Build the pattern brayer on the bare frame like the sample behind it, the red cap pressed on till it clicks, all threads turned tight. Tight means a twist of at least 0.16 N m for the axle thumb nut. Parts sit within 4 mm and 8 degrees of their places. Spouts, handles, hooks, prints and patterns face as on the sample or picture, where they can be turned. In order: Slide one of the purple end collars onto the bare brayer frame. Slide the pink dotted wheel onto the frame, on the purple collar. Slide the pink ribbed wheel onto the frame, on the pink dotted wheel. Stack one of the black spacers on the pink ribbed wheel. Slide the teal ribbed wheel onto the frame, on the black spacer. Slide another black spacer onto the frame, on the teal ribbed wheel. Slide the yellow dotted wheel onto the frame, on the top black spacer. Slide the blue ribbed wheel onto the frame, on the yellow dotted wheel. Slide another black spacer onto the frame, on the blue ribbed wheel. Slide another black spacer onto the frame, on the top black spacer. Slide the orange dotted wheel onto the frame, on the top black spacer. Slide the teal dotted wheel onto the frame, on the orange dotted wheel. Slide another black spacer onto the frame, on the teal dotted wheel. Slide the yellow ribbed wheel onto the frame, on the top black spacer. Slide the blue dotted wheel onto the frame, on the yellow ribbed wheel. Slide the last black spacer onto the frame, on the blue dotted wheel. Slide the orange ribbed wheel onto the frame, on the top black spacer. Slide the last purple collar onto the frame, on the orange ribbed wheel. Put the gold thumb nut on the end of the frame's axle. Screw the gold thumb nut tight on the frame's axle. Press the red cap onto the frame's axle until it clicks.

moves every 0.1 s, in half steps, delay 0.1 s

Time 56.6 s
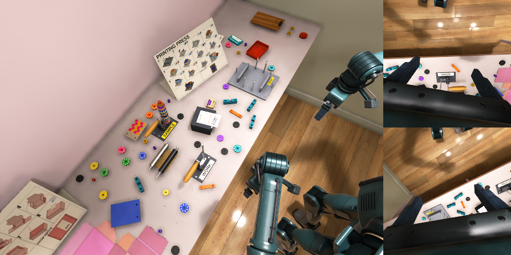C563 R607684358500600501424500435110e679644377 L542704297500600501424501436110e527661224

hold
R500504500 L500504500
R500516500e500518500 L500518500e500518500
R500534500e500534500 L500534500e500536500
R500548500e500546500 L500548500e500546500
R500554500e500548502 L500554500e500548498
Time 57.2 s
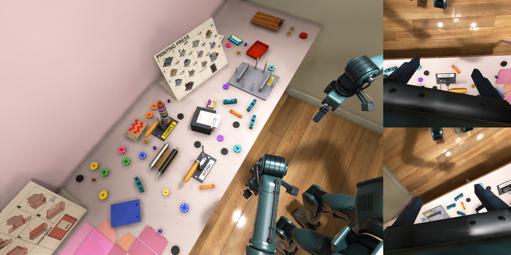C563 R607689357500600500424500435110e679647377 L542709297500600501424501436110e527665224

R500552502e500548502 L500552500e500548498
R500546502e500546502 L500546500e500546500
R500542500e500542500 L500540500e500542500
R500542498e500542500 L500540500e500540500
R500538500e500540498 L500538500e500540500
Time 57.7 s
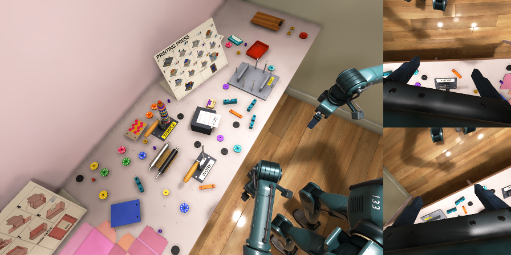C563 R607702358500600501424500435110e679659377 L542722297500600501424501436110e526677224

R500528500e499536496 L500530500e502538502
R500514500
hold
hold
hold
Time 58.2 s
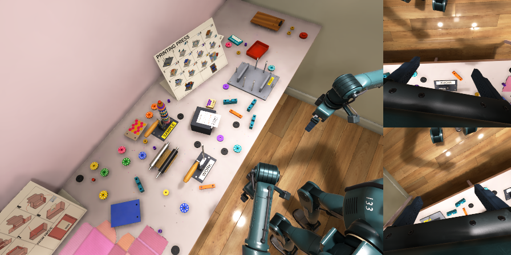C563 R607707357500600501424500435110e679666376 L542727297500600501424501436110e527684224

hold
R500500500
L498502502
L494502509504500501500
L487502519509502504500
L481500526514502508500
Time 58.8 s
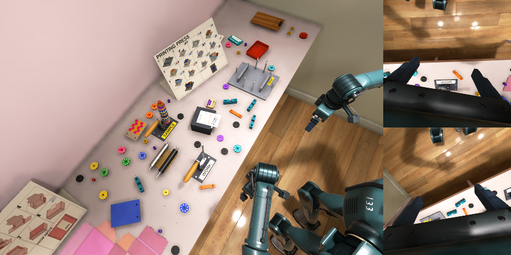C563 R607707358500600500424500435110e679666377 L541727299500600503423501436110e527684224

L474500535518502511500
L467498543523504512500e501498496
L461494550527506515500e503494493
L452486558532508520500e503496493
L445480565535510526500e501502494
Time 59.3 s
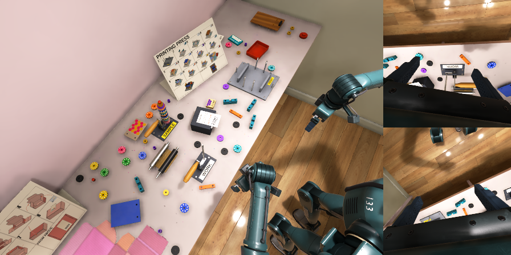C563 R607707357500600501424500435110e679666377 L533726310489597522421505439110e527684224

L440472568538514529500e501502494
L436464571539516533500e501500494
L434452572540520539500e501500494
L434440572541522545500e501502494
L437430567540526551500e500504492
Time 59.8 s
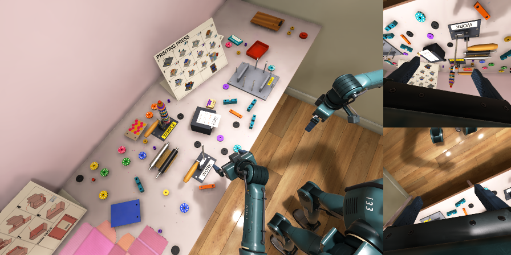C563 R607707357500600501424500435110e679666376 L517717328469577556412499453110e527684223

L445420563539530558500e500504492
L456412557537534564500e500502492
L471408550533536569500e500502492
L486408543530540572500e502500489
L505414536525542577500e500506492
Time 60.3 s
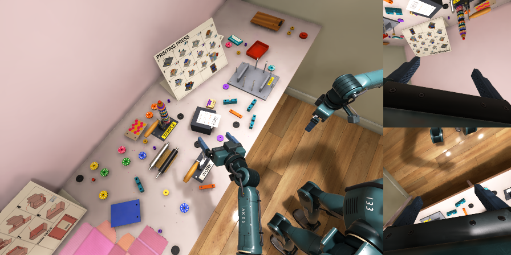C563 R607707357500600501424500435110e679666377 L506695343460532586412460474110e527684221

L523424526521544579500e500506492
L540438517518546584500e500506492
L552454508512548585500
L563472498506546586500
L565486490502542583500e502502489
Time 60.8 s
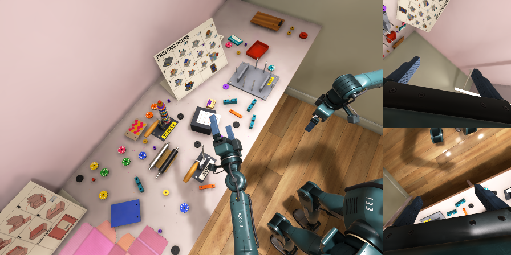C563 R607707358500600501424500435110e679666376 L515679348491497600456411493110e528685219

L562504484498538576500
L554520482493534571500
L545532477489532569500e502502489
L534542473484528568500e502504489
L519556470480524565500e502502489
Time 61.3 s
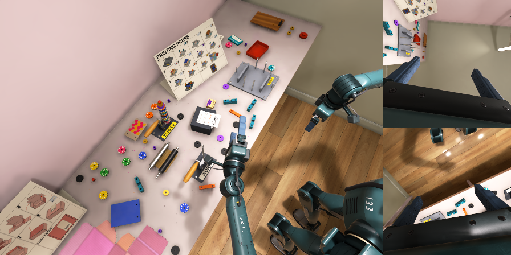C563 R607707358500600501424500435110e679666376 L529683343523508597521402503110e528685216

L504562469475520562500e502500491
L491564465473516560500e502500491
L479566463472514556500e502500491
L470564461471512552500e502500491
L460562459469508551500e503500493
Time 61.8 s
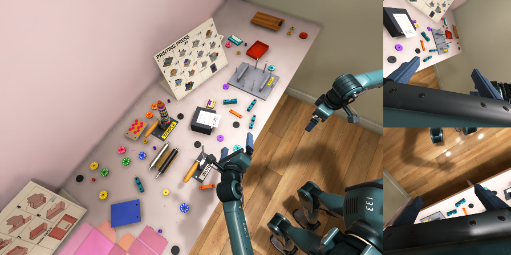C563 R607707357500600501424500435110e679666377 L527699334525543587570430515110e529685213

L451554456470504546500e503500493
L447548455469502542500e503498493
L447540455471500540500e501500496
L447534459474498535500e501502494
L448528461477496531500e501502496
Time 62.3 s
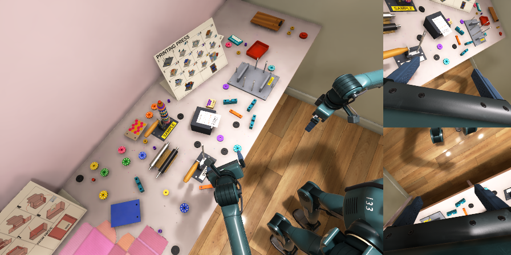C563 R607707357500600501424500435110e679666376 L514712322504571571591469526110e530685211

L452520462479494526500e501500496
L457514465480494524500
L464510470483496519500
L471508477487496515500
L476504482490496512500
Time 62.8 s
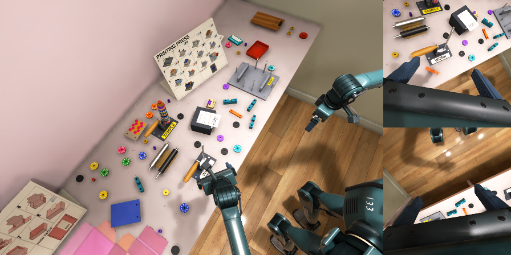C563 R607707357500600501424500435110e679666377 L503717313485581557594494533110e530686210

L486502488493498507500
L493502493
hold
L500500500500500502500
hold
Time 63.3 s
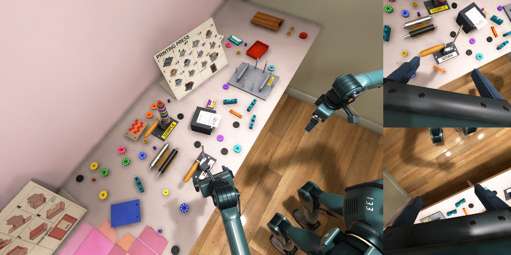C563 R607707358500600501424500435110e679666377 L500717311481582554594500534110e530685210

hold
hold
R494500501500504502500
R484500503501510504500
R473500507501518506500
R461500509501526508500e477506498
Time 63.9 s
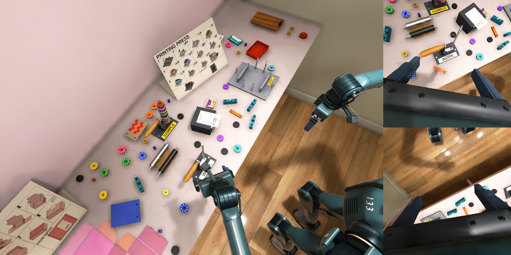C563 R605707358498600501422499438110e678666376 L500717311480582554594500534110e530685210

R447500512500536512500e469510500
R436500514499544515500e465510498
R426500518499550518500e460506495 L500500500
R418502520498556521500e456508494
R410502521496562523500e451512491
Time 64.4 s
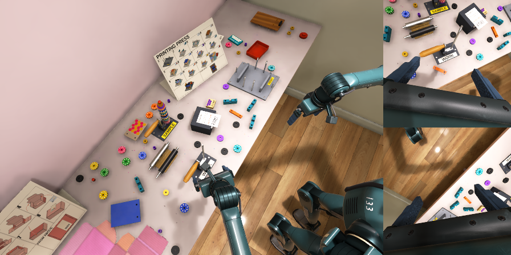C563 R591707361488599503406489467110e670668376 L500717311480582554594500534110e530686210

R402502523493568526500e447514490
R399502525491572526500e445520488
R397502526487574529500e442520485
R397506526486576531500e444522482
R397506524482576532500e443524480
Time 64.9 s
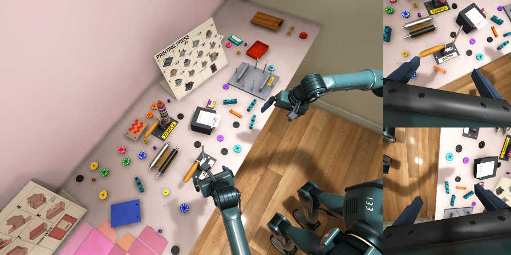C563 R566707367469595509410468529110e656672372 L500717311480582554594500534110e530686210

R401506523480574534500e443526478
R405510524478574535500e447530478
R410512521476572535500e446526474
R416512520474568533500e450528471
R424512518474564533500e454530472
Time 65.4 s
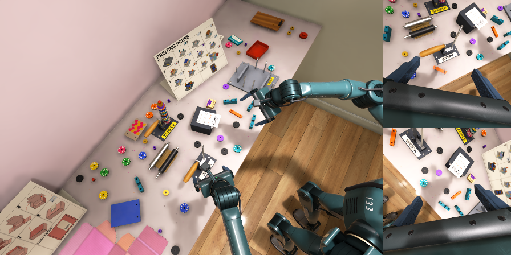C563 R540710372451586518460460582110e641678366 L500717311480582554594500534110e530686210

R432514515476558533500e456528474
R439514512475554531500e462524473
R447514510477548529500e467526474
R455514509479542526500
R463512507480536522500
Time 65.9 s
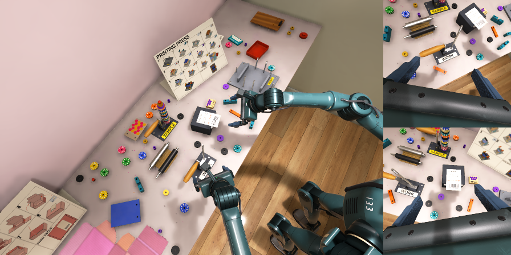C563 R523713376440576527516479596110e630686358 L500717311480582554594500534110e530686210

R471510506483530519500
R476508504487524515500
R482508503490518512500
R488506500493512507500
R496502501497506505500
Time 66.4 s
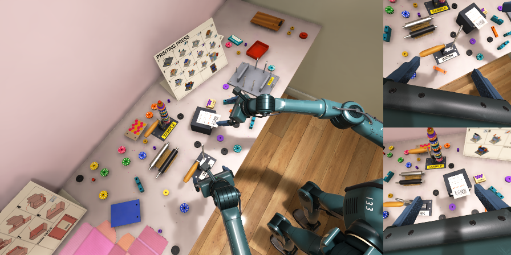C563 R515716377436570531542498591110e625689352 L500717311480582554594500534110e530686210

hold
hold
hold
R498518500
R498540498500500500460
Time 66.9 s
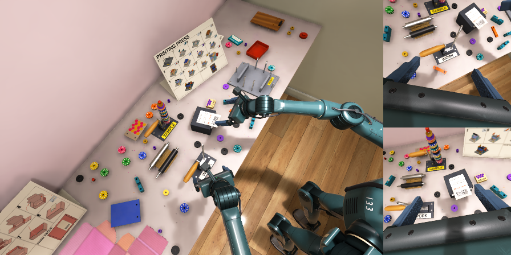C563 R515716377436569532545500589110e625690352 L500717311480582554594500534110e530686210

R500570498500500500460
R500588498500500500460
R502602498500500500460
R503604495500498500463
R504606497
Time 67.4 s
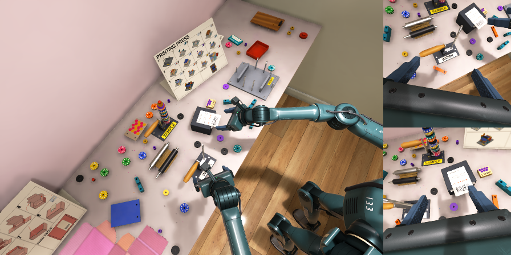C563 R515734377435569532545500590082e626698356 L500717311480582554594500534110e530686210

R502604498
R497602496
R492596500
R492580501502500502500
R492558501
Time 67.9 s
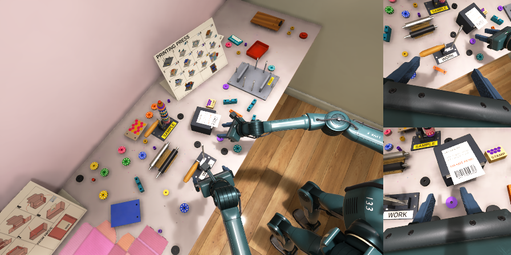C563 R514761376435569531544500590054e624712355 L500717311480582554594500534110e530686210

R496534501
R498518500
hold
hold
hold
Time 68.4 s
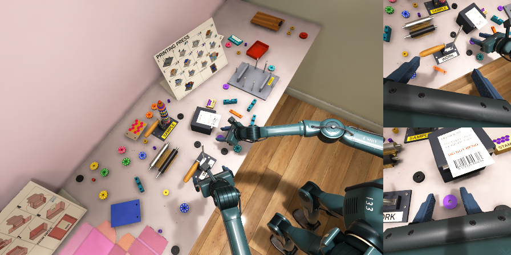C563 R513770376435569532544500590054e623718351 L500717311480582554594500534110e530686210

R500514498
R500532498500498500500
R500542498
R500538500
R500528500
R500518500
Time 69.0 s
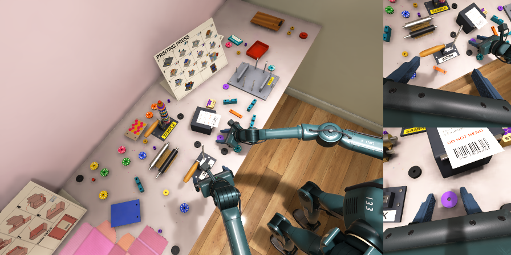C563 R513777376434569531543500590054e622722348 L500717311480582554594500534110e530686210

hold
hold
hold
R500500500500500500473
hold
hold
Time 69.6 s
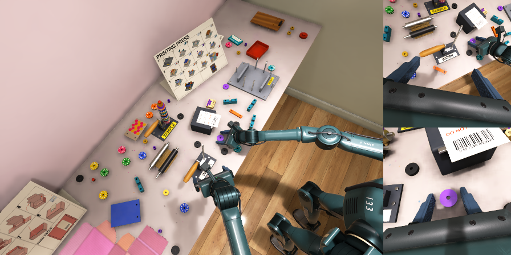C563 R513780376434568531543500590053e621723346 L500717311480582554594500534110e530686210

hold
hold
hold
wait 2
R500484498
R501468494
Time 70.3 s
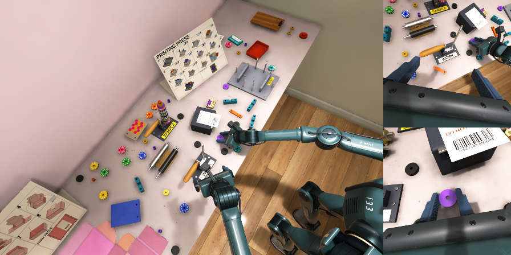C563 R513780376434568531543500590036e621723346 L500717311480582554594500534110e530686210

R508454478500496498500
R514448457500492498500
R521442441500492500500
R525438428498490500500
R526438424498490498500
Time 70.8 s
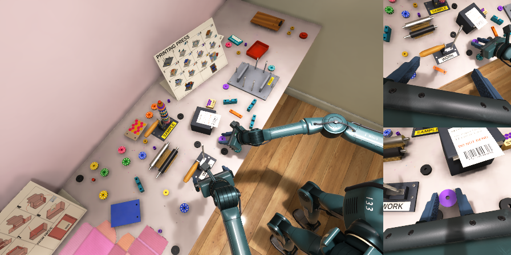C563 R516768368433569529539500592036e626714357 L500717311480582554594500534110e530686210

R528438421500488498500
R527440419500486500500
R527440418500484500500
R527440418500478500500
R527442418500474500500
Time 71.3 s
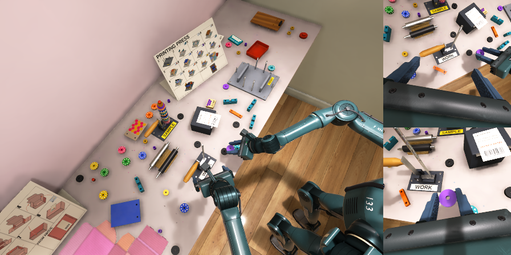C563 R524752347431569521528500596036e631703364 L500717311480582554594500534110e530686210

R524446422498476500500
R521452431500480500500
R517462448500486500500
R512474465
R505486483
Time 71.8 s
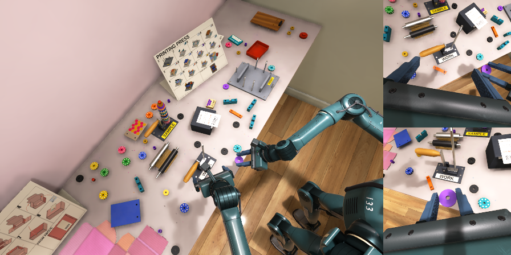C563 R530739329428569508510500599036e634695365 L500717311480582554594500534110e530686210

hold
R500500498500498500500
hold
hold
hold
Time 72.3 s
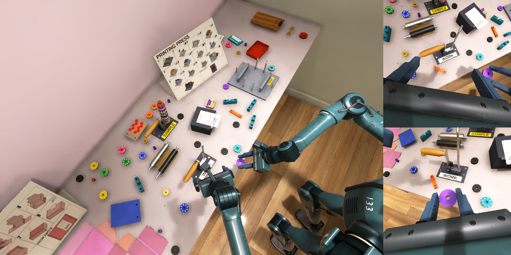C563 R531737326428569506508500600036e634694365 L500717311480582554594500534110e530686210

B503498502
B508494507
B514489512
B520485517
R500500502 B526481522
B532477526
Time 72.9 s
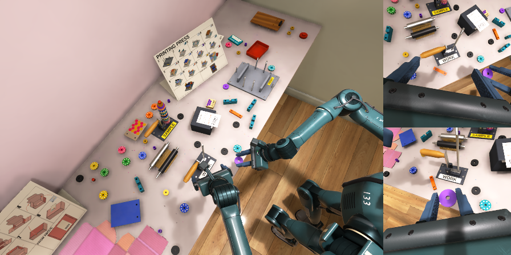C563 R529737329428569504505500600036e630694371 L498717312478582553593500537110e532686212

B536473530
B540471533
B544469536
B547467539
B550465542
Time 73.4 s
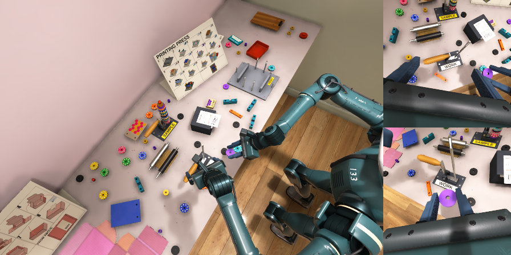C563 R520737339428569496494500600036e616694391 L491717319473582551588500547110e536686223

B551464543
B552463543
B552463543
B552463542
B551464542
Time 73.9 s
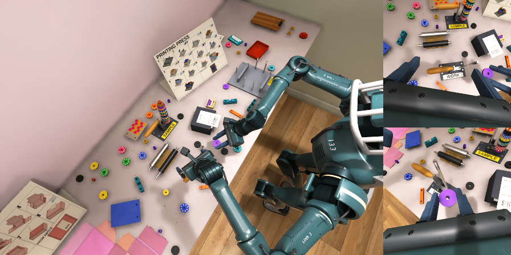C563 R506737350429569485479500598036e593694417 L481717326465582546580500560110e539686238

B548465540
B546467538
B542470535
B538473532
B534476528
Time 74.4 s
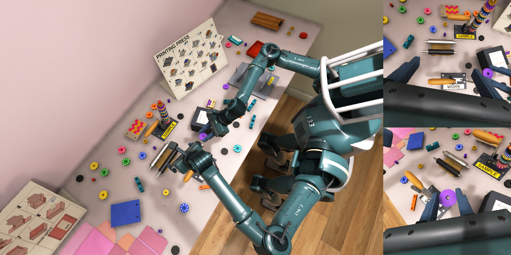C563 R491737359432569475465500594036e568694437 L470717332459582540570500571110e541686253

B529479524
B523483520
B517487515
B512491510
B506495505
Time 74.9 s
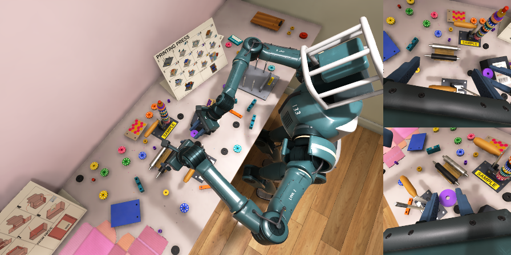C563 R482737363435569469457500590036e552694447 L463717333456582537564500577110e540686261

hold
hold
hold
hold
R511492494500498500500
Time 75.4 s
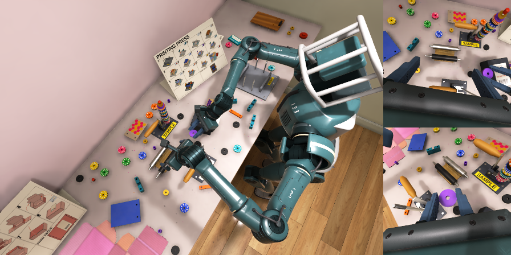C563 R481737363435569469456500590036e550694448 L463717333455582536563500577110e540686262

R524482485500496500500
R542468474500492500500
R552460464500488498500
R557456457500486498500
R555458455500486500500
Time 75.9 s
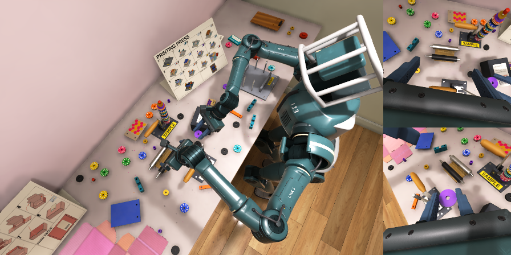C563 R489732358437569465452500588036e551691448 L463717334455582536563500577110e540686262

R543468457500488502500
R530478464500492500500
R516488475500494500500
R506494487
hold
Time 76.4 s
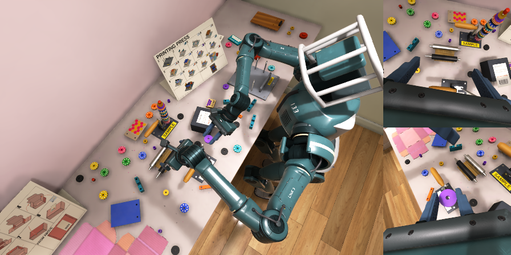C563 R499724349440569460444500583036e551686444 L463717334455582536563500577110e540686262

hold
R500500500
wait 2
R488500492
R475502486
R470504483
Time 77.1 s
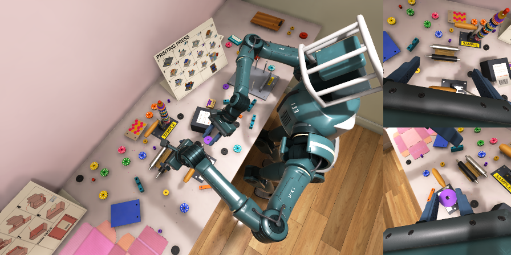C563 R498724347440569459443500582036e551686443 L463717334455582536563500577110e540686262

R475506484
R482504489
R486506492
R493506495
R496506499
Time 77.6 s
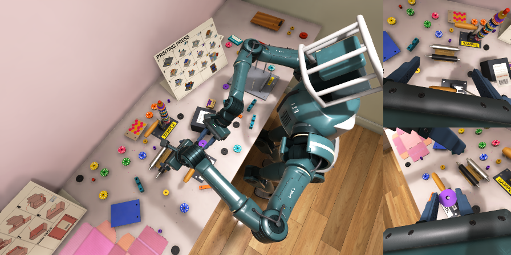C563 R492726344440569459443500582036e549688438 L463717334455582536563500577110e540686262

R500508500
R500512500
hold
hold
hold
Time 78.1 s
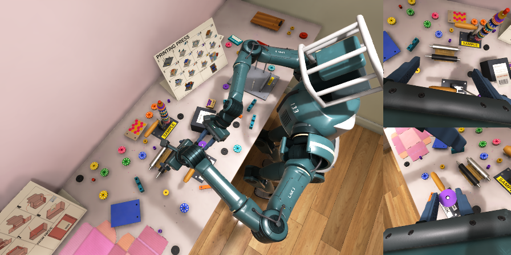C563 R492728344440569459443500582036e549689438 L463717334455582536563500577110e540686262

R500506500
R500514500
R500524500e498508500
R500532502e498508502
R500540502
R500548500
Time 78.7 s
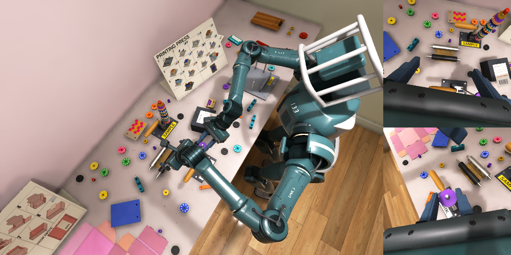C563 R492732344440569459443500582036e549691438 L463717334455582536563500577110e540685262

R500556500
R500562500
R500566500
R500570500
R500570500
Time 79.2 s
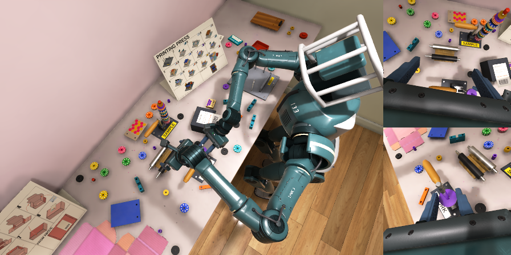C563 R492747344440569459443500582036e547699438 L463717334455582536563500577110e540686262

R500570500e497536494
R500566500
R500560500
R500552500
R500546500
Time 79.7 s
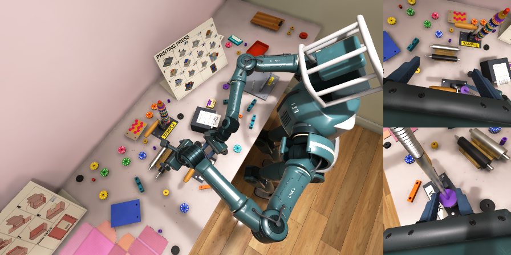C563 R492764344440569459443500582036e547709436 L463717334455582536563500577110e540686262

R500536500
R500530502
R500520500
R500514500
hold
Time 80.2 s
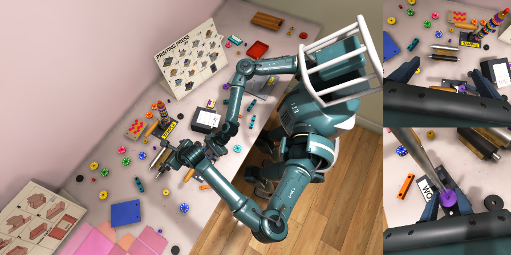C563 R492773344440569459443500582036e548715436 L463717334455582536563500577110e540686262

R500502500
hold
hold
R500502500500500500510
R500502500500500500509
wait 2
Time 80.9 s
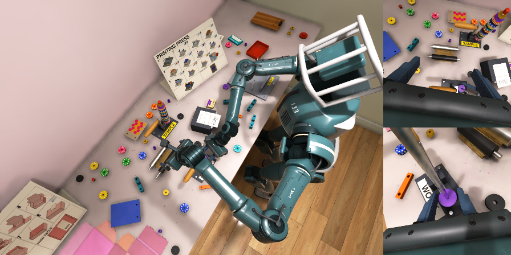C563 R492774344440569459443500582045e548716436 L463717334455582536563500577110e540686262

R505492505
R516478511e499478516
R532462527500500500513
R543448547
R547444566
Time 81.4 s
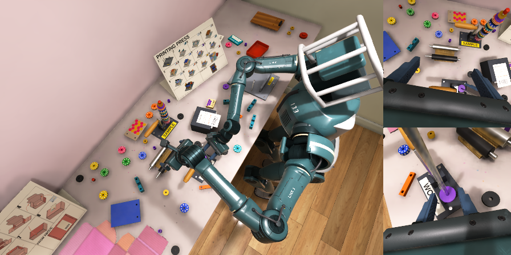C563 R496770346440569459443500582047e548713439 L463717334455582536563500577110e540686262

R544450581e521460590
R540458592500502500500e532462596
R537464599e540462594
R533468602
R532474604
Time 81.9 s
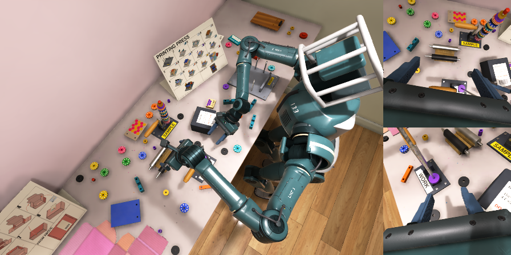C563 R507758368440569459444500583058e554703462 L463717334455582536563500577110e540686262

R532480604500502498500
R532482606e578476587
R532484606e587474583
R532488606502502500500e594480578
R530490606e601486570
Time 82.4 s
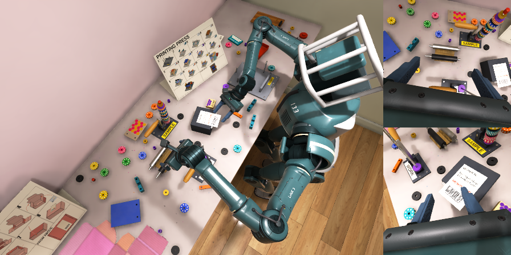C563 R515752395440569460445500583058e573697487 L463717334455582536563500577110e540686262

R532494606e607488561
R532496606500502500500e614492554
R532498604e614498542
R532500604500502500500e616504533
R532502604e617510525
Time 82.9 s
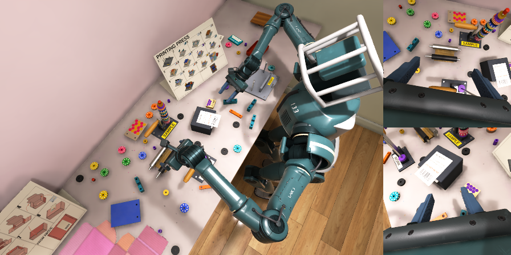C563 R523751423439569461446500584058e602695502 L463717334455582536563500577110e540686262

R532504606500502500500
R530506606
R528508607502502500500
R528510607502502498500
R528512607
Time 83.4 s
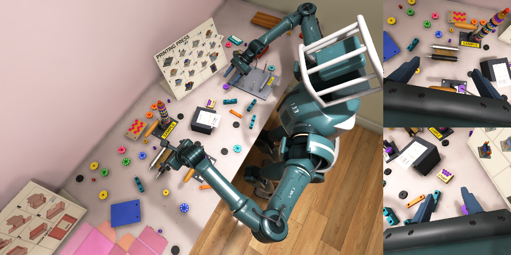C563 R530751451437568463448499586058e631701506 L463717334455582536563500577110e540686262

R526514607
R524514607500502500500
R522516606
R520518606502502502500
R516518607
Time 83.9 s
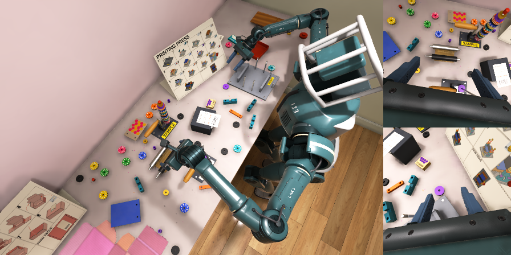C563 R537755480437569464450500587058e646707503 L463717334455582536563500577110e540686262

R515518609502502500500
R511518610
R508520608500502500500
R504522609
R502522609502502500500
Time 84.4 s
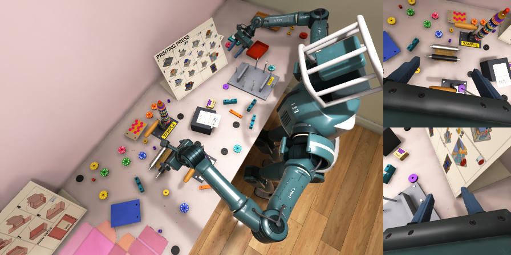C563 R540760509436569465451499587058e645707504 L463717334455582536563500577110e540686262

R500522610502502500500
R498524606e429494511
R495528605500502500500e410500511
R494528595e403510502
R494524574502504500500
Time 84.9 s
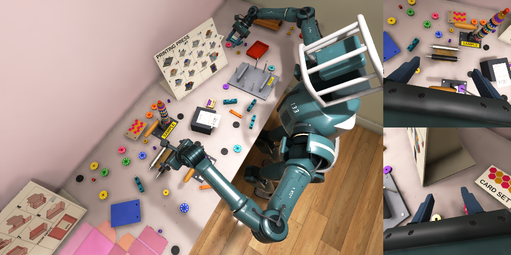C563 R540766536436569465452500588058e628706507 L463717334455582536563500577110e540685262

R495518548
R499514525
hold
R498502502
hold
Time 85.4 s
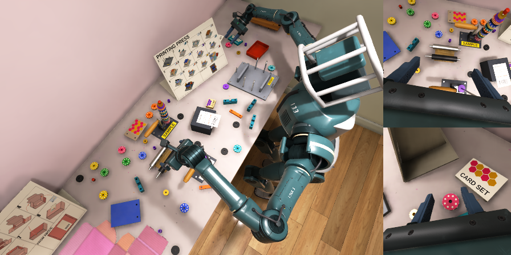C563 R538771547436569467453499588058e614710506 L463717334455582536563500577110e540686262

hold
hold
R502516502
R502532502
R502542500
R500538500
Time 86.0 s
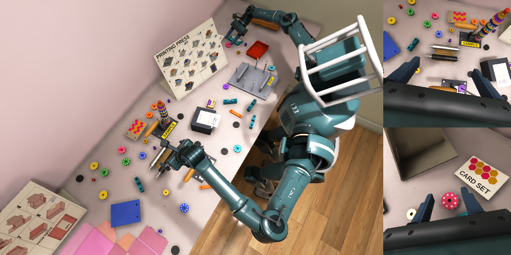C563 R539774548436569467454499589058e612712505 L463717334455582536563500577110e540686262

R500528500
R500518500
hold
R500502500
hold
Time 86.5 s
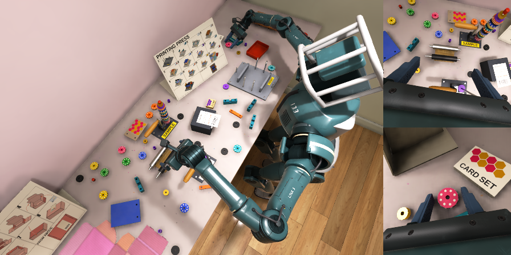C563 R539780548436569467454499589058e609717504 L463717334455582536563500577110e540686262

R500500500500500500474
hold
hold
hold
hold
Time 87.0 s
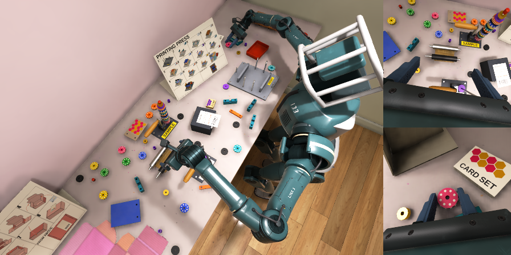C563 R539780548436569467454499589043e609717504 L463717334455582536563500577110e540686262

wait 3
R504482499500498500500
R509462496
R532444486500494500500
R556438473500490500500
R572434460500490500500
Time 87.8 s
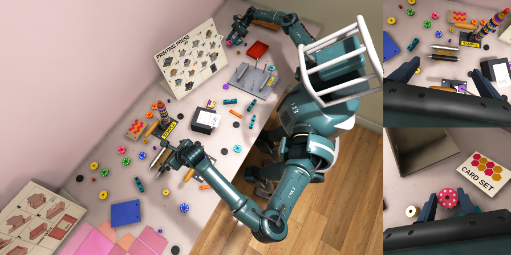C563 R541774546437569466452499588043e616711506 L463717334455582536563500577110e540686262

R574432451500490500500
R571430444500490500500
R568430438498488500500
R561428434498488500500
R556426430498490500500
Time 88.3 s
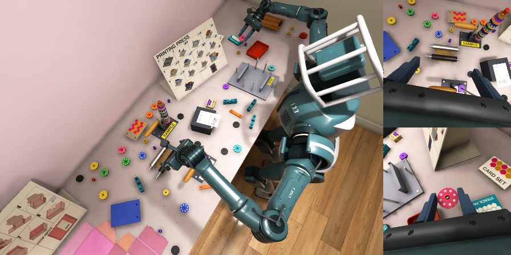C563 R560756534440569461444498583043e647707503 L463717334455582536563500577110e540686262

R547426426500490500500e563530470
R540428421498490498500
R531428417498490498500
R526428414498490498500
R519430409498488500500
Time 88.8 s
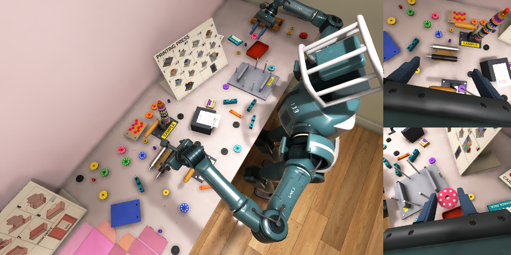C563 R572737514443569456438498578043e664714496 L463717334455582536563500577110e540686262

R513432406498488500500
R504436404498490500500e505510495
R499440400498490500500e496506501
R493446400500490500500e493500505
R487452399500492498500e482492514
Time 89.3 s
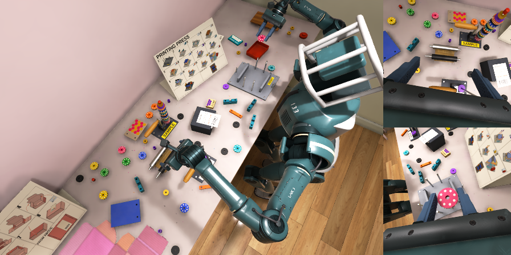C563 R575720490447569451431498573043e667716493 L463717334455582536563500577110e540686262

R480456396498492498500
R476462397498492500500
R474468395498490500500
R470474394498492500500
R466480395498492500500
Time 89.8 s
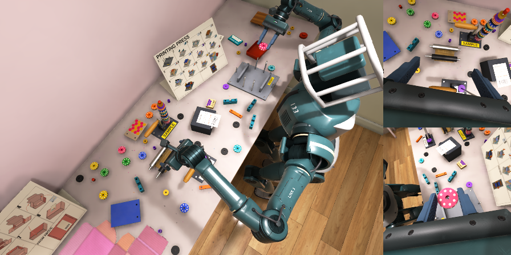C563 R570709462451569447426499567043e660712498 L463717334455582536563500577110e540686262

R462486395500492502500
R458492396500494500500
R456496396498494500500
R454502399498494500500e409440515
R454508399498494502500e401440506
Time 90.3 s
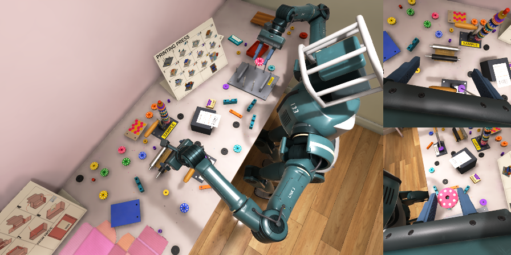C563 R561706434455570444422500562043e641700505 L463717334455582536563500577110e540686262

R452514399500494502500e392438498
R448520400e384440487
R447524402500496500500
R447528404498496500500
R448532406498496500500
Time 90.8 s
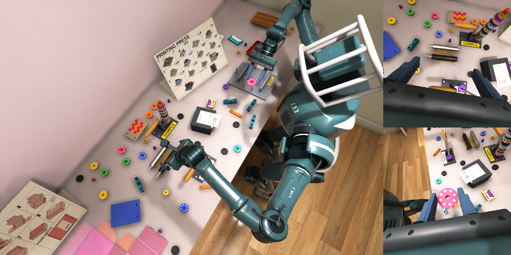C563 R549710408458570442419500558043e612684503 L463717334455582536563500577110e540686262

R446536408500496502500
R446540408e392466435
R444544411500498502500e399476428
R443548413498498500500e404488425
R444550417498498500500
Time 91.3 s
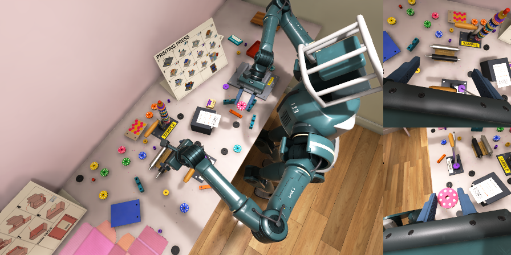C563 R536720383460570440417500555043e583675487 L463717334455582536563500577110e540686262

R447550423
R450548430
R459540447
R469530463
R481516483
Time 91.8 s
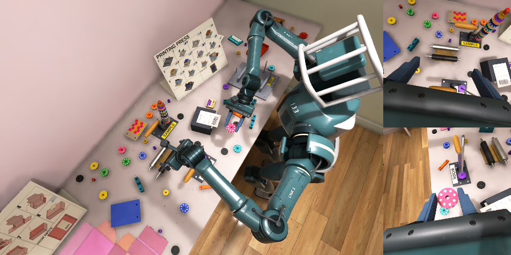C563 R525732363462569439416501554043e564678469 L463717334455582536563500577110e540686262

R491504496
R498500500
hold
B500501499
B503505491
B508512476
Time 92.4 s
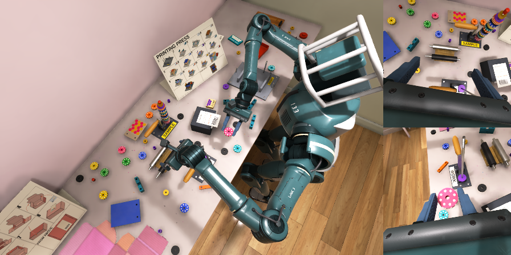C563 R522734361461569439416500554043e561680466 L463717334455582536563500577110e540686262

B514520459
B519526447
B521529442
B521529443
B517525451
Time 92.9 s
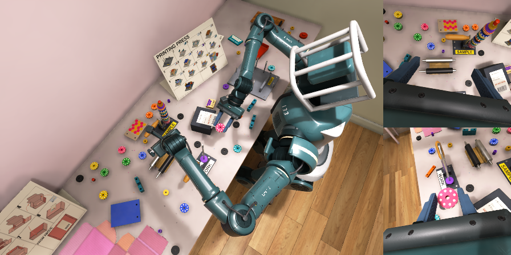C563 R511734368452569446425500566043e565680466 L448717350461582542574500567110e514686267

B513518463
B507509480
hold
hold
hold
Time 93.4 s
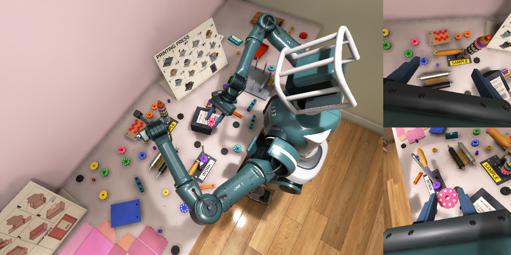C563 R503734374447569451433500574043e568680466 L438717364466582546581500558110e495686274

hold
hold
hold
R495490487
R488480470
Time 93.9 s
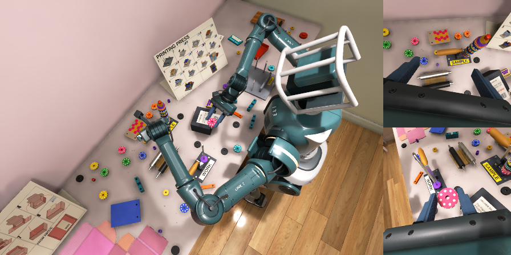C563 R504734374447569451433500574043e568680466 L439717363466582547581500558110e496686274

R480466447500498500500
R475456431500496500500
R471452422500494500500
R470454418500494502500e462480430
R471468420500492502500e464488429
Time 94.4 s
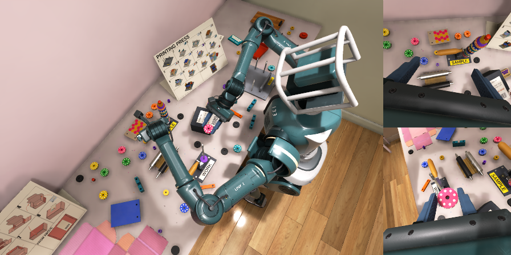C563 R499725360448569450431500572043e560676455 L439717363466582546581500558110e495686274

R472486426500492500500e465502435
R477510445498494500500e471514455
R486524468498496500500e481516473
R494524489
R499514496
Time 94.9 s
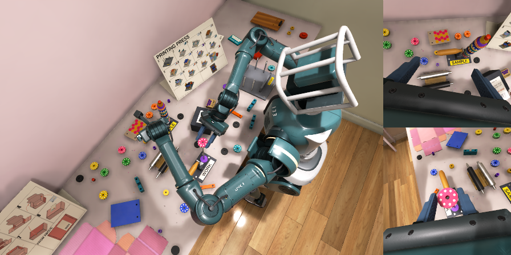C563 R493724344451569447427500568043e553677440 L439717363466582547581500558110e495686274

hold
hold
hold
R498500502
R499500504
hold
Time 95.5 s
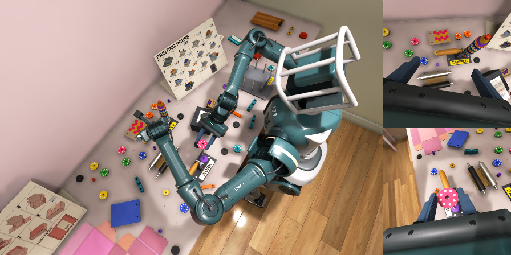C563 R492726343451569447427500568043e552677440 L439717363466582547581500558110e495686274

R500504502
R500508500
R500512500
R500510500
hold
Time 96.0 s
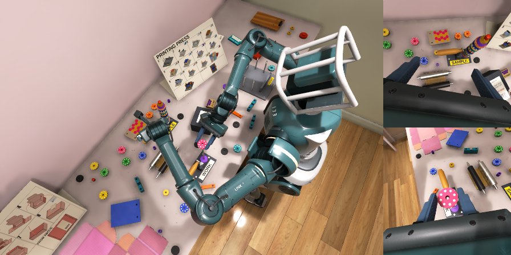C563 R492727344451569447427500568043e552678440 L439717363466582547581500558110e495686274

hold
hold
R500506498
R500514498
R500524500
R500530502
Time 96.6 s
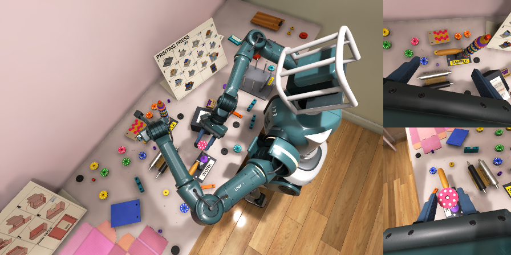C563 R492729343451569447427500568043e552679440 L439717363466582547581500558110e495686274

R500538500
R500544500
R500556500
R500560500
R500564500
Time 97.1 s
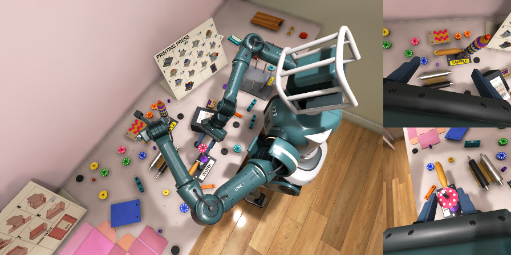C563 R492739344451569447426500568043e550684440 L439717363466582547581500558110e495686274

R500568500502500500500e489534494
R500568500e488538492
R500566500e491542498
R500564502e494544499
R500558502e493544497
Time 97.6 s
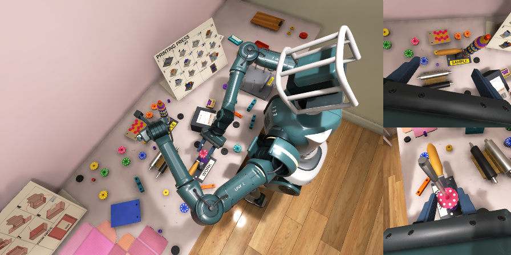C563 R492757343451569447426500568043e547694439 L439717363466582547581500558110e495686274

R500550500e496540499
R500542500e498532500
R500536500e497530496
R500528500e498524498
R500520500e500516500
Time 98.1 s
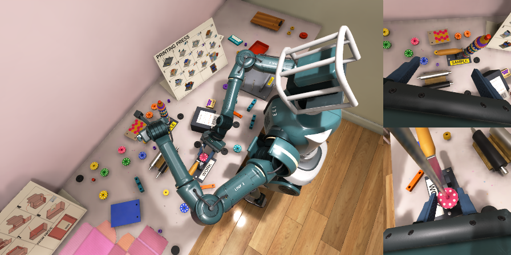C563 R492769344451569447426500568043e546704438 L439717363466582547581500558110e495685274

R500514500e500512498
Re500502500
hold
hold
hold
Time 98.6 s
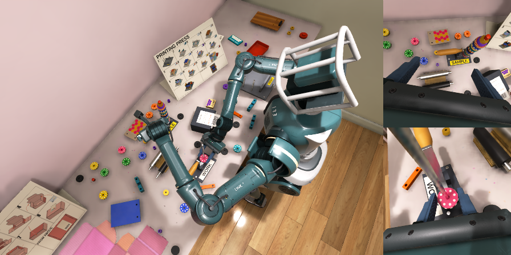C563 R492772344451569447426500568043e546706438 L439717363466582547581500558110e495686274

R500502500500500500510
R500502500500500500507
hold
hold
R505492507 L492506501
R516478517 L478520502500498500500
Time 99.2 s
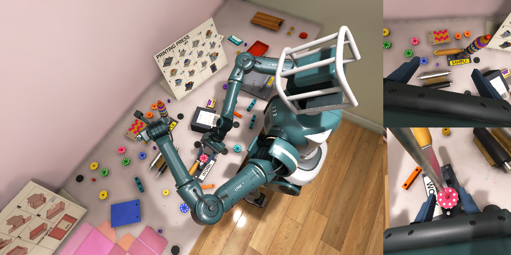C563 R492773344451569447426500568050e546707438 L439717363466582547581500558110e495686274

R529464535500500500508 L460538504502492502460
R543454557e531458567 L440554503505486503460
R553454575e544454581 L425564504505480505460
R557458585e553458584 L415568504507474507460
R558464589e563460586 L413568502508470509466
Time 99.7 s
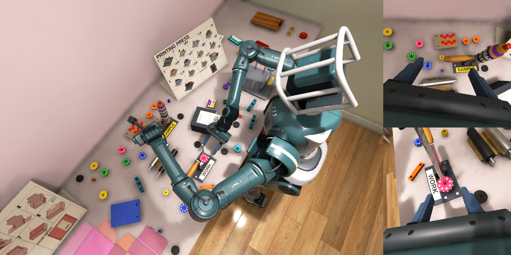C563 R501764355451569447426499568058e552699451 L427728364461580545575500566092e492687278

R558466591e573458582 L413570502508472509500e473522540
R558470593e582458576 L415572502505476507500
R557470595e593448572 L417572503505480507500
R557472597e601444562 L418572505505482507500
R557476597e607440549 L420574505503484506500
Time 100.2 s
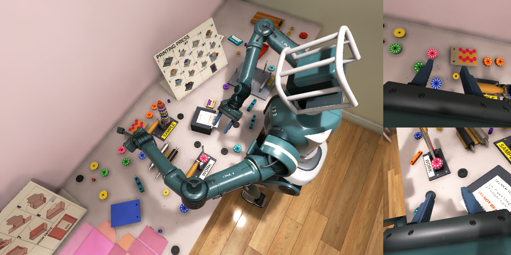C563 R516755379451569447426500568058e572688472 L404746365446575539559500581058e485692290

R554478594e611432536 L423572504503486506500
R552478592e610430520 L429570503503488506500
R549478588e613450517 L440562503503490506500
R546480583e620502530 L454548503503492504500
R545482579500500500500e628556541 L466538502501494504500
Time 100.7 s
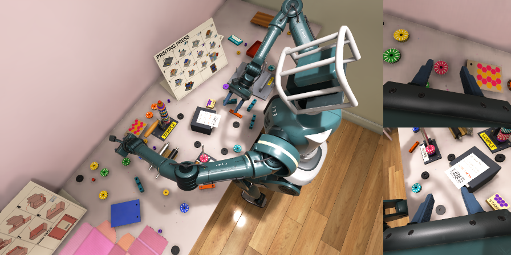C563 R529748404451569447427499568058e601673482 L386765366439572535549499587058e479703307

R549480584e642584538 L480524502500496502500
R554478592e646586519 L490514502
R557478595 L496504499500498502500
R557480597
R554480594 L500500500
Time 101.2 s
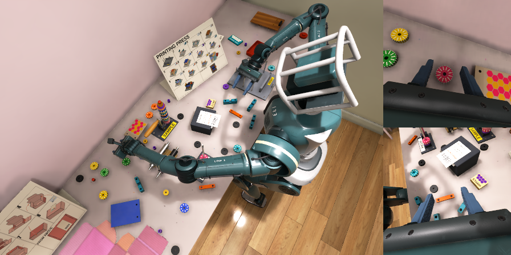C563 R542743427450569448427499568058e636691488 L381771367437570533546499589058e478710314

R551480588
R542484569
R528488552
R516492530
R505498513
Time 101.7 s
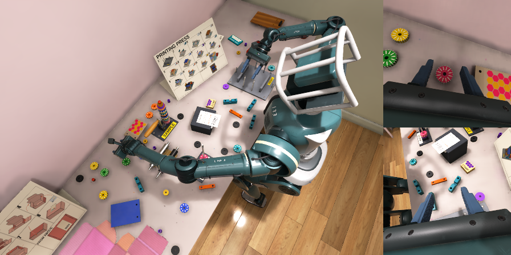C563 R554738447450569448427499568058e657704482 L381771367437570533546499589058e478710314

hold
hold
R500500500 L500516500
L500534502502500500500
L500544502
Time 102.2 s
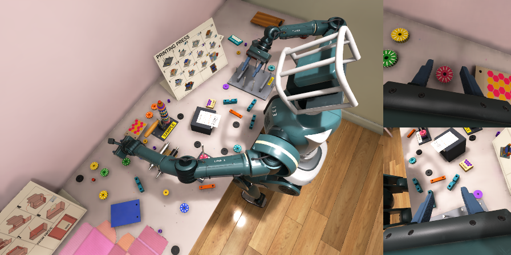C563 R555738448450569448427499568058e657704482 L381772367437570533546499589058e478710314

L500542500
L500530502
L500520502
hold
hold
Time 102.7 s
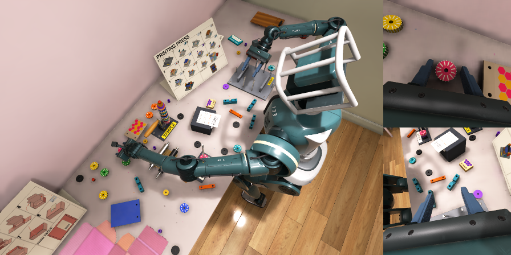C563 R555738448450569448427499568058e657704482 L381781367437570534546498589058e479717317

hold
L500500500500500498474
hold
L500502500500500500500
hold
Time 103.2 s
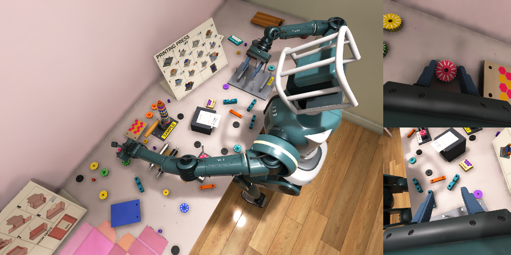C563 R555738448450569448427499568058e657704482 L381782367438570534546498589044e479717317

hold
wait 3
L502480500
L504456501
L518426507
L539414513
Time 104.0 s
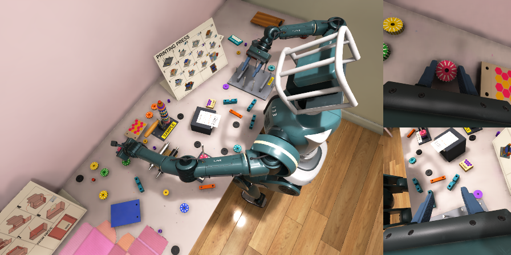C563 R554738448450569448427499568058e657704482 L381777367437570533546499589043e478713315

L560412517e508422437
L573418521500498498500e513436441
L581424527
L585428531
L590436532
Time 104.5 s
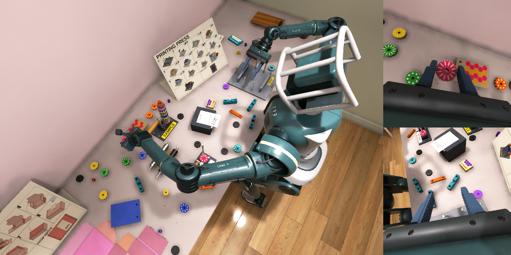C563 R554738448450569448427499568058e657704482 L396756372437570532545499589043e481695301

L590440534500500500500
L592444535
L594444535500498500500
L594446535e510466498
L595446537e509464506
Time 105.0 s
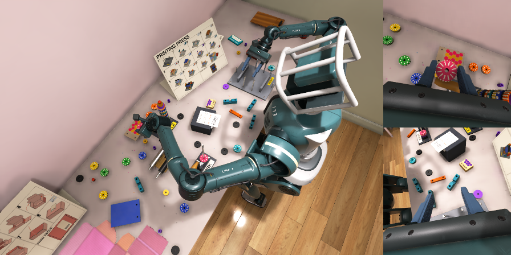C563 R555738448450569448427499568058e657704482 L420740380436570532544500590043e484687294

L597448537e508464511
L596448535500500498500
L591448532
L582452527
L565462520
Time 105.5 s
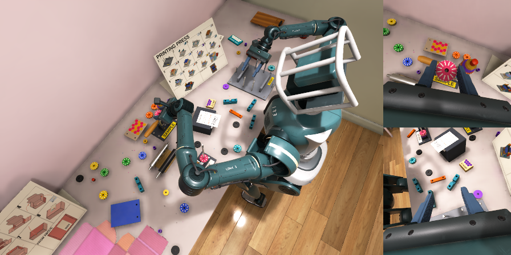C563 R555738448450569448427499568058e657704482 L445726388435570531543500590043e486678297

L545474514
L524488508
hold
L500500500
hold
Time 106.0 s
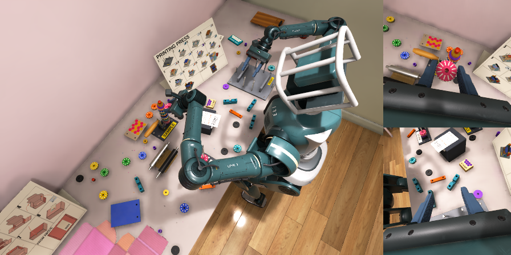C563 R555738448450569448427499568058e657704482 L455720391436570531544500590043e487674299

B500499501
B498497505
B494492514
B490485525
B486478536
B483473544
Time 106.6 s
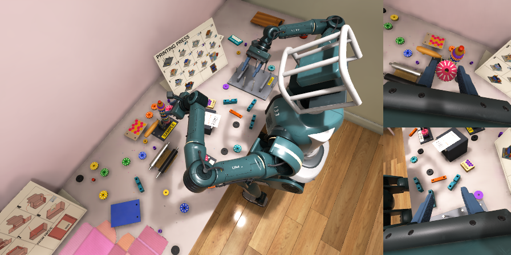C563 R555738448452569446424499565058e656704485 L457720387435570529540500592043e493674297

B480469551
B478466557
B477463561
B476462563
B476462562
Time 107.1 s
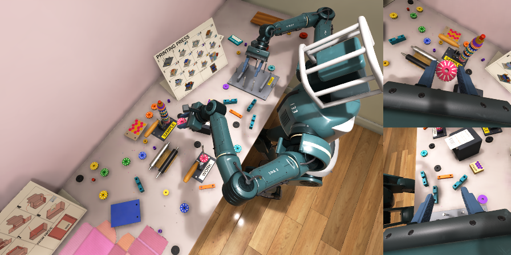C563 R556738447464569438413499550058e649704503 L472720369430570516522500598043e525674286

B477463561
B479466557
B481469551
B483473544
B486479536
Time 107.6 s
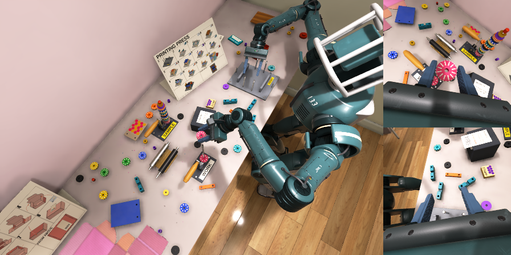C563 R558738446478569432405499530058e636704520 L493720352428570501501500600043e562674283

B490485527
B494491516
hold
hold
hold
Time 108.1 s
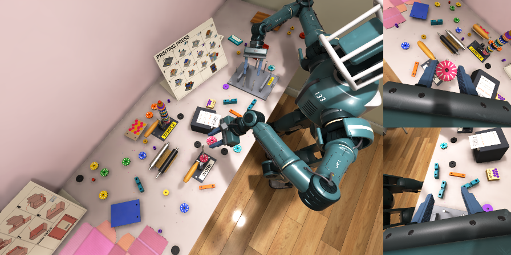C563 R559738446484569430402499522058e631704527 L502720347429570494492500600043e576674283

hold
hold
R513496514 L500516502
R528492529 L499530504
R544494551 L499526504
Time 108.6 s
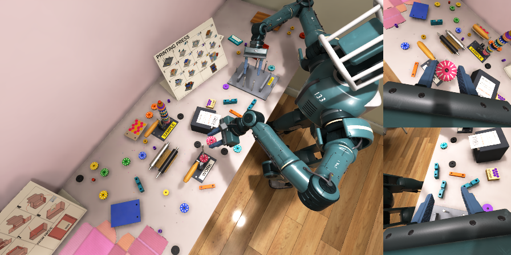C563 R560737447483569430402499522058e632705526 L502721347429570494492500600043e575674283

R555498565 L500512502
R561500574500506500500
R563500574502510500500e592570468 L500502500
R567500573502514500500e594572458
R573502572500518500500e594564446
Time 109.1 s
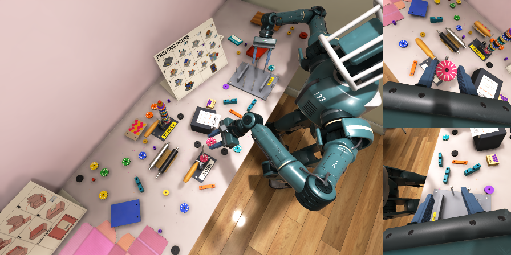C563 R573736463480569431404498526058e654720522 L502725347429570494492500600043e574676284

R577514571500518498500e590558438
R576528569500514498500e581550434
R569546562500512498500e573536433
R562562557500510500500e574500439
R552578547500508500500e572474448
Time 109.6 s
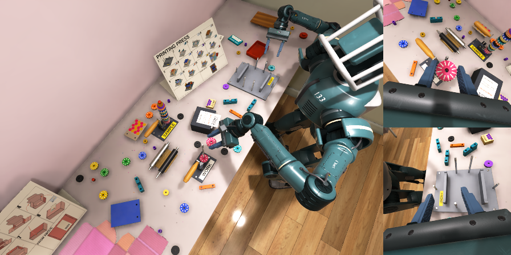C563 R592742481470569434408499540058e676734506 L501725347429570495492500600043e574676284

R540588537502506500500e556460463
R525592526502504500500e539450480
R516588517502504498500e522440500
R508570509e512450508
R505550503502502500500e500466510
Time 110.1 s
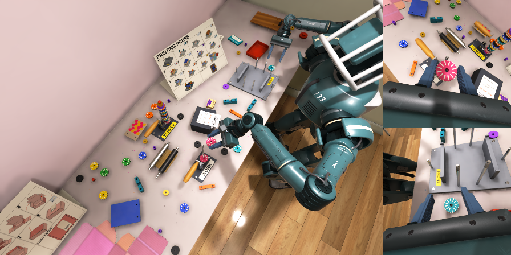C563 R601764490467569435410499544058e690724498 L501725347429570494492500600043e574676284

R500524502e499482506
R500508500e500492502
hold
hold
hold
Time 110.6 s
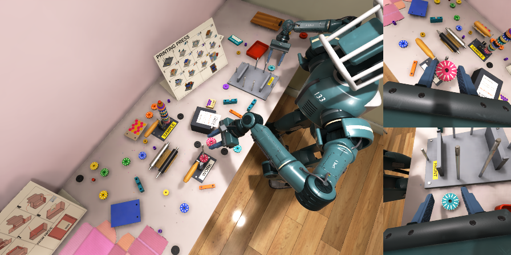C563 R601771491467569436411499545058e690719500 L501725347429570494492500600043e574676284

Le493522495
Le488542490
L500502498e486554488
Le486554492
Le487554494
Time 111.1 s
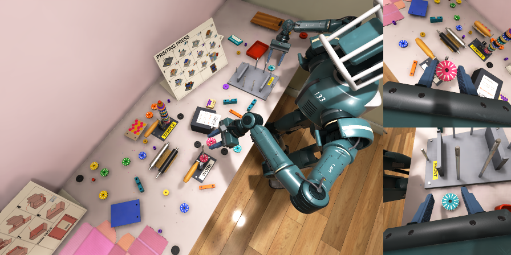C563 R601771491467569436411499545058e690719499 L501725347429570495492500600043e572683282

Le487554496
Le486556501
L500502500e487552505
Le489554504
Le489554506
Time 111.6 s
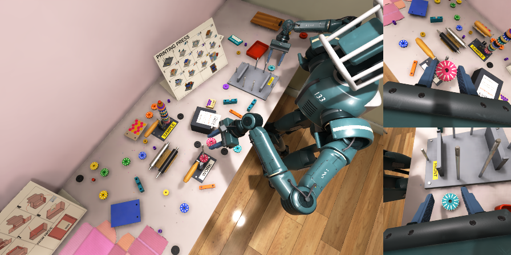C563 R601771491467569436411499545058e690719499 L501725347429570495492500600043e569697281

Re500500500 L500500502498500500500e488552510
L500500500e492534510
Le497514505
hold
hold
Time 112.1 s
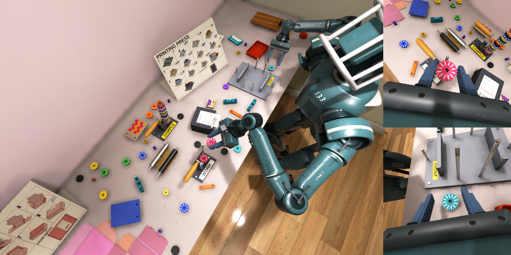C563 R601770491467569436411499545058e690719500 L501725347429570494492500600043e567707283

hold
L484500499502500500500
L467500498
L461504497
L465504498
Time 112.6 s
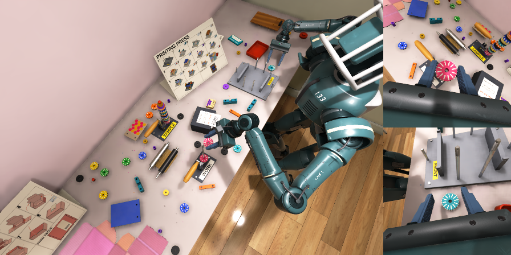C563 R601771491467569436411499545058e690719500 L497725347429570495492500600043e566707284

L473504497
L483504497
L492506500
L496506501
L498510500
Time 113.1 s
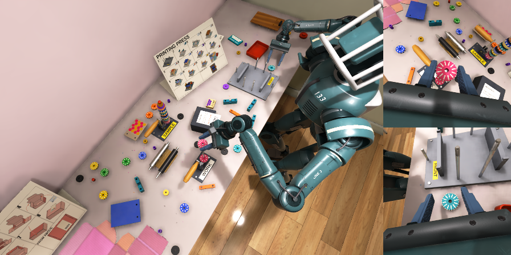C563 R601771491467569436411499545058e690719500 L492726346429570495492500600043e565708285

L500510500
L500508500
hold
hold
hold
L500506500
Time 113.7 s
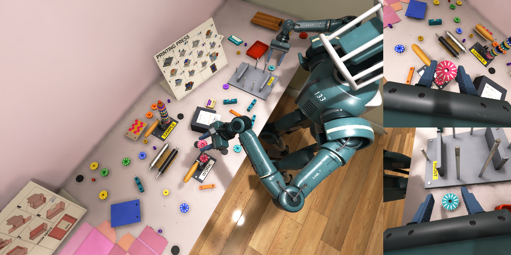C563 R601771491467569436411499545058e690719500 L492728346429570495492500600043e565709285

L500514500
L500522500
L500528500
L500536500
L500542500
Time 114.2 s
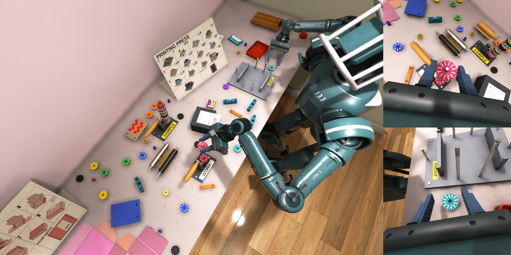C563 R601771491467569436411499545058e690719500 L492733346429570495492500600043e566711285

L500558500
L500582500
L498584500
L500562502
L500564500
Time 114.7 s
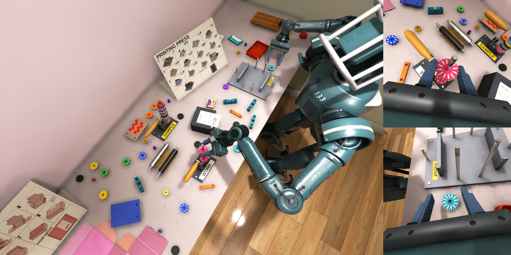C563 R601771491467569436411498545058e690719500 L492747346429570495492499600042e567717284

L500564500
L500560500e504518499
L500554502
L500546500
L500540502
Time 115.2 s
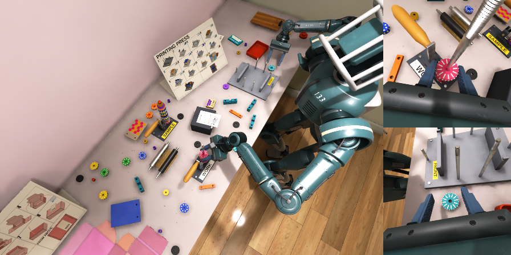C563 R601771491467569436411499545058e690719499 L492762346429570495492499600042e568723284

L500534502
L500526502
L500520502
L500512500
L500506500
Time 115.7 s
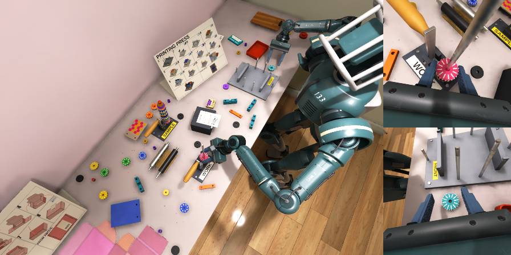C563 R601771491467569436411499545058e690719499 L492770347429570495492499600042e569726285

hold
hold
L500500500500486500500
L500500500500476500500
L500500500500480500500
hold
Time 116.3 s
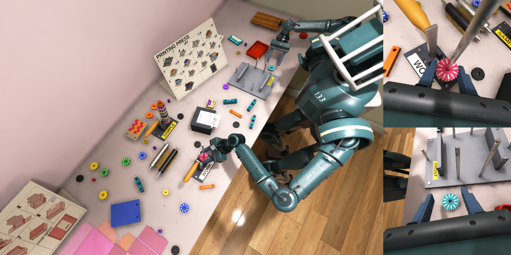C563 R601771491467569436411499545058e690719499 L492770346429570488483499599042e567728287

hold
L500500502500500500510
L500500502500500500507
hold
hold
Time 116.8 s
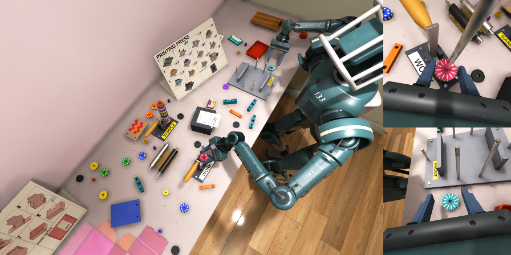C563 R601771491467569436411499545058e690719500 L492770347430570486480499598049e567728288

L502498500
L513486502
L527472505500502500500
L542464517500514500500
L550464529500526500504
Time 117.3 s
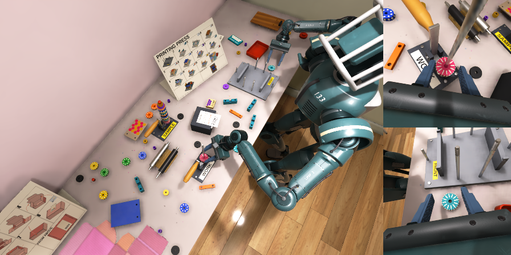C563 R601771491467569436411499545058e690719500 L496766348429570487481499598049e567727287

L550470537500534500500
L545478542500538500500e514480477
L539484544500538500500
L535488544500538500500
L533490543502538500500
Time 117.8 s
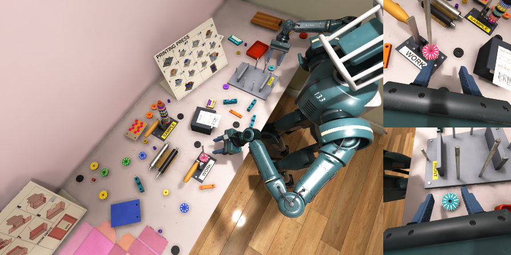C563 R601771491467569436411499545058e690719500 L508760358429569510513499599053e571723281

L530490541502538500500
L530490541500538500500
L528492541500538500500
L528496540500538500500
L530496539500538500500
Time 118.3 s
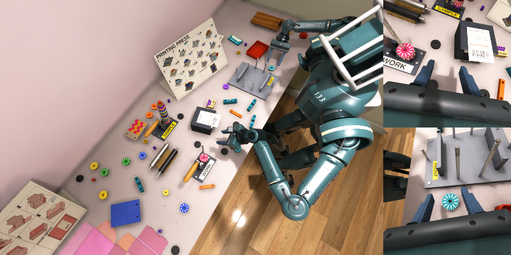C563 R601771491467569436411499545058e690719500 L516758369437569534546499589053e573721279

L530498539500538500500
L530500541500538500500e498488498
L533504543500536500500e494490501
L535508544500538500500
L537514546500538500500
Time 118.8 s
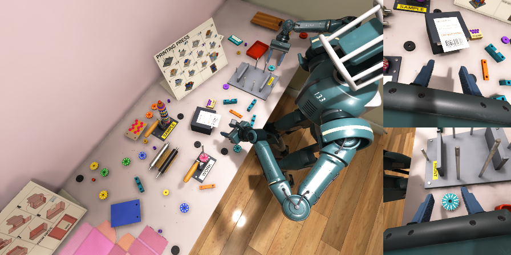C563 R601771491467569436411499545058e690719499 L524758380451569553573499568053e573719278

L537516546500538500500
L540524547500538498500
L540530549500538498500
L540534549500536500500
L539536546500534500500
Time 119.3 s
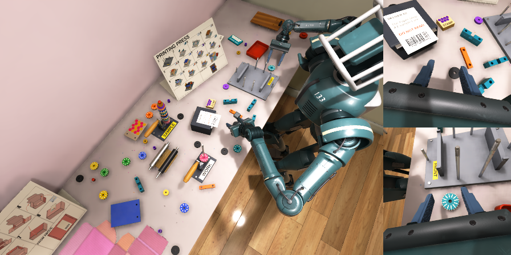C563 R601771491467569436411499545058e690719499 L534764392473570566592499539053e569721282

L531534535500528500500e484506521
L520528521500522500500
L508516509500514500500
L503508504
hold
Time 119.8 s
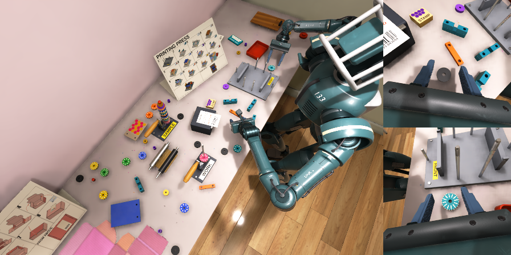C563 R601771491467569436411499545058e690719500 L540770399487570571598499519053e566723287

L500500500500500500500
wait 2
L500516498
L502534498
L502544498
L500540500
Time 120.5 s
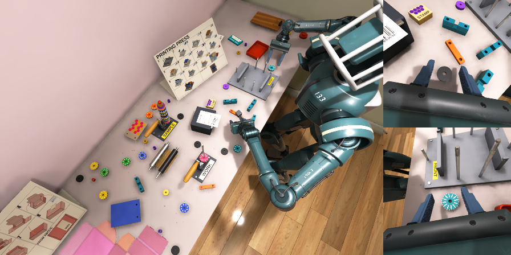C563 R601771491467569436411499545058e690719500 L540774399487570571598499519053e566724288

L500530500
L500518500
hold
L500502500
L500500500500500500473
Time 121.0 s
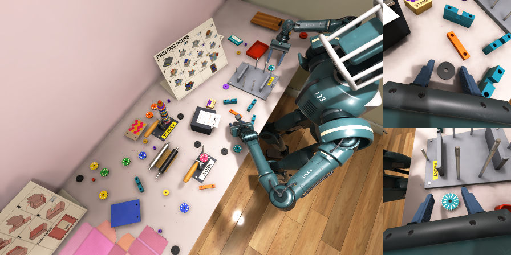C563 R601771491467569436411499545058e690719500 L540780399487570571598499519053e567728288

hold
hold
hold
hold
hold
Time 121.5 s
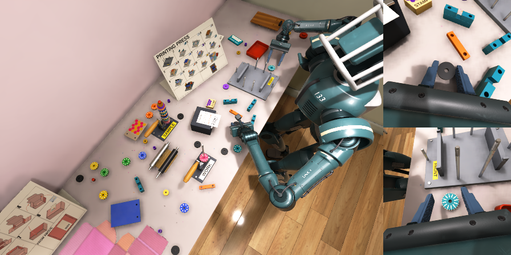C563 R601771491467569436411499545058e690719500 L540780399487570571598499519036e567728288

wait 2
L498484498500498500500
L495464495500496500500
L482444481500486500500
L467434466500478500500e511464471
L455424456500472500500e514456467
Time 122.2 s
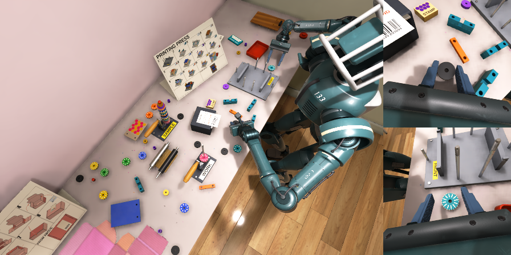C563 R601771491467569436411499545058e690719500 L538772396482570570597499526036e567725286

L452418452500468500500
L453414454500464500500
L455414456500464502500
L453414454500464502500
L450416452500464500500
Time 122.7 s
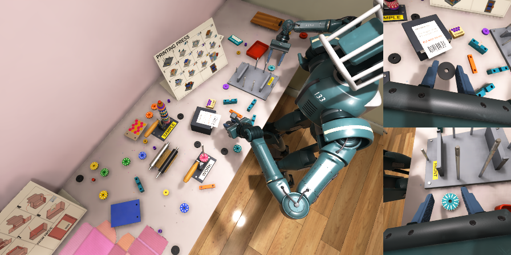C563 R601771491467569436411499545058e690719500 L525751384462570561585499553036e571715279

L445420445500464500500
L442428442500466500500e508462488
L439436436500470500500
L436444431500472500500
L433452425500474500500
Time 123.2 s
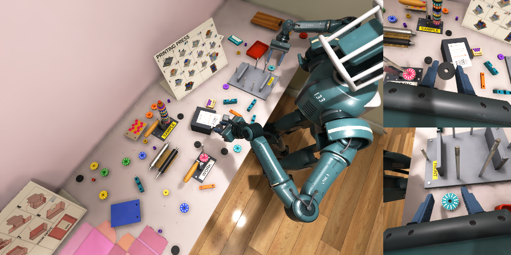C563 R601771491467569436411498545058e690720499 L510731368446570547565499576036e573706276

R500500500 L433462423500476500500
L437472426500478500500
L443482435498480500500
L459498453498484500500
L474510472500490500500
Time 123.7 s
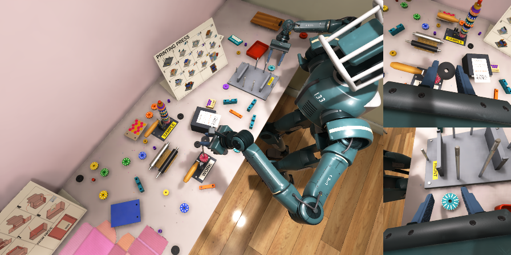C563 R601770491467569436411499545058e690720499 L494724350438570535548499588036e575704275

L490514488500494500500
L497510496
hold
L500502500
hold
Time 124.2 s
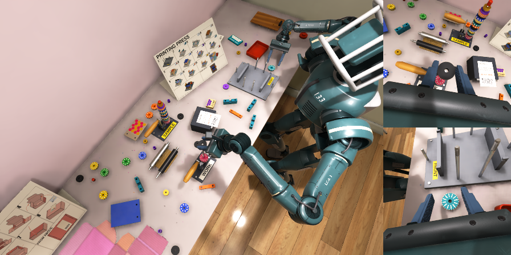C563 R601770491467569436411499545058e690720499 L492726348436570532545500589036e576704275

hold
L500508500
L500516500
L500526500
L500532500
L500542500e507510495
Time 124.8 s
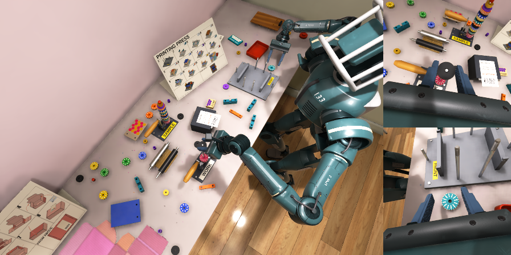C563 R601770491467569436411499545058e690720500 L492730348436570532545499589036e576706274

L500550498e507512495
L500558500e507514495
L500566500
L500570500
L500570500
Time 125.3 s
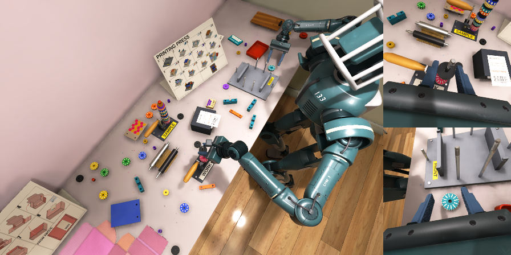C563 R601771491467569436411499545058e690719500 L492744348436570532545499589036e577709273

L500568500
L500562500
L500556500
L500548500
L500540500
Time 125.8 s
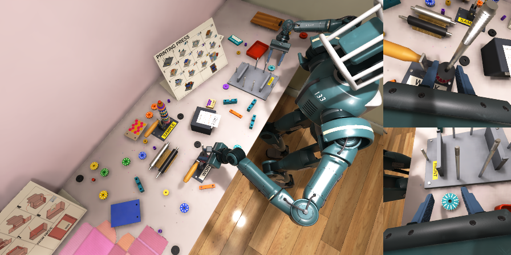C563 R601770491467569436411499545058e690719500 L492761348436570533545499589036e578716274

L500532500
L500522500
L500514500
L500506500
hold
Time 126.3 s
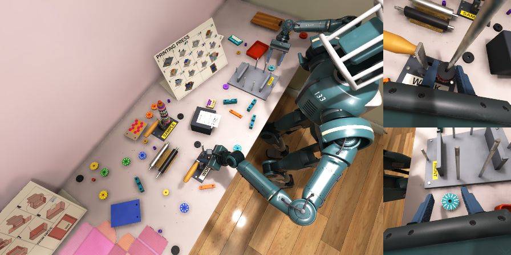C563 R601770491467569436411499545058e690719500 L492768347436570533545499589036e578719275

hold
R500516500e497492507
R500532500e491480516 Le500492498
R500540500e484474521
R500538500e485476519
R500530500e487486515
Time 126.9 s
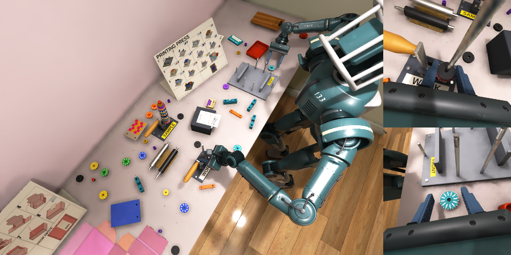C563 R601776491467569436411499545058e688715502 L492768347436570532545499589036e577718274

R500520500e491498508
Re496502503
hold
hold
R500500500500500500473 L500500500500500500510
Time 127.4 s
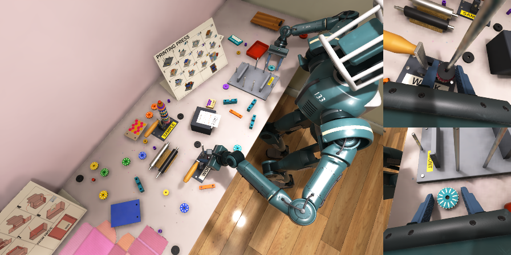C563 R601781491467569436411499545058e686714504 L492768348436570533545499589036e577718274

L500500500500500500508
hold
hold
hold
hold
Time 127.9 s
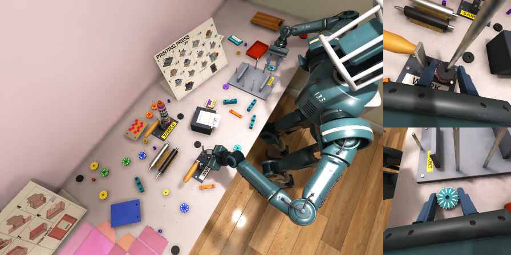C563 R601781491467569436411499545044e686714504 L492768347436570533545499589044e577718274

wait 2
R502480498 L513486493
R503460493498496500500 L528470485500500500514
R509438474494488501500 L541450470
R511424453491480504500e514492487 L549436456
R508418433489474504500e503496495 L551426446
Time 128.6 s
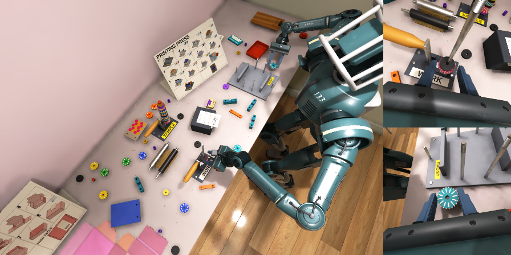C563 R602771487470568433408499540044e688712503 L499760343436570532545499589044e582716270

R497422421487470505500e492502510 L548424440
R484434416487468505500 L544428441
R473442411487468505500 L539434446
R463452411490468502500 L531448458
R455460413496470501500 L521466472
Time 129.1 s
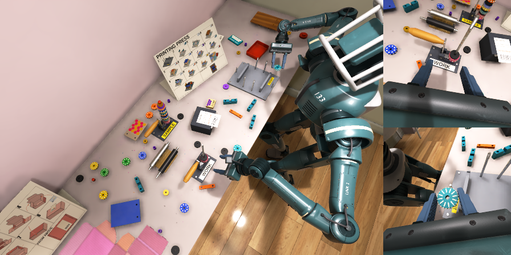C563 R600753466488559420401499514044e683711507 L510741328436570532545499589058e600708261

R449468414500472500500 L510484486
R447472414502474500500
R444476417506476501500 L498500498
R444476417509476502500
R445476415509478502500
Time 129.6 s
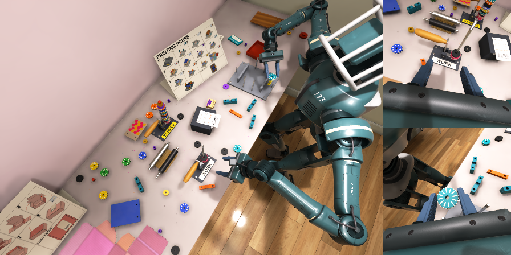C563 R587745443509561421401499488044e651708524 L512738326437570532545499589058e605707260

R445476415509480502500 L500500500
R447476414511482502500e339462480
R451472412509484504500e351456465
R455470415507488505500e371456453
R461472424505492503500
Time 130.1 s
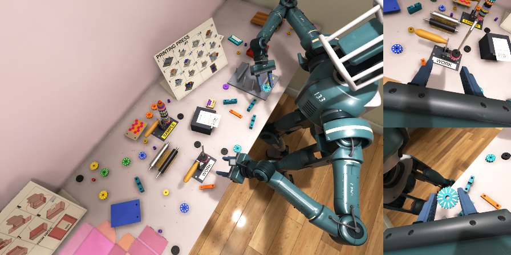C563 R574738420521568430405499470044e609700522 L512738326437570532545499589058e605707260

R468478441502496502500
R480484457
R490490478
hold
R498500500
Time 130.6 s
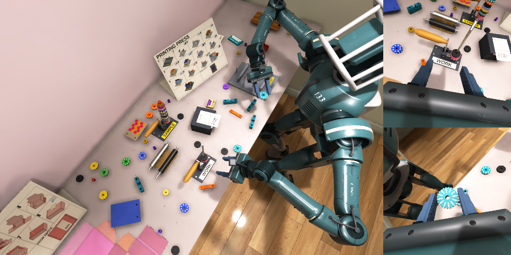C563 R569734408523569432405499467044e591694513 L512738326437570532545499589058e605706260

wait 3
B501501499
B501503498
B503506496
B504509494
B506512492
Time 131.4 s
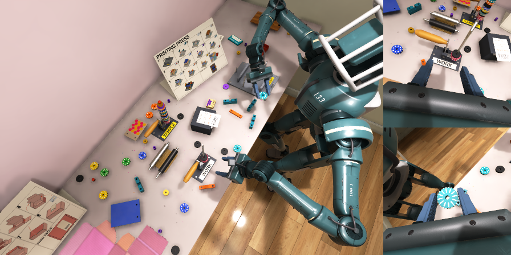C563 R569734407522569431405499468044e591694512 L511738325437570533545499589058e603706259

B507515490
B508518488
B509521486
B511524484
B512526482
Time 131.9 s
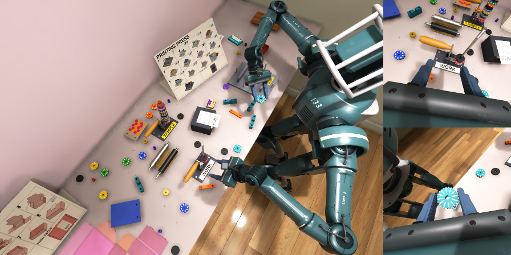C563 R565734402520569431404499472044e591694506 L505738322438570535549499587058e594706252

B513528480
B514530479
B515532478
B516534477
B517536475
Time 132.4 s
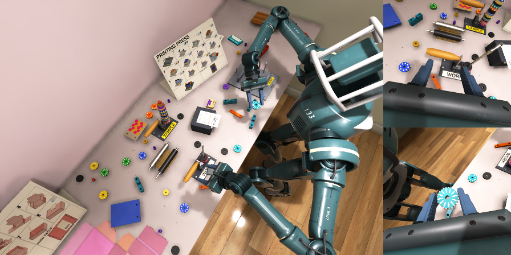C563 R558734393515569429402499479044e591694495 L492738318441570540555499583058e575706242

B518538474
B518538474
B518539473
B519540472
B519540472
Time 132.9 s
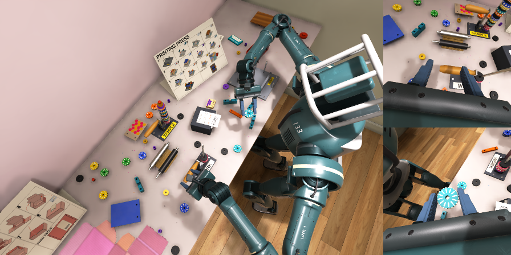C563 R547734382508569428401499488044e590694480 L474738314445570545563499578058e551706230

B519540472
B519540472
B519540473
B519540473
B519539473
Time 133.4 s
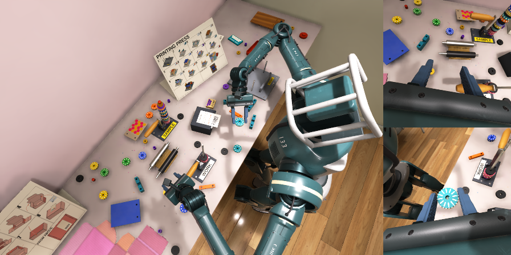C563 R535734372500569428400499498044e588694465 L455738311450570550570499571058e523706220

B518538473
B517537475
B517536476
B516534477
B515532478
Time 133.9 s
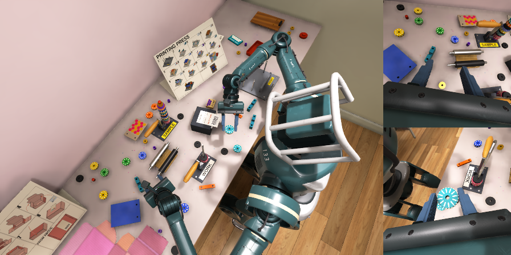C563 R522734363494569428400499508044e584694451 L438738310455570555577499564058e496706213

B514529480
B513527481
B511525483
B510523484
B509520486
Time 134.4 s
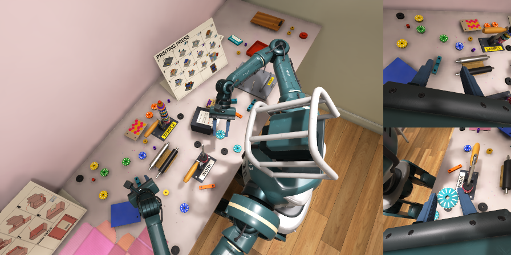C563 R512734357488569429401499515044e580694440 L424738311459570558581499558058e475706209

B508517488
B506514491
B505511493
B504508494
B502505496
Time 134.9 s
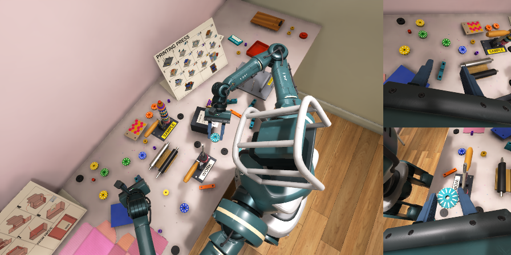C563 R506734354486569429402499519044e578694434 L416738311461570560584499555058e463706208

hold
hold
hold
hold
hold
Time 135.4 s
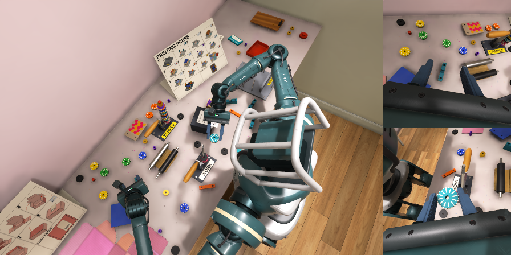C563 R506734354485569429402499520044e578694433 L415738312462570560584499554058e461706208

R498498498 L498502500
R490486492498498500500 L485510499498502498500
R481472483498494500500 L469520498495504497500
R466460472498488500500 L446534496493508495500
R454456462498482500500 L429544493488512492500
R452472460500484500500 L417550491482516491500
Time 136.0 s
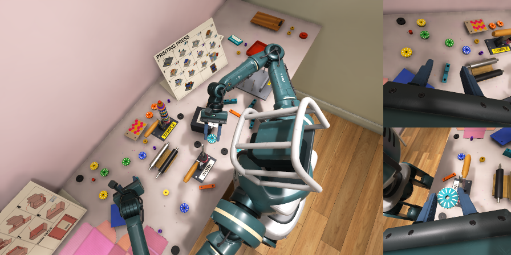C563 R502729350488569428401499516044e571692433 L409742311465573559586499552058e459707210

R459492467502488500500 L415550490482518491500
R474502481502494500500 L415550492484516493500
R486502490 L413552492487512496500
L413554492489508498500
L415556492492506500500
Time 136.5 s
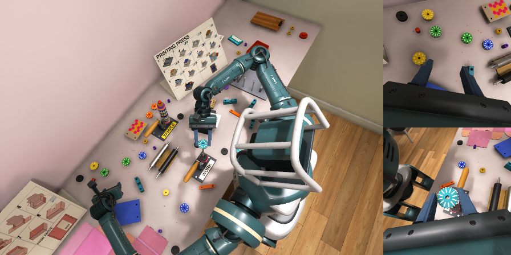C563 R493725343495569428400499506044e556690429 L387755309479582553592498539058e449711224

R500500500500498500500 L419554493494506499500
L430552495494506499500
L450544495
L469534496496502501500
L483518497
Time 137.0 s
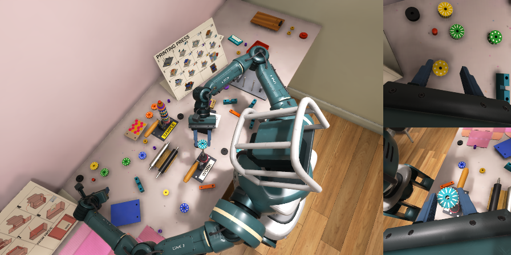C563 R493726343496569428400499505044e556690428 L368769308484585550594498533058e442717243

hold
hold
hold
R500502502
R498502502
R498508502
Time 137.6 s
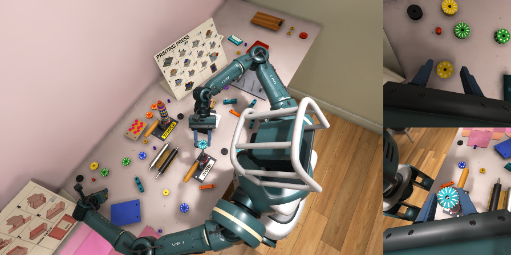C563 R493726343496569428400499505044e556690428 L366771308484586549594499533058e442718246

R500514500
R500522500e502502502
R500530500
R500538500
R500548500
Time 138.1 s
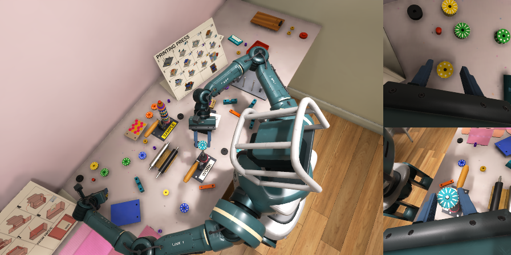C563 R493730343496569428400499505044e556691429 L366771308484586549594499533058e442718246

R498556502
R500562500
R500568500
R500568500e494526501
R500566500
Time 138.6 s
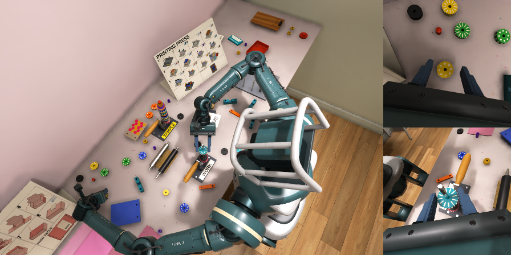C563 R493745343496569428400499505044e554699429 L366771308484586549594499533058e442718246

R500560500
R500554502
R498546502
R498538500
R500530500
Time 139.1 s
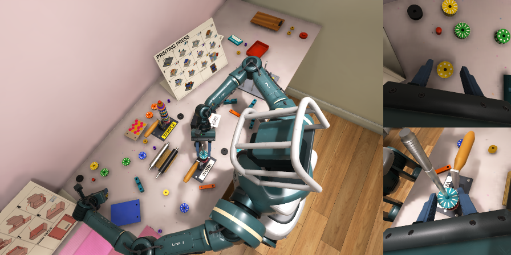C563 R493760344496569428400499505044e553706429 L366771308484586549594499533058e442717246

R500522500
R500514500
hold
hold
R500500500500500500510
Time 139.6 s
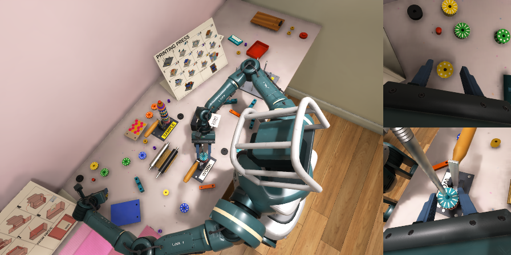C563 R493765343496569428400499505044e552708429 L366771308484586549594499533058e442717246

R500500500500500500507
hold
hold
R500498502
R501488514
R499476527500502500500
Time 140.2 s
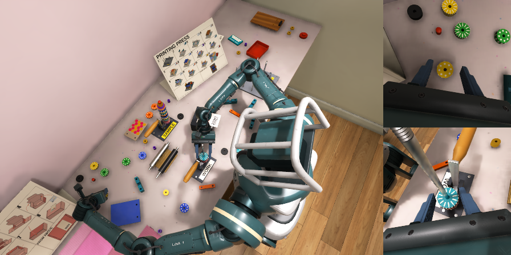C563 R493765344496569428400499505051e552708429 L366771308484586549594499533058e442717246

R494472544500504500500
R485474558500506500503
R471480575500508500500e524490510
R461486587500510500500e517492505
R454488592500512500500
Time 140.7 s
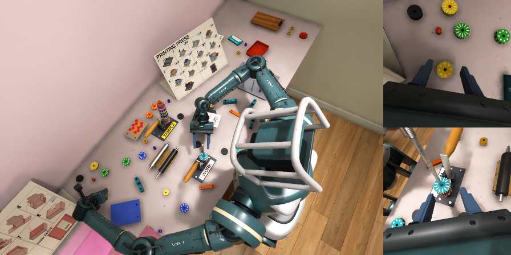C563 R489759356493569428400499509054e559706431 L366771308484586549594499533058e442718246

R450488593498514500500
R450488591498516500500
R450490591500518500500
R448492591500520500500
R448498589500522500500e481498495
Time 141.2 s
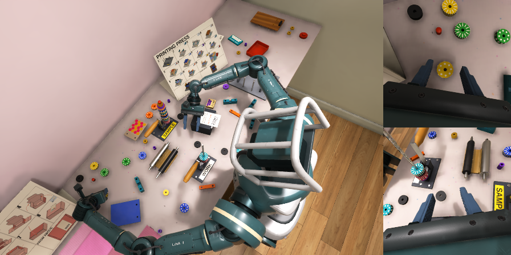C563 R476756380483569429403499523054e560707431 L366771308484586549594499533058e442717246

R450512589502522500500
R452526589502522502500
R458542581502518500500
R467552571502514500500
R475552552502510500500
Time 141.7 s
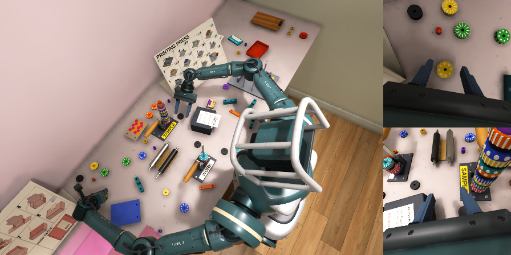C563 R463760404470569434408499540054e553710429 L366771308484586549594499533058e442718246

R486546533
R493530518
R497516507
hold
hold
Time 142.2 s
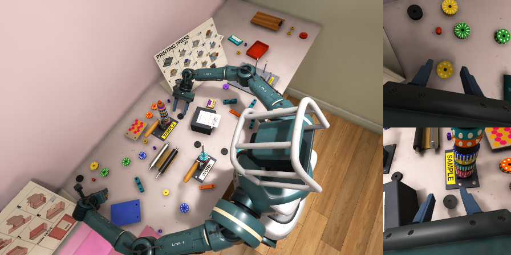C563 R460770412468569436410499544054e548715426 L366771308484586549594499533058e442718246

hold
hold
R500516500
R500534500
R500544500
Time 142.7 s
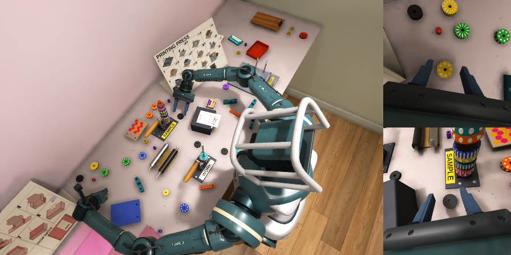C563 R460772412468570436410499544054e548716426 L366771308484586549594499533058e442718246

R500540500
R500530500
R500518500
R500508500
hold
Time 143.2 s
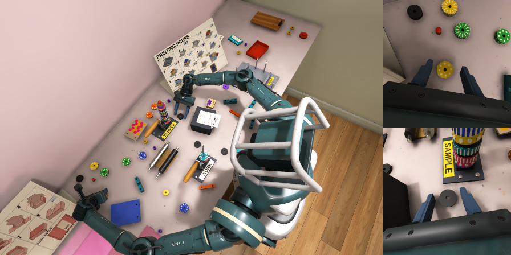C563 R459780412468570436410499544054e546721425 L366771308484586549594499533058e442718246

hold
R500500500500500500473
hold
hold
hold
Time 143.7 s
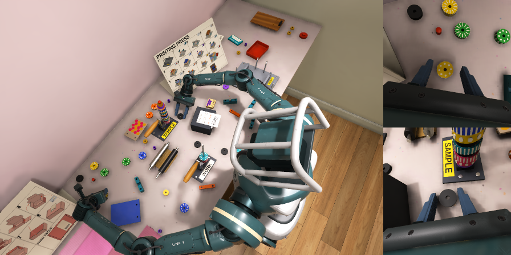C563 R460780412468570436410499544039e546721425 L366771308484586549594499533058e442718246

hold
hold
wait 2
R502480498
R503458493
R512434475e526456521
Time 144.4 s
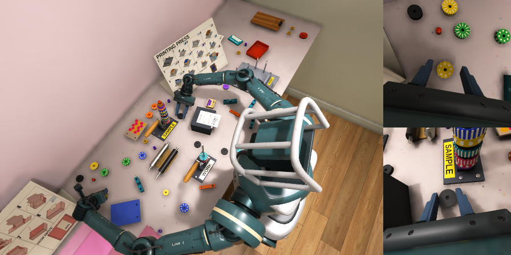C563 R460778411468570436410499544036e547720425 L366771308484586549594499533058e442718246

R522424453500498500500
R527418436498496500500
R529420427498494500500
R527416430498492500500
R526414432498492500500
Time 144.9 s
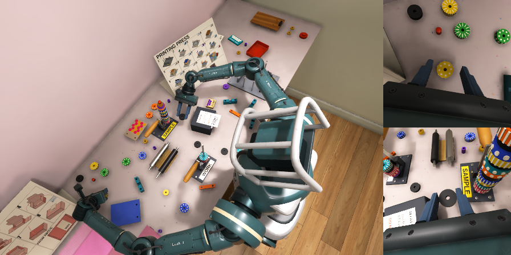C563 R466758397469569435409499541036e557709430 L366771308484586549594499533058e442717246

R526414432498492500500
R529420427500494500500e519456503
R534428422500494500500e518454501
R539436417
R542444413500496498500
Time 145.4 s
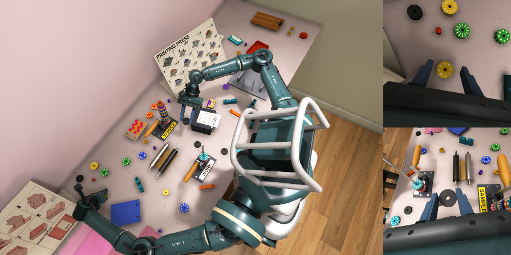C563 R474737378473569433407498536036e562697432 L366771308484586549594499533058e442718246

R544450410500496498500
R546456408500496500500
R548462409500496500500
R547470414500496500500e499466492
R540480421e494468491
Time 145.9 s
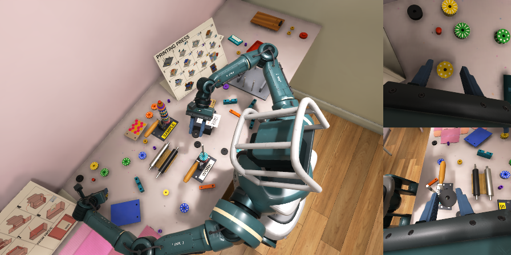C563 R487725354475570433406499534036e565689431 L366771308484586549594499533058e442718246

R530494441498498500500e495478493
R520506464
R509510484
R503510495500498500500
hold
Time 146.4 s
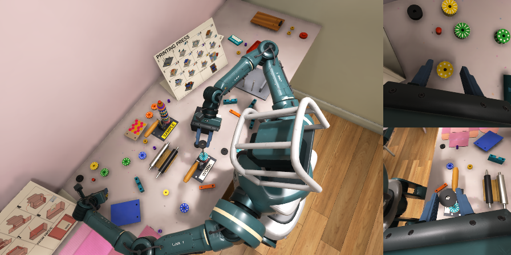C563 R493725343476569432405499532036e564684429 L366771308484586549594499533058e442718246

hold
hold
R498502502
hold
R498508502
R498512500
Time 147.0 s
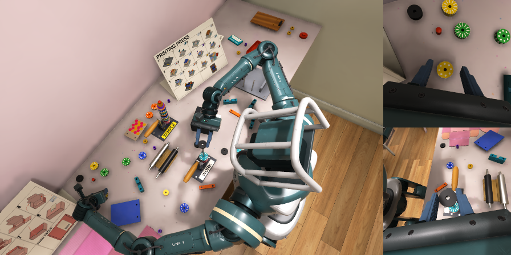C563 R492726344476569432405499532036e564685429 L366771308484586549594499533058e442718246

R500522500
R500528500
R500536500
R500544500
R500552500
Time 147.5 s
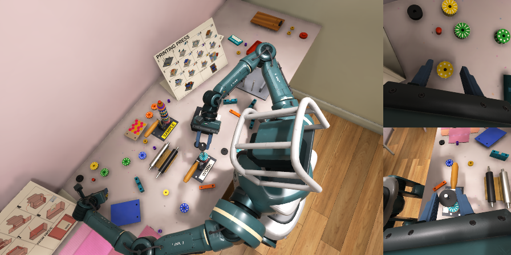C563 R492733344476569432405499532037e563688430 L366771308484586549594499533058e442718246

R500570502
R498572500
R500564500e488520500
R500560500
R500556500
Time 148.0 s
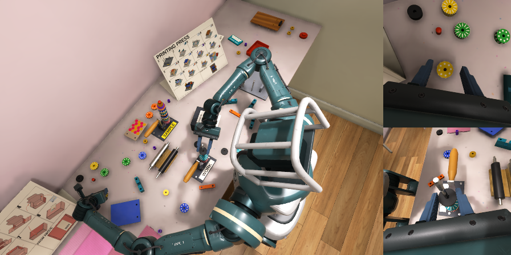C563 R492749344476569432405499532036e560694431 L366771308484586549594499533058e442718246

R500550500
R498542500
R498534500
R500528500
R500520500
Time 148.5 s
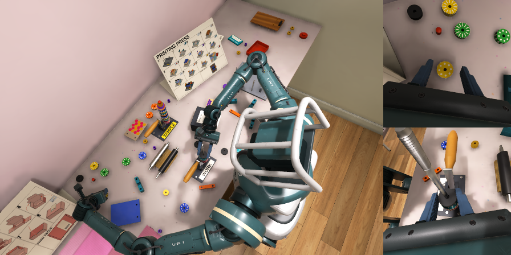C563 R492760344476569431405499532036e558700431 L366771308484586549594499533058e442717246

R500514500
hold
hold
hold
L500516500
L500532500
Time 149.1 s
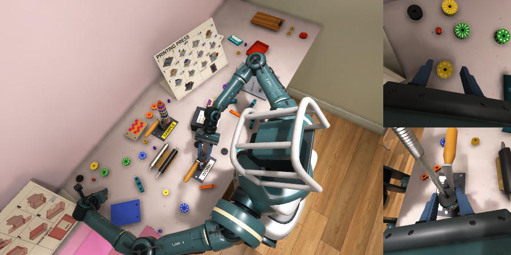C563 R492763344476569432405499532036e557701431 L366771308484586549594499533058e442717246

L500542502
L500538502
L500530500
L500518500
hold
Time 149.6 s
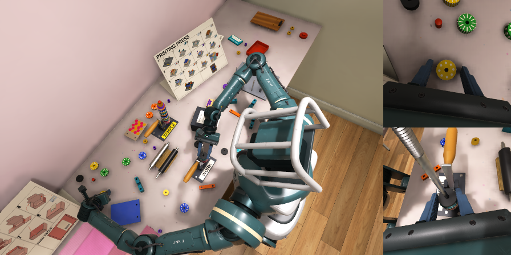C563 R492763344476569432405499532036e558701431 L366780308484586549594499533058e442721248

hold
R498500500500500500510 L500500500500502500473
R498500500500500500508
L500500500500500500500
hold
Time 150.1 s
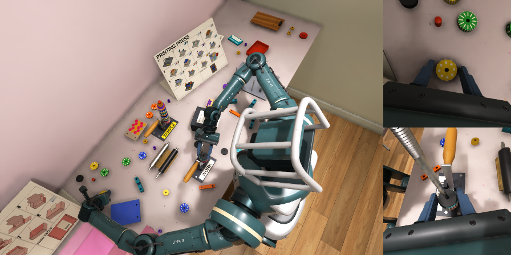C563 R492763344476569432405499532044e557701431 L366781308484586549595498532049e442722249

hold
hold
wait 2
R506488511 L502484502500502500500
R511474526 L509468504500504500500
R521458547 L535458512500510500500
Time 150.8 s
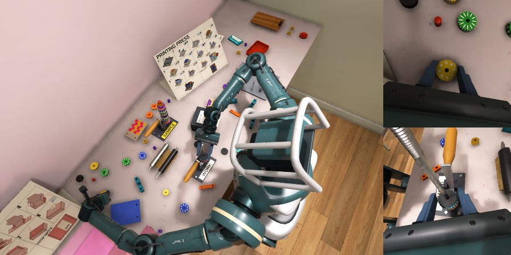C563 R492762344476569432405499532044e558701431 L367780308485586549595499532042e442721248

R530450561500500500514 L563460519500516500500
R540448570e587486510 L586458526500520500500
R546452573 L597458530500520498500e514474444
R549452576 L604458531500522498500
R549454576 L604456533500524498500
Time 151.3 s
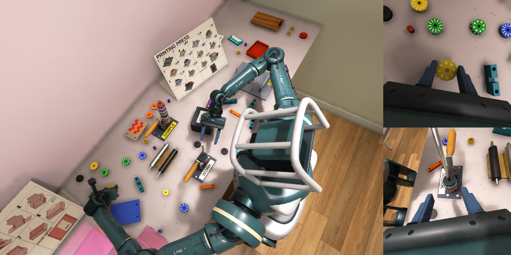C563 R501750360476569432405499532058e579699434 L383770313491586550598499519042e444716235

R546456571 L604454533500524500500
R543462563 L604454531500526500500
R534470551 L604450531500530498500
R521480535 L601448530500532498500
R510490519 L599446530500534498500
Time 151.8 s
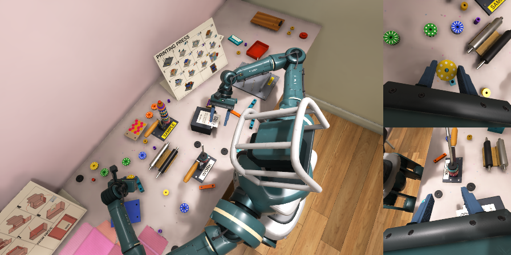C563 R512739378476569432405499532058e599700432 L411757321502586551600500497042e447712228

L599444528500538498500
L601442530500540500500
L601444530500538500500
L601446530500536498500e487478527
L601450530500536498500
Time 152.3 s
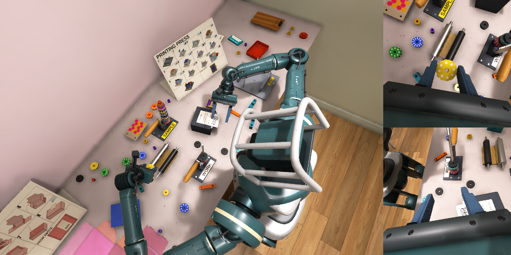C563 R513738380476569432405499532058e600700432 L437743328518587547593500464042e446709231

L601454530500532500500
L604458531502530500500
L604462531502526498500
L604466533500524498500
L606470533500522498500
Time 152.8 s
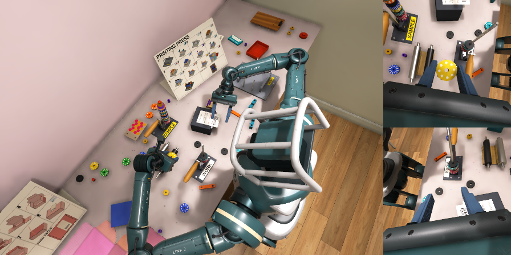C563 R513738380476569432405499532058e600700432 L464731336531586540580500440042e442704242

L606472533500522500500
L600478532502520500500e495474572
L589484530502518500500
L567498520500512498500
L543506512500508498500
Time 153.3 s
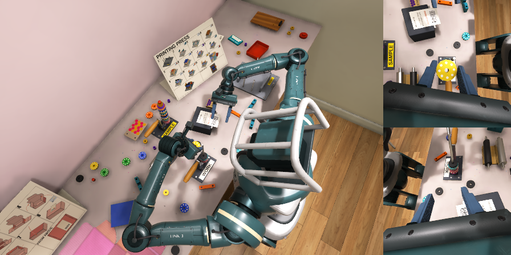C563 R513738380476569432405499532058e600700432 L490725344537587533567500426042e439698260

L520510506
L505510503
L500506500
hold
hold
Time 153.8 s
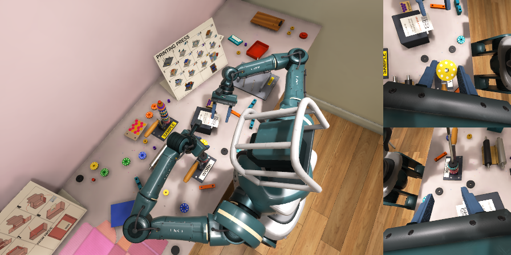C563 R513738380476569432405499532058e600700432 L495727346539586532564499423042e439698264

L498500500
L498502500
L498508500
L500512500
L500520500
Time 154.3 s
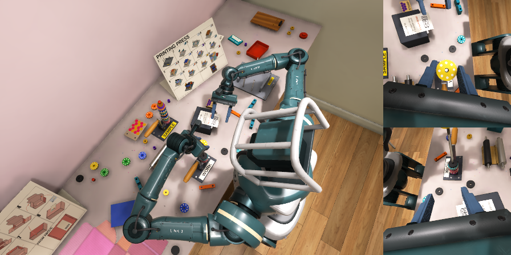C563 R513738380476569432405499532058e600700432 L495728346539586532564499423042e439699264

L500526500
L500534500
L500542500
L500550500
L500554498
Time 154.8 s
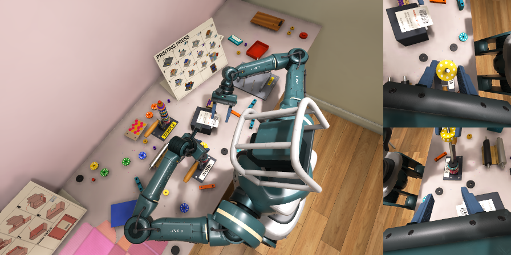C563 R513738380476569432405499532058e600700432 L495736346539586532564499423042e439703263

L500558498
L498560500
L500560500
L500554500
L500546500
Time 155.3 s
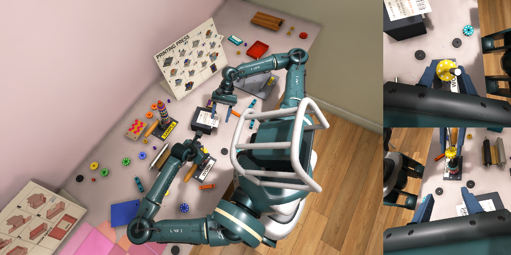C563 R513738380476569432405499532058e600700432 L495752346540586532564499423042e439711262

L500540500e502512498
L500532500
L500526500
L500518500
L500512500
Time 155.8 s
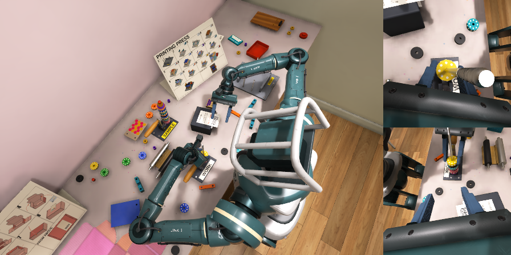C563 R513738380476569432405499532058e600700432 L495761346540586532564499423042e440715261

L500506500
hold
hold
L500502500500502500510
L500502500500502500507
L500500500500500500500
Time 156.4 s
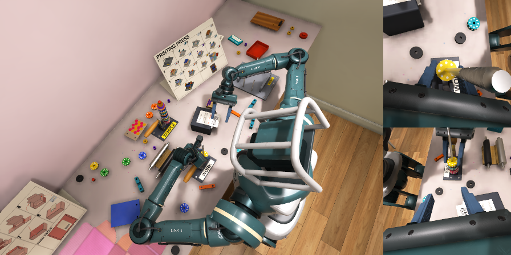C563 R513738380476569432405499532058e600700432 L495762346540586532564499423048e440716261

hold
R489502498502504500500 L495490497
R472508493502510500500 L488476490
R449512487502520500500 L481458477500498500500
R429516481502530500500 L478446457500492500500
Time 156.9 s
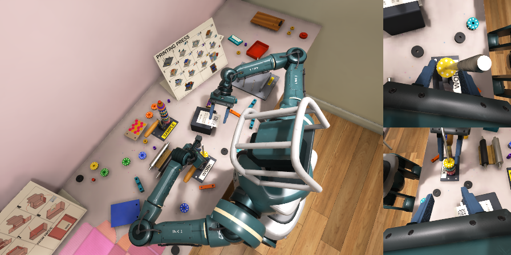C563 R509739379473570434407499537058e599700432 L494758345540586532564499423049e440715260

R418518473504536497500e438474508 L474444438502488500504
R412518466504538497500 L469450420502486498500
R411514462504538497500 L462466409502486498500
R413514460504540497500 L457482404502486498500
R413512458504540497500 L455496405500486498500
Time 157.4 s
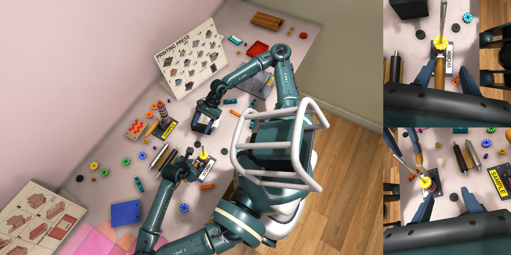C563 R487743371456572447423500564058e581694433 L486747326536585538572500431053e443709237

R410512456504540497500 L453506405500486498500
R411514458504540497500 L453516405500488500500
R409516460504540497500e385442442 L455522403500488500500
R407518463502540498500 L459526402498490500500
R406518465502540498500 L461528402498490500500
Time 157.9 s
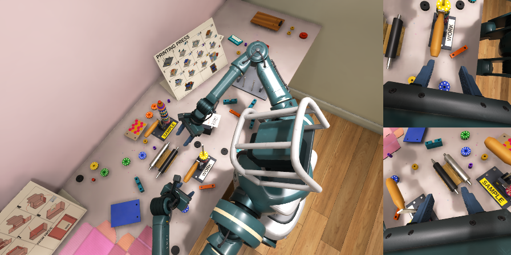C563 R465747359443575467450500586058e553679424 L474750300532585542580499440053e464707205

R405522469502540498500 L461528404498490500500
R401524474502540498500 L465530401498492500500e592482450
R401528480502540498500 L469532400498492500500e590486459
R399532484502542500500 L471532400498492500500e580486471
R397536493502542500500 L475534399498492500500e573486478
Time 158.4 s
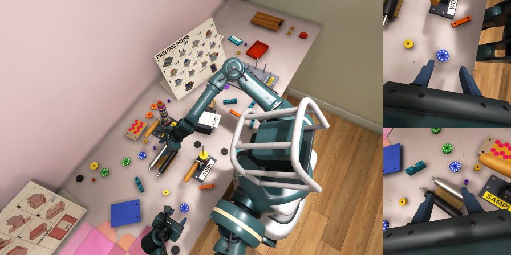C563 R440754352438577489482500598058e527682407 L465757275529585545585499447053e489701189

R396542501500540498500 L479536398498492500500
R402546510500540498500 L482536404498492502500
R408550519500540498500 L485538411496494503500
R425546522502534500500 L489538429498494500500
R447538520502528500500 L493536452
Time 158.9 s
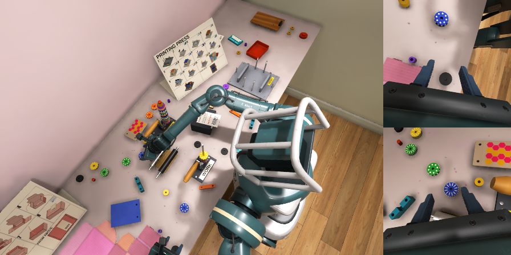C563 R414765352439578510517500599058e510696386 L460766250525585546588499453053e506698186

R470528516500518500500 L497528476498496500500
R488516510500510500500
R497508507
hold
L500500500
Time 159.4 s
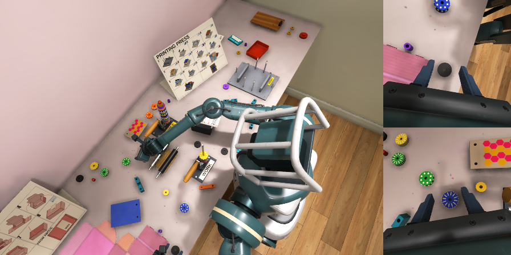C563 R408770355440578518528500596058e506704377 L460771246524585546589499455053e507697185

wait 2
R500514500
R500532500
R500542500 L500500500
R500540500e501532496
R500528500e502526498
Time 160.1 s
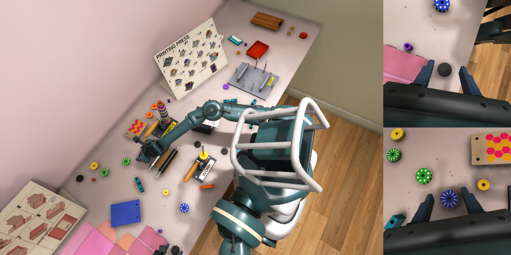C563 R408776355440578518528500596058e506708375 L460771246524586546589499455053e507697185

R500518500e502520500
R500508500e500506498
Re500502500
hold
R500500502500500500473
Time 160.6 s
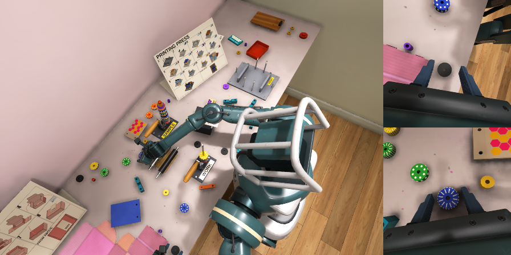C563 R408780355440578518528500596058e506712375 L460771246524586546589499455053e507697185

hold
R500500500
hold
hold
hold
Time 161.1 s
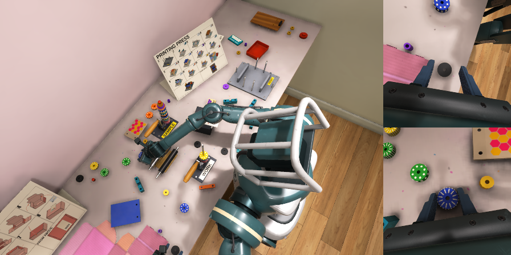C563 R408780355440578518528500596043e506712375 L460771246524585546589499455053e507697185

R502482500
R506462499500496500500
R526442495500488500500
R548432487500478500500
R566426485500472500500
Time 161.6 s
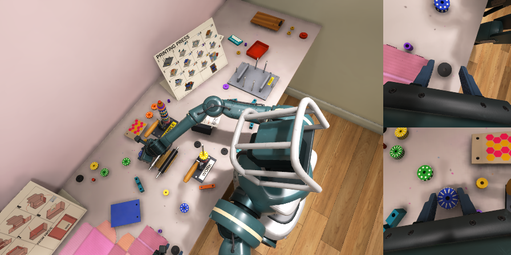C563 R412772354439578514523500597043e507706380 L460771246524585546589499455053e507697185

R574426484500468498500
R577426485500466498500
R577424487500464500500
R577424489500464500500e558442560
R575424488500462500500e561446554
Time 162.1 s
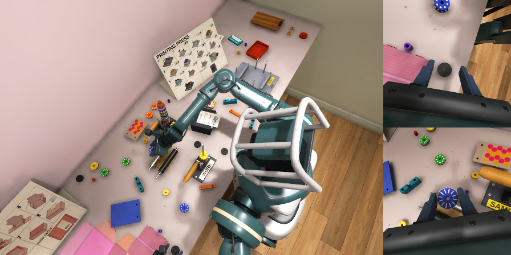C563 R432752351437578496493499600043e518689399 L460771246524585546589499455053e507697185

R577426489500462498500e565456553
R582430491500462498500e567466550
R586434490500462500500e570474550
R590440489500462500500e569480544
R595448488500464498500
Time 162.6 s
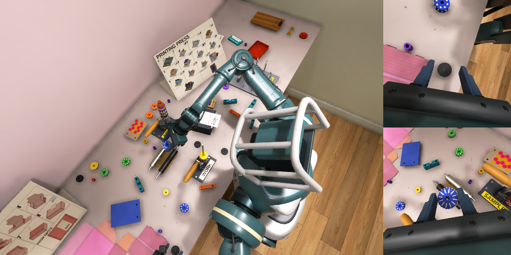C563 R453734348442578476461499592043e535678413 L460771246524585546589499455053e507697185

R599454487500466498500
R603462487500468500500
R605470486500470500500
R601482487500472498500
R591492487500474498500e557508524
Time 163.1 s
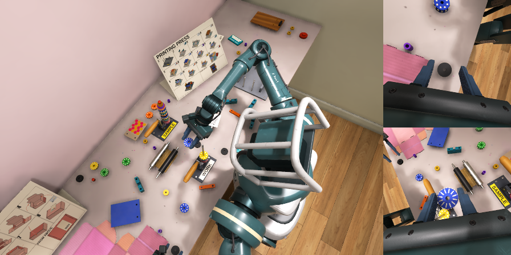C563 R479724345451578461437499578043e554677423 L460771246524585546589499455053e507697185

R565504490500478498500
R539512493500484500500
R518514497
R506510499
R500506500
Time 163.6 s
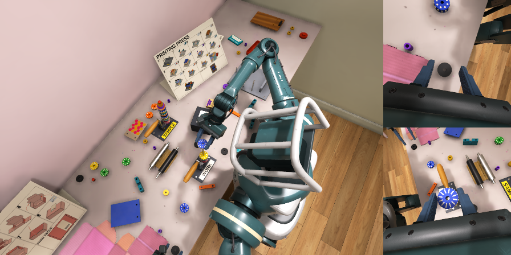C563 R492725344457578455427499568043e562680428 L460771246524585546589499455053e507697185

hold
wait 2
R498500500
R498502500
R498508500
R500514500
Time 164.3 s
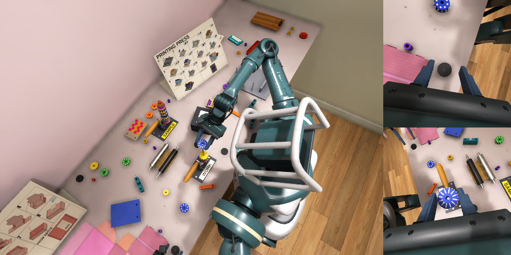C563 R492726344457578455427499568043e562680428 L460771246524586546589499455053e507697185

R500522500
R500530500
R500540500
R500548500
R500556500
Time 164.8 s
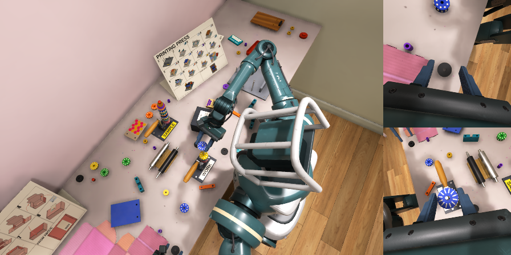C563 R491733344457578455427499568043e561683428 L460771246524586546589499455053e507697185

R500564500
R500562500e486524503
R500560500e486524501
R500554500e485524499
R500548502
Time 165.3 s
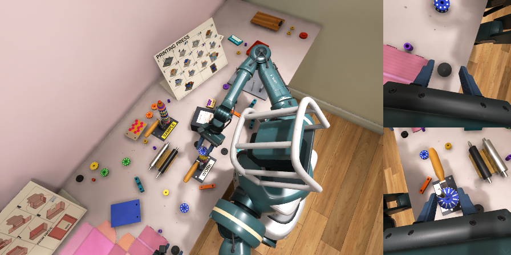C563 R491748344457578455427499568043e557690429 L460771246524586546589499455053e507697185

R500536502
R502530500
R500522500
R500514500
R500506500
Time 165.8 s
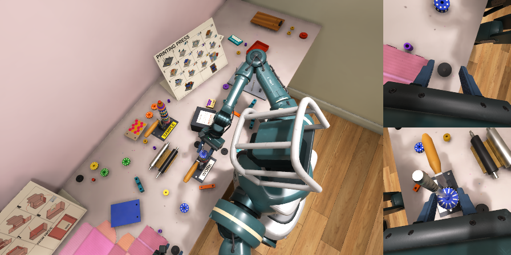C563 R492758344457578455427499568043e556695429 L460771246524586546589499455053e507697185

hold
hold
L500516500
L500532500
L500542500e486510501
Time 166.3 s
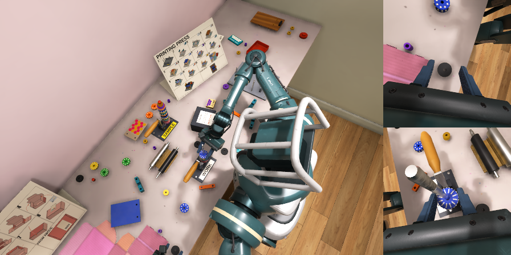C563 R492758344457578455427499568043e555696429 L460772246524585546589499455053e507697185

L500540500
L498530500
L500518500
L500508500
hold
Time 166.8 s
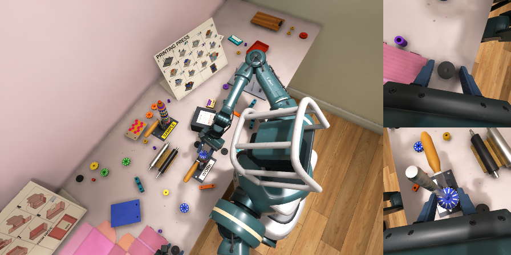C563 R492758344457578455427499568043e555696429 L460780246524585546589499455053e503699186

hold
R500500500500500500510 L500500500500500500473
R500500500500500500507
hold
hold
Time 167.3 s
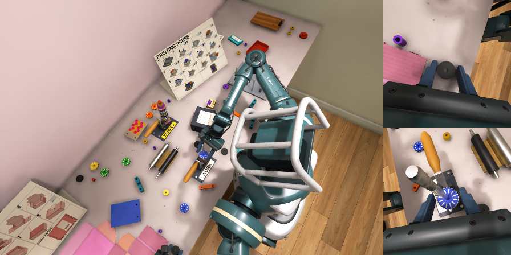C563 R492758344457578455427499568050e555696429 L460781246525585546589499455037e503699186

hold
hold
hold
L500500500500500500490
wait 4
R505488507 L498484502
R513474514 L500464508
R515462513500496500500 L500446531
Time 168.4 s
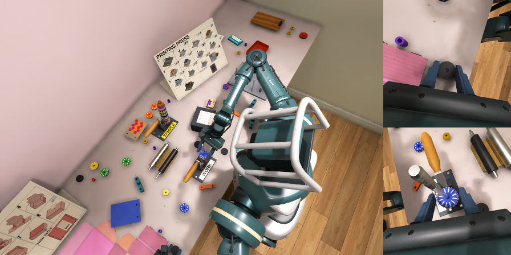C563 R492757345457578455427499568050e556696430 L460779246524585546589499455034e503699186

R507454507500492500504 L498438555
R495440497500488498500 L496432574500498500500
R485426487502484498500e492458489 L496430584e466514504
R477416474502478500500e474458482 L494428589500496500500
R467414468500474500500e461470479 L494430589500494500500
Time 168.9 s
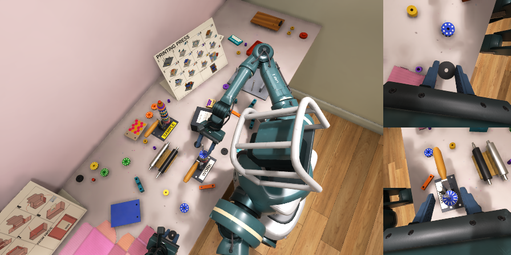C563 R492741344462579452420499560054e560688429 L459762263523586545590499456034e500699186

R460418463498472500500 L493434591502492500500
R458424459498470500500 L493436591502490500500
R458432461500472500500 L494438589502492500500
R463440466500476500500 L497444580
R471454477498482500500 L498456564502498500500
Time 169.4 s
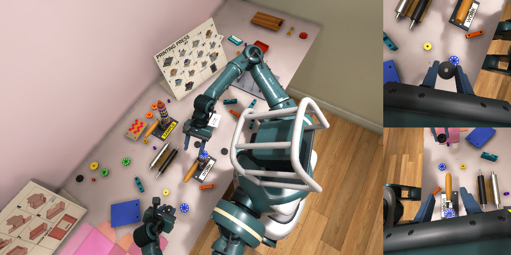C563 R482721334476579444408499539054e547682422 L457745286520586546592499462034e483703192

R481468485498490500500 L498468545
R491482494500496500500 L500484522
hold
R500500498 L500500500
hold
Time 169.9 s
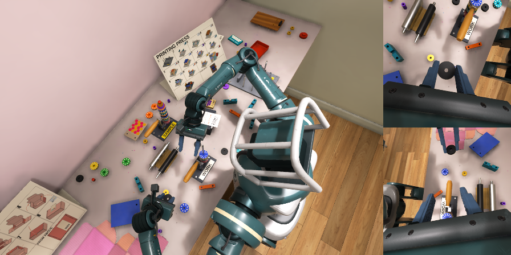C563 R478715331480579442405499532054e541681418 L457739293520586547593499463034e472704198

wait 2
B499500497
B497502490
B494504478
B490507466
B486509455
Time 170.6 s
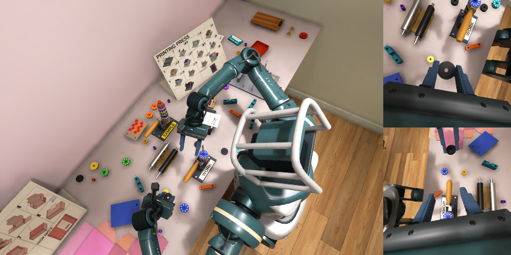C563 R480715332478579443406499535054e545681418 L457739295521586546592499460034e470704200

B484511445
B482512436
B480513430
B478515425
B477516421
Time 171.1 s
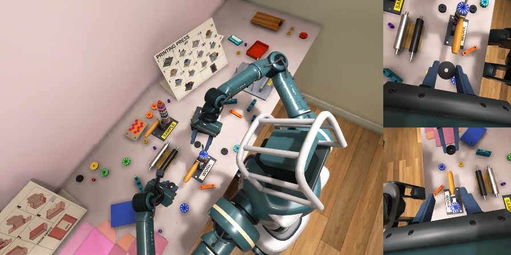C563 R491716339467579448416499554054e572681408 L461740307530586541581499442034e454704210

B477516419
B478516419
B478516421
B479515425
B480514431
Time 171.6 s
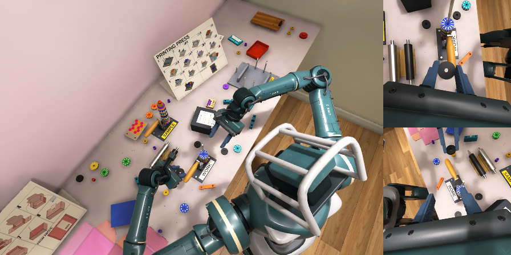C563 R509715343453579460435499576054e606681386 L471739321541586530561499421034e436704231

B482512438
B485511446
B488509456
B491506467
B493503479
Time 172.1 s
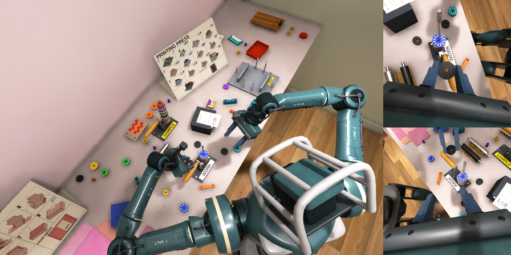C563 R522715342446579471453499588054e627681364 L480739329546586521543499410034e427704249

B497501491
hold
hold
hold
hold
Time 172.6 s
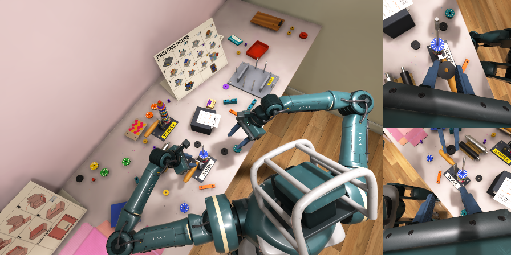C563 R524716342445579473456499590054e630681359 L482740330547586519539499408034e426704252

hold
hold
R499516504 L508482509
R496534511 L516462519500498500500
R491560518 L526440532
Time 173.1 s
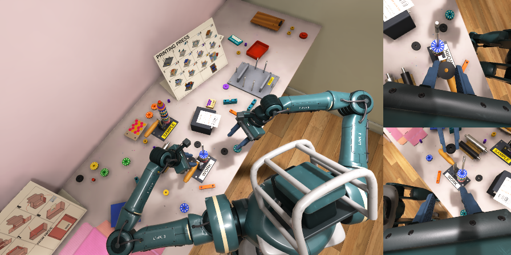C563 R524718343445579473456499590054e630682360 L483737331547586519539499408034e426704253

R490576522 L536428542500496500500
R488588525 L544436549500496500500
R489594527 L546458550500496500500
R489596527 L536492542500496498500
R489594527e487546509 L526516528
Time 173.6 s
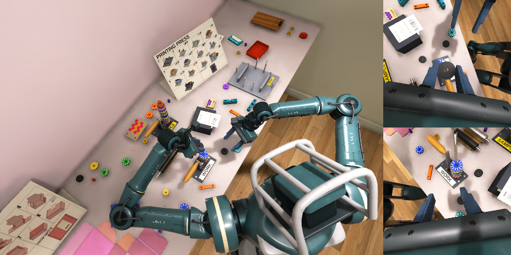C563 R521739349445579473456500590054e627692363 L493723343546587521542499409034e425704274

R489594527e485544507 L510522512
R490594524 L503514504
R492588522
R493578518
R496560511
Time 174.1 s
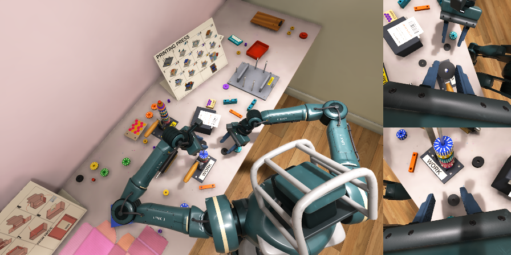C563 R518763355445579473456499590054e623706365 L495727345546586521543499410034e426705278

R497542507
R498522502
hold
hold
hold
L502506500
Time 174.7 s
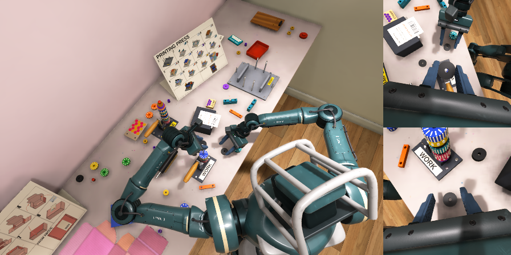C563 R518770356444579473456499590054e622711365 L495727345546586521543499410034e425705278

L502514502
L500524502
L500530500
L500536498
L500544500
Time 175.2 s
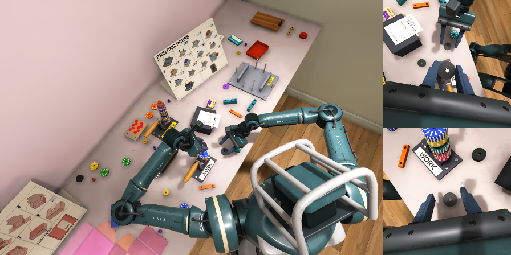C563 R518770356444579473456499590054e622711365 L495732346546586521543499410034e425706277

L500552500
L500556500
L500556500
L500554500
L500550500
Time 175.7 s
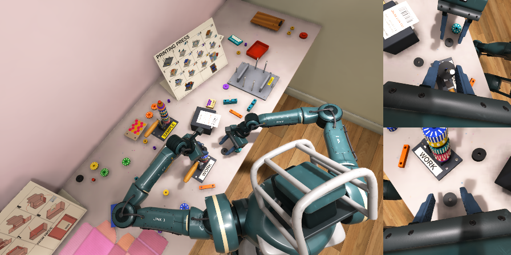C563 R518770356444579473456499590054e622711364 L495746346547586521543499410034e425709275

L500542500
L500534500
L500528500
L498520500
L500514500
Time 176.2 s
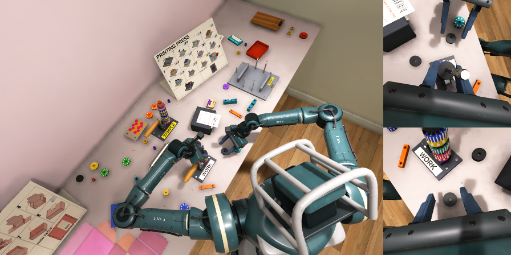C563 R518770356444579473456499590054e622711364 L495755346547586521543499410034e425711274

hold
hold
R500516500
R502534500
R502542500500498500500
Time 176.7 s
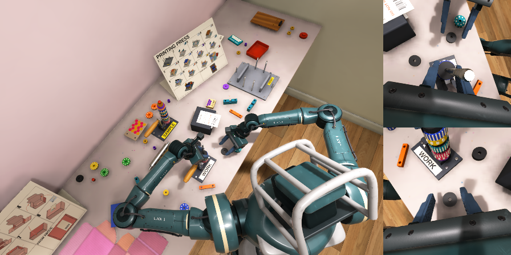C563 R518773356444579473456499590054e622712364 L495756346547586521543499410034e425711273

R500540502
R500530500
R500518500
R500508500
hold
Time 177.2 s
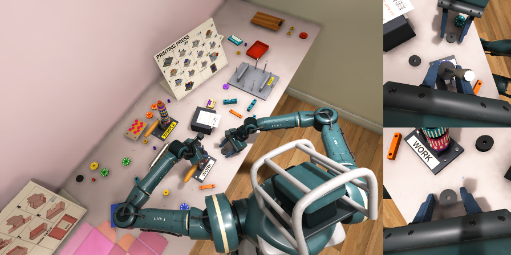C563 R518780356445579473455499589054e621717364 L495756346547586521543499410034e425711273

hold
R500500500500500500473 L500500500500500500511
hold
hold
hold
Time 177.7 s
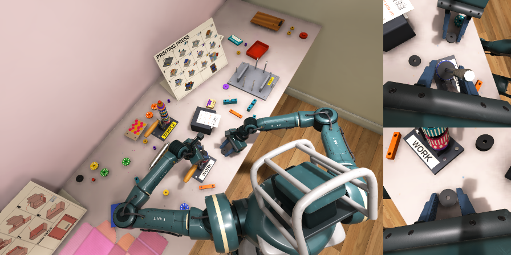C563 R518780356445579473455499589036e621717364 L495756346547586521543499410045e425711273

hold
hold
hold
R500500500500500500490
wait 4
R500482500 L491484496
R498460500 L480466494500498500500
R489432498e497458505 L463450497502492500500
R480414492e493444505 L446444506502484498513
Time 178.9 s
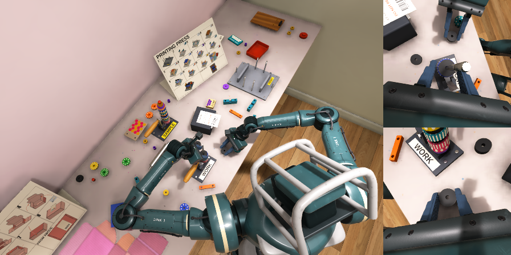C563 R518777356445579473455499589034e621715364 L493753345546586521544499410045e425710271

R473402489 L428450526501478496500e496484470
R471400487 L415462545501472496500e499486484
R471398487 L410476560503470495500
R471400489 L410488564503470495500
R470398489 L413492567506472497500
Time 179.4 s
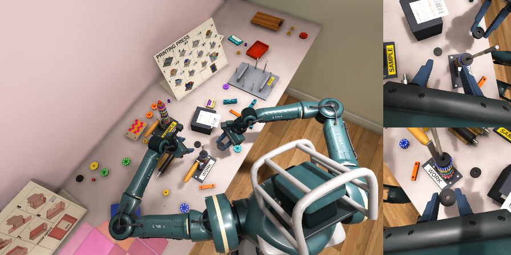C563 R511752353445579473455499589034e617700365 L475742353544584532561499421058e424707266

R469400488 L413494567506472497500
R462404483 L413494569504470497500
R451412479 L411496570504468497500
R440438475 L414500571504468499500
R436466473 L414502573504468499500e504500544
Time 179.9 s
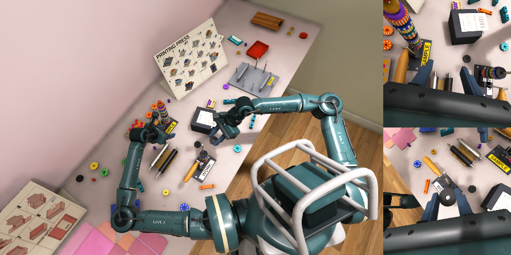C563 R502727349445579473455499589034e608688363 L452740371536581546580498440058e425708272

R449496477 L419506576504468499500
R467516486 L421512578504466499500
R485520495 L426522581502466502500
R496514499 L432528584502464502500
L441538586502464502500
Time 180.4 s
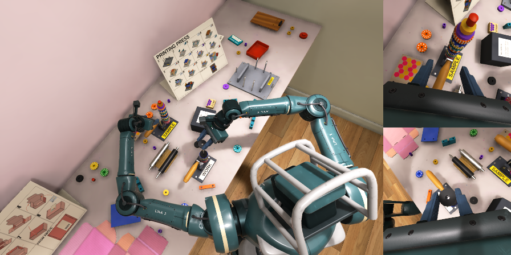C563 R491725344445579473455499589034e597686360 L430743391522580556594498465058e427710286

R500502502 L449550585500466502500
L461562583500468502500
L472570577500470502500
L482576565502472502500
L492576552502476500500
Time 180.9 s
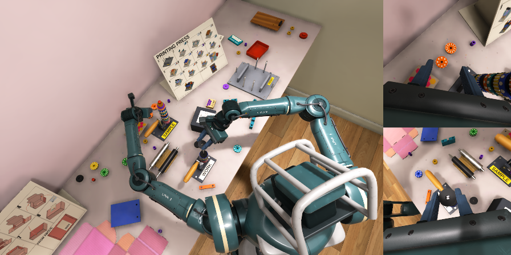C563 R491726344445579473455499589034e597687360 L418756412505580560600499494058e437714307

L496564533500482502500
L499546518500488502500
L499526506
hold
hold
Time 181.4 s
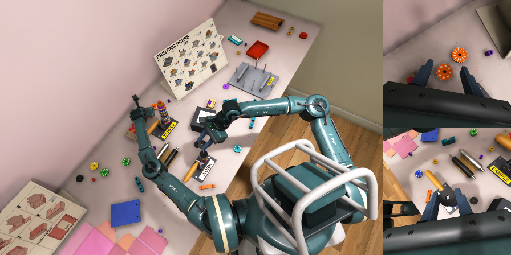C563 R491726344445579473455499589034e597687360 L417771420496579561600499509058e445719317

hold
R502502500
R502504502
R502508502
R502512500
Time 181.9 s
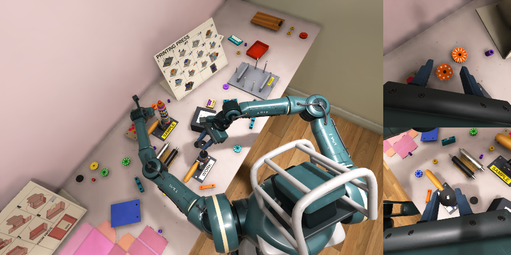C563 R491726344445579473455499589034e597687361 L417771420496579561600499508058e445719317

R500518500
R500526500
R500536500
R500542500
R500548500
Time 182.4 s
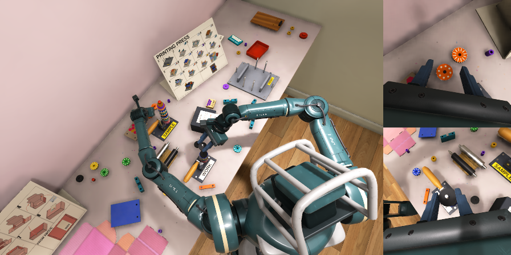C563 R491733344445579473455499589034e597690361 L417771420496579561600499508058e445719317

R500552500
R500554500
R500552500
R500546500
R500540500
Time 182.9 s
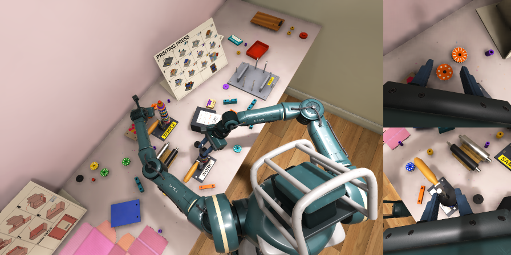C563 R491747344445579473455499589034e597697362 L417771420496579561600499508058e445719317

R500532500
R500526500
R500518500
R500512500
R500506500
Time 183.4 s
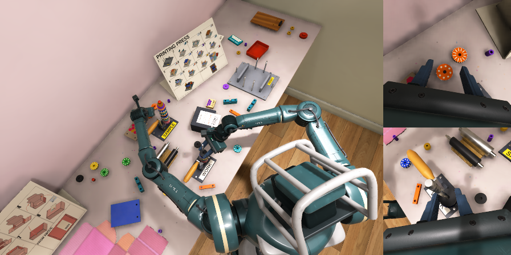C563 R491754344445579473455499589034e597701363 L417771420496579561600499508058e445719317

hold
hold
L500516500
L500534500
L502544500
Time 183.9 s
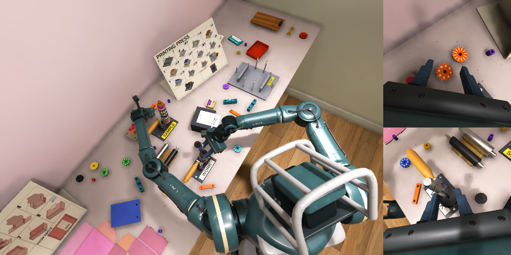C563 R491754344445579473455499589034e597701363 L417773420496579561600499509058e445720317

L502540502
L500530500
L500520500
hold
hold
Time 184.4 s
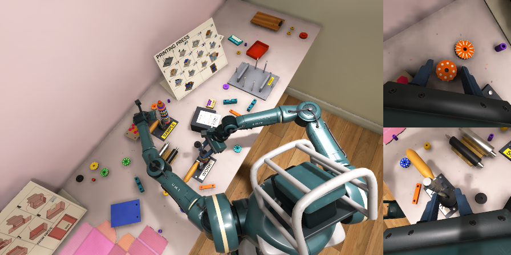C563 R491754344445579473455499589034e597701363 L417781420496579561600499508058e448724319

hold
R500500500500500500511 L498500500500498500473
hold
L500500500
hold
hold
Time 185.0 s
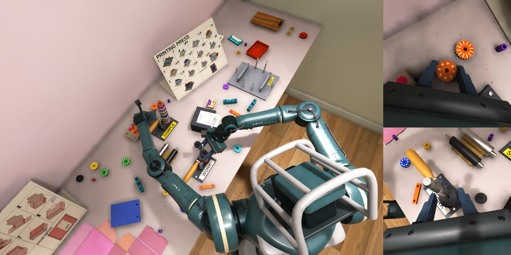C563 R491754344445579473455499589045e597701363 L417781420495579561600499509043e448724319

hold
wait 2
R511486504e513486502 L500480498500504500500
R522472510e525480503 L499458496500510500500
R540464517500492500500e540490507 L497432484500520500500
R557470520500480500513e546502508 L498416470500530498500
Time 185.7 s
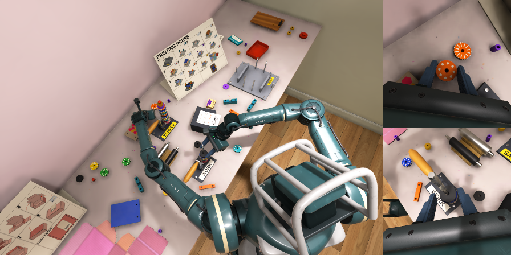C563 R494750346445579473455499589045e599699363 L417776420498579561600499504042e447722318

R576486526500470500500 L502406457498538498500
R591504528500466500500 L512408447498540500500
R595522529500464500500 L525412440498540500500
R594538525500462500500 L538418434498540500500
R588552524500462498500 L550422433498540498500
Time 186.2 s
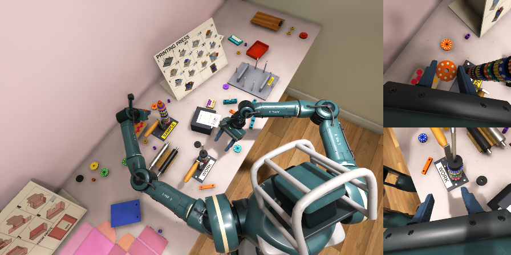C563 R515750353454579459432498573058e614704365 L420752407518580557596499471042e436714306

R582562523500464498500 L560426430498540500500
R570568517500466500500 L568432430498540500500
R558568514500468500500 L576438429498540498500e480478451
R538558509500474500500 L582446429498538498500
R522542506500482500500 L585452431498536498500
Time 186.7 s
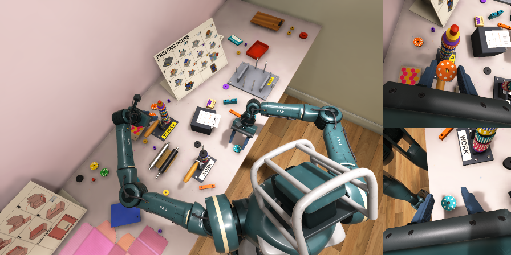C563 R534766358469579447413499549058e623715364 L437734388536581547580500440042e429709291

R509524502 L589458432500536498500
L591464432500536498500
L593468432500534500500
L595472433500534498500
L598478435500534498500
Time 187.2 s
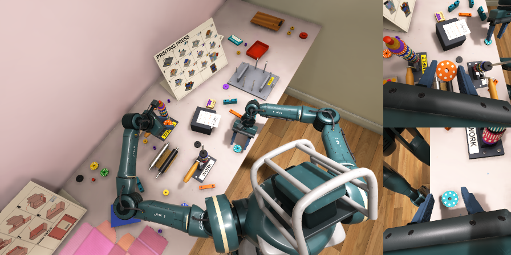C563 R536771359472579445410499544058e622717364 L460724370548581534557500418042e426706282

L600484434500534498500
L601490432499534496500
L599494432499534496500
L592504438499534496500
L581512444499532496500
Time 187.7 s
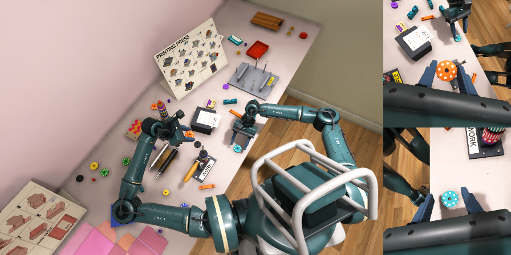C563 R536771359472579445410499544058e622717364 L485721352557580518530500405042e426706279

L558520461500524498500
L534524477500514498500
L517522491
L504514497
hold
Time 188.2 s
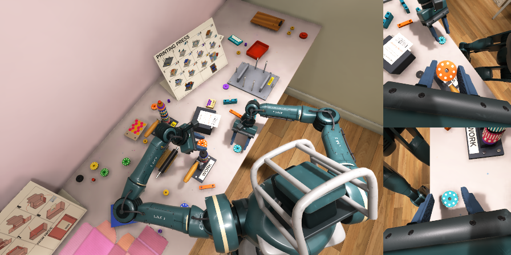C563 R536771359472579445410499544058e622717364 L495726345561579508515499401042e426708279

hold
L500500500
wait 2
L500500502
L502502502
L502508502
L502514500
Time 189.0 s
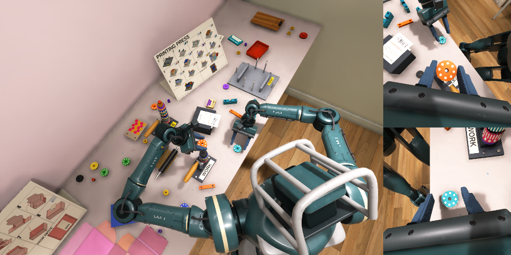C563 R536771359472579445410499544058e622717364 L495727345561579509516499401042e426708279

L500524500
L500532500e498500490
L500540500
L500548500
L498556500
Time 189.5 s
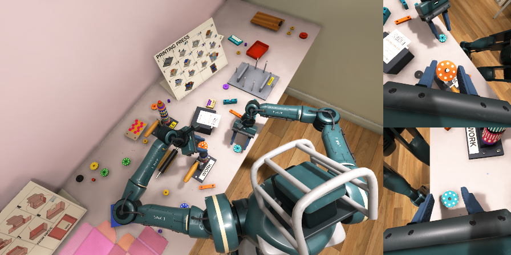C563 R536771359472579445410499544058e622717364 L496733345561579509516499401042e425709278

L498578500
L500560500
L500544500
L500538500
R500500500 L500530500
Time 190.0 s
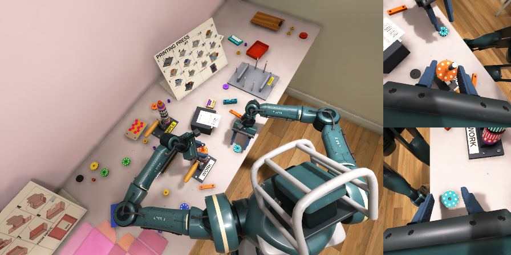C563 R536771359472579445410499544058e622717364 L496747345561579509515499401042e425712275

L500522500
L500514500
L500508500
hold
hold
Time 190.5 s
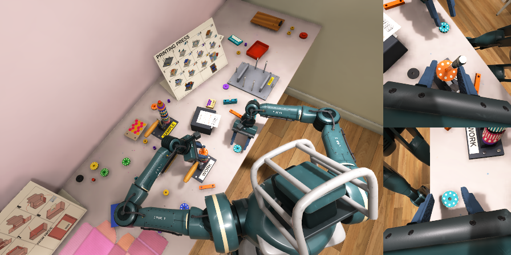C563 R536771359472579445410499544058e622717364 L496752345561579509516499401042e425713275

R500516500
R500532500
R500542498
R498540498
R498530500
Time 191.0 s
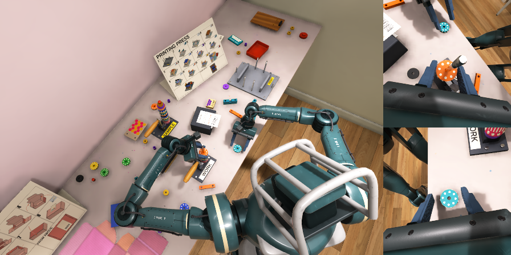C563 R536776359472579445410499544058e621720363 L496752345561579509516499401042e425713275

R500518502
hold
hold
R500500500
R500500500500500500473 L500500500500500500510
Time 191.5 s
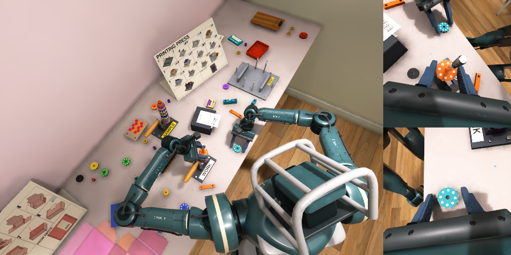C563 R536780359472579445410499544058e621722363 L496752345561579509516499401042e425713275

L500500500500500500507
hold
hold
hold
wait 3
R500482500 L489486498
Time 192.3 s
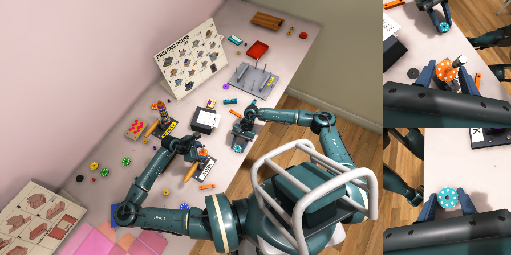C563 R536780359472579445410499544044e621722363 L496752345561579509516499401049e425713275

R496462499 L477472496
R483438495500506500500e498460509 L458458492
R470422489500514500500e496452509 L442452485500500500504
R456414484500522500500e493454507 L431456480
R450410483498528500500e493458503 L433464478e496480458
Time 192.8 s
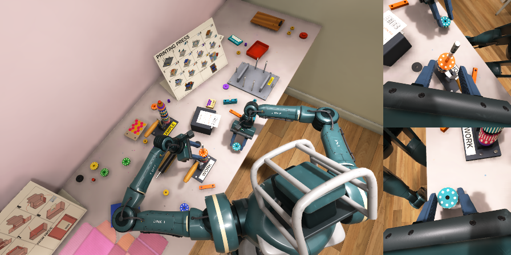C563 R532769357470579447412499548044e621716364 L488745343561579509516499401053e425710270

R454408484498532500500 L446476482e498484466
R459402489498534502500 L461484487
R460404491498534502500 L480494492
R455406490498532500500
R444416484500528500500
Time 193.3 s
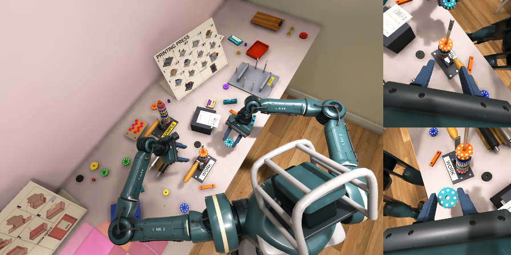C563 R521744354455578456429499571044e620703365 L475739339561579509516499401053e425707262

R433424480500526500500
R423438478500524500500
R416450475502520500500
R418466475502518500500e428454483
R428480477500516500500
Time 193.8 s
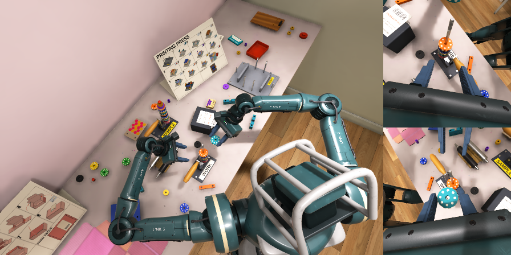C563 R503726348447578468447499585044e607689363 L475739339561579508516499401053e425707262

R448498485500512500500
R468510492500508500500
R485512497
R496510499
hold
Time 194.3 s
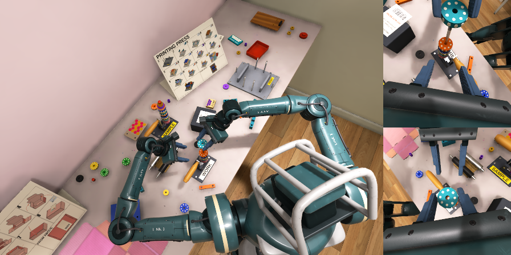C563 R491725344445579473455500590044e597685360 L475739339561579508516499401053e425707262

hold
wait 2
R502502502
R502508502
R500514502
R500522500
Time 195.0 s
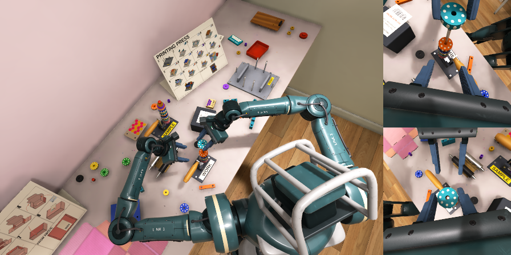C563 R491727344445579473455499589044e597686360 L475739339561579508516499401053e425707262

R500528500
R500538500
R500544500
R500550500
R502564500
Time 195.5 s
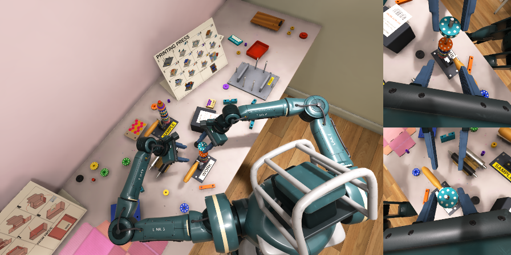C563 R491733344444578473455499589044e597689361 L476739339561579509516499401053e425707262

R500570500
R500566500501500496500
R500536500
R500528500
R500520498
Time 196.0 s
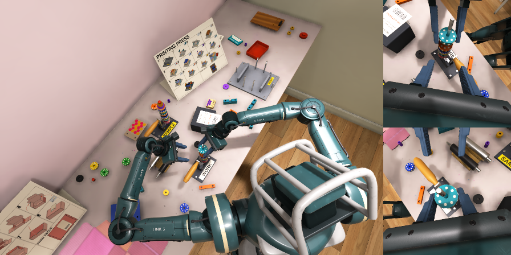C563 R491746345444579473456499590044e597695362 L475739339561579508516499401053e425707262

R500514500
R500506500
hold
hold
R500500500500500500510
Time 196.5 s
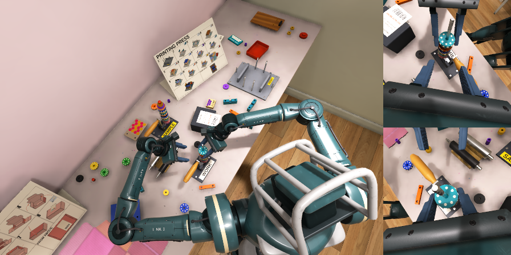C563 R491750344444579473456499590044e597697362 L475739339561579509516499401053e425707262

R500500500500500500507
hold
hold
R507490503
R516476507
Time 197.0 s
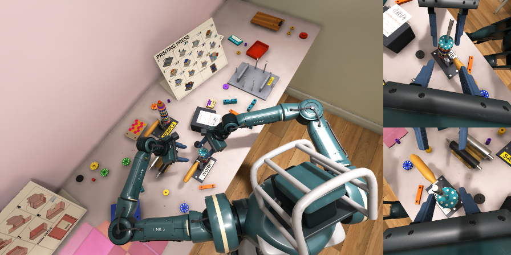C563 R491750344444579473456499590051e597697362 L475739339561579508516499401053e425707262

R535470512 L503506507500502500500
R556474514 L508520521500506500500
R578482514500500500508 L517538537500514500500
R596488514e592486503 L525554556500524498500
R607492514 L531566567500530498500
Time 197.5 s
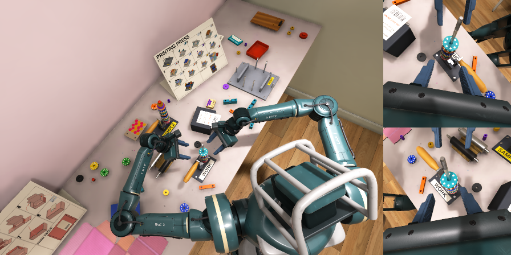C563 R505743348444579474456499590058e608694364 L478744345562579504508499400053e425709268

R611492516 L532570573500530500500e524536607
R613494515 L530574570500526502500e531534600
R613496515 L527574568502522502500e535532589
R612498513 L523572557502516502500
R612496513 L518558541502512502500
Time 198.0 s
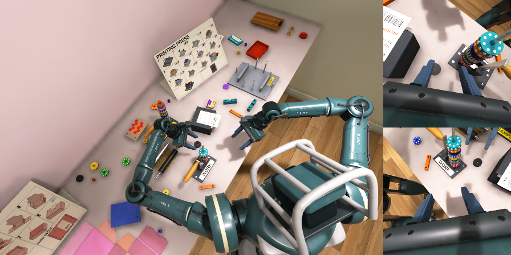C563 R534742352444579474456499590059e637694361 L485763363562578489484499401053e431719294

R612496513 L511542524500506502500
R613496515 L504522511500504502500
R613498515 L500510502
R612496513e579512434
R612496513e574508429
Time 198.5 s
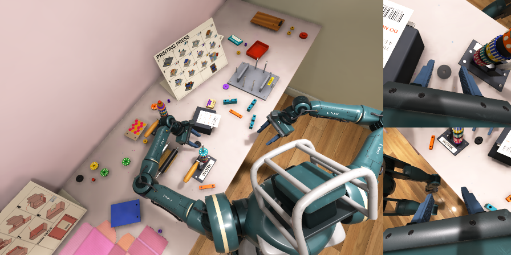C563 R563740356444578474456499590059e663698347 L487770367560579486479499402053e436723302

R613494515e564508429
R611494516
R607494514
R588496512
R565498510
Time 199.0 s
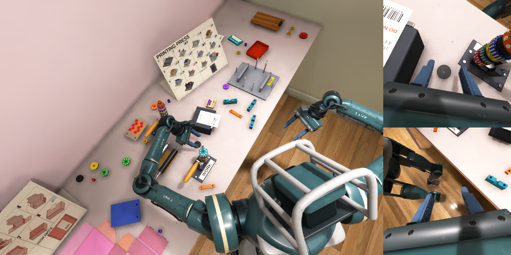C563 R592739360444579474456499590059e680701329 L487770367560579486479499402053e436723302

R540498507
R519500503
hold
hold
hold
hold
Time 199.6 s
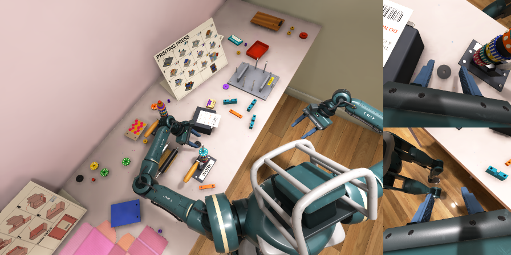C563 R599739361444579474456499590059e683702323 L487770367560579486479499402053e436723302

L500516502
L500534502
L500544500
L500540500
L498530500
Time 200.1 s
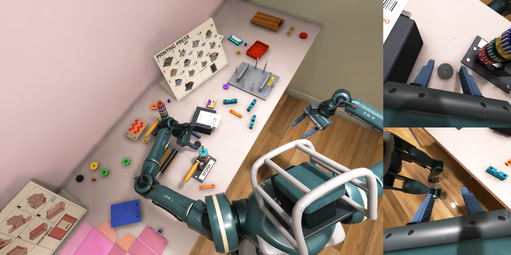C563 R599739361444579474456499590059e683702323 L488777368561578486479499402053e436725302

L498518500
L500508500
hold
hold
L500500500500500500473
hold
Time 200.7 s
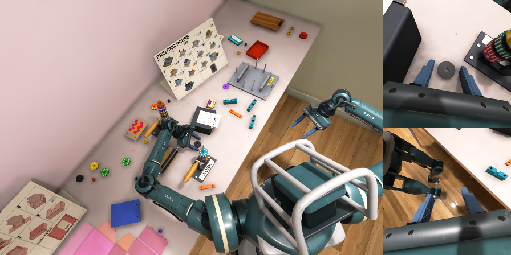C563 R599739361444579474456499590059e683702323 L487780368560578486479499402053e437727303

hold
hold
hold
hold
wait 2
L500482500
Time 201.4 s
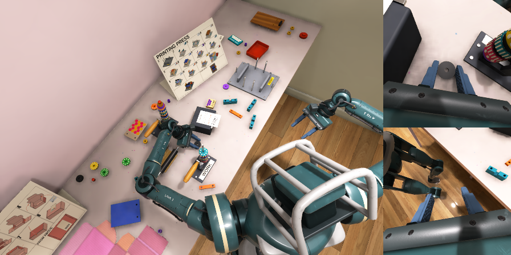C563 R599739361444579474456499590059e683702323 L487780368560578486479499402036e437727303

L502460500
L503434493
L505416485
L506404480
L508400478e485460487
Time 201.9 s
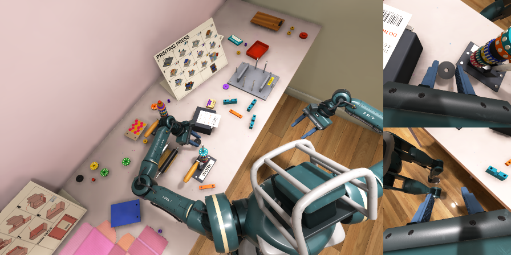C563 R599739361444579474456499590059e683702323 L488766366560579487479499402036e435723301

L508398478e488460490
L506398480e490462492
L506398480
L508400476
L512404467
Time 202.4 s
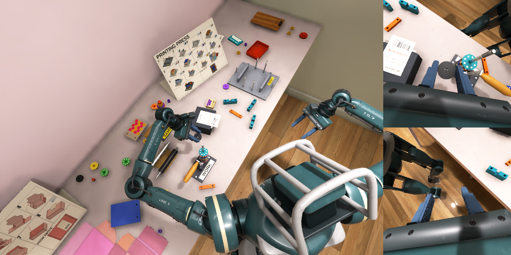C563 R599739361444579473456499590059e683702323 L490739360560579486479499402036e432713298

L516412456
L518436446
L519464441
L517496452
L512516469
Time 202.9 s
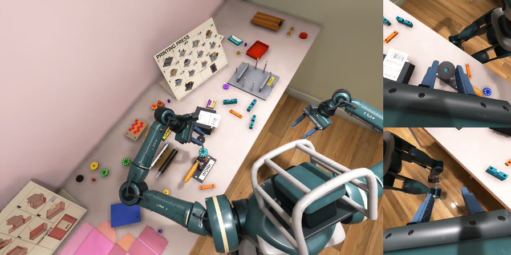C563 R599739361444579474456499590059e683702323 L494723347559579487479499402036e430707293

L505520485
L501514496
hold
hold
hold
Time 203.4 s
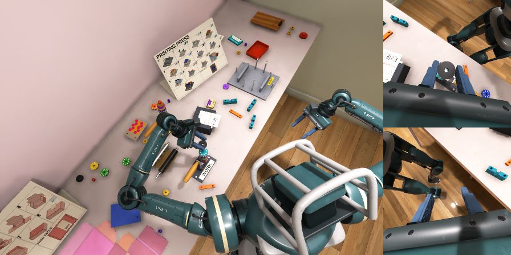C563 R599739361444579474456499590059e683702323 L495726344560579486479499402036e428708290

L500508500
L500516500
L498526500
L498534500
L500544500
L500550500
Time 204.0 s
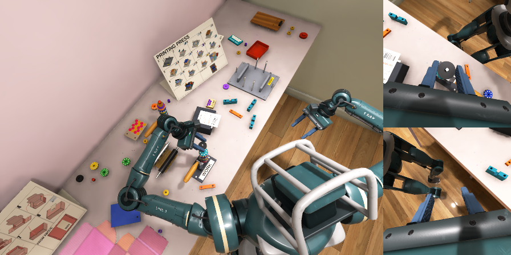C563 R599739361444579474456499590059e683702323 L495731344560579486479499402036e428710289

L500550500e498508490
L500548500e495504487
L500540500
L500532500
L500524500
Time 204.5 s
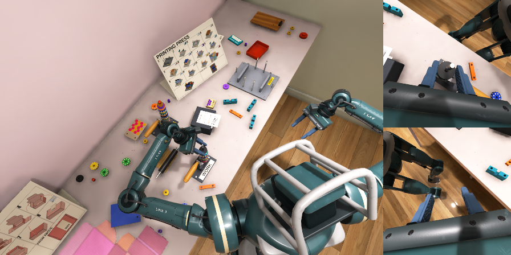C563 R599739361444579473456499590059e683703323 L495744344560579486479499402036e427712286

L500516500
L500508500
hold
hold
L500500500500500500510
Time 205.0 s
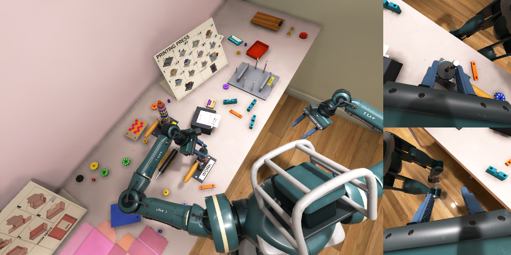C563 R599739361444579474456499590059e683703323 L495747344560579486479499402036e427713286

L500500500500500500508
hold
hold
L494492501
L482476503
L471470506500494500500
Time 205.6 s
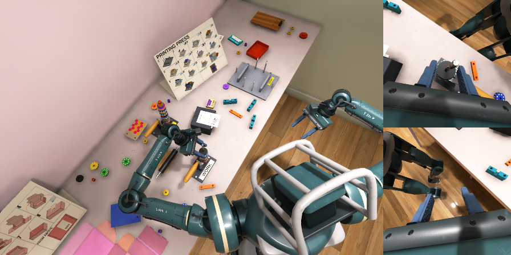C563 R599739361444579474456499590059e683703323 L495747344560579486479499402044e427713286

L465478507500482500500
L454488507500472500514
L438492506500466500500
L422496507500462500500
L416500508500460502500
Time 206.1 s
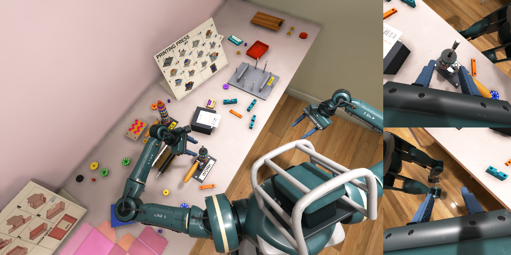C563 R599739361444579474456499590059e683703323 L484742346561579497497499400054e425710278

L416504508500460502500
L420504507500462502500
L422504509500460500500
L424506508498460500500
L424508506498460502500
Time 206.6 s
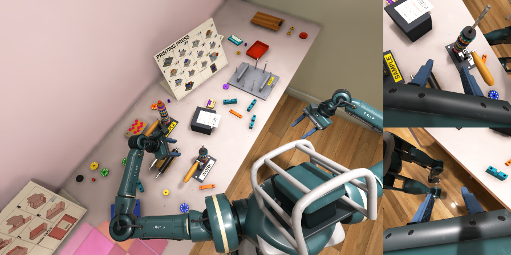C563 R599739361444579474456499590059e683703323 L463742348558579519532499405058e425708263

L426508506500462502500
L430508505500462500500
L432510505500460500500
L432510507500460502500
L432510505500460502500
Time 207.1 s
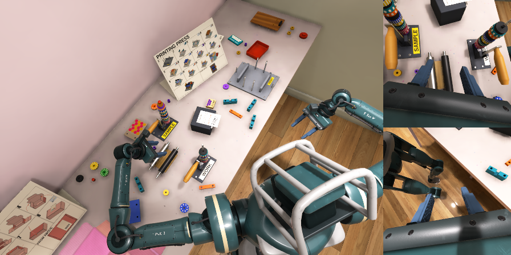C563 R599739361444579474456499590059e683703323 L444744350547580537564498423058e425705254

L434512504500462500500
L431514503500460500500
L431514503500460500500
L429514501500460500500
L429516501500462500500
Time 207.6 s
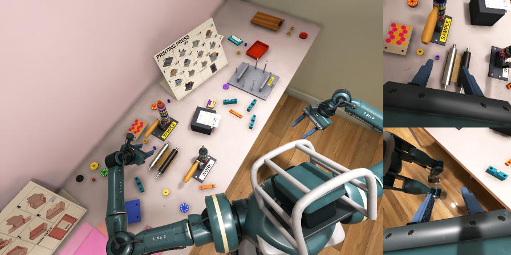C563 R599739361444579474456499590059e683703323 L426748351531580552587499451058e426703249

L427518500500462500500
L424520498500460500500
L420520497500460500500
L418520497500460502500
L414522496500460502500
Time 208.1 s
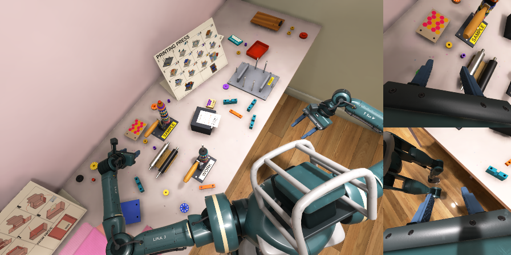C563 R599739361444579474456499590059e683703323 L406752351511580559599498484058e427703248

L411524494500460500500
L407526493502460500500
L403528492502462502500
L397530491500460502500
L394530490500460500500
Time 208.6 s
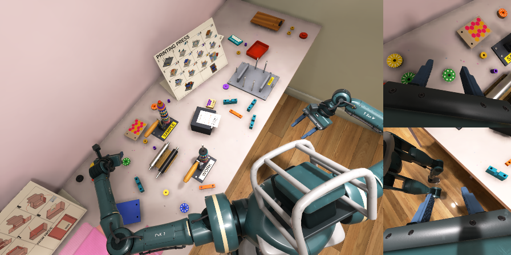C563 R599739361444579474456499590059e683703323 L382759350489580559598498520058e426705252

L390532490500460500500
L394534488500462502500e494522556
L400534488500462502500
R500500500 L417526491500466502500
L444524492500472500500
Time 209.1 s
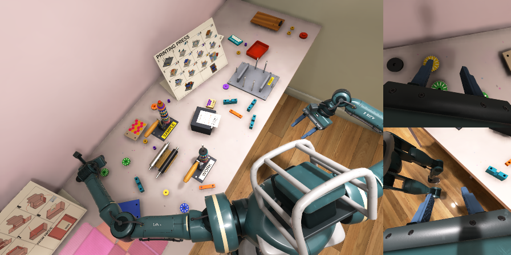C563 R599738361444579474456499590059e683702323 L355767347469579552585498553058e425711266

L469514496500480502500
L487506498500490502500
hold
L500502500500498500500
hold
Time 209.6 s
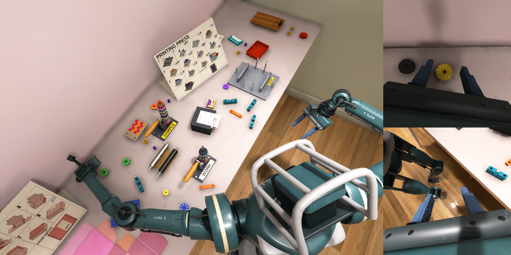C563 R599738361444579474456499590059e683702323 L347771346461579547576498565058e425714273

hold
hold
L500516500
L500532500
L500542502
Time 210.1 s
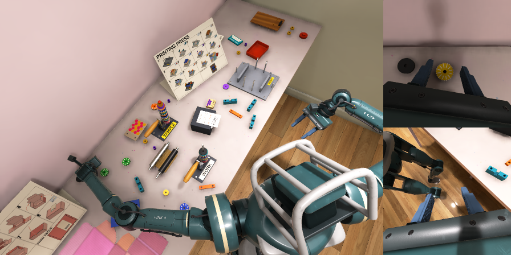C563 R599738361444579474456499590059e683702323 L347773346461579547575498566058e425714273

L500540502
L500528500
L500516500
L500508500
hold
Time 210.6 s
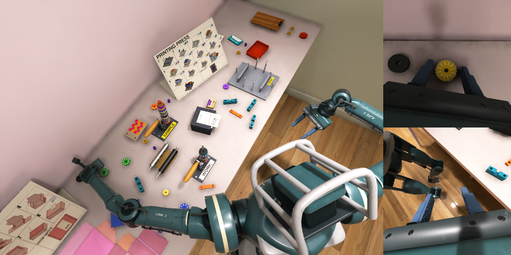C563 R599738361444579474456499590059e683702323 L347781346461579547575498566058e426718276

hold
L500500500500500500473
hold
hold
hold
hold
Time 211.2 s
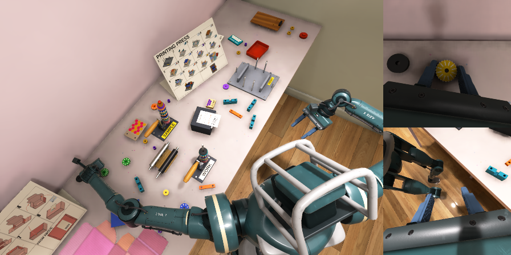C563 R599738361444579474456499590059e683702323 L347781346461579547575498566044e426718277

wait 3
L502486500500502500500
L510472500500504500500
L534464506500508500500
L563468510500514500500
L586466514500516500500
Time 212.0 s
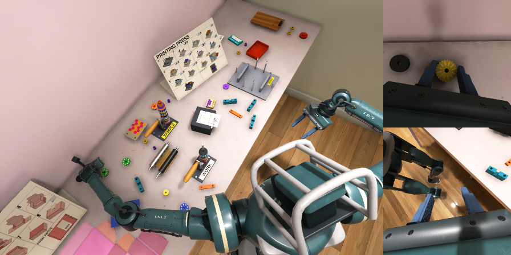C563 R599738361444579474456499590059e683702323 L350777346462579548577498564043e425715272

L598466514500516500500
L605466517500516500500
L607468516500516498500
L607468518500514498500
L607468516500514500500
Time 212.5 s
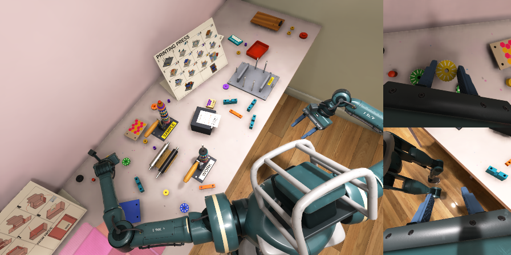C563 R599738361444579473456499590059e683702323 L375768350469579552585499552043e425707256

L607468516500516500500
L605470517502516500500
L607470518502518498500
L607470516500518498500
L607470516500518500500
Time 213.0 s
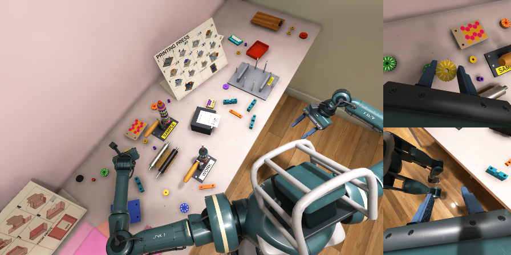C563 R599738361444579473456499590059e683702323 L402759354476579557592499540043e426703249

L605470517500518500500
L607468516500518500500
L607468514500520500500
L607468514500522500500
L607470514500522498500
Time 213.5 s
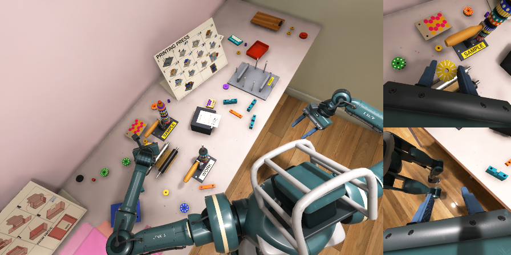C563 R599738361444579474456499590059e683702323 L430751358485579560597500524043e426704251

L607470516500522498500
L607468516500524500500
L607468514500528500500
L606470512500528500500e496510556
L608468512500530498500e500506563
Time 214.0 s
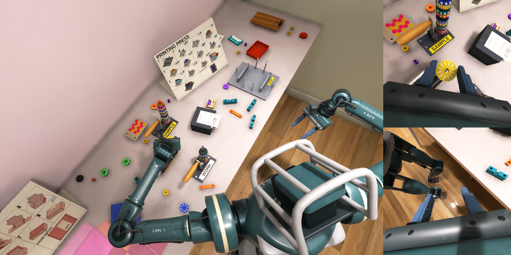C563 R599738361444579474456499590059e683702323 L458743362498579562600500503043e425707261

L610468514500532500500e501506571
L608468512500534500500e509506578
L608468512500534500500e511506581
L608468512500534498500e521502588
L608468512500534500500e525502591
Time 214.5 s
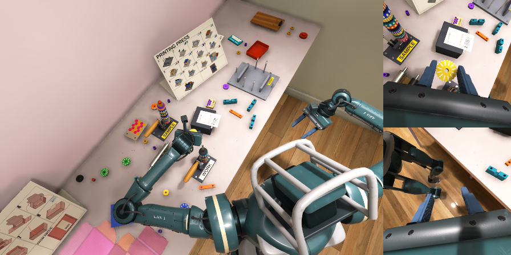C563 R599738361444579474456499590059e683702323 L486734365516579560597500474043e426709280

L606466512500532500500e532496592
L608468512500532500500e538490591
L609468514500530498500
L606472512500528500500
L600474514500524500500
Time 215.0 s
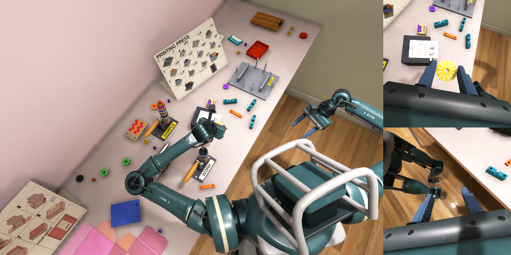C563 R599738361444579474456499590059e683702323 L515726368532579552585500447043e435707305

L590474513500522500500
L569482509500516500500
L548488507500508500500
L525494503
L508496500500502498500
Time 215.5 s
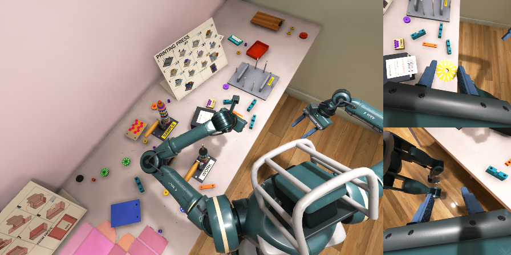C563 R599738361444579474456499590059e683702323 L535721371540580546575500434043e448704321

L500498500
hold
B500500501
B498505510
B494512526
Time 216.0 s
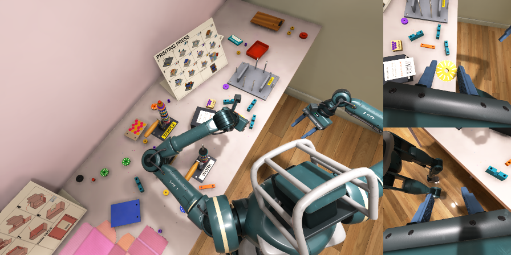C563 R599738361444579473456499590059e683702323 L536720371541579545574500433043e448704322

B489521543
B485526556
B483529561
B484528559
B487524550
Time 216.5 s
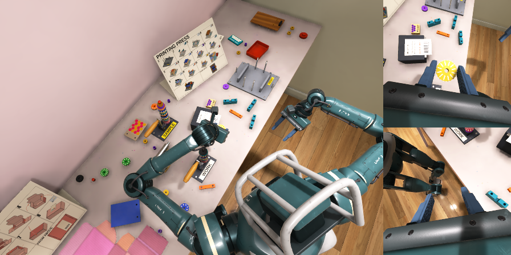C563 R574738358449579465442499582059e664702334 L511720358533579551584500446043e432704295

B490517536
B495508518
hold
hold
hold
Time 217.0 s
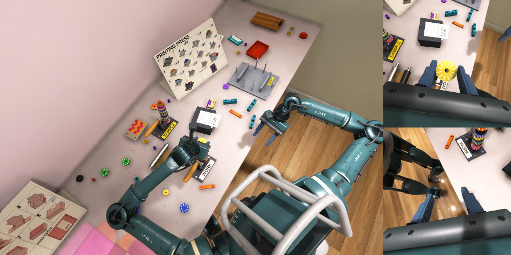C563 R557738353454579460434499575059e649702339 L494720346528579555590500455043e422704275

hold
hold
hold
L500510500
L500518500
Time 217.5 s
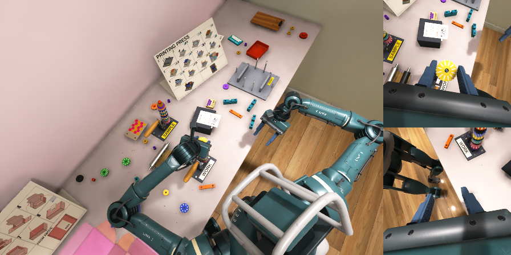C563 R557738354453579460434499575059e649702339 L495720347528579554589500455043e423704276

L500526500
L500526500
L500520500
L500512500
hold
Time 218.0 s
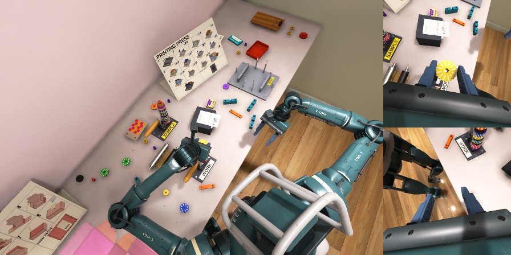C563 R557738353453579460434499575059e649702339 L495726346528579554589499455043e422707275

L498502500
hold
hold
L500506500
L500514500
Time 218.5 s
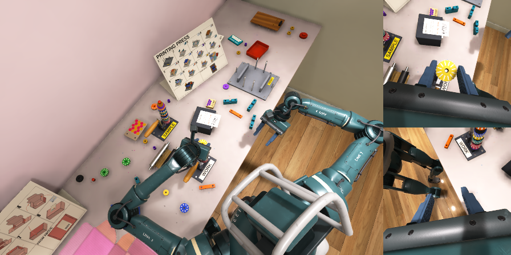C563 R557738353453579460434499575059e649702339 L494726347528579554589499455043e422708274

L500524500
L500532500
L502540500
L502544500
L500546500
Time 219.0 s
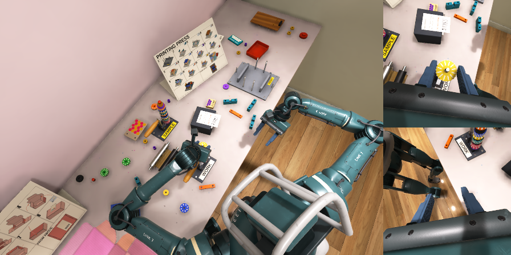C563 R557738353453579460434499575059e649702339 L495734347528579554589499455043e422712273

L500542500
L500538500
L500530500
L500520500
L500514498
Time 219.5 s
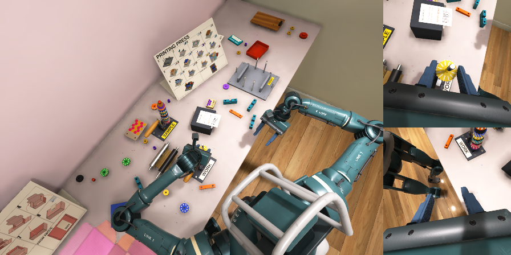C563 R557738353453579460434499575059e649702339 L495744347528579554589499455043e422717272

L500508500
L500502500
hold
hold
L500500500500500500510
L500500500500500500507
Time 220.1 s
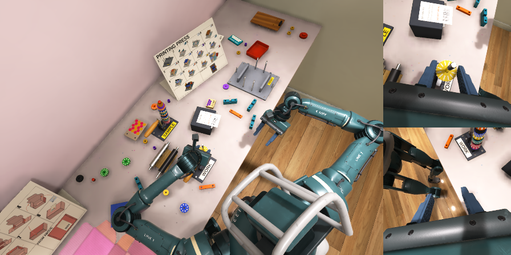C563 R557738353453579460434499575059e649702339 L495745347528579554589499455044e421718271

hold
hold
R491502494 L497492494
R474508482500502500500 L491478485
R453514466500506500500 L477470478500498500500
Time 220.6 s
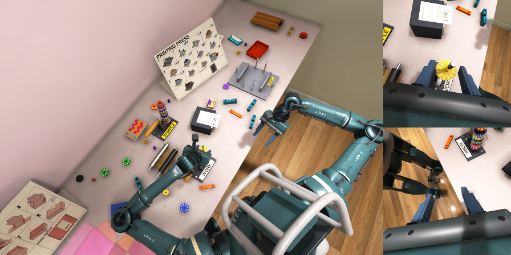C563 R556739353453579460434499575059e649702339 L494744346528579554589499455050e421718271

R432520452500510500500 L456474474500494500500
R418526442500514500500 L430484477500486500503
R411528439500520500500 L407496481500478500500e471486424
R409530440500524500500 L391506484498472500500
R409530440500528500500e440488546 L385512485498470500500
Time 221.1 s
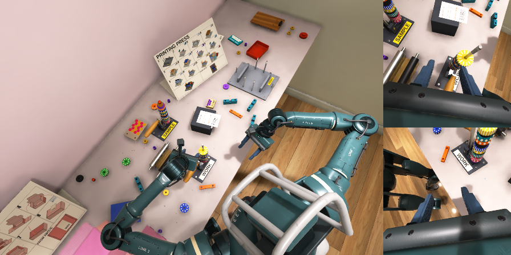C563 R537745339449579466444499583059e641702346 L478740340521579558594499467053e416714258

R411530438500528500500e426486549 L384516487500470500500
R411528438500526502500e405482548 L384518491500468500500
R411528438500522502500e389488548 L384520491500466500500
R410528436500518502500 L385518495500464500500
R410528436500514500500 L385520493500462502500
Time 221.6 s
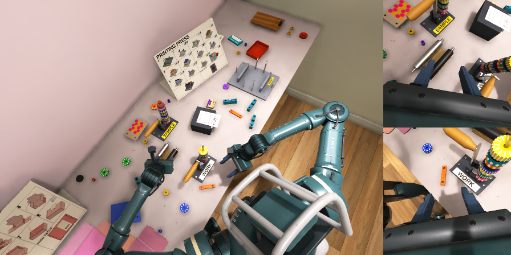C563 R514753322443579477463499593059e619698359 L447744337504579561600499495053e412714239

R411528438500512500500 L385522495500462502500
R411528439500512500500 L385522495502462502500
R411530438500512500500e363534497 L385524495502462502500
R409530438500510502500e367536485 L385524495504462501500e502500489
R411530438500510502500e375538473 L385524495504462501500e500496492
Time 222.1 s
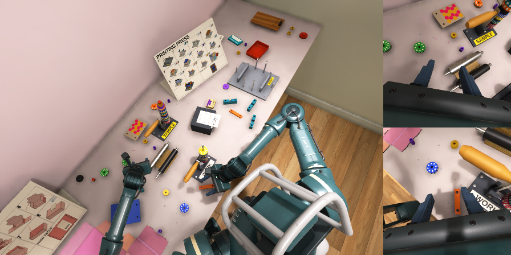C563 R491760304441579483472500596059e583704363 L417750336482579559596500529053e412714230

R411530439500510500500 L385524493504464501500e501502494
R414532441502508500500 L385522493505466503500e501506504
R425530449502508500500 L387524493505466503500
R442528460500508500500 L387522493505468503500
R461520475 L389522493503470504500
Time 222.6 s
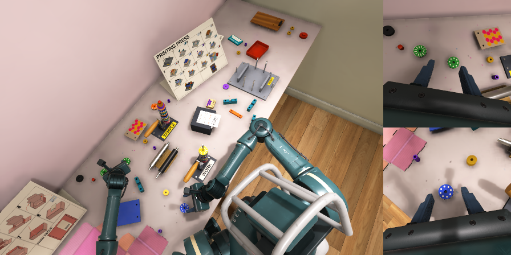C563 R470768289440579487479500598059e554713353 L387756334463576553581499558053e413714230

R480514490 L388522491503470504500
R493508497500502502500 L388522491505472505500
L388524491505472505500
L388524491503474504500
L390524490503474504500
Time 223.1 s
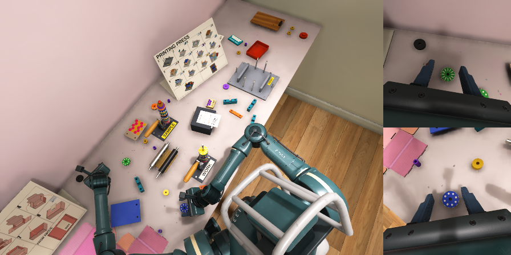C563 R466771286439578488481500598059e548717349 L357763332448573544564499577053e413718236

L392524490503476506500
L398524489503476506500
L415522492503480504500
L440520495501486504500
L467514498500492502500
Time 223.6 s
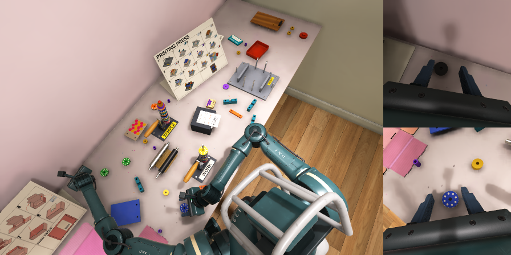C563 R466771286439578488481500598059e548717349 L332769329438571534547498588053e415722253

L488506500500496502500
hold
hold
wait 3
L500500502
hold
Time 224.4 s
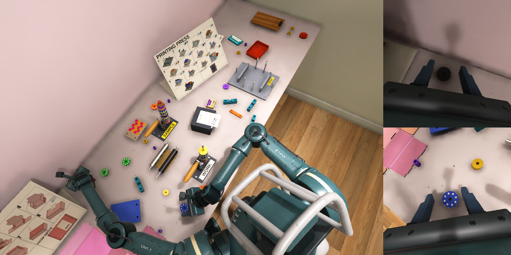C563 R466771286439578488481500598059e548717349 L329771329436570532545499590053e417722259

hold
hold
R500516500
R500532502
R498542500
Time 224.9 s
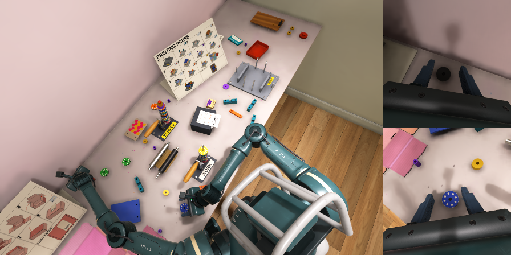C563 R466772286439578488481500598059e548717349 L329771329436570532545499590053e417722259

R500540502
R500530500
R500518500
R500508500
hold
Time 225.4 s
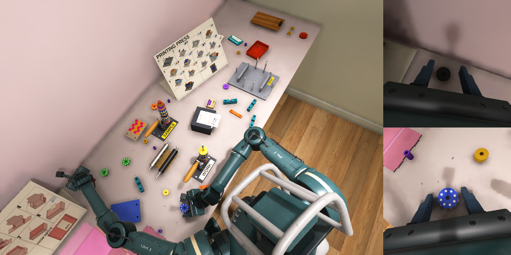C563 R466780286439578488481500598059e549723348 L329771329436570532545499590053e417722259

hold
R500500500500500500473
hold
hold
hold
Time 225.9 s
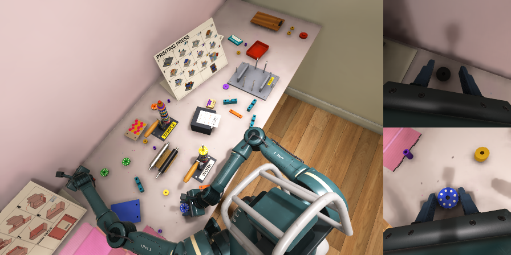C563 R466780286439578488481500598044e549723348 L329771329436570532545499590053e417722259

hold
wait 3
R500482500
R503462504500498500500e500466508
R514440518502490498500
R524426532500480498500
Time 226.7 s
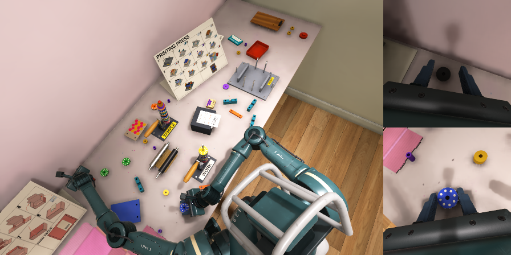C563 R466777287439578488481500598043e549721349 L329771329436570532545499590053e417722259

R533418543500474500500
R535416546500470500500
R533414545500468498500
R529412545500468498500
R526412550500468500500
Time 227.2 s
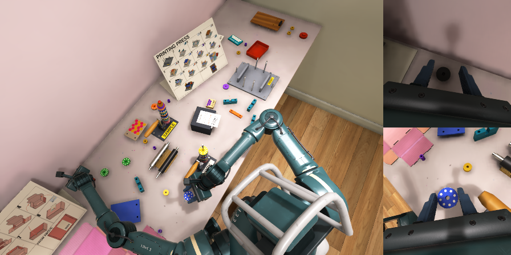C563 R474756297444579475459500591043e563702358 L329771329436570533545499589053e417722259

R525416554500470500500
R526424562500472500500
R528432570500474500500
R529442578500478500500
R530450584500480500500
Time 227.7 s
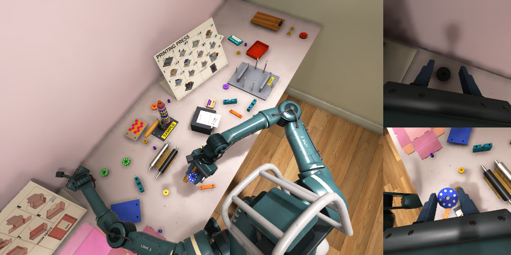C563 R480735313452579462438499578043e577697362 L329771329436570533545499590053e417722259

R533458587500482500500
R533466589500484500500
R532476583500486500500
R528486574500486500500
R520500553
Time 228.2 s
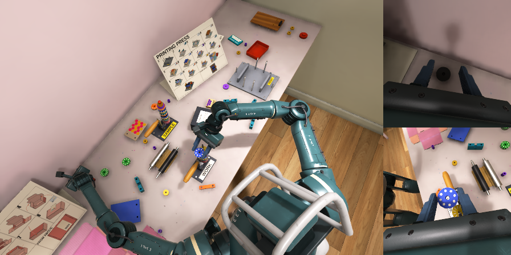C563 R488724336458579455426499568043e585698363 L329771329436570533545499590053e417722259

R510510533500496500500
R505514515
R501510506
hold
hold
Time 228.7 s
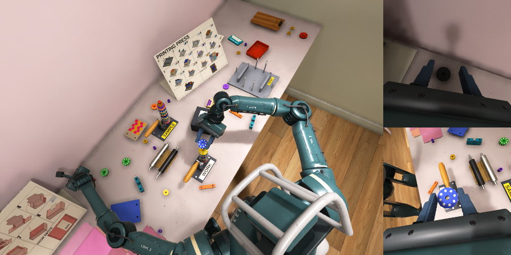C563 R491725344460579453423499564043e587700364 L329771329436570532545499590053e417722259

hold
R500502500
R498504498
R498508498
R500512500
R502518500
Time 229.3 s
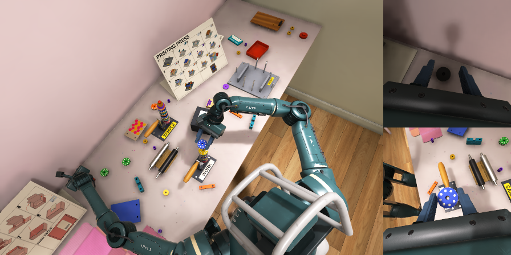C563 R491726344460579453423499564043e587701364 L329771329436570532545499590053e417722259

R500526500
R500534500
R500540500
R500540500
R500538500
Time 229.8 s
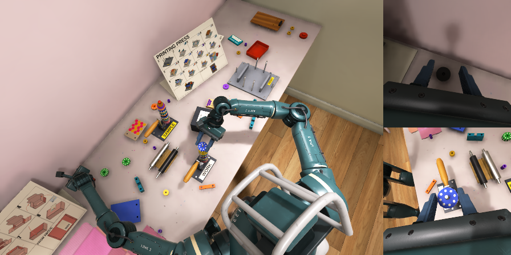C563 R491734344460579453423499564043e587705364 L329771329436570533545499590053e417722259

R500532500
R500526500
R500518500
R500512500
hold
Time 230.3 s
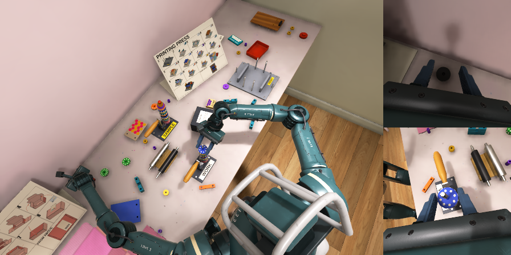C563 R491742344460579453423499564043e588709364 L329771329436570532545499590053e417722259

R500502500
hold
hold
L500518500
L500534500
L500544500
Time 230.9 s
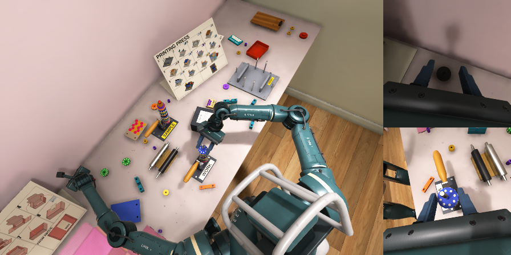C563 R491742344460579453423499564043e588709364 L329773329436570532545499590053e417723259

L500542500
L500532500
L500518500
L500508498
hold
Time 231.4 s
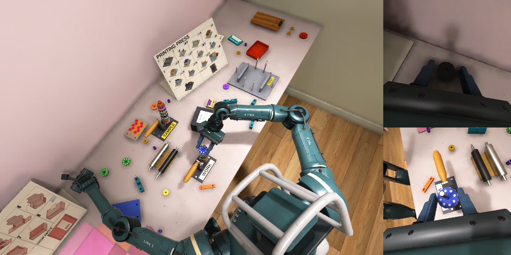C563 R491742344460579453423499564043e588709364 L329781329436570533544499590053e420726264

hold
R500500500500500500510 L500500502500500500473
R500500500500500500507
hold
hold
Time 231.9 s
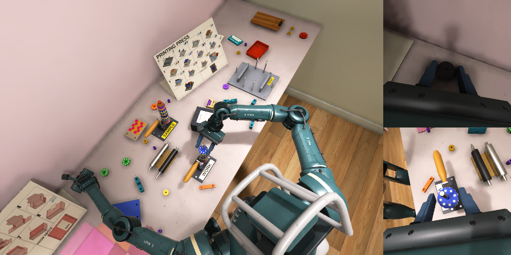C563 R491742344460579453423499564050e588709364 L329781329436570533545499590037e420726264

hold
hold
hold
L500500500500500500490
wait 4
R508484511 L502484500500502500500
R516468521e513478502 L508466500500504500500
R523460536500510500500 L530460498500508498500
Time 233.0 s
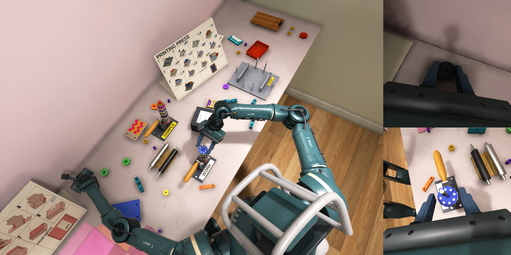C563 R492740345460579453423499564050e589709364 L329779329437570533545499589034e420726263

R527464548500520500508 L555464500499514496500e472480418
R533466565498530502500 L577468498497516496500
R540466582497536505500 L595468498497518496500
R545468595496538503500 L606470500497518494500
R543470600498538502500 L608470500497518494500
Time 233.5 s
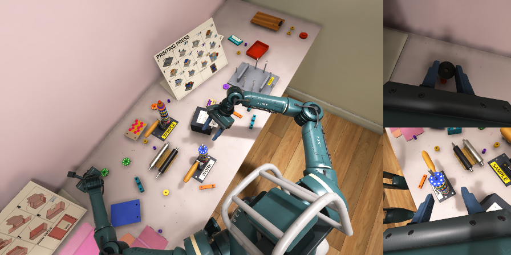C563 R500731362448577462440499580058e599704364 L347770329442572540556500583034e414721243

R539474596498538502500 L608474500497518494500
R538476593499540504500 L610476500497518494500
R538480591501540504500 L610474501495518493500
R537482589501540504500 L610474501495518493500
R534484585499538504500 L610474501495518495500
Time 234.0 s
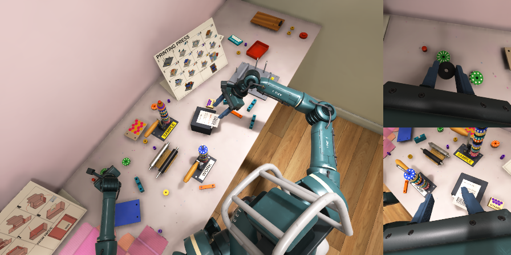C563 R511724387436575482472499596058e610702362 L376762328452575545568500573034e413717230

R532484582498538502500 L610476501495520495500
R532486582500540502500 L611476503495520495500
R531488580501540504500 L611476505497520494500e498488500
R531488578501538504500e515486493 L611474505497522496500
R533488577501538504500 L611474503495522497500
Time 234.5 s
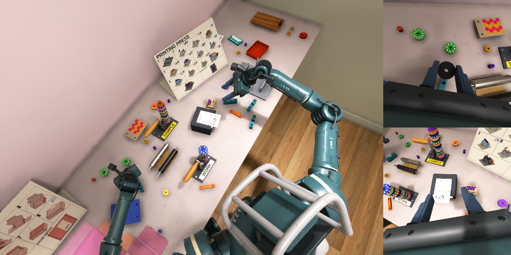C563 R519721408431573505507500600058e614700361 L405756329463579550580499560034e413714227

R531486576502540502500 L609476504495524497500
R533490575502540502500 L611478505495524497500
R533488577503540504500 L611474505498526498500
R535488579501538504500 L609474506498526498500
R535486579500538502500 L609474508498526498500
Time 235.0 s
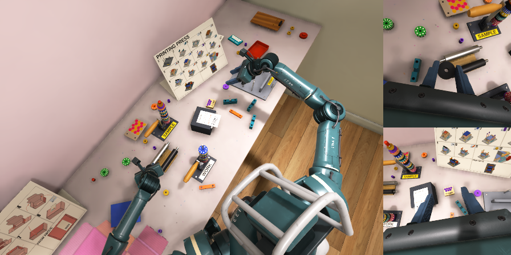C563 R527717429436570530542499591058e615697360 L433749330476581554591500541034e412714233

R535488577502536502500 L610474510500528498500
R531488567502530502500 L610474510502530500500
R524492552502522502500 L609474508504530501500
R514494532502514500500 L610474510504530501500e509496568
L612474509506532501500
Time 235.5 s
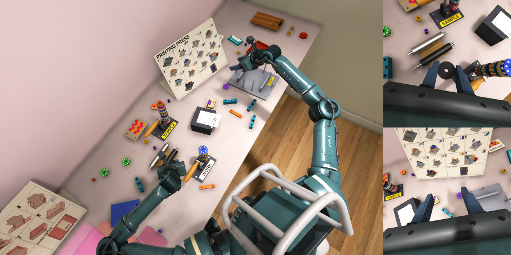C563 R535714446444569546564499577058e610694361 L462742332490580559599500516034e413715247

L612476509508532499500
R500500500 L612476509510532498500
L612478509510530498500
L611482507510528498500
L611484505510528498500e545496579
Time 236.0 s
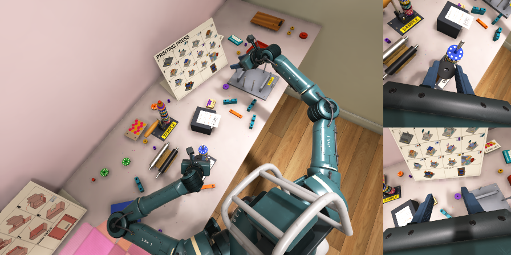C563 R535714447445569548565499576058e609694361 L491736334508575565599500488034e419715267

L613486505510526498500e547494579
L609488504510522498500
L602494501506518497500
L584498500504512497500
L561500501
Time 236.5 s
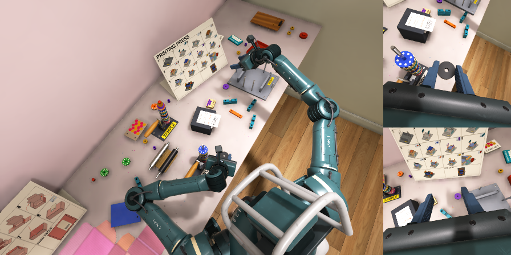C563 R535714447445569548565499576058e609694361 L519733335523570567595500469034e433715288

L535500500
hold
hold
hold
hold
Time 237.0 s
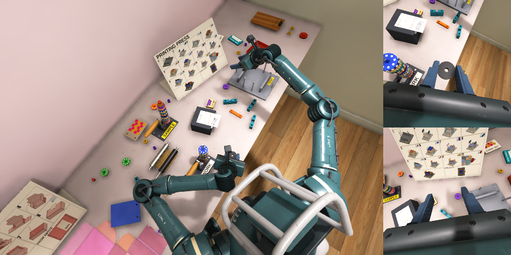C563 R535714447445569548565499576058e609694361 L525733335524570568595499468034e440715295

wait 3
B500500501
B502500508
B505501522
B509503537
R498502500 B512504551
B515505561
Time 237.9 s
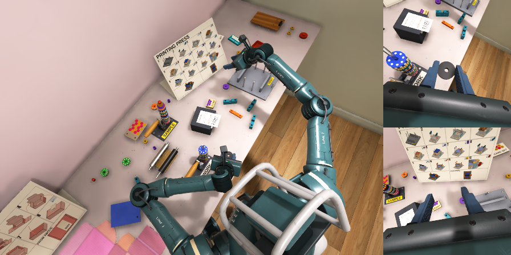C563 R523714447443569544560499580058e601694366 L519733335519570569596500473034e436715290

B516506569
B517506574
B518506575
B517506573
B516506568
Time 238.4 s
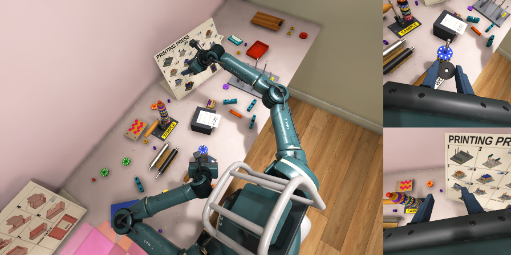C563 R468714441434569529539499592058e564694382 L492733332502570572600499498034e423715267

B513505559
L502500500 B511503547
B508502534
B505501520
hold
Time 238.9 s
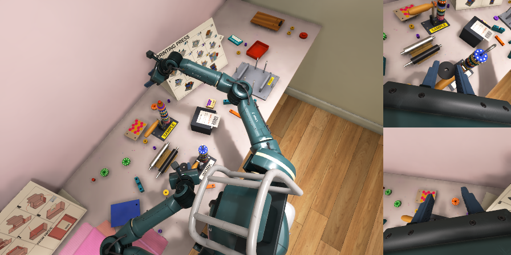C563 R426714427429569515520499598058e532694388 L471734324488570571598499518034e416715247

hold
hold
hold
hold
R498516502 L510492510500502500500
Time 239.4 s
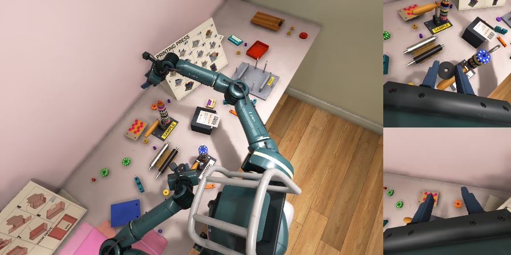C563 R424714426429569514518499598058e530694388 L470734324487570570598499519034e416715246

R495534507 L525482524500504500500
R491560516 L540468539500508500500
R487578519 L550456550500514500500
R487590519 L558450558500518500500
R488592521 L563454561502520500500
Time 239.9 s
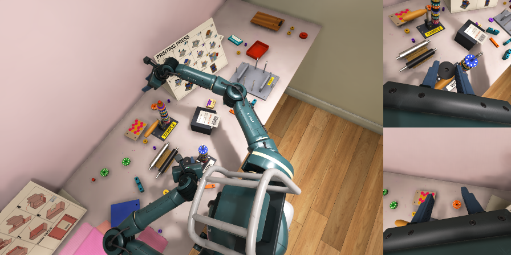C563 R422725428429569514518499598058e528699388 L478728331491570571599499513034e420711256

R490594520 L563472561502522500500
R489596516 L557492556502520500500
R492598512 L542514541500516500500
R493598507 L525524524500512500500
R496590503 L510522510
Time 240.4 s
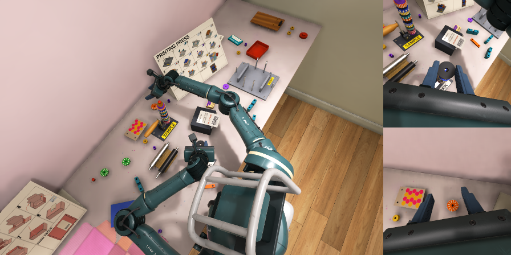C563 R419750433429569514518499598058e523711386 L492722345503570571600499496034e429707269

R497578496 L502514502
R501560496
R499542494 L500502500
R499522496
hold
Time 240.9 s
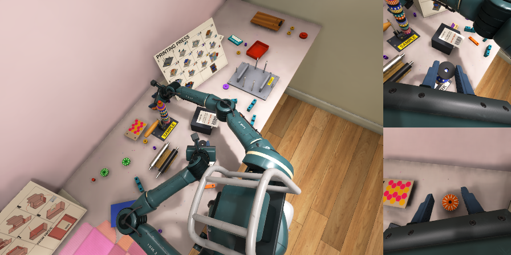C563 R419769432429569514518499598058e520720383 L494726347505570571600499493034e430709270

hold
hold
hold
L500500498
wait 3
L500506500
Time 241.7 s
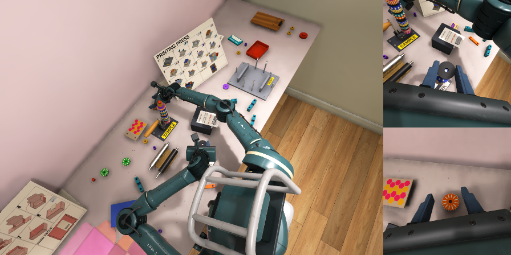C563 R419770432429569514518499598058e520721383 L494726347505570571600499493034e429709270

L500514498
L500524498
L500532500
L500538500
L500540500
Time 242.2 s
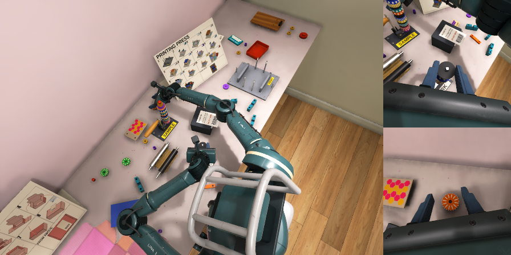C563 R419770432429569514518499598058e520721383 L494731347505570571600499493034e429712269

L500536500
L500530500
L500520500
L500514500
hold
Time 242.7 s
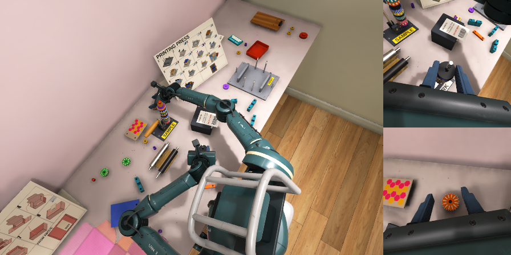C563 R419770432429569514518499598058e520721383 L494739347505570571600499493034e429717268

hold
L500500500
hold
R500504500
R500516502
R502532502
R502540500
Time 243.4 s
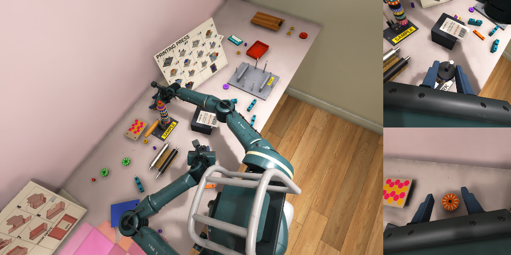C563 R419771432429569514519499598058e519722383 L494740347505570571600499493034e429717268

R500540500
R500530500
R500518500
R500508500
hold
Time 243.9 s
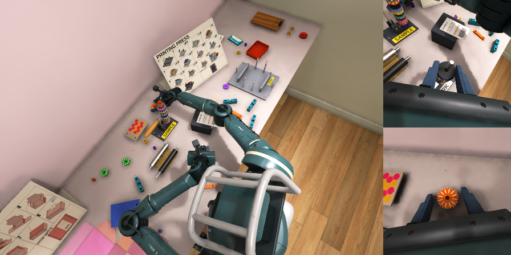C563 R419780432429569514518499598058e517726380 L494740347505570571600499493034e429717268

R500500500
R500500500500500500473 L500500500500500500511
hold
hold
hold
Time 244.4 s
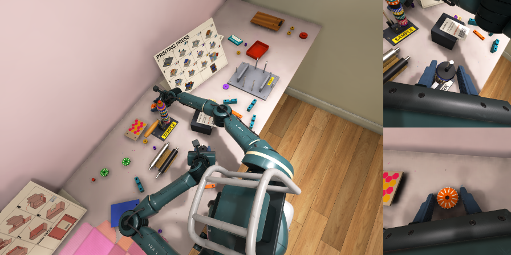C563 R419780432429569514518499598049e517726380 L494740347505570571600499493045e429717268

hold
hold
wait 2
R502480500500496500500 L498488488
R506456499500492500500 L495476474
R528430495500482498500 L486468460
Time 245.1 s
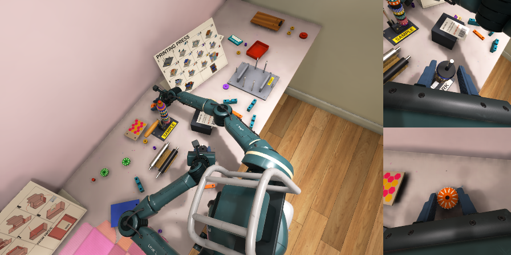C563 R419777432429569513517499599043e517725380 L493738345505570571600499493045e429717267

R549420489499472496500 L477466452
R568416483499466494500 L460464440
R574418474499464494500 L447464433e454478427
R580424462499464494500 L438466428e456482417
R581426454499464494500 L436466429e458488408
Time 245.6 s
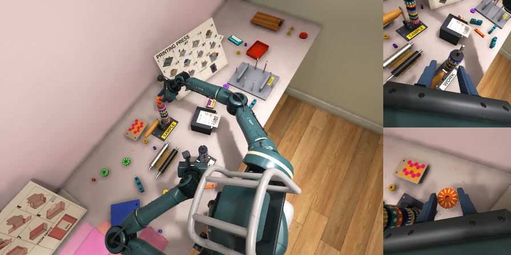C563 R434757428431572495491499600043e533717389 L484729330505570572600499493045e420713256

R581432446499464494500 L436470429e465494403
R578432438499466496500 L434468429e470492394
R574438431500468498500 L435470427
R571442423500468498500 L435472427
R570448418500470498500 L440474432
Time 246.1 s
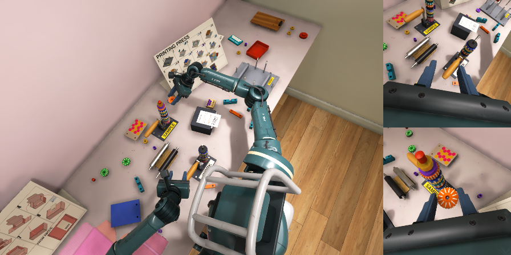C563 R454740413438574476462499593043e553710392 L467721311505570571600500493045e412711229

R567452412498472500500 L448476439
R562456407498474502500e564482492 L460480453
R559462403498474502500 L473488466
R557466402496476503500 L487494484
R554470398496478503500 L495498497
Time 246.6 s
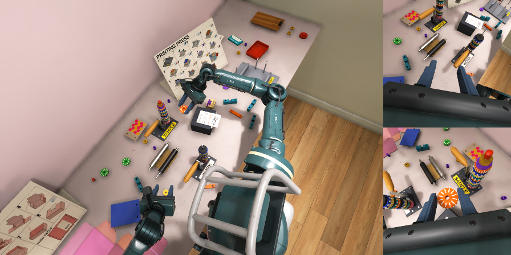C563 R471729390444574462442498581043e571706390 L456716298505570571600500493045e412711206

R551474395496478503500
R549478393496480503500
R547482391494482503500
R543486392494482503500
R539494397496486501500
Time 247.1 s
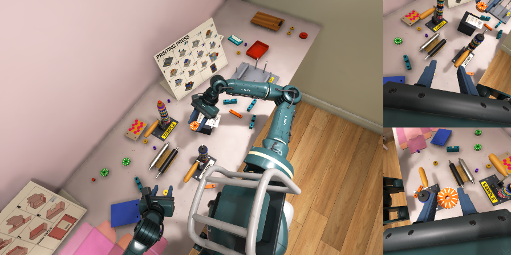C563 R484723363450571451429498570043e584705386 L456716298505570571600500493045e413711205

R533500406496492501500
R523508430496496503500
R514516457
R506516480
R501510494
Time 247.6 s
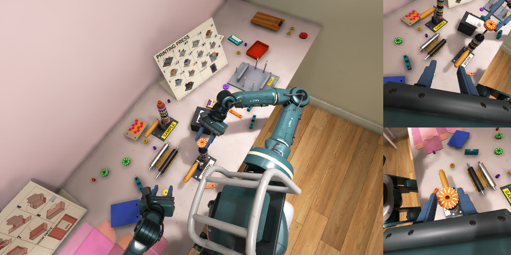C563 R491724344452569447425499566043e591704382 L456716298505570571600500493045e413711205

R500504500
R500502502
hold
R500500500
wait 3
R500500498
hold
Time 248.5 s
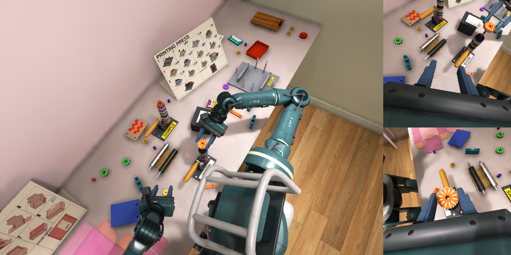C563 R491725344452569446425499566043e591704382 L456716298505570571600500493045e413711205

hold
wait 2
R498502502
R498506502
R500512500
R502520500
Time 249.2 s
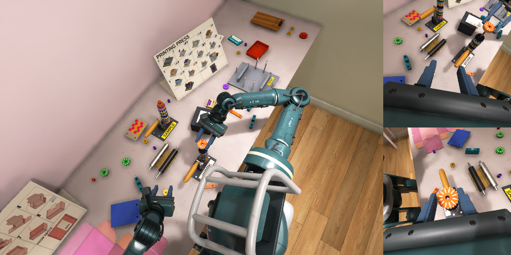C563 R491726344452569446425499566043e591704382 L456716298505570571600500493045e413711205

R500526500
R500532500
R500534500
R502530500
R500524500
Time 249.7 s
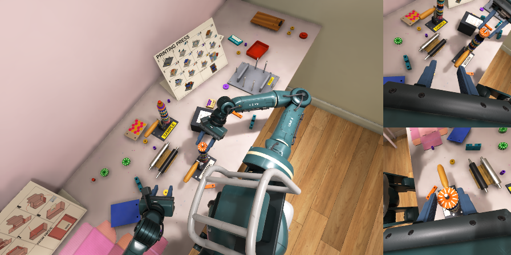C563 R491734344452569446425499566043e592704381 L456716298505570571600500493045e413711205

R500518500
R500512500
R500506500
hold
hold
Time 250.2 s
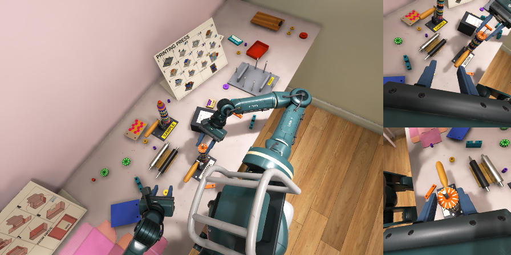C563 R491737344452569446425499566043e593705381 L456716298505570571600500493045e413711205

R500500500500500500510
R500500500500500500507
hold
hold
R505494505
R515480515
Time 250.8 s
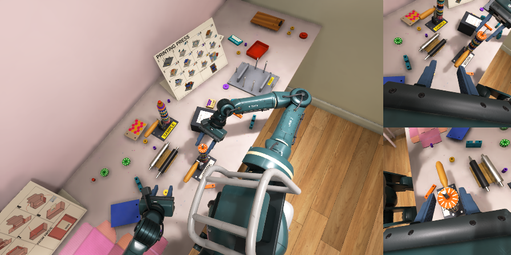C563 R491737344452569446425499566050e593705381 L456716298505570571600500493045e413711205

R519476527500506500500
R517484534500516498500
R514496544502526498503
R517506560502534498500e547494467
R522512573502538498500
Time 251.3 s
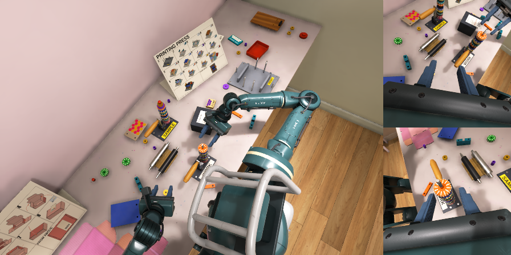C563 R495734353446570454435499576053e599702377 L456716298505570571600500493045e413711205

R523514579502540498500
R523516577503540495500
R520516576503538495500
R520514572502538498500
R519514568502538498500
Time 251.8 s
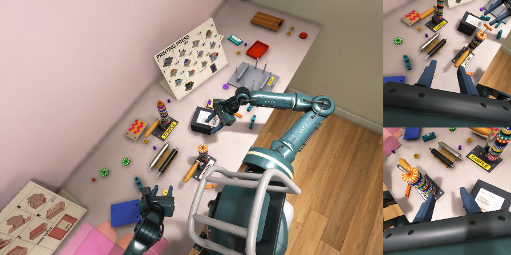C563 R501738373435572476465499594053e609700368 L456716298505570571600500493045e413711205

R516514564501540496500e512496486
R515514560501540496500
R514512554501538496500
R514512550501538496500
R511512547500538498500
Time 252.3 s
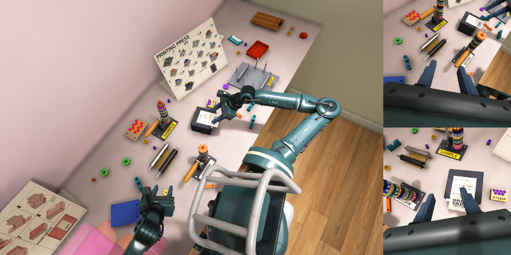C563 R505741389433574500499499600053e613698363 L456716298505570571600500493045e413710205

R512512544500540498500
R512510542499540496500
R511510539499538496500
R511510537499538496500
R511510537499540496500
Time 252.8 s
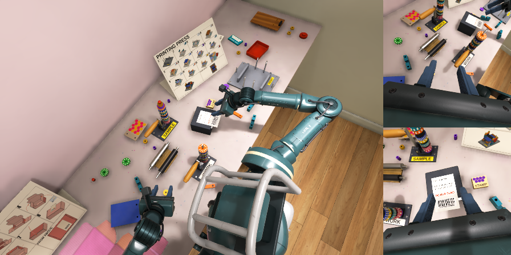C563 R508744400439576522534500594053e613695363 L456716298505570571600500493045e413710205

R509510535497540496500
R509510535498538498500e487514517
R511510535498540498500e489514516
R512510532498540498500
R512512532497540496500
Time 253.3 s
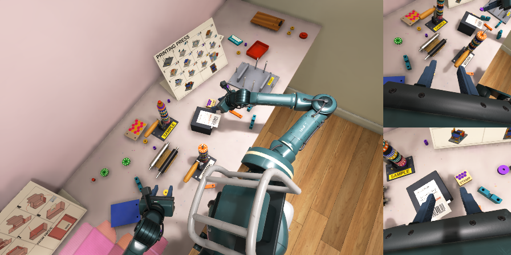C563 R510747409452578540564501576053e610696367 L456716298505570571600500493045e413710205

R511510535497538496500
R511512535498538498500
R513514536498540498500
R515514538498540498500
R513514538498538498500
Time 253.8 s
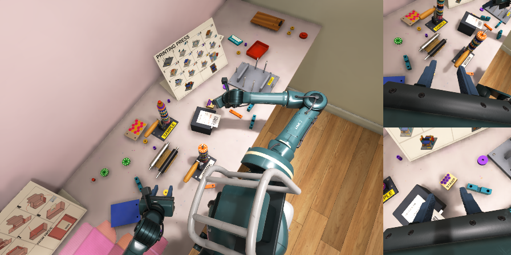C563 R513750419470580551587501549053e604699373 L456716298505570571600500493045e413710205

R514516540498538498500
R516518544498538498500
R517520548496538499500
R518520552496540499500
R521522555498540498500
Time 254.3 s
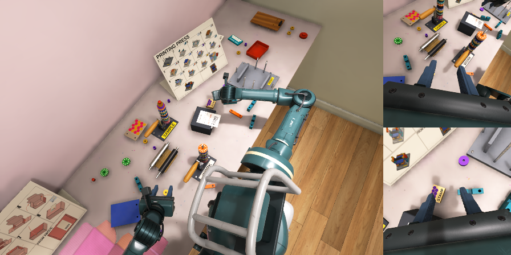C563 R517755430490583555599501516053e596703379 L456716298505570571600500493045e413710205

R521524557498538500500
R524526561498538500500
R524528565498538500500
R525530569498538500500
R524532571496538501500
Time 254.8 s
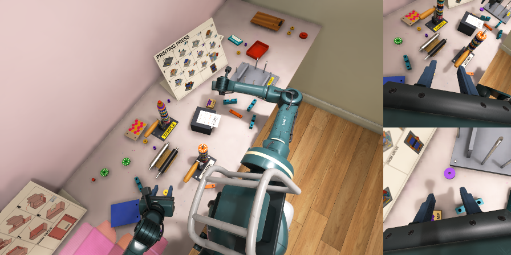C563 R523762446510584553598501481053e587709384 L456716298505570571600500493045e413710205

R525532569496538501500
R522532565498538500500
R518526552500532500500
R512520532500526502500
R507512517500516502500
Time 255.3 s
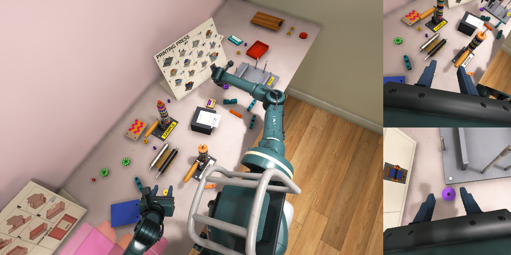C563 R528770463525586545587500451053e573715389 L456716298505570571600500493045e413710205

R503504507500508500500
R500500502500504500500e493494503
hold
hold
hold
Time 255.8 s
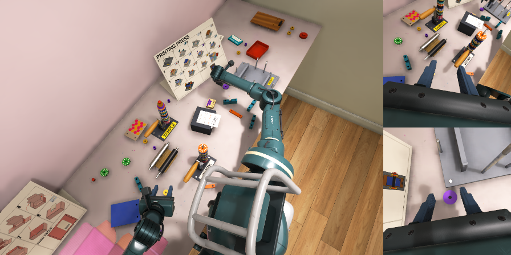C563 R529771464528586543584501445053e569716390 L456716298505570571600500493045e413710205

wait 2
R500518500
R500534500
R500544500
R500540498
R500530498
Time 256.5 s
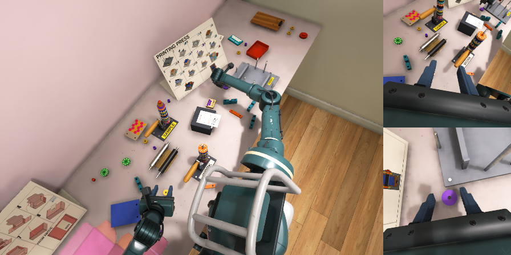C563 R529777464528586543584500445053e569717389 L456716298505570571600500493045e413710205

R500518500
R500510502
hold
hold
R500500500500500500473
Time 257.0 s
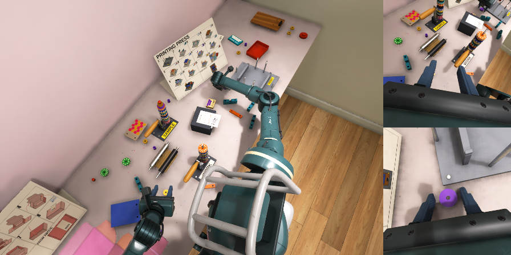C563 R529781464528586543584501445053e568719389 L456716298505570571600500493045e413710205

hold
hold
hold
hold
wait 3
R500486498500498500500
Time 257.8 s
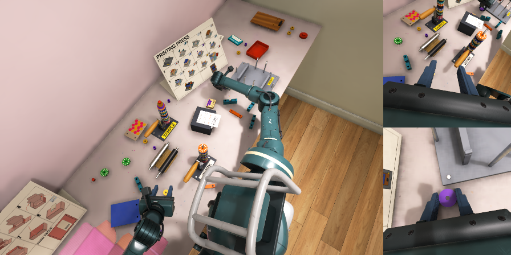C563 R529781464528586543584501445035e568719389 L456716298505570571600500493045e413710205

R497470496500494500500
R489456486500484500500 L500500498
R476450470500474500500
R464444452500468500500
R454440438500464500500
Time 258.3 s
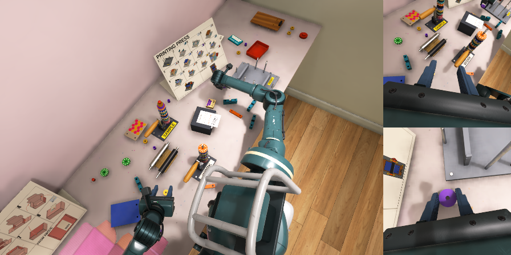C563 R526772459521586547590501457035e573716389 L456716298505570571600500493045e413711205

R447442427500462500500
R444444421500462500500
R444450419500462500500
R440456418500462500500
R440460418500462500500
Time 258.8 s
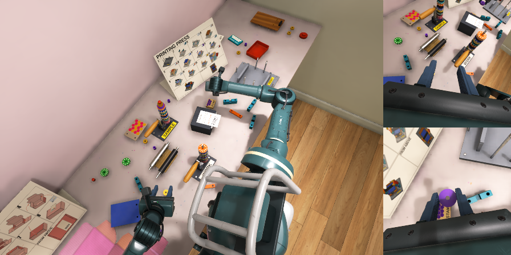C563 R512757439504585552600501490035e581710386 L456716298505570571600500493045e413711205

R441464415498462500500
R441468414498462500500
R441470414500462500500
R439472414500462500500
R441474414498462500500e469498510
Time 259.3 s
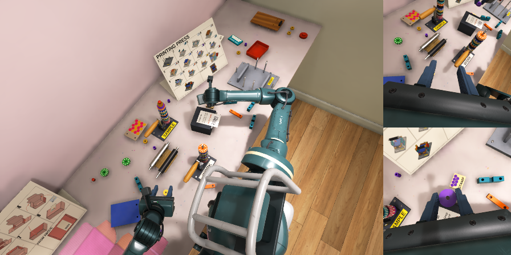C563 R497748417486585551597501525035e580710387 L456716298505570571600500493045e413711205

R440478412498462498500e468498512
R440478412500462500500
R440478412500462500500
R440476412498462500500
R440476412498462500500
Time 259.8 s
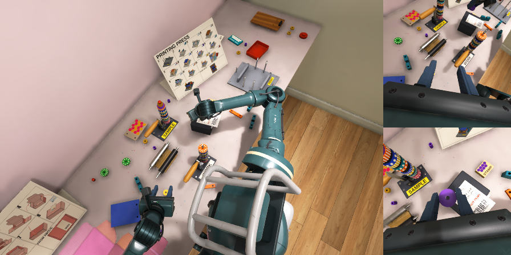C563 R482741393470585543583501556035e571710390 L456716298505570571600500493045e413711205

R440474412500462500500
R441474414500464500500
R447476423498468498500e429492503
R458480441498474498500
R472484460500482500500
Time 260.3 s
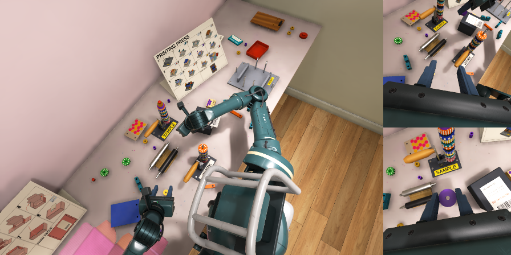C563 R467735371459586531561500580035e553711392 L456716298505570571600500493045e413710205

R486492480
R497498493
hold
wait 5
R500500502
hold
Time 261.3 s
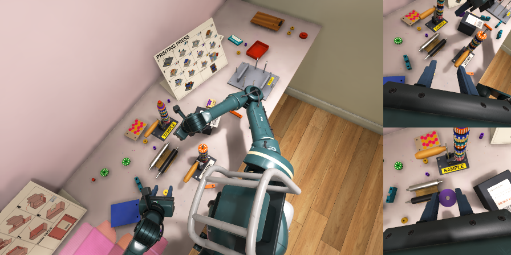C563 R465733367457585529556500583035e548710392 L456716298505570571600500493045e413711205

hold
hold
B497501495
B489504482
B479508464
R502498498 B469512448
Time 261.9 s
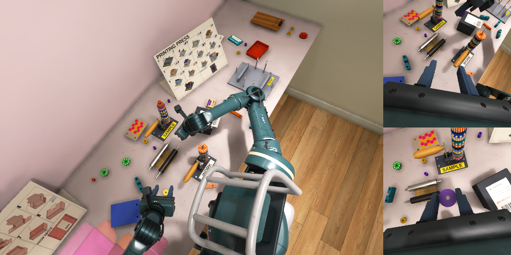C563 R468734367458586530558500581035e551710390 L458716298507570571600499491045e413711206

B464514439
B464514439
B469512447
B477509461
B488505479
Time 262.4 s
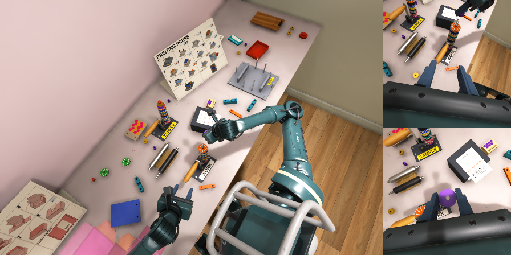C563 R500733362464585538573500568035e587710368 L477716296520570568596500471045e414711215

hold
hold
hold
hold
hold
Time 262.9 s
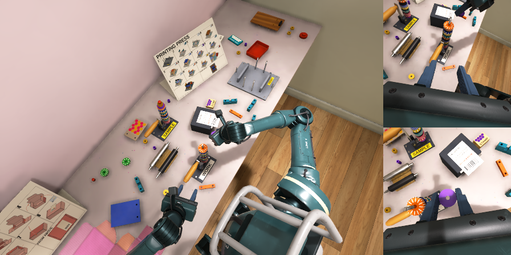C563 R505734361466586539575500566035e592710363 L480716296523570567595500468045e414710217

hold
R490488492500496500500 L493512503498506500500
R480472481500490500500 L487524505494514503500
R465452468500482498500 L479534506491522504500
R456444460500476500500 L477538506489528504500
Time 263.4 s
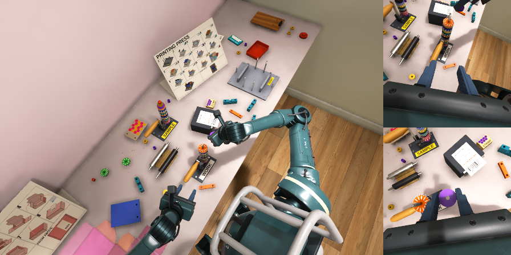C563 R503730358464586537572500569035e590709364 L478719296527572564592500462045e414712215

R448458453500474500500 L475538507487532507500
R448480453500474500500 L477536506485534509500
R460504463500480500500 L481534506486534511500
R475518476500486502500 L480534504488534510500
R490520490 L480532504490534512500
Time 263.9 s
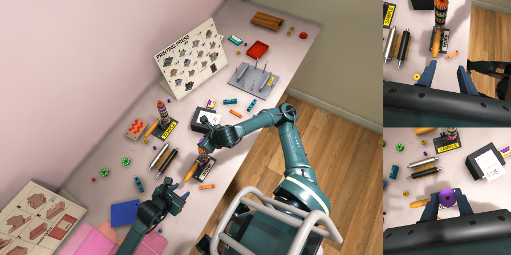C563 R491724347458586530557499582035e576706365 L472729298538581544577499436045e415717216

R497514496 L480530504490534512500
L480528504490534512500
L480528502490534514500
L480530502490534514500
L478530504492534514500
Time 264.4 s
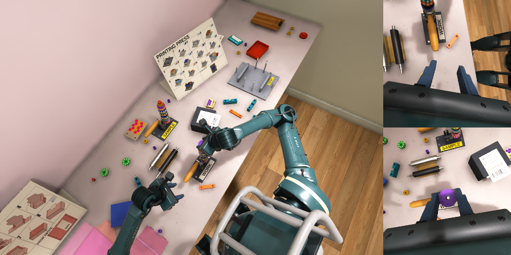C563 R491726346457585529555500583035e576708365 L467736298539589524553499415045e416718222

L476530504493534516500
L476530504495534517500
L477532506495534517500
L477532506495534515500
L475534507497534515500
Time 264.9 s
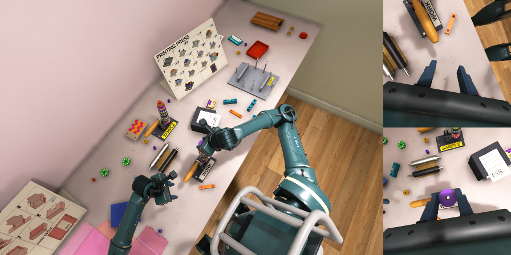C563 R491726346457585529555500583035e576708365 L461745300532595507525499403045e417719230

L473536507499534516500
L473536507499534516500
L473538509499534516500
L471540510501534516500
L473544509503534518500
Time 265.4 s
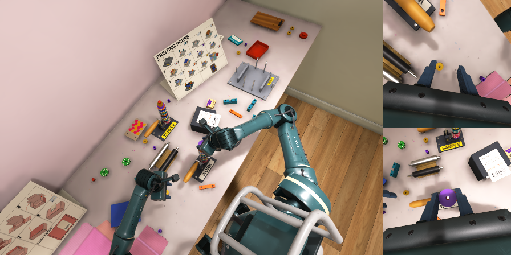C563 R491726346457585529555500583035e576707365 L454754302519598498494499400045e418719234

L474546511503534518500
L474548511503534516500
L476550511505532513500
L479548508507528513500
L487540507506522511500
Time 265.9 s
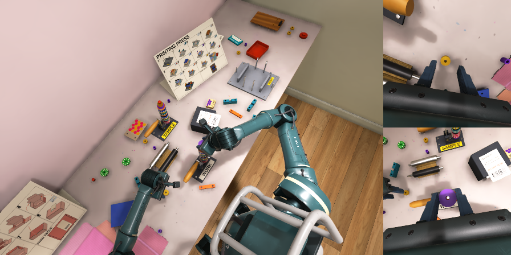C563 R491726346457585529555500583035e576708365 L447766305505600498464499407045e419722236

L493530503503516507500
L496516501
L500506500500502502500
L500500500
hold
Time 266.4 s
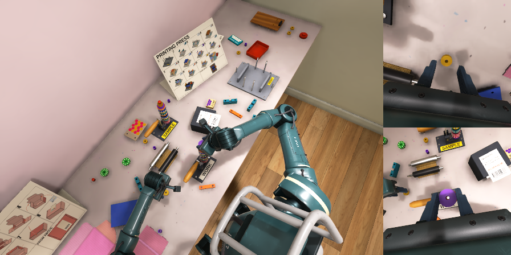C563 R491726346457585529555500583035e576708365 L446772305500600499455499411045e420724235

hold
hold
R498500500
L498500502
hold
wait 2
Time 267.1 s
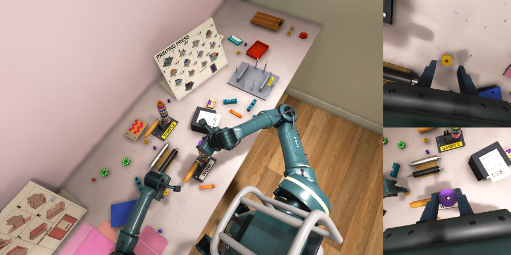C563 R490726346457585529555500583035e576708365 L445772306500600499456499410045e420724236

hold
R502502500
R502508500
R502514500
R500522500
R500528500
R500530500
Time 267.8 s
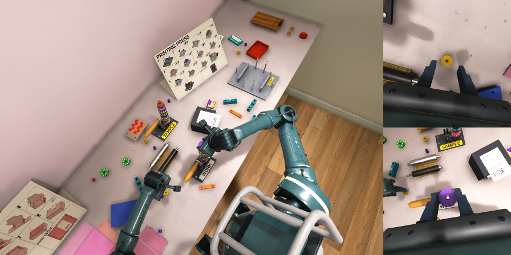C563 R491729346457585529555500583035e576709365 L446772306500600499455499410045e420724236

R500528500
R500522500
R500514500
R500506500
R500502500
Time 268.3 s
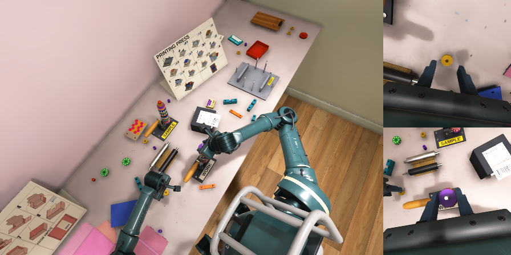C563 R491735346457585529555500583035e578712364 L446772306500600499455499410045e420724236

hold
hold
L500516500
L500532500
L502542498
L502540500
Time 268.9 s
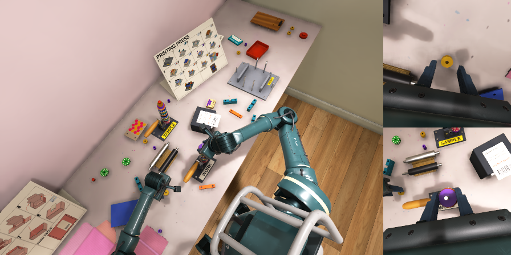C563 R491735346457585529555500583035e578712364 L446775306500600499456499410045e420725235

L500528500
L500518500
hold
hold
L500500500
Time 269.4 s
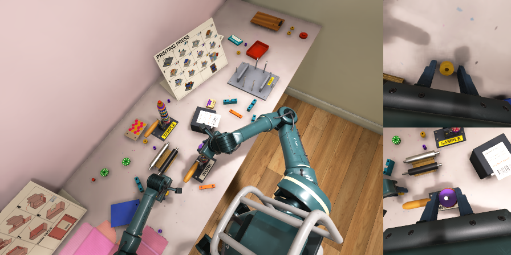C563 R491735346457585529555500583035e578712364 L446782306500600499456499410045e421728235

R500500500500500500510 L500500500500500500460
L500500500500500500460
L500500500500500498460
L500500500500500500467
L500500500500500500500
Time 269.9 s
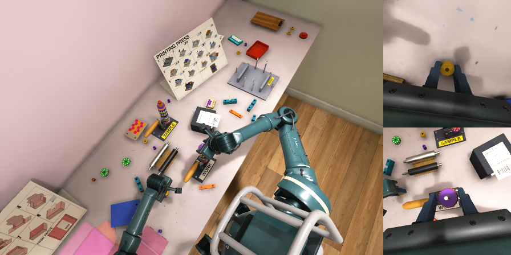C563 R491735346456585529555500583045e578712364 L446782306501600499456500410027e421728235

hold
hold
hold
R509484494 L500484502
R519468490 L505466505
R537458493 L517446517
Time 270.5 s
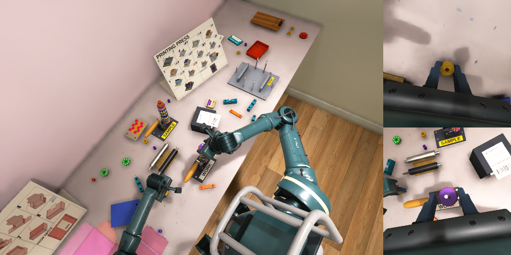C563 R492733345456585529555500583045e578712364 L446780306500600499456499410027e421727235

R555462502 L533436532
R579478518 L543430545
R593494531 L550428551
R598510545 L553426553
R593518552 L553426555e531440569
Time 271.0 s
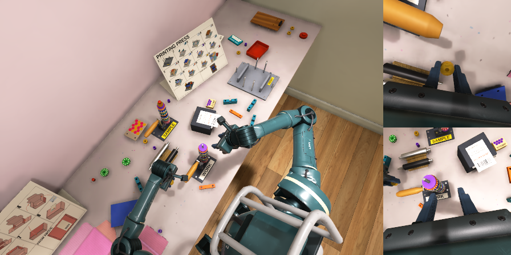C563 R510727349456585529555500583045e595709363 L456762316500600499455499411027e424721247

R588524557 L553430555e535436565
R586526557 L553430555e540432562
R583526553 L557434554e548436560
R576520549500500500500 L559436556e556444559
R560516537 L562438557e563450555
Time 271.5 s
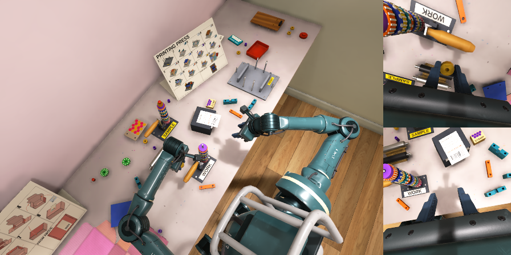C563 R533733364456585529555500583045e628706346 L470744330500600499455499411027e434705264

R542512527 L562438557e568440548
R523506514 L559440554
L554444549
L544458538502500500500
L532468529
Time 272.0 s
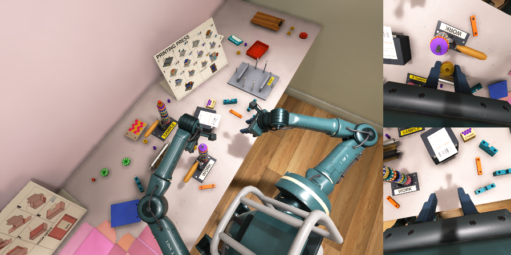C563 R540736369456585529555500583045e637702337 L485729344500600499455499411027e452691277

L517482517
L508490509
hold
hold
hold
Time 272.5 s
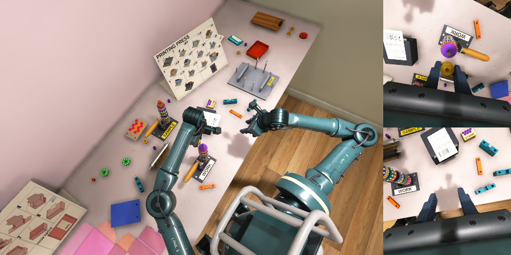C563 R540736369456585529555500583045e637702337 L489725347500600499455499411027e460688281

L509502496
L519502492e502492502
L522502490e499486496
L519504490e500488498
L513506493
L509506496
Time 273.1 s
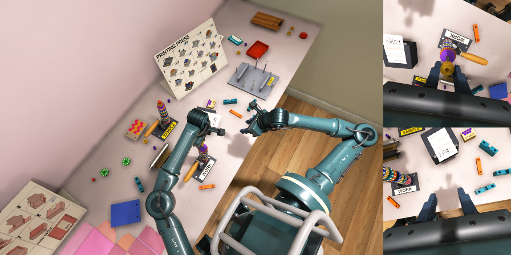C563 R540736369456585529555500583045e637702337 L493726346500600499455499411027e460686280

L504506497
L502508500
L500510500
L500510500
hold
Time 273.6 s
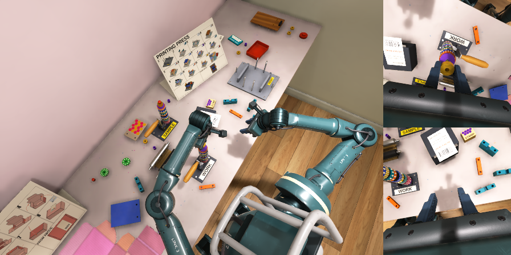C563 R540736369456585529555500583045e637702337 L494728345500600499455499411027e459687280

L500502500
hold
hold
L500504500
L500508500
L500514500
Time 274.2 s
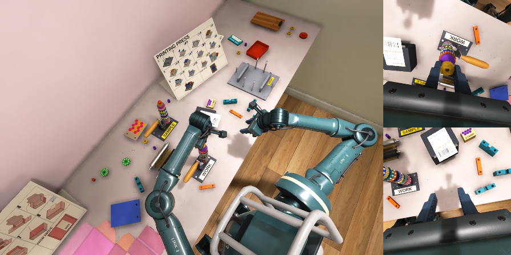C563 R540736369456585529555500583045e637702337 L494729345500600499455499411027e459688280

L500516500
L500514500
L500512500
L500508500
L500506500
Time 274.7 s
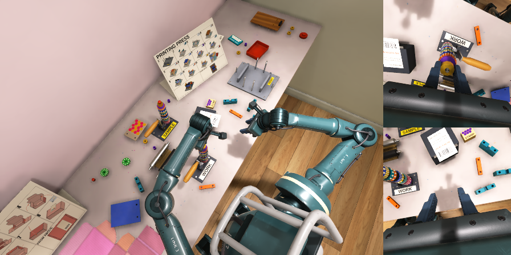C563 R540736369456585529555500583045e637702337 L494733345500600499455499411027e458690280

hold
hold
L500504500500540500500
L500504500500578500500
L500504500500598500500
L500504498498600500500
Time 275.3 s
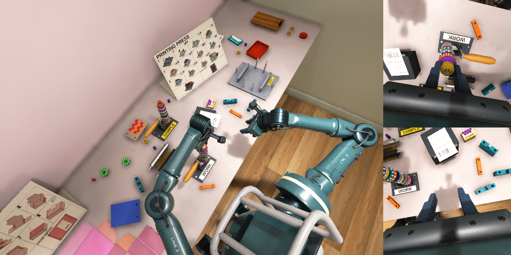C563 R540736369456585529555500583045e637702337 L494733345500600499434499425027e458690280

L500506498498600500500
L500506498500598500500
L500506498500598500500
L498506498498592500500
L498506498498560500500
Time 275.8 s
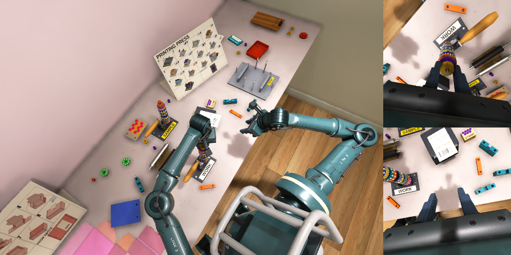C563 R540736369456585529555500583045e637702337 L494733345500600500400500504027e458691280

L498506498498526500500
hold
hold
L498506498500500502510
L498506498500500502508
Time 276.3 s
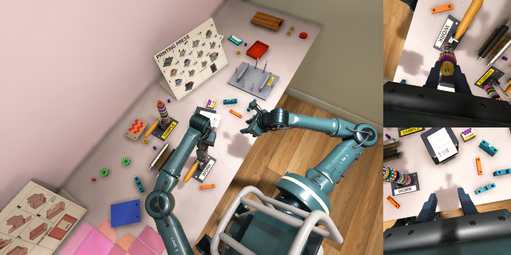C563 R540736369456585529555500583045e637702337 L494733345500600499405501530027e458691280

L500504498500500500500
hold
L502498500500492500500
L500498500500454500500
L500500500500414500500
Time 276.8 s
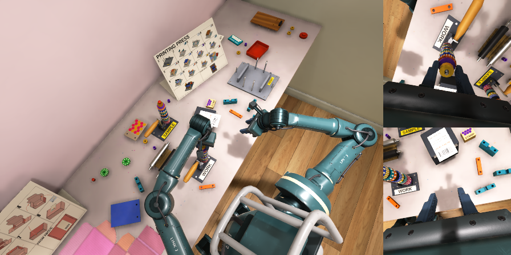C563 R540735369456585529555500583045e637702337 L494734345500600499404500528035e458692280

L500500502500392500500
L502500502500386500500
L502498500500386500500
L500498500500386500500
L498498500500386500500
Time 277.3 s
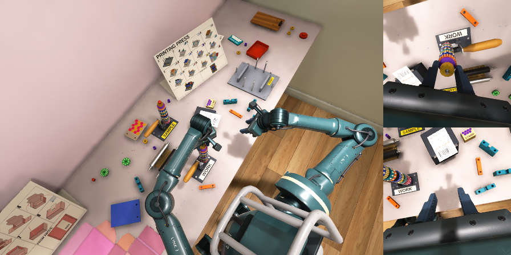C563 R540736369456585529555500583045e637702337 L494734345500600499419499442035e458691280

L500500502500386500500
L500500502500386500500
L500500502500386500500
L500500500500384500500
L500500500502386500500
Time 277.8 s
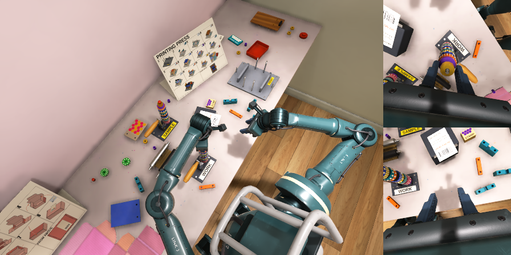C563 R540736369456585529555500583045e637702337 L494734345500600498508498400035e459689280

L500498500502386500500
L498498500500386500500
L498500500500386500500
L500500500500386500500
L500500500500386500500
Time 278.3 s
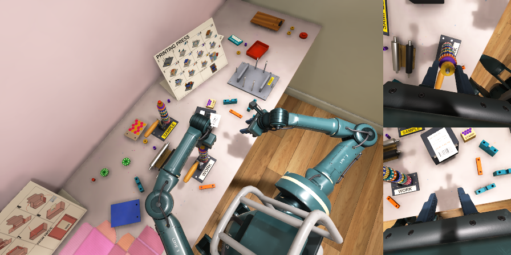C563 R540736369456585529555500583045e637702337 L494733345500600499590500456035e459687280

L500500500500388500500
L500500500500388500500
L500498500500386500500
L500498500500386500500
L500500500500386500500
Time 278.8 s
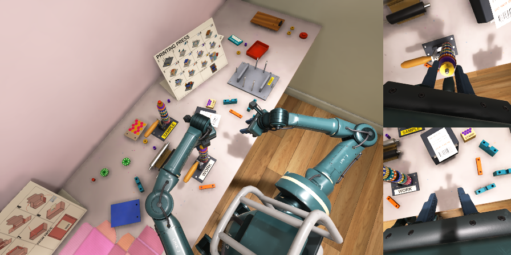C563 R540736369456585529555500583045e637702337 L494733345500600499584501554035e459685279

L500500500500386500500
L500500500500386500500
L500498500500386500500
L500498500500386500500
L500500500500386500500
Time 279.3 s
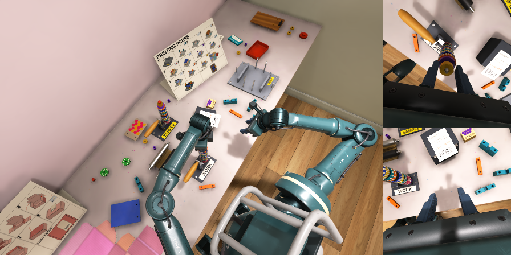C563 R540736369456585529555500583045e637702337 L494733345500600499497501600035e460682279

L502500500500394500500
L500500500500432500500
L500498500500474500500
hold
L500500500500500500465
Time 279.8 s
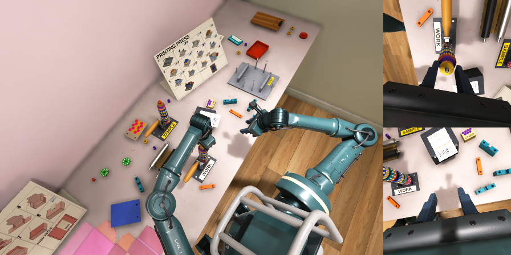C563 R540736369456585529555500583045e637702337 L494733345500600499432501574035e460680278

hold
hold
hold
L498500502500508500500
L498502502500546500500
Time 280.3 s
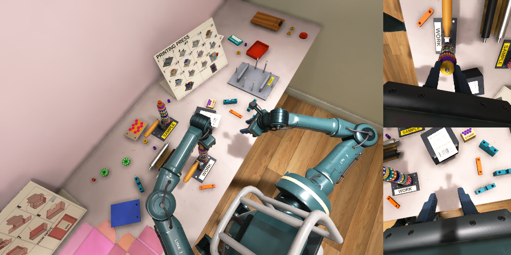C563 R540735369456585529555500583045e637702337 L494733345500600498432501574027e460680278

L498502500502588500500
L498502500502610500500
L498502500500614500500
L498502500500614502500
L498502502500614502500
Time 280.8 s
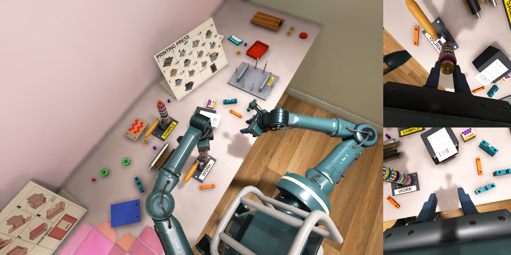C563 R540735369456585529555500583045e637702337 L494733345500600499498501600026e459683279

L496502503500614500500
L496502503500614500500
L498502502500614500500
L498502502502614500500
L498502502502614500500
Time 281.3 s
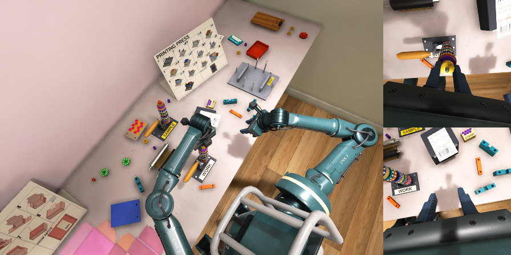C563 R540735369456585529555500583045e637702337 L494733345500600498585501553026e459685279

L498502502500614500500
L499502504500614500500
L501502504502614500500
L501502504502614500500
L501502504500614500500
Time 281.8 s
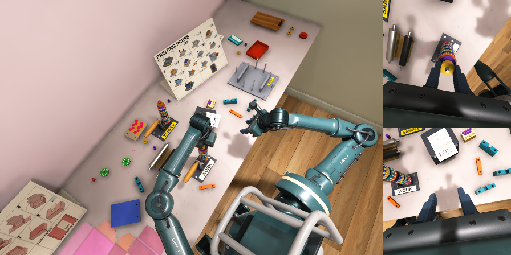C563 R540735369456585529555500583045e637702337 L494733345500600499589500455026e459687280

L500502502500614500500
L500502502500614500500
L502502502500614500500
L502502502500614498500
L502504502500614498500
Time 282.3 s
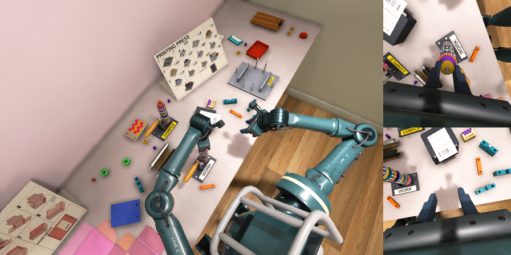C563 R540735369456585529555500583045e637702337 L494733345499600499508499400026e458689280

L502504500500614500500
L502504500500614500500
L502504500500616500500
L502504500500616500500
L502504500498614500500
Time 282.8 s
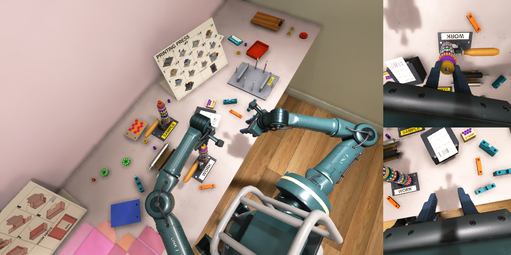C563 R540736369456585529555500583045e637702337 L494733345500600499419499442026e458690280

L500504498498614500500
L500504498500606500500
L500504498500568500500
L500504498498526500500
hold
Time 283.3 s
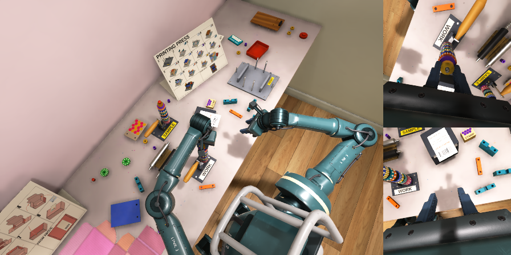C563 R540736369456585529555500583045e637702337 L494733345500600499404500528026e458691281

hold
L500504498500500500510
L500504498500500500509
hold
hold
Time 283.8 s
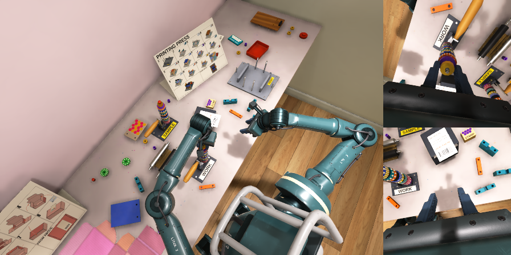C563 R540736369456585529555500583045e637702337 L494734345500600499405500530035e458692280

L500498500498492500500
L500498500500454500500
L500500500500412500500
L500500500500390500500
L500500502500386500500
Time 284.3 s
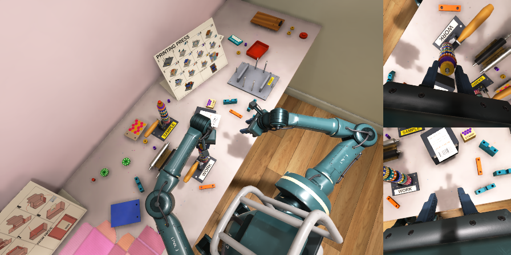C563 R540735369456585529555500583045e637702337 L494733345500600499400500499035e458691281

L500500500500388500500
L500500500500386500500
L500500500500386500500
L500500500500386500500
L500500500500386500500
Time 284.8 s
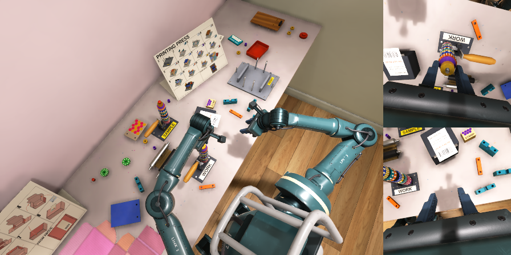C563 R540736369456585529555500583045e637702337 L494733345500600499449499414035e459690280

L498500500500386500500
L500500500500386500500
L500500500500386500500
L500500500500388500500
L500500500500386500500
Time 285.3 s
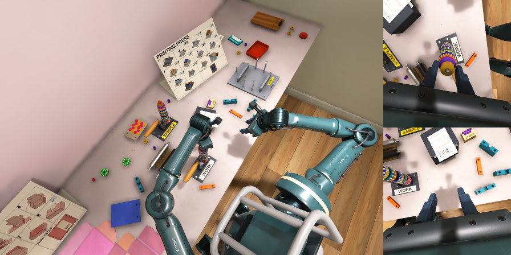C563 R540736369456585529555500583045e637702337 L494733345500600498547499412035e459689280

L500500500500386500500
L500500500500386500500
L500500500500386502500
L500500500500386502500
L500500500500386500500
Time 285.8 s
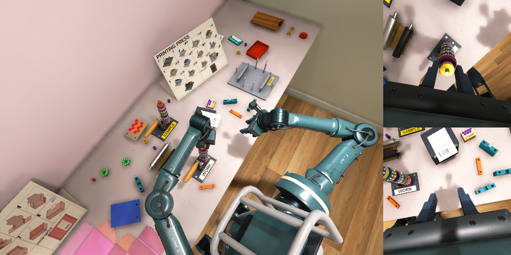C563 R540736369456585529555500583045e637702337 L494734345500600499600500495035e459687280

L500498500500386500500
L500500500500388500500
L500500500500386500500
L500500500500386500500
L500498500500386500500
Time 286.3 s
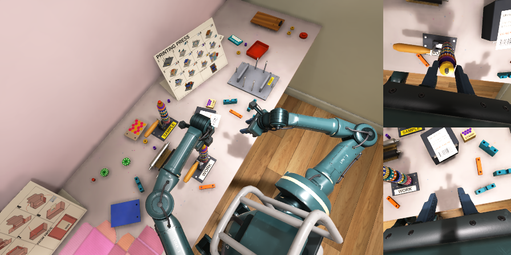C563 R540736369456585529555500583045e637702337 L494734345500600499556501583035e459684279

L500500500500386500500
L500500500500386500500
L500500500500388500500
L500500500500394500500
L500500500500432500500
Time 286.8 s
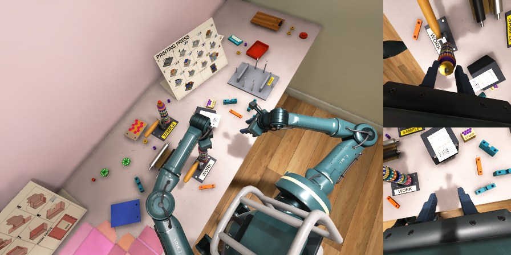C563 R540736369456585529555500583045e637702337 L494733345500600499458501591035e460682279

L500500500500474500500
hold
L500500500500500500465
hold
hold
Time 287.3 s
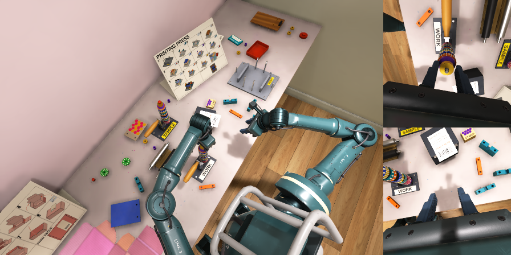C563 R540736369456585529555500583045e637702337 L494734345500600499433501574030e460681278

hold
L498500502500508500500
L498500502500546500500
L498500502502588500500
L498500502502610500500
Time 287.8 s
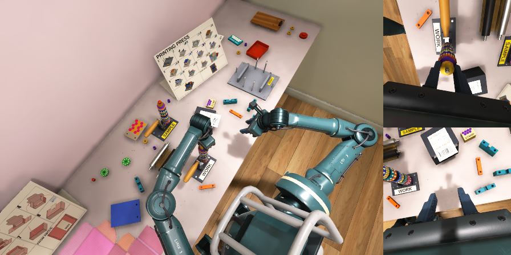C563 R540735369456585529555500583045e637702337 L494734345500600498442501582028e460681279

L498500502500614500500
L498500502500614500500
L498500502500616500500
L498500502502616500500
L498500502502614500500
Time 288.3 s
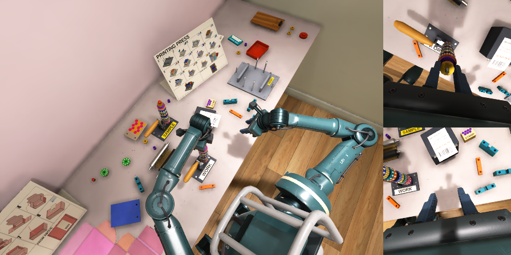C563 R540735369456585529555500583045e637702337 L494733345500600498538502592028e459684279

L498500502500614500500
L498500502502616500500
L498500502502616500500
L498500502502616500500
L500502502500616500500
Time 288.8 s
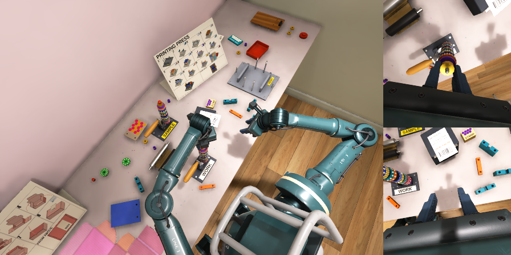C563 R540735369456585529555500583045e637702337 L494733345500600498599500515028e459687280

L500502502500616500500
L500502502502616500500
L500502502502614500500
L500502502500616500500
L500502502500614500500
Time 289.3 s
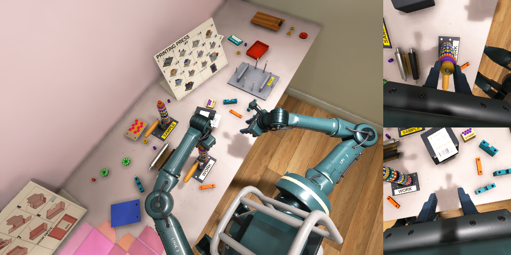C563 R540735369456585529555500583045e637702337 L494734345500600499564499423028e458688280

L500502502500614500500
L500502502500614500500
L500502502500614500500
L500502502500614500500
L500502502500614500500
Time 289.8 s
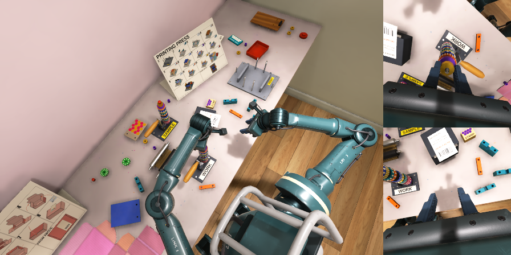C563 R540735369456585529555500583045e637702337 L494734345500600499467499406028e458690280

L500502500500616500500
L500502500500614500500
L500502500500614500500
L500502500500614500500
L500502500500608500500
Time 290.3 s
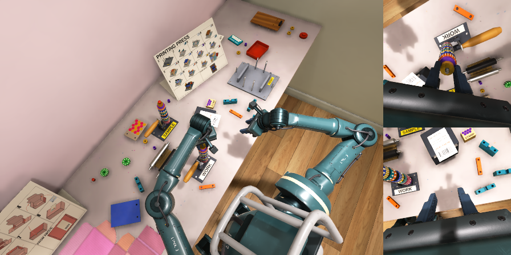C563 R540736369456585529555500583045e637702337 L494734345500600499402499479028e458691280

L500502500500568500500
L500502500500528500500
hold
hold
L500502500500498500510
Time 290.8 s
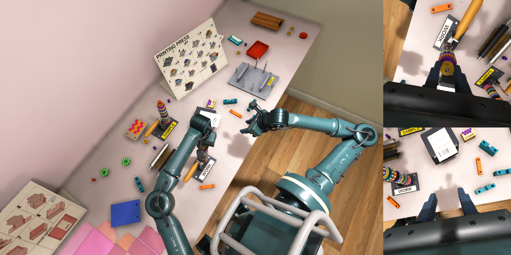C563 R540736369456585529555500583045e637702337 L494734345500600499405500531028e458692281

L500502500500498500507
hold
hold
L500500500500492500500
L500500500500454500500
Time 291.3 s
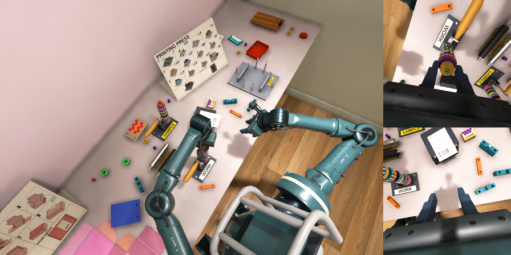C563 R540736369456585529555500583045e637702337 L494734345500600499405500530035e458692281

L500500502500414500500
L500500502500392500500
L500500500500386500500
L500498500500386500500
L500498500500386500500
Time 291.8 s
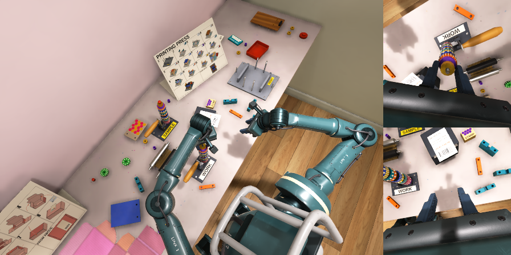C563 R540736369456585529555500583045e637702337 L494734345500600499408499460035e458691281

L500500500500386500500
L500500500500386500500
L500500502500386500500
L500500502500386500500
L500500500500386500500
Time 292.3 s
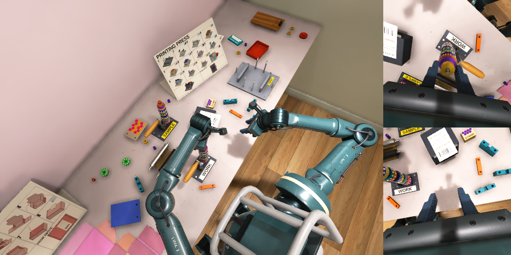C563 R540736369456585529555500583045e637702337 L494734345500600499487498401035e459690280

L500500500502386500500
L500500500502386500500
L500500500500386500500
L500500500500386500500
L500500500500386500500
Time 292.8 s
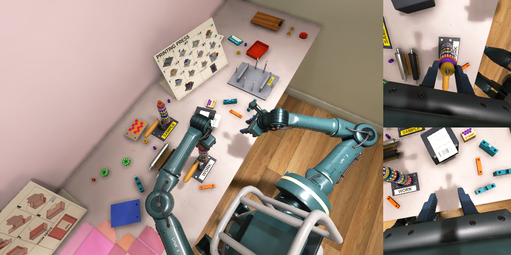C563 R540736369456585529555500583045e637702337 L494734345500600499578499438035e459688280

L500500500500386500500
L498500500500386500500
L500500500500386500500
L500498498500386500500
L500500498500386500500
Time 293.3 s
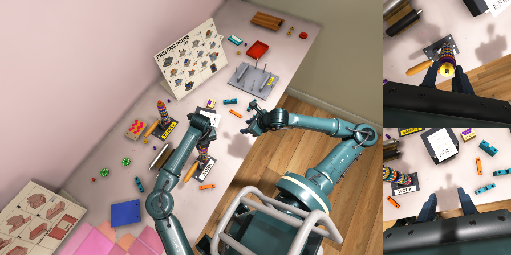C563 R540736369456585529555500583045e637702337 L494734345500600499594501535035e459686280

L500500500500386500500
L500500500500386500500
L500498500500386500500
L500500500500386500500
L500500500500386500500
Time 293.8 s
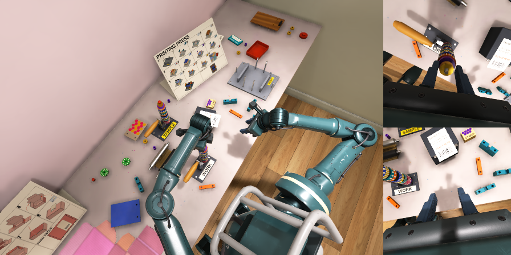C563 R540736369456585529555500583045e637702337 L494734345500600499518501598035e459684279

L500500500500386500500
L500500500500394500500
L500500500500430500500
hold
hold
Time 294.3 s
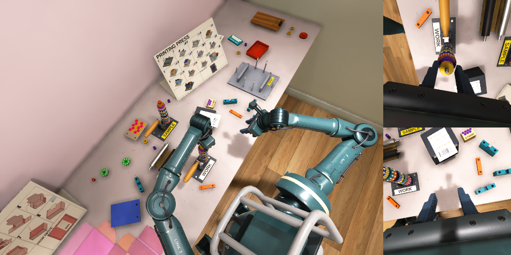C563 R540736369456585529555500583045e637702337 L494734345500600499433501575035e460681279

L500500500500500500465
hold
hold
hold
L498500502502508500500
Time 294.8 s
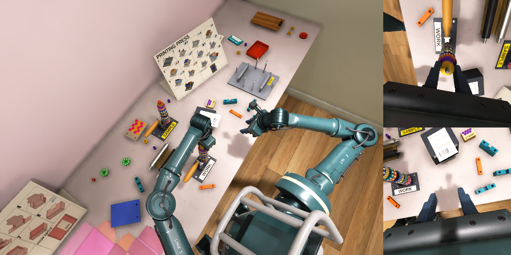C563 R540735369456585529555500583045e637702337 L494734345500600498432501573028e460681279

L498500502502546500500
L498500502500588500500
L498500502500610500500
L498500502500614500500
L498500502500614500500
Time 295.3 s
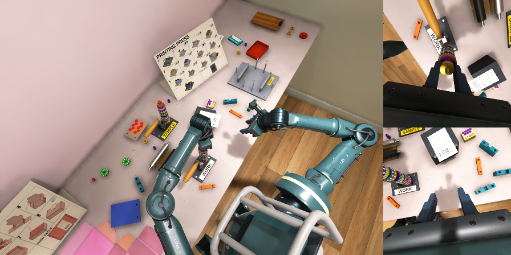C563 R540735369456585529555500583045e637702337 L494734345500600498477501597028e460683279

L498500502500614500500
L498500502500616500500
L498502502502616500500
L498502502502614500500
L498502502500614500500
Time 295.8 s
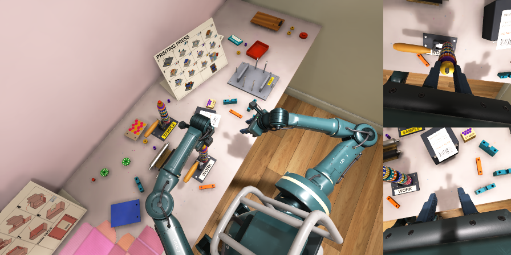C563 R540735369456585529555500583045e637702337 L494734345500600498572501570028e459685279

L498502502500616500500
L498502502502616500500
L500502502502614500500
L500502502500614500500
L500502502500616500500
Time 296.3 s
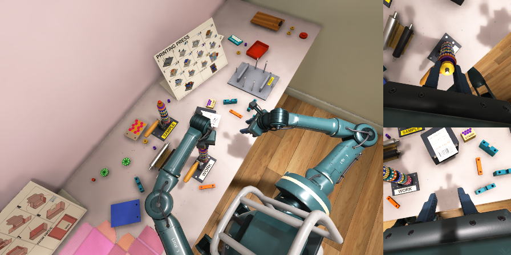C563 R540735369456585529555500583045e637702337 L494734345500600499597500475028e458688280

L500502502500614500500
L500502502500614500500
L500502502500614500500
L500502502500614498500
L500502502500614498500
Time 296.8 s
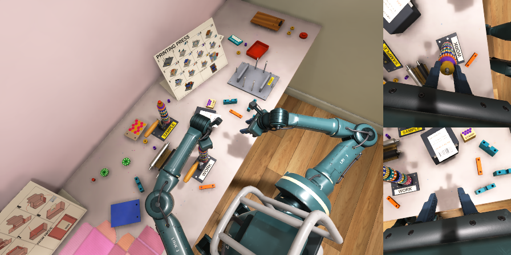C563 R540735369456585529555500583045e637702337 L494734345499600499528499404027e458689280

L500502502500614500500
L500502502500614500500
L500502502500614500500
L500502502500614500500
L500502500500614500500
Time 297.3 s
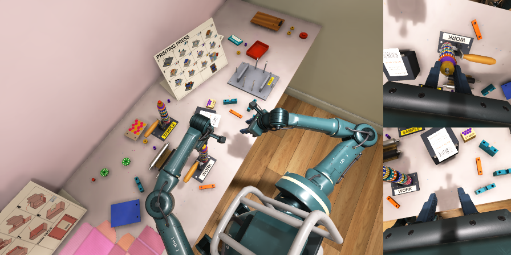C563 R540735369456585529555500583045e637702337 L494734345500600499432499426027e458691280

L500502500500614500500
L500502500500614500500
L500502500500608500500
L500502500500570500500
hold
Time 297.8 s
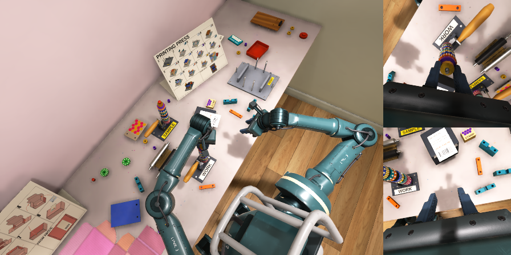C563 R540736369456585529555500583045e637702337 L494734345500600499402500518027e458692281

hold
hold
L500502500500500500510
L500502500500500500507
hold
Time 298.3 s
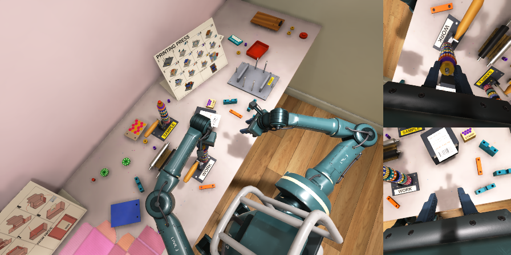C563 R540736369456585529555500583045e637702337 L494734345500600499405500530034e458692281

hold
L500500500500476500500
L500500500500432500500
L500500500500398500500
L500500500500386500500
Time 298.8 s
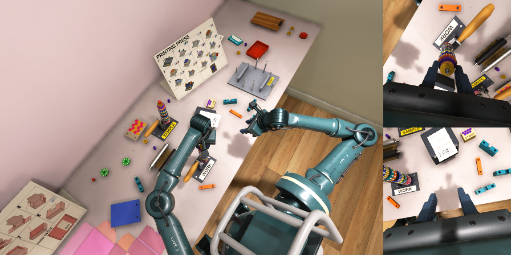C563 R540736369456585529555500583045e637702337 L494734345500600499400500499034e458692281

L500500502500386500500
L500500502500386500500
L500500500500386500500
L500498500500386500500
L500498500500388500500
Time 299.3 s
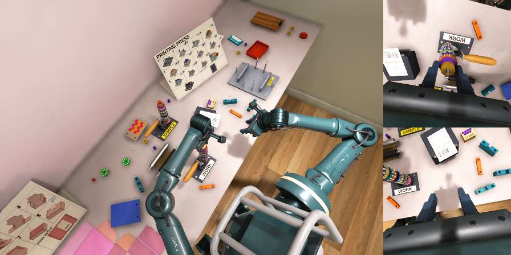C563 R540736369456585529555500583045e637702337 L494734345500600499449499414034e458691281

L500500500500386500500
L500502500500386500500
L500500500500386500500
L500500500500386500500
L500500500500386500500
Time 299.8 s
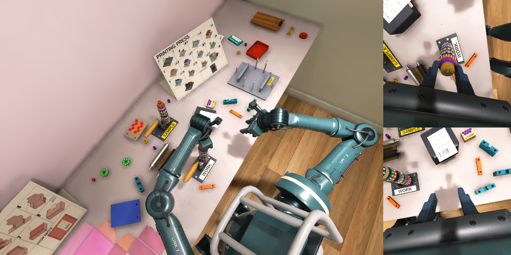C563 R540736369456585529555500583045e637702337 L494734345500600498547499412034e459689280

L498500500500386500500
L498498500500386500500
L500500500500386500500
L500500500500386500500
L500500500500386500500
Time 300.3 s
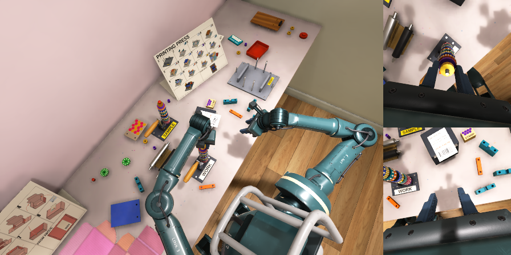C563 R540736369456585529555500583045e637702337 L494734345500600499600500495034e459688280

L500500500500386500500
L500500500500388500500
L500500500500388500500
L500500500500386500500
L500498500500386500500
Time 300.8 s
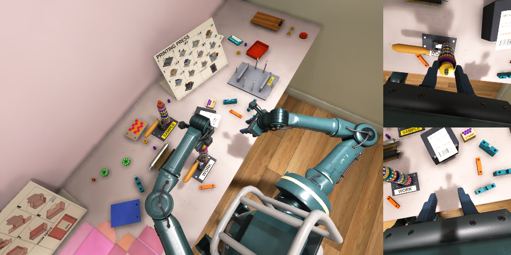C563 R540736369456585529555500583045e637702337 L494734345500600499556501583034e459685279

L500498500500386500500
L502500500500386500500
L500500500500386500500
L500500500500386500500
L500500500500412500500
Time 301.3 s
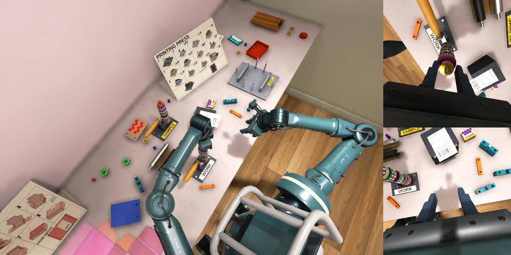C563 R540736369456585529555500583045e637702337 L494734345500600499458501591034e459682279

L500500500500454498500
hold
hold
L500500500500502500466
hold
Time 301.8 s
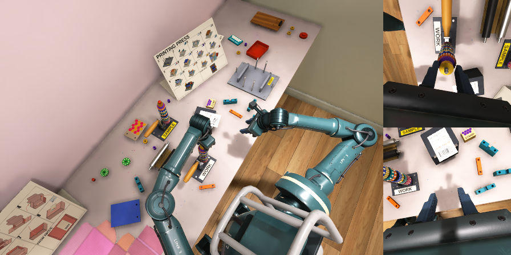C563 R540736369456585529555500583045e637702337 L494734345500600499432501574034e460681278

hold
hold
L498500502500524502500
L498502502500568502500
L498502502500602500500
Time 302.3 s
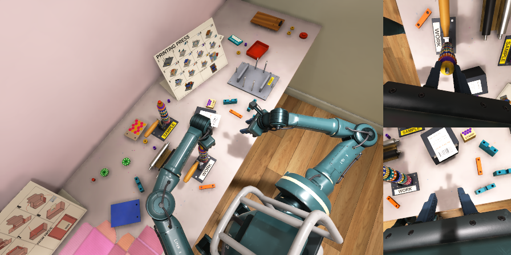C563 R540735369456585529555500583045e637702337 L494734345500600499442501582026e460681279

L498502502500612500500
L498502502500614500500
L498502502500616500500
L498502502500616500500
L498502502500616500500
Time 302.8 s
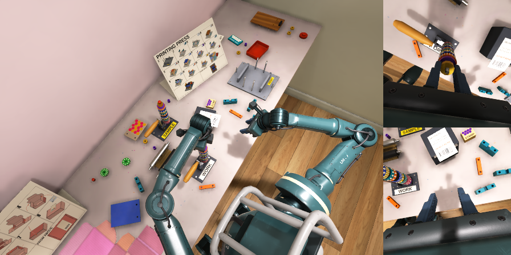C563 R540735369456585529555500583045e637702337 L494734345500600498538502593026e459684279

L498502502502616500500
L499502504502616500500
L499502504500616500500
L499502504502616500500
L499502504502616500500
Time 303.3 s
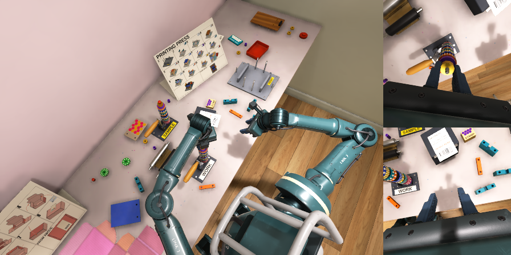C563 R540735369456585529555500583045e637702337 L494734345500600498599500515026e459687280

L499502504500614500500
L501502504502614500500
L501502504502616500500
L501502504500616500500
L501502504500616500500
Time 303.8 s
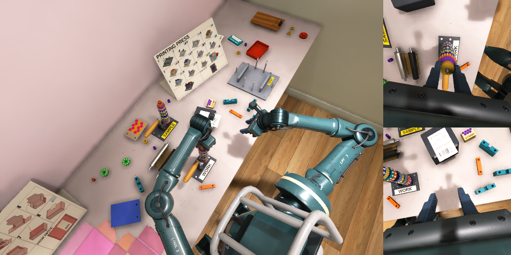C563 R540735369456585529555500583045e637702337 L494734345500600499564499423026e458689280

L501502504500616498500
L500502502500616498500
L502504502500616500500
L502504502500616500500
L502504502500616498500
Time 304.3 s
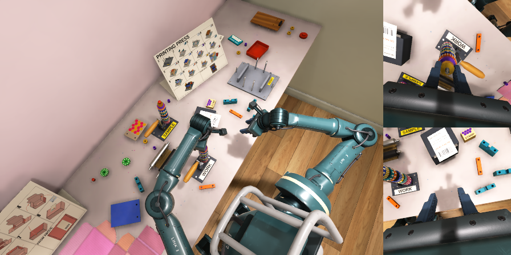C563 R540735369456585529555500583045e637702337 L494734345499600499467499406026e458690280

L502504502500614498500
L500504502500614500500
L500504500500616500500
L500504500500616500500
L500504500500614500500
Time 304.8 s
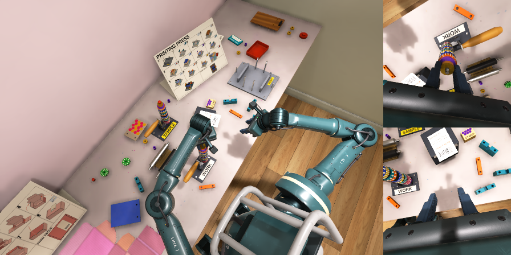C563 R540736369456585529555500583045e637702337 L494734345500600499402500480026e458691281

L500504500500590500500
L500504500500546500500
L500504500500514500500
hold
hold
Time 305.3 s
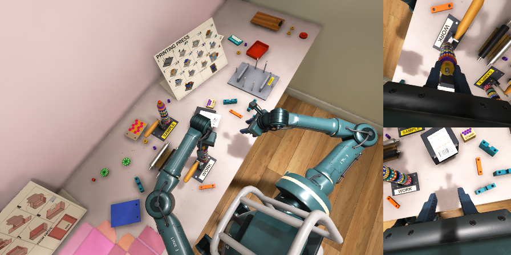C563 R540736369456585529555500583045e637702337 L494734345500600499405500530026e458692281

L500504500500500500510
L500504500500500500509
hold
hold
L500500500500476500500
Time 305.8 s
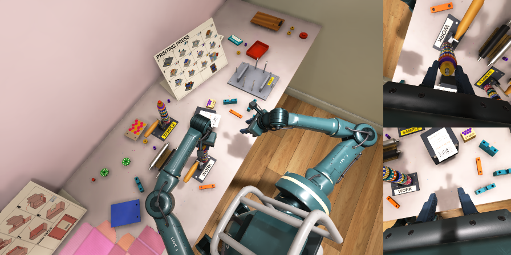C563 R540736369456585529555500583045e637702337 L494735345500600499405500530035e458692281

L500500500500434500500
L500498500500402500500
L500498500500390500500
L500500500500388500500
L500500500500388500500
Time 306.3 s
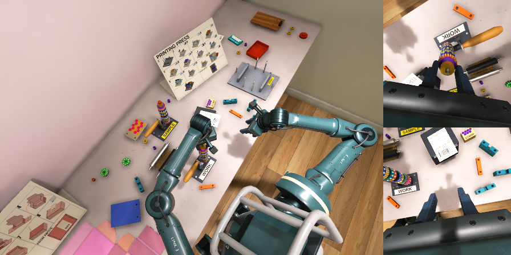C563 R540735369456585529555500583045e637702337 L494734345500600499408499461035e458691281

L500500500500388500500
L500500500500388500500
L500500500500390500500
L500500500500388500500
L500500500500412500500
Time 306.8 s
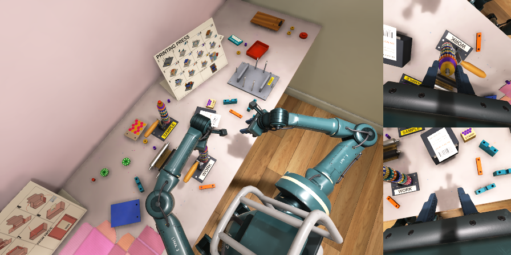C563 R540736369456585529555500583045e637702337 L494734345499600498484498401035e458690280

L500500500502454500500
hold
L500500500500500500500
L500500500500502500465
hold
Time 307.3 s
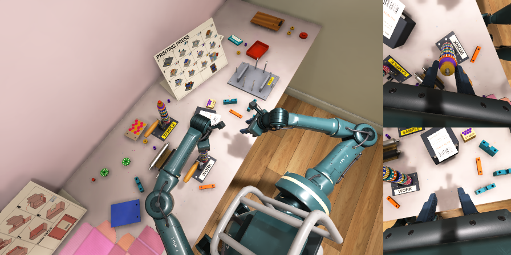C563 R540736369456585529555500583045e637702337 L494734345500600499514499401035e458690280

hold
hold
hold
hold
L498500502500518500500
L498500502500552500500
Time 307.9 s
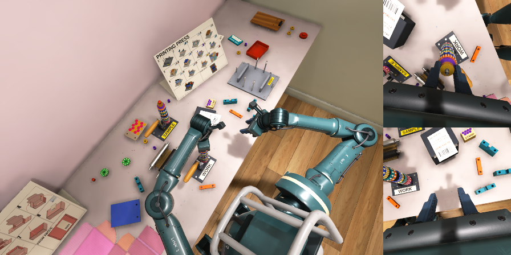C563 R540735369456585529555500583045e637702337 L494735345500600499512499401028e458690280

L498500502500578500500
L498500502500586500500
L500500502500588500500
L500500502500588500500
L500500502500588500500
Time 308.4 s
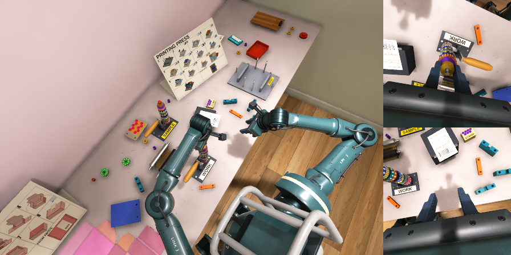C563 R540735369456585529555500583045e637702337 L494734345500600499447499415026e458691280

L500500500500588500500
L502500500500570500500
L502500500500538500500
hold
hold
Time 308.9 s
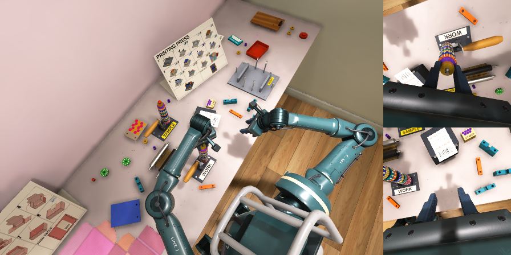C563 R540736369456585529555500583045e637702337 L494734345500600499410499456028e458691281

hold
hold
L500500500500540500500
L500500500500572500500
L500500500500556500500
L500500500500522500500
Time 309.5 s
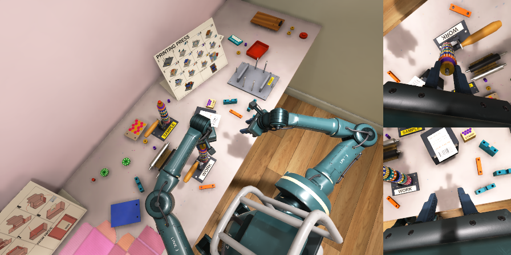C563 R540736369456585529555500583045e637702337 L494734345500600499401500485027e458692281

hold
hold
L500500500500500500509
hold
hold
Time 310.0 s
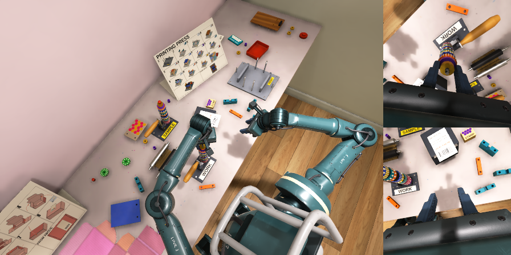C563 R540736369456585529555500583045e637702337 L494734345500600499401500489035e458692281

hold
L500498500
L500480498
L500462498
L496456499498494500500
L491462498496484499500
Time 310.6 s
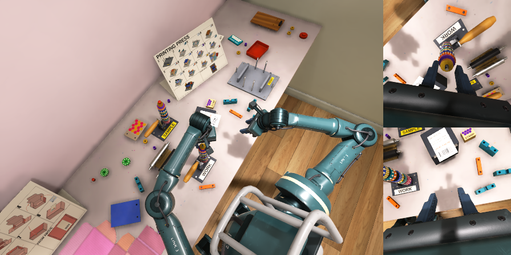C563 R540736369456585529555500583045e637702337 L494729345500600499401500489035e459690280

L479472496494474499500e500474490
L466482490494466499496e490476490
L455486488493462497500
L451488487493462497500
L451490487491462496500
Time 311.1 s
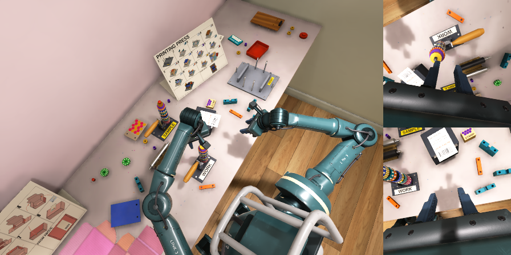C563 R540736369456585529555500583045e637702337 L486723343502600493407500462031e458684278

L450492485491462496500
L451494487493462495500
L451496487493462495500
L453498489493462495500
L455500488495464495500
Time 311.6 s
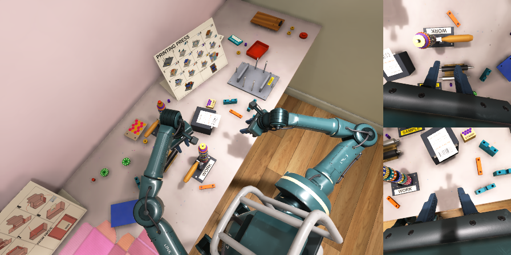C563 R540736369456585529555500583045e637702337 L473722339509599488426499433031e451684275

L457502490495462495500
L459504489495462493500
L460506491495462493500
L460506493497462493500
L464506493497462493500
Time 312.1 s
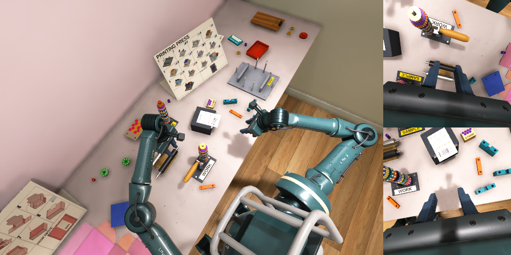C563 R540736369456585529555500583045e637702337 L462722337519598489453499412031e444686271

L466508494497464493500
L464510495497464493500
L464512495499462492500
L467512496499462492500
L467514496499462492500
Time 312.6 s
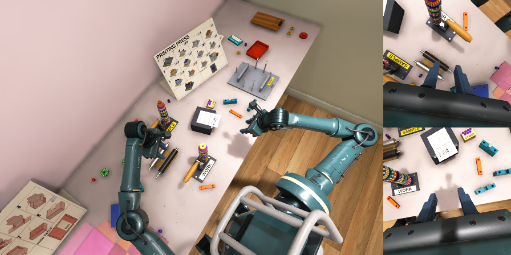C563 R540736369456585529555500583045e637702337 L453725335528596495486499401031e438689265

L467516498500462492500
L467516496501462494500
L467518496501462494500
L467518498500462492500
L465520500502462491500
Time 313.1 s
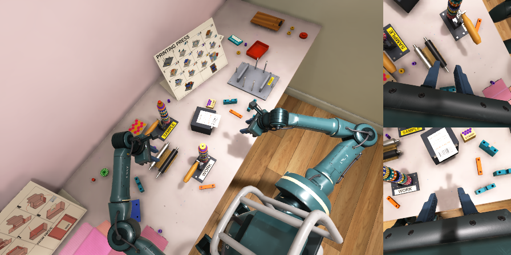C563 R540736369456585529555500583045e637702337 L444729334535594506520498402031e430693258

L465520498502462491500
L463522499503464493500
L461522499505464493500e477510464
L461524499505462493500
L459524500505462493500
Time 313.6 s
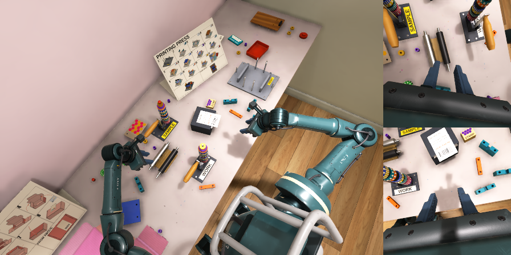C563 R540736369456585529555500583045e637702337 L435735334537591521552499415031e424697250

L457524500505462495500
L455524500505462495500
L453526499505462495500
L451528497507462495500
L447528498507462495500
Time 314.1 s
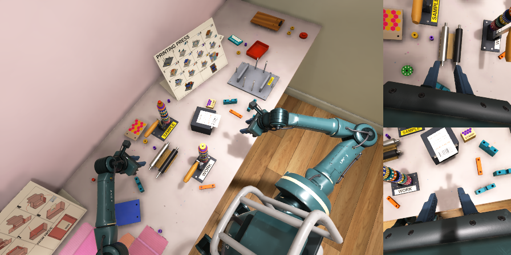C563 R540736369456585529555500583045e637702337 L423741334531588537578499438031e420701241

L447528498507462495500
L443528499507462497500
L440528497508462499500
L436530496508462499500
L434530496508462499500
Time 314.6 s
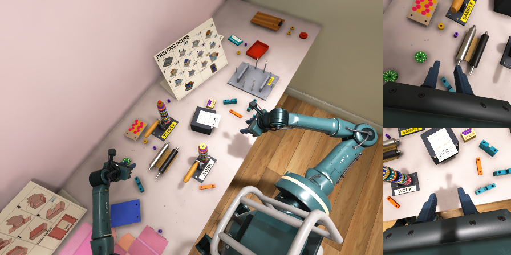C563 R540736369456585529555500583045e637702337 L408749334518584551595499468031e417706233

L430530495508462499500
L428530495508462499500
L423530492508462500500
L421532493508462500500
L417530491508462500500
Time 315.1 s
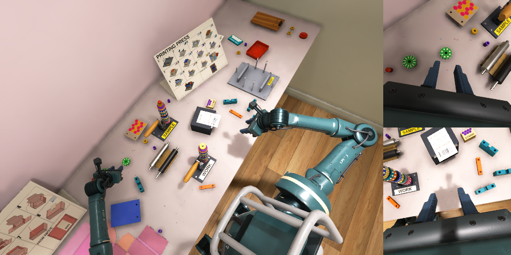C563 R540736369456585529555500583045e637702337 L389757332500580560600499502031e416710229

L417530491509462502500
L415528490509462502500
L413528490507462503500
L412530488507462503500
L415528490507462505500
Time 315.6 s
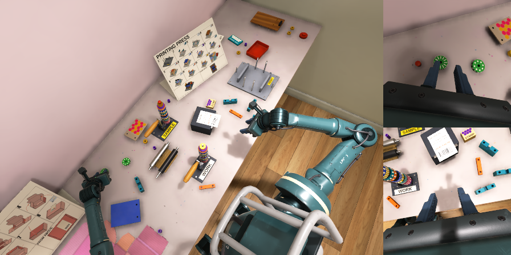C563 R540736369456585529555500583045e637702337 L367765330477575562593498536031e416714230

L422526488507462505500
L435522490507466505500
L454516492505472505500
L473510495503480504500
L487504498502488502500
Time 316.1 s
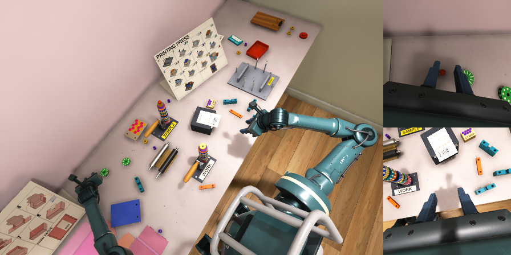C563 R540736369456585529555500583045e637702337 L350771327457571556578499562031e419717238

L496502499
L500502500500498500500
hold
hold
hold
L500514502
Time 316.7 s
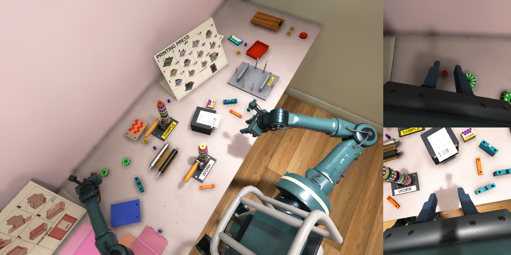C563 R540736369456585529555500583045e637702337 L349772327454570554576499565031e420717239

L500530502
L502542502
L500538500
L500528500
L500518502
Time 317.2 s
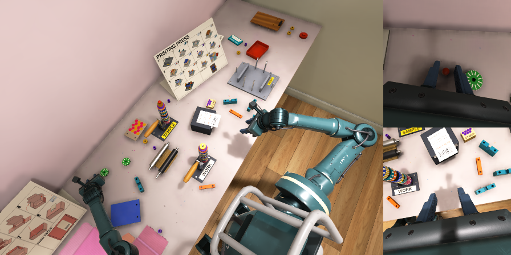C563 R540736369456585529555500583045e637702337 L349780327455571555576498565031e422721242

L500508500
hold
hold
L500500500500500502469
hold
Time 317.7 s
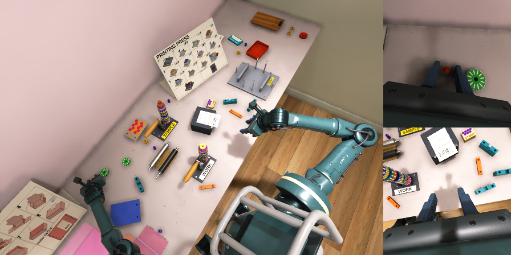C563 R540736369456585529555500583045e637702337 L349781327455570555576498565031e422723243

hold
hold
hold
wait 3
L502484502
L511468502
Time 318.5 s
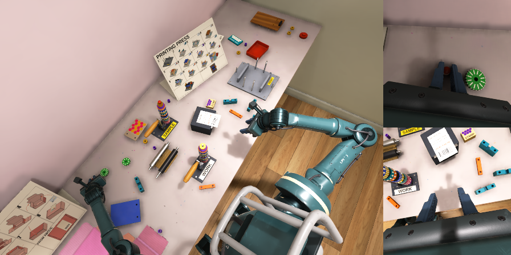C563 R540736369456585529555500583045e637702337 L349781327454570555576499565014e422723243

L533460504
L562460507e473450452
L585460508e477446452
L597458508
L603458509500502498500
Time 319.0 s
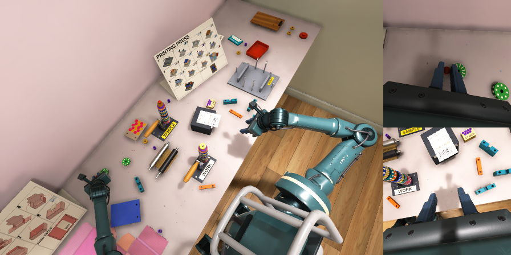C563 R540736369456585529555500583045e637702337 L361772328453570554576500565014e417713233

L605456509500504498500
L605456509500506498500
L603456509500510498500
L605454509500514498500e498474490
L605454507500518498500e498474490
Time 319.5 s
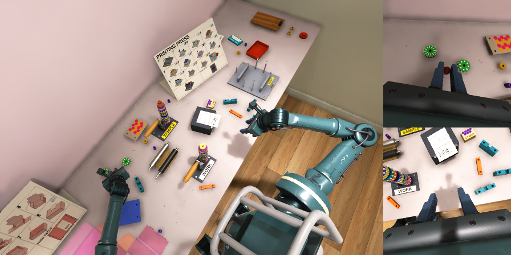C563 R540736369456585529555500583045e637702337 L387760330456570556578500562014e415706226

R500500500e500502500 L605452505500524500500e498472488
L606456502500530500500e500474488
L609458504500530500500
L607460508500526500500
L608464512500522498500
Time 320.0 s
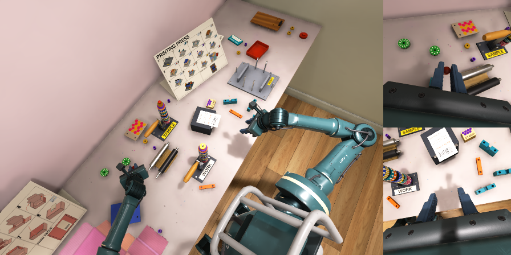C563 R540736369456585529555500583045e637702337 L415748331469570565590500544014e415699223

L608466512500518498500
L608468512500514500500e512476541
L610468514500512500500e515472548
L609470516500510500500e518474554
L609472516500510500500e523476559
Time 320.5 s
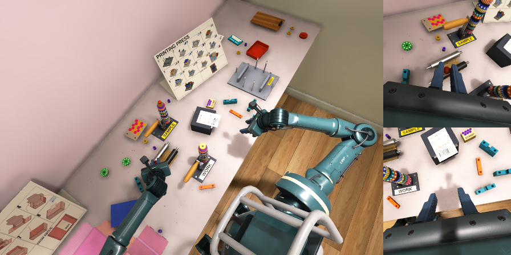C563 R540735369456585529555500583045e637702337 L443739334479570569596500529014e417694231

L607472514500508500500
L607470514500506500500
L607470514500506498500
L607470516500506498500
L603472515500506500500e553470565
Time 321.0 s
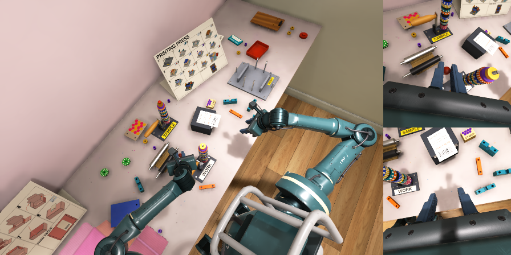C563 R540735369456585529555500583045e637702337 L471731338484570570597500523014e425688248

L594476515e554470559
L573480511500502500500
L550486507500502500500
L527492505
L515496501
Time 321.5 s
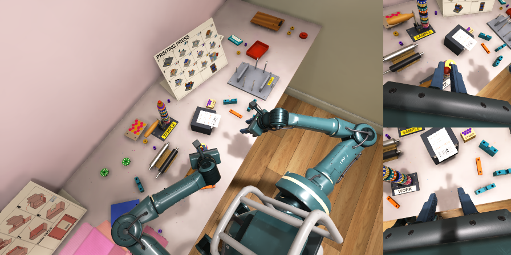C563 R540735369456585529555500583045e637702337 L493725341486570570598500520014e437682262

hold
hold
hold
L496500511
L494502522
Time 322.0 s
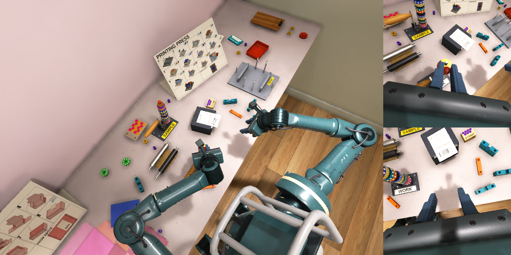C563 R540735369456585529555500583045e637702337 L495725341486570570598500519014e438681263

L495504525
L496504521
L497502515
L498504511
L499506506
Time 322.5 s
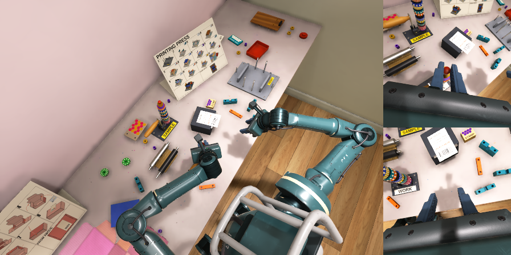C563 R540735369456585529555500583045e637702337 L493726347486570570598500519014e439683265

L498508502
L498508500
L500508500
L500508500
hold
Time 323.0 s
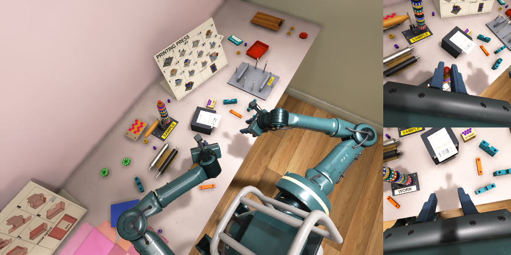C563 R540735369456585529555500583045e637702337 L493728347486570570598500519014e439684265

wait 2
L500502500
L500506500
L500514500
L500518500
L500524500
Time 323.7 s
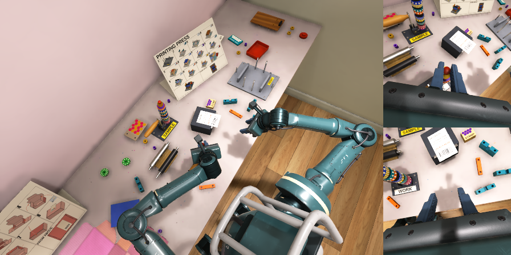C563 R540735369456585529555500583045e637702337 L493728347486569571598500519014e439685265

L500528500
hold
hold
L500518500
L500512500
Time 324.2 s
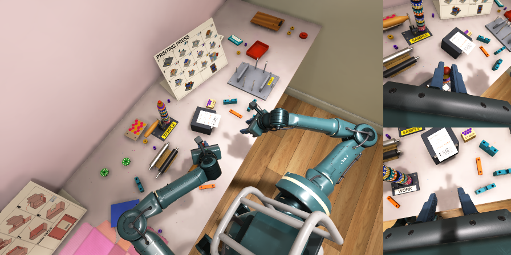C563 R540735369456585529555500583045e637702337 L493729347486568572598500519014e439685265

L500508500
L500502500496500499500
L500500500
L500496500
hold
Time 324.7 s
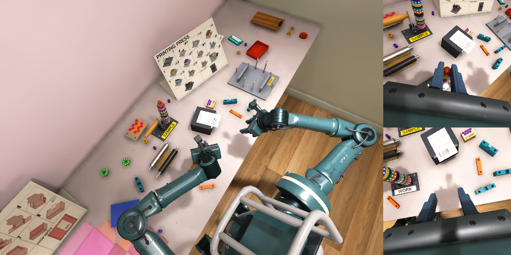C563 R540735369456585529555500583045e637702337 L493729347486570570598500519014e439685265

hold
L500496500500500500512
hold
hold
hold
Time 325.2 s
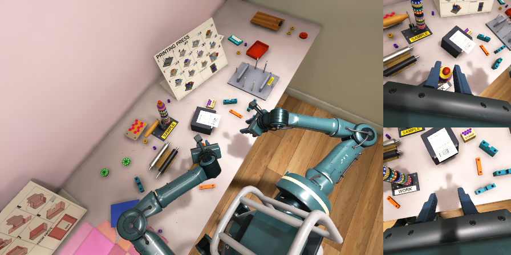C563 R540735369456585529555500583045e637702337 L493728347486570570598500519026e439685265

L501496494
L503486485e499484492
L504472469
L505462452
L506456436500500500524
L502456426
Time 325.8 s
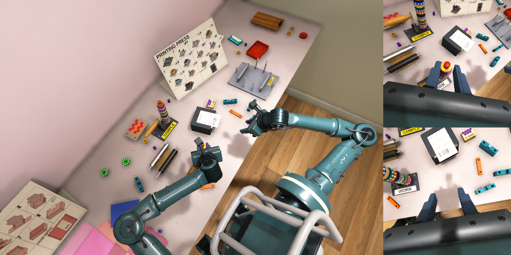C563 R540735369456585529555500583045e637702337 L494723341486570570598500519026e438681262

L502458422
L500464425
L502470435
L500476447
L499484464e494482479
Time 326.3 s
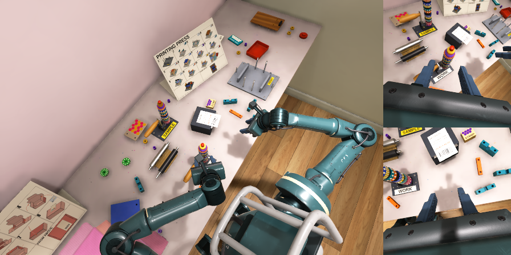C563 R540735369456585529555500583045e637702337 L494713322486570571598500519050e433674253

L500492480
hold
L502500498
L500500500
hold
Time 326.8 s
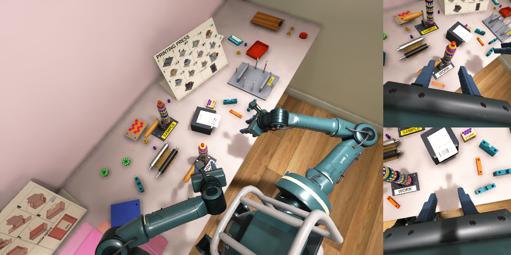C563 R540736369456585529555500583045e637702337 L494710317486570570598500519050e432671250

hold
hold
hold
hold
hold
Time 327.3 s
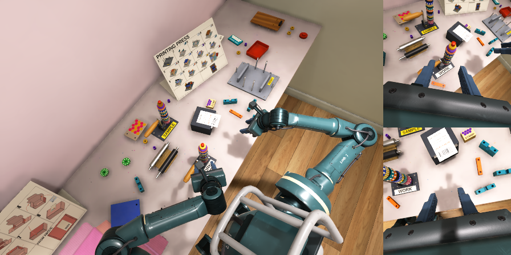C563 R540735369456585529555500583045e637702337 L494710317486570570598500519050e432671250

done
